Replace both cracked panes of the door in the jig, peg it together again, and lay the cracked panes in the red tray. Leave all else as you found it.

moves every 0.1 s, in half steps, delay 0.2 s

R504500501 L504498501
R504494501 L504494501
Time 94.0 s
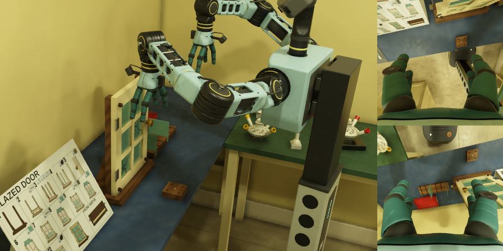C526 R523647690500600500450500413112t519434631i519566631m481566631r481434631e581605740 L480658602500600500550500587112t519566631i519434631m481434631r481566631e525624545

R504484501e498486499 L504482501e499482502
R504466501e498468499 L504466501e499466502
R504448499e499450497 L504448501e499448502
R504432499e499442496 L504432499e499438504
R504434499e499442497 L504434499e499438502
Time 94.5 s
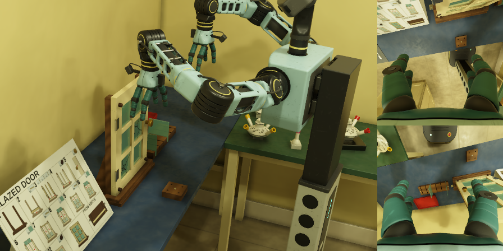C526 R523645691500600500450500413112t519434631i519566631m481566631r481434631e581603740 L480656602500600500550500587112t519566631i519434631m481434631r481566631e525622545

R504434501e499442497 L504434499e499438502
R504440501e498444499 L502440501e497440501
R502440501e498442499 L502438501e497440501
R502440501e498440499 L502438501e497438501
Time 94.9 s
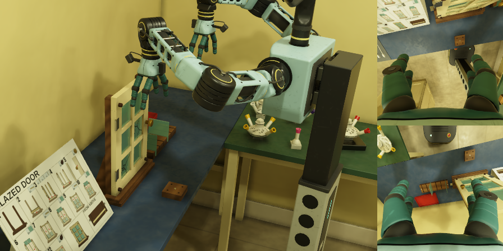C526 R523634690500600500450500413112t519434631i519566631m481566631r481434631e581592740 L480645602500600500550500587112t519566631i519434631m481434631r481566631e525611545

R504438501e498438499 L504436501e499436502
R504438501e498438499 L504438501e499436502
R504444501e499442502 L504444501e500438500
R504458501e497452501 L504458501e500450500
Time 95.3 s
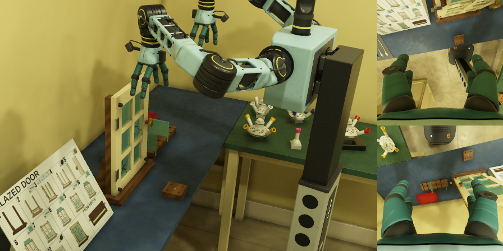C526 R523625690500600500450500413112t519434631i519566631m481566631r481434631e581583740 L480636602500600500549500587112t519566631i519434631m481434631r481566631e525602545

hold
hold
hold
hold
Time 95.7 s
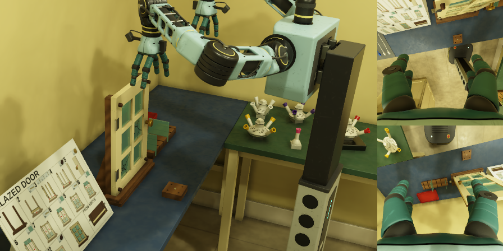C526 R523619690500600500450500413112t519434631i519566631m481566631r481434631e581577740 L480630602500600500550500587112t519566631i519434631m481434631r481566631e525596545

hold
B503505503
B508515510
B514528518
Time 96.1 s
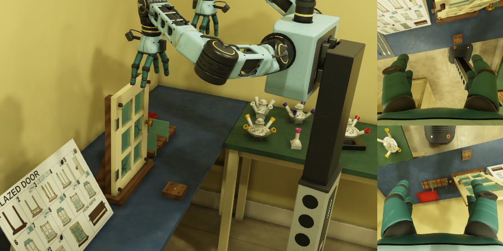C526 R523619690500600500450500413112t519434631i519566631m481566631r481434631e581577740 L480630602500600500549500587112t519566631i519434631m481434631r481566631e525596545

B520539525
B524548530
B527554534
B527556535
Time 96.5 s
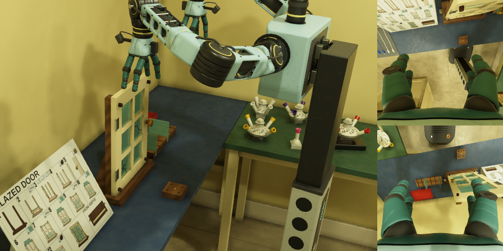C526 R510619679500600500455500411112t519434631i519566631m481566631r481434631e567577732 L471629589500600500545501589112t519566631i519434631m481434631r481566631e520596535

B526553534
B524547530
B520539525
B514528518
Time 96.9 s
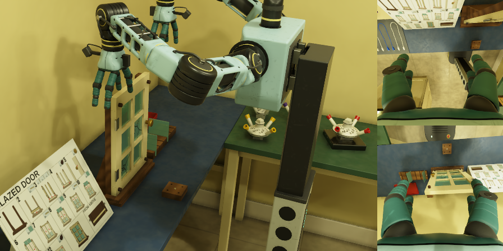C526 R483619650500600501465501406112t519434631i519566631m481566631r481434631e532576709 L454630556500600500535500594112t519566631i519434631m481434631r481566631e509596507

B507515510
hold
hold
hold
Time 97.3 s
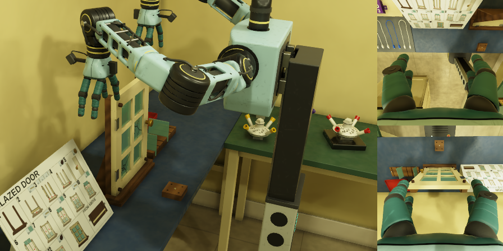C526 R475619641501600501468501405112t519434631i519566631m481566631r481434631e523576702 L450630546500600500532500595112t519566631i519434631m481434631r481566631e507596499

hold
hold
hold
hold
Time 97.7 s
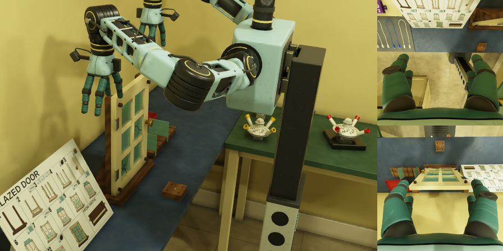C526 R477618643500600500468500405112t519434631i519566631m481566631r481434631e523576702 L451629548500600500532500595112t519566631i519434631m481434631r481566631e507596499

hold
hold
hold
hold
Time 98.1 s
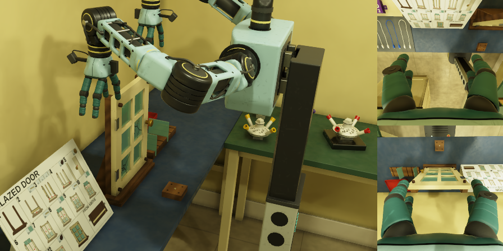C526 R476619642500600500468500405112t519434631i519566631m481566631r481434631e523576702 L451630547500600500532500595112t519566631i519434631m481434631r481566631e507596499

hold
R504500501t500507500i500493500m500493500r500507500 L503496499t500493500i500507500m500507500r500493500
R506500506500498500500t500512500i500488500m500488500r500512500 L504492501t500488500i500512500m500512500r500488500
Rt500511500 Lt500488500i500512500m500512500r500488500
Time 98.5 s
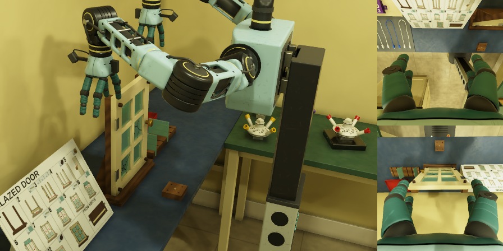C526 R476619642500600500468500405112t519434631i519566631m481566631r481434631e523576702 L451630547500600500532500595112t519566631i519434631m481434631r481566631e507596499

Rt500511499i500489499m500489499r500511499 Lt500489500i500511500m500511500r500489500
Rt500511500i500489500m500489500r500511500 Lt500489500i500511500m500511500r500489500
Rt500511500i500489500m500489500r500511500 Lt500489500i500511500m500511500r500489500
Rt500512500i500488500m500488500r500512500 Lt500489500i500511500m500511500r500489500
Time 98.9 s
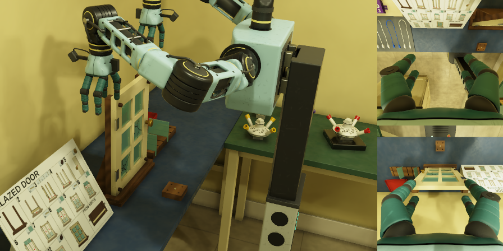C526 R477619643500600500469500405087t519449631i519552631m481552631r481448631e523577702 L451629547500600500532500595087t519551631i519448631m481448631r481552631e507596499

Rt500512500i500489500m500489500r500511500 Lt500489500i500511500m500511500r500489500
Rt500512500i500489500m500489500r500511500 Lt500489500i500511500m500511500r500489500
Rt500512500i500488500m500488500r500512500 Lt500488500i500511500m500511500r500489500
R505498504t500512500i500488500m500488500r500512500 L505498504t500495500i500512500m500512500r500488500
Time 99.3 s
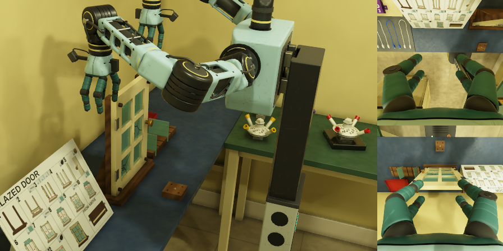C526 R477619642500600500469500405056t519465631i519538631m481538631r481462631e523577702 L451629547500600500532500595058t519536631i519462631m481462631r481538631e507596499

R507498505t500507500i500488500m500488500r500512500 L507496505t500494500i500505500m500505500r500495500
Rt500505500i500495500m500495500r500505500 Li500506500m500506500r500494500
Rt500504500i500494500m500494500r500506500 Lt500494499i500506499m500506499r500494499
Rt500505499i500493498m500493498r500507498 Lt500488497i500518495m500518495r500482495
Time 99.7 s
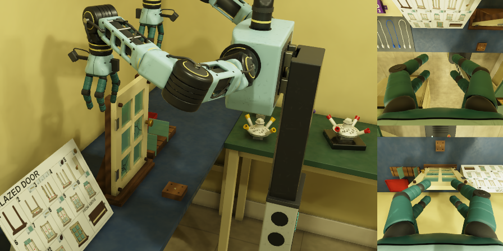C526 R477619643500600500469500405034t519476631i519526631m481526631r481474631e523577702 L451629547500600500532500595042t519528631i519471632m481471632r481529632e507596499

Rt500513496i500480494m500480494r500520494 Lt500500499i500501500m500501500r500499500
Rt500505499i500492498m500492498r500508498 Lt500503501
Rt500497501i500503501m500503501r500497501
hold
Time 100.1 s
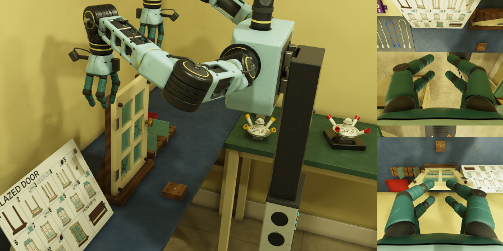C526 R477619643500600500469500405013t519485629i519514629m481514629r481486629e523577703 L451628547500600500532500595026t519522630i519480630m481480630r481520630e507596499

R501502498497498503500 Lt500501500
R495508490494492506500
R483518477487484513500
R471526460478474520500e485538507
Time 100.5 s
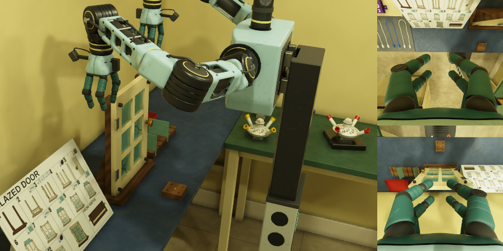C526 R477619642499600499470499405025t519479631i519521631m481521631r481479631e523577703 L451628547500600500532500595036t519526631i519474631m481474631r481526631e507596499

R461534442469462529500e482556515
R450534425460452541500e479574518
R442528410452444553500e479590523
R439514396445436568500e481608523
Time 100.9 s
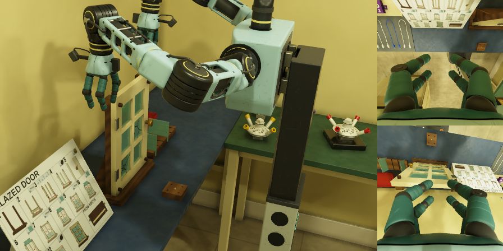C526 R472623636491599488484487402026t519479631i519521631m481521631r481479631e522581704 L451628547500600500532500595036t519526631i519474631m481474631r481526631e507596499

R437492387440432583500e487624525
R439464388436434600500e495636526
R445432403432440616500e509650524
R453406429434450630500e521660520
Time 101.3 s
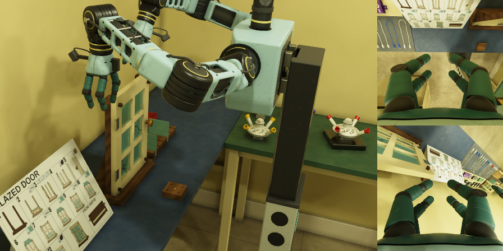C526 R461625620469584456524462411026t519479631i519521631m481521631r481479631e518595707 L451628547500600500532500595036t519526631i519474631m481474631r481526631e507596499

R461390465437466639500e535668514
R470390507445488642500e550676502
R477404547454508639500e567680491
R488426583464528634500e584680478
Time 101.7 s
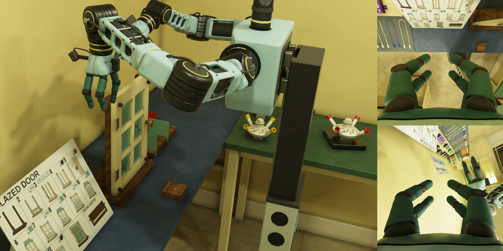C526 R452609607443526422573472437026t519479631i519521631m481521631r481479631e522623710 L451628547500600500532500595036t519526631i519474631m481474631r481526631e507596499

R499454612477544627500e602674468
R514484636488558619500
R530512657502568611500
R546544673515574598500
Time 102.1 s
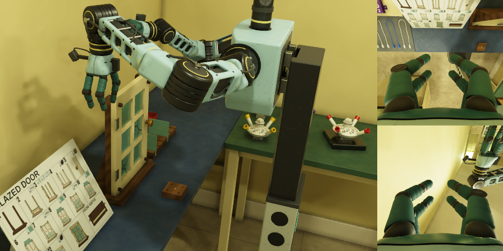C526 R450598621432472432568512427026t519479631i519521631m481521631r481479631e535649707 L451628547500600500532500595036t519526631i519474631m481474631r481526631e507596499

R562574680530576584500e671602470
R576600677543572570500e679574477
R590620660557564556500e683548485
R602634635570552543500e679522490
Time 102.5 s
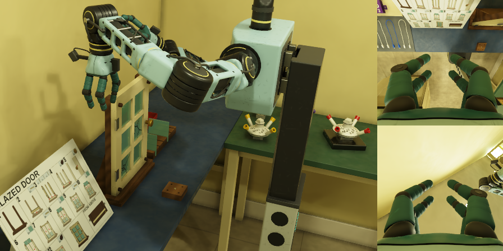C526 R455603645430447452529540413026t519479631i519521631m481521631r481479631e552662705 L451628547500600500532500595036t519526631i519474631m481474631r481526631e507596499

R608642603578540531500e669500495
R612644573586526521500e655482499
R612646549587514511500e641468502
R612642532586504502500e623460505
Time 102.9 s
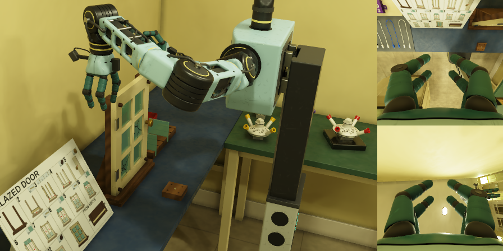C526 R470623665430447452494571430026t519479631i519521631m481521631r481479631e580668704 L451628547500600500532500595036t519526631i519474631m481474631r481526631e507596499

R607634522580494496500e606454507
R600624516571488491500e588452509
R591610512563486488500e573454510
R581592509553484489500e558458510
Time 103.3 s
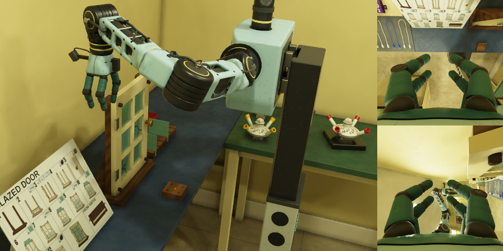C526 R486644670429471436491594467026t519479631i519521631m481521631r481479631e601662704 L451628547500600500532500595036t519526631i519474631m481474631r481526631e507596499

R567574508542486489500e544466509
R551552507530488491500e529474508
R532534505519492494500
hold
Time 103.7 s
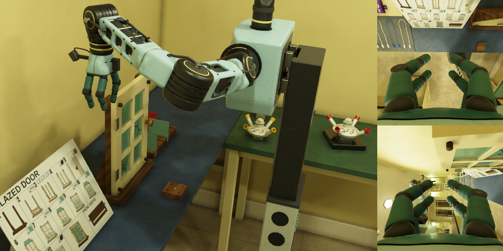C526 R499660672433496426498600495026t519479631i519521631m481521631r481479631e612655705 L451628547500600500532500595036t519526631i519474631m481474631r481526631e506595499

hold
R506502500
hold
hold
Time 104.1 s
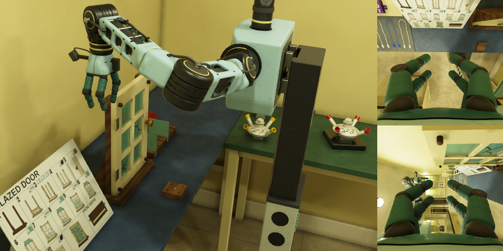C526 R501662672434500425500600500026t519479631i519521631m481521631r481479631e613654706 L451628547500600500532500595036t519526631i519474631m481474631r481526631e506595500

hold
hold
hold
R501500498
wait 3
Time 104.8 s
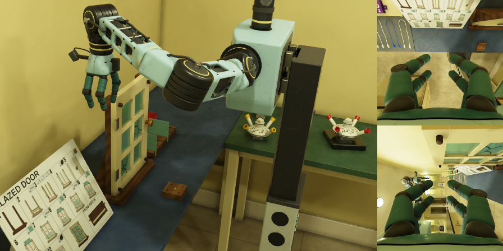C526 R501662672434500425500600500026t519479631i519521631m481521631r481479631e613654706 L451628547500600500532500595036t519526631i519474631m481474631r481526631e506595500

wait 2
L496500505499504504500
L485500514497510509500
L467502527492520518500
L446502545488534528500e473472522
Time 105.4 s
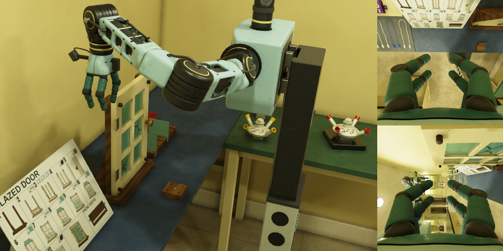C526 R501662672434500425500600500026t519479631i519521631m481521631r481479631e613654706 L451628548500600500532500595036t519526631i519474631m481474631r481526631e506595500

L427504570483548536500e460462535
L412508603482568547500e447458549
L402514644479588554500e435456566
L404524691477612560500e423462583
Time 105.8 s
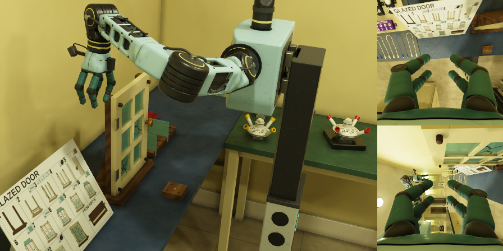C526 R501662672434500425500600500026t519479631i519521631m481521631r481479631e613654706 L444629553488599495544510589036t519526631i519474631m481474631r481526631e503591503

L422536750478636562500e409474604
L460550810483662566500e402492623
L495544843489684575500e409514623
L511502842497690594500e426534604
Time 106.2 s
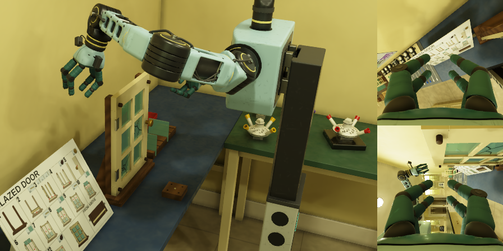C526 R501662672434500425500600500026t519479631i519521631m481521631r481479631e613654706 L426633583455589499579540546036t519526631i519474631m481474631r481526631e488583520

L518430820513678617500
L538360793533662632500
L584320764546654637500e466536562
L644320732547654635500e470536564
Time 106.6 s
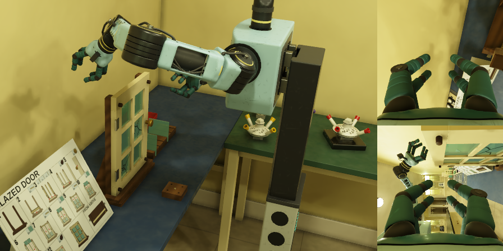C526 R501663672434500425500600500026t519479631i519521631m481521631r481479631e613654706 L425631635440563549558576473036t519526631i519474631m481474631r481526631e477587536

L701352690536656633500
L739404642524656631500e474546569
L751462593511654627500e477548572
L738522546494646616500e480550576
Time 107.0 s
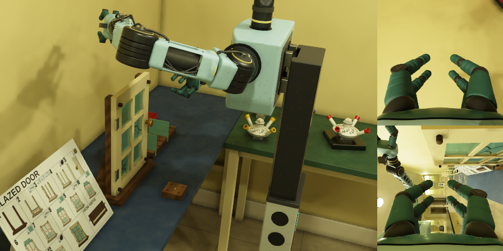C526 R501662672434500425500600500026t519479631i519521631m481521631r481479631e613654706 L441607669467518593483595475036t519526631i519474631m481474631r481526631e474589543

L699576507475634608500e485546580
L645614478456618601500e491540581
L587638458443598599500e495540581
L530646445433578595500e500534580
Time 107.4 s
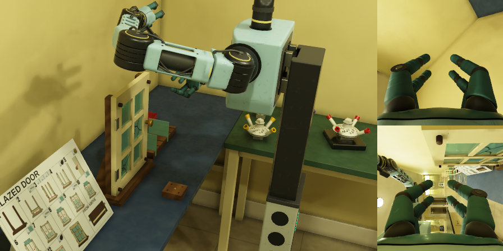C526 R501662672434500425500600500026t519479631i519521631m481521631r481479631e613654706 L482606681539521589422559520036t519526631i519474631m481474631r481526631e471597557

L480640436426556591500e503534577
L443620432424538584500e507526572
L419598429426522578500e508526562
L408574430429510571500e511524561
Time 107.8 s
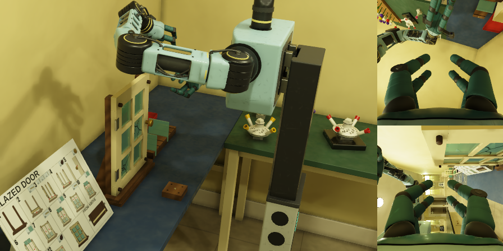C526 R501663672434500425500600500026t519479631i519521631m481521631r481479631e613654706 L489626674551563559414531540036t519526631i519474631m481474631r481526631e471601566

L408550434436500563500e511520555
L415532439443492554500e511518548
L429516444451490544500e510514539
L443508451460488535500e507512534
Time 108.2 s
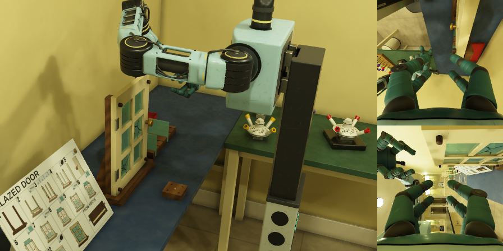C526 R501663672434500425500600500026t519479631i519521631m481521631r481479631e613654706 L476640664525593527410513541036t519526631i519474631m481474631r481526631e472605575

L458502462469490527500e506508525
L474500472479492518500e504504518
L485500482e504502512
hold
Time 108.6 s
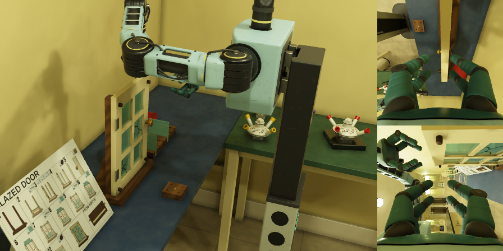C526 R501663672434500425500600500026t519479631i519521631m481521631r481479631e613654706 L466642656505600506406503535036t519526631i519474631m481474631r481526631e473607579

hold
hold
L501498496
hold
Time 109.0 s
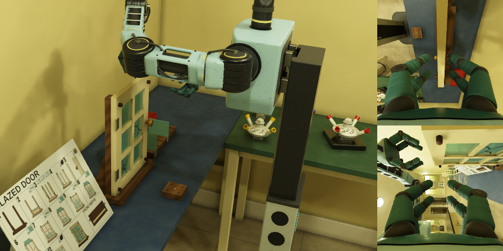C526 R501663672434500425500600500026t519479631i519521631m481521631r481479631e613654706 L464643654500600500406500533036t519526631i519474631m481474631r481526631e473608581

hold
hold
hold
L501500492
L499500491
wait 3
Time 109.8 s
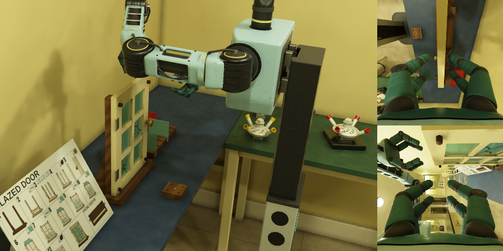C526 R501663672434500425500600500026t519479631i519521631m481521631r481479631e613654706 L463643654500600500406500533036t519526631i519474631m481474631r481526631e473608580

hold
R475498498 L501518496e499502497
R450498498 L501536496e497500490
R433498498 L499552496
R433498498 L498560495500498500500
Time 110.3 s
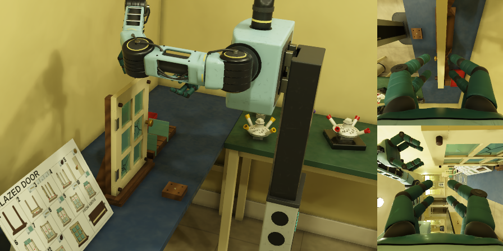C526 R499662672434499425500600499026t519479631i519521631m481521631r481479631e611655707 L463645653500600500405500533036t519526631i519474631m481474631r481526631e473608579

R444498497 L499558496
R454498497 L500554494t500495500i500506500m500506500r500494500
R467498497 L502542494
R480498497 L502528494t500495500i500506500m500506500r500494500
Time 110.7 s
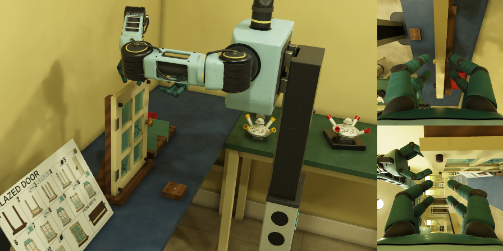C526 R489662672435499424500600499026t519479631i519521631m481521631r481479631e602658710 L463654653500600500405500532035t519525631i519475631m481475631r481525631e473611578

R488498498 L501516496t500495500i500506500m500506500r500494500
Lt500495500i500506500m500506500r500494500
Lt500495500i500506500m500506500r500494500
Lt500495500i500506500m500506500r500494500
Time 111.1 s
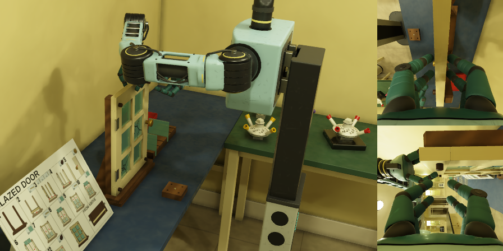C526 R486662672434500425500600500026t519479631i519521631m481521631r481479631e599659711 L463657653500600500405500532020t519519631i519482631m481482631r481518631e473612577

Lt500496498i500507497m500507497r500493497
Lt500487494i500521490m500521490r500479490
Lt500479489i500533480m500533480r500467480
Lt500476488i500536477m500536477r500464477
hold
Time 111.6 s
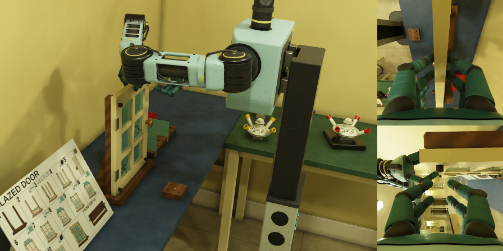C526 R486662672434500425500600500026t519479631i519521631m481521631r481479631e599659711 L463658653500600500405500532014t519516630i519485631m481485631r481515631e473612577

Lt500478489i500535478
hold
hold
R502498494
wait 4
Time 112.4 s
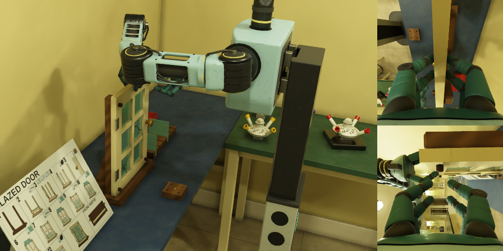C526 R486662672434500425500600500026t519479631i519521631m481521631r481479631e599659711 L463658653500600500405500532013t519515630i519486631m481485631r481515631e473613577

R492500499
R485500501500498500500
R476500502
R473500503
R475500504
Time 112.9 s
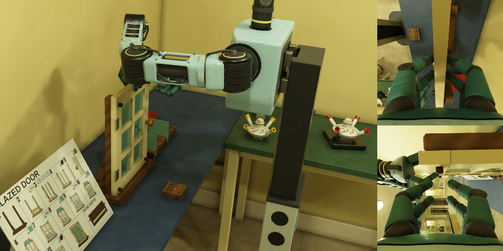C526 R484662672435500424500600500026t519479631i519521631m481521631r481479631e598659711 L463658653500600500405500532013t519515630i519486631m481485631r481515631e473613577

R477500505t500505500i500496500m500496500r500504500
R484498503
R489498502502500501500t500505500i500496500m500496500r500504500
Rt500505500i500496500m500496500r500504500
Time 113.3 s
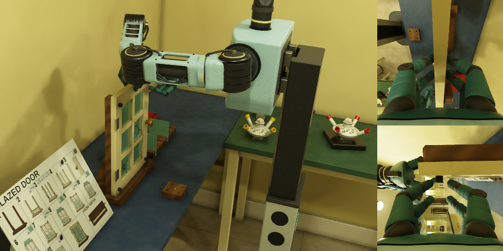C526 R480663673435499424500600499020t519483631i519519631m481519631r481481631e592660712 L463658653500600500405500532013t519515630i519486631m481485631r481515631e473613577

Rt500505500i500496500m500496500r500504500
Rt500505500i500496500m500496500r500504500
Rt500500499i500496500m500496500r500504500
Rt500499499i500496500m500496500r500504500
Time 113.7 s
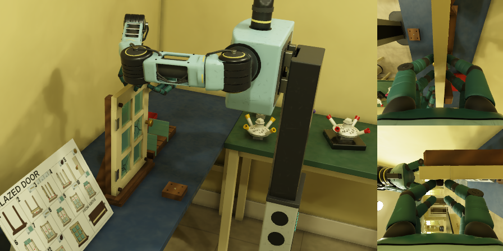C526 R479662674435500424500600500012t518486632i519515631m481515631r481485631e592661712 L463658653500600500405500532013t519515630i519486631m481486631r481515631e473613577

Ri500501500m500496500r500504500
Ri500501500m500496500r500504500
Rm500496500r500504500
R501498496m500496500r500504500
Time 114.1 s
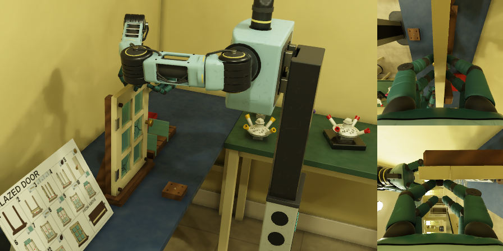C526 R479663674435500424500600500012t518485631i519514631m481510631r481490631e592661712 L463658653500600500405500532013t519515630i519486631m481485631r481515631e473613577

Ri500499500m500499500r500501500
Rt500507497i500488495m500490495r500510495
Rt500511495i500482492m500484491r500516491
Rt500511496m500485492r500515492
hold
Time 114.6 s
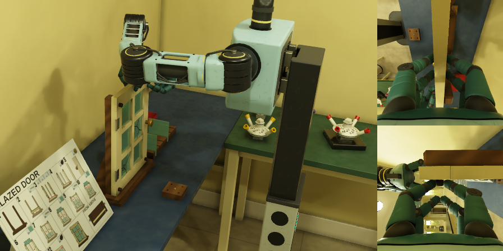C526 R479663674435500424500600500011t518486630i519513631m481507630r481493630e592661712 L463658653500600500405500532013t519515630i519486631m481485631r481515631e473613577

R503498497
R510498495 L499498497
R515498493 L494498498
R522498491 L492498499
R527500488t500511496i500482492m500485492r500515492 L490498499499500502500
R532500486t500513494i500479489m500481489r500519489
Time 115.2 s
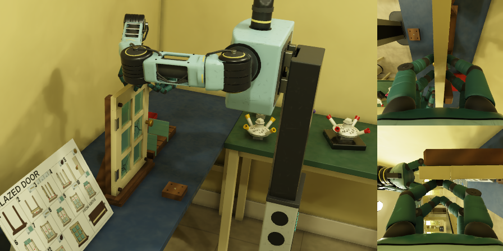C526 R480662673435500424500600500008t518487630i519512630m481506630r481494630e592660712 L463658653501600500405501532013t519515630i519485631m481485631r481515631e473613578

R534500486t500508497i500487494m500482491r500518491
R534500486t500509496i500486493m500480489r500520489
R532500488t500499503i500503504m500499502r500501502
R523500489i500502503
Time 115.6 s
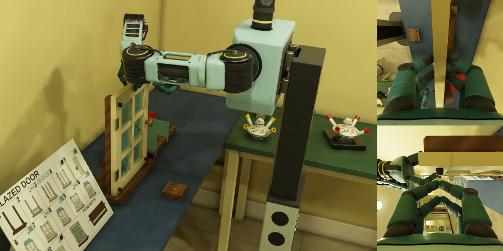C526 R485662672435500424500600500000t518493628i519504627m481505630r481495630e598659711 L462658653500600499405501532013t519515630i519485631m481485631r481514631e473612578

Rt500501502i500501503
Rt500504500i500498501
Rt500506498i500492497m500489495r500511495
Rt500515492i500478487m500475485r500525485
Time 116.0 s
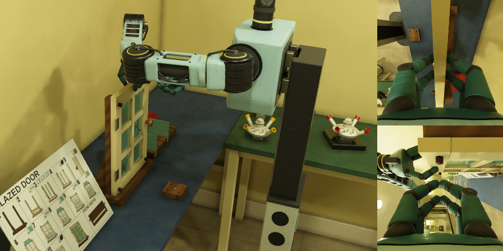C526 R489662671435500424500600500000t518491631i519506631m481507632r481493632e600658710 L462658653500600500405501532013t519515630i519485631m481485631r481514631e473612578

Rt500523486i500467476m500465474r500535474 L499500497500500500500
Rt500523485i500467474m500465472r500535472
Rt500521486i500468475m500466473r500534473
Rt500520486i500469475m500467473r500533473
Rt500519486
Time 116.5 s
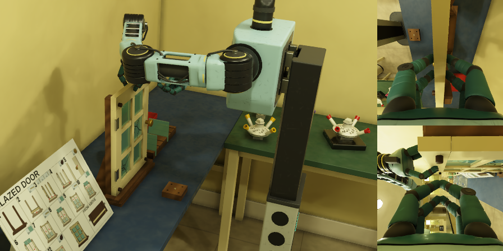C526 R488662671435500424500600500000t518495630i519504630m481505631r481495631e600658710 L462658653501600499405501532013t519515630i519485631m481485631r481514631e473612578

Rt500518488i500472477m500470475r500530475
R499500497t500507494i500485488m500483486r500517486 L496500499501500503500
R498500499t500490501i500508499m500507498r500493498 L494500500t500479490i500536477m500536477r500465478
Rt500481502i500522502m500521501r500479501 L492500499
R498500499t500482503m500521503r500479503
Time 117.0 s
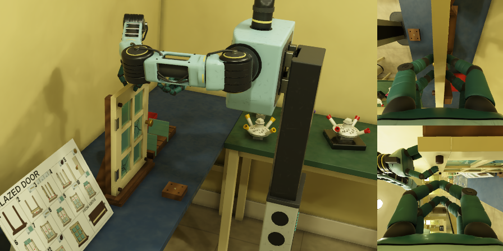C526 R488662670435500424500600500000t518492628i519504628m481506629r481494629e600658710 L462658653501600500405501532013t519515630i519485631m481485631r481514631e473612578

R496500501t500489502i500516503m500515503r500485503
R494500500i500506501m500506501r500494501
Rt500501500m500501500r500499500
R494500500i500499500m500499500r500501500
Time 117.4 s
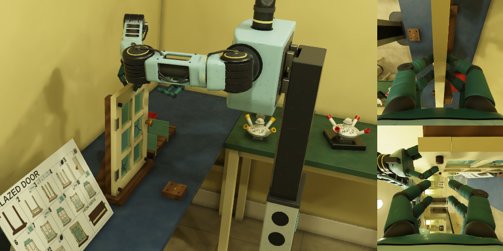C526 R488662671435500424500600500032t518475631i519524631m481524631r481476631e600659710 L462658653500600500405501532013t519515630i519485631m481485631r481514631e473612578

Rt500502500
Rm500498500r500502500
Rt500501500i500499500
Rt500501500i500499500
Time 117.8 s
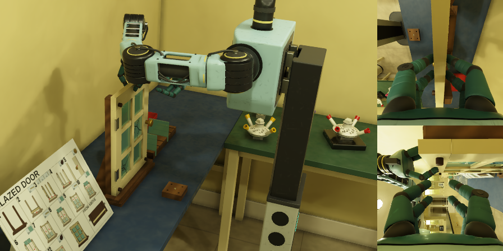C526 R488662671435500424500600500030t518477631i519523631m481523631r481476631e599659710 L462658653500600500405501532013t519515630i519485631m481485631r481514631e473612578

Ri500499500m500499500r500501500
Rt500501500i500499500
Rt500501500i500498500m500499500r500501500
Ri500499500m500499500r500501500
hold
hold
R496502499
R494502500
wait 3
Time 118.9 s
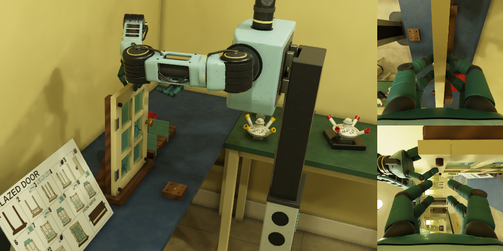C526 R487663671435500424500600500027t518479631i519521631m481521631r481479631e599659710 L462658653500600500405501532013t519515630i519485631m481485631r481514631e473612578

hold
R489500502
R479500505
R470500509
R467500510
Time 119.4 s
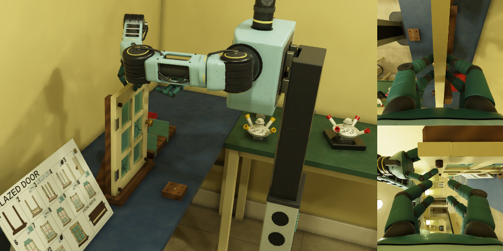C526 R486663671435500424500600500027t518479631i519521631m481521631r481479631e598659711 L462658653500600500405501532013t519515630i519485631m481485631r481514631e473612578

R467498510
R470500509501502498500t500505500i500495500m500495500r500505500
R475500506
R480500504t500505500m500495500r500505500 Lt500480491i500536476
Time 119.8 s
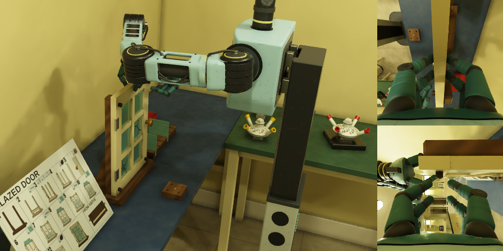C526 R482662673435500424500600500026t518479631i519521631m481521631r481479631e594660711 L462658653500600500405501532013t519515630i519485631m481485631r481514631e473612578

Rt500505500i500495500m500495500r500505500
Rt500505500i500495500m500495500r500505500
R496500499t500505500m500495500r500505500
Rt501500500i500495500m500495500r500505500
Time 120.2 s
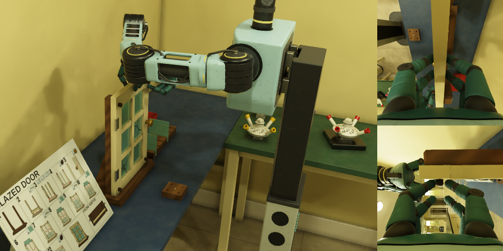C526 R479662674435500424500600500013t518486631i519515631m481514631r481485631e591661712 L462658653500600500405501532013t519515630i519485631m481485631r481514631e473612578

Rt500499500i500501500m500495500r500505500
Rm500495500r500505500
Ri500501500m500495500r500505500
Rt500502499i500498499m500498499r500502499
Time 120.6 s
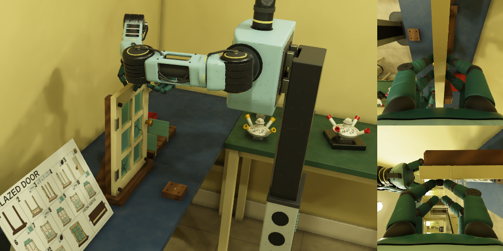C526 R479662674435500424500600500013t519485632i519514631m481509631r481491631e591661712 L462658653500600500405501532013t519515630i519485631m481485631r481514631e473612578

Rt500509496i500487495m500489494r500511494
Rt500513495i500481492m500484491r500516491
Rt500512495
hold
Rt500512495i500483492m500485492r500515492
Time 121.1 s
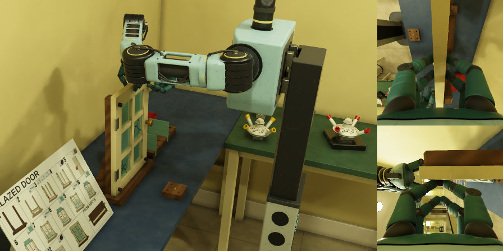C526 R479662674435500424500600500008t518488630i519512630m481505630r481495630e591661712 L462658653500600500405501532013t519515630i519485631m481485631r481514631e473612578

Ri500482491m500484491r500516491
R501500498t500513495i500481491m500483491r500517491
R506500496t500513494i500480490m500482490r500518490
R513500494t500514494i500479490
R520500492t500515493i500477488m500480488r500520488 L492498499
R527500490t500517491i500474485m500477485r500523485
R534500486t500520490i500471483m500474483r500526483 Lt500481491i500537475m500537475r500467479
R539500486t500521489i500468480m500471480r500529480
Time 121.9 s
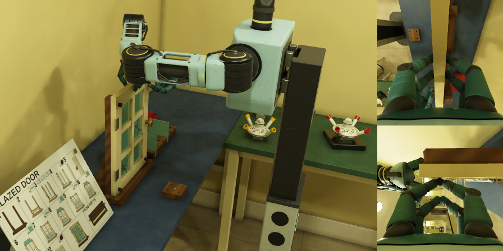C526 R480662673434500424500600500007t519488630i519511630m481505630r481495630e592660712 L462658653501600500405501532013t519514630i519484631m481484631r481514630e473612578

R534500486t500522488i500466478m500470478r500530478
R532500488 L492498499501500503500
R525500490
R518500491
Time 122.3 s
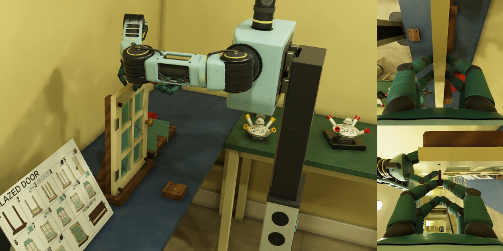C526 R487663671434501425500600500007t519488630i519511630m481505629r481495629e599659711 L462658653500600500405501532013t519514630i519485631m481485631r481514631e473612578

hold
R504500495
hold
hold
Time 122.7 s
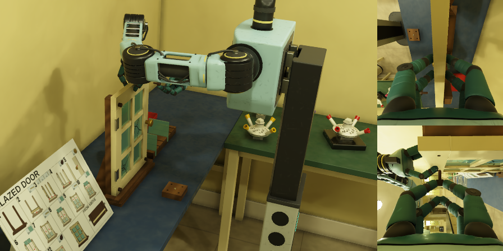C526 R489663671435500424500600500007t519488630i519511630m481505629r481495629e601658710 L462658653500600500405500532013t519514630i519485631m481485631r481514631e473612578

hold
R506520489498500487500t500520489i500468479m500472480r500528480 L494498498t500486494i500530483m500530484r500473486
R512542477497500472500t500517492i500472484m500475484r500525484 L499498497t500495498i500511496m500511496r500490496
R517560468495502458500t500515493i500475486m500478487r500522487 L501498496t500501500i500499500m500499500r500501500
R521568463494502451500t500514494i500477487m500480488r500520488 Lt500503500i500497500m500497500r500503500
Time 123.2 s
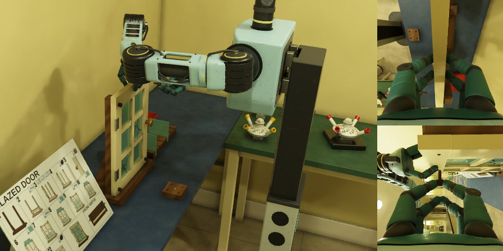C526 R489664670435502424503600500007t519488630i519511630m481505629r481495629e602657711 L462658653500600500405500532014t519514630i519484631m481484631r481514631e473612578

R526570462494502449500t500513495i501479489m500482490r500518490 L503496497t500505500i500496500m500496500r500505500
R528570461494502449500t500512495m500483490r500517490 L504488495t500511501i500491500m500491500r500511500
R529572459494504449500t500512495i501481490m500484491r500516491 L504460495t500508501i500491500m500491500r500509500
R528572461492504451500i501481491 L505432493502502501500t500500501i500499500m500499500r500501500
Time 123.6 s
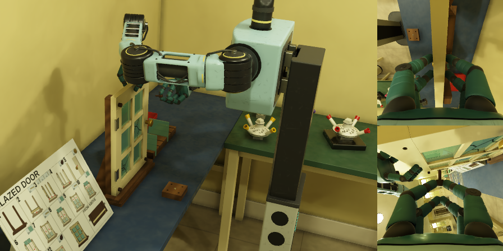C526 R492673665436513425524597496007t519488630i519512630m481505630r481495630e603654714 L462658653500600500405500532020t519517630i519481631m481481631r481517631e473612578

R526572460491504452500t500511496i501482491m500485492r500515492 L506424489511506498500t500497500i500503500m500503500
R526574460490504454500i501482491 L510434484521512495500r500497500
R526574460490504454500i501482491 L512458477533516490500i500503500
R527574459489504454500 L512478470540520488500
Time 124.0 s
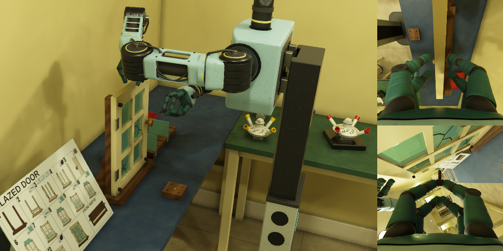C526 R496686659440527425551586491008t519488631i519512630m481505630r481495630e600650719 L462649653500600503406499533028t519522631i519477631m481477631r481522631e472609575

R526574460488504456500 L515492469544520488500m500501500
R526574460486504455500i501483492 L515498469546520489500
R526574460483504456500 L517500470548520489500
R526574460484504454500 L517502468550518490500
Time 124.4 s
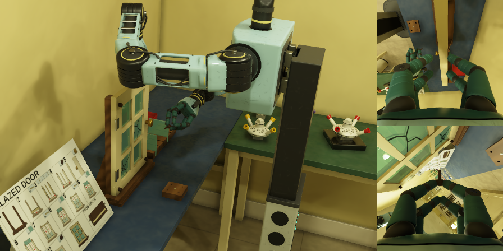C526 R500697653446536424569571484008t519487631i519511630m481505630r481495630e597652719 L464645650506597522409496542026t519521631i519479631m481479631r481521631e470614562

R526574460482504454500 L517502468549516492500
R526576462482504454500 L518500466549514492500
R523574464480504453500 L518500466551514494500
R523572464480504453500 L520502467552512497500
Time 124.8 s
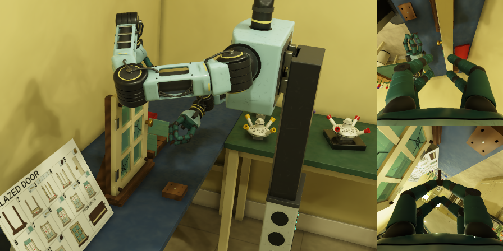C526 R504709647453540421583551477008t519488631i519512630m481505630r481495630e594656716 L467645646514588546413489548026t519521631i519479631m481479631r481521631e472622547

R523570464480504453500 L520502467551512499500
R524568466480502455500 L523504465552510501500
R524570468480502455500 L523504464552508503500
R521570471480502459500 L523504464552504508500
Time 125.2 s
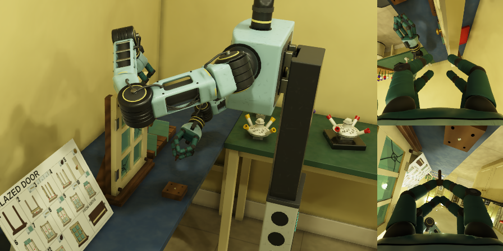C526 R507719642460542418591529471008t519488631i519512630m481505630r481495630e591660713 L469645642519575564416478550026t519521631i519479631m481479631r481521631e477627536

R517568476486502468500 L523504464551502511500
R512564483491502478500 L523506464549500517500
R508556490i501483492m500486493r500514493 L522508461548498521500
R506546496i501483492 L521512463547496525500
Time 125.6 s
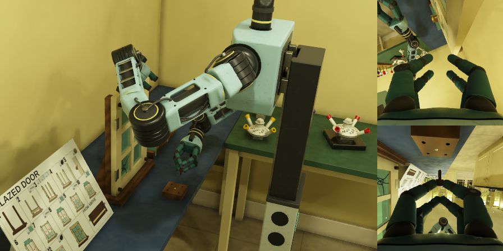C526 R510730638469540414595505468008t519488631i519512630m481505630r481495630e587665707 L472645637519555581418463544026t519521631i519479631m481479631r481521631e486633522

R503534499i501483492 L519514462543496530500
R502522501i501483492 L517516464539494533500
Ri501483492 L514518465536494538500
R502506501i501483492 L512520464532492541500
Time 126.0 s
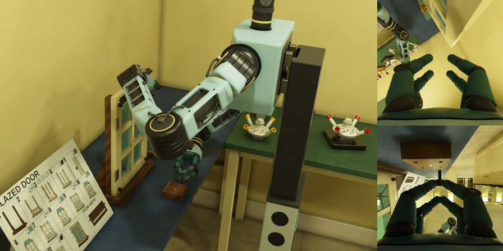C526 R511738636471540413595499468008t519488631i519512630m481505630r481495630e584668703 L475646631512535593424444532026t519521631i519479631m481479631r481521631e498634510

Ri502483492 L510524465529492544500
Ri502483492 L508526465527492545500
Ri502483492 L505530466522492548500
Ri502483492 L504532465519492549500
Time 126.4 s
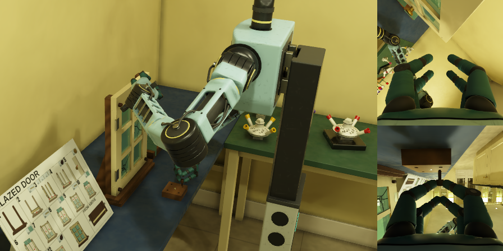C526 R511739636471540413595500468008t519488631i519512630m481505630r481495630e584668702 L477648626504520598436425517026t519521631i519479631m481479631r481521631e508634503

Ri502483492 L500536464516492550500
Ri502483492 L498536463514494551500
Ri502483492 L498538463510496550500
Ri502483492 L498538463508498551500
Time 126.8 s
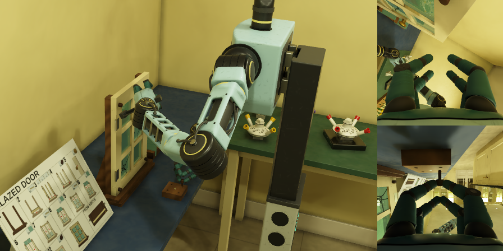C526 R511739636471541413595500468008t519488631i519512630m481505630r481495630e584668702 L477653621496509600457410506026t519521631i519479631m481479631r481521631e521642502

Ri502483492 L495538465504500550500
Ri502483492 L491536470503500547500
Ri502483492 L479528480501502539500
Ri502483492 L467520493502502526500
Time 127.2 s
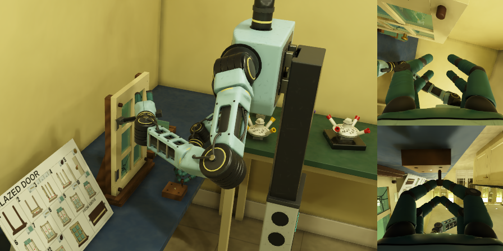C526 R511739636471541413595500468008t519488631i519512630m481505630r481495630e584668702 L476659614493502600485401501026t519521631i519479631m481479631r481521631e534651506

Ri502483492 L456512504501502515500
Ri502483492 L454506510
Ri502483492 L461500510
Ri502483492 L471498509
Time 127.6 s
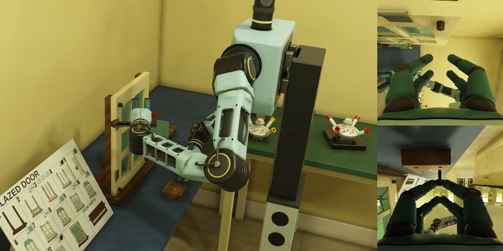C526 R511739636470541414595500468008t519488631i519512630m481505630r481495630e584668702 L471662613494500600500400500026t519521631i519479631m481479631r481521631e532656510

Ri502483492
Ri502483492
Ri502483492
Ri502483492
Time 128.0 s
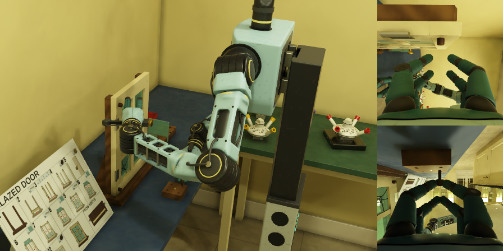C526 R511739636470541413595500468008t519488631i519512630m481505630r481495630e584668702 L466663614494500600500400500026t519521631i519479631m481479631r481521631e529657512

Ri502483492
Ri502483492
Ri502483492
Ri502483492
Ri502483492 L504500501
R506498502i502483492
Ri502483492 L503500503
Ri502483492
Ri503483492
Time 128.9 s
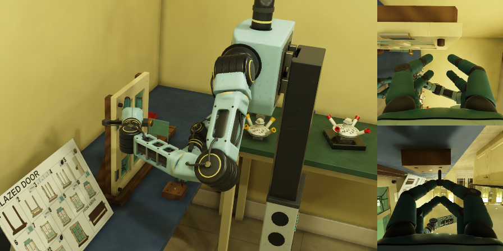C526 R511739636471541413595500468008t519488631i519512630m481505630r481495630e584668702 L466663615494500600500400500026t519521631i519479631m481479631r481521631e529657512

Ri503483492
Ri503483492
Ri503483492
R503502499i503483492
R503504497i503483492
R503508497501498503500t499511496i503483492
R503508499i503483492
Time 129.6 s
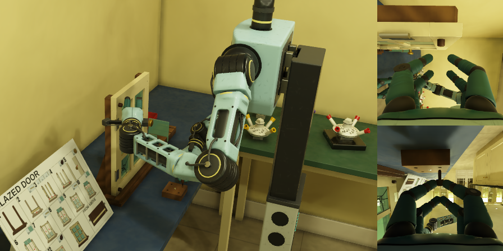C526 R511739637470541413595500468008t519488631i519512630m481505630r481495630e584668702 L466663615494500600500400500026t519521631i519479631m481479631r481521631e529657512

R503508499i503483492
R502506501i503483492
R502506501i503483492
R502508501i503483492
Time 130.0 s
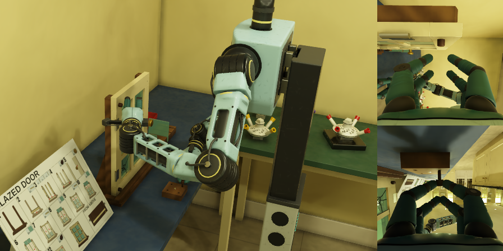C526 R511741636471541413595501468008t518487631i519512630m481505630r481495630e583669701 L466663615494500600500400500026t519521631i519479631m481479631r481521631e529657512

R502510501i503483492
R503512499i503483492
R503514499i502483492
R503514499i502483492
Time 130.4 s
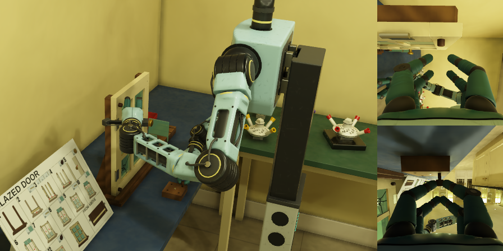C526 R511742636471541413595501468008t518488631i519512630m481505630r481495630e583669700 L466663615494500600500400500026t519521631i519479631m481479631r481521631e529657512

R502512501i502483492
Ri502483492
Ri502483492
Ri502483492
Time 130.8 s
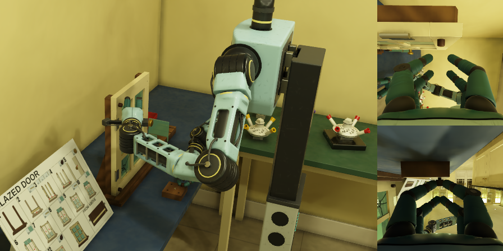C526 R511744636471541413595501468008t518487631i519512630m481505630r481495630e582670699 L466663615494500600500400500026t519521631i519479631m481479631r481521631e529657512

Ri502483492
Ri502483492
Ri502483492
Rt500506498i501490496m500492496r500508496 L497498501
Rt500501500i500499500m500499500r500501500 L487498506
Rt500498500i500502500m500502500r500498500 L478498509
Rt500496500i500504500m500504500r500496500 L473498512
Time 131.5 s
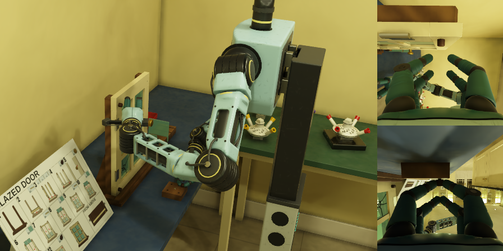C526 R511744636471541413595501468008t518487631i519512631m481506630r481494630e582670699 L466663615494500600500400500026t519521631i519479631m481479631r481521631e528657512

R503496499t500491500i500509500m500512500r500488500 L473498512t500495500i500506500m500506500r500495500
R503488499t501491500i500509500m500512501r500488501 L478498509
R502468501t501496500i500505500m500510501r500490501 L485498506i500506500m500506500r500495500
R499432502503500499500 Lt500495500i500506500m500506500r500495500
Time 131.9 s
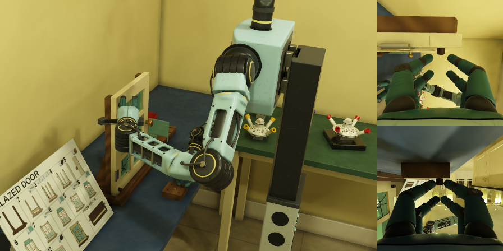C526 R511744636471541413595501468017t518483631i519516631m481510630r481490630e582670699 L462663616494500600500400500024t519520631i519480631m481480631r481521631e525658514

R490398503508494496500t500496500i500505500m500508500r500492500 Li500506500m500506500r500495500
R479372505515486493500t500496500 Lt500495500i500506500m500506500r500495500
R468358508524478487500e456442591 Lt500501500i500501500m500506500r500495500
R459352509531474485500e436442581 Lt500501500m500506500r500495500
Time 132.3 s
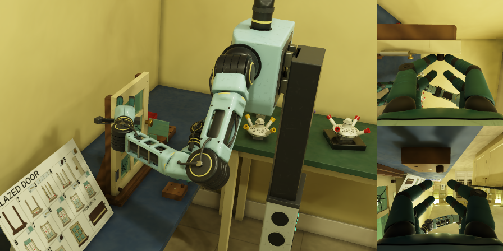C526 R511734637472543414595500469030t519476631i519523631m481522631r481478631e584665708 L460662617494500600500400500011t519514631i519487632m481488631r481514631e523658515

R456350510535474485500 L502500501m500505500r500495500
R456350512537478485500 Lr500495500
R454350511537484485500 Lr500495500
R454350511539490486500 Lt500491497i500515494m500513493r500488494
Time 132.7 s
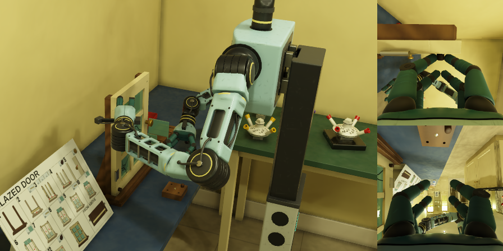C526 R505712638487558419598497482036t519474631i519526631m481526631r481474631e574656719 L460663617494500600500400500012t519515631i519487632m481494632r481509631e523658515

R454350511538496488500 Lt500482492i500528485m500526484r500476485
R454350511538502488500 Lt500479489i500533480m500531478r500471480
R454348511538508488500 Lt500484492i500525486m500524485r500479486
R454348510540512488500 Lt500490496i500518491m500517491r500486492
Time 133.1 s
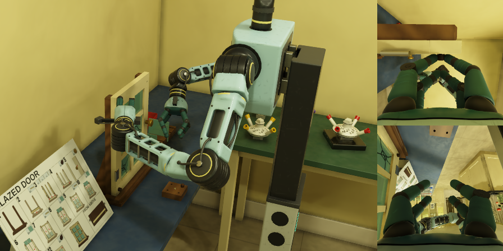C526 R499693639495571430599493486036t519474631i519526631m481526631r481474631e564652722 L460663617494500600500400500008t519513631i519489631m481495631r481506631e523658515

R454348510542514489500
R456348510544514490500
R452354511546512490500
R444364510548510491500e373394450
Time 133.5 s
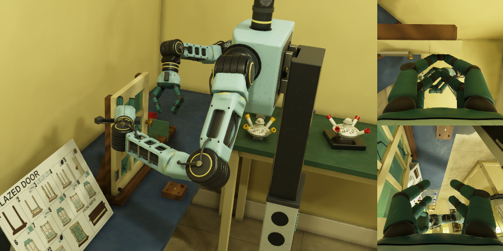C526 R492671641497584446597491479036t519474631i519526631m481526631r481474631e548645722 L460663617494500600500400500008t519513630i519489631m481495631r481506630e523658515

R427386511549508494500e384368449
R406416514551506494500e397350443
R392446520552506497500e415346439
R384474523549504498500e429366429
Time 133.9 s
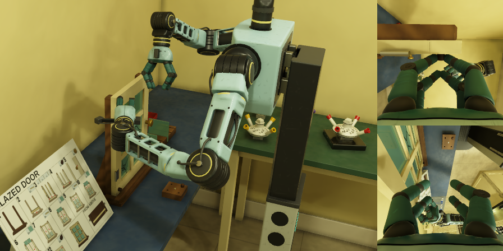C526 R483651644499595468596492472036t519474631i519526631m481526631r481474631e529630715 L460663617494500600500400500008t519513630i519489631m481496631r481506630e524658515

R397500522542502502500e448408429
R426526517529502502500
R458546511
R482560509 Lt500487494i500522488m500520488r500482489
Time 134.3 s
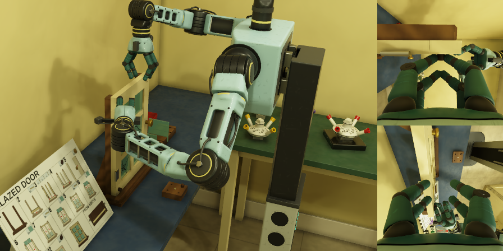C526 R466645647501600493595496468036t519474631i519526631m481526631r481474631e516609705 L460663617494500600500400500008t519513630i519489631m481496631r481506630e524658515

R496562505503500503500t500505500i500495500m500495500r500505500 Lt500490496i500518491m500517491r500485492
R501552503
R504536501t500505500i500495500m500495500r500505500
Rt500505500i500495500m500495500r500505500
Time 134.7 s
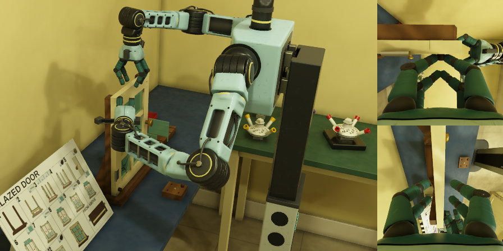C526 R461654648501600500595499468032t519476631i519524631m481524631r481476631e515610702 L460663617494500600500400500008t519513630i519489631m481496631r481506630e524658515

Rt500505500i500495500m500495500r500505500
Rt500505500i500495500m500495500r500505500
Rt500506500i500495500m500495500r500505500
Rt500501500i500495500m500498500r500505500
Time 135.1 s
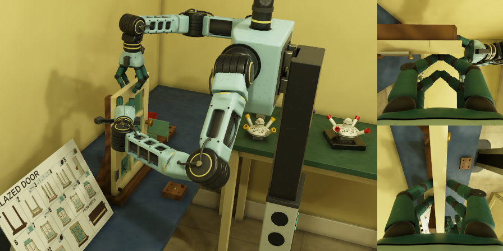C526 R461657648500600500595500468021t519482631i519519631m481519631r481481631e515612702 L460663617494500600500400500008t519513630i519489631m481496631r481506630e524658515

Rt500505498i500493498m500493498r500506498
Rt500514494i500479491m500479491r500520491
Rt500523488i500468481m500467481r500532481
Rt500524487i500465478m500465478r500535478
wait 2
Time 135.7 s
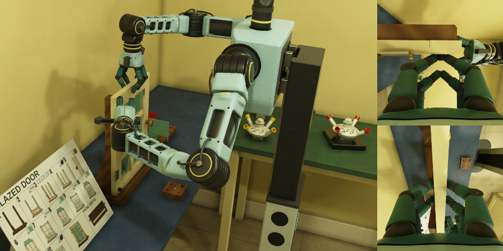C526 R461658648500600500595500468013t519486630i519515631m481515631r481485630e515612702 L460663617494500600500400500008t519513630i519489631m481496631r481506630e524658515

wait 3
R497496503 L509498499
R494496506 L516498497
R494496506 L525498494
L530500493t500488495i500520490m500518489r500483491
Rt500522489r500531480 L535500491t500486494i500524487m500522487r500480488
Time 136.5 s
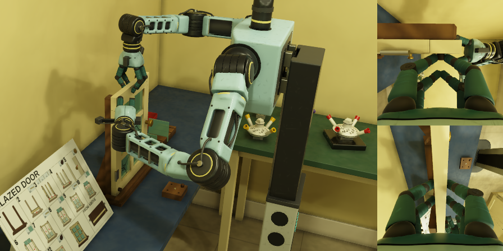C526 R461658648500600500595500468013t519486630i519516631m481516631r481486630e515612702 L460662617494500600500400500008t519513630i519489631m481496631r481506630e524658515

Rm500464477 L536500489t500486494i500523487m500525484r500476486
R497498503 L536500489t500486493i500521486m500529481r500473483
L535500491t500501502i500498503m500500501r500498501
L525500496t500501503
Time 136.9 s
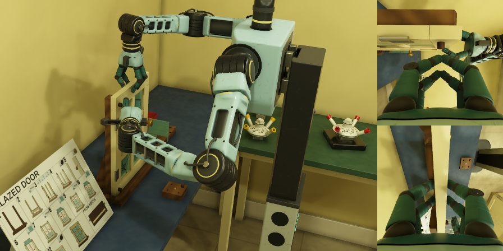C526 R460657649501600500595499468013t519487630i519516631m481516631r481487630e515612702 L465662615494500600500400500000t519508628i519497628m481496631r481506630e528657513

L515500499t500500502
Lt500497501i500501501m500502499
Lt500495500
Lt500491496i500514493m500516492r500484492
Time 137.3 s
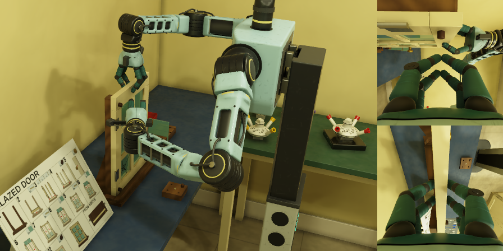C526 R460657649501600500595499468013t519487630i519516631m481516631r481487630e515612701 L469663614494500600500400500000t519509631i519494631m481494632r481507632e531656511

R501500503500500500500 Lt500482490i500528483m500529482r500471482
Lt500477484i500536473m500536472r500464473
Li500534473r500465473
Lt500479486i500533474m500534473r500466473
Lt499480487i500532474m500533473r500467473
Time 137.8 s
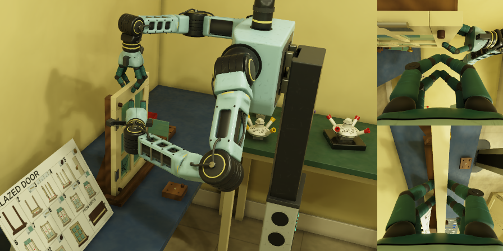C526 R460657649501600500595499468013t519487630i519516631m481516631r481487630e515612701 L469663614494500600500400500000t519506630i519496631m481495632r481505631e531656511

R499500502 Lt499482487i500530475m500531474r500469474
R497498503t500521489i500464477 Lt500493493i500516487m500517486r500483486
R494498504501500504500 L499500502t500509499i500493498m500494497r500506497
Lt500519502i500478502m500480501r500520501
L497500503i500478503m500480502r500521502
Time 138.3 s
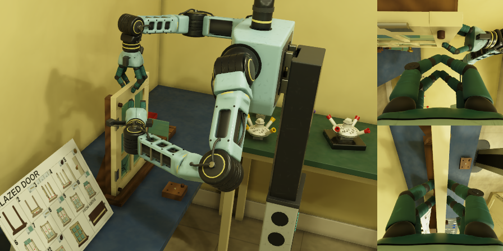C526 R460658649501600500595499468013t519487630i519516631m481516631r481487630e515612701 L469663614494500600500400500000t518507629i519497629m481495630r481505630e531656511

Li500483503m500485503r500516503
L497500503t500503501i500493501m500494501r500506501
L497500503t500499500i500499500m500499500
Lt500498500r500499500
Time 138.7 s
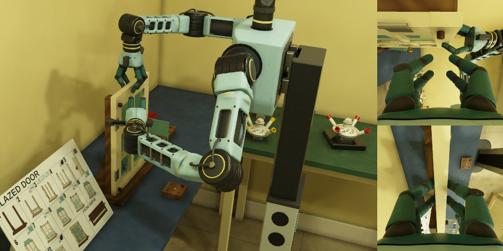C526 R460658649500600500595500468013t519487630i519516631m481516631r481487630e515612702 L469662614494500600500400500031t519524631i519478631m481477631r481523630e531656511

Lt500498500i500501500m500501500
L499500504i500501500m500501500r500498500
Lt500499500i500502500
Lt500499500m500501500
Lm500501500
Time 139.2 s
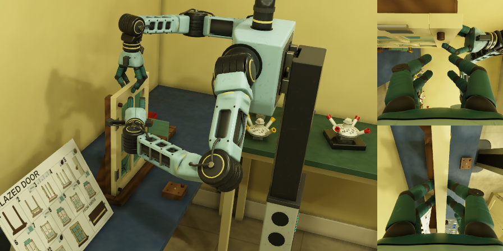C526 R460658649500600500595500468013t519487630i519516631m481516631r481487630e515612702 L468663614494500600500400500028t519522631i519478631m481477631r481522631e530656511

Lm500501500r500499500
Rt500520490 Lt500499500i500501500m500502500
Lm500501500
hold
hold
L497500503
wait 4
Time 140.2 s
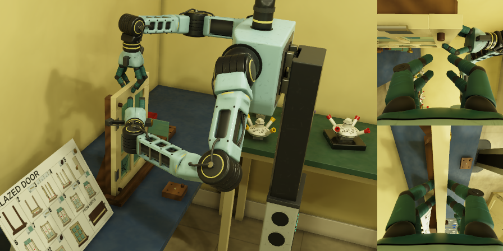C526 R460657649500600500595500468013t519487630i519516631m481516631r481487630e515612702 L468662615494500600500400500026t519521631i519479631m481479631r481521631e530656512

L489500507
L478500509
L470500513
L466500514
L466500512498500499500
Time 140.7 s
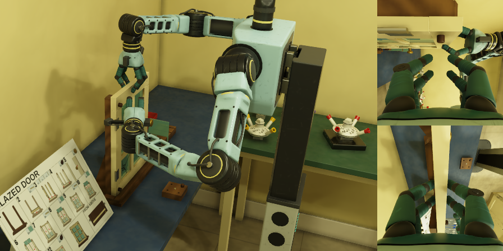C526 R460657649500600500595500468013t519487630i519516631m481516631r481487630e515612702 L467663615494500600500400500026t519521631i519479631m481479631r481521631e529657512

L468500512t500496500i500505500m500505500r500496500
L473500510
L480500508t500496500m500505500r500496500
Lt500496500i500505500m500505500r500496500
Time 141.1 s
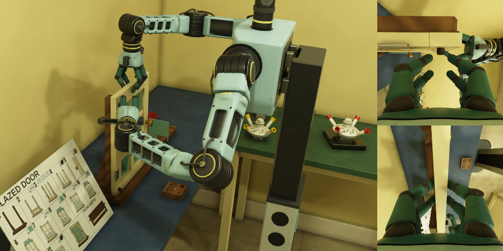C526 R460657649500600500595500468013t519487630i519516631m481516631r481487630e515612702 L462662617494500600500400500025t519521631i519480631m481479631r481521631e525658515

Lt500496500i500505500m500505500r500496500
Lt500496500m500505500r500496500
Lt500496500i500506500m500505500r500496500
Lt500501500m500505500r500496500
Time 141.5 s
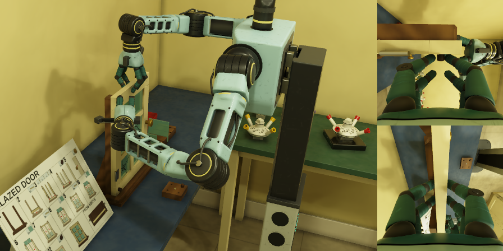C526 R460657649500600500595500468013t519487630i519516631m481516631r481487630e515612702 L460662617495500600500400500015t518515631i519484631m481486631r481515631e523658516

Li500507499m500505500r500496500
Li500502499m500505500r500496500
Lm500505500r500496500
Rt500519491i500464476r500531481 Lr500496500
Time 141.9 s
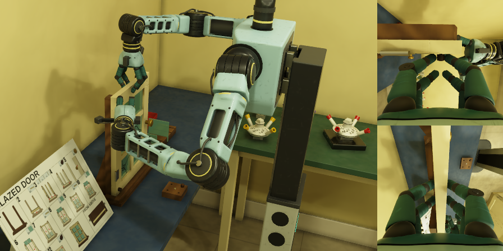C526 R460657649500600500595500468013t519487630i519516631m481516631r481487630e515612702 L460663617494501600500400501014t518515631i519486632m481491631r481512631e523658515

Lr500498500
Lt500491497i500516494m500513493r500488494
Lt500482492i500529485m500526483r500475485
Lt500476487i500538475m500533474r500467476
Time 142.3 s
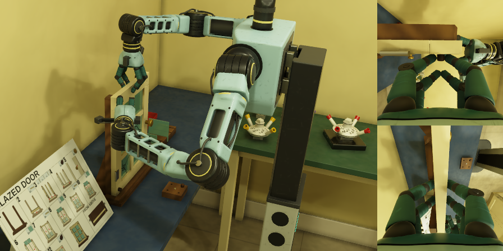C526 R460657649500600500595500468013t519487630i519516631m481516631r481487630e515612702 L460662617494501600500400501014t518516631i519485632m481495632r481509631e523658516

hold
Li500535477m500532475r500468477
L500500500
L505500498
L514500496
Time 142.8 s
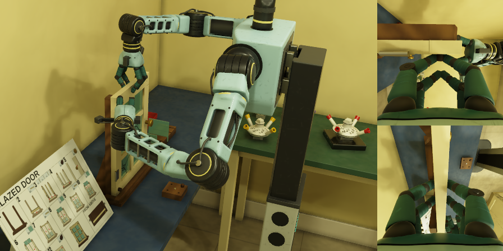C526 R460657649500600500595500468013t519487630i519516631m481516631r481487630e515612702 L460662618495501600500400501006t518511629i519489631m481497630r481507630e522658516

L521500495
L529500491
Rt500522488i500465478m500464478r500532479 L536500487
R494498504 L539500486
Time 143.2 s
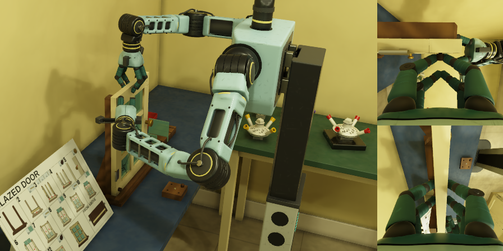C526 R460658649500600500595500468013t519487630i519516631m481516631r481487630e515612702 L462662617494501600500400501006t519511629i519489631m481497630r481507630e524658514

L536500489t500481490i500533479m500531477r500469479
L530500491t500486494i500526486m500523485r500477486
L525500496t500492497i500517492m500515491r500485492
L518498498
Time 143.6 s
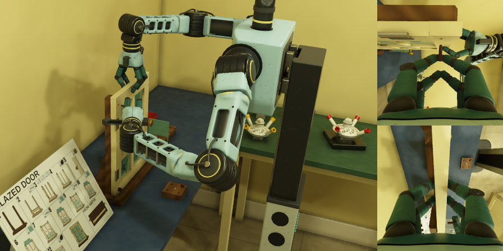C526 R460658649500600500595500468013t519487630i519517631m481516631r481487630e515612702 L467662615494501600500400501006t519511629i519489631m481497630r481507630e528656512

L511500499m500515492
hold
hold
hold
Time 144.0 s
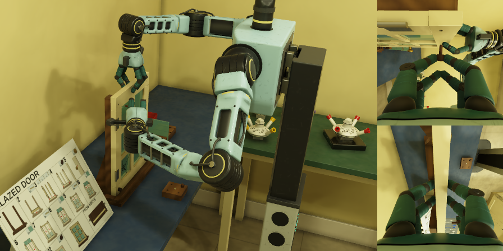C526 R460658649500600500595500468013t519487630i519517631m481516631r481487630e515612701 L469662614494501600500400501008t519512630i519488631m481496630r481507630e531656511

R499494502 L514518507493502485500
R504488501 L529538514486504472500
R506474500 L543556521480504461500
R506460500 L550562521476504458500
R506446500 L552566520475504457500t500488495i500520490m500520489r500481490
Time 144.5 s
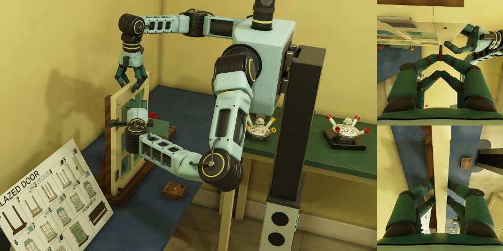C526 R460657649500600500595500468013t519487630i519516631m481516631r481487630e515612702 L471665615495503600495400503008t519512630i519488631m481496630r481507630e531655510

R508436503 L551568518473504457500t500489495i500519491m500518490r500483491
R515420505 L547572516473504457500t500488495i500520490m500519489r500481490
R532408511e511440517 L545574516473502457500t500491496i500517492m500516491r500485492
R566422523e532432547 L544574513473502457500t500488495i500520490m500519489r500481490
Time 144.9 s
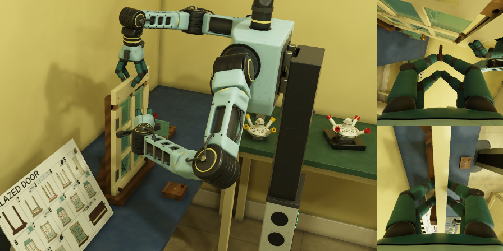C526 R461651649499600500595501468013t519487630i519516630m481516631r481487630e515609702 L478675618499516599473405515007t519512630i519488631m481496630r481507630e527651507

R604450536e552446575 L544574513475500457500t500491496i501517492m500516491r500485492
R628482546e566474591 L544574513474500459500
R635508555 L543574515475498457500
R623532562 L543576515476498458500
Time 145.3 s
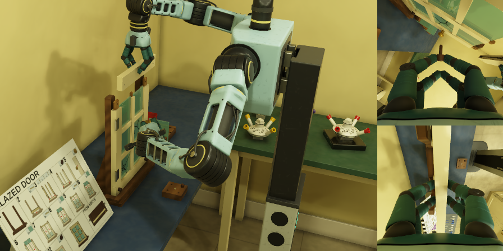C526 R467639651498600500595502468013t519487630i519516630m481516631r481487630e518600707 L484687620506528596452417528007t519512630i519488631m481496630r481507630e522649507

R604556568 L542576514477496456500
R583582573499500496500 L542576514477496456500
R566602578 L542576513480494455500
R557616581 L542576513480492453500
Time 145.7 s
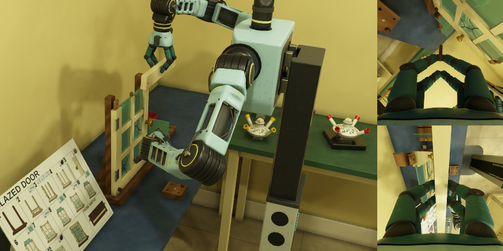C526 R486642659498600500595502468013t519487630i519516630m481516631r481487630e530601721 L491698623512538592435433536008t519512629i519488631m481496630r481507630e519651509

R552622583 L542576513482492454500
R547624584 L542572513485490452500
R547624584 L540572512485490452500
R545624583 L538570511487490451500
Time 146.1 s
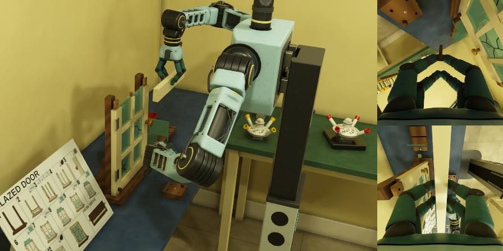C526 R496661673499600500595501468013t519487630i519516630m481516631r481487630e547611733 L498712625520543588418458539008t519512629i519488631m481496630r481507630e518656515

R545624583 L536570512487490451500
R545622583 L537570511489488452500
R545622585 L535570510490488454500
R545622585 L527570507493490464500
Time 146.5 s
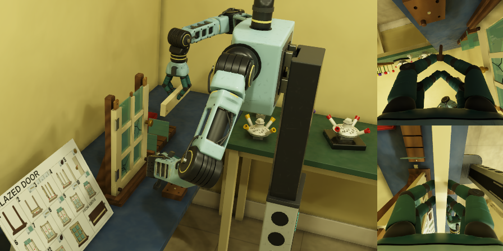C526 R501678684500600499595500468013t519487630i519516630m481516631r481487630e557615737 L503721627526543586409480537008t519512629i519488631m481496630r481507630e519660519

R546622586 L521566505496494475500
R546622586 L512558502496498486500
R545622585 L506548500t500490496i501516492
R545622585 L503534499i501516492
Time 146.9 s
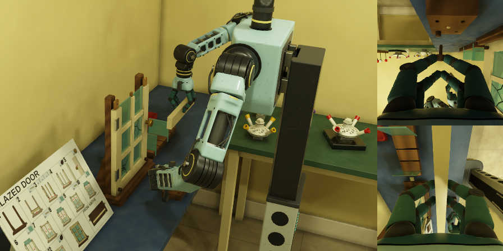C526 R508697697500600499595500468013t519487630i519516630m481516631r481487630e568619738 L507732628530541586405501532008t519512629i519488631m481496630r481507630e521665526

R545622585 L501524498i501516493
R540620581
R536622572
R526622553e472538488
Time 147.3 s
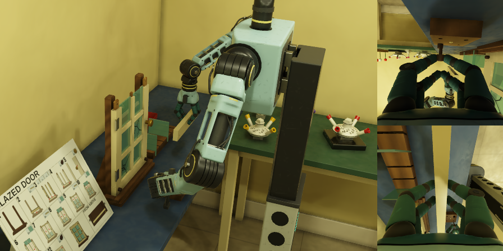C526 R514716711500600499595500468013t519487630i519516630m481516631r481487630e574622738 L508738628531541586405505532008t519512629i519488631m481496630r481507630e522668531

R518622534
R509608516
R504588506
R500560500
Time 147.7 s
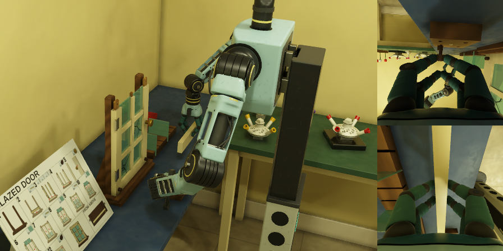C526 R519736720500600499595500468013t519487630i519516630m481516631r481487630e571627737 L508739628531541586405504532008t519512629i519488631m481496630r481507630e522668531

R499538497t500517492i500472486m500472486r500526486
Rt500506498i500490497m500490497r500509497
Rt500499500i500501500m500501500r500499500
Rt500497500i500503500m500503500r500497500
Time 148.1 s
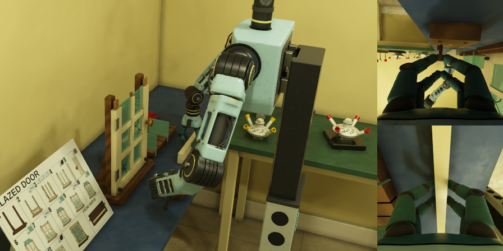C526 R519748721500600500595500468013t519487630i519516631m481516631r481487630e566633734 L508739628531541586405504532008t519512629i519488631m481496630r481507630e522668531

Rt500495500i500505500m500505500r500495500
Rt500492500i500507500m500506500r500492500 Li501517493
Rt500493501i500504500m500504500r500492500 Li501517493
Rr500495500 Li501517492
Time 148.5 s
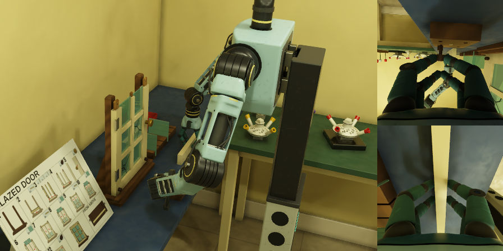C526 R519749721500600500595500468020t519483630i519520631m481520631r481483631e566634734 L508739628531541586405504532008t519512629i519488631m481496630r481507630e522668531

Li501517492
Li501517492
Li501516492
Li501516492
Li501516492
Li501516493
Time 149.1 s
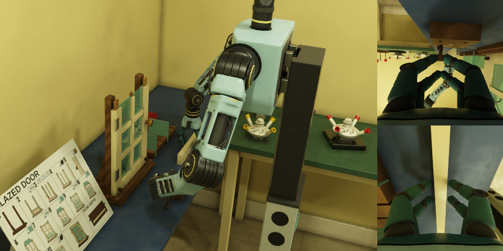C526 R519749721500600500595500468031t519477631i519524631m481523631r481476631e566634734 L508739628531541586405504532008t519512629i519488631m481496630r481507630e522668531

Li501516493
Li501516493
Li501516493
L503498497i501516493
R499500496 L504498495i502516493
Li502516493
Li502516493
R501498498 Li502516493
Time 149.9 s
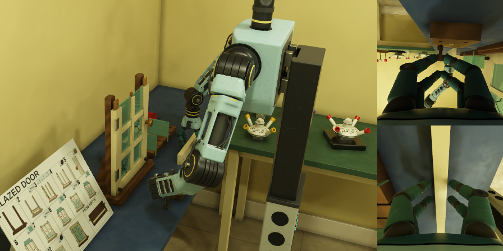C526 R519749721500600500595500468031t519477631i519524631m481523631r481476631e566634734 L508739628531541586405504532008t519512629i519488631m481496630r481507630e522668531

Li502516493
Li502516493
Li502516493
L501502498i502516493
L501506498501500498500i502516493
L501508498i502516493
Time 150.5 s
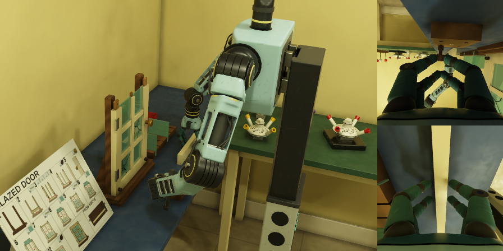C526 R519749721500600500595500468031t519477631i519524631m481523631r481476631e566634734 L508739628531541586405504532008t519512629i519488631m481496630r481507630e522668530

L500508500i502516493
L500508500i502516493
Li502516493
L501506498i502516493
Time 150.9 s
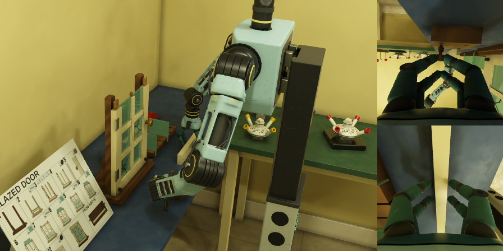C526 R519749721500600500595500468031t519477631i519524631m481523631r481476631e566634734 L508740628532540586405505532008t519512629i519488631m481496630r481507630e522668531

L501506498i502516493
L501506498i502516493
L503508499i502516493
L503510499i502516493
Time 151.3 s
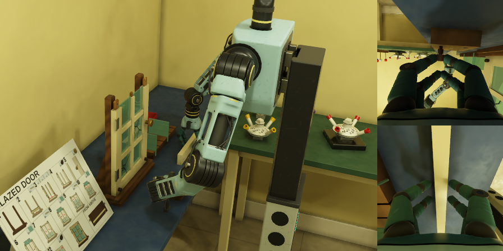C526 R519749721500600500595500468031t519477631i519524631m481523631r481476631e566634734 L508742628531540586405505532008t519512629i519488631m481496630r481507630e522669533

L503512499i502516493
L501512498i502516493
L501512498i502516493
L501510498i502516493
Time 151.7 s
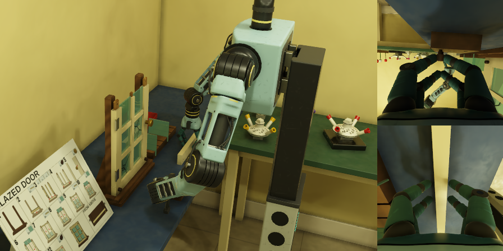C526 R519749721500600500595500468031t519477631i519524631m481523631r481476631e566634734 L508743628531540586405505532008t519512629i519488631m481496630r481507630e522669534

Li502516493
Li502516493
Li502516493
Li502516493
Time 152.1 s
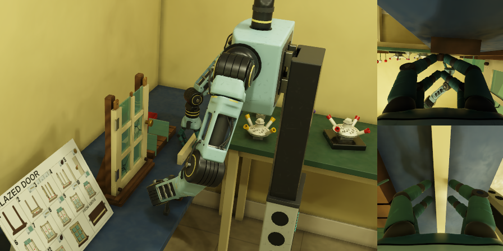C526 R519749721500600500595500468031t519477631i519524631m481523631r481476631e566634734 L508745628531540586405505532008t518512629i519488631m481496630r481507630e523670535

Li502516493
Li502516493
R501484498 Lt500495498i501508497m500508496r500492497
R501456498 Lt500501500i500501500m500499500r500499500
R499426496 Lt500502500i500498500m500498500r500502500
R496406486 Lt500504500i500496500m500496500r500504500
R488392473t500505500i500495500m500495500r500504500 L501498498t500509501i500492499m500487500r500511500
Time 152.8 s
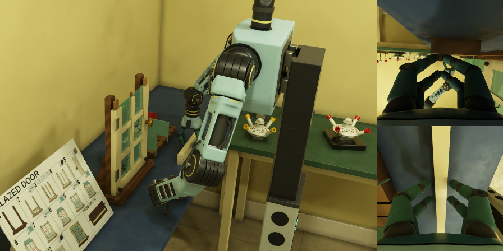C526 R519747721500600500595500468031t519477631i519524631m481523631r481476631e567633734 L508745628531540586405505532009t518512629i519487631m481495631r481508630e523670535

R478382452 Lt500512501i500492499m500486500r500511500
R469374436t500505500i500495500m500495500r500504500 L501484498t501512501i500495499
R466368427t500503500i500496500m500496500r500504500 L501458498t501510501i500498500
R464366422t500506498i500491497m500490497r500509498 L501438498t500502501m500497500
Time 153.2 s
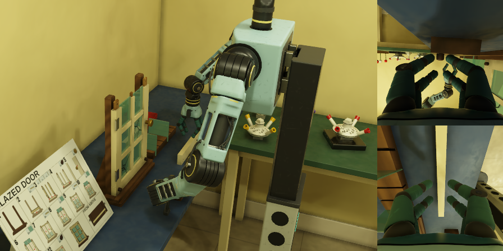C526 R517732718499600500595501468025t519480631i519521631m481521631r481479631e572626737 L508744628531540586405505532023t518520630i519481631m481486631r481516631e523670535

R464366420t500501500i500499500m500499500r500502500e483472505 L503434499t500495500r500501500
R464366420e473474503 L503446499t500493500
R464366422r500498501e463472502 Lt500495500
R464366422
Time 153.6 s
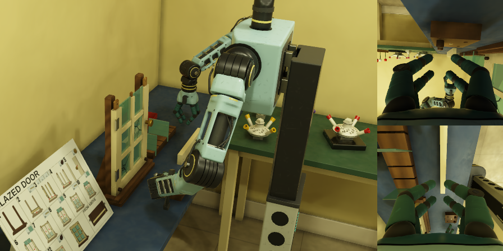C526 R511709706499600500595501468014t519485630i519515630m481514630r481485630e572620738 L508736628531541586405505532030t519525631i519479631m481479631r481520631e521666528

R465366422
R464366420
R464366420 L503498499
R464366420
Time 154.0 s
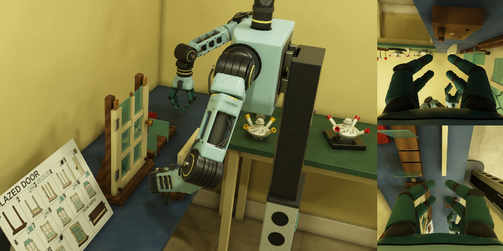C526 R506692696499600500595501468018t519483631i519517631m481517631r481483631e567617738 L508734628531541586405505532027t519521631i519479631m481479631r481520631e521666527

R464366420
R464366420
R464368422
R459374424e407452457 Le500500500
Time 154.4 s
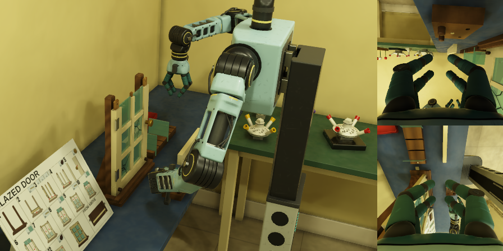C526 R500672684499600500595501468018t519483631i519517631m481517631r481483631e556614736 L508733628531540586405505532026t519521631i519479631m481479631r481520631e521666527

R447388427e409448452
R428408433e405456439
R406436440
R389462449
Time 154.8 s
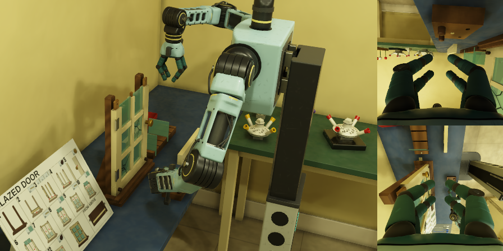C526 R494653673499600500595501468018t519483631i519517631m481517631r481483631e542607731 L508733628531540586405505532026t519521631i519479631m481479631r481520631e521666527

R379486458
R387508465
R409526475
R438542483
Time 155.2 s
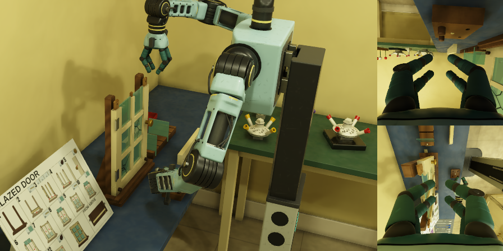C526 R478645664501600500595499468018t519483631i519517631m481517631r481483631e528603720 L508733628531540586405505532026t519521631i519479631m481479631r481520631e521665527

R467556493
R486564497
R498570499
R502570501
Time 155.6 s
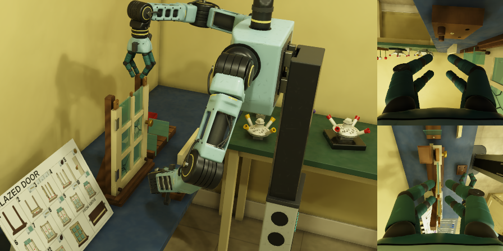C526 R466651661501600500595499468018t519483631i519517631m481517631r481483631e521606713 L508733628531540586405505532026t519521631i519479631m481479631r481520631e521665527

R502570501
R502560501t500505500i500495500m500495500r500504500
R502548501
R504530501t500505500m500495500r500505500
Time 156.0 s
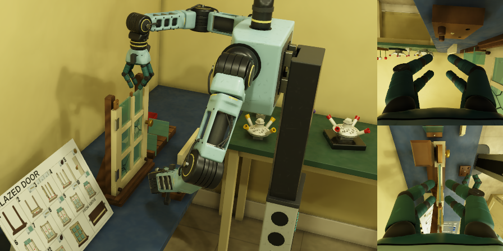C526 R465660661500600500595500468018t519483631i519517631m481517631r481483631e522610713 L508733628531540586405505532026t519521631i519479631m481479631r481520631e521665527

R504516499t500505500i500495500m500495500r500505500
Rt500505500i500495500m500495500r500505500
Rt500505500m500495500r500505500
R502500501t500505500i500495500m500495500r500505500
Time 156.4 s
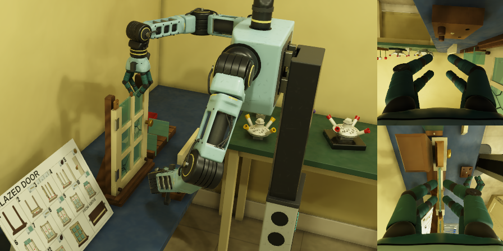C526 R465667661500600500595500468007t519489631i519512631m481512631r481488631e522612713 L508733628531540586405505532026t519521631i519479631m481479631r481520631e521665527

R502500501t500500499i500499500m500499500r500505500
Rt500506497i500491496m500491496r500508496
Rt500517491i500475485m500475485r500524486
Rt500526483i500463472m500462471r500535472
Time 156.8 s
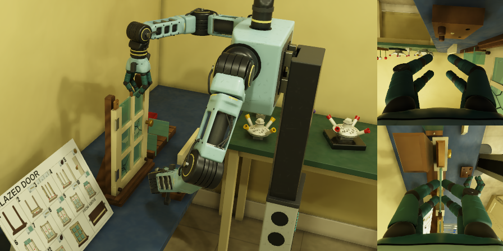C526 R465667661500600500595500468001t519492631i519510632m481509632r481492632e522612713 L508733628531540586405505532026t519521631i519479631m481479631r481520631e521665527

Rt500527481i500461468m500461467r500538469
Rt500526482m500461468r500537470
hold
Rt500525483
R504498501
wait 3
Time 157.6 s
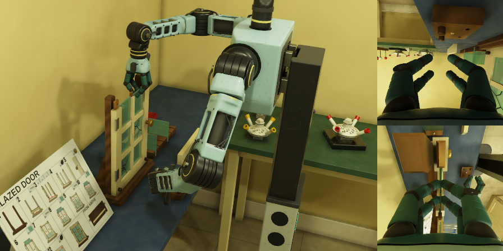C526 R465667661500600500595500468000t519495630i519508630m481507631r481494630e522613713 L508733628531540586405505532026t519521631i519479631m481479631r481520631e521665527

R504456501 L492472512486506504500t500502500i500498500m500498500r500503500
R502414501 L483446524474514508500
R502378501 L475422536464518511500m500498500
R503364499 L474412540461520514500
R503360499 L472410539461518514500
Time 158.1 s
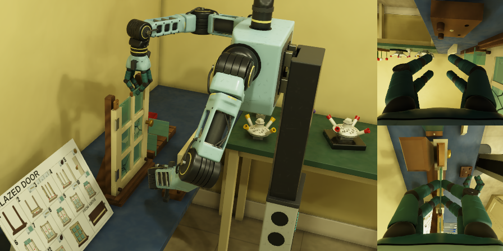C526 R466663661500600500595500468000t519495630i519508630m481507631r481494630e522611713 L507731629533545583406506534029t519523631i519478631m481478631r481522631e517664526

R504360501e498424487 L472408539461516514500
R507372515501494498500e505422491 L472410539462510517500
R512390534501488498500e521420505 L472410539464506517500
R518418565500476500500e536438525 L473408541466502520500
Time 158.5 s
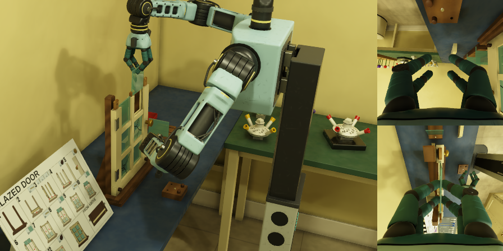C526 R465642661499600500595501468000t519495630i519508630m481507631r481494630e521601712 L503718635537562569410507542030t519523631i519477631m481477631r481523631e503657528

R523442593500466500500e550462545 L473408541465498522500
R528462615500456500500 L475410542464496526500
R529476629500452500500e564494560 L475414542462492529500
R529490629500448500500e567496557 L478418539463490534500
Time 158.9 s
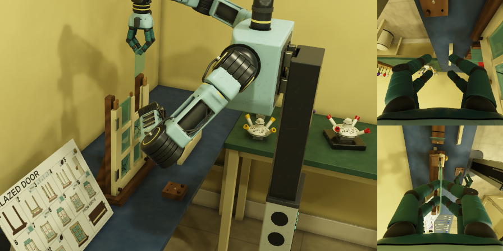C526 R467628669500600500597500477000t519495630i519508630m481507631r481494630e526591715 L498705640532577555410506543030t519523631i519477631m481477631r481523631e493653535

R530502622502448501500e565500552 L479424537462490536500
R526520608502448501500 L483428532464488536500
R523536593503448499500 L484434528464488536500
R518558576503448499500 L484440528464488536500
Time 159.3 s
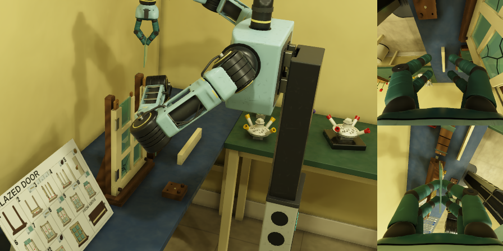C526 R471625688500600499600500503000t519495630i519508630m481507631r481494630e536590724 L494692646516591539408499539030t519523631i519477631m481477631r481523631e484648548

R515578560501448498500 L480444527466488537500
R510598544500448500500t500525484r500537469 L471452530467488535500
R508614532500448500500 L457458532470488532500
R505624523502448501500 L436470533477490524500
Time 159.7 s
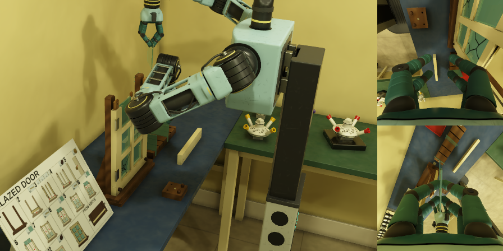C526 R474633702500600500595500530000t519495630i519508630m481507631r481494630e543594730 L491683651496597522407489534030t519523631i519477631m481477631r481523631e480642564

R504628518502448501500 L416482534486494516500
R504630514502448501500 L402494534
R504630514500448500500 L395504534
R506632515499448502500 L412520527
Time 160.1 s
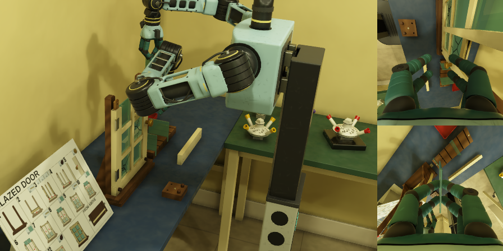C526 R474654707500600500581500558000t519495630i519508630m481507631r481494630e546604733 L480678656481598507407480531030t519523631i519477631m481477631r481523631e478634578

R506632515499448502500 L434534519
R506632515499448502500 L463548510
R506630515499448502500 L482554502t500494500i500506500m500506500r500495500
R506630515501452503500 L494550498t500497499i500504499m500504499r500497499
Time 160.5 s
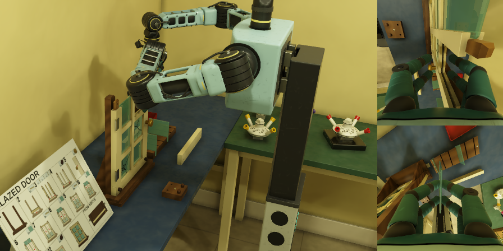C526 R474671709501600500565500576000t519495630i519508630m481507631r481494630e547609733 L468680661480598506407479531030t519523631i519477631m481477631r481523631e478632581

R504630514501456503500 L501538496t500488496i500518494m500518494r500482494
R504630512501466503500 L501522496t500495500i500505500m500504500r500496500
R504628512501474503500 Lt500498501m500502501
R506624513 Lt500498500i500505499m500506499r500495499
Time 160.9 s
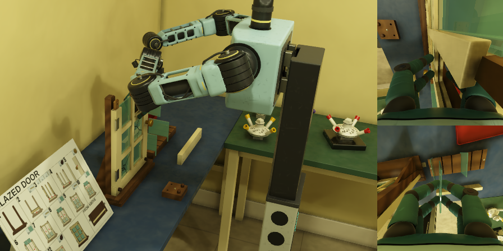C526 R475692712501600500543500590000t519495630i519508630m481507631r481494630e546617732 L465688661480598507407479531019t519518630i519483630m481483630r481518630e479635581

R506618513t500524485i500461468 Lt500486493i500523488m500524488r500477489
R505604510 Lt500476486i500536476m500536476r500464477
R504586506 Lt500476486i500536475m500537474r500464476
R503564503 Lr500466477
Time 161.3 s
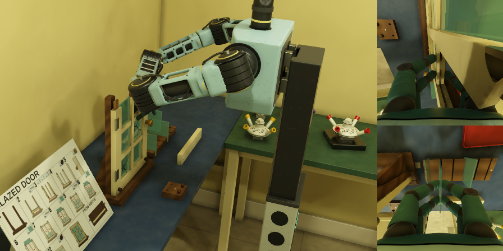C526 R476711715500600500533500594000t519495630i519508630m481507631r481494630e544624729 L465689661480598507407478531011t519515630i519487630m481486630r481514629e480635581

R502542501
R502524501 Li500535475
R503510499500500500500
hold
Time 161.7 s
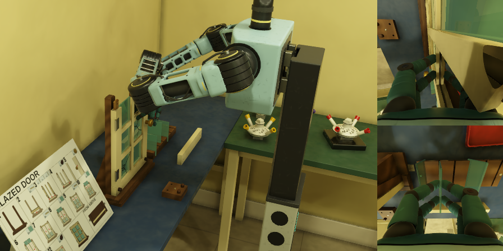C526 R476723716500600500533500595000t519495630i519508630m481507631r481494630e542630726 L465689661480598507407479531009t519513629i519488629m481487629r481513629e480635581

hold
hold
hold
hold
hold
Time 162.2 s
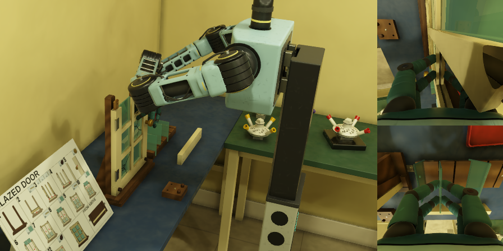C526 R476725716500600500533500595000t519495630i519508630m481507631r481494630e542631726 L465689661480598507407479531009t519513629i519488629m481487629r481513629e480635581

hold
hold
hold
R499498496
L501496496
hold
Lm500536473r500467478
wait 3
R503498497500498500500
R503500499500496500500
R503504499
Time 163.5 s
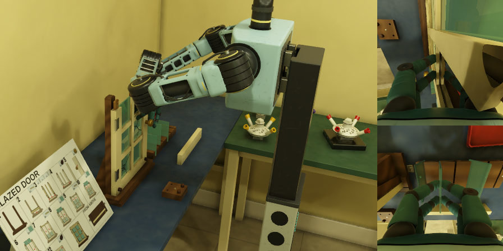C526 R476725716500600500533500595000t519495630i519508630m481507631r481494630e541631726 L465689661480598507407479531009t519513629i519488629m481487629r481513629e480635581

R501506498500496500500
R501508498
R501508498
R501510498t500523486i500461467m500461467
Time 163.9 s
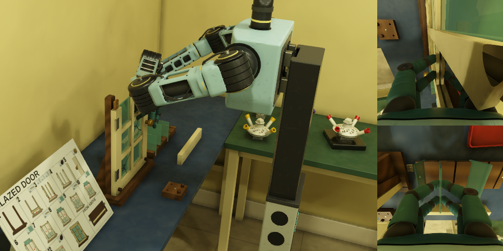C526 R476726716500600500531500595000t519495630i519508630m481507631r481494630e541631725 L465689661480598507407479531009t519513629i519488629m481487629r481513629e480635581

R501510496
hold
R503504497
hold
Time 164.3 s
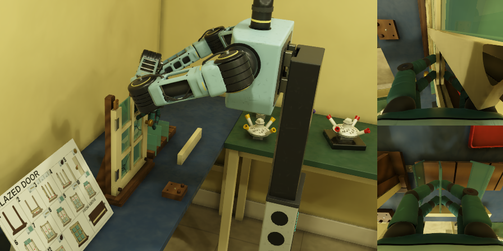C526 R476727716500600500530500595000t519494630i519508630m481507630r481494630e541632725 L465689661480598507407479531009t519513629i519488629m481487629r481513629e480635581

Lt500478488i500536474r500467479
hold
hold
hold
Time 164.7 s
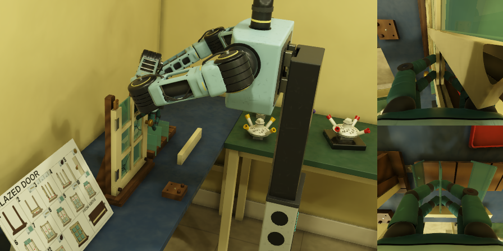C526 R476728716500600500530500595000t519494630i519508630m481507630r481494630e541633724 L465689661480598507407479531009t519513629i519488629m481487629r481513629e480635581

R501508498 L501464496
R501520498 L501432498500500500500
R501524496 L501400498496500492500
R501522496t500518490i500468477m500468477r500530478 L499386497495500483500e491458520
Rt500506497i500488494m500488494r500511494 L501380498494500481500
Rt500499500i500501500m500501500r500499500 L501378498495500483500
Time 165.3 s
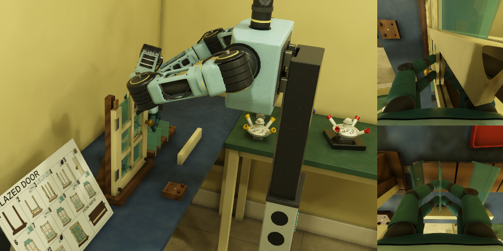C526 R476731716500600499530500595000t519494630i519508630m481507630r481494630e540634723 L465680661481598506407480531009t519513629i519488629m481487629r481513629e478631582

Rt500497500i500503500m500503500r500497500 L505378498495500490500e490432524
Rt500496500i500505500m500505500r500496500 L513384494e485418507
Rt500493500i500507500m500507500r500493500 L541408485e481416493
Rt500493500 L572436470m500537472r500468480e478420471
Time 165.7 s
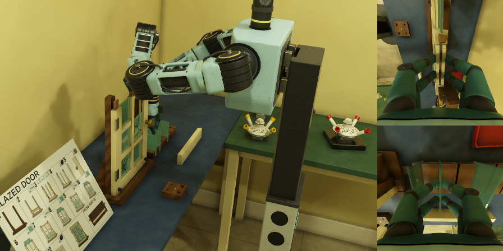C526 R475732716500600500530500595002t519492630i519510631m481509631r481491631e539635722 L465664661489599504406488532009t519513629i519488629m481487629r481513629e477625584

Ri500503500m500504500 L595464446e478438454
Rt500498500m500501500 L600486425e476446435
Rt500500501 L580520409e478474423
L553556402
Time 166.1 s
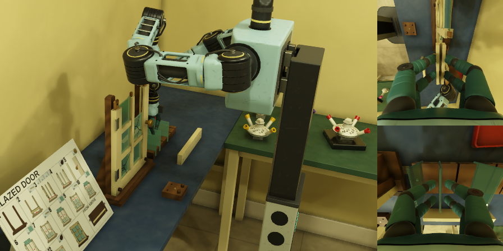C526 R476733716500600500530500595015t519485630i519516631m481515631r481485631e539635722 L473652659489599504406488532009t519513629i519488629m481487629r481513629e474613581

L527588404
L509610408
L501622411
R503498499 L498626413
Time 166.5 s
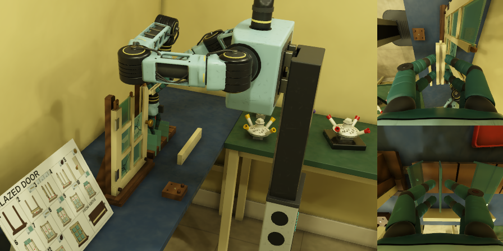C526 R476732716500600500530500595015t519485631i519516631m481515631r481484631e539635722 L483657645489599504406488531009t519513629i519488629m481487629r481513629e471611569

L498626415
L497626416
L495626418
L491628421
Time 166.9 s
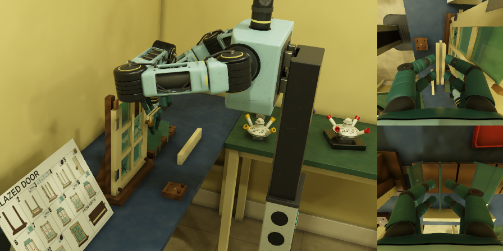C526 R476732716500600500530500595015t519485631i519516631m481515631r481484631e540635722 L482676632490599503406489531009t519513629i519488629m481487629r481513629e471619556

L489630422
L488630426
L485632427
L484632429e527534459
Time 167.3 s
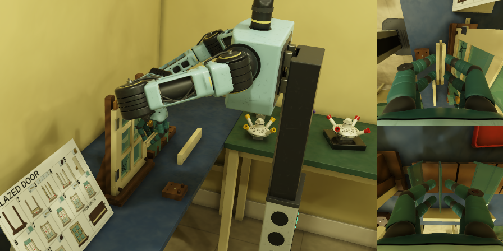C526 R476732716500600500530500595015t519485631i519516631m481515631r481484631e540635722 L480698619490599503406490531009t519513629i519488629m481487629r481513629e475629542

L482632430e526534467
L481632432e524532474
L484632437i500536473r500468481
L485630444
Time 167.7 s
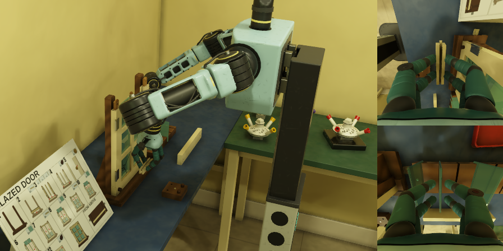C526 R476732716500600500530500595015t519485631i519516631m481515631r481484631e539635722 L478716610490599503406490532009t519513629i519488629m481487629r481513629e479633538

L490628461
L494622475
L498604487
L499584496
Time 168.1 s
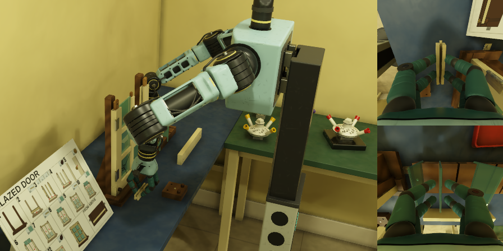C526 R476732716500600500530500595015t519485631i519516631m481515631r481484631e539635722 L475739601491600503406490532009t519513629i519488629m481488629r481513629e483641537

L503556499
L502534501t500483491i500529481m500530480r500475487
L502516501t500494498i500511495m500511495r500491497
Lt500501500i500499500m500499500r500501500
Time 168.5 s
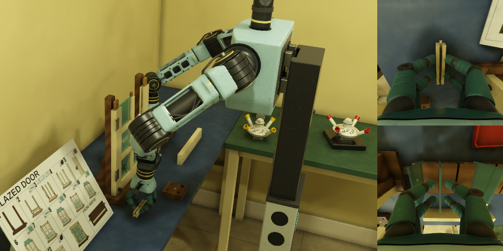C526 R476732716500600500530500595015t519485631i519516631m481515631r481484631e539635722 L475751600491600503406490532009t519513629i519488629m481488629r481513629e485646540

Lt500503500i500497500m500497500r500503500
Li500497500
hold
Lm500499500
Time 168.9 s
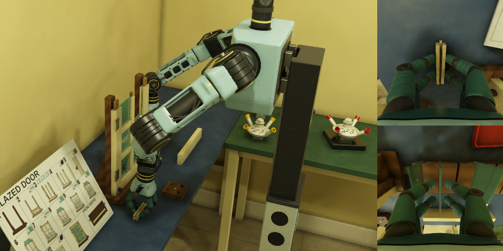C526 R476732716500600500530500595015t519485631i519516631m481515631r481484631e539635722 L475753600490599503406490532014t519516629i519486629m481485630r481515630e486647541

Li500499500m500498500r500501500
Lt500502501i500497501m500496501r500503501
Lt500503501i500496501m500496501r500504501
Lt500504501i500496501m500496501
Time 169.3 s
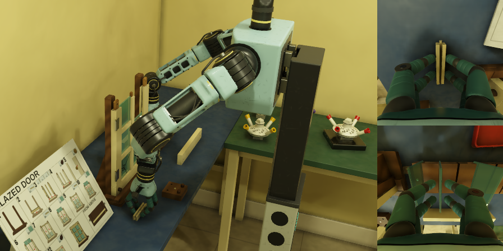C526 R476732716500600500530500595015t519485631i519516631m481515631r481484631e539635722 L475753600490599503406490532017t519517629i519484629m481483630r481517629e486647541

Lt500503501i500497501r500503501
Lt500502501i500498501m500498501
hold
hold
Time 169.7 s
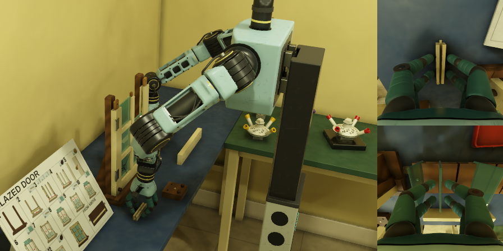C526 R476732716500600500530500595015t519485631i519516631m481515631r481484631e539635722 L475753600490599503406490532026t519521631i519479631m481480631r481521631e486647541

L502500501i500499500
hold
Lm500498500
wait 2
R503470499 L502480501e491486497
R503444499e505466521 L503460499m500498501
R506420496500504500500 L501440498m500499500
R512412489499510502500t500498500i500501500m500502500r500499500 L501436498m500501500
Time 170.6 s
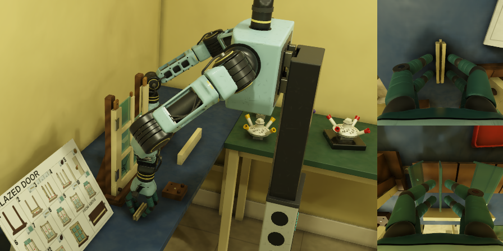C526 R476731716500600500530500595015t519485631i519516631m481515631r481484631e540635723 L475752600490599503406490532027t519521631i519479631m481478631r481521631e485647541

R526414479499522502500 L503444499m500501500
R540418469497534503500 L503458499
R549420462496542505500 L503474499
R555422458495548507500
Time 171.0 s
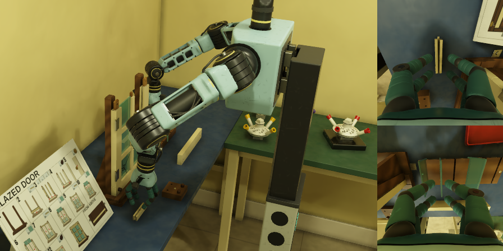C526 R477718714499600500536500593017t519483631i519516631m481517631r481484631e543627728 L475743600490599503406489532027t519521631i519479631m481478631r481521631e483642538

R557422456495550507500
R558424455495552507500
R556424454494552506500
R554424453495550507500
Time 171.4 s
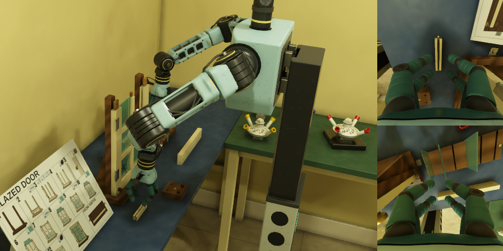C526 R485706708495600499557504582018t519483631i519517631m481517631r481483631e553622734 L475741600490599503406490532027t519521631i519479631m481478631r481521631e483641537

R551428450494550506500
R546432446495550507500
R539440442495552507500
R532446437495552507500
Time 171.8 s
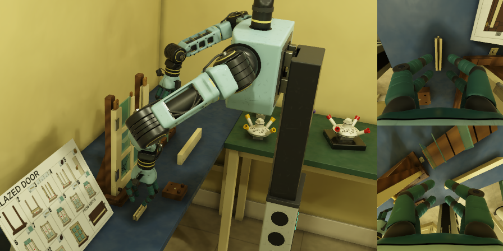C526 R494694700489599499579509561018t519483631i519517631m481517631r481483631e563617738 L475741600490599503406490532027t519521631i519479631m481478631r481521631e483641537

R522454431495552507500
R513458426494550506500
R505466419494550506500
R498472415495550507500e441506486
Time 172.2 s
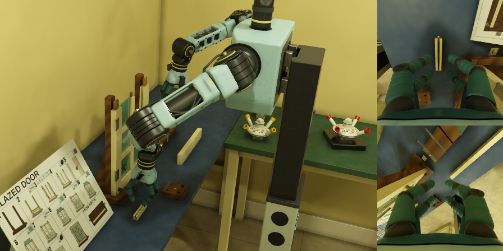C526 R497687692485599500590513541018t519483631i519517631m481517631r481483631e565616738 L475741600490599503406490532027t519521631i519479631m481478631r481521631e483641537

R489480409495550507500e422510475
R482486405495552507500
R477490401495550507500
R475492400495550509500
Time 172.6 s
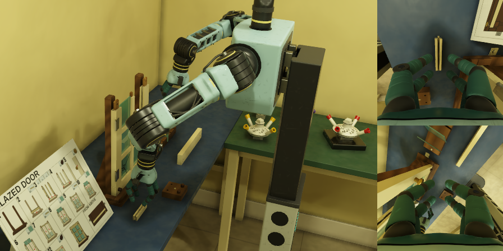C526 R497683679482598502597517515018t519483631i519517631m481517631r481483631e557617736 L475741600490599503406490532027t519521631i519479631m481478631r481521631e483641537

R473492402495550509500
R469494405495548509500
R460496420495542507500
R446498441498536506500
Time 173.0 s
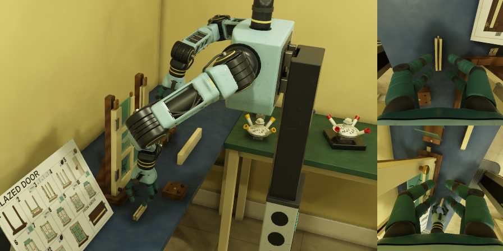C526 R492682663479598505597522486018t519483631i519517631m481517631r481483631e539622727 L475741600490599503406490532027t519521631i519479631m481478631r481521631e483641537

R427500473498524506500
R411504499499516504500
R400506520
R398512530e477492479
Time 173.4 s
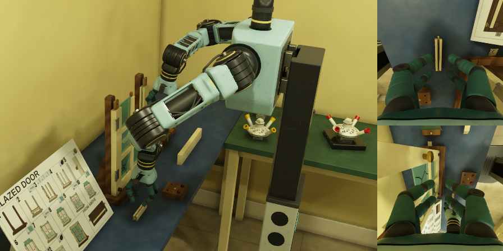C526 R483682656478597508593523471018t519483631i519517631m481517631r481483631e531624720 L475741600490599503406490532027t519521631i519479631m481478631r481521631e483641537

R416522528
R440534521
R466546514
R484552509t500506500i500496500m500495500r500504500
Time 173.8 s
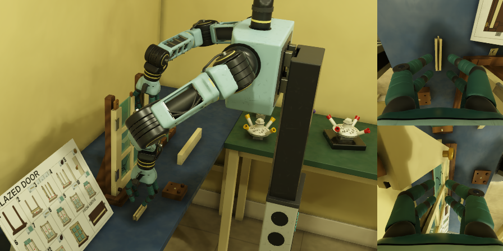C526 R469684659478597508592523468018t519483631i519517631m481517631r481483631e527623716 L475741600490599503406490532027t519521631i519479631m481478631r481521631e483641537

R496546505
R501536504t500506500i500496500r500504500
R502522501t500506500i500496500m500495500r500504500
Rt500506500i500496500m500495500r500504500
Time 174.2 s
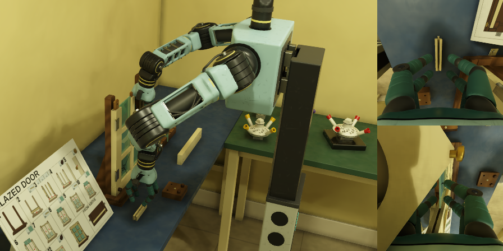C526 R465691661478597508592524469010t519488631i519514631m481514631r481486631e526626715 L475741600490599503406490532027t519521631i519479631m481478631r481521631e483641537

Rt500506500i500496500m500495500r500504500
Rt500502499i500496500m500495500r500504500
R504500501t500500499i500501500m500501500r500504500
Ri500501500r500502500
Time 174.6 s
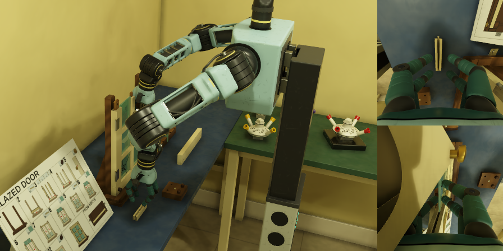C526 R465693661477597508592524469002t519493632i519510631m481510631r481490631e526627714 L475741600490599503406490532027t519521631i519479631m481478631r481521631e483641537

Rt500513494i500484492m500483491r500515492
Rt500523487i500468480m500467479r500529481
Rt500529481i500460469m500459468r500537470
hold
Ri500462470m500462469
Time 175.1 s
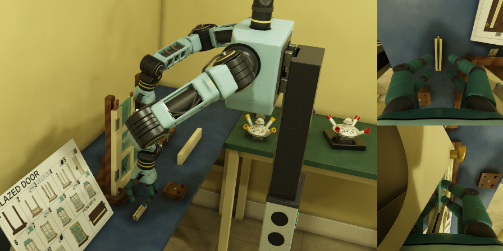C526 R466694661478597508592524469000t519494630i519508630m481507630r481493630e527627714 L475741600490599503406490532027t519521631i519479631m481478631r481521631e483641537

Rm500462470
Rr500537470
R501496503
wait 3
R504462501
R504424501500500500500
R502390501498500495500
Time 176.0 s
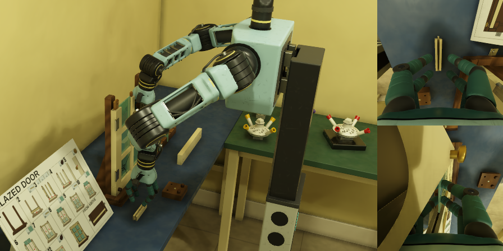C526 R465693661478597508592524469000t519494630i519508630m481507630r481493630e527627714 L475741600490599503406490532027t519521631i519479631m481478631r481521631e483641537

R500378500494500485500
R497374501492500474500
R497372501489500464500
R498366499488500466500
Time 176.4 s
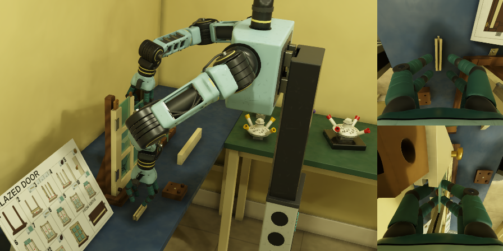C526 R465679661481598506593520468000t519495630i519508630m481507630r481493630e526622716 L475741600490599503406490532027t519521631i519479631m481478631r481521631e483641537

R501364498490498473500
R503360497493498483500
R504360499e484424484 Le499502502
R504358499t500526483m500462469r500536470e489408483
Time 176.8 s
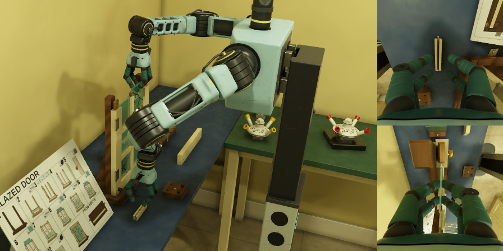C526 R465659661497600501595503468000t519495630i519508630m481507630r481494630e522614714 L475741600490599503406490532027t519521631i519479631m481478631r481521631e483641537

R506360502e498396487
R509372516e512396496
R514390532e523410506
R521420550e533432520
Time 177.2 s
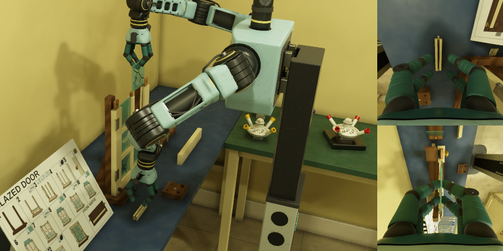C526 R465635662500600500595500468000t519495630i519508630m481507630r481494630e521598712 L475741600490599503406490532027t519521631i519479631m481478631r481521631e483641537

R522450558e539452528
R520474547
hold
hold
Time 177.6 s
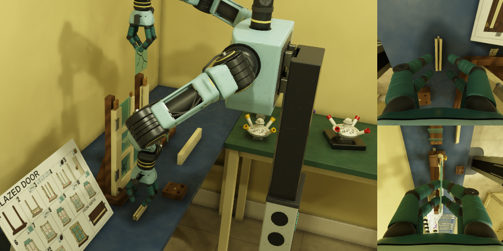C526 R467626668500600500595500468000t519495630i519508630m481507630r481494630e525590714 L475741600490599503406490532027t519521631i519479631m481478631r481521631e483641537

hold
hold
hold
Rt500526484i500461469
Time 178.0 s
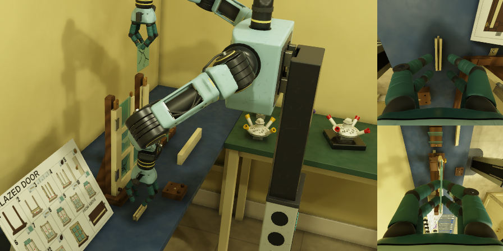C526 R468625671500600500595500468000t519495630i519508630m481507630r481494630e528588716 L475741600490599503406490532027t519521631i519479631m481478631r481521631e483641537

hold
hold
R504500501
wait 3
B500499501
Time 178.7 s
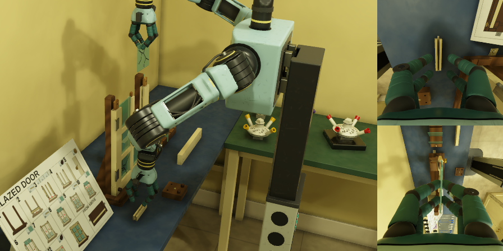C526 R468625671500600500595500468000t519495630i519509630m481507630r481494630e528588716 L475741600490599503406490532027t519521631i519479631m481478631r481521631e483641537

B502492507
B504480519
B508466532
R504500512 B511454544
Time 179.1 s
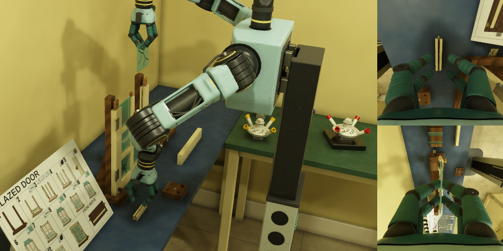C526 R468625671500600500595500469000t519495630i519509630m481507630r481494630e527588717 L475741600490599503405489530027t519521631i519479631m481478631r481521631e484641537

B514445551
B515441555
Rt500525484i500461467 B515441555
B514447551
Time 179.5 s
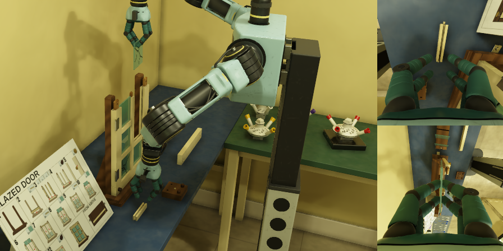C526 R461625679500600500599500483000t519495630i519509630m481507630r481494630e513588733 L479741610490599501402490516027t519521631i519479631m481478631r481521631e497641548

B512456542
B508468530
B504482516
hold
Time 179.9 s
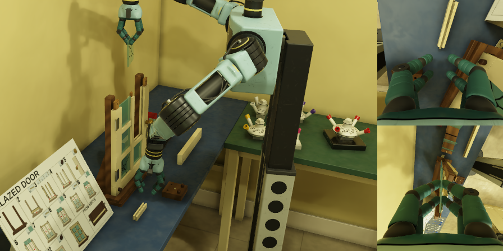C526 R455625684500600500600500495000t519495630i519508630m481507630r481494630e501588741 L480741617490599500401490505027t519521631i519479631m481478631r481521631e504641556

hold
hold
hold
hold
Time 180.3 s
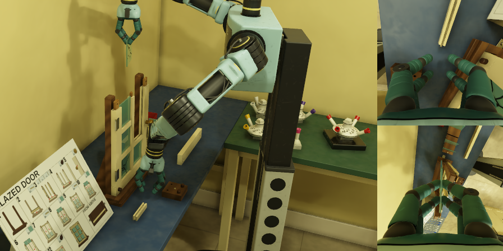C526 R454625683500600500600500497000t519495630i519508630m481507630r481494630e498588744 L481741617489599500401489503027t519521631i519479631m481478631r481521631e507641559

hold
hold
hold
hold
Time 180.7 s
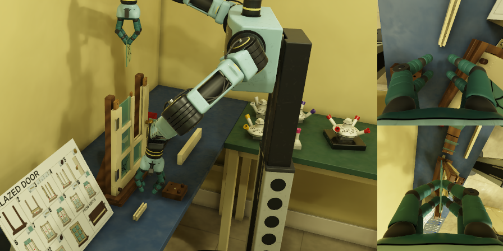C526 R454625684500600500600500497000t519495630i519508630m481507630r481494630e498588744 L480741618490599500401490503027t519521631i519479631m481478631r481521631e506641559

hold
hold
hold
R503502546501502503500
R505506589501504504500
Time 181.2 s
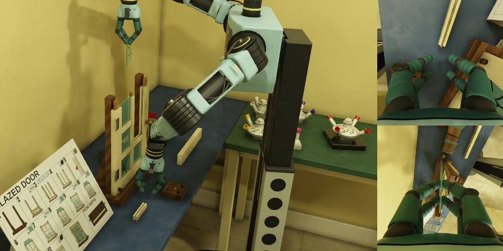C526 R454625684500600500600500497000t519495630i519508630m481507630r481494630e498588744 L480741618490599500401490503027t519521631i519479631m481478631r481521631e506641559

R508514623500506506500
R509524639500508506500t500524485i500460467m500461468
R510540637502508507500
R508558630502508507500
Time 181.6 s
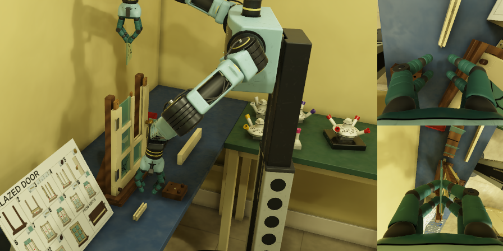C526 R454626693498600500600502495000t519495630i519508630m481507630r481494630e502589751 L480741617490599500401490503027t519521631i519479631m481478631r481521631e506641559

R509574620504508508500
R511584616504508508500
R511588614504508508500
R511590614501506509500
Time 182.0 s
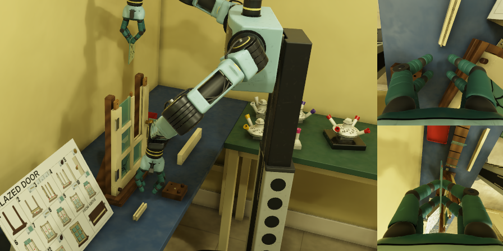C526 R455634713494600500599506491000t519495630i519508630m481507630r481494630e512595765 L480741618490599500401490503027t519521631i519479631m481478631r481521631e506641559

R511590614501506509500
R511592614501506509500
R511592614504508508500
R512592612504508508500
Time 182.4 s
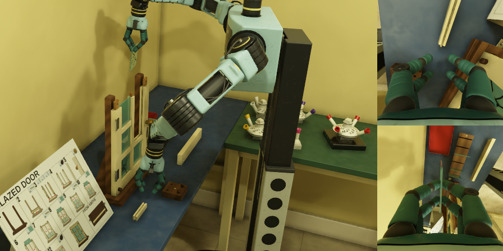C526 R456649733489599501599511487000t519495630i519508630m481507630r481494630e527603776 L480741618490599500401490503027t519521631i519479631m481478631r481521631e506641559

R512592612504508508500
R512590612503508510500
R511590614501508509500
R511590614501508509500
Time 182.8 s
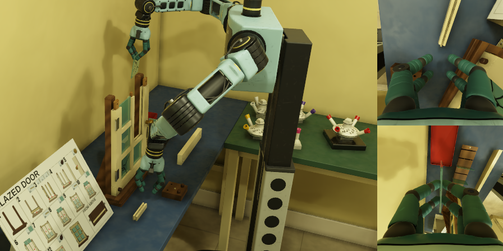C526 R457662748486599503598514483000t519495630i519508630m481507630r481494630e534607779 L480741618490599500401490503027t519521631i519479631m481478631r481521631e506641559

R511590614501508509500
R509592613503508510500
R507592608503508510500
R505594601504508512500
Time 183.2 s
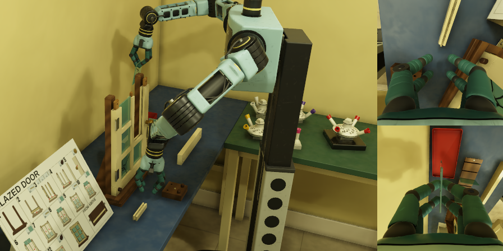C526 R458678768482598504596519479000t519495630i519508630m481507630r481494630e543610782 L480741618490599500401490503027t519521631i519479631m481478631r481521631e506641559

R500596587504506512500
R495600570506504515500e480514495
R487604549505504517500
R480608533506502519500t499524486i500460466
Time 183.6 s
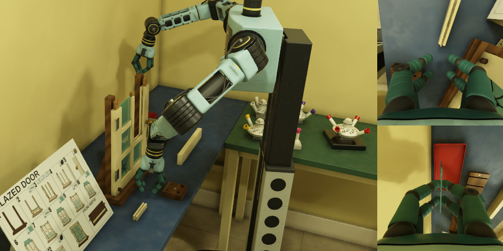C526 R459691782478597505594523476000t519495630i519508630m481507630r481494630e543612782 L480741618490599500401490503027t519521631i519479631m481478631r481521631e506641559

R476608519506502519500
R473606510506500519500
R475596504504500518500
R478580501505500517500
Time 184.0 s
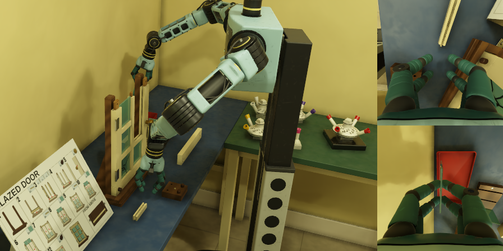C526 R455710789469595508592532476000t518495630i519508630m481507630r481494630e536617779 L480741618490599500401490503027t519521631i519479631m481478631r481521631e506641559

R485558499
R490540499503502510500
hold
hold
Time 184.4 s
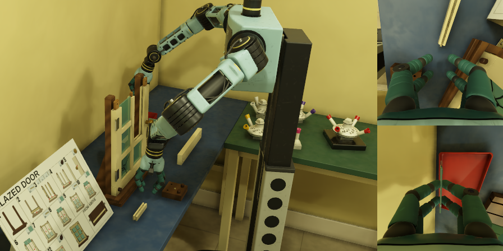C526 R452721790463592510589539476000t518495630i519508630m481507630r481494630e532621777 L480741618490599500401490503027t519521631i519479631m481478631r481521631e506641559

hold
hold
R501498496
hold
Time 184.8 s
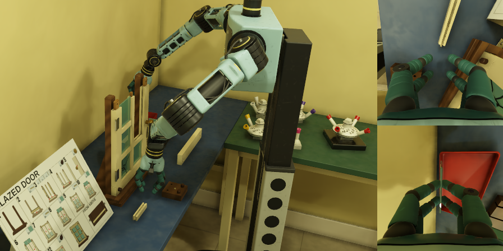C526 R451724790461591511588541476000t518495630i519508630m481507630r481494630e530623776 L480741618490599500401490503027t519521631i519479631m481478631r481521631e506641559

R501502496
R503520497503498499500
R505542498
R505554498503496499500
R505554498
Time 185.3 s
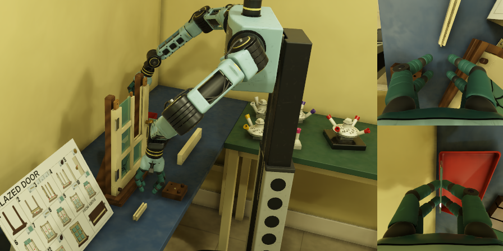C526 R451726790461591511588541476000t518495630i519508630m481507630r481494630e530624775 L480741618490599500401490503027t519521631i519479631m481478631r481521631e506641559

R508544496
R512534496
R519526494502500501500
R524522491
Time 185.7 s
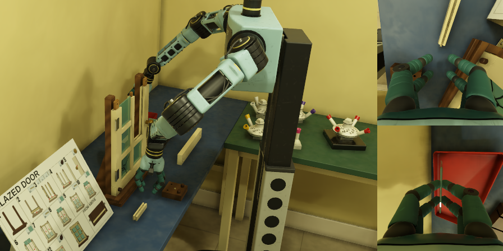C526 R452734790461592511589540478000t518495630i519508630m481507630r481494630e527629772 L480741618490599500401490503027t519521631i519479631m481478631r481521631e506641559

R531524490
R531526490
R526526492t500523487i500460465m500461467r500535472
R519524494t500517491i500467476m500467477r500528481
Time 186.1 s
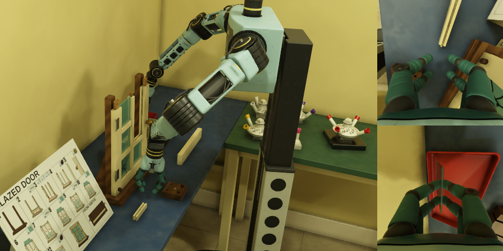C526 R456738789460591512589541478000t518496630i519509631m481508631r481495629e527631772 L481741618489599500401489503027t519521631i519479631m481478631r481521631e506641559

R508518496t500506498i500487494m500487494r500510495
R499514497t500498500i500500499m500500499r500498500
R490508499t500496501i500502499m500502499r500496501
R487504500t500494501i500503499m500503499r500494501
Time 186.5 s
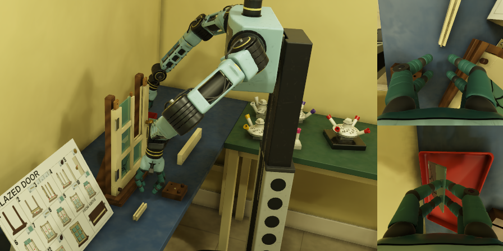C526 R458741789460591512589541478000t518496630i519512632m481511632r481495628e527632771 L480741618490599500401490503027t519521631i519479631m481478631r481521631e506641559

R485502501t500479501i500515499m500515499r500480502
R489504502t500476500i500519499m500519499r500474502
R494510500t500484500i500514499m500514499r500483501
R501516498t500495500i500506500m500506500r500493501
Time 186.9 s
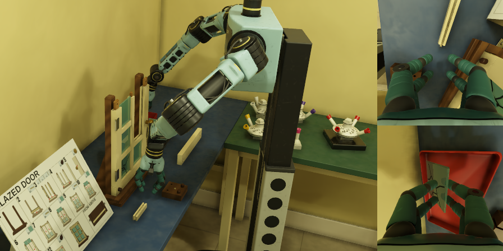C526 R455742789461591511589541478021t518483631i519520631m481519631r481484630e526634770 L480741618490599500401490503027t519521631i519479631m481478631r481521631e506641559

R508522496
R512524496m500499500r500501500
R512526496i500499500
R515524494
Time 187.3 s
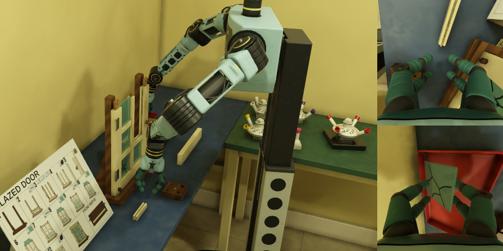C526 R455746789461591511589541478041t518473631i519530631m481529631r481472631e525637767 L480741618490599500401490503027t519521631i519479631m481478631r481521631e506641559

R519518494
R524512491
R529504491e499484508
R531496490
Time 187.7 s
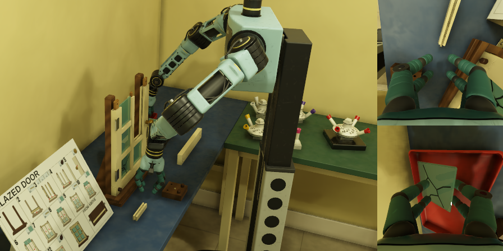C526 R457749788461591511589541478041t518473631i519530631m481528631r481473631e525639766 L480741618490599500401490503027t519521631i519479631m481478631r481521631e506641559

R527472490
R522442493501500498500i500498500m500499500
R514408496499500491500
R509380499495500483500i500498500
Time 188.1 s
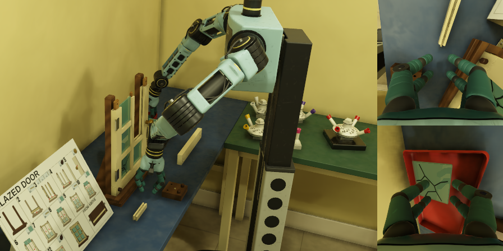C526 R461747787461591511589541479040t518473631i519529631m481528631r481473631e526634770 L480741618490599500401490503027t519521631i519479631m481478631r481521631e506641559

R503360499491500471500
R499350497488500462500
R497364497487498459500
R498386495488498466500
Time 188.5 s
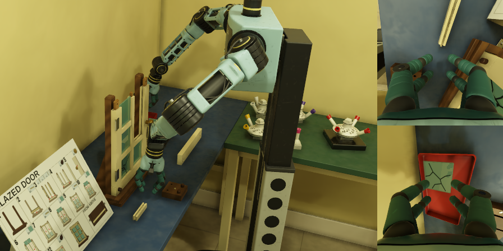C526 R462728788471595510592530477038t518473631i519528631m481527631r481473631e532621777 L481741618490599500401490503027t519521631i519479631m481478631r481521631e506641559

R499426496491498476500
R501458496
hold
hold
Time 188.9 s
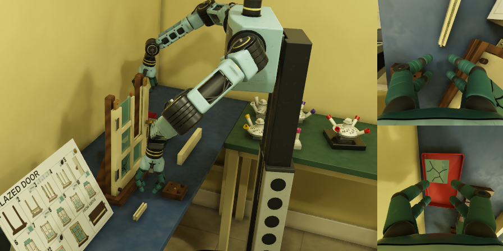C526 R462715788485599505596516476038t518473631i519527631m481527631r481473631e533617778 L480741618490599500401490503027t519521631i519479631m481478631r481521631e506641559

hold
hold
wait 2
R501496496
R500496494
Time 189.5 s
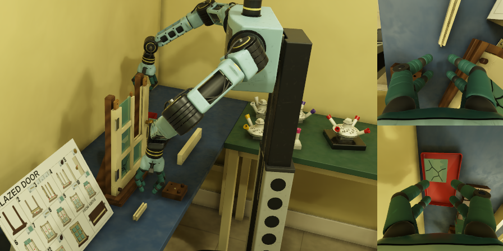C526 R462714788487599504596514476038t518473631i519527631m481527631r481473631e533616778 L480741618490599500401490503027t519521631i519479631m481478631r481521631e506641559

hold
hold
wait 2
B500502498
B498511490
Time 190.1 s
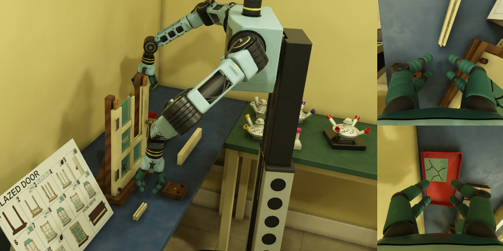C526 R462714787487599504596514476038t518473631i519527631m481527631r481473631e533616778 L480741618490599500401490503027t519521631i519479631m481478631r481521631e506641559

B495526477
B493541464
B492552454
B492559448
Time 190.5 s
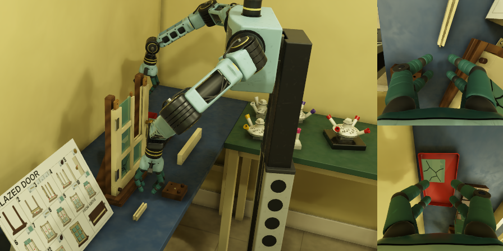C526 R468715787487599504595513472038t518473631i519527631m481527631r481473631e541616771 L480741616490599500401490508027t519521631i519479631m481478631r481521631e502641554

B491562446
B491560447
B492553453
B494542462
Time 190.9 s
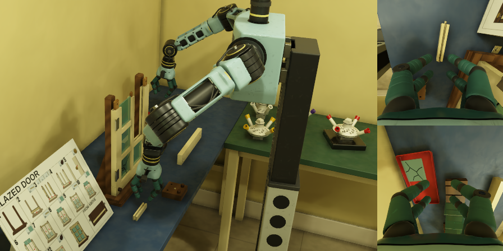C526 R488713776488599507591514461038t518473631i519527631m481527631r481473631e556616756 L478741606490599502403489520027t519521631i519479631m481478631r481521631e493641544

B496528475
B498513489
hold
hold
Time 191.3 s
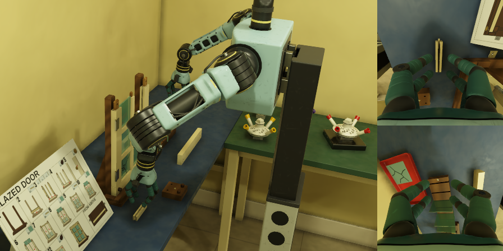C526 R503713766489599508586514451038t518473631i519527631m481527631r481473631e569616739 L474741598490599503405489531027t519521631i519479631m481478631r481521631e483641536

hold
hold
hold
hold
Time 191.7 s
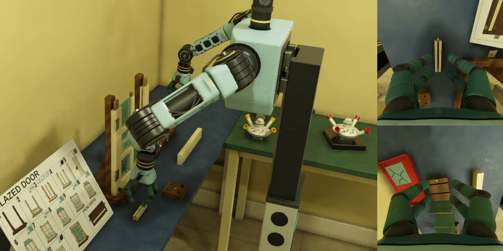C526 R504714767489599508586514450038t518473631i519527631m481527631r481473631e569616738 L474741599490599503406490531027t519521631i519479631m481478631r481521631e483641535

hold
hold
R495500490501484498500t500506500i500494500m500494500r500506500 L504504501502500505500t500503500i500497500m500498500r500503500
R490502480501470498500t500503499i500495499m500495499r500505499 L507506505505502510500
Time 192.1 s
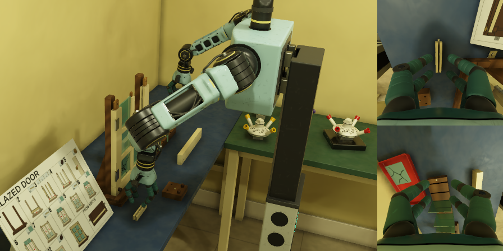C526 R504713766489599508586514451038t518473631i519527631m481527631r481473631e569616738 L474741598490599503405490531027t519521631i519479631m481478631r481521631e483641535

R483502471501456496500t500513496i500481494m500481494r500519494 L508506503
R481504468501450496500t500505500i500495500m500496500r500505500 L506504502504500508500
R480504468501448496500i500498501m500498501r500502501 Lm500499500
R480504468501448496500i500503502
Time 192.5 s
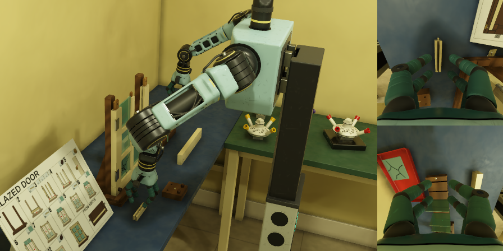C526 R502714765489599507591513461026t518478630i519521630m481521630r481479630e568617738 L475742599487599504406486531032t519524631i519476631m481477631r481524631e484642535

R480504468501448496500t500510496i500484494m500484494r500516494
R481504468501448496500t500501501i500499501m500499501r500501501
R480504468501448496500t500508498i500488496m500488496r500512496
R480504468501448496500t500496502i500507503m500507503r500493503
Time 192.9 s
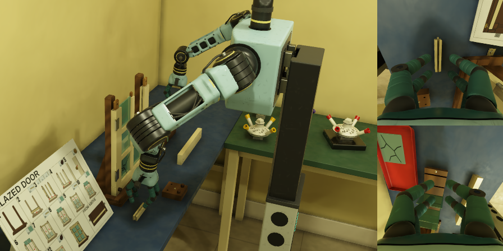C526 R499715760490599505599511487016t518483630i519516630m481516630r481484630e566618737 L475742600485599505406484531032t519524631i519476631m481476631r481524631e484642535

R480504468502448494500
R480504468502448494500
R479504469501446496500
R480504468501446496500
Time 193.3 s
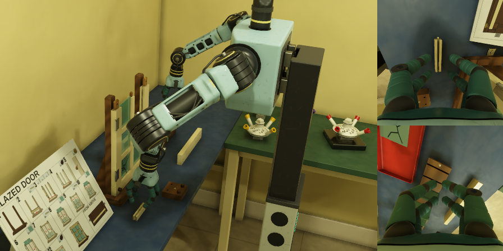C526 R496716755491600503599509515011t518485630i519513630m481513630r481487630e563619737 L475742600485599505406484531032t519524631i519476631m481476631r481524631e484642535

R480504468501448496500
R481504468501448496500
R480504468501448496500
R481504468501448496500
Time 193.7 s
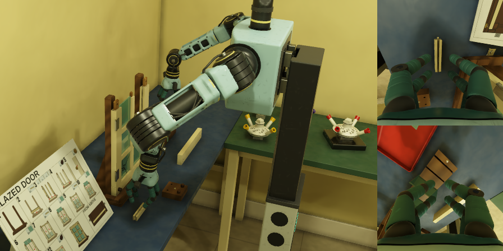C526 R493717751493600501591506542017t518483631i519516631m481517631r481484631e559620736 L475742600485599505406484531032t519524631i519476631m481476631r481524631e484642535

R480504468501448496500e465502490
R481504468502448494500
R480504468502448494500
R480504468502448494500
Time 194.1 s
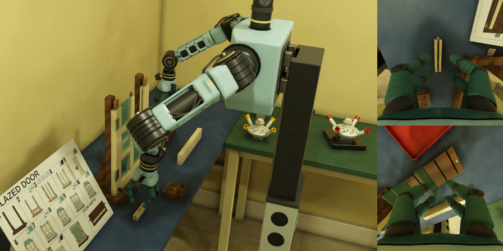C526 R489718746495600500576504565017t518483631i519516631m481517631r481483631e556621735 L475742600485599505406484531032t519524631i519476631m481476631r481524631e484642535

R480504468501448496500
R481504470501450496500
R484504473501456496500
R486504478501462498500
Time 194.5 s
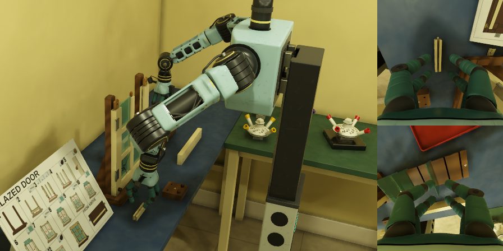C526 R486719742498600500555501583017t518483631i519516631m481517631r481483631e551621733 L475742600485599505406484531032t519524631i519476631m481476631r481524631e484642535

R489502482501472498500
R494500487501480498500
hold
hold
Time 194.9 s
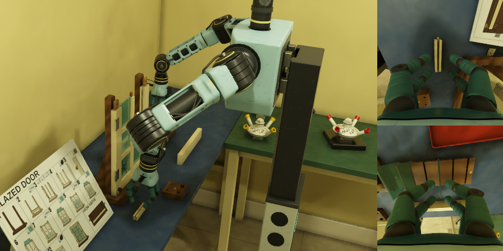C526 R484720738500600500536500593017t518483631i519516631m481517631r481483631e548622731 L475742600485599505406484531032t519524631i519476631m481476631r481524631e484642535

hold
hold
R503524499499500502500 L501520498500502500500
R504548499 L499540497
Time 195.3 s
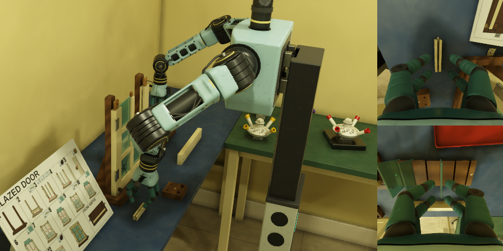C526 R483720737500600500532500595017t518483631i519516631m481517631r481483631e547622731 L475742600485599505406484531032t519524631i519476631m481476631r481524631e484642535

R504564499 L501556498
R504564499t500504500i500495500m500495500r500505500 L500556500500502500500t500495500i500505500m500506500r500494500
R503550499 L501546498t500496500i500504499m500504499r500496499
R503536497t500504500r500505500 L501532498t500488497i500518495m500519494r500482494
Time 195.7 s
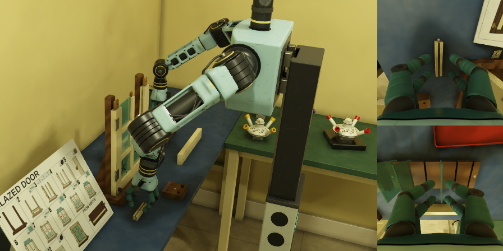C526 R483727738500600500532500595016t518484631i519516631m481516631r481484631e545627729 L475749600485599505406485532031t519524631i519476631m481477631r481523631e485646538

R501520496t500504500i500495500m500495500r500505500 L503518499t500496500i500504500m500505500r500495500
Rt500504500i500495500m500495500r500505500 Lt500497501i500502501m500503501
Rt500504500m500495500r500505500 Lt500499500i500501500m500502500r500497500
Rt500504500i500495500m500495500r500505500 L501502498t500487494i500520491m500520490r500480490
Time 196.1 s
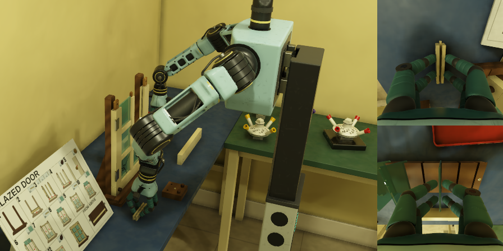C526 R483732738500600500532500595006t518489631i519511631m481511631r481489631e543630727 L475753600486599505407485532015t519516630i519485629m481485630r481516630e486648539

Rt500504500i500501500m500500499r500500499 Lt500477487i500534479m500534478r500466478
R503498499t500509495i500484492m500484492r500516492 Lt500476486i500536476m500537474r500464475
R503494499t500519488i500469479m500469479r500531479 Lt500478488r500465476
R503486499t500526482i500460467m500460468r500540468 Li500535476r500466477
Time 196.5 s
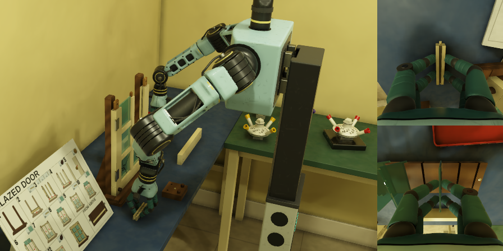C526 R483732737500600500532500595001t518492631i519509632m481509631r481491631e543630727 L475753600485599505407484532010t519513628i519487629m481487629r481513629e486648539

R503468499t500525483i500461469r500538469
R503452499i500462469
R503444499t500524484
R503446499
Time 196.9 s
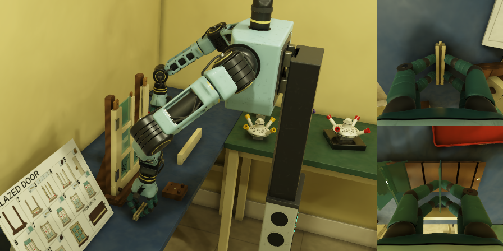C526 R483730738500600500532500595000t518494629i519507630m481507630r481493630e544629727 L475753600485599505407485532009t519513628i519487629m481487629r481513629e486648539

R501462498
hold
hold
hold
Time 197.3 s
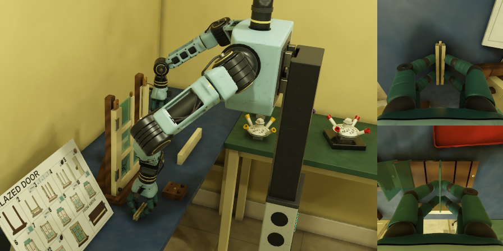C526 R483723738499600500532500595000t518494629i519507630m481507630r481493630e547624730 L475753600485599505407484532009t519513628i519487629m481487629r481513629e486648539

hold
R503460499
R503422499
R503388497
R502374494500502500500
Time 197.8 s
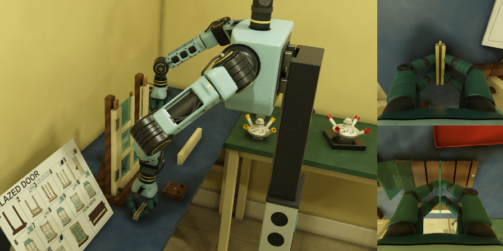C526 R483720738500600500532500595000t518494629i519507630m481507630r481493630e548622732 L475753600485599505407485532009t519513628i519487629m481487629r481513629e486648539

R498370482500514500500e528444518
R492368468498526499500
R489368452499538497500
R486368442499546497500
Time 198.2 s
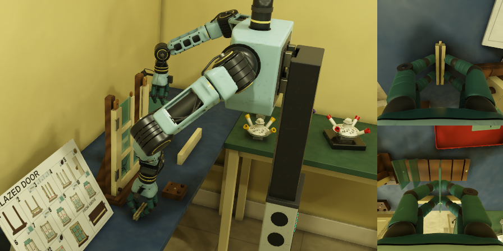C526 R483705737499600500533500594000t518494629i519507630m481507630r481494630e553616735 L475753600485599505407484532009t519513628i519487629m481487629r481513629e486648539

R486366438499550497500
R486366436499552497500
R487366434498552499500
R485366433498552499500e484454492 Lt500479489i500535475m500536474
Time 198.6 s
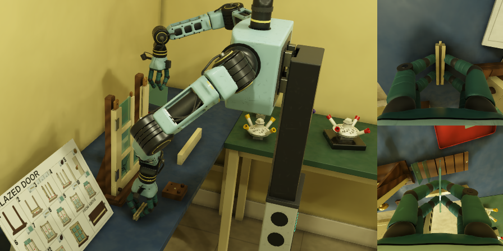C526 R481685730499600500552500585000t518494629i519507630m481507630r481494630e555609736 L475753600485599505407485532009t519513628i519487629m481487629r481513629e486648540

R485366433499554497500
R485366433499554497500
R485366433499554497500
R485366433501552498500
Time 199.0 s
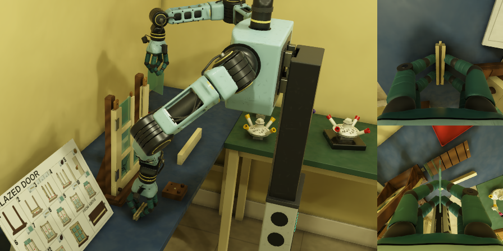C526 R478665721499600499573501568000t518494629i519507630m481507630r481494630e554602735 L475753600485599505407485532009t519513628i519487629m481487629r481513629e486648539

R486368432501552498500
R486374430498552499500
R483388422498554499500
R481404413498554499500
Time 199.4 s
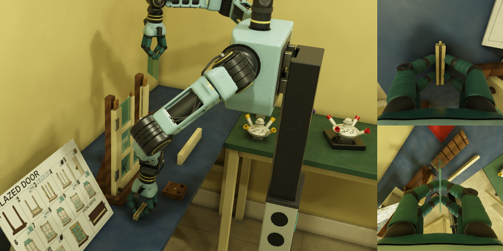C526 R476645711500600499589501545000t518494629i519507630m481507630r481494630e550595733 L475753600485599505407484532009t519513628i519487629m481487629r481513629e486648539

R480424400499554497500e447452456
R479444389500552500500
R477468376500552500500
R476486367500552500500
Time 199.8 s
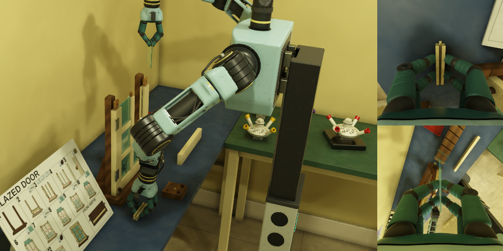C526 R473629699500600499598501518000t518494629i519507630m481507630r481494630e543588728 L475753600485599505407484532009t519513628i519487629m481487629r481513629e486648539

R476500362498552499500
R475510364498550499500
R480524381498542499500
R485536404497534501500t500523485m500462468r500538469
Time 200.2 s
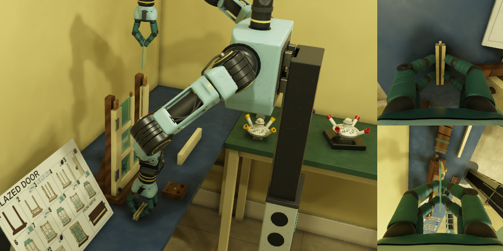C526 R468626677500600499599500487000t518494629i519507630m481507630r481494630e531583717 L475753599485599505407484532009t519513628i519487629m481487629r481513629e486648540

R491550433497522501500
R497560461497514501500
R500562481 Lt500480490i500536474r500466478
R501560492e492518499
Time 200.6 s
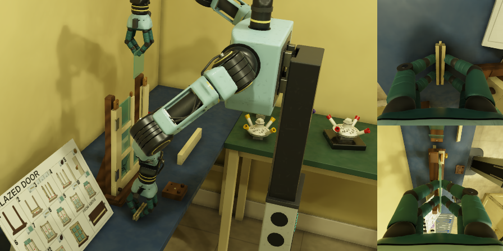C526 R465630663500600499596500471000t518494629i519507630m481507630r481494630e526583711 L475753599485599505407484532009t519513628i519487629m481487629r481513629e486648540

R501548496
R501534496
R503520497
hold
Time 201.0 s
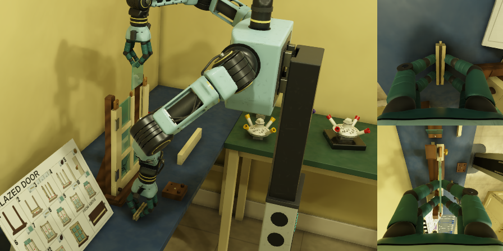C526 R465640661500600498595500468000t518494629i519507630m481507630r481494630e524586711 L475753599485599505407485532009t519513628i519488629m481487629r481513629e486648540

hold
hold
hold
hold
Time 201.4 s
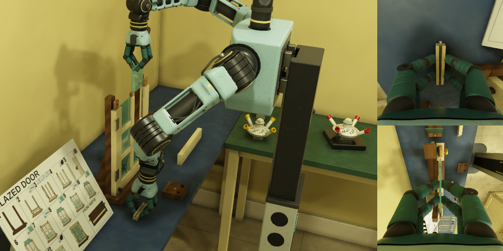C526 R465642661500600498595500468000t518494629i519507630m481507630r481494630e524586711 L475753599485599505407484532009t519513628i519488629m481487629r481513629e486648539

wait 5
R504500501
hold
hold
hold
hold
R504500501
R506502502502502501500
R506504500
R506508500
R504510499
R504512501 Li500536473m500537473
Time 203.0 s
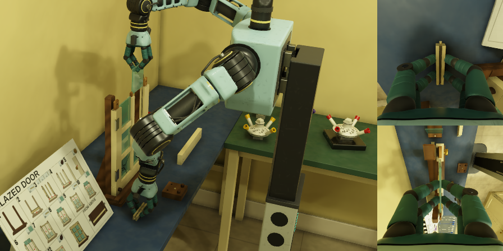C526 R465643661499600499595500467000t518494629i519507630m481507630r481494630e524587711 L475753599485599505407484532009t519513628i519488629m481487629r481513629e486648539

R504510501
R504510501
hold
hold
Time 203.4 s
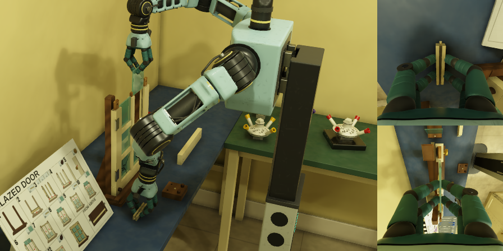C526 R465645661500600499595500467000t518494629i519507630m481507630r481494630e524587712 L475753599485599505407484532009t519513629i519488629m481488629r481513629e486648539

hold
hold
R501532498t500523486i500462468m500461467
R501566498499498502500
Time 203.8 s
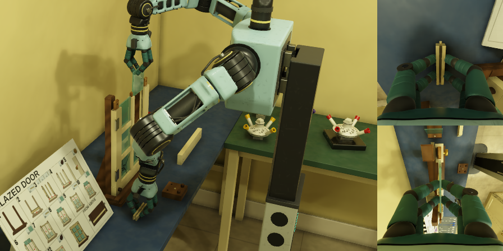C526 R466646661499600499595500467000t518494629i519507630m481507630r481494630e524588712 L475753599485599505407484532009t519513629i519488629m481488629r481513629e486648539

R501594498501498504500
R503606499502498511500
R504610499507498522500
R507610498511498529500
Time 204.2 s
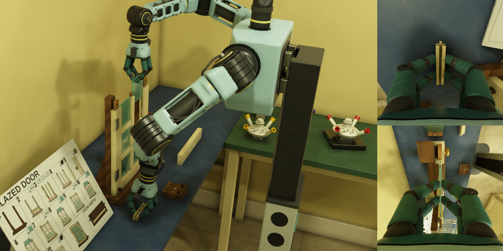C526 R465655661499600499595501468000t518494629i519507630m481507630r481494630e523591712 L475753599485599505407484532009t519513629i519488629m481488629r481513629e486648539

R508610496512500534500
R508610496510500533500
R508610496506498525500e492534497
R505606498i500463470m500462468r500539468
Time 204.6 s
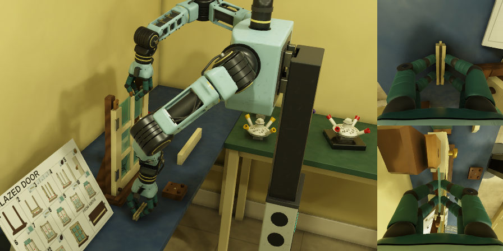C526 R465672661485599505594516469000t518493630i519506630m481506630r481493631e523596713 L475753599485599505407484532009t519513629i519488629m481488629r481513629e486648539

R504592499
R503574499
R503552499
R503532499t500519490i500470480m500470479r500532478
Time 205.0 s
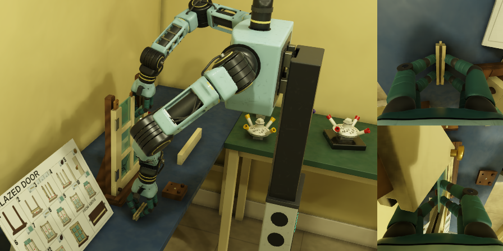C526 R465688660477597506592524470000t518493630i519506630m481506630r481493631e521602712 L475753599485599505407484532009t519513629i519488629m481488629r481513629e486648539

Rt500507497i500489495m500489494r500512494
R502506501t500499500i500501500m500501500r500499500 Lt500480491
Rt500497500i500503500m500503500r500497500
Rt500496500i500505500m500505500r500496500
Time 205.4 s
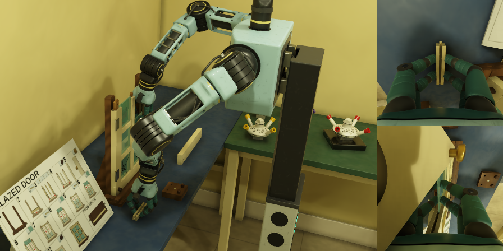C526 R465694660477597506592524470000t518492631i519507630m481507630r481492631e520606711 L475753599485599505407484532009t519513629i519488629m481488629r481513629e486648539

Rt500494499i500507500m500507500r500494499
Rt500495500i500507501m500507501
Ri500504501
Rt500499501m500502501r500499500
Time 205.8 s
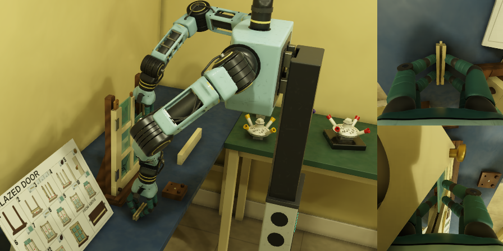C526 R465694660477597506592524470012t518485630i519513630m481513630r481486631e520606711 L475753599485599505407484532009t519514629i519488629m481488629r481513629e486648539

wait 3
R504470501500502500500 L502470501
R508444503503502499500 L501442503e485468482
R527428497 L504412512
R553434487 L512396525
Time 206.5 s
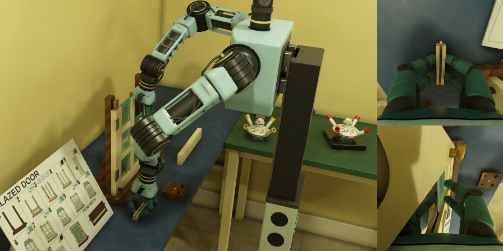C526 R465693660477597506592524470015t518484631i519515631m481515631r481485631e520605711 L475753599485599505407485532009t519514629i519488629m481488629r481513629e486648539

R588450473 L517382542499500497500
R613466467 L521374556499500496500
R620480478501494498500e524478523 L524368565500500494500e471458517
R613488499501486496500t500499500i500502500m500502500r500498500 L524368570e470460526
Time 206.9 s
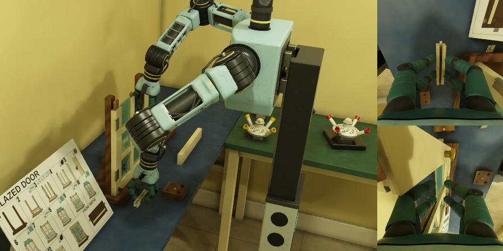C526 R473683658477597507592525469015t518484631i519515631m481515631r481485631e523599715 L476736603485599505407484532009t519514629i519488629m481488629r481513629e482640536

R590496533502472494500 L526366571502500494500e469460534
R568500562503462492500 L526366571e470462543
R551506585505454491500 L526366572502502494500
R541506597505450491500 L523368576
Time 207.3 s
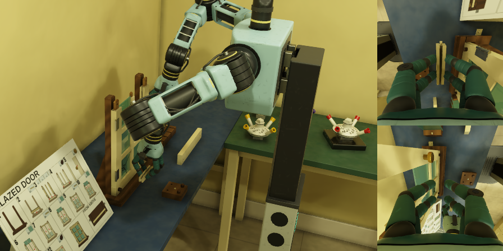C526 R489681659477597506594524477017t518484631i519517631m481517631r481483631e530596721 L479716613488599506406487532009t519514629i519488629m481488629r481513629e478634540

R537508602505448491500 L520368577500502494500
R533510600505448491500e610522561 L517370578500500494500
R525514598505448491500e603532551 L515372579500500494500
R520518594505446491500e593538538 L512372582502500494500
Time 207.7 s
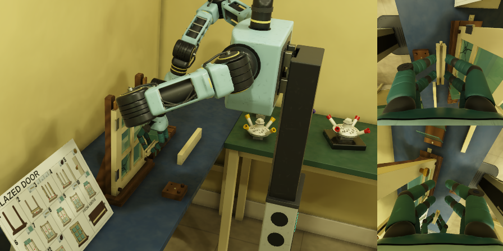C526 R494681671479598503598521500017t518483631i519517631m481517631r481483631e542596729 L482699623490599507406488532009t519514629i519488629m481488629r481513629e475630545

R509526590505446491500e575532528 L508374585502500494500
R503532584505446491500e552530516 L506374587
R492540578505448491500e529532508 L504376586502500494500
R484546571505448491500e509528503 L498380584
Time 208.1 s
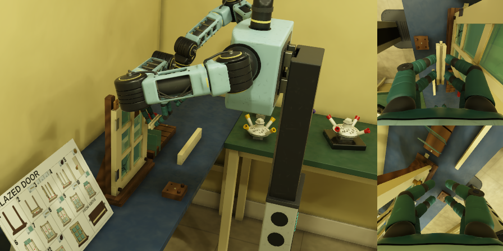C526 R498684686484599500595516527017t518483631i519517631m481517631r481483631e557601736 L484679636493599507406491532009t519514629i519488629m481488629r481513629e472623557

R474554563505448491500 L488392578504502495500
R463560557505446493500 L469408572
R455568550506446494500 L443432561506500496500
R450572546506446494500 L420456548505500498500
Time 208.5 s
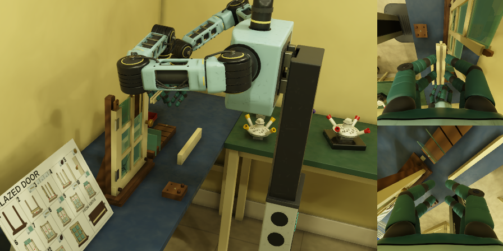C526 R496691698489599498585510552017t518483631i519517631m481517631r481483631e560605737 L483661649495600508405493532009t519514629i519488628m481488629r481514629e471616570

R445576542506448494500 L411480537507500498500
R443576542505448493500 L416498528
R443576542505448493500 L439516517
R446572540504450495500 L463530508504500501500
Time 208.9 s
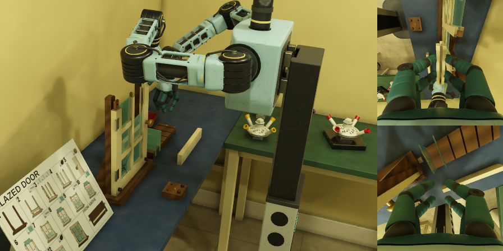C526 R489702706494600498567506574017t518483631i519517631m481517631r481483631e552609735 L473653658498600509405495532009t519514629i519489628m481488629r481514629e473611577

R452564536504454495500 L482536502
R459554528505460498500 L494536498
R470540519504470499500 L499528496
R479528512503480499500 L501520496
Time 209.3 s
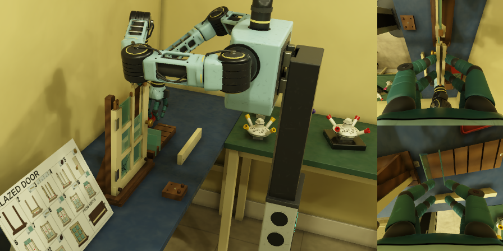C526 R479715713499600498543502590017t518483631i519517631m481517631r481483631e540616729 L465657661498599511406495532009t519514629i519489628m481488629r481514629e473613579

L501510496
hold
hold
R501500498 Li500534474r500465476
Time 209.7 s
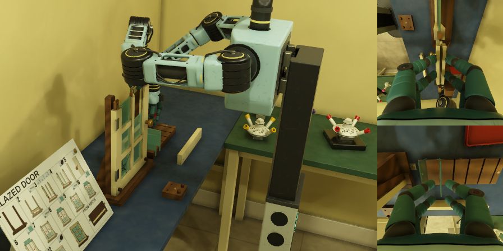C526 R476719715501600499533500594017t518483631i519517631m481517631r481483631e537619726 L465660661498599511406494532009t519514629i519489628m481488629r481514629e473614579

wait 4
L502498494
R501496496
hold
hold
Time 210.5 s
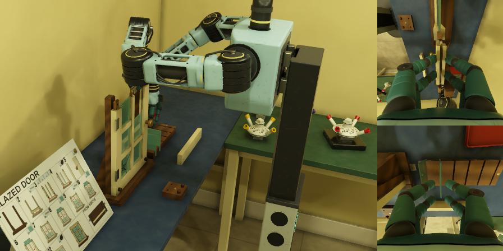C526 R476720715500600500532500595017t518483631i519517631m481517631r481483631e537619726 L465660661498599512406494532009t519514629i519489628m481488629r481514629e473614578

hold
L501500496
L501504496502498501500
L502508494
L502510494503496499500
L502510494
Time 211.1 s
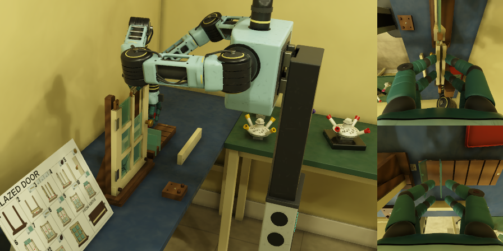C526 R475719715500600500532500595017t518483631i519517631m481517631r481483631e537619726 L465660661498599512405494532009t519514629i519489628m481488629r481514629e473614578

L502508494
L502506494500500500500
L502504494497500501500
L502504494495500502500
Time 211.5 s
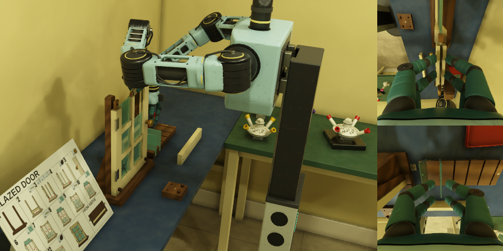C526 R475719715500600500532500595017t518483631i519517631m481517631r481483631e537619726 L465662660498599513405494530009t519514629i519489628m481488629r481514629e473615577

L501504496490500503500
L503504497488500504500
L503506499487500506500
L502508501487500506500
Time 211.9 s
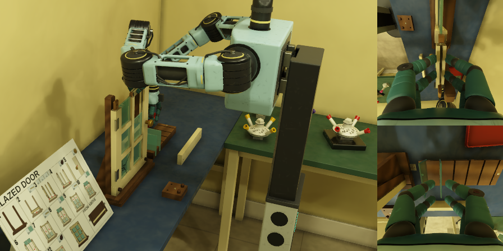C526 R475719715500600500532500595017t518483631i519517631m481517631r481483631e537619726 L465663660497599510405494531009t519514629i519489628m481488629r481514629e473615579

L502510501
L502510501
Lt499479490i500534476r500464476
hold
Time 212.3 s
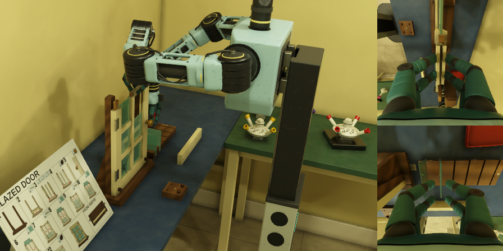C526 R475719715500600500532500595017t518483631i519517631m481517631r481483631e537619726 L465664660494600504405494531009t519514629i519489628m481488629r481514629e474614582

hold
L503500497
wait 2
R497524501 L503522497502500507500
R495548502502498501500 L503546497506500515500
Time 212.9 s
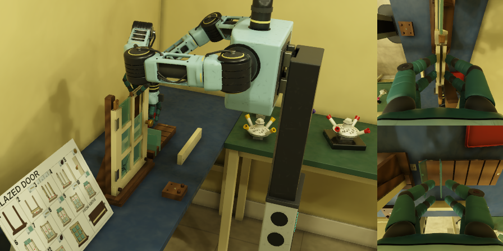C526 R475719715500600500532500595017t518483631i519517631m481517631r481483631e537619726 L465665661494600503405493531009t518514629i519489628m481488629r481513629e475614582

R495564502 L505566498508500520500
R496564499t500505500i500495500m500495500r500505500 L506576496507500522500
R499550497501500503500 L506580496507500517500
R501536496t500505500m500495500 L506584496504500512500
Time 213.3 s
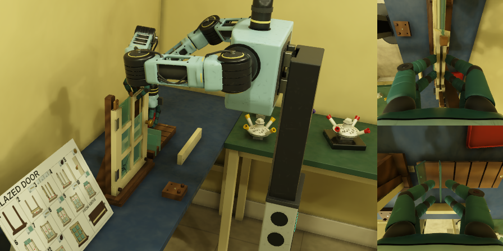C526 R475726716501600500532500595017t518483631i519517631m481517631r481483631e534624723 L465672661487599505406486531009t518514629i519489628m481488629r481513629e474618581

R503520497t500505500i500495500m500495500r500505500 L503576497
Rt500505500i500495500m500495500r500505500 L503564497
Rt500505500i500495500m500495500r500505500 L501544498
Rt500505500i500495500m500495500r500505500 L501528496t500484493i500527484m500529482r500472484
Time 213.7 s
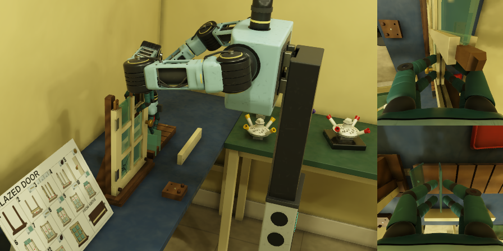C526 R474732716500600500532500595007t518489631i519512631m481512631r481488631e533627721 L466683661481598507407480530009t518514629i519489628m481488629r481513629e475622580

Rt500500499i500501500m500499500r500505500 Lt500494498i500510496m500511495r500490496
Rt500507497i500491496m500490496r500508497 Lt500501500i500499500m500499500r500501500
Rt500517490i500474485m500474485r500523486 Lt500503500i500497500m500497500r500503500
Rt500526483i500462472m500462471r500535472 Lt500503500m500497500
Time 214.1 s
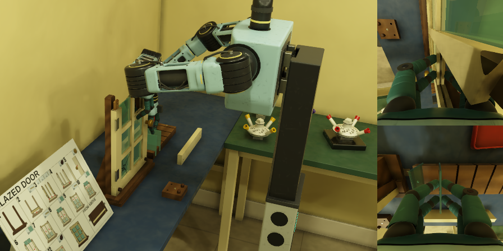C526 R474732716500600500532500595001t518492632i519510632m481509632r481492632e533627721 L465689661481598507407479530010t518514629i519488629m481488629r481514629e476624581

Rt500528481i500460468m500460467r500538468
Rt500527482i500461468r500537469 Lr500501500
hold
Lt500501501i500497501m500497501r500502501
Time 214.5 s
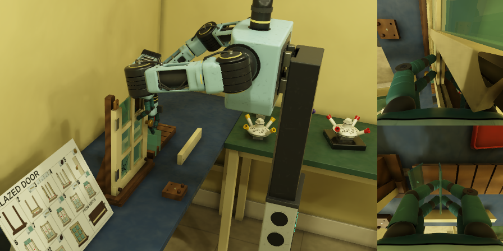C526 R475733716500600500532500595000t518494630i519508631m481507631r481494630e533628721 L465689661481598507407479530016t518518630i519485629m481484629r481517630e476624580

R501492498 Lt500502501i500495502m500496501r500503501
R501484498 Lt500503501i500495502m500496501r500503501
R501468498 Li500496502m500496501r500503501
R503452497 Li500497501
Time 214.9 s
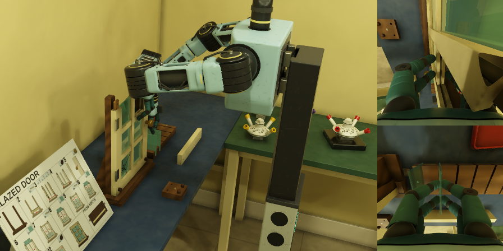C526 R475732716500600500532500595000t518495630i519508631m481507631r481494630e533628721 L465689661481598507407479530020t518519630i519483630m481482630r481518630e476624580

R503446497e506462515
R503446497e504468514
R503462499e502474507
Re499492504
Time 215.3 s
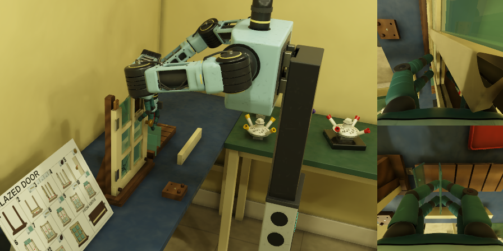C526 R474727716499600500532500595000t518495630i519508631m481507631r481494630e535624723 L465689661481598507407479530025t518521631i519479631m481479631r481521631e476624580

hold
hold
hold
R501496496
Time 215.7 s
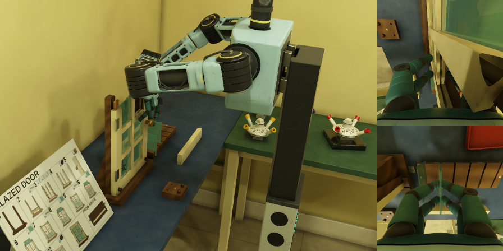C526 R475723716499600500532500595000t518495630i519508631m481507631r481494630e535621725 L466689661481598507407479530026t518521631i519479631m481479631r481521631e476624580

R501490496t500526483m500461467 L503494497
R501458496 L501472496
R501422498 L505446498499500502500
R503392497 L520432492
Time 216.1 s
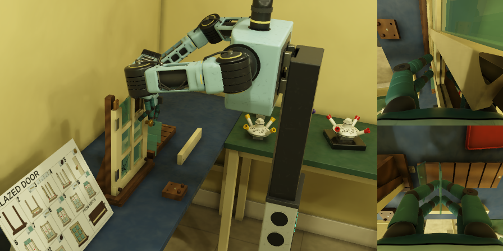C526 R474722716500600500532500595000t518494630i519508631m481507631r481494630e535620725 L466689661481598507407479530026t518521631i519479631m481479631r481521631e476624580

R501378496500504500500 L541432485
R503370491500514500500 L577448472498502499500
R501368485499526497500 L603464459
R501364479499536497500e519442511 L610482445
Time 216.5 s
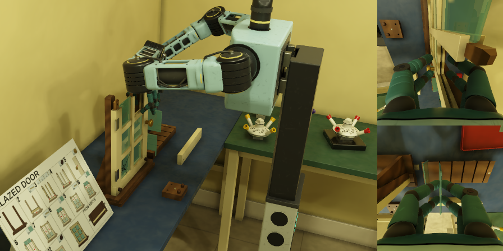C526 R474705716499600500534500594000t518494630i519508631m481507631r481494630e540611729 L470678659480598507407479531026t518521631i519479631m481479631r481521631e474620579

R500364475499544497500e516444508 L596496430499500497500
R501362473501550498500e514440503 L561512409498500495500
R499362472501552498500 L527526391496500492500
R499362472501552498500 L496538376495500490500
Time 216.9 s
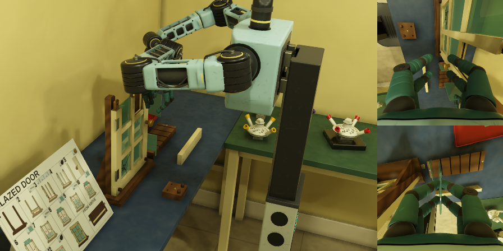C526 R474687713499600500549500587000t518494630i519508631m481507631r481494630e544605731 L484676652480598507407479531026t518521631i519479631m481479631r481521631e473620575

R499362472501552498500 L478544368495500490500
R499362472500554500500 L469548362496500488500
R502364471500554500500 L467550362495500490500
R501362473500554500500 L466550361495500490500e524496362
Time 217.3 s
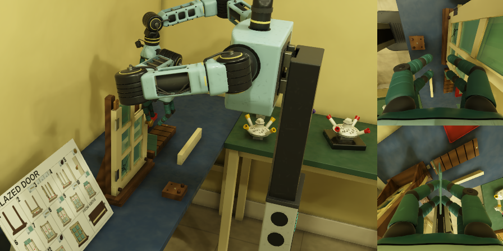C526 R474664709499600500573500568000t518494630i519508631m481507631r481494630e547595731 L483683632485599506407484532026t518521631i519479631m481479631r481521631e471623555

R502364471499552497500 L466550361495498490500
R500368468499552497500t500525484 L466550361495498490500
R498374463499552497500 L466550366495498490500
R496390450501554498500e479448469 L470544384494500492500
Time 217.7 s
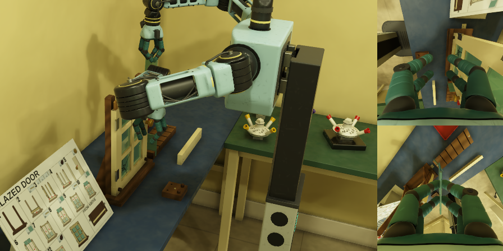C526 R474646706499600500588501548000t518494630i519508631m481507631r481494630e547590730 L478689613490599504406489532026t518521631i519479631m481479631r481521631e474623539

R494406439500554500500e472452465 L477534407496500492500
R490430420500554500500e466454458 L487522440
R486452406500552500500e459460454
R483474390500552500500
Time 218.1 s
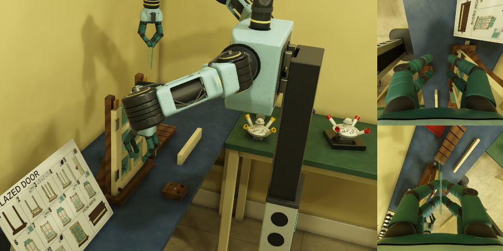C526 R472628697500600500598500519000t518494630i519508631m481507631r481494630e544580725 L473696595495600502405494532026t518521631i519479631m481479631r481521631e482621520

R481490379500552500500
R479504372498550499500
R479514372498548499500
R482524386498542499500
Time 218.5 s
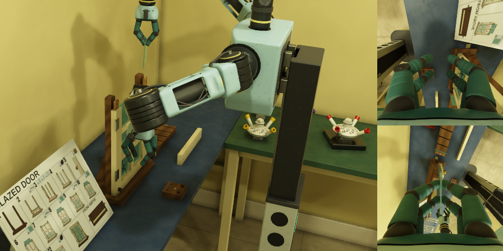C526 R469626680500600501600500491000t518494630i519508631m481507631r481494630e536575717 L473697594495600502405495532026t518521631i519479631m481479631r481521631e483621519

R488536407499534502500
R492548438499524502500 L502498501
R497560465
R501564484
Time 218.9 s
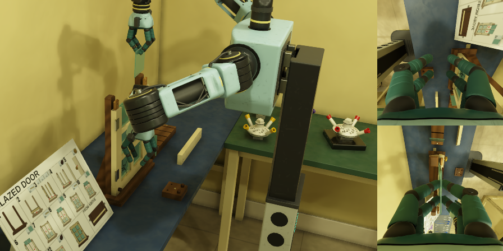C526 R466629665500600501596500473000t518494630i519508631m481507631r481494630e530574710 L473697593495600502405495532026t518521631i519479631m481479631r481521631e483621519

R502562494e488518498
R503548497
R501534496
hold
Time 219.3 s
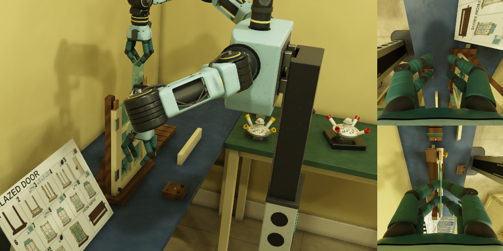C526 R466640662500600501595500469000t518494630i519508631m481507631r481494630e526577708 L473697594495600502405495532026t518521631i519479631m481479631r481521631e483621519

hold
hold
R504500501
hold
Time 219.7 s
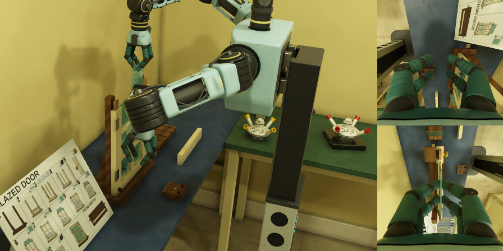C526 R466642661500600500595500469000t518494630i519508631m481507631r481494630e526578708 L473697594495600502405495532026t518521631i519479631m481479631r481521631e483621519

hold
Rt500524485i500461467m500461466
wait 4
R505500504 L503498503
hold
hold
R504498501
hold
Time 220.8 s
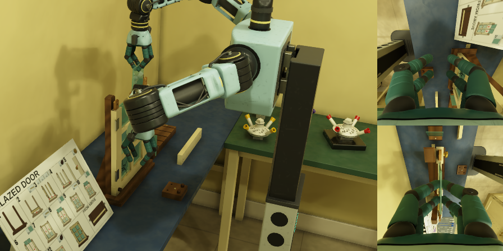C526 R466642662500600500595500469000t518494630i519507630m481507631r481494630e526578709 L473697594495600502405495532026t518521631i519479631m481479631r481521631e483621520

L502500501
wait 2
R504500501500502500500
R504502499
R504504499
R504508499
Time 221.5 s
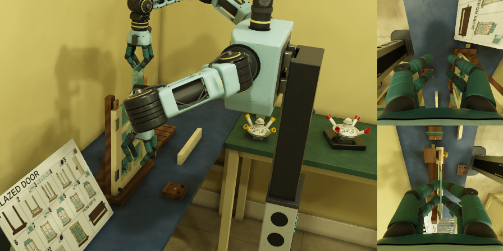C526 R466642662500600500595500469000t518494630i519507630m481507631r481494630e526578709 L473697594495600502405495532026t518521631i519479631m481479631r481521631e483621520

R504510501
R504510501t500524486r500537468
R502510501
R502510501
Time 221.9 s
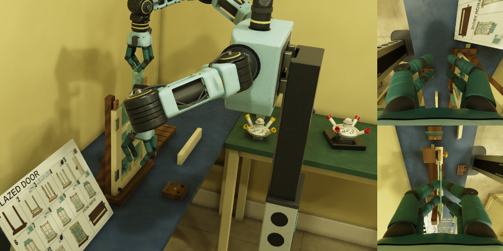C526 R466644662500600500595500468000t518494630i519507630m481507631r481494630e526578709 L473697594495600502405495532026t518521631i519479631m481479631r481521631e483621520

hold
hold
hold
hold
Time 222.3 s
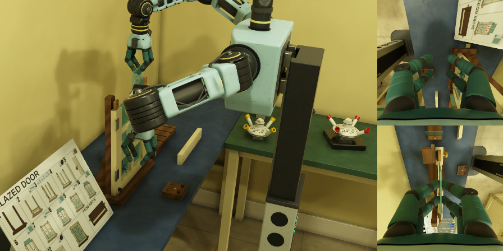C526 R466645662500600500595500468000t518494630i519507630m481507631r481494630e526579709 L473697594495600502405495532026t518521631i519479631m481479631r481521631e483621520

R504532501
R502564501
R501592503
R501598503
R501588503
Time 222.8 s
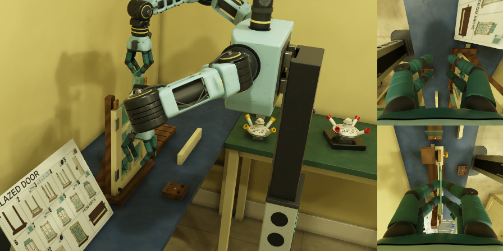C526 R466649662500600500595500468000t518494630i519507630m481507631r481494630e525580709 L473697594495600502405495532026t518521631i519479631m481479631r481521631e483621520

R504570501
R504548501
R504530499t500519490i500468478m500468477r500530478
Rt500507497i500488494m500488494r500512494
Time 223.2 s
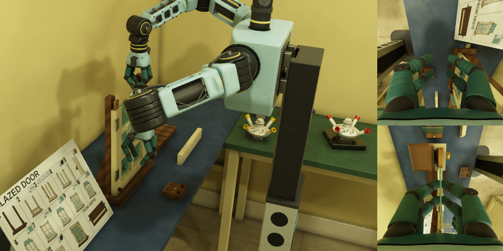C526 R466663662501600500595500468000t518494630i519507630m481507631r481494630e522586709 L473697594495600502405495532026t518521631i519479631m481479631r481521631e483621520

Rt500499500i500501500m500501500r500499500
R502502501t500497500i500503500m500503500r500497500
Rt500495500i500505500m500505500r500495500
Rt500492500i500507500m500507500r500493500
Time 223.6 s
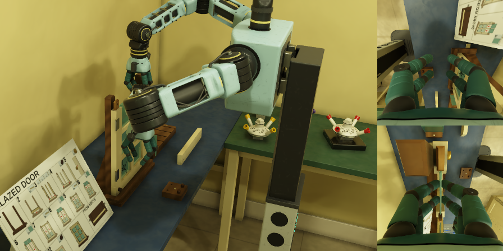C526 R466667662500600500595500468001t518492631i519509631m481509631r481492631e522588709 L473697594495600502405495532026t518521631i519479631m481479631r481521631e483621520

hold
Rt500496500i500503500m500503500
hold
hold
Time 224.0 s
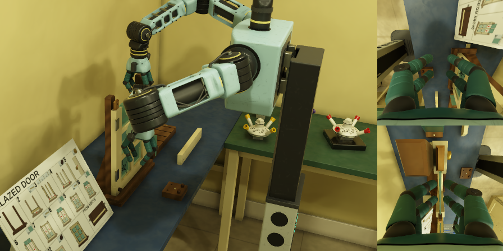C526 R466667662500600500595500468013t518485631i519515631m481515631r481486631e522588709 L473697594495600502405495532026t518521631i519479631m481479631r481521631e483621520

hold
hold
R503462499
R503426497
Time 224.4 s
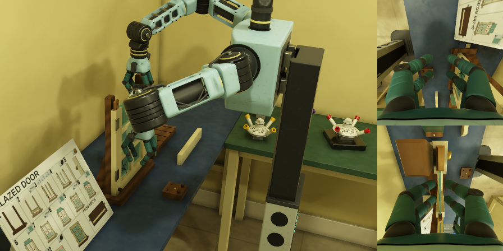C526 R466667662500600500595500468015t518484631i519516631m481516631r481485631e522588709 L473697594495600502405495532026t518521631i519479631m481479631r481521631e483621520

R500396494e515456494
R499388489t500499500i500501500m500502500r500498500e512454489
R493400470e499460472
R486420449498500499500t500499500m500501500e483472456
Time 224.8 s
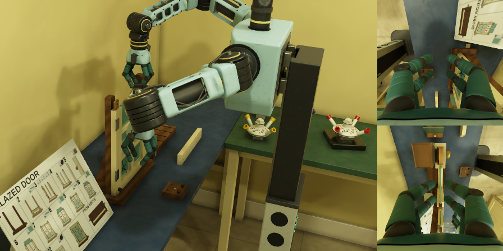C526 R465657662500600500595500468015t518484631i519516631m481516631r481485631e523585709 L473697594495600502405495532026t518521631i519479631m481479631r481521631e483621520

R476448417
R466472395
R465496386500500500500
R467512393
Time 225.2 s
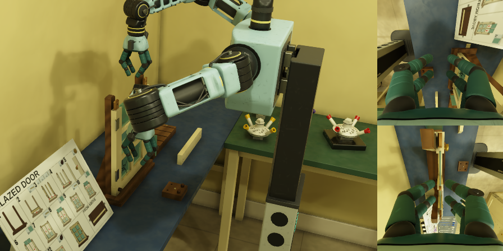C526 R463645654500600500595500468017t518483631i519517631m481517631r481483631e522579704 L473697594495600502405495532026t518521631i519479631m481479631r481521631e483621520

R478528418
R485542444
R495554471
R499562489
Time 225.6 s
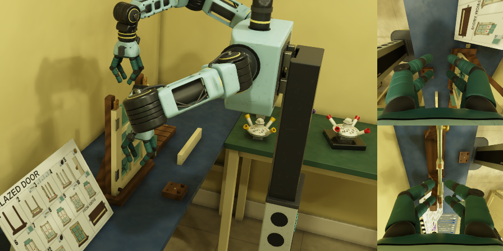C526 R457647638501600500595499468017t518483631i519517631m481517631r481483631e515581690 L473697594495600502405495532026t518521631i519479631m481479631r481521631e483621520

R501564496
R502566501
R502564501
R504560501t500505500i500495500m500495500r500505500
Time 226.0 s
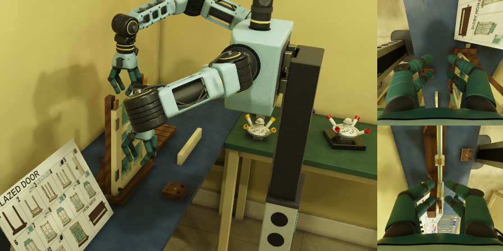C526 R457657635500600500595500468017t518483631i519517631m481517631r481483631e512587687 L473697594495600502405495532026t518521631i519479631m481479631r481521631e483621520

R504548501
R504536501m500495500r500505500
Rt500505500i500495500m500495500r500505500
Rt500505500i500495500m500495500r500505500
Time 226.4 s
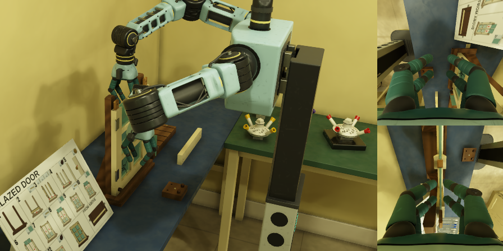C526 R456665635500600500595500468010t518487631i519513631m481513631r481486631e511590686 L473697594495600502405495532026t518521631i519479631m481479631r481521631e483621520

Rt500505500i500495500m500495500r500505500
R504500501t500505500i500495500m500495500r500505500
Rt500501500i500499500m500499500r500501500
Rt500511494i500483491m500483491r500516491
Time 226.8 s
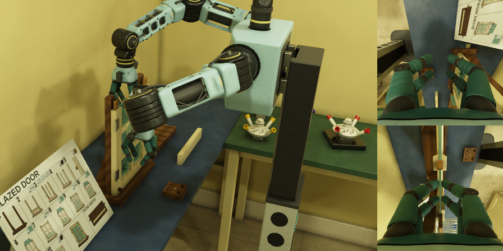C526 R456667635500600500595500468001t518492631i519509631m481509632r481491631e510591686 L473697594495600502405495532026t518521631i519479631m481479631r481521631e483621520

Rt500521487i500468478m500468478r500531479
Rt500527481i500460467m500460467r500539468
Rr500538469
Rr500537470
Rt500525483
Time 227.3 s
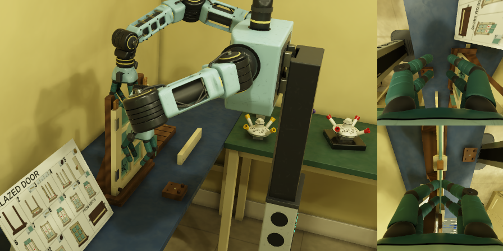C526 R457667635500600500595500468000t518494630i519507631m481507631r481494630e510591686 L473697594495600502405495532026t518521631i519479631m481479631r481521631e483621520

hold
R504476501
R504438501
R504398501
R504372501
R504362501
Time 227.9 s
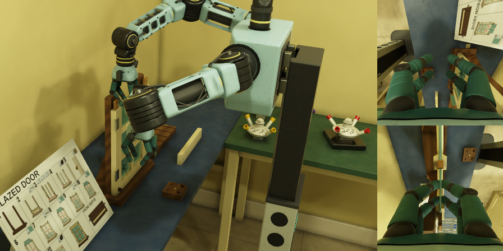C526 R457664635500600500595500468000t518494630i519507631m481507631r481494630e511590687 L473697594495600502405495532026t518521631i519479631m481479631r481521631e483621520

R504360501
R511368504500498500500
R524380510500494500500e527448503
R550402521500484500500
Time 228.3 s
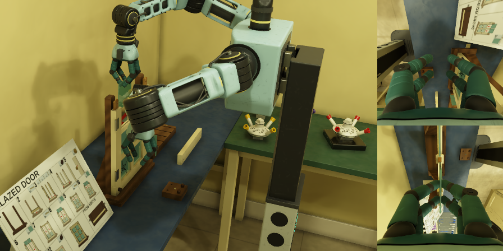C526 R457645635500600500595500468000t518494630i519507631m481507631r481494630e513582687 L473697594495600502405495532026t518521631i519479631m481479631r481521631e483621520

R580430532500474500500
R607458546501464498500
R623480555501458498500
R623498566501454498500 L509486522501500504500t500502500i500498500m500498500r500502500
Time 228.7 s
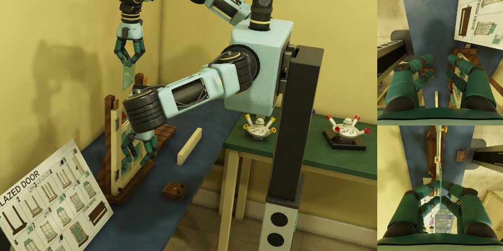C526 R464628638499600500597501476000t518494630i519507631m481507631r481494630e521572694 L473697594495600502405495532026t518521631i519479631m481479631r481521631e483621520

R614518573501452498500 L516466556501500509500
R599538581501452498500 L524444589504500512500
R581560589501450498500 L529430612506500515500e452494591
R565576599501450498500 L530424622505500517500e450490608
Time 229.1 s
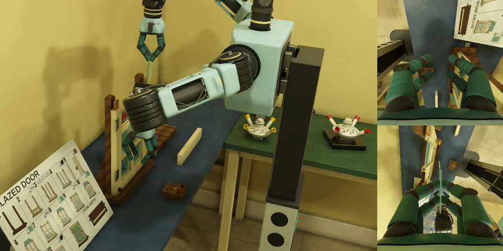C526 R481628647499600500600501499000t518494630i519507631m481507631r481494630e531572709 L474695598493600502405493532029t518523631i519477631m481477631r481522631e480622524

R553590603499450497500 L531424623505500517500e454486615
R546596605499452497500 L519430617505500517500
R544598606501452498500 L500442604506500513500
R540598605503452499500e571562563 L470458587505500510500
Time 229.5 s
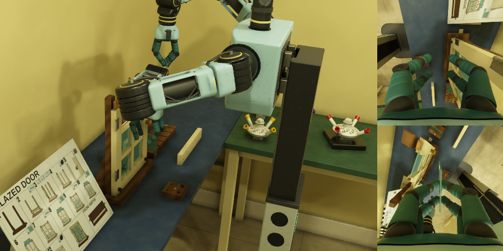C526 R490637660499600500598501522000t518494630i519507631m481507631r481494630e538578720 L477685614486599504406485531030t518523631i519477631m481477631r481523631e475621536

R537598602503452499500e574560555 L438478568
R527598598503452499500e564554541 L414492553
R514600594501452498500 L399504541
R498600590502450501500 L404516532
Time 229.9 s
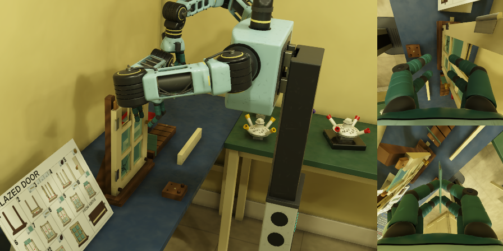C526 R496652677500600499589501546000t518494630i519507631m481507631r481494630e549588731 L474678629480598506407479531030t518523631i519477631m481477631r481523631e471619550

R481602586502450501500 L425530521
R464602581502450501500 L452542511
R448602577502452501500 L476552502
R433602572501452503500 L490552499t500490500i500505500m500510500r500495500
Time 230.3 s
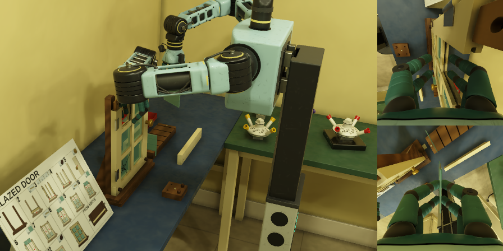C526 R495670693500600499572500570000t518494630i519507631m481507631r481494630e556598736 L459680635480598506407479531030t518523631i519477631m481477631r481523631e471619556

R423602569501452503500 L497542497
R423602564501452503500 L501528496t500495500i500505500m500505500r500495500
R427604559501456503500e429542471 L501516496t500497500i500505500m500504500r500495500
R440606551501464503500e435544469 Lt501500500i500505500m500501500r500495500
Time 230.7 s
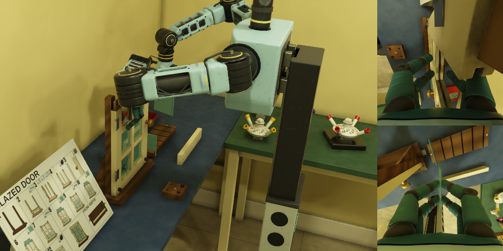C526 R487684703501600499555500584000t518494630i519507631m481507631r481494630e551602734 L457687636480598507407479531020t518516631i519480631m481483631r481520631e471622556

R456610542501474504500t500524484i500461467 Lt500495498i500508497m500508497r500493497
R472612531502482505500 Lt500485493i500522489m500523489r500478489
R486614521 Lt500476487i500533479m500535478r500467479
R495606513 Li500532480r500469481
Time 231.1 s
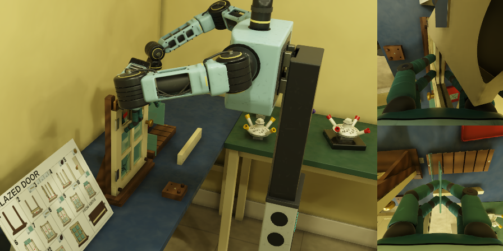C526 R477700712502600499536500593000t518494630i519507631m481507631r481494630e542609730 L457689636479598507407478531014t519515631i519485631m481485631r481515631e471623556

R499594508 Lr500469481
R501574504 Li500532480m500534478r500468480
R499552502 Lt500478488
R500532500
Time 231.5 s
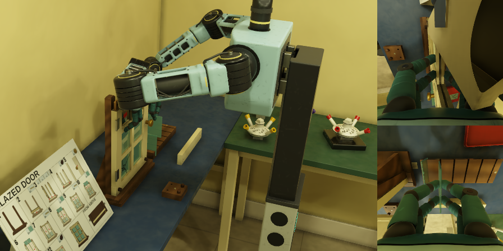C526 R476719715501600500532500595000t518494630i519507631m481507631r481494630e536619726 L457689636480598507407478531010t519513630i519487630m481487630r481513630e471623556

hold
hold
hold
R501498498500500500500
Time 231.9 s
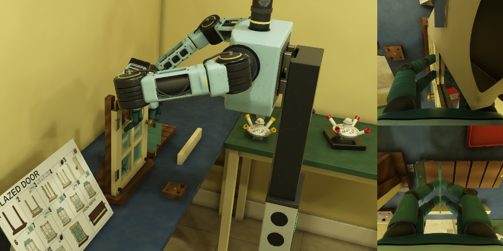C526 R476724716500600500532500595000t518494630i519507631m481507631r481494630e536622725 L457689636480598507407478531010t519513629i519487630m481487630r481513630e471623556

hold
hold
R503498497
hold
hold
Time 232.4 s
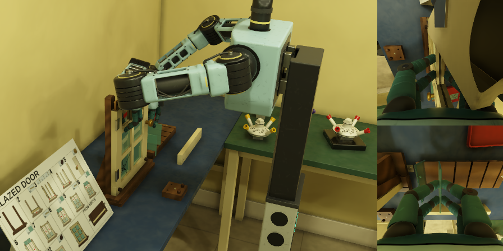C526 R476725716500600500532500595000t518494630i519507631m481507631r481494630e535622725 L457689636480598507407479531009t519513629i519487630m481487630r481513630e471623556

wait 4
R499496496 L501496496
hold
hold
hold
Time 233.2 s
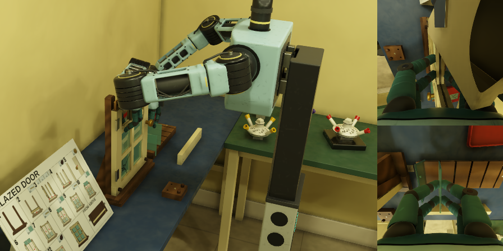C526 R476725716500600500532500595000t518494630i519507631m481507631r481494630e536622725 L457689636480598507407479531010t519513629i519487630m481487630r481513630e471623556

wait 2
R503498499
R502500501
R503504503500498500500
R503506503
R504508501
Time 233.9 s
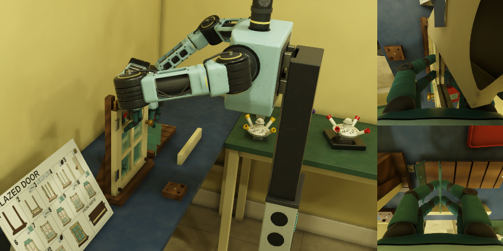C526 R475725716500600500532500595000t518494630i519507631m481507631r481494630e535622724 L457689635480598507407479531010t519513629i519487630m481487630r481513630e471623556

R503508499 Lm500534477
R503508499
R501508498t500524485i500461466m500461467
R501508498
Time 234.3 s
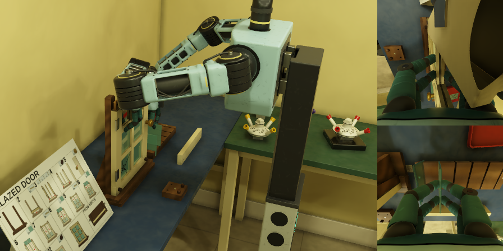C526 R476726716500600500531500595000t518494630i519507631m481507631r481494630e535623724 L457689635480598507407479531010t519513629i519487630m481487630r481513630e471623556

R503506497
hold
hold
hold
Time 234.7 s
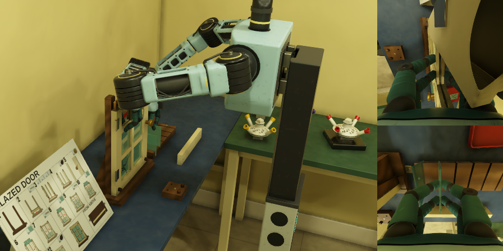C526 R475728716500600500531500595000t518494630i519507630m481507631r481494630e535624723 L457689635480598507407479531010t519513629i519487630m481487630r481513630e471623556

hold
R501510498 L503464497
R501520498 L503430497500500500500e494464498
R501524498 L501400498497500490500
R503520499t500518490i500468477m500468478r500530480 L501386498495500483500i501533479m501535476
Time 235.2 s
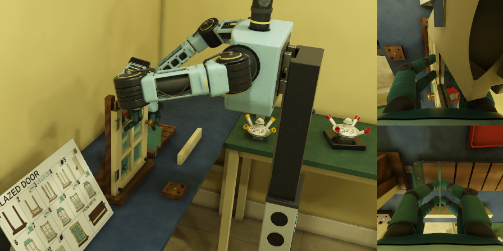C526 R476729716500600500531500595000t518494630i519507630m481507631r481494630e535624723 L457687635480598507407478531009t519512629i519487630m481487630r481513630e471623556

R503514497t500506497i500488494m500488494r500511495 L501380498494500481500
R503506499t500499500i500501500m500501500r500499500 L503376499495500483500
Rt500497500i500503500m500503500r500497500 L505380498i501533478r501467479
Rt500496500i500505500m500505500r500495500 L515386494
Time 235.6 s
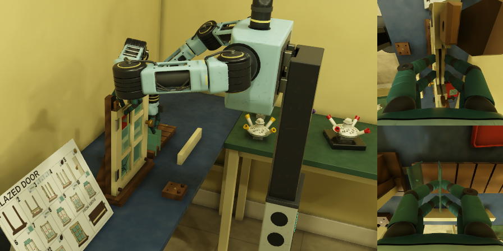C526 R475732716500600500531500595000t518493630i519508631m481507631r481493631e534627721 L457670635486599505406485531009t519512629i519487630m481487630r481513630e470616556

Rt500493500i500506500m500507500r500493500 L544410483
Rm500506500 L576438471
Rt500496501 L598464449i501534478m501536475r501467479
Rm500501500 L604488432
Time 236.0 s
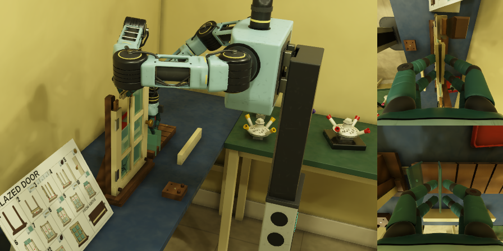C526 R475733716500600500531500595010t518487630i519513631m481513631r481487631e533627721 L460654634489599504406489531009t519512629i519487630m481487630r481513630e470609556

L585528426
L560570430
L537608441
R501498498501500498500 L524630449
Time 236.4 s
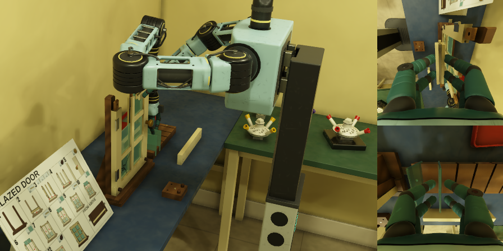C526 R476732716500600500531500595015t518485631i519515631m481515631r481484631e533627721 L474653626489599504406488531009t519512629i519487630m481487630r481513630e470608549

L518640455
L515644457
L513644456e521552465
L509644455
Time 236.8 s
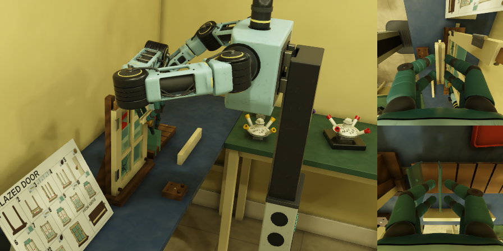C526 R475732716501600500531500595015t518485631i519515631m481515631r481484631e533627721 L477672618490599504406489531009t519512629i519487630m481487630r481513630e472616541

L505642455
L501644456
L496644456500500500500
L494644456
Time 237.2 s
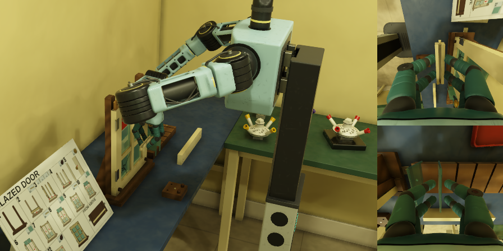C526 R476732716501600500531500595015t518485631i519515631m481515631r481484631e533627721 L478697611490599503406490531009t519512629i519487630m481487630r481513630e477626535

L492644457
L490642456e520544498
L491642459
L491638465
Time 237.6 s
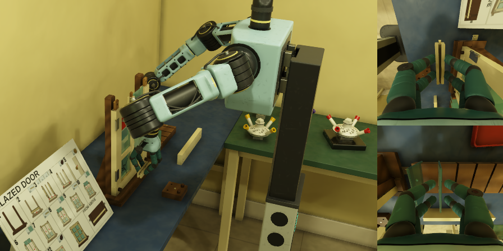C526 R475732716501600500531500595015t518485631i519515631m481515631r481484631e533627721 L476720605491600503406490532009t519512629i519487630m481487630r481513630e480634533

L494634475
L495628483
L499608491
L501586496
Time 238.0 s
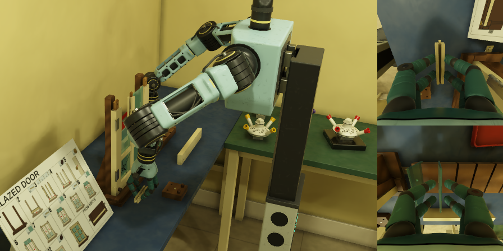C526 R475732716501600500531500595015t518485631i519515631m481515631r481484631e533627721 L475738600491600503406490532009t519512629i519487630m481487630r481513630e482640535

L501558498
L501536498t499483492i501527485m501529483r501474486
Lt500494498i500510496m500511496r500491496
Lt500501500i500499500m500499500r500501500
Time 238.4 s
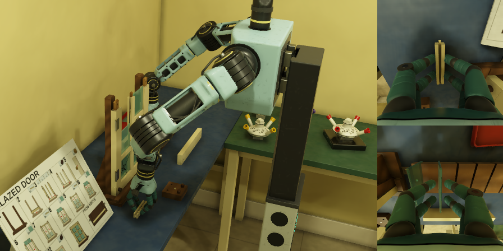C526 R475732716501600500531500595015t518485631i519515631m481515631r481484631e533627721 L475752600491599503406490532009t519512629i519487630m481487630r481513630e486647540

Lt500503500i500497500m500497500r500503500
Lt500504500i500496500m500496500r500504500
L502498501
Lm500497500
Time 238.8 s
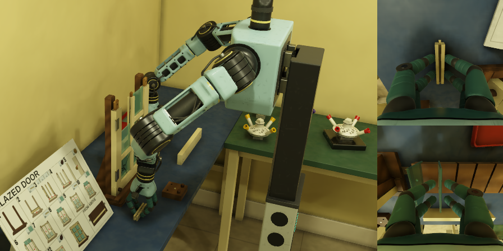C526 R475732716501600500531500595015t518485631i519515631m481515631r481484631e533627721 L475753600490599503406490532015t518515630i519484630m481484631r481516630e486648540

Lt500503500i500497500m500497500r500503500
Lt500503501m500497500r500503501
Lt500503501m500497500r500503501
Lt500502501i500498501
hold
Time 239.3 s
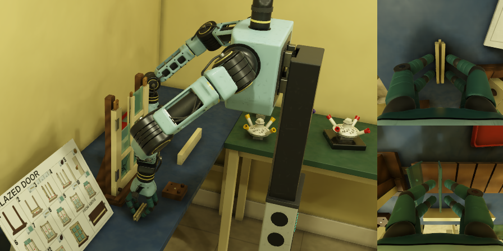C526 R476732716501600500531500595015t518485631i519515631m481515631r481484631e533627721 L475753600490599503406490532022t518519630i519480630m481481631r481519630e486648540

Lt500501500
hold
Lt500501500
hold
hold
hold
L502500501
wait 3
R503470499
R503440497 L501500498
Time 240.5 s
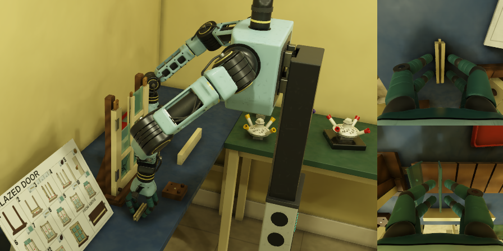C526 R476732716501600500531500595015t518485631i519515631m481515631r481484631e533627721 L475753600490599503406490532027t518522631i519478631m481479631r481521631e486648540

R509414493499504502500
R520402486499512502500t500498500i500502500m500502500r500499500
R540398471497526503500
R557396456496538505500
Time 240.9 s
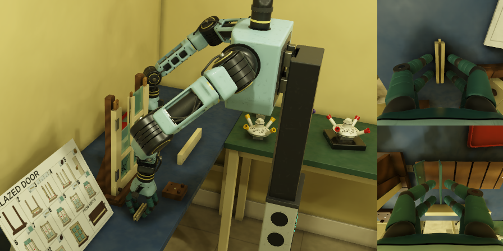C526 R476724716500600500532500595015t518485631i519515631m481515631r481484631e535623724 L475753600490599503406490532027t518522631i519478631m481479631r481521631e486648540

R570394446495546507500r500499500
R576394440495550507500e579442542
R577394436495552507500
R574398433494554506500
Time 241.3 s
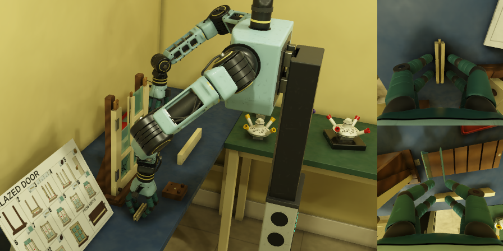C526 R485706709496600499552503586018t518483631i519517631m481517631r481483631e548610733 L475753600490599503406490532027t518522631i519478631m481479631r481521631e486648540

R565406427494554506500
R555416420494554506500
R539428412495554507500
R523440402495554507500
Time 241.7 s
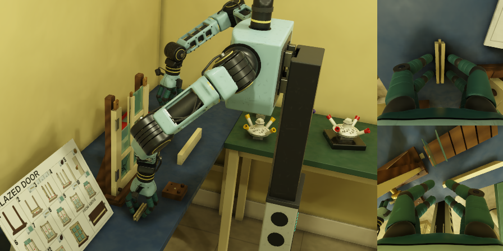C526 R494693700491600498571507571019t518483631i519517631m481517631r481483631e557606736 L475753600490599503406490532027t518522631i519479631m481479631r481521631e486648541

R508454393495554507500e448484484
R492466383495554507500e415480471
R480478375495554507500
R469486369494554506500 Li500500499
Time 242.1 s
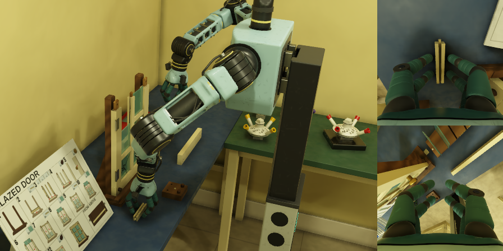C526 R497684685487599499587512548019t518483631i519517631m481517631r481483631e557604736 L475753600490599503406490532027t518522631i519479631m481479631r481521631e486648541

R466492366493554508500
R463494362493554508500
R463494362495552509500 Li500499500
R461494362495552509500e389512394
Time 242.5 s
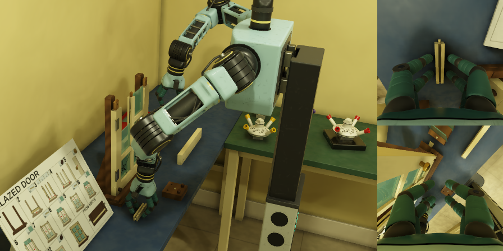C526 R492682663483599502597516518019t518483631i519517631m481517631r481483631e535602726 L475753600490599503406490532027t518522631i519479630m481479631r481521631e486648540

R460494364494552511500 Le495496507
R460494365494552511500
R455496381494548511500
R445498403495542509500 L502496501
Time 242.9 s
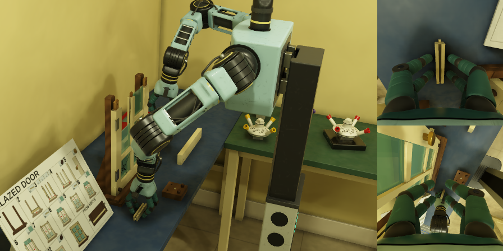C526 R485681643480598505597521490019t518483631i519517631m481517631r481483631e519604709 L475753600490599503406490532027t518522631i519478630m481479631r481521631e485648541

R428502439495532507500 L504478501
R409504475496522505500 L504458501
R396506508 L502442501
R391510528 L502436501r500501500
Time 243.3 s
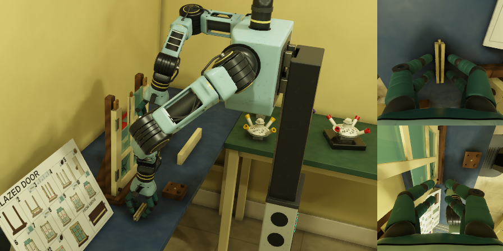C526 R475681630478597508593523471019t518483631i519517631m481517631r481483631e511607696 L475751600490599504406489532027t518522631i519478630m481479631r481521631e485646540

R404520532 L501444503
R426532530 L502458501
R455546520 L502474501
R478554514t500505500i500495500m500495500r500504500
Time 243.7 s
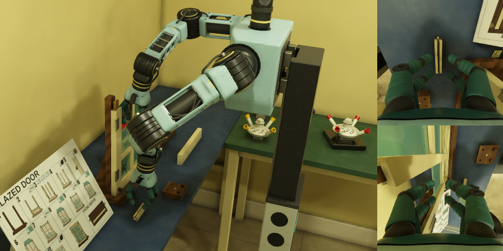C526 R460684633478597507592523469019t518483631i519517631m481517631r481483631e510610693 L475742600490599504406489532027t518522631i519478630m481479631r481522631e484643536

R492550510
R500540506t500505500i500495500m500495500r500504500
Rt500505500i500495500m500495500r500505500
Rt500505500i500495500m500495500
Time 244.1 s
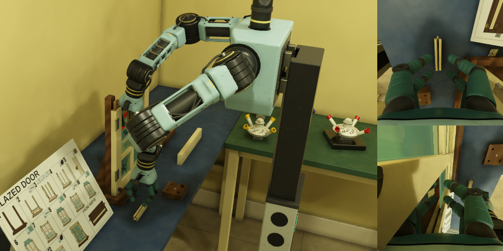C526 R457691635478597507592524469011t518487631i519514631m481514631r481486631e510613691 L475741600490599504406490532027t518522631i519478630m481479631r481522631e483642535

Rt500505500i500495500m500495500r500504500
Rt500506500i500495500m500495500r500505500
Rt500501500i500499500m500499500
Rt500502499i500498499m500498499r500501500
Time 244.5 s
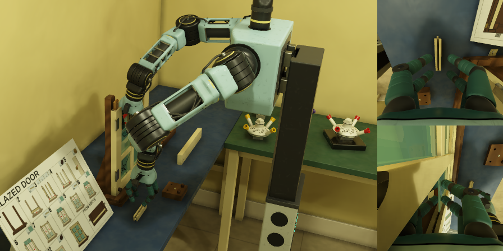C526 R457693635477597507592524469001t518491632i519509632m481509632r481490631e510615691 L475741600490599503406490532027t518522631i519478630m481479631r481522631e483642535

Rt500513493i500481490m500481490r500516491
Rt500523486i500467478m500467478r500530480
Rt500529480i500460467m500460467r500539469
Ri500461468m500461468
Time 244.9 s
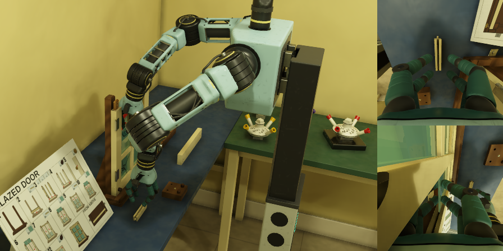C526 R457693635477597507592524469000t518493631i519508631m481508631r481492631e510615691 L475741600490599503406490532027t518522631i519478630m481479631r481522631e483642535

Rt500528481m500462469r500537470
Ri500462469
R503498503 L503498503
R502498505
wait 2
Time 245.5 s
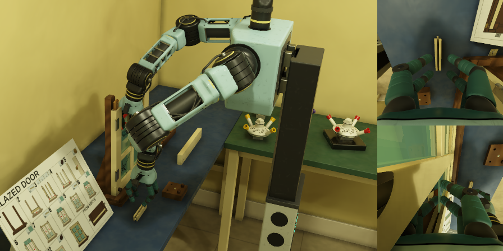C526 R457693635477597507592524469000t518493631i519507630m481506630r481493630e510615691 L475741600490599503406490532027t518522631i519478630m481479631r481522631e483642535

hold
R503460503
R503422503500500500500
R501388503498500493500
R501376503497500484500
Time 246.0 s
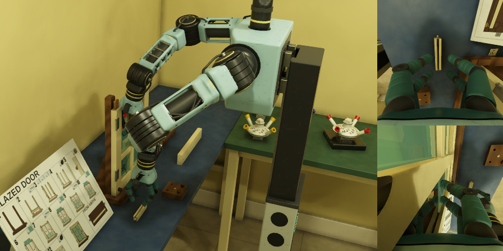C526 R457691635477597507592524469000t518493631i519507630m481506630r481493630e510613692 L475741600490599503406490532027t518522631i519478630m481479631r481522631e483642536

R499370502493500472500
R497368501489500464500
R497366501488500466500
R499362502490500473500 L502494505t500502500i500499500m500498500r500501500
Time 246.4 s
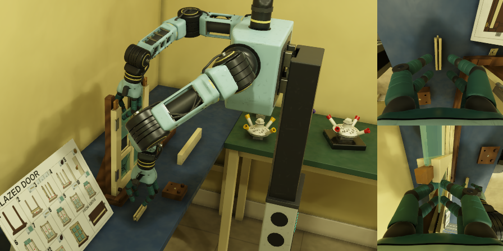C526 R457676636483598506593518469000t518494630i519507630m481506630r481493630e510607693 L475741600490599503406490532027t518522631i519478630m481479631r481522631e483642536

R502358501 L508464526501500503500
R504356501 L512430551502500507500
R506358502 L518402570501500509500r500501500e476476526
R508362507499498497500t500526483 L519390581503500510500
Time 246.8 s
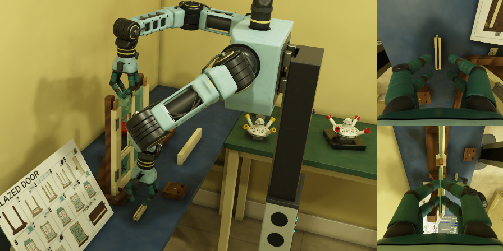C526 R456656636498600501595502468000t518494630i519507630m481507630r481494630e510600691 L475740601490599504406489532029t518523631i519478631m481478631r481522631e483642536

R512380527501492498500 L520386583503500510500
R516402552501484498500 L520386583503500510500
R526434585500472500500 L515388584501500509500
R532458615500464500500 L510394582501500509500
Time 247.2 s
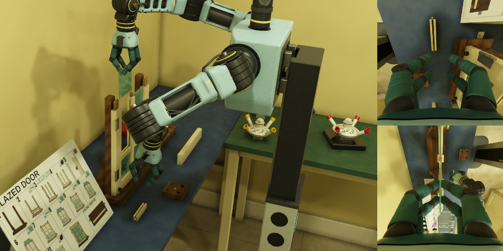C526 R457635637500600500595500469000t518494630i519507630m481507630r481494630e511591690 L477725612485599505406485531030t518523631i519477631m481477631r481523631e480638540

R540476636500458500500 L491412575502500507500
R542484648501456498500 L468434567
R544488649501454498500 L439462555e485476543
R542490648501454498500e570508592 L419484546
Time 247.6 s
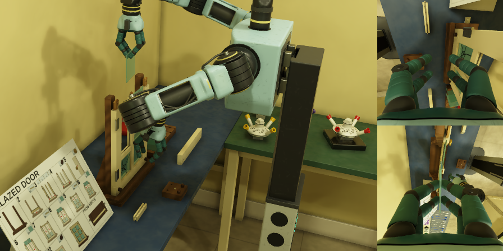C526 R460626651499600500599501485000t518494630i519507630m481507630r481494630e517588701 L478708624481598506407480531030t518523631i519477631m481477631r481523631e476635548

R541492645501452498500e579496584 L404498539501500503500
R541496645503452499500e581498577 L405508535
R541504639503452499500e574504566 L424522524
R540518630503452499500 L448536516
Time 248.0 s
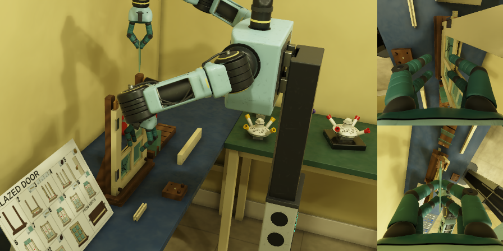C526 R467624676500600499599500512000t518494630i519507630m481507630r481494630e530589719 L466704633480598506407479531030t518523631i519477631m481477631r481523631e474632556

R534538616500454500500 L472548507
R529558601500454500500 L489552502t500495500i500505500m500505500r500494500
R524582584500454500500 L496544499t500497500i500503500m500503500r500496500
R520602570503452499500i500461468 L501534496t500489496i500517494m500518494r500482494
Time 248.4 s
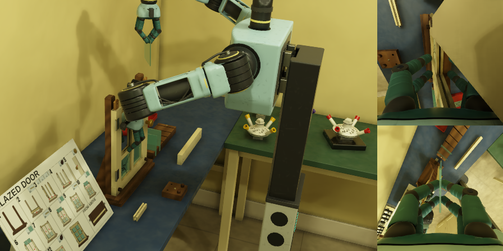C526 R472628696500600499593501536000t518494630i519507630m481507630r481494630e541593728 L457710636480598506407479531030t518523631i519477631m481477631r481523631e475634559

R516620556503452499500 Lt500496500i500504500m500504500r500495500
R515632548502452501500 L501510496t500497501i500502501m500502501r500497501
R513640543502454501500 Lt500500501i500501500m500502500r500496499
R513644543500454500500 Lt500488495i500520491m500520491r500479490
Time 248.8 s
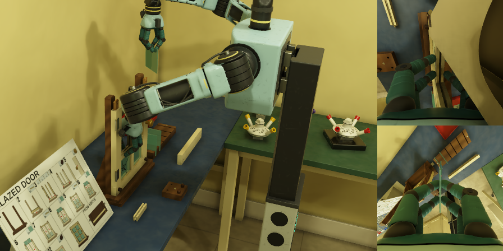C526 R475641707500600500583500556000t518494630i519507630m481507630r481494630e546598732 L457715636479598507407478531013t518516629i519486629m481486629r481514629e476636560

R513646541500454500500e516542510 Lt500478488i500534479m500534479r500466478
R512646540499452502500 Lt500476486i500536475m500537474r500463473
R512646540501452503500 Lt500478487i500535476m500536475r500463474
R512644540501454503500 Lm500535476
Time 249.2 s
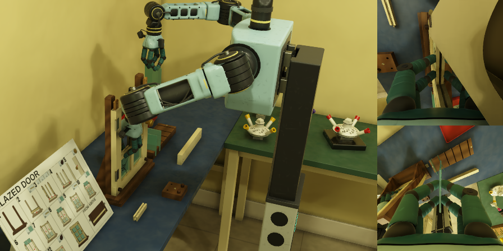C526 R476663714501600500567500574000t518494630i519507631m481507630r481494630e550606734 L457715636479598507407478531010t518514629i519487629m481487629r481513630e476636560

R512644540501456503500
R511640536501462503500 Lt500479488
R510638531501468503500
R510634525502478501500
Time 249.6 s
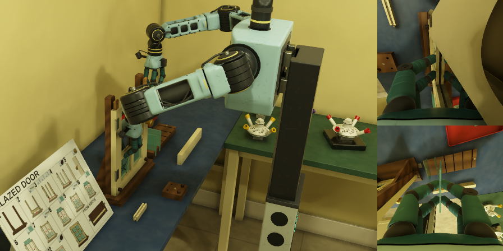C526 R478688721501600500544500590000t518494630i519507631m481507630r481494630e551614734 L457715636479598507407478531009t518513629i519488629m481487629r481513629e476636560

R508628520502486501500
R508622513
R505606510
R506590506
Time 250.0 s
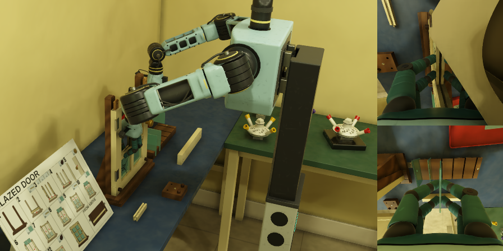C526 R479706725501600500533500594000t518494630i519507631m481507630r481494630e549620732 L457715636479598507407478531009t518513629i519488629m481487629r481513629e476636560

R504564506
R504544501
hold
R501510498
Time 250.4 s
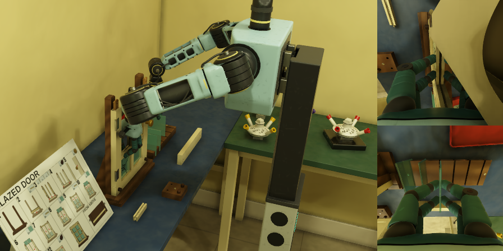C526 R480721727501600500532499595000t518494630i519507631m481507630r481494630e545627729 L457715636479598507407478531009t518513629i519488629m481487629r481513629e476636560

R501502498499500502500
hold
Rt500525484i500460467m500461468
hold
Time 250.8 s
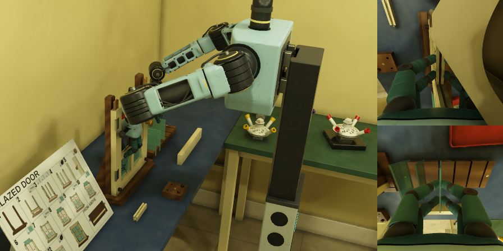C526 R480725727500600500532500595000t518494630i519507631m481507630r481494630e545629728 L457715636479598507407478531009t518513629i519488629m481487629r481513629e476636560

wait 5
R502498494 L501496496
hold
hold
hold
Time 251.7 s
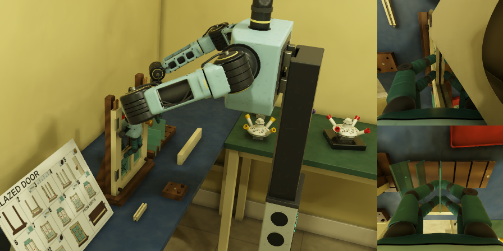C526 R479725727500600500532500595000t518494630i519507631m481507630r481494630e545629728 L457715636479598507407478531009t518513629i519488629m481487629r481513629e476636560

R501496496 L501496496
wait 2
L501498496
R501498496 Lt500480489m500536475
R501502496
R502504494501498498500
R502506494
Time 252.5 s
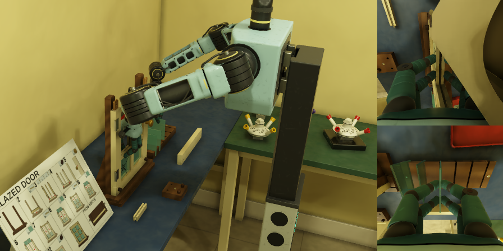C526 R479725727500600500532500595000t518494630i519507631m481507630r481494630e545629728 L457715636479598507407478531009t518513629i519488629m481487629r481513629e476636559

R501508496
R501508496
R501510496
R501508496
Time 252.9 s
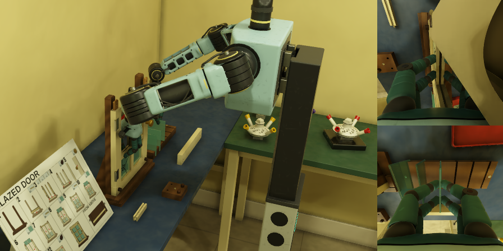C526 R479726727501600500531500595000t518494630i519507631m481507630r481494630e544629727 L457715635479598507407478531009t518513629i519488629m481487629r481513629e476636559

R501506498
hold
hold
hold
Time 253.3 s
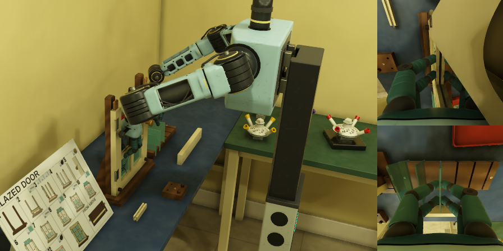C526 R479728726501600500531500595000t518494630i519507631m481507630r481494630e543630727 L457715635479598507407478531009t518513629i519488629m481487629r481513629e476636559

R503510497 L501464496
R503520497 L501430498
R503526497 L501398498
R503522497t500519490i500467477m500468478r500529480 L503388499
R501514496t500507497i500488494m500488494r500511494 L503384497
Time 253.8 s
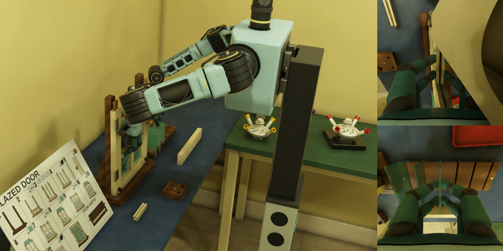C526 R479729726501600500531500595000t518494630i519507631m481507630r481494630e543631726 L457712635479598507407478531009t518513629i519488629m481487629r481513629e475635558

Rt500499500i500501500m500501500r500499500 L503384497
R501500496t500497500i500503500m500503500r500497500 L503382497
Rt500495500i500504500m500505500r500495500 L501382498499500497500
Rt500492500i500506499m500506499r500493500 L501382498497500490500
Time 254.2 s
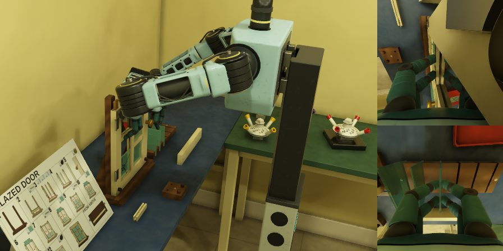C526 R479732726501600500531500595001t518493631i519509631m481509631r481492630e542633725 L457693635479597507408477531009t518513629i519488629m481487629r481512629e472626555

Ri500505500m500506500r500493501 L498382499494500481500
Rm500503500r500496501 L500380500493502478500e490442518
L501378498493502483500e491440520
L505376498
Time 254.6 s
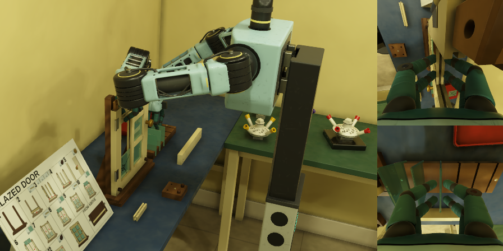C526 R479732726501600500531500595012t518486631i519514631m481514631r481486630e542633725 L457677635482598506407481531009t518513629i519488629m481487629r481512629e471621555

L517384493498500495500
L546408482
L578438470
L601466448
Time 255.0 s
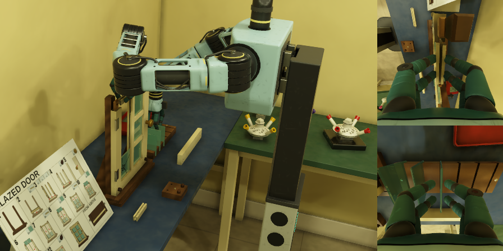C526 R479732726501600500531500595015t518484631i519515631m481515631r481484631e542633725 L458657635489599504406489532009t518513629i519488629m481487629r481512629e470610557

L605490428t500480490i500535475m500536474
L588530423
L563572427
L544608435
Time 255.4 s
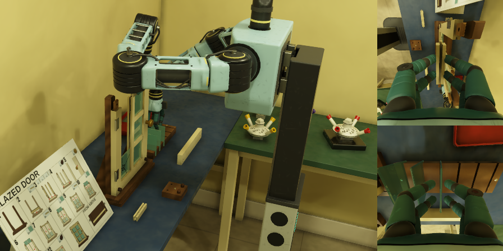C526 R479732726501600500531500595015t518484631i519515631m481515631r481484631e542633725 L469651630489599504406488531009t518513629i519488629m481487629r481512629e470609552

L535630442
L529638447
L528642448
L528642448
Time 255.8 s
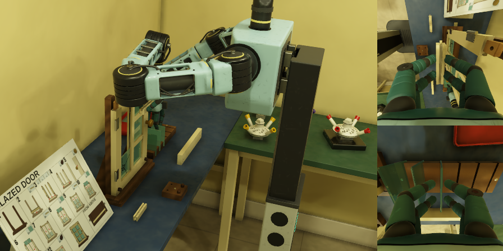C526 R479732726501600500531500595015t518484631i519515631m481515631r481484631e542633725 L478667618489599504406489531009t518513629i519488629m481487629r481512629e473618540

L528642448
L527642448
L527642448e531546466
L527642448
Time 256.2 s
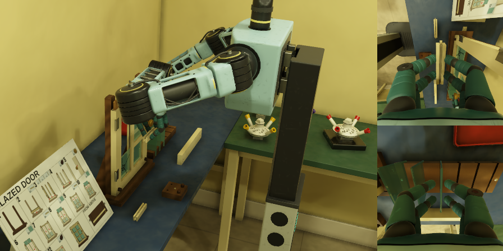C526 R479732726501600500531500595015t518484631i519515631m481515631r481484631e542633725 L481686612490599503406489531009t518513629i519488629m481487629r481512629e476625535

L527642448
L527640448
L526640450
L523640453
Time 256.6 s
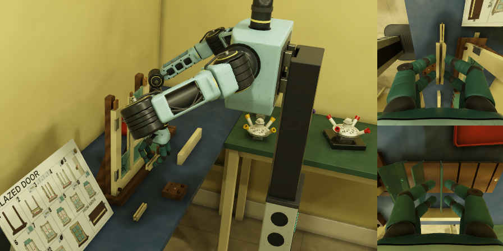C526 R479732726501600500531500595015t518484631i519515631m481515631r481484631e542633724 L485708605490599503406490531009t518513629i519488629m481487629r481512629e481632530

L521638458e523546506
L515636469
L511628481
L506610489
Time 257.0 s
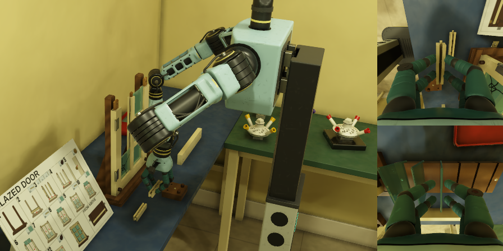C526 R479732726501600500531500595015t518484631i519515631m481515631r481484631e542633724 L488733597490599503406490532009t518513629i519488629m481487629r481512629e486642529

L504588495t500481491r500464474
L503558497
L503536499t500485494i500528483m500529482r500471482
Lt500495498i500510495m500511495r500489495
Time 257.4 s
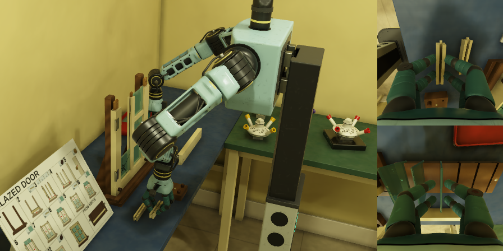C526 R479732726501600500531500595015t518484631i519515631m481515631r481484631e542633725 L489750595490599503406490532009t518513629i519488629m481487629r481512629e489648533

Lt500501500i500499500m500499500r500501500
Lt500503500i500497500m500497500r500503500
hold
hold
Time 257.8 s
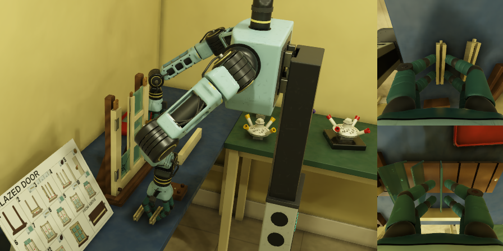C526 R479732726501600500531500595015t518484631i519515631m481515631r481484631e542633724 L489753595490599503406489532012t518515629i519487629m481486629r481514629e490650534

Li500499500
Lt500499500
hold
Lt500501501i500497501m500498501r500503501
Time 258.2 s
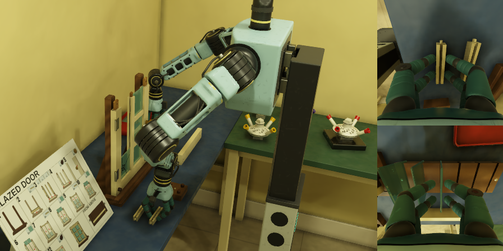C526 R479732726501600500531500595015t518484631i519515631m481515631r481484631e542633724 L489753595490599503406489532016t518517629i519485629m481484629r481516629e490650534

hold
Lt500502501m500497501r500503501
Lt500503501i500497501m500497501r500503501
Lt500503501i500497501m500497501
Lr500503501
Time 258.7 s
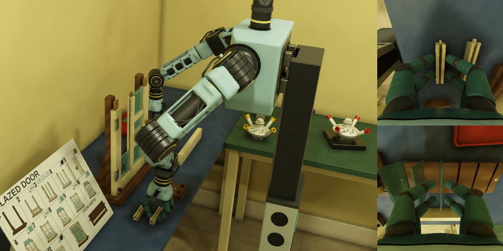C526 R479732726501600500531500595015t518484631i519515631m481515631r481484631e542633724 L489753595490599503406489532020t518518630i519482630m481482630r481518630e490650534

L500500500t500502500m500498500
hold
Li500499500m500499500
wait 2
R503470499 L503500499
R503442497
R510422489499506502500e522452533
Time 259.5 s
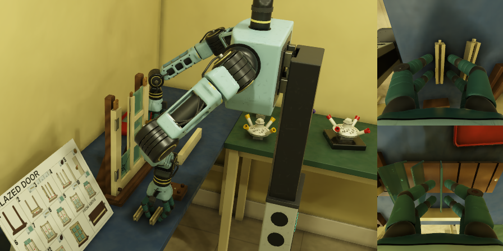C526 R479732726501600500531500595015t518484631i519515631m481515631r481484631e542633725 L489753595490599503406489532026t518521631i519479631m481479631r481521631e490650534

R521422476499512502500t500499500i500502500m500502500r500499500e532452535
R543440449497526503500
R560458424496538505500
R575472405495546507500r500499500
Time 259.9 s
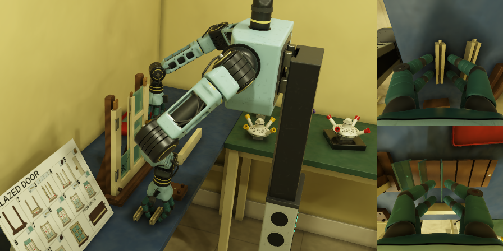C526 R480723725500600500533500594016t518484631i519516631m481515631r481484631e545627729 L489753595490599503406489532026t518521631i519479631m481479631r481521631e490650534

R582480397495550507500
R580482392495552509500
R574484390495554509500 Lm500499501
R563484386493554508500
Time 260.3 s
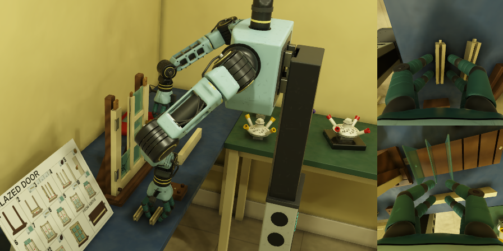C526 R490718713496600499552502585018t518483631i519517631m481517631r481483631e554623734 L489753595490599503406489532026t518521631i519479631m481479631r481521631e490650534

R550484386494554506500
R532484384494554506500 Lm500499500
R515484383495554507500e465526484
R495484380495554509500e445530475
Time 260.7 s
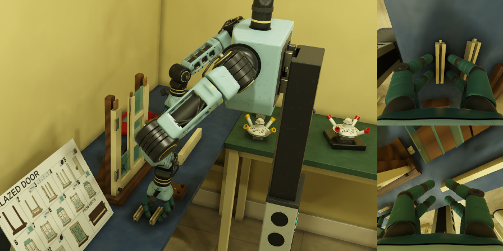C526 R499715696491600499573507568018t518483631i519517631m481517631r481483631e560624735 L489753595490599503406489532026t518521631i519479631m481479631r481521631e490650534

R481484377495554509500
R469484377495554509500
R462484377495554509500 Lm500499500
R457486375495554509500
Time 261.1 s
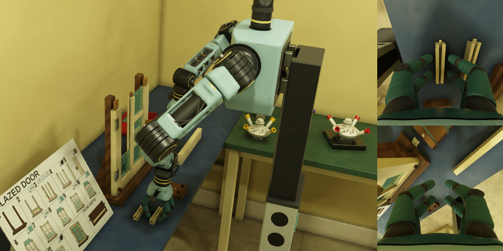C526 R500713679487599500589512544018t518483631i519517631m481517631r481483631e553628732 L489753595490599503406489532026t518521631i519479631m481479631r481521631e490650534

R455486374495552509500
R455484374495552509500
R455484374495552509500e421542403
R455484374495554509500e426538396
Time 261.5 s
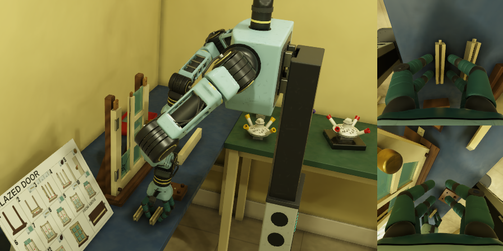C526 R493711660483599502597516517018t518483631i519517631m481517631r481483631e540636722 L489753595490599503406489532026t518521631i519479631m481478631r481521631e490650534

R453486378496552511500
R446488392497548509500 Lm500499501
R437490413497542509500
R423494446497530508500
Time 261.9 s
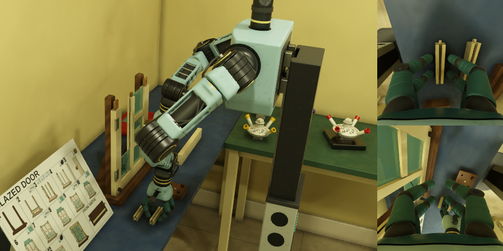C526 R486709641480598505597520490018t518483631i519517631m481517631r481483631e529642707 L489753595490599504406489532026t518521631i519479631m481479631r481521631e490650534

R410498479498520506500
R396504508
R392508526
R405520531
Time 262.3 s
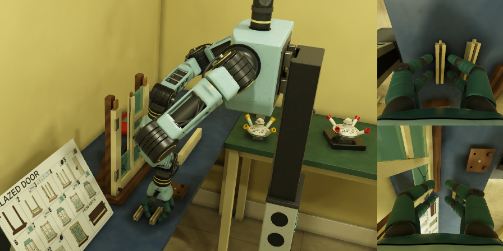C526 R473708630478597508593524470018t518483631i519517631m481517631r481483631e521644692 L489753595490599504406489531026t518521631i519479631m481479631r481521631e490650534

R427532528499500502500
R456546518
R479554512t500504500i500495500m500496500r500505500
R493550508
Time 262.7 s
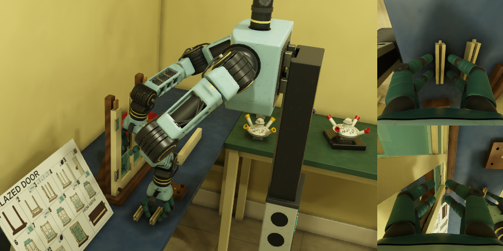C526 R460711634478597508592523469018t518483631i519517631m481517631r481483631e519643688 L489753595490599504406490532026t518521631i519479631m481479631r481521631e490650534

R500538506i500495500m500496500r500505500
R501522504t500504500i500495500m500495500r500505500 Lm500498500
Rt500504500i500495500r500505500
Ri500495500m500496500r500505500
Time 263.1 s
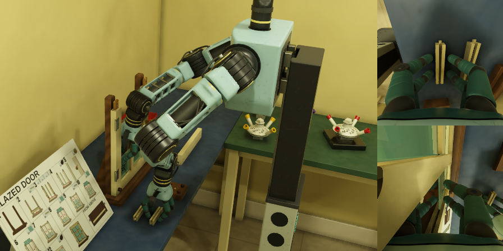C526 R457719635477597508592524469009t518487631i519513631m481513631r481488631e519645685 L489753595490599504406489532026t518521631i519479631m481479631r481521631e490650534

Rt500504500i500495500m500495500r500505500
R504500501t500504500i500500499r500501500
Rt500499500i500498499m500499500r500502499
Rt500510495i500482491m500484492r500518491
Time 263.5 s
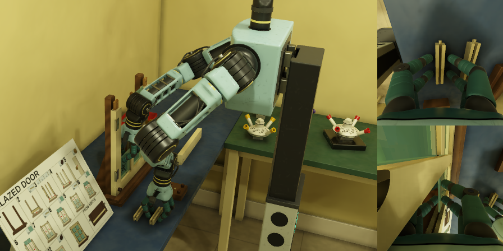C526 R457720635477597508592524469002t518490631i519509632m481509631r481491632e519645685 L489753595490599504406489531026t518521631i519479631m481478631r481521631e490650534

Rt500520488i500467479m500470479r500533478
Rt500527482i500460468m500461468r500541466
Ri500462469m500463470r500540467
Rm500464471 Lm500499500
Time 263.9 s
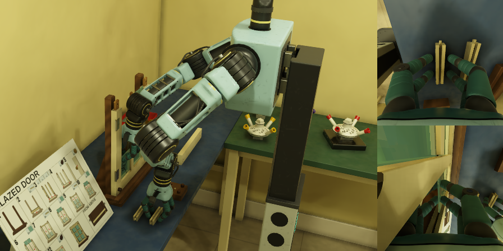C526 R457720635477597508592524469000t518492630i519507630m481507630r481493631e520645685 L489753595490599504406489532026t518521631i519479631m481478631r481521631e490650534

hold
R501498503
R501498504
hold
Lm500499501
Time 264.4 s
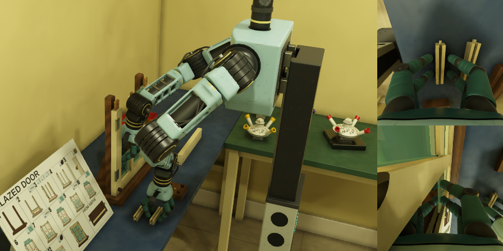C526 R457720635477597508592524469000t518493630i519506630m481506630r481493631e520645685 L489753595490599504406489531026t518521631i519479631m481478631r481521631e490650534

hold
hold
R502492501 L502496501
R502462501 L502480501
R502426501 L502460501
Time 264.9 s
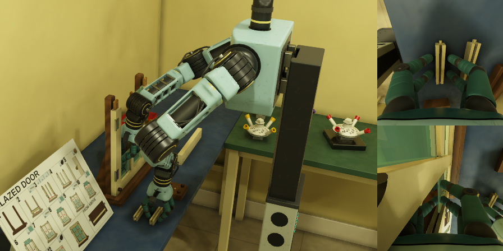C526 R457720635477597508592524469000t518493630i519506630m481506630r481493631e520645685 L489753595490599504406489532026t518521631i519479631m481478631r481521631e490650534

R502396501 L502442501e485470482
R503382503 L501436503m500501499
R501376503 L502444501
R501374503500500500500 L502458501
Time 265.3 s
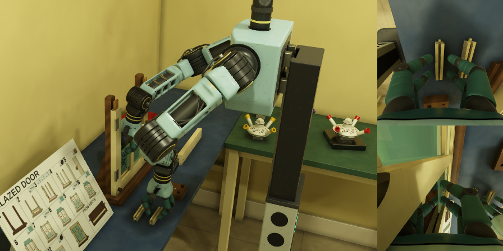C526 R457712635477597508592524469000t518493630i519506630m481506630r481493631e519643688 L489749595490599504406489532026t518521631i519479631m481478632r481521631e489648532

R502374501 L502474501
R502374501
R501374503499500491500
R501374503496500482500
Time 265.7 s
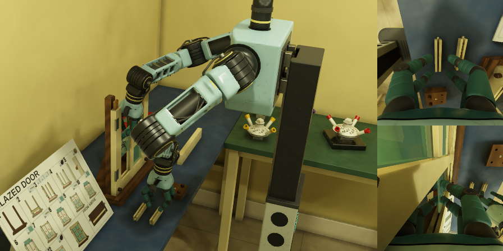C526 R457694635477597507592524469000t518493630i519506630m481506630r481493631e516636692 L489741595490599504406489531026t518521631i519479631m481479631r481521631e487644530

R499372502491500470500
R497372501487500464500
R499368502488500466500e473426474
R502366501491500476500e476406483
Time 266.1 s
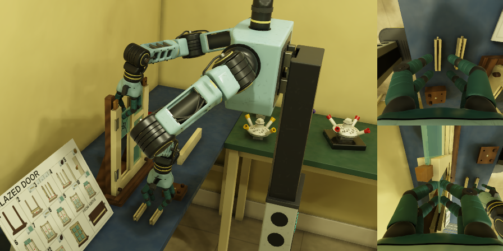C526 R456675636484599506593517468000t518493630i519506630m481506630r481493631e513628692 L489741595490599504406489532026t518521631i519479631m481479631r481521631e487644530

R502364501e483386494
R504362501498500493500t500524484i500463470m500463470e489374496 Le499502502
R504360501e495376490
R505362504e507378492
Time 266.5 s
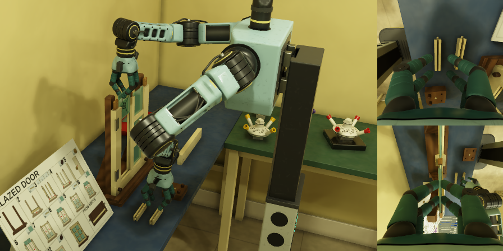C526 R456656636499600501595502468000t518493629i519506630m481507630r481494631e510616689 L489741595490599504406489532026t518521631i519479631m481479631r481521631e487644530

R511374518e516390503
R515392537e521410518
R520422551e526434534
R522452558e527454543
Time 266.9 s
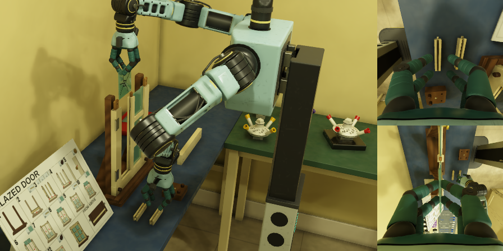C526 R456635636500600500595500468000t518493629i519506630m481507630r481494630e510597689 L489741595490599504406489532026t518521631i519479631m481479631r481521631e487644530

R520476547e522472535
hold
hold
hold
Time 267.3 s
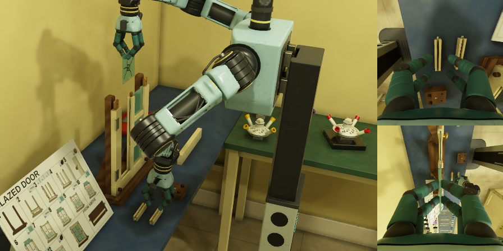C526 R459625644500600500595500468000t518493629i519506630m481507630r481494630e514587695 L489741595490599504406489532026t518521631i519479631m481479631r481521631e487644530

hold
hold
hold
hold
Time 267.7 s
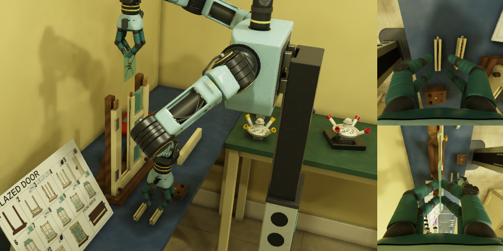C526 R459625645500600500595500468000t518493629i519506630m481507630r481494630e514587696 L489741595490599504406489532026t518521631i519479631m481479631r481521631e487644530

hold
R506500502 L503498503
hold
Rt500523485m500463469
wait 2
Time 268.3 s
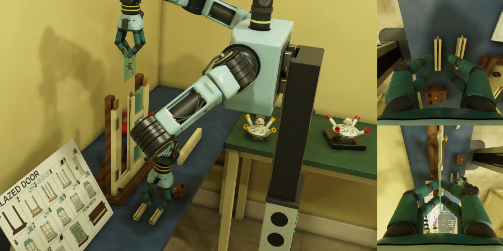C526 R460625645500600500595500468000t518493629i519506630m481507630r481494630e515587696 L489741595490599504406489532026t518521631i519479631m481479631r481521631e487644530

B500499501
B504491510
B510478526
B517463544
B521454555
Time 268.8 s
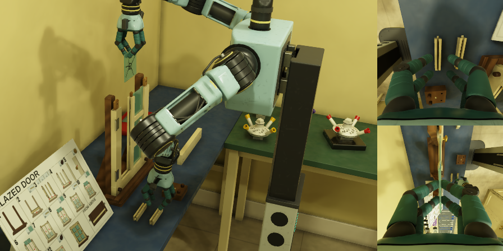C526 R459625645500600501595500469000t518493629i519506630m481507630r481494630e514587697 L489741595490599504405489531026t518521631i519479631m481479631r481521631e488644531

B523451559
B521455553
B515466540
B508482522
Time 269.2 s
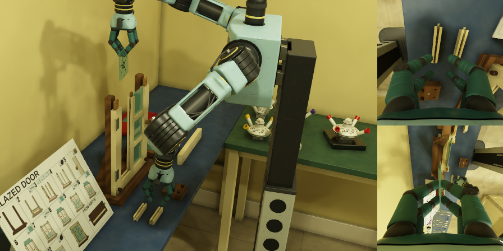C526 R453625648500600500598500482000t518493629i519506630m481507630r481494630e499588706 L489740603490599502402489517026t518521631i519479631m481479631r481521631e497644538

L506500489
hold
hold
hold
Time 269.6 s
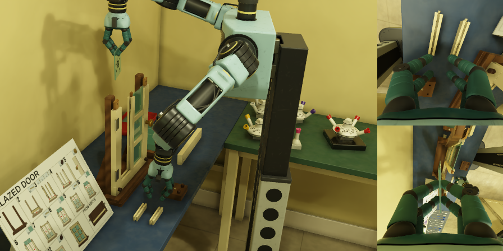C526 R448625649500600500599500490000t518493629i519506630m481507630r481494630e491587710 L488741607489599501401489510026t518521631i519479631m481479631r481521631e502644542

hold
R499500510
hold
hold
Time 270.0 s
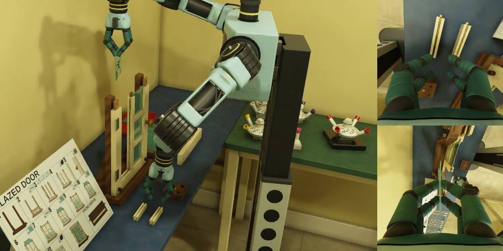C526 R449625648500600500599500490000t518493629i519506630m481507630r481494630e491587710 L489741606489599501401489510026t518521631i519479631m481479631r481521631e501644542

R510496544501502503500
R513496591501504504500
R517496635500504506500
R518496655500504506500t501523486m500462468
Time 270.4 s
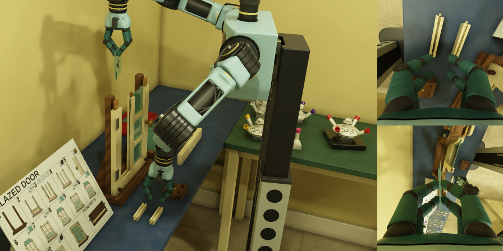C526 R449625650499600501599501489000t518493629i519506630m481507630r481494630e492587714 L489741606489599501401489510026t518521631i519479631m481479631r481521631e501644542

R521496660502504507500
R522496656502506505500
R522498651502506505500
R520502651502506505500
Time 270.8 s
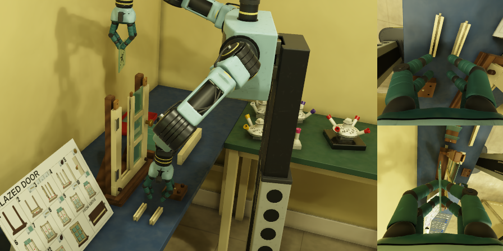C526 R451625673495600500599505487000t519493629i519506630m481507630r481494631e500589734 L489741606489599501401489510026t518521631i519479631m481479631r481521631e501644542

R517514648502506505500
R514526642502504507500
R510544635502504507500
R507560625504504508500
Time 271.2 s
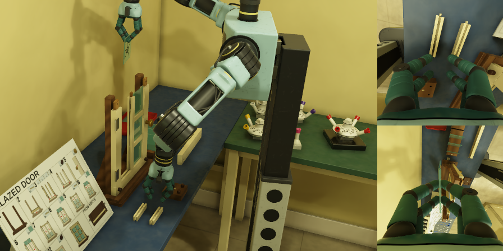C526 R454626695492600501598508484000t519493629i519506630m481507630r481494631e511593748 L489741606489599501401489510026t518521631i519479631m481479631r481521631e501644542

R504580616504506506500
R503594607504506508500
R501606602502506507500
R499612599502506507500
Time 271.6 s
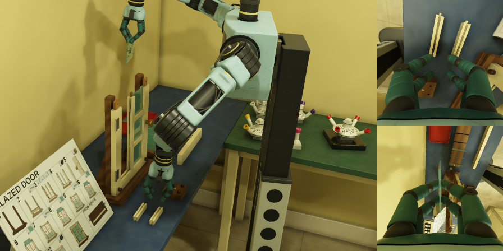C526 R454633712489599502598511482000t519493629i519506630m481507630r481494631e520598756 L489741606489599501401489510026t518521631i519479631m481479631r481521631e501644542

R498616597502506507500e555530525
R496618596504504508500
R496618596504504508500
R496618596503504510500
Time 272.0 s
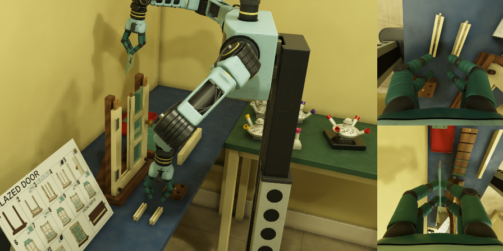C526 R453652730485599503597515479000t519493629i519506630m481507630r481494631e531605762 L489741606489599501401489510026t518521631i519479631m481479631r481521631e501644542

R496618596503506510500
R496618596503506510500
R497618594503506510500
R496618590503504510500
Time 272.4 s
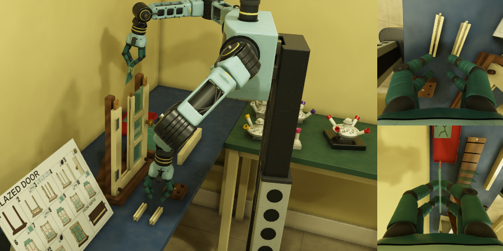C526 R452668743482598504596518477000t519493629i519506630m481507630r481494631e535608764 L489741606489599501401489510026t518521631i519479631m481479631r481521631e501644542

R493620580502504511500
R490620566504504514500
R485622550505504517500
R482622534506502519500
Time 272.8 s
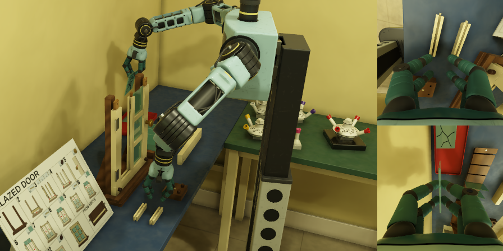C526 R451689758478597506594523475000t519493629i519506630m481507630r481494631e536614764 L489741606489599501401489510026t518521631i519479631m481479631r481521631e501644542

R480620521506502519500t499522487m500462467r500539467e462538481
R480616510505500521500
R482604504506500519500
R485588501505500517500
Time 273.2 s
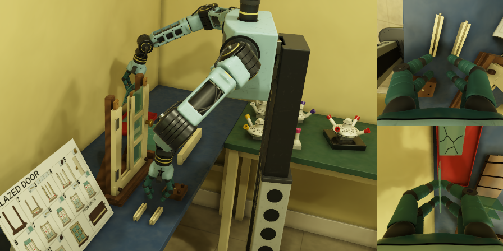C526 R448706764471595508592530474000t519493629i519506630m481507630r481494630e533618762 L489741606489599501401489510026t518521631i519479631m481479631r481521631e501644542

R490564499504500512500
R492544497503500510500
hold
R497510497
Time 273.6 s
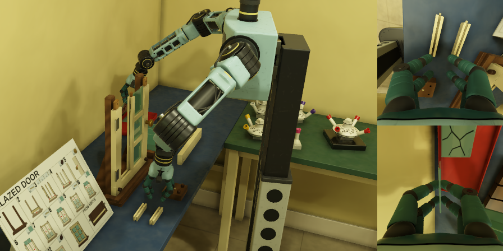C526 R446721765463593510589538475000t518493629i519506630m481507630r481494630e528624759 L489741606489599501401489510026t518521631i519479631m481479631r481521631e501644542

R499502497
hold
hold
hold
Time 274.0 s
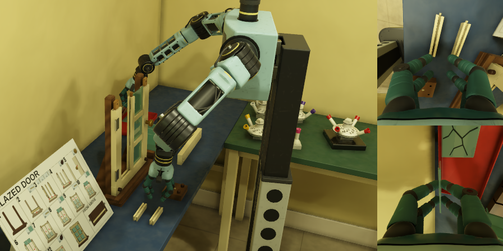C526 R445724765461591511588540475000t518493629i519506630m481507630r481494630e527626757 L489741606489599501401489510026t518521631i519479631m481479631r481521631e501644542

hold
hold
R502496494
R500496494
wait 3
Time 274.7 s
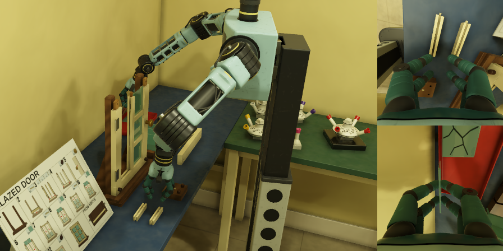C526 R445724765461591511588540475000t518493629i519506630m481507630r481494630e526626757 L489741606489599501401489510026t518521631i519479631m481479631r481521631e501644542

R502518494
R503540492499502502500
R503554491
R503554492
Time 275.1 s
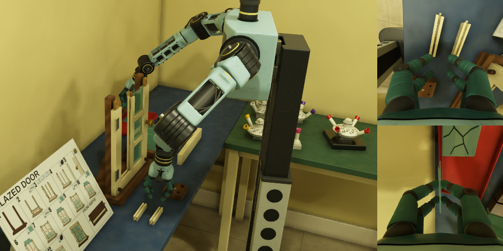C526 R444725764461591511588540475000t518493629i519506630m481507630r481494630e526626757 L489741606489599501401489510026t518521631i519479631m481479631r481521631e501644542

R505544493
R508536494
R517526493
R523522493500500500500
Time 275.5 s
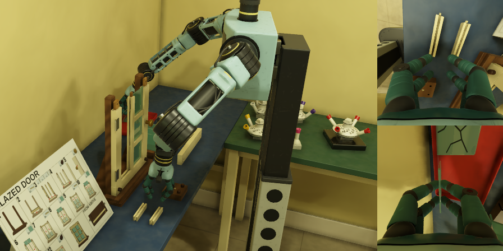C526 R444733764461591511588541474000t518493629i519506630m481507630r481494630e523631754 L489741606489599501401489510026t518521631i519479631m481479631r481521631e501644542

R529520491t501522487i500463471m500461466
R530522491
R529524491
R524526491t500516491i500470479m500468476r500531477
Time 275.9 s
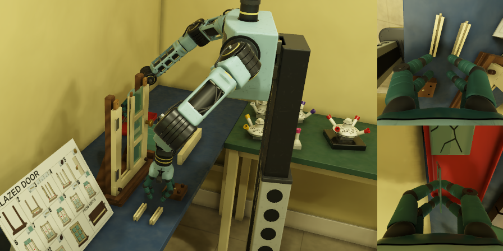C526 R448737763460591511587541474000t519494629i519507631m481507630r481494630e524633754 L489741606489599501401489510026t518521631i519479631m481479631r481521631e501644542

R514522496t500505498i500488495m500487494r500511495
R503516499t500498501i500500499m500500499r500498501
R494510500t500496501i500502499m500501499r500495501
R489506502t500494501i500503499m500503499r500493501
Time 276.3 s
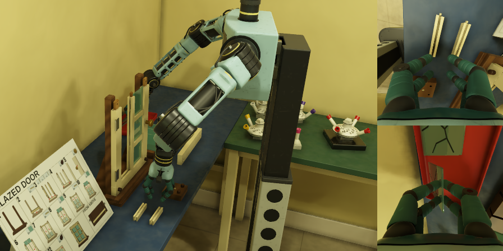C526 R450740762460591511587541474000t519494628i519509632m481510632r481495629e525634754 L489741606489599501401489510026t518521631i519479631m481479631r481521631e501644542

R486502504t500480502i500517499m500516499r500479501
R487502502t500478501i500521499m500519499r500477500
R489504502t500487501i500514500m500514500r500485500
R493508502i500505500r500494500
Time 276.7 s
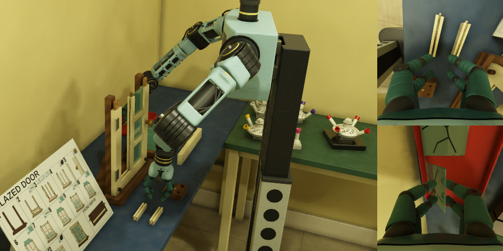C526 R448742762461591510588541474029t519477631i519522631m481522631r481478631e523636751 L489741606489599501401489510026t518521631i519479631m481479631r481521631e501644542

R498516499m500502500
R505520498m500499500r500501500
R510524497
R513526494m500498500
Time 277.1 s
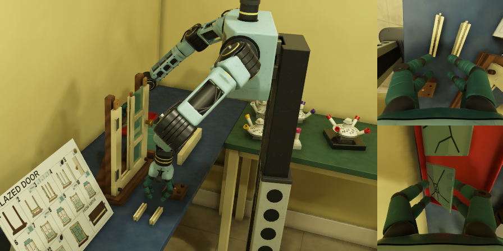C526 R447744763461591511588541474039t519473631i519528631m481529631r481472631e522638749 L489741606489599501401489510026t518521631i519479631m481479631r481521631e501644542

R517524495
R519522494
R522514493
R526506492
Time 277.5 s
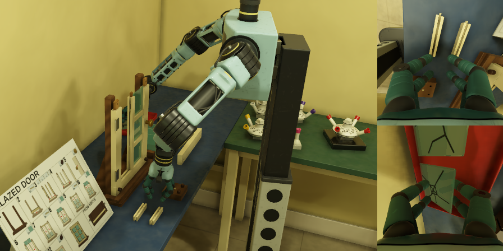C526 R449748762461591511588541474038t519473631i519527631m481528631r481473631e521640748 L489741606489599501401489510026t518521631i519479631m481479631r481521631e501644542

R530502491e508488513
R531494490
R524464491
R515430493499500497500
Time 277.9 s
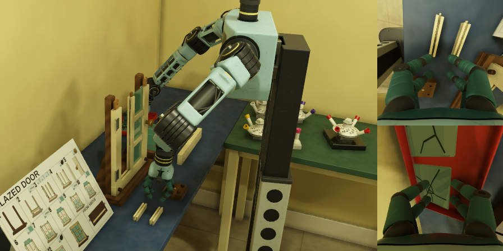C526 R452749762461591511588541474038t519473631i519527631m481527631r481473631e523640749 L489741606489599501401489510026t518521631i519479631m481479631r481521631e501644542

R507398498497500490500
R503376499496500482500
R500362500491500470500
R497356497488500462500
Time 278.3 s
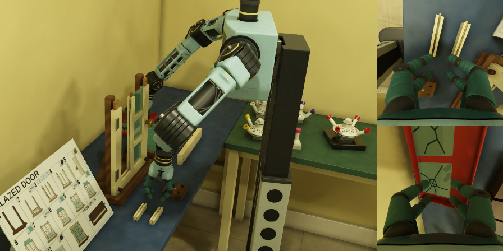C526 R455737761464593511589538474038t519473631i519527631m481527631r481473631e528631756 L489741606489599501401489510026t518521631i519479631m481479631r481521631e501644542

R498372495488498462500
R498396493488498466500
R500432494
R499460496
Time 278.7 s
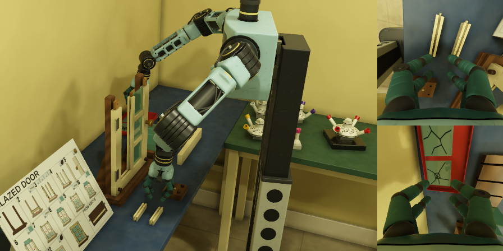C526 R454720761479597507593522472038t519473631i519527631m481527631r481473631e529623760 L489741606489599501401489510026t518521631i519479631m481479631r481521631e501644542

hold
R503492499499500497500
hold
hold
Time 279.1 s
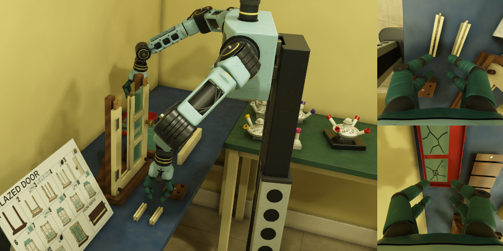C526 R454713761486599504595515472038t519473631i519527631m481527631r481473631e529620760 L489741606489599501401489510026t518521631i519479631m481479631r481521631e501644542

B500501499
B496508490
B491522475
B485537458
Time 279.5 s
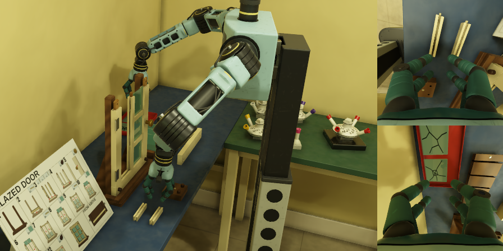C526 R455713761486599504595514472038t519473631i519527631m481527631r481473631e529620760 L489741606489599501401489510026t518521631i519479631m481479631r481521631e501644542

B482548447
B481551443
B482547447
B486536458
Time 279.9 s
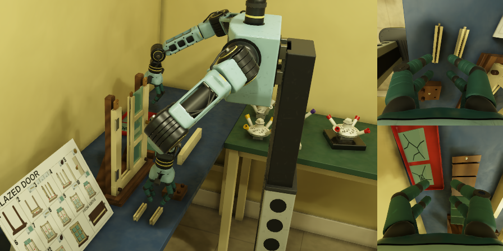C526 R479713756487599506590514459038t519473631i519527631m481527631r481473631e552620745 L490740598489599503403489524026t518521631i519479631m481479631r481521631e493644533

B492521475
hold
hold
hold
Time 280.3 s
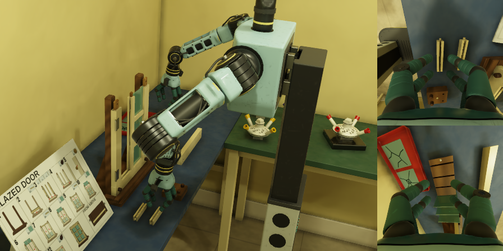C526 R491712752487599507586515452038t519473631i519527631m481527631r481473631e563621736 L490741594490599504406489532026t518521631i519479631m481479631r481521631e488644530

hold
hold
hold
hold
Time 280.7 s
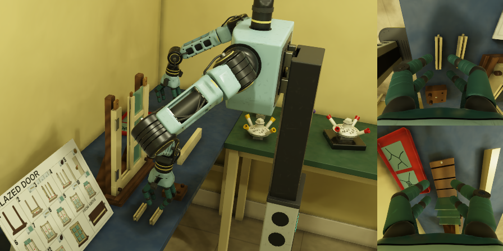C526 R491714754487599506586514452038t519473631i519527631m481527631r481473631e563620736 L490740596490599503406489532026t518521631i519479631m481479631r481521631e488644530

hold
hold
hold
hold
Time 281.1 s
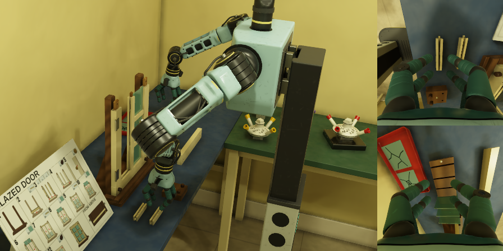C526 R491713754488599507586514452038t519473631i519527631m481527631r481473631e563620736 L490741595490599503406489532026t518521631i519479631m481479631r481521631e488644530

hold
R496500482501484498500t500510500i500495500m500490500r500510500 L499504496502502505500t500503500i500497500m500497500r500503499
R490502469501470498500 L497508497503502510500
R484504454501456496500t500505500i500495500m500495500r500505500 L497508497503502510500
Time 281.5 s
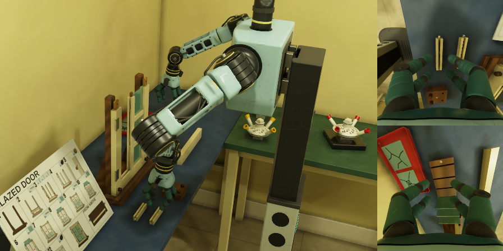C526 R491713753487599507587514453035t519475631i519526631m481526631r481474631e563620736 L490741595489599504406489532027t518522631i519478631m481478631r481522631e488644530

R482504449501450496500t500503500i500495500m500496500r500504500 Lr500501500
R482504447501448496500i500495500 L501502496
R482504447503448497500t500503499i500496499m500496499r500503499
R482504447503448497500t500509497i500487496m500486496r500513496
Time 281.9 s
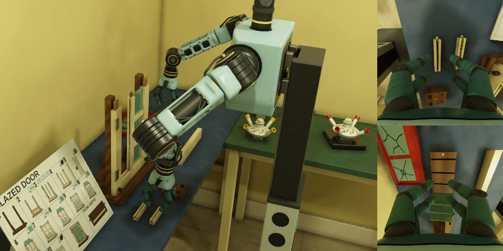C526 R488714747488599504596512475022t519482631i519520631m481518631r481482631e561621735 L489742595486599505407485532032t518524631i519476631m481476631r481524631e489645529

R482504447502448494500t500501500i500498500m500499500r500501500
R482504447502448494500t500498501m500502501r500498501
R480504447502448494500
R480504447501448496500
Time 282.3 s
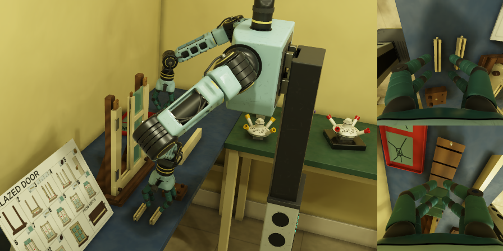C526 R486715740489599503599511499011t519486630i519514630m481512630r481488629e559622735 L489742595485599505407485532032t518524631i519476631m481476631r481524631e489645529

R480504447501448496500
R482504447501448496500m500501500
R482504447501448496500
R482504447501448496500
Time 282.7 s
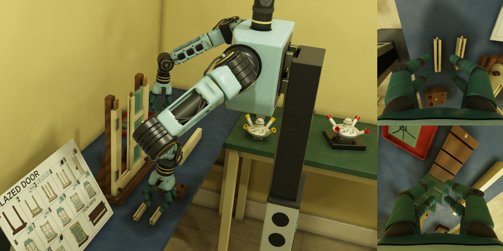C526 R482716732492600501596508526017t519483631i519517631m481516631r481483631e555623733 L489742595485599505407485532032t518524631i519476631m481476631r481524631e489645529

R482504447501448496500
R482504447501450496500
R482504447501450496500
R482504447501448496500e464504481
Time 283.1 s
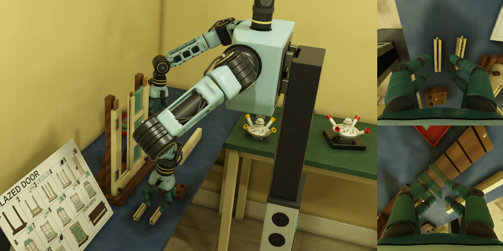C526 R479717723494600500584505554017t519483631i519517631m481517631r481483631e549624731 L489742595485599505407485532032t518524631i519476631m481476631r481524631e489645529

R482506447501448496500e460502480
R480504447501448496500
R482504447503448497500
R482504449503450497500
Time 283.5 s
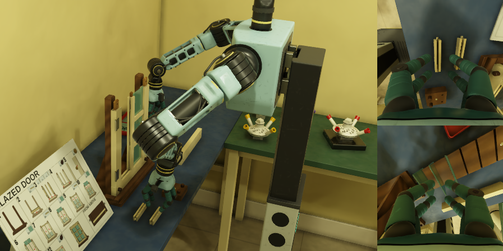C526 R477718716496600499569503573017t519483631i519517631m481517631r481483631e545625729 L489742595485599505407485532032t518524631i519476631m481476631r481524631e489645529

R484504450503450497500
R485504457501456496500
R488502462501464496500
R491502471501474498500
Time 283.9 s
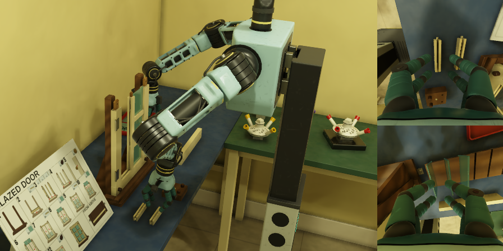C526 R473719708498600500544501590017t519483631i519517631m481517631r481483631e539626725 L489742595485599505407485532032t518524631i519476631m481476631r481524631e489645529

R495502479501482498500
hold
R500500494500494500500
hold
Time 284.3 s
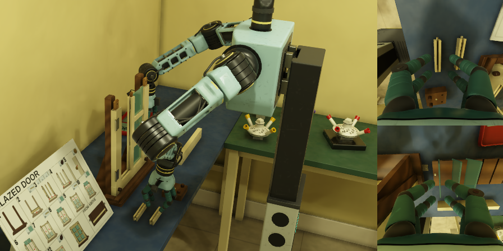C526 R472719704500600500533500594017t519483631i519517631m481517631r481483631e536627723 L489742595486599505407485532032t518524631i519476631m481476631r481524631e489645529

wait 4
R502498501
R504498501 L501500498
hold
hold
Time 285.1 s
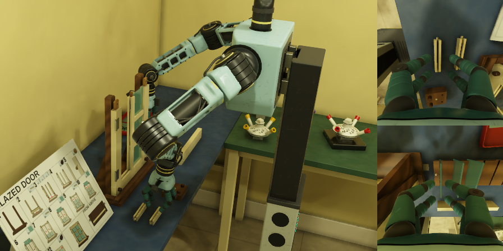C526 R472719704500600500532500595017t519483631i519517631m481517631r481483631e536627723 L489742595486599505407485532032t518524631i519476631m481476631r481524631e489645529

hold
R499526502 L503520499
R496550505 L503542499
R494568504 L503556499
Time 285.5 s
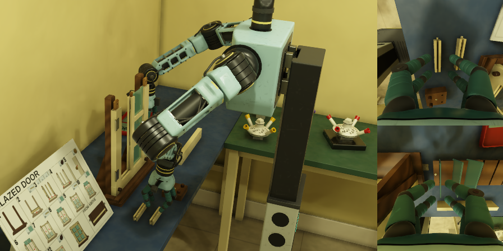C526 R472719704500600500532500595017t519483631i519517631m481517631r481483631e536627723 L489742595486599505407485532032t518524631i519476631m481476631r481524631e489645529

R497566503t500505500i500495500m500495500r500505500 L500556500t500495500i500505500m500505500r500495500
R500552500 L501546498i500504500m500504500r500496500
R503538499t500505500m500495500 L502532501501502503500t500492498i500512497m500512497r500488497
Rt500505500i500495500m500495500r500505500 L503518499t500497500i500503500m500503500r500497500
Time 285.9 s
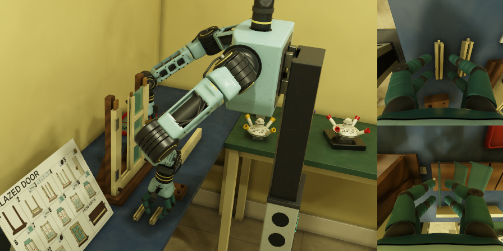C526 R471730705500600500532500595011t519486631i519514631m481514631r481486631e534632718 L489751595486599505407485532026t518521631i519479631m481479631r481521631e490649532

Rt500505500i500495500m500495500r500505500 Lt500497501i500503501m500503501r500497501
Rt500505500i500495500m500495500r500505500 Lt500498502i500501502m500501502r500499502
Rt500505500i500495500m500495500r500505500 Lt500496501i500503501m500503501r500497501
Rt500501499i500499499m500499499r500501499 Lt500494498i500509497m500509497r500491497
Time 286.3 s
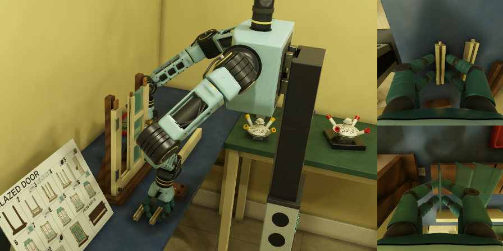C526 R471732705500600500532500595002t519491631i519509631m481509631r481491631e533634717 L489753595485599505407484533017t518517631i519483631m481483631r481517631e491650533

Rt500511494i500483491m500483491r500516491 Lt500484493i500523489m500523489r500477489
R501494498t500521486i500468478m500468478r500531479 Lt500482491i500528485m500527485r500473485
R501486498t500528481i500461468m500461468r500538469 Lt500484493i500525487m500525487r500476488
R503468499r500537470 L503500499t500485493i500526487m500525487r500476488
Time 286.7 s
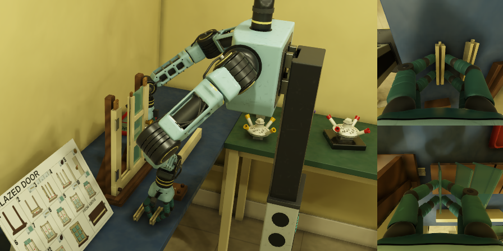C526 R471733705500600500532500595000t519493631i519508631m481508631r481493630e533634717 L489753595485599505407484533011t518513630i519486630m481486630r481513630e491650533

R503452499t500526483m500462469 Lt500484492i500527485m500527485r500475486
R503446499
R503448499 Lr500474486
R503464499 Lt500483492i500528484m500528484
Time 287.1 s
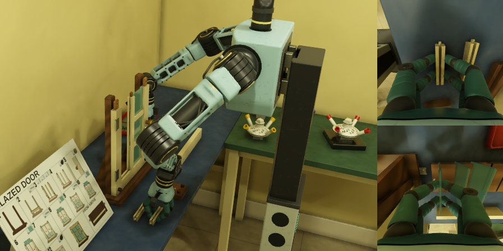C526 R471728705499600500532500595000t519494630i519507630m481507630r481494630e534632719 L489753595485599505407484533010t518513630i519487630m481487630r481513630e491650533

Li500529484m500529484r500473485
R503490499 Lt500482491i500529483m500529483
hold
hold
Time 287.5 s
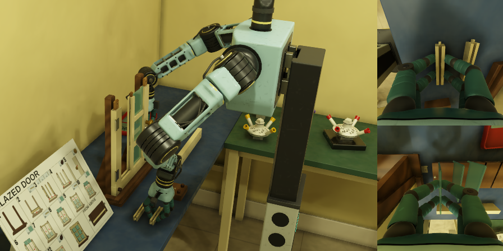C526 R471723705500600500532500595000t519494630i519507630m481507630r481494630e535629721 L489753595485599505407484533010t518512630i519487630m481487630r481513630e491650533

hold
R501460498
R501422498
R503390499
R510378497501504498500
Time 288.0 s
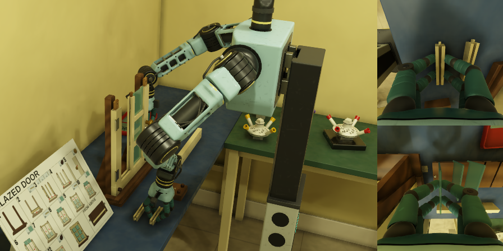C526 R471721705500600500532500595000t519494630i519507630m481507630r481494630e536628722 L489753595485599505407484533010t518512630i519487630m481487630r481513630e491650533

R527378490501512498500
R548380478501524498500
R572384470499534497500e560442542
R587386462499542497500
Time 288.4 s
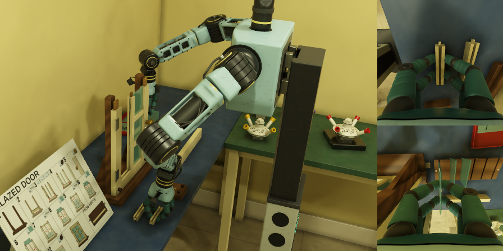C526 R473701704499600501537500593000t519494630i519507630m481507630r481494630e541618728 L489753595485599505407484533010t518512630i519487630m481487630r481513630e491650533

R597388459499546497500
R598390456499550497500
R589390450501550498500
R577392444501550498500
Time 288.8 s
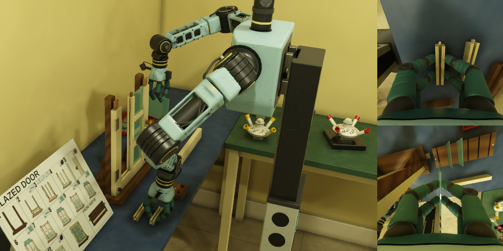C526 R486684698499600500556500583000t519494630i519507630m481507630r481494630e552611734 L489753595485599505407484533010t518512630i519487630m481487630r481513630e491650533

R558392436501550498500
R540394427499550497500
R520394418499550497500
R502396410499548497500 Lt500483492i500530483
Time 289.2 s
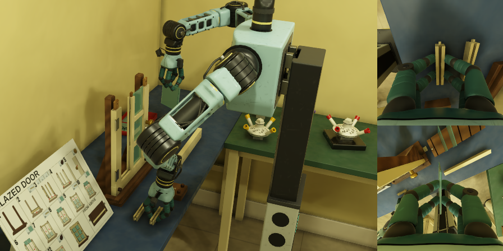C526 R496669691499600501574500568000t519494630i519507630m481507630r481494630e557607736 L489753595485599505407484533010t518512630i519487630m481487630r481513630e491650533

R486396400501548498500
R475396394501548498500e407442451
R468396390499550497500t500525484r500536471
R467396389498548499500
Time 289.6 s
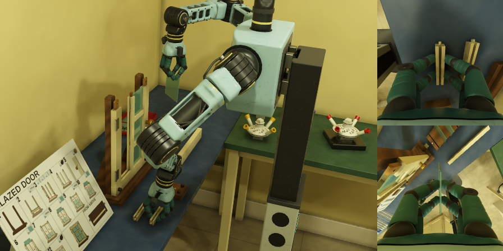C526 R496654677499600501588500547000t519494630i519507630m481507630r481494630e550602733 L489753595485599505407484533010t518513630i519487630m481487630r481513630e491650533

R464398390500548500500
R461404393500548500500
R451416398500548500500
R438430404499548502500
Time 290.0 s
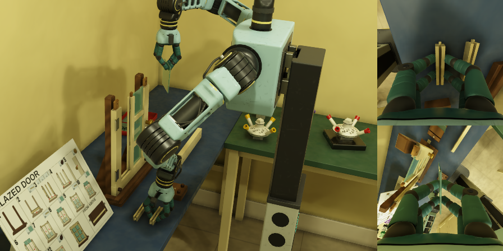C526 R489636659500600501598499519000t519494630i519507630m481507630r481494630e533590720 L489753595485599505407484533010t518513630i519487630m481487630r481513630e491650533

R420450413499548502500
R403468420499548502500
R389488430499548502500
R384504439499546502500
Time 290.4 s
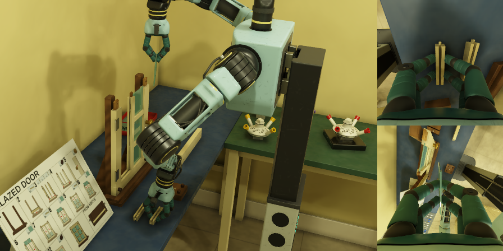C526 R480628647501600501600499497000t519494630i519507630m481507630r481494630e524585709 L489753594485599505407484533010t518513630i519487630m481487630r481513630e491650533

R397520449499538504500
R416534462499530504500
R445548477501520504500
R468558489501512504500
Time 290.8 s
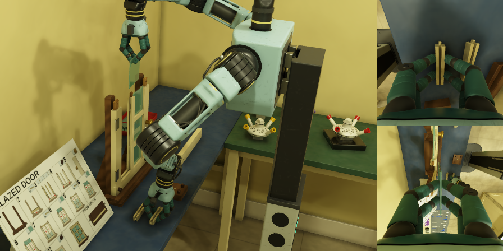C526 R461629636502600501596498473000t519494630i519507630m481507630r481494630e514585690 L489753594485599506407484533010t518513630i519487630m481487630r481513630e491650533

R485564499
R496562505
R500550506
R502534505
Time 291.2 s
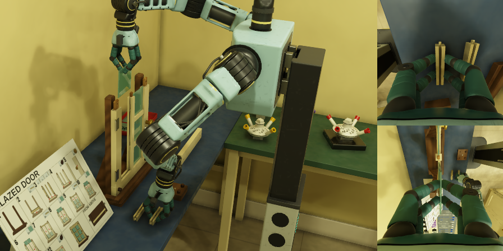C526 R457637634501600501595500468000t519494630i519507630m481507630r481494630e512588686 L489753594485599505407484533010t518513630i519487630m481487630r481513630e491650533

R503518503
hold
hold
hold
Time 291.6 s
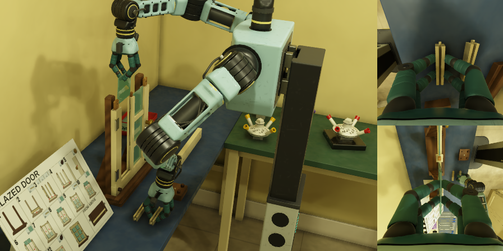C526 R457642635500600501595500468000t519494630i519507630m481507630r481494630e512591688 L489753594485599505407484533010t518513630i519487630m481487630r481513630e491650533

R504500501
Ri500461468m500462468
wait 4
Lt501484493i500530482r500473486
R505498504
hold
hold
hold
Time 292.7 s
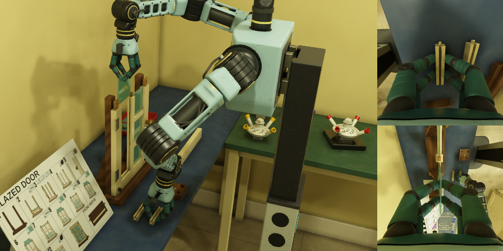C526 R457643635500600501595500468000t519494630i519507630m481507630r481494630e512591688 L489753594485599506407484533010t519513630i519487630m481487630r481513630e491650533

hold
Lt500484493i500529483m500528484r500474486
R505500504
R508502507497500501500
R508506507
R508508507
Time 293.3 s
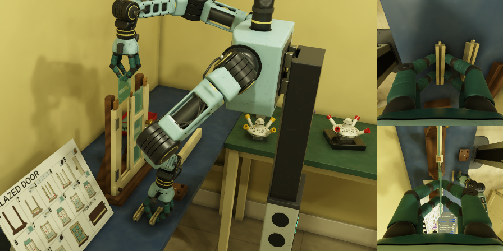C526 R457643635500600501595500468000t519494630i519507630m481507630r481494630e512591688 L489753594485599506407484533010t519513630i519487630m481487630r481513630e491650533

R507510505t500524485i500461467
R506512502
R504512501
R502510501
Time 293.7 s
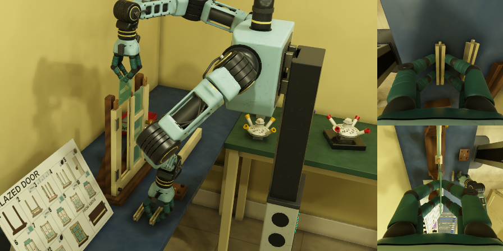C526 R458644636500600500595500468000t519494630i519507630m481507630r481494630e512592690 L489753594485599505407484533010t519513630i519487630m481487630r481513630e491650533

hold
hold
R504500501
R504500501
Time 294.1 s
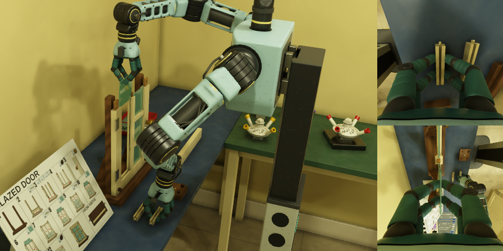C526 R458646636500600500595500468000t519494630i519507630m481507630r481494630e512592691 L489753594485599505407484533010t519513630i519487630m481487630r481513630e491650533

hold
hold
R501532503
R501566503500498500500
R501596503501498504500
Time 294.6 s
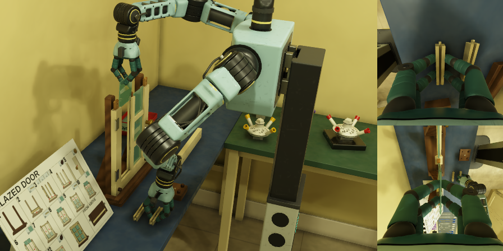C526 R458646636500600500595500468000t519494630i519507630m481507630r481494630e512593691 L489753594485599506407484533010t519513630i519487630m481487630r481513630e491650533

R501606503502498511500
R504610501507500522500
R506612500510500531500 Lt500485494
R509612499512500534500
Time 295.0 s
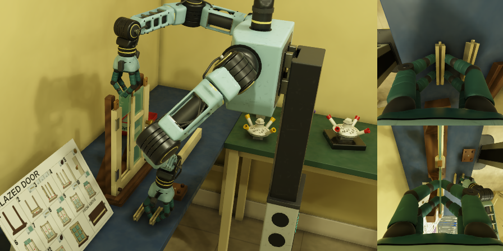C526 R457660636497600501595503468000t519494630i519507630m481507630r481494630e511598691 L489753594485599506407484533010t519513630i519487630m481487630r481513630e491650533

R509612499510500533500e497530501
R506610500507500523500e494536492 Li500528484r500475487
R504612499e493540485 Li500527484m500527485
R504612501i500463469m500463470r500538470e495552483
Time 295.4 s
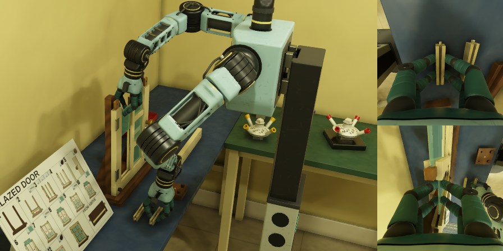C526 R457677636481598507593520469000t519493630i519506630m481506630r481493630e511603693 L489753594485599505407484533010t518513630i519487630m481487630r481513630e491650533

R504612501e495558479
R504610501 Lt500486494i500527485m500526485r500476488
R504612501
R501610503
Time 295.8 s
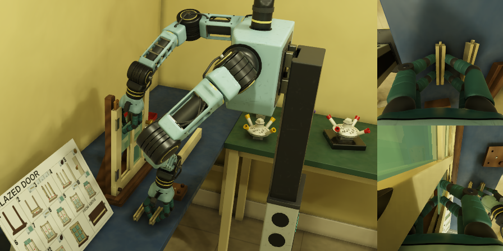C526 R457694636478597508592523469000t519493630i519506629m481506629r481493631e510610690 L489753594485599505407484533010t518513630i519487630m481487630r481513630e491650533

R502606501
R501594503
R504576501
R503552503
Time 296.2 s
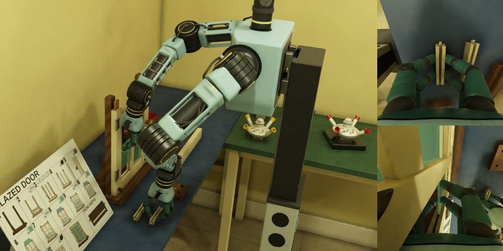C526 R457711636478597507592523469000t519493630i519506629m481506629r481493631e510620686 L489753594485599505407484533010t518513630i519487630m481487630r481513630e491650533

R502532501t500520488i500470479m500471479r500531478
R501516503t500507497i500489495m500489495r500512495
Rt500499500i500501500m500501500r500499500
Rt500497500i500503500m500503500r500497500
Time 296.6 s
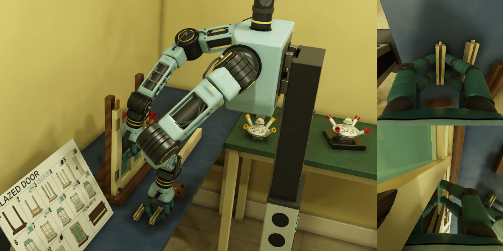C526 R457720636478597507592523469000t519493630i519506630m481506629r481493631e511626683 L489753594485599505407484533010t518513630i519487630m481487630r481513630e491650533

Rt500496500i500505500m500505500r500496500
Rt500494499i500508500m500508500r500494499
Rt500495500i500508501m500507501
Ri500504501m500504501r500497500
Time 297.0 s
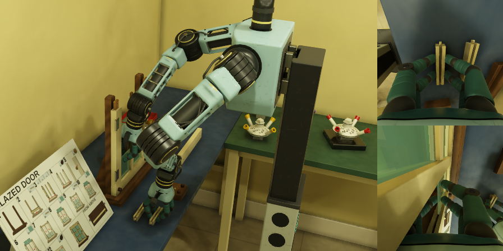C526 R457720636477597508592524469005t519488631i519510630m481510630r481489631e511627683 L489753594485599505407484533010t518513630i519487630m481487630r481513630e491650533

hold
hold
R503470499
R506444496
R523428489
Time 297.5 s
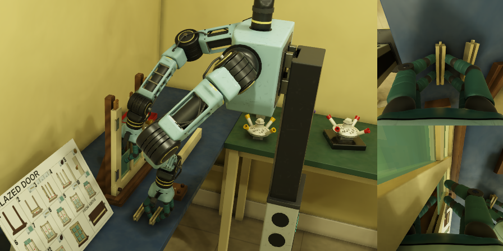C526 R457720636477597508592524469015t519484631i519515631m481515631r481485631e511627683 L489753594485599505407484533010t518513630i519487630m481487630r481513630e491650533

R549432481
R584448470e497456522
R613466467 L502494501
R624480479501492498500 L502470501
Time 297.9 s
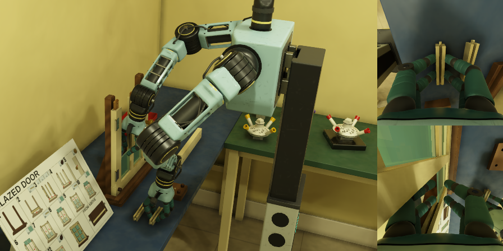C526 R462710634477597507592524469015t519484631i519515631m481515631r481485631e510619687 L489753594485599505407484533010t518513630i519487630m481487630r481513630e491650533

R620490503501484496500t500499500i500502500m500502500r500498500 L501442503e484470484
R599498543502472494500 L498412512
R581506577505462493500 L495392521499498497500
R566510603505454491500 L488376536497498497500
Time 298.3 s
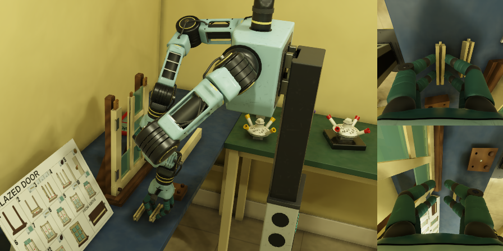C526 R478707632477597507593524473016t519484631i519516631m481516631r481484631e511616690 L489748594485599506407484533010t518513630i519487630m481487630r481513630e490649532

R559514618505450491500 L484366545495498496500
R555514623504448489500e565486607 L480360552495500496500e463452515
R555514623503448491500e583506614 L481358555495500496500e460450524
R553514622503448491500e601524613 L481356555495500496500
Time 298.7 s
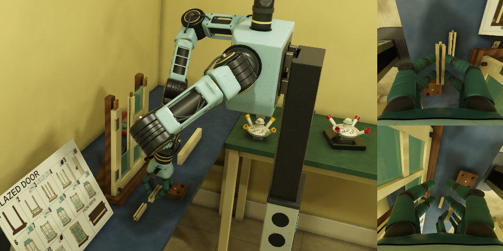C526 R488709646479598504598521496017t519483631i519517631m481517631r481483631e516612703 L487730599486599504406485532010t518513630i519487630m481487630r481513630e487642529

R552514624505448491500e616532610 L481356555495500496500
R550514623505448491500e623530598 L481356555495500496500
R548514625505448491500e624522583 L481356555495500496500
R540514622505448491500e613512565 L481356555495500496500
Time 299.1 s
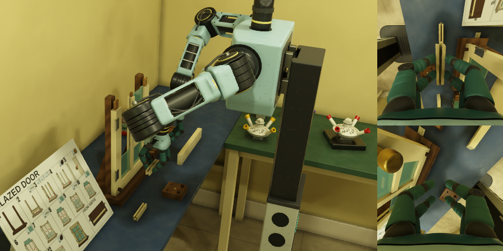C526 R495711665483599500596516524018t519483631i519517631m481517631r481483631e530614720 L484709608487599502406487532010t518513630i519487630m481487630r481513630e481634533

R528514620505448491500e599504549 L479356554495500496500
R512514618505446491500e579502534 L479356554495500496500
R498516616505446493500e556498522 L479356554495500496500
R480514614505446493500 L479356554495500496500
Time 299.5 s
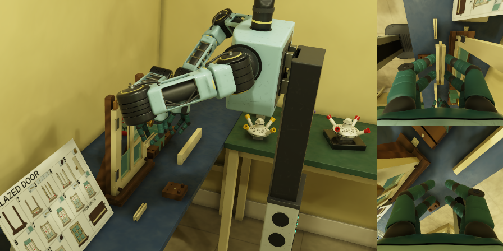C526 R501714686489599498585511552018t519483631i519517631m481517631r481483631e551616733 L480684617489599500406490532010t518513630i519487630m481487630r481513630e474625541

R463514612506446494500 L477358553495500496500
R447512611506446494500 L470370551494500498500
R433512608506446494500 L458388549494500498500e489426564
R426512604505448493500 L436416545494500498500e492434559
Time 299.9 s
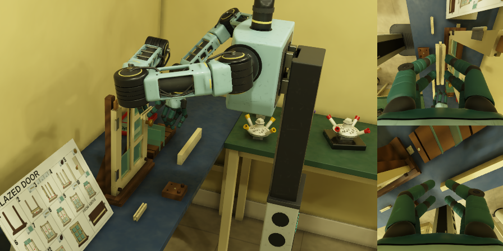C526 R497716703493600498567506574018t519483631i519517631m481517631r481483631e554615734 L476663625491600497406492533010t518513630i519487630m481487630r481513630e471616551

R424512598505450493500 L417444543496500501500
R431510588505454493500 L408472538496500501500
R440508575504462495500 L415494532
R458506553503470497500 L436514520
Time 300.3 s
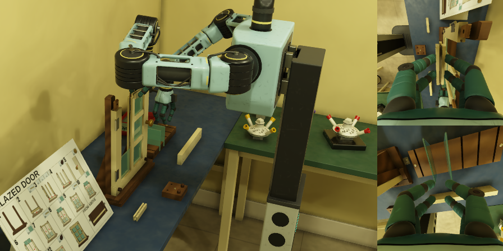C526 R487718717498600498548503588018t519483631i519517631m481517631r481483631e549616733 L467653632492599494406494533010t518513630i519487630m481487630r481513630e470608558

R471502534503480499500 L460528512499500504500
R485500518 L482536504
R494498506502494501500 L494534500
R499498502 L501528498
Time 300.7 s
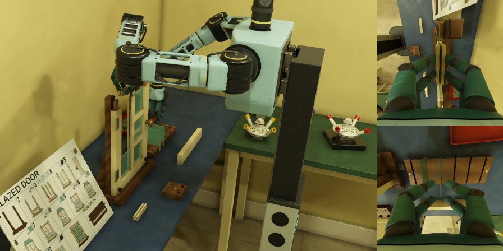C526 R480720726500600499534501594018t519483631i519517631m481517631r481483631e543619729 L457655635492599492406495533010t518513630i519487630m481487630r481513630e471607563

L501520498
hold
hold
Li501527484m501526485r501475487
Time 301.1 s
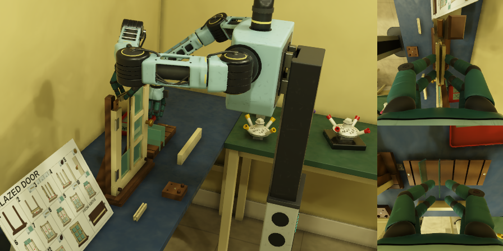C526 R480720727500600499532501595018t519483631i519517631m481517631r481483631e543620729 L456659636491599492406494533010t518513630i519487630m481487630r481513630e471609564

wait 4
R499498496 L502500494
R500496494
hold
hold
hold
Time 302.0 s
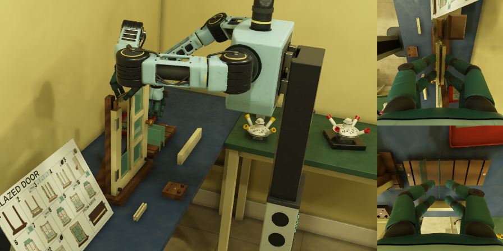C526 R480720727500600499532500595018t519483631i519517631m481517631r481483631e542620729 L456660635491599492406494533010t518513630i519487630m481487630r481513630e471610564

hold
L503500497
L503504497503498499500
L501508496
L501510496
L501508496
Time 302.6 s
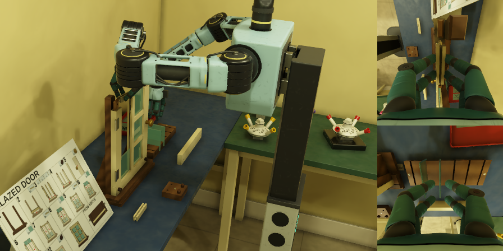C526 R480719727500600500532500595018t519483631i519517631m481517631r481483631e542620729 L457660635491599492406494533010t518513630i519487630m481487630r481513630e471610563

L503506499
L504506499502500501500
L504504501504500499500t500485494i501527484m501527485r501474486
L503504499507500498500
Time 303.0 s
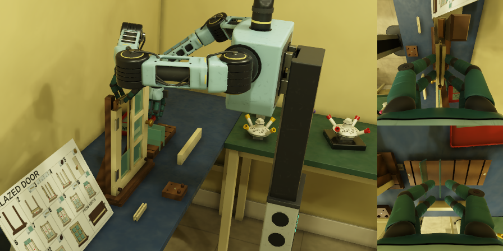C526 R480719727500600500532500595018t519483631i519517631m481517631r481483631e542620729 L456662635491599493405494532010t518513630i519487630m481487630r481513630e471611563

L501504496512500496500
L502506494514500496500
L500508494515500494500i501526485m501526486r501475487
L501510492512500496500
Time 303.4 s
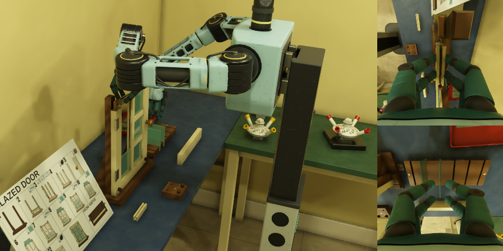C526 R480719727500600499532500595018t519483631i519517631m481517631r481483631e542620729 L457663636493600498405494532010t518513630i519487630m481487630r481513630e471612561

L500510494
L500510494
hold
hold
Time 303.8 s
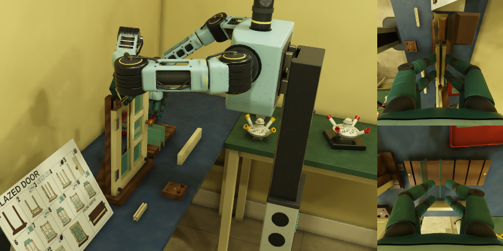C526 R480719727500600500532500595018t519483631i519517631m481517631r481483631e542620729 L456664635495600503405494531010t518513630i519487630m481487630r481513630e471614558

hold
Lt500486494i501526485m501525486r501476487
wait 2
R501524496 L503524497502500507500
R499548496502500501500 L506548496505500517500t500485494i501526485m501526486r501475487
R501566496 L506572496507500522500
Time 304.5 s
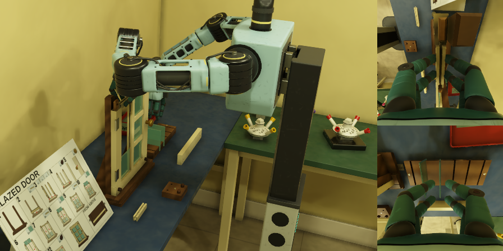C526 R480719727500600500532500595018t519483631i519517631m481517631r481483631e542620729 L456665635495600503405494532010t518513630i519487630m481487630r481513630e471614557

R501564496t500504500i500496500m500496500r500505500 L506582496509500524500
R501550496 L504588495506500519500
R501536496t500504500i500496500m500496500r500505500 L506594496
Rt500505500i500496500m500496500r500505500 L503598497
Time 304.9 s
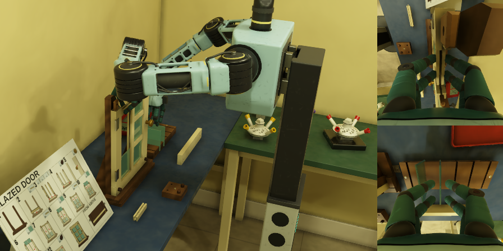C526 R479729727500600500532500595014t519485631i519516631m481516631r481484631e539626725 L456675635484599506406483531010t518513631i519487630m481487630r481513630e471619555

R503510499i500496500m500496500r500505500 L503602497t500486494i501525485m501525486r501476487
Rt500505500i500496500m500496500r500505500 L503602497
Rt500505500i500496500m500496500r500505500 L503602497
Rt500505500i500496500m500496500r500505500 L503602497t500485494i501526486m501526486r501475487
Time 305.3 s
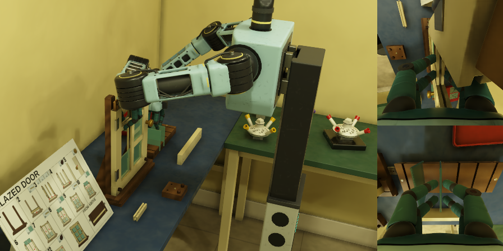C526 R479732726500600500532500595006t519490631i519512631m481512631r481489631e539628724 L457688635481598507407480531010t518513631i519487630m481487630r481513630e472624555

Rt500504498i500492497m500492497r500508496 L501600496
R503492497t500515491i500476486m500476486r500524485 L503590497
R503484497t500524484i500463473m500464473r500535472 L503574499
R501468498t500526482i500461469m500461469r500537469 L501552498
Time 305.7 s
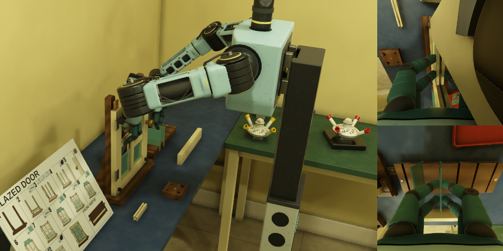C526 R479732727500600500532500595000t519493631i519510631m481510631r481493632e539628724 L457704635481598507407480531010t518514631i519487630m481487630r481513630e474631557

R501452498t500525483 L501532498t500489495i501520490m501520490r501481491
R501446498t500524483 L501516496t500496499i500507498m500507498r500493498
R503446497 Lt500501500i500499500m500499500r500501500
R503462497 Lt500503500i500497500m500497500r500503500
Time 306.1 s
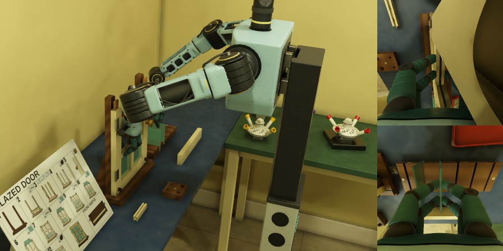C526 R479728727500600500532500595000t519495630i519508630m481508630r481495630e540624726 L457714635481598507407480531010t518514631i519487630m481487630r481513630e476635559

Lt500505500i500495500m500495500r500505500
Lt500506500i500493500m500493500r500506500
R501494498 Lm500495500
hold
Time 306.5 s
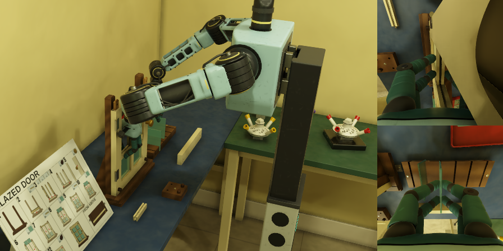C526 R480723726500600500532500595000t519495629i519508630m481508630r481495630e542622728 L457715635481598507407479531017t518517631i519484630m481484630r481517631e476635559

Lm500499500
R501490498e492494497 L503494499
R501460498e500478506 L503470499
R501424498e516456516 L507442498
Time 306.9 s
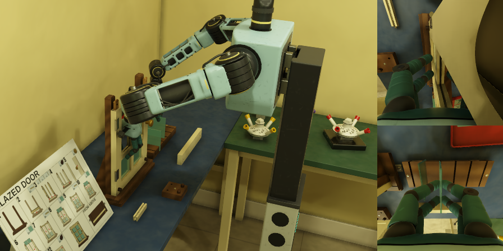C526 R479722726500600500532500595000t519495629i519508630m481508630r481495630e542622728 L457715635481598507407479531027t518522631i519478631m481479631r481521631e476635559

R503394497 L527430490
R504378495500502500500 L553434480
R501370485501510498500 L587452469e493478466
R498364476501520498500 L612470458e500494464
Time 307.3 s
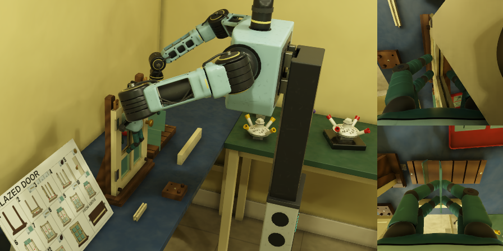C526 R479712727499600500532500595000t519495629i519508630m481508630r481495630e544616730 L458707635480598507407479531027t518522631i519478631m481479631r481521631e475633558

R495360465499532497500 L612498446e505504461
R494358458498540499500t500523485m500462469r500536470 L596524436t501502500i500498500m500497500r500503500
R491356452498544499500 L562560426497500497500
R492356451501544498500 L531588417498500495500
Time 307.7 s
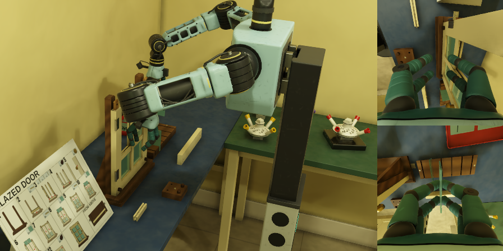C526 R478689723499600500544500590000t519495629i519508630m481508630r481495630e550606733 L475704628480598507407479531028t518522631i519478631m481479631r481522631e475631550

R490354450501544498500e496446492 L507608413498500495500t500501500r500501500
R490354450501546498500e491444489 L493620409498500495500
R490354450499546497500 L489622409498500495500
R492354451499546497500 L488620411
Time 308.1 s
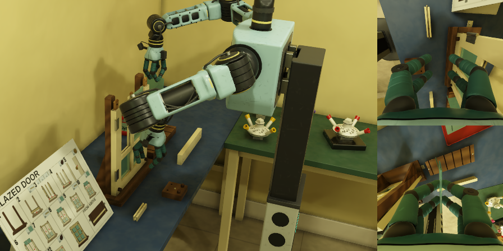C526 R477670717499600500562500579000t519495629i519508630m481508630r481495630e551600733 L478716617482598506407481531031t519524631i519476631m481476631r481524631e478635544

R492354451499546497500 L490606420499498496500
R492358449498546499500 L489590433e518518479
R491366442500546500500 L492566449
R489380435500546500500 L495546465500500500500
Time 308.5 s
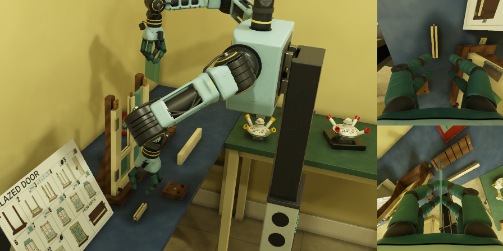C526 R475646709500600500580500559000t519495629i519508630m481508630r481495630e549590731 L476736603485599505406484531031t519524631i519476631m481476631r481524631e483640536

R484398423501544498500
R480418411499544497500e453450452 L499512489
R477440397498544499500
R473460383500546500500
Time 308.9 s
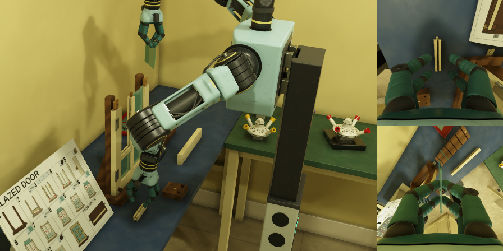C526 R473631700500600500591500541000t519495629i519508630m481508630r481495630e546585727 L475741599485599505406484531031t519524631i519476631m481476631r481524631e484641535

R471480369500544500500
R469494362500544500500
R468502355498544499500
R466508355497544501500
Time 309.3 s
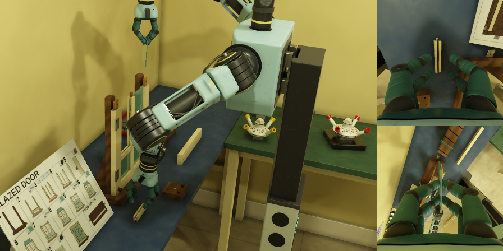C526 R469625682500600500598500519000t519495629i519508630m481508630r481495630e538578719 L475742599485599505406484531031t519524631i519476631m481476631r481524631e484641535

R466510353497546501500e434486403
R466510353499544502500
R469510358499544502500
R470514367499540502500
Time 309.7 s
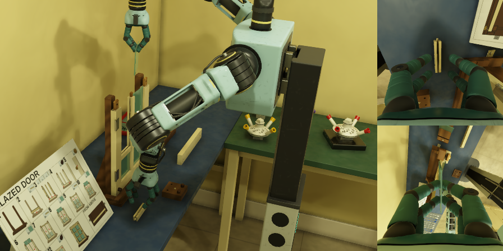C526 R463626660501600500600499495000t519495629i519508630m481508630r481495630e527576706 L475742599485599505406484531031t519524631i519476631m481476631r481524631e484641535

R474524385499536502500
R480534411497528501500i500462468m500462468
R488548443497518501500
R494558468497510501500 L504498501
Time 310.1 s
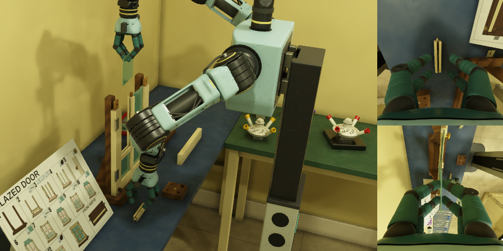C526 R458628640501600500597499474000t519495629i519508630m481508630r481495630e519575690 L475742598485599505406484531031t519524631i519476631m481476631r481524631e484641535

R499562489
R503560499499502502500
R505548504
R505532504
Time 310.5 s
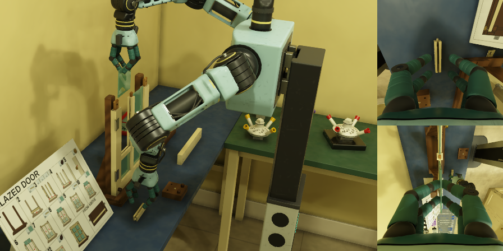C526 R456637635501600499595499468000t519495629i519508630m481508630r481495630e515579684 L475742599485599505406484531031t519524631i519476631m481476631r481524631e484641535

R505518504
hold
hold
hold
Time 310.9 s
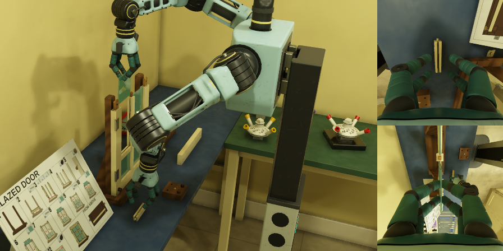C526 R456642635500600499595500468000t519495629i519508630m481508630r481495630e514581686 L475742598485599505406484531031t519524631i519476631m481476631r481524631e484641535

hold
hold
hold
Rt500522486
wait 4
R505498504 L502498505
hold
hold
hold
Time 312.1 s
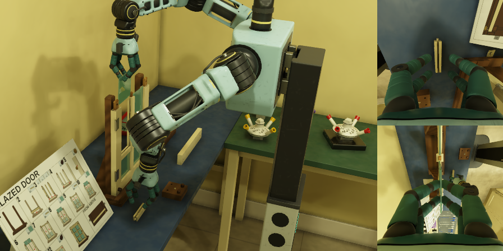C526 R456642635500600499595500468000t519494629i519508630m481508630r481495630e514581686 L475742599485599505406484531031t519524631i519476631m481476631r481524631e484641535

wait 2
R504500501
R506502502500502500500
R506504502
R506506502
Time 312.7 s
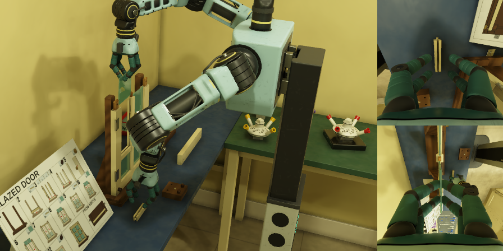C526 R457643635500600499595500468000t519494629i519508630m481508630r481495630e515581686 L475742599485599505406484531031t519524631i519476631m481476631r481524631e484641535

R504508501
R504510501
R504512501
R504512501
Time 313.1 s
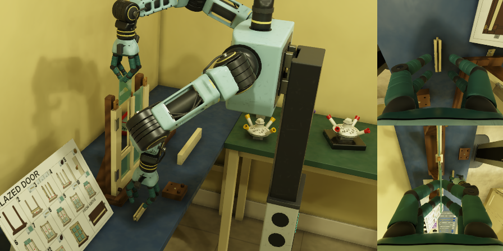C526 R457644635500600499594500467000t519494629i519508630m481508630r481495630e514581686 L475742599485599505406484531031t519524631i519476631m481476631r481524631e484641535

R504510501
hold
hold
Rt500522487m500462467
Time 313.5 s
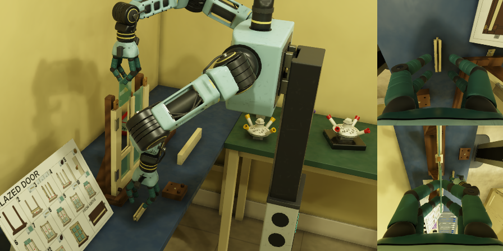C526 R457646635500600499595500467000t519494629i519508630m481508630r481495630e514582687 L475742599485599505406484531031t519524631i519476631m481476631r481524631e484641535

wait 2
R504532501 L501520503
R501564503 L501542503
R503594503502500505500 L502556505
R502604501502500511500 L501556503500498500500t500494500i500505500m500505500r500494500
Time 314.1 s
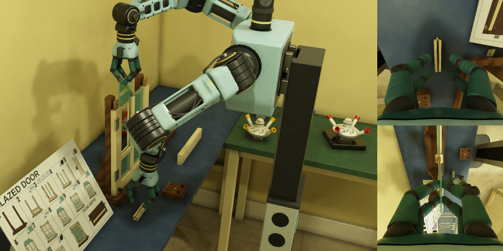C526 R457646635500600499594500467000t519494630i519507630m481508630r481495630e514582687 L475742599485599505406484531031t519524631i519476631m481476631r481524631e484642535

R504610501507500522500e494520500 L503546503t500496499i500503499m500503499r500496499
R508610501509500530500 L502532501t500488496i500518494m500518494r500482494
R511610499511500536500 L502518501t500496500i500504500m500504500r500496500
R511608499510498533500 Lr500498501
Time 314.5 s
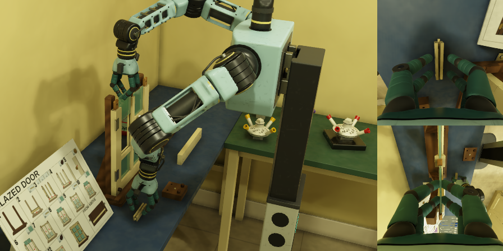C526 R456662636496600501594504467000t519494630i519507630m481507630r481494630e512587687 L475751600485599505406485530025t519520631i519479631m481479630r481521631e485646539

R509608499507498523500 Lt500499500i500503500m500503500r500496499
R504606499t500524485i500464470m500463469 L502502501t500485494i500522490m500522490r500477490
R502592501502500507500 Lt500475487i500536478m500536478r500464477
R502574501 Lt500475486i500537475m500538475r500463475
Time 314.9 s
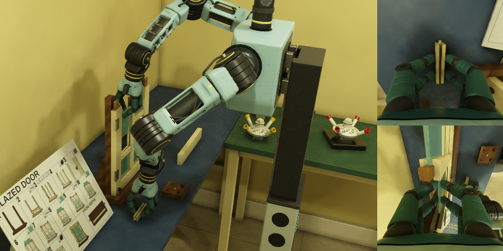C526 R457679636480598506592521468000t519493630i519506629m481507629r481494631e511589685 L475753599485599505406484530016t519516630i519484630m481484630r481515630e486647540

R504550501
R504532501t500519490i500471480m500471479r500531479
R504516501t500507497i500489495m500489495r500512495
Rt500499500i500501500m500501500r500499500
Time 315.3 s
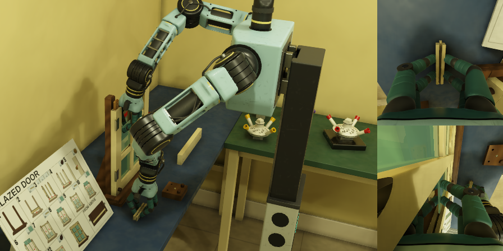C526 R457692636478597507592524468000t519493630i519506629m481506629r481493631e509596682 L475753599485599505406484530009t519513629i519487629m481487629r481512629e486647540

Rt500497500i500503500m500503500r500497500
Rt500496500i500505500m500505500r500495500
Rt500494499i500507500m500507500r500493499
Rt500494500i500507501m500507501
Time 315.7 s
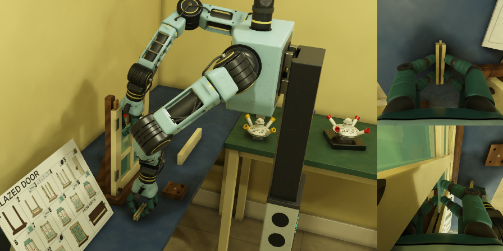C526 R457694635477597507592524468002t519491631i519509630m481509630r481491632e509597682 L475753599485599505406484530009t519513629i519487629m481487629r481512629e486647540

Rt500496500i500504501m500503501
Rm500501501r500499500
Ri500500501
hold
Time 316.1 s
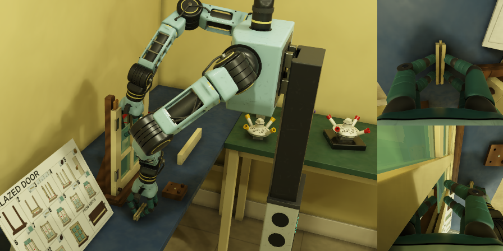C526 R457694636477597507592524468015t519484631i519515631m481515631r481484631e509597682 L475753599485599505406484530009t519513629i519487629m481487629r481512629e486647540

hold
R502470501
R506444500
R526428492
R552432484
R588450473503498499500
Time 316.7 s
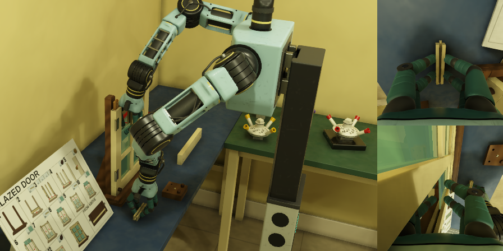C526 R458688635477597507592524468015t519484631i519515631m481515631r481485631e510593683 L475753599485599505406484530009t519513629i519487629m481487629r481512629e486647540

R612464469e518442498 L502494501
R622478483501492498500e520446505 L502472501
R616488508501484496500t500499500i500502500m500502500r500498500 L503442503
R596494548502472494500 L505412510498500499500
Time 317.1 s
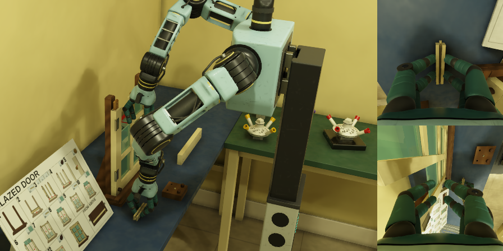C526 R469681632476597508592525469015t519484631i519515631m481515631r481485631e512587684 L475753599485599505406484530009t519513629i519487629m481487629r481512629e486647540

R576500586503462492500 L507392522e475452481
R561504612503454491500 L512376534496502499500
R553506628504450489500e561496618 L515366543495502496500
R547506633506448489500e572524639 L517360548
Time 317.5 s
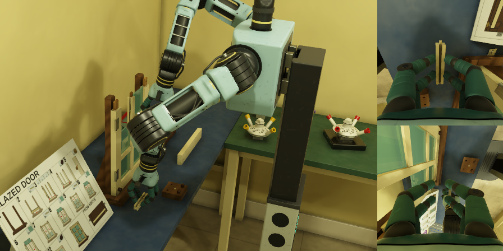C526 R483680638477597505596523483017t519483631i519517631m481517631r481483631e516580690 L475740601485599505406484530009t519513629i519487629m481487629r481512629e484643536

R547506633505448491500e588548649 L518358551495500496500
R547506633505448491500e606570653 L518358551495500496500
R547506635505448491500e624582642 L518356551493502495500
R545508634505448491500e635586623 L515356550t500477488m500537474r500464475
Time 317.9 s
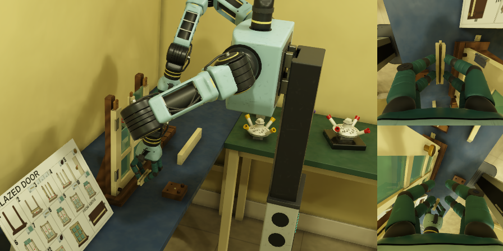C526 R490681658481598502598519510018t519483631i519517631m481517631r481483631e526581710 L478719608487599503406486531009t519513629i519487629m481487629r481512629e480635536

R541512633505448491500e637588598 L510356550493502495500
R533520626505446491500e627582574 L506356549
R520528619507446492500e602570548 L501356547495500496500
R504542609507446492500e569552528 L496356543495500496500
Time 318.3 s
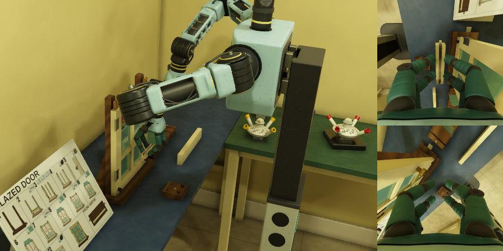C526 R497683680486599498591514540018t519483631i519517631m481517631r481483631e551597733 L479695617489599500406489532009t519513629i519487629m481487629r481512629e475626542

R489552600507448492500e533536514 L490354541495500496500
R471566589507448492500e497538501 L484354541495502496500
R457578580507448492500e468536493 L479356542495502496500
R444590570505448491500 L469372540495502496500
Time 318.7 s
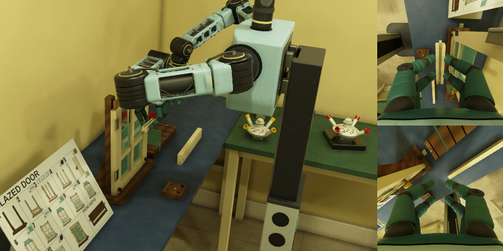C526 R497689695490599497578509561018t519483631i519517631m481517631r481483631e559603736 L479676623490599498406491532009t519513629i519487629m481487629r481512629e472619547

R433594564505448493500 L455388539494500498500
R429598558505448493500 L433420540494500498500
R429596554506448496500 L417446539494500500500
R434588545505454498500 L412474535
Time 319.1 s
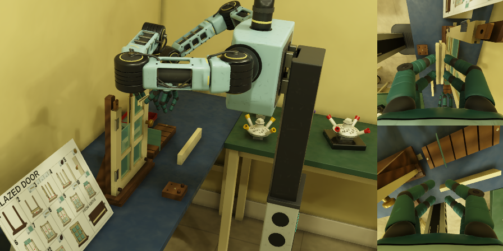C526 R489702706496600498559504580018t519483631i519517631m481517631r481483631e553608735 L473657629491600496406493533009t519513629i519487629m481487629r481512629e470610555

R443574537505460498500 L418494529497500503500
R459554528503472499500 L440516520
R473536518503480499500 L463530510499500504500
R485520507 L482536504
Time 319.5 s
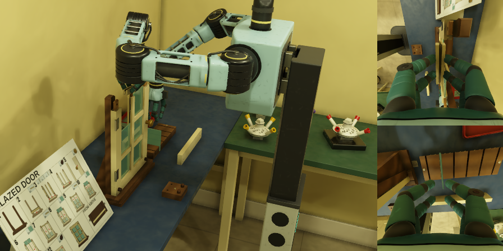C526 R479716714500600499538501592018t519483631i519517631m481517631r481483631e542616729 L460653635492599493406495533009t519513629i519487629m481487629r481512629e471606562

L494536500
L499528497
L501520498
R501498498
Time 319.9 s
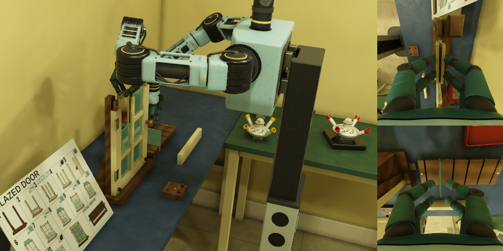C526 R476719716501600499532500595018t519483631i519517631m481517631r481483631e538619726 L457658636491599492406494533009t519513629i519487629m481487629r481512629e471608564

hold
hold
hold
hold
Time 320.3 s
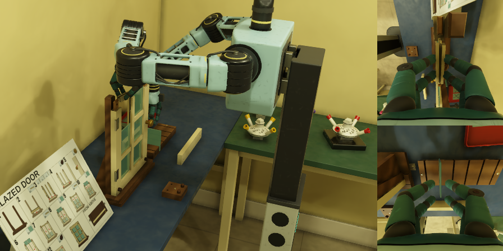C526 R476719716500600500532500595018t519483631i519517631m481517631r481483631e538620726 L457660636491599492406494533009t519513629i519487629m481487629r481512629e471609564

hold
R501498496 L502500494
R499498496 Lt500478489i500536474m500537473
L503500492
L502498494
R501498496
hold
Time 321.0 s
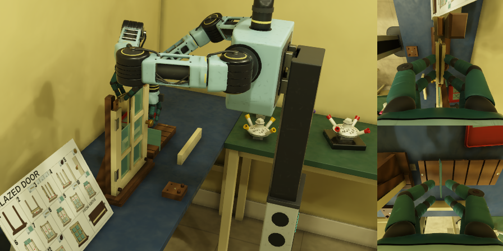C526 R476719716500600500532500595018t519483631i519517631m481517631r481483631e537620725 L457660636491599492406494533009t519513629i519487629m481487629r481512629e471609564

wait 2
L501504498
L501508498503498499500
L501510498
L503510497
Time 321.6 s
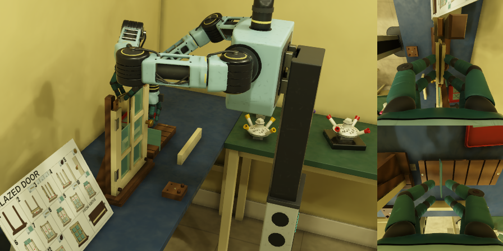C526 R476719715500600500532500595018t519483631i519517631m481517631r481483631e537620725 L457660636491599492406494533009t519513629i519487629m481487629r481512629e471609564

L503508499
L503506499
L502504501503500499500
L503504499505500498500
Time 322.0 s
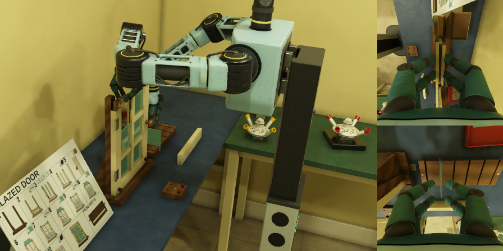C526 R476719715500600500532500595018t519483631i519517631m481517631r481483631e537620725 L457662636491599493405494532009t519513629i519487629m481487629r481512629e471610563

L503504497510500497500
L502506494512500496500
L502506494514500496500
L500508494514500496500
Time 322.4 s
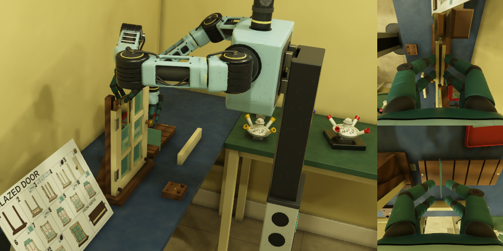C526 R476719715500600500532500595018t519483631i519517631m481517631r481483631e537620725 L457663636493600496405494532009t519513629i519487629m481487629r481512629e471611562

L500510494
L500510494
L502508494503500499500
L501504496
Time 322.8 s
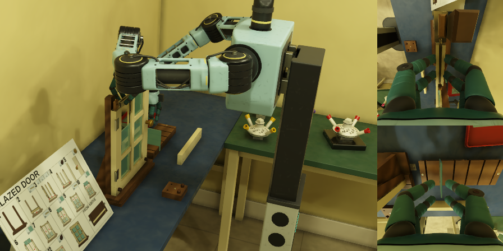C526 R476719715500600500532500595018t519483631i519517631m481517631r481483631e537620725 L457664636494600502405494531009t519513629i519487629m481487629r481512629e471612559

hold
hold
R501524498 L503522497502500507500
R501548498501498503500 L503546497506500515500
R501566498 L505568498507500522500
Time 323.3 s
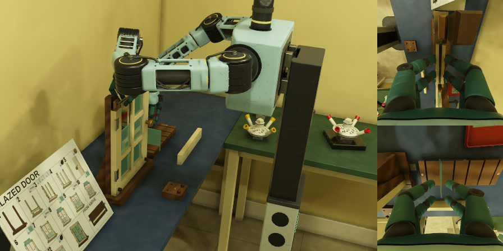C526 R476719715500600500532500595018t519483631i519517631m481517631r481483631e537620725 L456665636495600503405494531009t519513629i519487629m481487629r481512629e471613558

R501564498t500504500i500495500m500496500r500505500 L505576498509500522500
R503550499 L506582496507500517500
R503536499t500504500i500495500m500496500 L506582496504500512500
Rt500504500i500495500m500496500r500505500 L505574498t500479489m500538472
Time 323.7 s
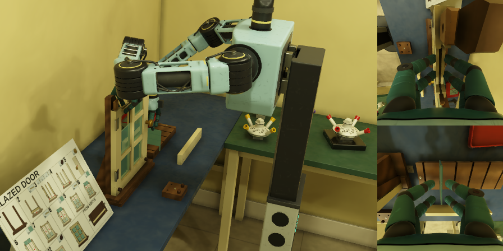C526 R475728715500600500532500595016t519484631i519517631m481517631r481483631e535625723 L456673636486599505406485531009t519513629i519487629m481487629r481512629e471616556

Rt500504500i500495500m500496500r500505500 L503562497
Rt500504500i500495500m500496500 L503544499501500503500
Rt500504500i500495500m500496500r500505500 L503530497t500483493i500529483m500530481r500471483
Rt500504500i500499500m500496500r500502500 Lt500494498i500511496m500511495r500489496
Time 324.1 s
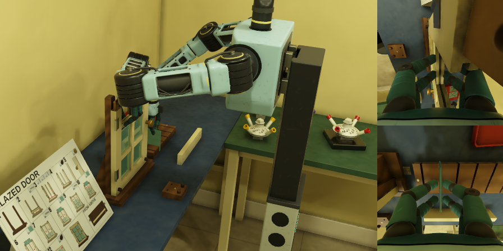C526 R475732715500600500532500595005t519489631i519510631m481512631r481489631e534628721 L457685636481598507407480531009t519513629i519487629m481487629r481512629e472621556

Rt500499500m500496500r500499500 Lt500501500i500499500m500499500r500501500
Rt500505497i500489495m500491496r500509496 Lt500503500i500497500m500497500r500503500
R501500498t500516491i500472484m500476486r500526485 Lt500503500i500497500m500497500r500503500
Rt500526483i500462471m500465473r500538471
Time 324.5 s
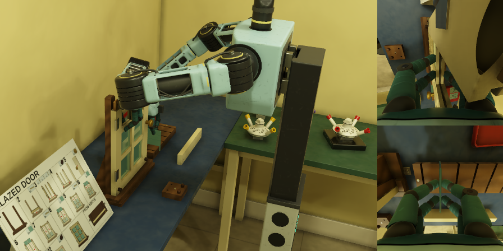C526 R475732715499600500532500595002t519492631i519509632m481509631r481491632e534628721 L457688635481598507407479531012t519514630i519486630m481486630r481514630e472623556

Rt500527482i500461468m500463470r500539468
Lt500502500i500498500m500498500r500503500
R503496497t500526483r500538469 Lt500503501i500496501m500497501r500504501
R503492497 L501498498t500503501m500496501r500504501
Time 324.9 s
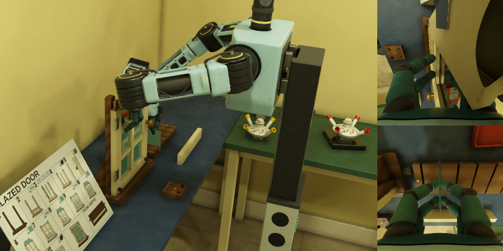C526 R475733716500600500532500595000t519493630i519506631m481506630r481493630e534628721 L457689635481598507407479531017t519517630i519484630m481483630r481516630e472623556

R503484497 Lt500503501i500497501r500503501
R501468498 Li500498501m500498501
R501452498
R501446498
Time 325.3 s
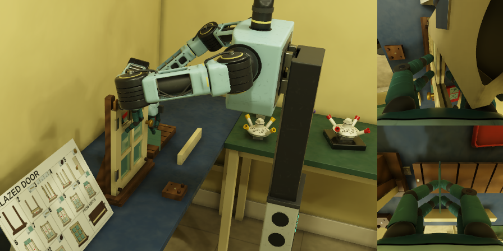C526 R475732715499600500532500595000t519493630i519506631m481506630r481493630e535627721 L457689636481598507407479531024t519520631i519480630m481480630r481520631e472623556

R503446499 Li500499500r500501500
R503462499
hold
hold
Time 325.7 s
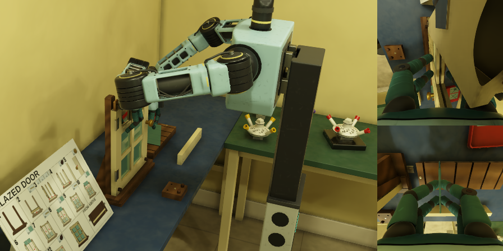C526 R475725715499600500532500595000t519493630i519506631m481506630r481493630e536623724 L457689636481598507407479531026t519521631i519479631m481479631r481521631e472623556

hold
hold
R503460497e504472508 L503472497
R503422497 L506444496
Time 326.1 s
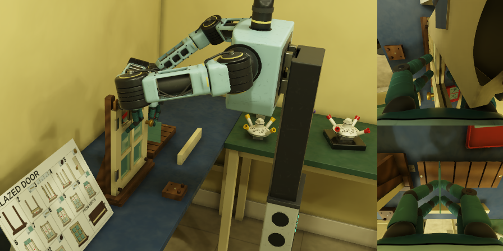C526 R475723716499600500532500595000t519493630i519506631m481506630r481493630e537622725 L457689636481598507407479531026t519521631i519479631m481479631r481522631e472623556

R503388497500502500500 L523430489
R507376492501504498500 L546432482500502500500
R522376478501512498500 L583450469
R542380459499524497500 L607466461
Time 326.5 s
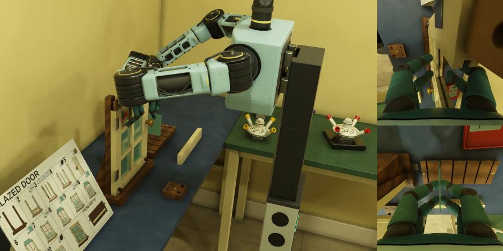C526 R475712715499600500532500595000t519493630i519506631m481506630r481493630e539616727 L458682635480598507407479531026t519521631i519479631m481479631r481522631e472621555

R560386443498536499500 L618488458504502495500
R572390432498542499500 L613506461508504488500i500501500m500502500r500499500
R579392424501546498500 L595528469514506477500m500501500
R578392421501548498500 L573546479521510469500m500499500
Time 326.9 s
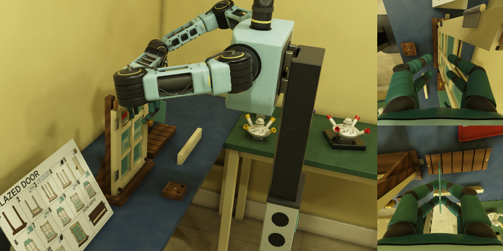C526 R481694710499600500543500590000t519493630i519506631m481506630r481493630e546607732 L473677630481598509407479532026t519521631i519479631m481479631r481522631e472619550

R571394417501550498500e537462509 L553558487526510462500m500499500
R561394415499550497500e525462502 L541564491529508459500e526538437
R548394411499550497500e504458495 L536566493530506457500
R534394408499550497500 L534568495531504458500
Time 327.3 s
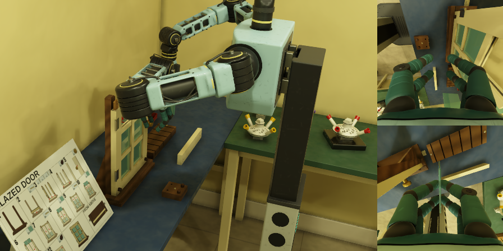C526 R492678698498600501564501577000t519493630i519506631m481506630r481493630e555601735 L484683627496598519407490534026t519521631i519479631m481479631r481521631e474624542

R518394405499550497500 L534568495532500456500
R503394399499550497500t500525484m500463469 L532568494531498458500
R487394396499550497500 L534570495533494459500
R476394392499548497500 L534572495535492461500
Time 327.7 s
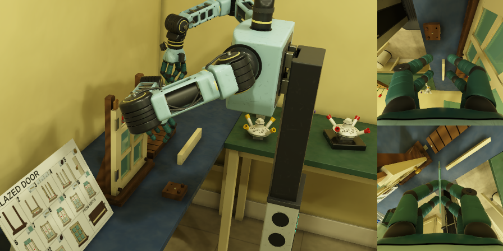C526 R497660683499600500584501555000t519493630i519506631m481506630r481493630e554593733 L491695627521591536407508536026t519521631i519479631m481479631r481521631e480631532

R468394391499548497500e421432435 L535576495538488464500
R467396389498548499500 L538580494540488469500
R464396390500548500500 L542584494544486477500
R463400392500550500500 L543586492548486485500
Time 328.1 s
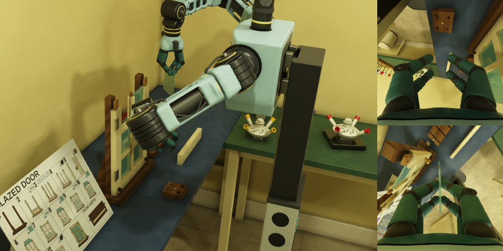C526 R493646669500600500594500535000t519493630i519506631m481506630r481493630e545586727 L495704627535579550408519535026t519521631i519479631m481479631r481521631e484637528

R452412399500548500500 L544586494548486495500
R438428404498548499500 L542586494549486504500
R418448412497548501500 L542584495549488513500
R402468422497548501500 L538584494545490518500
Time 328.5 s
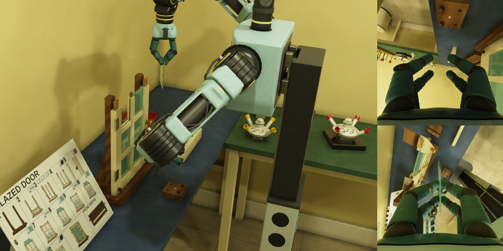C526 R486631653500600501600500510000t519493630i519506631m481506630r481493630e534576715 L502716627538561569408519534026t519521631i519479631m481479631r481521631e493646523

R388488432499546502500 L532584494536492517500
R384504439499544502500 L525584496527494514500
R394520451499538502500 L516576497
R413534464499532504500 L511564499509498505500
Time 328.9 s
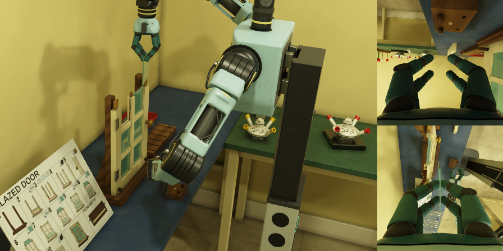C526 R471626641501600500599499485000t519493630i519506631m481506630r481493630e524573699 L507728627531546583406504533026t519521631i519479631m481479631r481521631e507657522

R442548478501522504500 L506546500
R466558488 L506532500
R486564497
R497562503 L504508501
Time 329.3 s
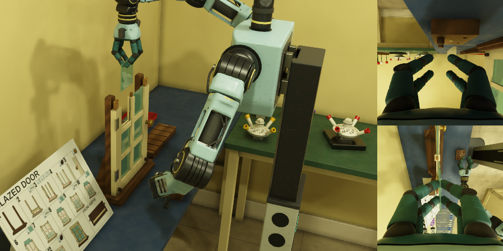C526 R458631635501600500595499469000t519493630i519506631m481506630r481493630e516577685 L508738626530542586405500532026t519521631i519479631m481479631r481521631e515664526

R502550505
R502534505e498508506
R502518505
R503508503
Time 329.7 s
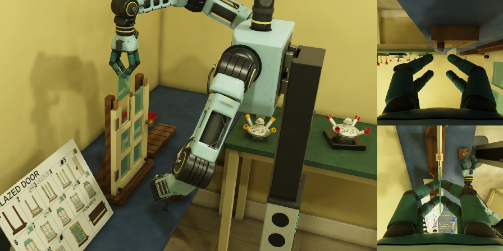C526 R456640635500600501595500468000t519493630i519506631m481506630r481493630e514581685 L508739627529542586405500532026t519521631i519479631m481479631r481521631e516665528

hold
hold
hold
hold
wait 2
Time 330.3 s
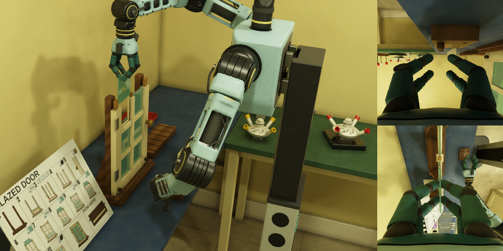C526 R456642635500600501595500468000t519493630i519506631m481506630r481493630e514581685 L508739627529542586405500532026t519521631i519479631m481479631r481521631e516665528

hold
hold
hold
R505500504 L503500503
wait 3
Rt500524485m500463468r500538468
hold
R504498501
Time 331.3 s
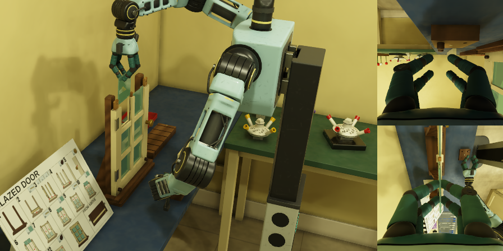C526 R457642635500600501595500468000t519493630i519506631m481506630r481493630e514581686 L508740627529542586405500532026t519521631i519479631m481479631r481521631e516665528

hold
R506500502
R508500501500502500500
R508504501
R506506500
R504510501
R504510501
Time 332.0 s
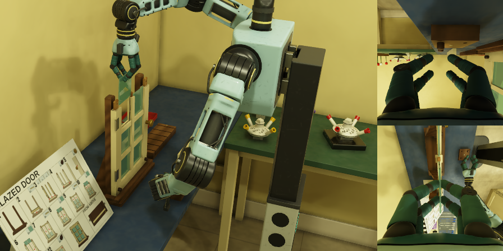C526 R457643635500600501594500467000t519493630i519506631m481506630r481493630e514581686 L508740627529542586405500532026t519521631i519479631m481479631r481521631e516665528

R504512501
R504510501
hold
hold
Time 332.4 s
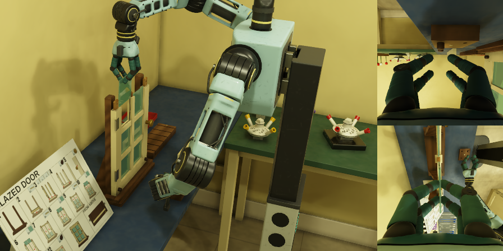C526 R457645635500600501594500467000t519493630i519506631m481506630r481493630e514582686 L508740627529542586405500532026t519521631i519479631m481479631r481521631e516665528

R504500501
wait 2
L501508503
L501518503
L503524503
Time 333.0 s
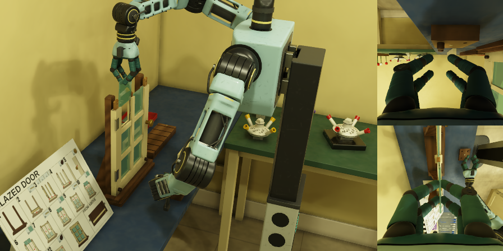C526 R457646635500600501594500467000t519493630i519506631m481506630r481493630e514582686 L508740627529542586405500532026t519521631i519479631m481479631r481521631e516665528

L503524503t500496500i500504500m500505500r500496500
L501520503
L501514503t500496500i500505500m500505500r500495500
L502508501t500496500i500505500m500505500r500495500
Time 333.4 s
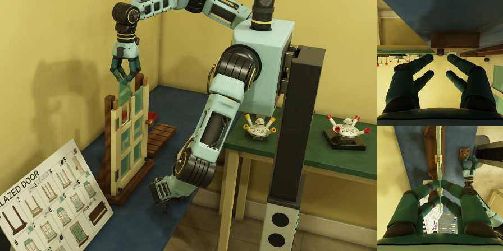C526 R457646635500600501594500467000t519493630i519506631m481506630r481493630e514582686 L508743627529542586405500532022t519519631i519481631m481481631r481519631e517667530

Lt500496500i500504500m500505500r500496500
Lt500496500i500504500m500505500r500496500
Lt500496500i500504500m500505500r500496500
Lt500501500i500500501m500505500r500496500
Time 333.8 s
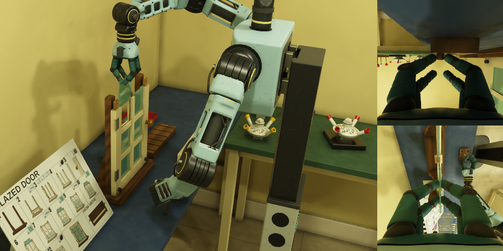C526 R457646635500600501594500467000t519493630i519506631m481506630r481493630e514582686 L508744627529542586405500532013t519515631i519486631m481486631r481514631e517667532

L502500501i500499500m500505500r500496500
Lm500505500r500496500
Li500500499m500505500r500496500
Lr500495500
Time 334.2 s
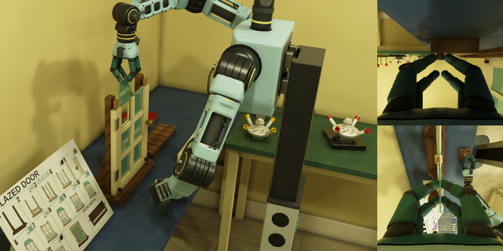C526 R457646635500600501594500467000t519493630i519506631m481506630r481493630e514582686 L508744627529542586405500532013t519515631i519486632m481493631r481509631e517667532

Lt500498500i500505499m500503499r500497499
Lt500495498i500510497m500508496r500492496
L502498501
Lt500494498m500508496
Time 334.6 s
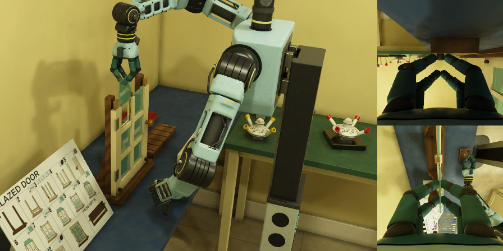C526 R457646635500600501594500467000t519493630i519506631m481506630r481493630e514582686 L508744627529542586405500532011t519514631i519487631m481494632r481507631e517667532

L502496501m500508496
L502494501t500495499
L502492501
L502490501
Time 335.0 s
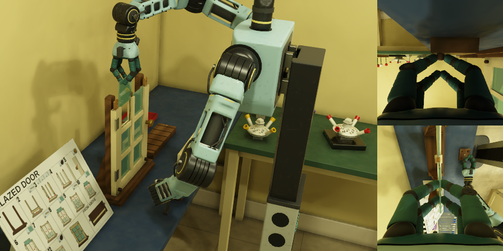C526 R457646635500600501594500467000t519493630i519506631m481506630r481493630e514582686 L508744627529542586405500532009t519513630i519488631m481495631r481507631e517667532

L502488501
hold
hold
hold
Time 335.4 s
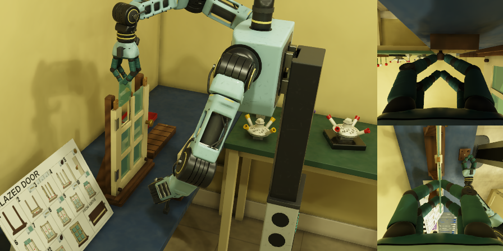C526 R457646635500600501594500467000t519493630i519506631m481506630r481493630e514582686 L508743627529542586405500532009t519513631i519488631m481495631r481507631e517667530

hold
R504530501 L504494501
R503564503 L504490501
R501592503t500524486m500462467 L502486501
R501600504 L502482501
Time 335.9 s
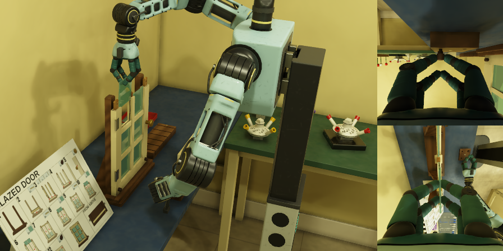C526 R457647635500600501594500467000t519493630i519506631m481506630r481493630e514583686 L508742627529542586405500532009t519513631i519488631m481495631r481507631e517666530

R501588503 L502474501
R503570503 L502464501
R504548501 L499444497502496507500
R504530501t500519490i500469478m500469477r500531478 L496426492506492513500
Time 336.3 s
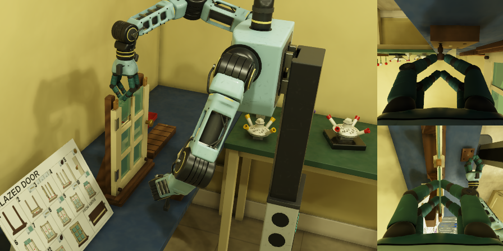C526 R457662636501600501594499467000t518493630i519506631m481506630r481493630e512589686 L508739627529542586405500532009t519513631i519488631m481495631r481507631e516665528

Rt500507497i500488494m500488494r500512494 L493422485510486525500
Rt500499500i500501500m500501500r500499500 L488428479514482532500t500494498i500510496m500509496r500491496
Rt500497500i500503500m500503500r500497500 L485436476518478540500t500493497i500512495m500511494r500489495
Rt500495500i500505500m500505500r500495500 L484442473519476543500t500492497i500513495m500513494r500487494
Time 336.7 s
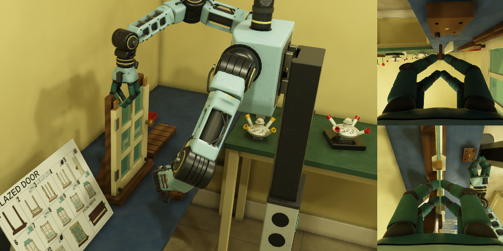C526 R457667636500600501594500467000t518492630i519507631m481508630r481492631e511592686 L507728626520542589404490526009t519513631i519488631m481495631r481507631e517660519

Rt500493500i500508500m500507500r500494500 L482444473518476544500t500491496i500515493m500515492r500486493
Ri500507500r500494500 L482444473518478546500t500490496i500517492m500516491r500484492
Rt500497501i500504500 L480444472517478548500i500518492m500517491
Rt500500501r500498500 L480444472517480548500t500490496
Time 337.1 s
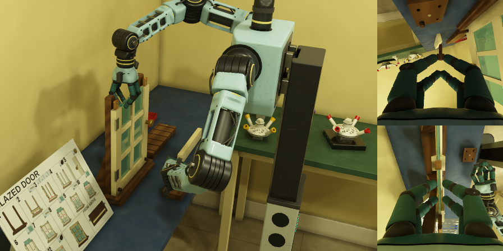C526 R457667636500600501594500467011t518486630i519513631m481513631r481487631e511592686 L504720622503536593406470515008t519513630i519488631m481496631r481507631e525658513

L479444469516482550500
L479442469516484550500
L478442467516486552500
L476440466516488552500
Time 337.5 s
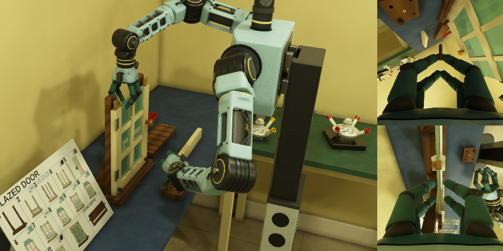C526 R457667636500600501594500467015t518485631i519515631m481516631r481484631e511592686 L500711618486527595416446503008t519513630i519489631m481496631r481507631e539657509

L476440466514490551500
L474438466513492553500
L474434466513496553500
L472430465513500553500
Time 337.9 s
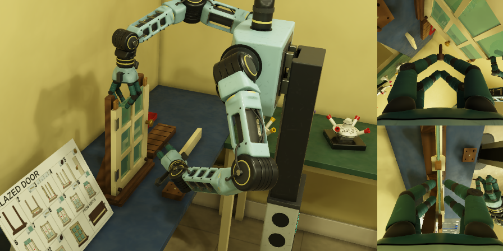C526 R457667636500600501594500467014t518485631i519515631m481516631r481484631e511592686 L496701612475513596435424493008t519513630i519489631m481496631r481507631e555655511

L470428464510504552500
L471426462508506551500
L469424462504508550500
L469422462502512549500
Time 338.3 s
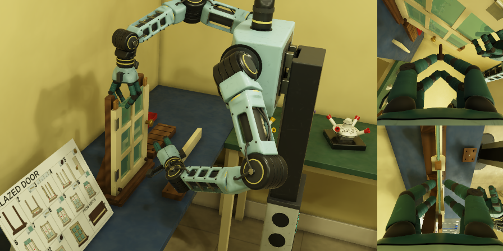C526 R457667636500600501594500467014t518485631i519515631m481516631r481484631e511592686 L492691608474502597455411490008t519513630i519489631m481496631r481507631e558655512

L469422462497514546500
L469422462494516542500
L468420464493518540500
L468422464490520535500
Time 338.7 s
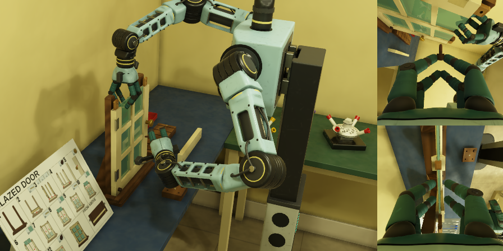C526 R457667636500600501594500467014t518485631i519515631m481516631r481484631e511592686 L487679602480496598478403492008t519513630i519489631m481496631r481507631e557653509

L473430469491518531500
L479444476492516523500
L488464485
L496480492497506508500
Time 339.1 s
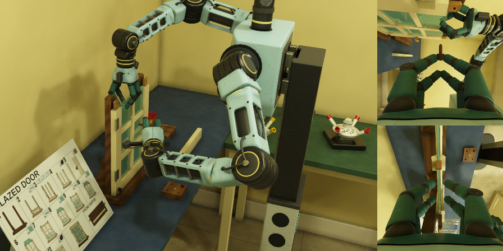C526 R457667635500600501594500467014t518485631i519515631m481516631r481484631e511592686 L482668596491499600495400499008t519513630i519489631m481496631r481507631e551648504

Lt500494498i500512495m500511495r500489495
L502496501t500497499i500508497m500507497r500493497
hold
Lt500496499
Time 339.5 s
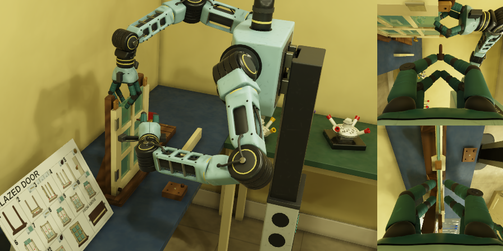C526 R457667636500600501594500467014t518485631i519515631m481516631r481484631e511592686 L481665595494500600500400500009t519513631i519488631m481495631r481507631e548647502

R504492501
R504462501
R504424501
R506396502497498501500
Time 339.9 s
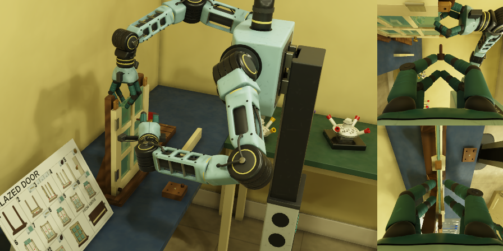C526 R457666636500600501594500467014t518485631i519515631m481516631r481484631e511591686 L480665595494500600500400500009t519514631i519488631m481495631r481507631e548647502

R511388504t500494500i500506500m500506500r500494500
R530400512t500489500i500511500m500510500r500490500
R553420523i500510500
R586448538e547450565
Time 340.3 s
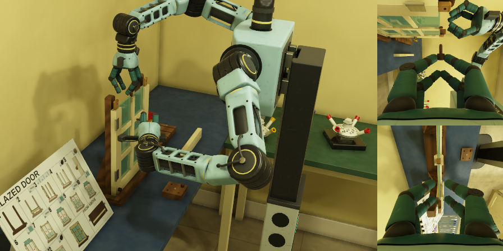C526 R458650636499600500595500468024t518480631i519520631m481520631r481480631e514584688 L481665595494500600500400500009t519514631i519488631m481495631r481507631e548647502

R609472551
R623496562
R623514568
R612536573
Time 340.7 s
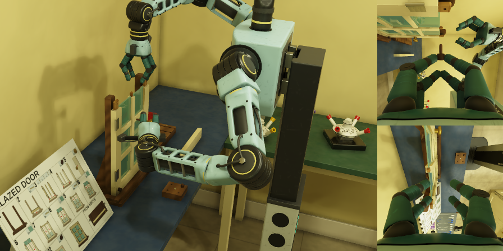C526 R469644641499600500595501468036t518474631i519526631m481525631r481475631e519579696 L480665595494500600500400500009t519514631i519488631m481495631r481507631e548647502

R598556576
R580578581
R565596586
R556606589
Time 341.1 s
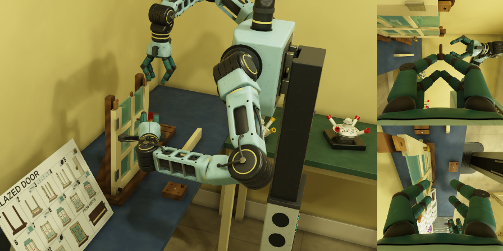C526 R487651653499600499595501468036t518474631i519526631m481526631r481474631e532578713 L481665595494500600500400500009t519514631i519488631m481495631r481507631e548647502

R550610589e544546557
R549614591e546546552
R548614588e547560552
R548614588e556584558
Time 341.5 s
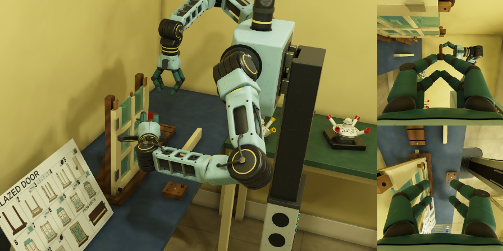C526 R493665665500600499595500468036t518474631i519526631m481526631r481474631e537584721 L480665595494500600500400500009t519514631i519488631m481495631r481507631e548647502

R548614588e563596556
R545614590e570602550
R546614592e575594541
R546614592e574582532 Le498502499
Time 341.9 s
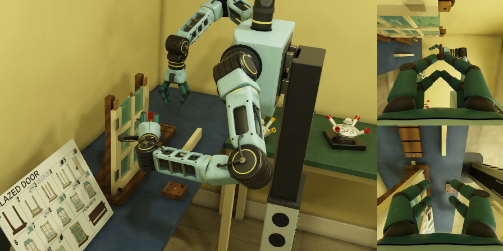C526 R500683678500600499595500468036t518474631i519526631m481526631r481474631e545594730 L481665595494500600500400500009t519514631i519488631m481495631r481507631e548647502

R546614592e572572523
R547614590e562560515
R544614592e556550511
R544614592e547548506
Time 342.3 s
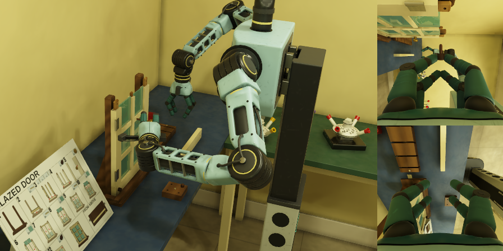C526 R507703694500600499595499468036t518474631i519526631m481526631r481474631e559610736 L481665595494500600500400500009t519514631i519488631m481495631r481507631e548647502

R544614592e539542503
R545612590e530540500
R545608585e514536496
R539596577e506530496
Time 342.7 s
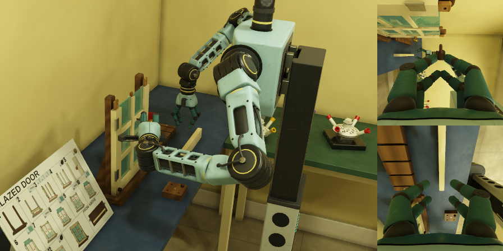C526 R514720708500600499595499468036t518474631i519526631m481526631r481474631e565617737 L481665595494500600500400500009t519514631i519488631m481495631r481507631e548647502

R530580565e508534494
R523558548
R516540533502500501500
hold
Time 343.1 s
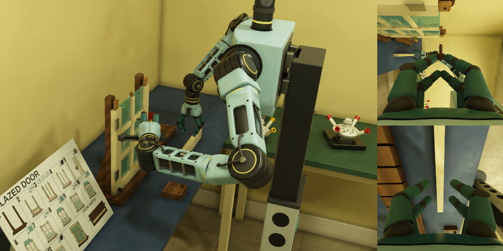C526 R518733718500600499595499468036t518474631i519526631m481526631r481474631e566621736 L481665595494500600500400500009t519514631i519488631m481495631r481507631e548647502

R506510508
R504502501502500501500
hold
hold
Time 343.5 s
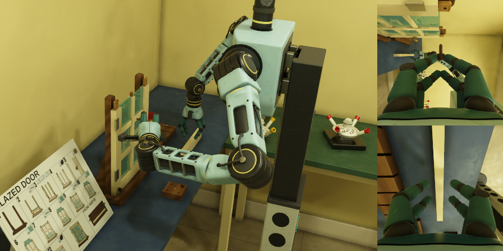C526 R520737721500600500595500468036t518474631i519526631m481526631r481474631e567623736 L481665595494500600500400500009t519514631i519488631m481495631r481507631e548647502

hold
R500520500
R498542499
R498556499
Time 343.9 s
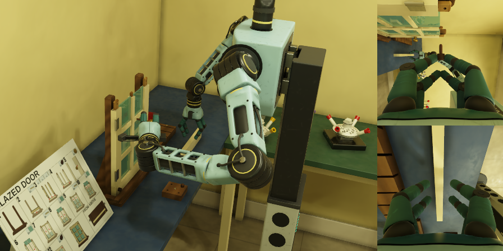C526 R520737721500600500595500468036t518474631i519526631m481526631r481474631e567623736 L481665595494500600500400500009t519514631i519488631m481495631r481507631e548647502

R500558500t500505500i500495500m500496500r500504500
R500546500
R503532499t500505500i500495500m500496500r500504500
R503518499t500505500i500495500m500496500r500504500
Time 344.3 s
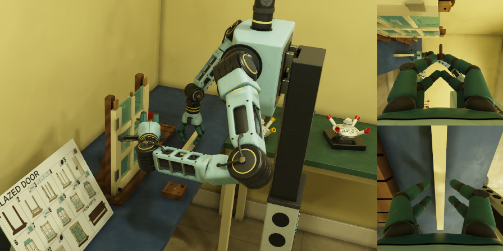C526 R519745721500600500595500468032t518476631i519524631m481524631r481476631e563627734 L480665595494500600500400500009t519514631i519488631m481495631r481507631e548647502

Rt500505500i500495500m500496500r500504500
Rt500505500i500495500m500496500r500504500
Rt500506500i500495500m500496500r500504500
Rt500500499i500495500m500496500r500504500
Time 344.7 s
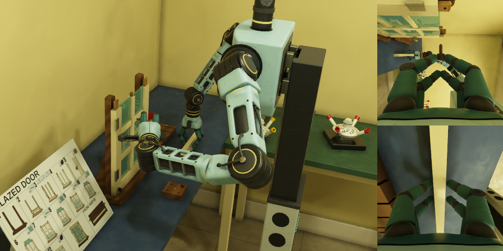C526 R520748721500600500595500468019t518483631i519518631m481519631r481481631e561630733 L481665595494500600500400500009t519514631i519488631m481495631r481507631e548647502

Ri500500499m500496500r500504500
Rt500502499i500498499m500501500r500499500
Rt500514496i500482493m500485494r500516494
Rt500524489i500467482m500470483r500531483
Rt500530483i500458471m500460472r500540472
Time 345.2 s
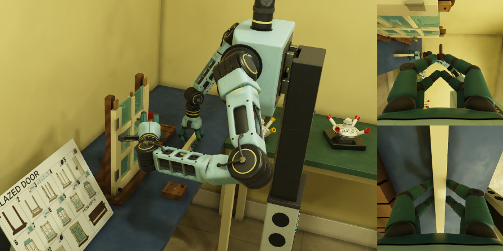C526 R520748721500600500595500468017t518483631i519517631m481517631r481483631e561630733 L481665595494500600500400500009t519514631i519488631m481495631r481507631e548647502

Rr500539473
Rt500528484
Ri500458470
hold
R501498498
R499498497
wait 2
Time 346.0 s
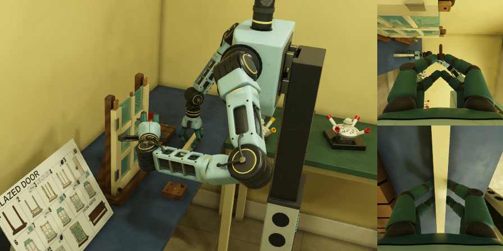C526 R520748721500600500595500468013t518486630i519515631m481515630r481486630e561630733 L481665595494500600500400500009t519514631i519488631m481495631r481507631e548647502

hold
R503470499
R501442496
R495412483
R486398466
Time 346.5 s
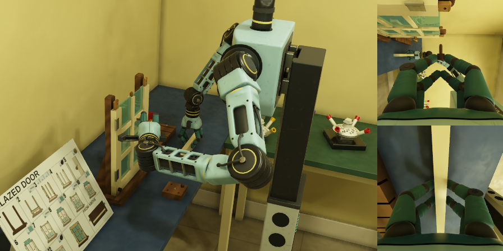C526 R519747721500600500595500468013t518486630i519515631m481515630r481486630e562628734 L480665595494500600500400500009t519514631i519488631m481495631r481507631e548647502

R477388445e524456515
R470382428e511460510
R465380418e497460508
R464378414e492470504 Lt500494498i500507497
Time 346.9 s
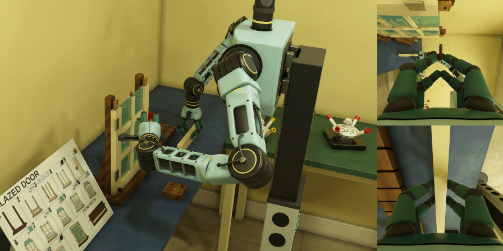C526 R518734717500600500595500468013t518486630i519515631m481515630r481486630e567623736 L481665595494500600500400500009t519514631i519488631m481495631r481507631e548647502

R463380411e480470502
R463378411
R463378411
R463378411
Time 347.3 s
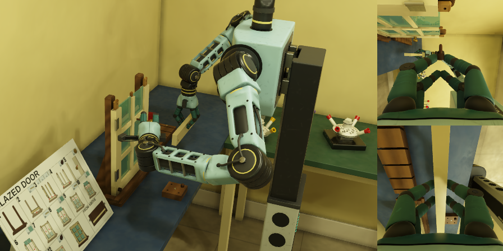C526 R512716705500600500595500468013t518486630i519515631m481515630r481486630e567618737 L480665595494500600500400500009t519513631i519488631m481495631r481507631e548647502

R463380411
R461382410t500527485m500461472
R457382409
R456384408
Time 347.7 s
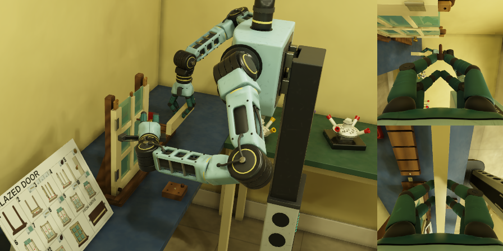C526 R505695690500600500595501468013t518486630i519515631m481515630r481486630e559613736 L481665595494500600500400500009t519513631i519488631m481495631r481507631e548647502

R454386408e412458465 Le498500499
R452388407
R450390406
R450390406
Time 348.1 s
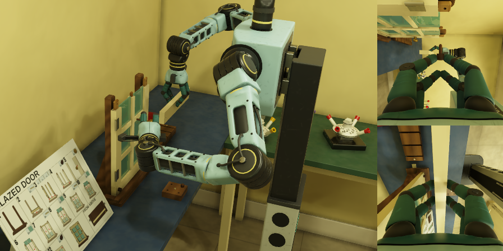C526 R498678676500600501595500468013t518486630i519515631m481515630r481486630e546607732 L481665595494500600500400500009t519513631i519488631m481495631r481507631e548647502

R448390406
R448392406
R444398411
R439408420
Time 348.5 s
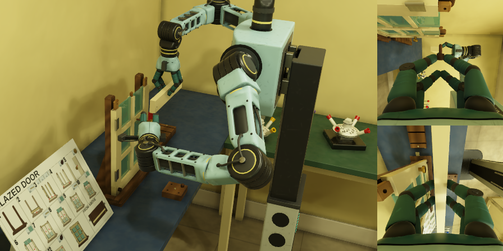C526 R490661662500600501595500468013t518486630i519515631m481515630r481486630e533600723 L480665595494500600500400500009t519513631i519488631m481495631r481507631e548647502

R428426439
R418444457
R407462476
R403476487
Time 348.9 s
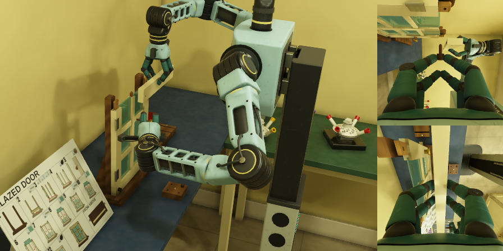C526 R481649651501600501595500468013t518486630i519515631m481515630r481486630e525596714 L480665595494500600500400500009t519513631i519488631m481495631r481507631e548647502

R413490495
R432504500
R460514501
R480520504
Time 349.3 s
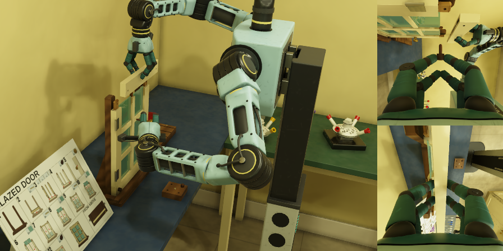C526 R465644648501600500595499468013t518486630i519515631m481515630r481486630e517595702 L480665595494500600500400500009t519513631i519488631m481495631r481507631e548647502

R494518504
R501514504
hold
hold
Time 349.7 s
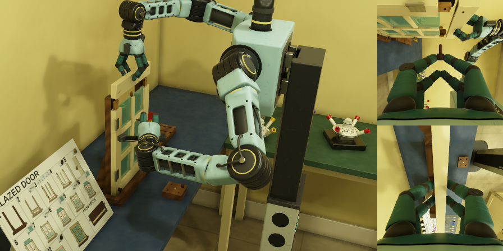C526 R461647648501600500595500468013t518486630i519515631m481515630r481486630e516596701 L480665595494500600500400500009t519513631i519488631m481495631r481507631e548647502

R502500501
hold
hold
Rt500526486
hold
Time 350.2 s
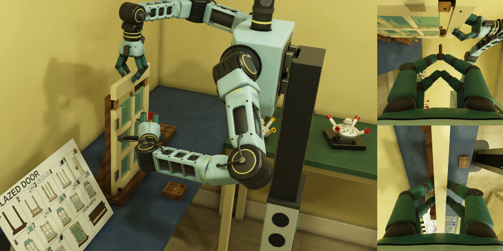C526 R461648648500600500595500468013t518486630i519515631m481515630r481486630e516596701 L480665595494500600500400500009t519513631i519488631m481495631r481507631e548647502

hold
R505498504
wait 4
R504500501
R504502501
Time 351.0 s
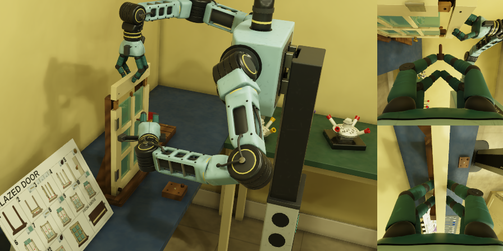C526 R461648648500600500595500468013t518486630i519515631m481515630r481486630e516596702 L480665595494500600500400500009t519513631i519488631m481495631r481507631e548647502

R505506504
R505510504
R503512503
R504514501
R504514501
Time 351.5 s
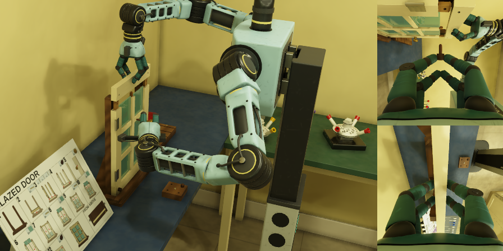C526 R461649648500600500595500468013t518486630i519515631m481515630r481486630e516597702 L480665595494500600500400500009t519513631i519488631m481495631r481507631e548647502

R504514501
R504512501
R504512501
R504512501
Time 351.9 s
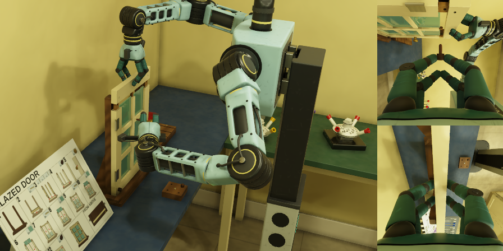C526 R461652648500600500595500468013t518486630i519515631m481515630r481486630e516598702 L480665595494500600500400500009t519513631i519488631m481495631r481507631e548647502

R504512501
R504512501
hold
hold
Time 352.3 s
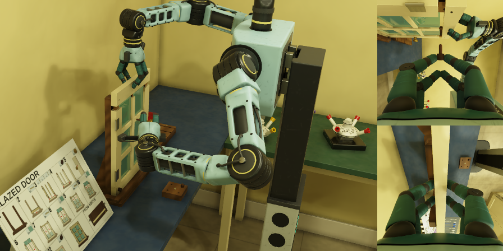C526 R461653648500600500595500468013t518486630i519515631m481515630r481486630e516599702 L480665595494500600500400500009t519513631i519488631m481495631r481507631e548647502

hold
R501504503
R501498503
hold
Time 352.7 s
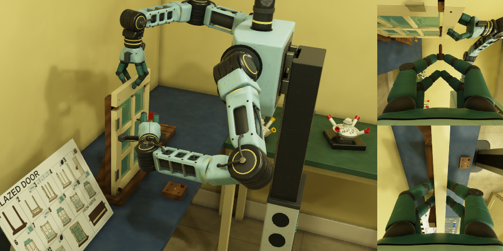C526 R461654648500600500595500468013t518486630i519515631m481515630r481486630e516599702 L481665595494500600500400500009t519513631i519488631m481495631r481507631e548647502

hold
hold
hold
hold
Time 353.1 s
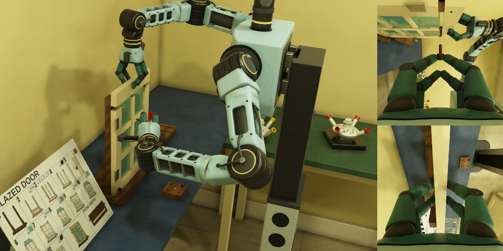C526 R461654648500600500595500468013t518486630i519515631m481515630r481486630e516599702 L480665595494500600500400500009t519513631i519488631m481495631r481507631e548647502

R504492501
R504484501
R504478501t500526487i500458469m500460471r500538473
R504474501
R504474501
R504478501
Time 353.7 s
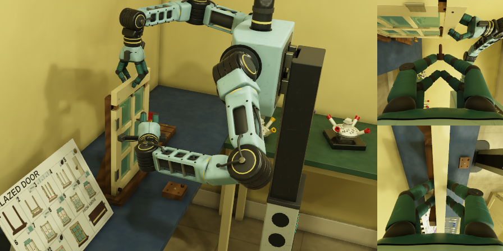C526 R461652648500600500595500468013t518486630i519515631m481515630r481486630e516598702 L480665595494500600500400500009t519513631i519488631m481495631r481507631e548647502

R504482501
hold
R501492503
hold
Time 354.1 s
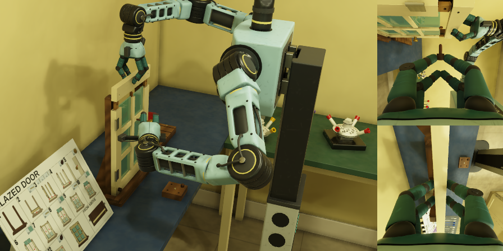C526 R461649648500600500595500468013t518486630i519515631m481515630r481486630e516597702 L480665595494500600500400500009t519513631i519488631m481495631r481507631e548647502

hold
R504498501
hold
hold
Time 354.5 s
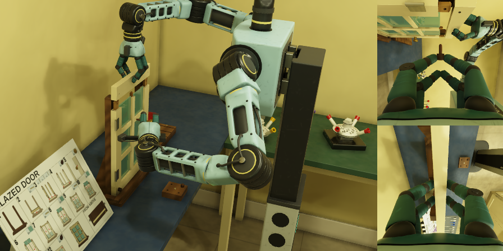C526 R461648648500600500595500468013t518486630i519515631m481515630r481486630e516597702 L480665595494500600500400500009t519513631i519488631m481495631r481507631e548647502

hold
R504502501
R502506501
R502510501
R504512501502500501500
R504512501
R504512501
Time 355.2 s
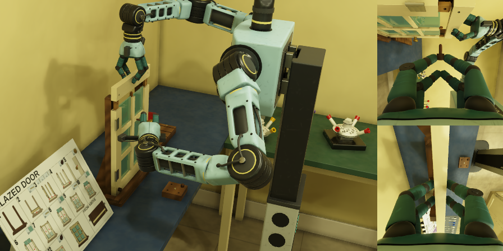C526 R461649648500600500595500468013t518486630i519515631m481515630r481486630e516597702 L480665595494500600500400500009t519513631i519488631m481495631r481507631e548647502

R504512501
R504512501
R504512501
R504512501
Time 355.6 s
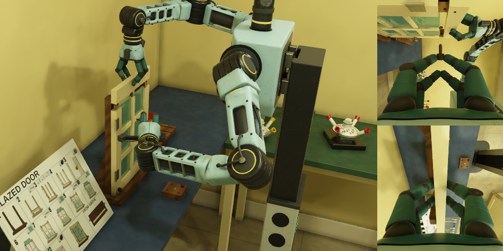C526 R461651648500600501595500468013t518486630i519515631m481515630r481486630e516598702 L480665595494500600500400500009t519513631i519488631m481495631r481507631e548647502

R504512501
R504510501
hold
hold
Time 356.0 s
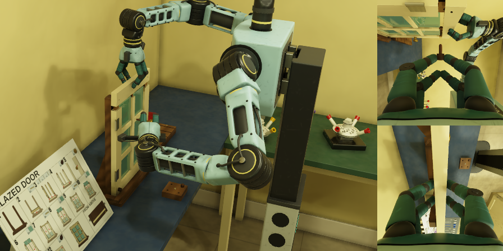C526 R461653648500600501595500468013t518486630i519515631m481515630r481486630e516599702 L480665595494500600500400500009t519513631i519488631m481495631r481507631e548647502

hold
hold
R504506501
R502512501
R501516503
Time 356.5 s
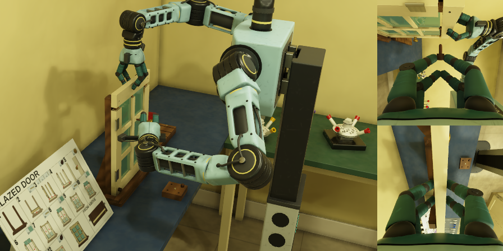C526 R461654648500600501595500468013t518486630i519515631m481515630r481486630e516599702 L480665595494500600500400500009t519513631i519488631m481495631r481507631e548647502

R501514503
R501512503
R504510501t500520491i500466479m500468480r500531481
R504506501t500507498i500487495m500488495r500511495
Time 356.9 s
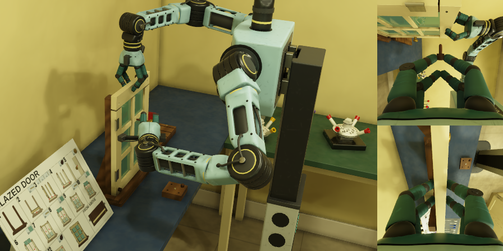C526 R461657648500600501595500468013t518486630i519515631m481515630r481486630e515600702 L480665595494500600500400500009t519513631i519488631m481495631r481507631e548647502

R504502501t500499500i500501500m500501500r500499500
Rt500497500i500503500m500503500r500497500
Rt500495500i500505500m500505500r500496500
Rt500492500i500508500m500508500r500492500
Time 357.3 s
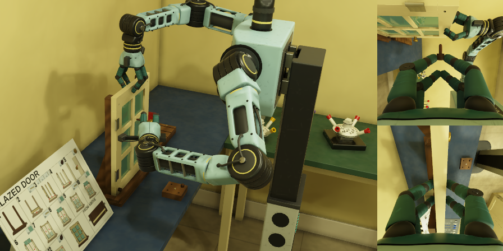C526 R461657648500600501595501468015t518485631i519516631m481516630r481484630e515601702 L481665595494500600500400500009t519513631i519488631m481495631r481507631e548647502

hold
Rt500496500i500504500m500504501r500495501
hold
hold
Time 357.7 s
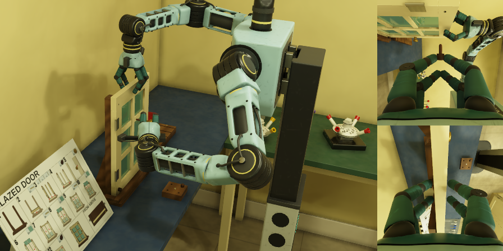C526 R461658648500600501595500468030t518477631i519523631m481523630r481478630e515601702 L480665595494500600500400500009t519513631i519488631m481495631r481507631e548647502

hold
R504472501 L491494544500496500500
R506446502 L479488584500492500500
R515428505497500501500 L467484607500490500500
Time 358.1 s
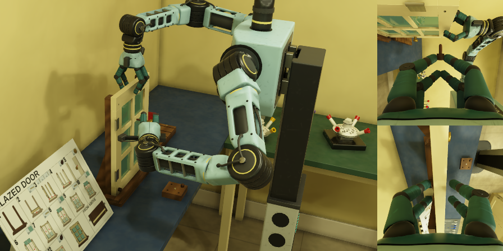C526 R461658648500600501595500468032t518476631i519524631m481524631r481476631e515601702 L480665595494500600500400500009t519513631i519488631m481495631r481507631e548647502

R530432512495500502500 L460484605499490502500i500510496m500509495r500491496
R564454522489500502500 L454488579t500493497i500512495m500511494r500489495
R598480534482500504500 L452492553t500492497i500514494m500513493r500487494
R625502541477500507500 L455496533t500491496i500515493m500514492r500486493
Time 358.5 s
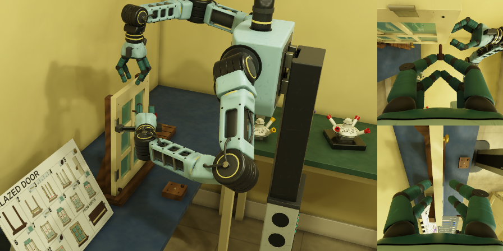C526 R464648649499600499595501468032t518476631i519524631m481524631r481476631e518597705 L474663611490500599500400500009t519513631i519488631m481495631r481507631e537653506

R637518543474500508500 L463498521t500490496i500517493m500516492r500484492
R633534538470498507500 L472498514i500518492m500517491r500483491
R620550527469494504500t500501500i500499500m500499500r500501500 L482498509t500494498i500513495m500511495r500488495
R599574509463490502500t500504499i500494498m500494498r500507498 L488498504t500496499i500508497m500507497r500493497
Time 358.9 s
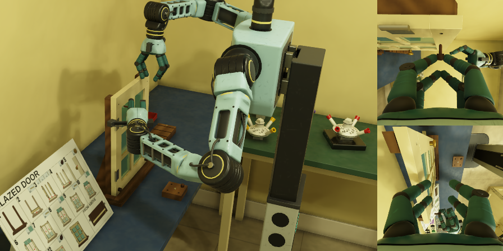C526 R480648654494599488595502468032t518476631i519524631m481524631r481476631e528599719 L468663615489500599500400500008t519512630i519488631m481496631r481507631e531655508

R576596495458484498500t500503500i500497500m500497500r500503500
R558616480454484499500t500504499i500493498m500493498r500507498e575570534
R545628473451486500500t500499501i500501501m500501501r500499501e564572522
R540636469451492502500t500504500i500494499m500494499r500506499e560568517
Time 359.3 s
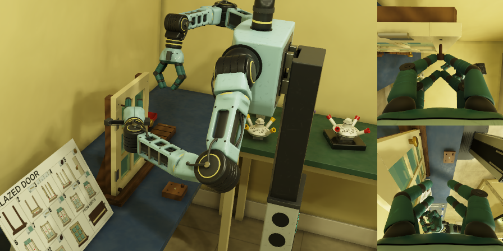C526 R494659656494595469596498473026t518479631i519521630m481521630r481479631e545607731 L466662616489500599500400500009t519513631i519488631m481495631r481507631e529656510

R539640467450496504500t500499501i500502501m500502501r500498501
R537642466449504508500
R538644464450508510500
R538646464453514513500
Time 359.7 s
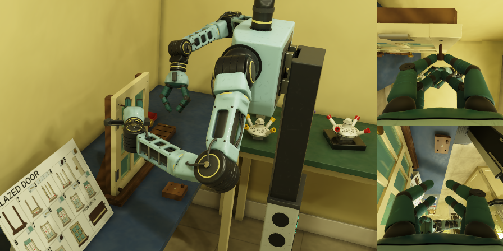C526 R501682649495582443597491480023t518480631i519519631m481519631r481481631e556620734 L466663616489500599500400500009t519513631i519488631m481495631r481507631e529656510

R538646464454516516500
R538646464457518519500
R539648467461518522500
R539648467464516524500
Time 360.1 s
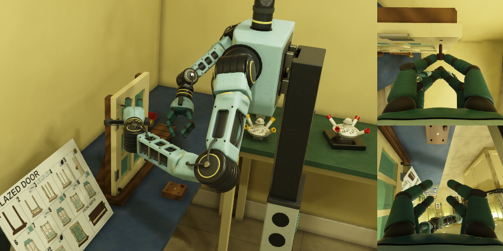C526 R505700644488567426597492476026t518479631i519521631m481521631r481479631e561629733 L466663616489500599500400500009t519513631i519488631m481495631r481507631e529656510

R536646470469516523500
R532634475474512519500
R523618483482510515500
R517594489
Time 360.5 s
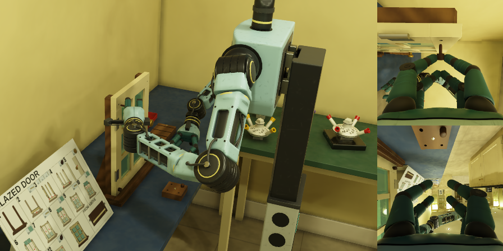C526 R510722638476549416596497471026t518479631i519521631m481521631r481479631e569647725 L466663616489500599500400500009t519513631i519488631m481495631r481507631e529656510

R508574494
R505550498
R503534499
hold
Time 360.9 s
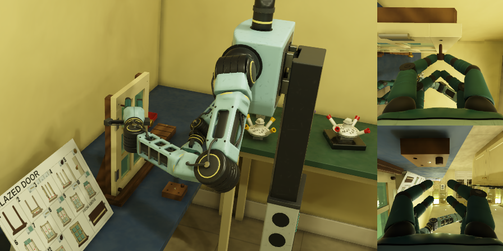C526 R512736637471542414595500468026t518479631i519521631m481521631r481479631e574660714 L466663616489500599500400500009t519513631i519488631m481495631r481507631e529656510

R503510499500500500500
hold
R502500501
hold
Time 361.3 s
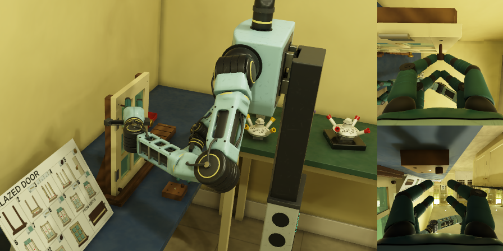C526 R512739636471542414595500468026t518479631i519521631m481521631r481479631e574662711 L466663616489500599500400500009t519513631i519488631m481495631r481507631e529656510

hold
hold
hold
R500500500
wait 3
Lt500494497i500510496m500510495r500491495
L499500502t500490496i500516493m500515492r500485492
L495500502t500488495i500518491m500518490r500482491
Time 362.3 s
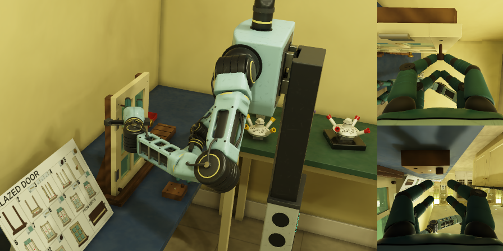C526 R511739636471542414595500468026t518479631i519521631m481521631r481479631e574662711 L466663616489500599500400500009t519513631i519488631m481495631r481507631e529656510

L493500502i500519491r500482491
L493498502
L495498502
L495498502
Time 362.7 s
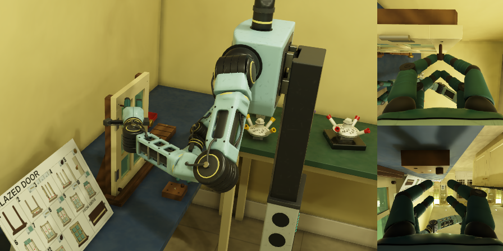C526 R511739636471542414595500468026t518479631i519521631m481521631r481479631e574662711 L465663616489500599500400500008t519513630i519488631m481496631r481506630e528656510

hold
L497500501
L497500501
L495500502
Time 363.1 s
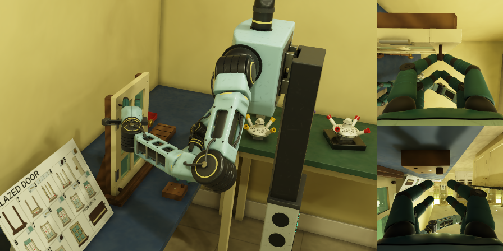C526 R511739636471542414595500468026t518479631i519521631m481521631r481479631e574662711 L464663616489500599500400500008t519513630i519488631m481496631r481506630e527656511

L497498501
hold
hold
hold
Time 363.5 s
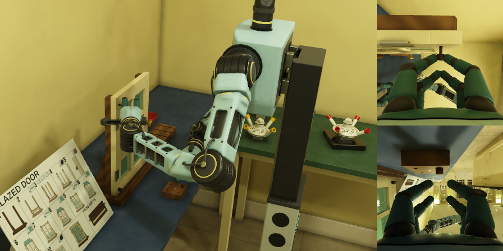C526 R511739636471542414595500468026t518479631i519521631m481521631r481479631e574662711 L463663616489500599500400500008t519513630i519488631m481496631r481506630e526657511

L497500501
L495500502
L492500504
L490500505t500488495i500521490m500520489r500481490
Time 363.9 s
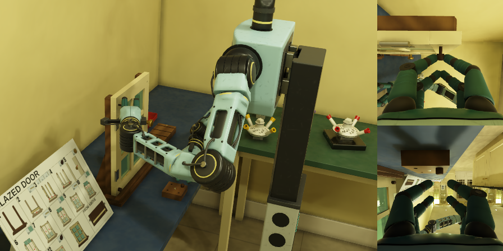C526 R511739636471542414595500468026t518479631i519521631m481521631r481479631e574662711 L463663616489500599500400500008t519513630i519488631m481496631r481506630e526657511

L488500504t500485493i500524487m500523485r500477486
L485498506t500483491i500528484m500527482r500474483
R500500500 L485500506t500480490i500531481m500530479r500471480
L488498504t500478489i500534478m500532476r500468477
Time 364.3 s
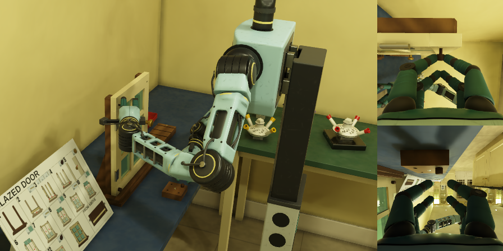C526 R512739636471542414595500468026t518479631i519521631m481521631r481479631e574662711 L462663617489500599500400500008t518512630i519489631m481496631r481506630e525657512

L502500501t501477487i500537474m500535472r500465473
hold
hold
Lt500477487
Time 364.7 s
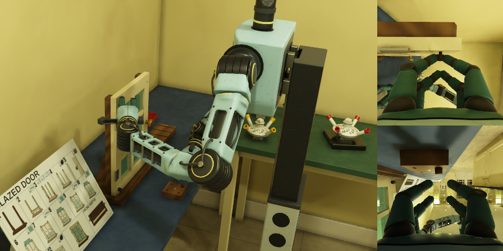C526 R512739636471542414595500468026t518479631i519521631m481521631r481479631e574662711 L461663617489500599500400500007t518512630i519489631m481496630r481506630e524657513

hold
hold
R500508500 Lt500481490i500531480m500529479r500471480
R500518500 Lt500492497i500513494m500512494r500488494
R500524500 Lt500501500i500499500m500499500r500501500
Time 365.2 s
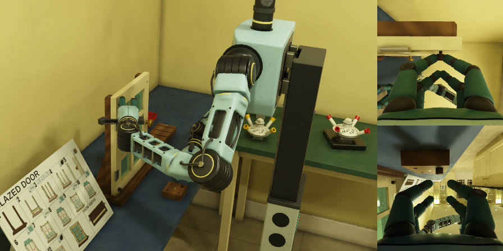C526 R511739636471542414595500468026t518479631i519521631m481521631r481479631e574662711 L461663617489500599500400500007t519512630i519489631m481496630r481506630e525657512

R500524500t500506500i500495500m500495500r500505500 L503498499t500503500i500497500m500497500r500503500
R500520500 L507498498t500504500i500495500m500495500r500505500
R500514500t500506500m500495500r500505500 L511498498t500506500i500495500m500489500r500509500
Rt500506500i500495500m500495500r500505500 L522498493t500506501m500489500
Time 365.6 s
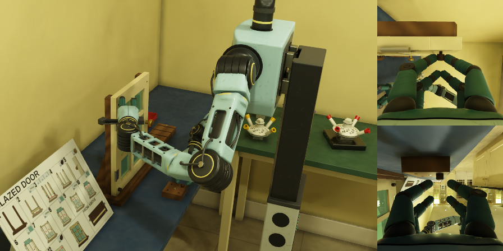C526 R511742636471542414595500468024t518480631i519520631m481520631r481480631e573664709 L461663617489500599500400500011t519514630i519487631m481494631r481508631e525657512

Rt500506500i500495500m500495500r500505500 L529498491t500498501i500505500m500504500r500496500
Rt500506500i500495500m500495500r500505500 L529498491t500497501i500505500m500505500r500496500
Rt500501499i500501500m500495500r500505500 Lt500496500i500505500m500505500
Rt500500499i500500499m500495500r500505500 L508500496500504500500t500495500i500505500m500505500r500496500
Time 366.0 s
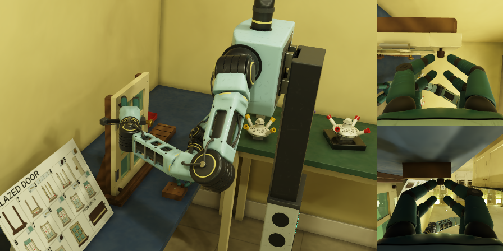C526 R511744636471542414595500468011t518488632i519515631m481513631r481487631e573665708 L464663616489500599500400500017t519518631i519485631m481488631r481513631e527656510

Rm500495500r500505500 L498498499500508500500t500495500i500505500m500505500r500496500
Rm500495500r500505500 L489498501500510500500t500495500i500505500
Rt500502499i500497499m500498499r500502499 L484496503500510500500t500495500i500505500r500496500
R502500501t500507498i500490497m500492496r500508496 L482498504t500495500i500505500r500496500
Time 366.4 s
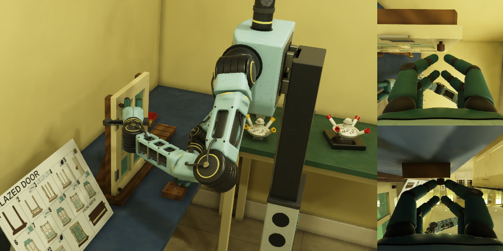C526 R511744636471542414595500468012t518487631i519516631m481508631r481492631e573665708 L465663616491500600500400500005t519512631i519491631m481494631r481508631e527656510

Rt500511495i500484493m500486492r500514492 L483498507t500495500
Rt500512495i500482492m500484491r500516491 L483498507i500501500r500498500
L483498507t500495498i500509496m500509496r500491496
R500498500i500483493 L483500507t500490495i500516492m500516492r500484492
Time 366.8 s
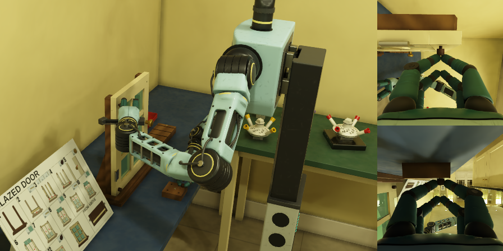C526 R511744636471542414595500468009t518489631i519514631m481506630r481494630e573665708 L463662616495500600500400500000t518509632i519493632m481494632r481507632e524657512

Lt500488493i500521489m500520489r500480489
R500494500 Lr500481490
R500492500 Lt501490495
R499490502
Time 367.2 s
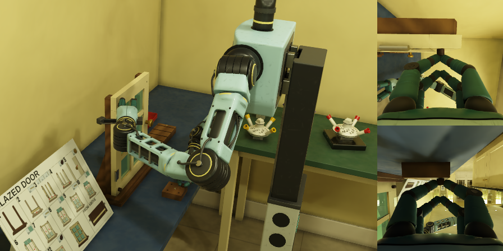C526 R511744636471542414595500468008t518489631i519513630m481506630r481495630e573665708 L462662616495500600500400500000t518506630i519494631m481495631r481506631e523657513

R499490502
hold
hold
hold
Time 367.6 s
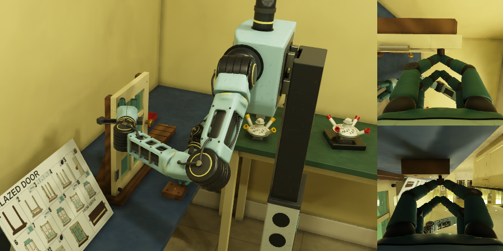C526 R511743636471542414595500468008t518489631i519513631m481506630r481495630e573664709 L462662616495500600500400500000t518505630i519494631m481495631r481506631e523657513

hold
R499494502 L511498498i500519490
R499490502 L530498487t501494497i500513493m500513493r500487493
R499486502 L550498466t501510501i500494499m500493499r500506499
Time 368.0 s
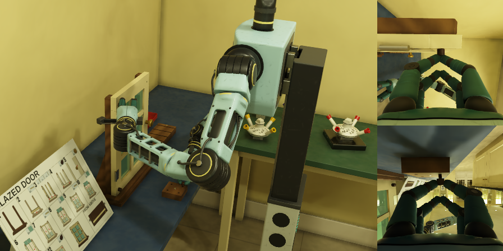C526 R511742636471542414595500468008t518489631i519513631m481506630r481495630e573664709 L462662616495500600500400500000t518505630i519494631m481495631r481506631e523657513

R500484500 L565498442t500521501i500479500m500479500r500521500
R503476499 L575498418t500521501i500477501m500478500r500522500
R504466499 L576498402
R501444503502502507500 L568498401i500491500
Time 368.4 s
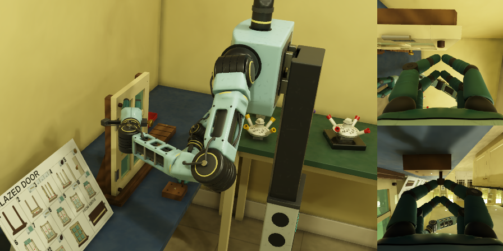C526 R511740637471542414595500468008t519489631i519513631m481506630r481495630e574662711 L468662611494501600500400501017t519519631i519485631m481485631r481515631e532653506

R499426508503506516500 L559498410
R495422513505510527500 L544498433
R493428519508512537500 L532500452
R492436523510514544500 L520500473
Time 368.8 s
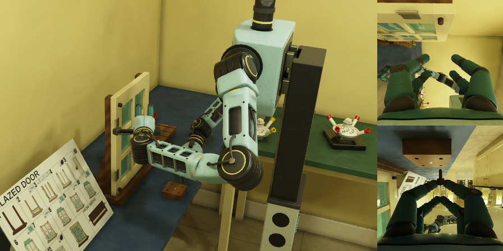C526 R511734637469542415594503467008t519489631i519513631m481505630r481495630e576659715 L477662598494501600500400501040t519528631i519472631m481473631r481528631e543648502

R491440525511516548500
R489440526510516550500
R488438528512516551500
R487436531512516551500
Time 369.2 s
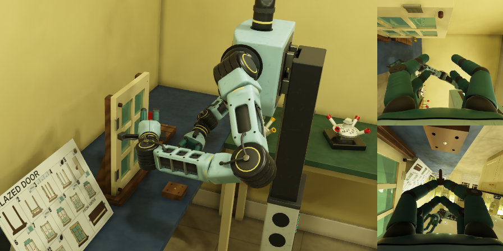C526 R509722640453538420588526461008t519489631i519513631m481505630r481495630e587655718 L481662592494500600500400500040t519528631i519472631m481472631r481528631e549645501

R488432534514514551500
R486428535514512551500
R486424535512510551500
R483422536513506549500
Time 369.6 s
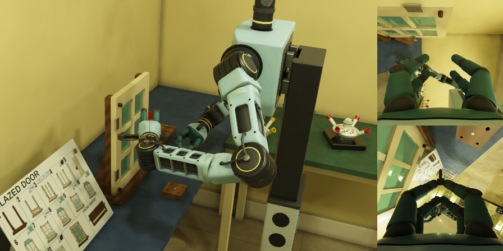C526 R507713644441531426577547458008t519489631i519513631m481505630r481495630e596654716 L481662592494500600500400500040t519528631i519472631m481472631r481528631e549645501

R482420538511504546500
R482418538513500543500
R482418538513498541500
R481418538514496539500
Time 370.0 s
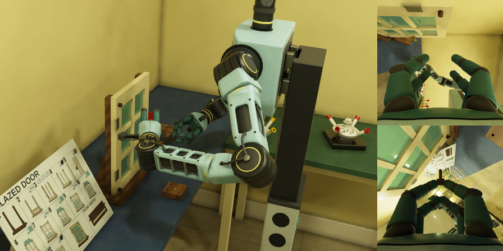C526 R504701650432520430561568460008t519489631i519513631m481505630r481495630e604653713 L481662592494500600500400500040t519528631i519472631m481472631r481528631e549645501

R481418538516496539500
R480418540518496540500
R482418538522496539500
R482416538524496540500
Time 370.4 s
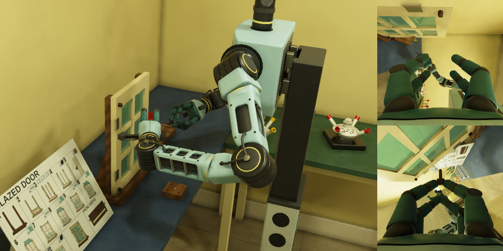C526 R501689655430511430547582466008t519489631i519513631m481505630r481495630e606650714 L481662592494500600500400500040t519528631i519472631m481472631r481528631e549645501

R481416538528496541500
R481418538530498542500
R479422537530498542500
R475432536529498538500
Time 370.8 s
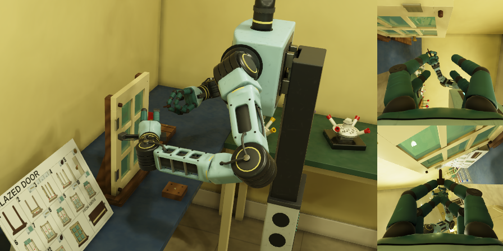C526 R498676661430506429529593478008t519489631i519513631m481505630r481495630e607647716 L481662592494500600500400500040t519528631i519472631m481472631r481528631e549645501

R467442533525498532500
R459458528517498523500
R454474524510500514500e461508516
R455488520
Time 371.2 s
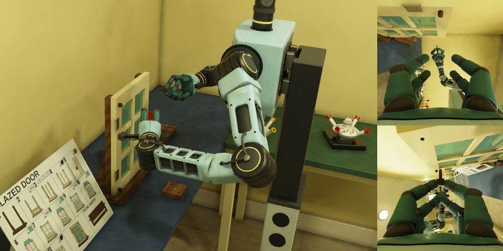C526 R495665667430503428510599494008t519489631i519513631m481505630r481495630e606646718 L481662592494500600500400500040t519528631i519472631m481472631r481528631e549645501

R461494516
R470498513
R480498508
L503498499
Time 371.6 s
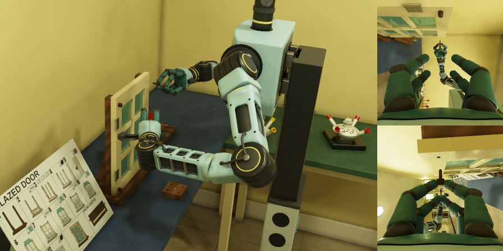C526 R488662670430502428504600498008t519489631i519513631m481505630r481495630e600647720 L481662592494500600500400500040t519528631i519472631m481472631r481528631e549645501

hold
R500500500
hold
hold
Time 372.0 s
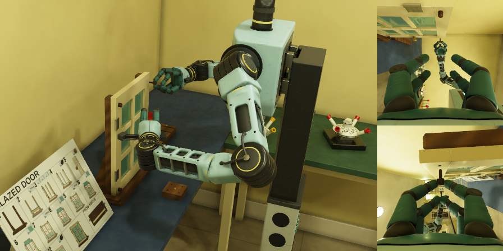C526 R485662671430502429504600498008t519489631i519513631m481505630r481495630e598648720 L481662592494500600500400500040t519528631i519472631m481472631r481528631e549645501

R500500500t500512494i500481491m500484491r500516491
R497500501501500503500t500513494m500483490r500517490
R494500500502500505500i500480490r500518490
R493500502m500482490
R493500502
R495500502
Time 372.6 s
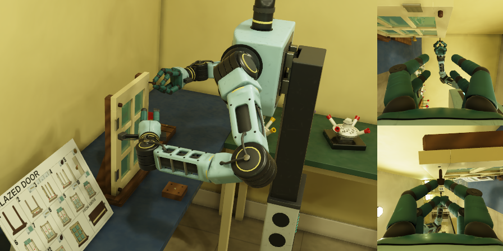C526 R484662671430501429503600499008t519490630i519513631m481505630r481495630e597649720 L481662592494500600500400500040t519528631i519472631m481472631r481528631e549645501

R495500502
hold
R496498501
R496498501
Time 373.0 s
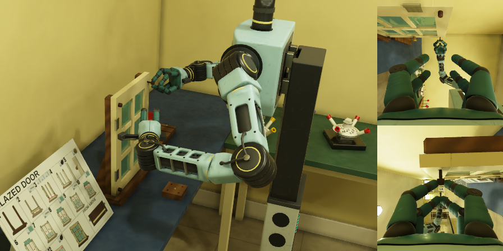C526 R483662672430501429502600499008t519490630i519513631m481505630r481495630e597649720 L481662592494500600500400500040t519528631i519472631m481472631r481528631e549645501

hold
R497500501
hold
hold
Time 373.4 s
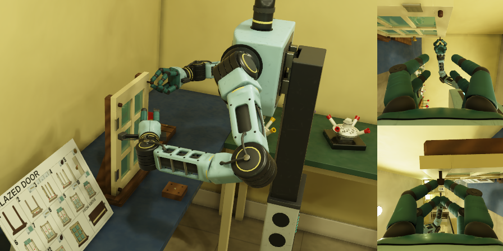C526 R482662672430501429502600499008t518490630i519513631m481505630r481495630e596650720 L481662592494500600500400500040t519528631i519472631m481472631r481528631e549645501

hold
R499500502
R495500502
R492500504
R490500503
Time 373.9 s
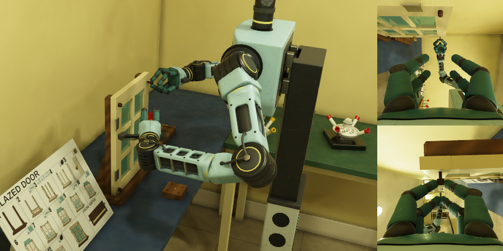C526 R482662672430501429502600499008t518490630i519513631m481505630r481495630e595650720 L481662592494500600500400500040t519528631i519472631m481472631r481528631e549645501

R488500504
R486500504
R485500506
R488500504
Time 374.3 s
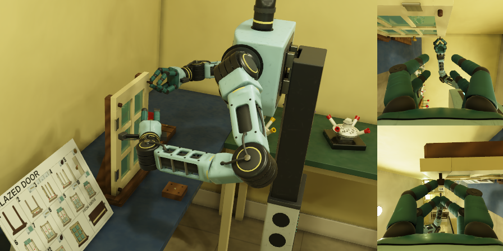C526 R481662672430501429502600499008t518490630i519513631m481505630r481495630e594650720 L481662592494500600500400500040t519528631i519472631m481472631r481528631e549645501

R488500504
R500500500
hold
hold
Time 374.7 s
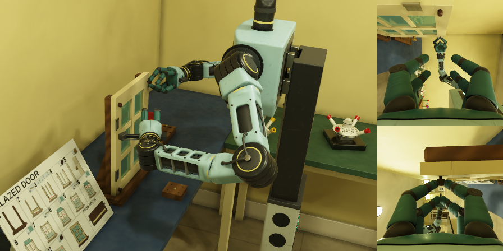C526 R480662673430501428502600499008t518490630i519514631m481505630r481495630e593651720 L481662592494500600500400500040t519528631i519472631m481472631r481528631e549645501

hold
hold
hold
Rt500509496i500484493m500487493r500514493
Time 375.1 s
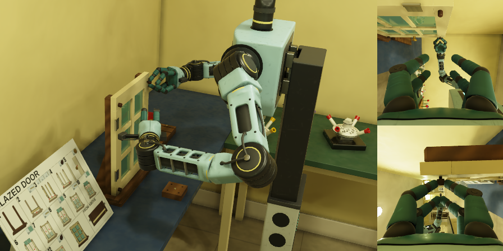C526 R480662673430501429502600499009t518489630i519514631m481506630r481494630e594650720 L481662592494500600500400500040t519528631i519472631m481472631r481528631e549645501

Rt500503499i500494498m500495498r500505498
Rt500499500i500501500m500501500r500499500
Rt500497500i500503500m500503500r500497500
Rt500495500i500505500m500505500r500495500
Rt500493500i500506500m500509500r500491500
Rt500496500i500504500r500491500
Ri500500501m500507501r500493501
hold
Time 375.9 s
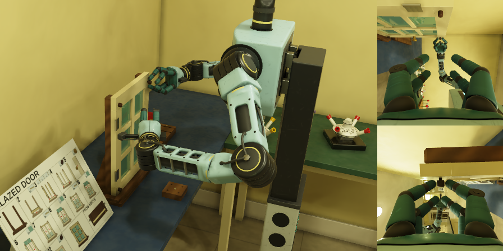C526 R480662673430501429502600499018t518484630i519518631m481511630r481489630e593650720 L481662592494500600500400500040t519528631i519472631m481472631r481528631e549645501

Ri500498500
R504500499
R507500498t500500501r500499500
R514500496
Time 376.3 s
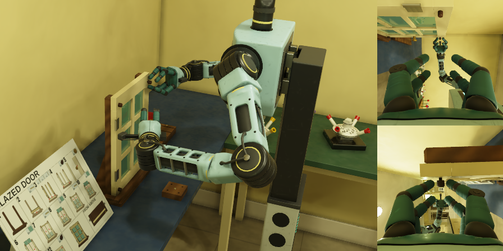C526 R480662673430501429502600499020t518482630i519518631m481517631r481483631e594650720 L481662592494500600500400500040t519528631i519472631m481472631r481528631e549645501

R522498493
R529498491t500505500i500495500m500495500r500505500
R526500492t500506500
Rt500506500m500495500r500505500
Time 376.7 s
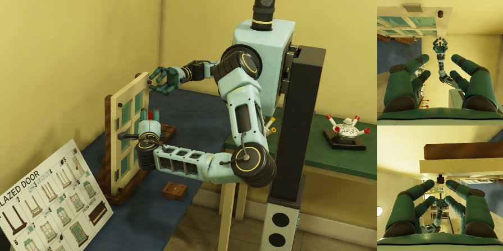C526 R482662672430501429502600499020t518482631i519518631m481517631r481482631e595650720 L481662592494500600500400500040t519528631i519472631m481472631r481528631e549645501

R507500498499496502500t500506500i500495500m500495500r500505500
R499502502501490504500t500506500i500495500m500495500r500505500
R490502505501488504500t500506500i500495500m500495500r500505500
R485502507501488503500t500505500i500495500m500495500r500505500
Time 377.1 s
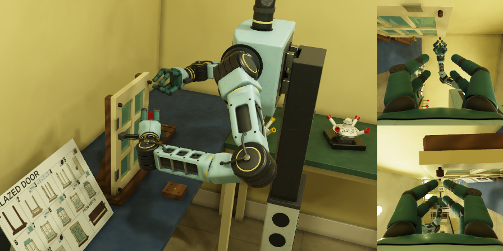C526 R484662671431501428501600500004t518491631i519511631m481511631r481489631e597650720 L481662592494500600500400500040t519528631i519472631m481472631r481528631e549645501

R480500508i500495500m500495500r500505500
R480500508t500502499i500499499m500499499r500501499
R483500507t501506497i500493497m500493497r500507497
R480500508t501510495i500486493m500486493r500514493
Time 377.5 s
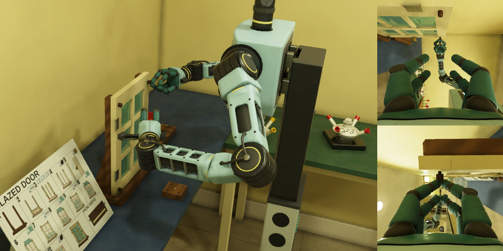C526 R482662672435500424500600500000t518494632i519508632m481507632r481493632e594651720 L481662592494500600500400500040t519528631i519472631m481472631r481528631e549645501

Rt501513494i500481491m500482491r500518491
hold
hold
hold
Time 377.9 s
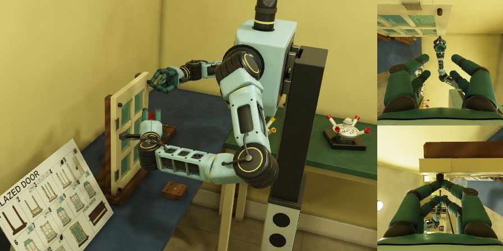C526 R481662672435500424500600500000t517497630i519508631m481505630r481494631e591651720 L482662591494500600500400500040t519528631i519472631m481472631r481528631e549645501

hold
R510502497t501508495i500484492m500486492r500514492
R532502494t501502498i500491496m500493496r500507496
R560502498t501484500i500510499m500513500r500487500
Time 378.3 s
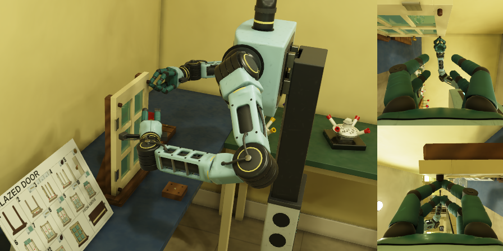C526 R481662673435500424500600500000t517497630i519508631m481505630r481494631e591651720 L482662591494500600500400500040t519528631i519472631m481472631r481528631e549645501

R586500509t501477501i500520500m500523501r500478501
R609498523t501478501r500479501
R619498535
R615498540t500495500
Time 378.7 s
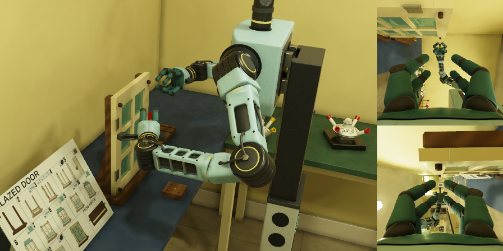C526 R489663673435501424501600500022t518480631i519518631m481518631r481482631e598649720 L480662592494500600500400500040t519528631i519472631m481472631r481528631e549645501

R601500537
R577500529
R554500521499498502500i500501500
R532500511
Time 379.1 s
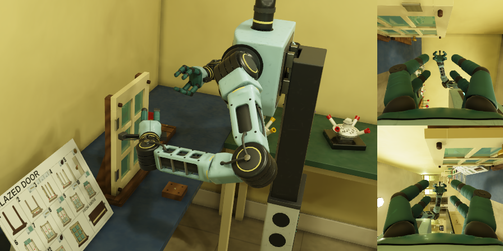C526 R507663679434501425501600500039t519472631i519527631m481528631r481472631e616640715 L481662592494500600500400500040t519528631i519472631m481472631r481528631e549645501

hold
hold
hold
hold
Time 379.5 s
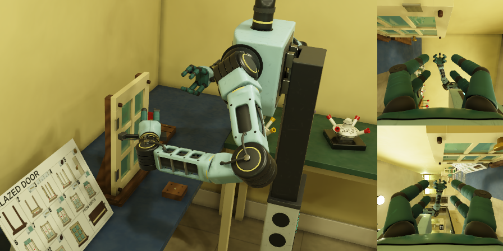C526 R511663681435500424500600500040t519472631i519528631m481528631r481472631e619639713 L481662592494500600500400500040t519528631i519472631m481472631r481528631e549645501

hold
hold
hold
hold
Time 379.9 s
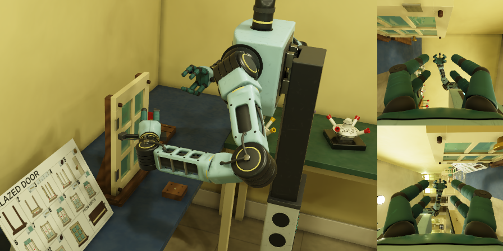C526 R511663681435500424500600500040t519472631i519528631m481528631r481472631e619639713 L481662592494500600500400500040t519528631i519472631m481472631r481528631e549645501

hold
hold
hold
hold
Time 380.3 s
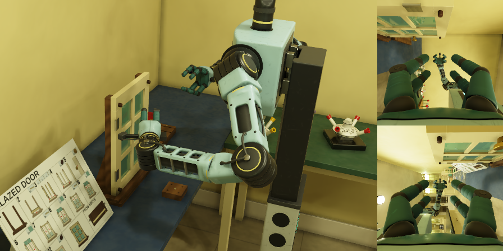C526 R511663681435500424500600500040t519472631i519528631m481528631r481472631e619639713 L481662592494500600500400500040t519528631i519472631m481472631r481528631e549645501

done
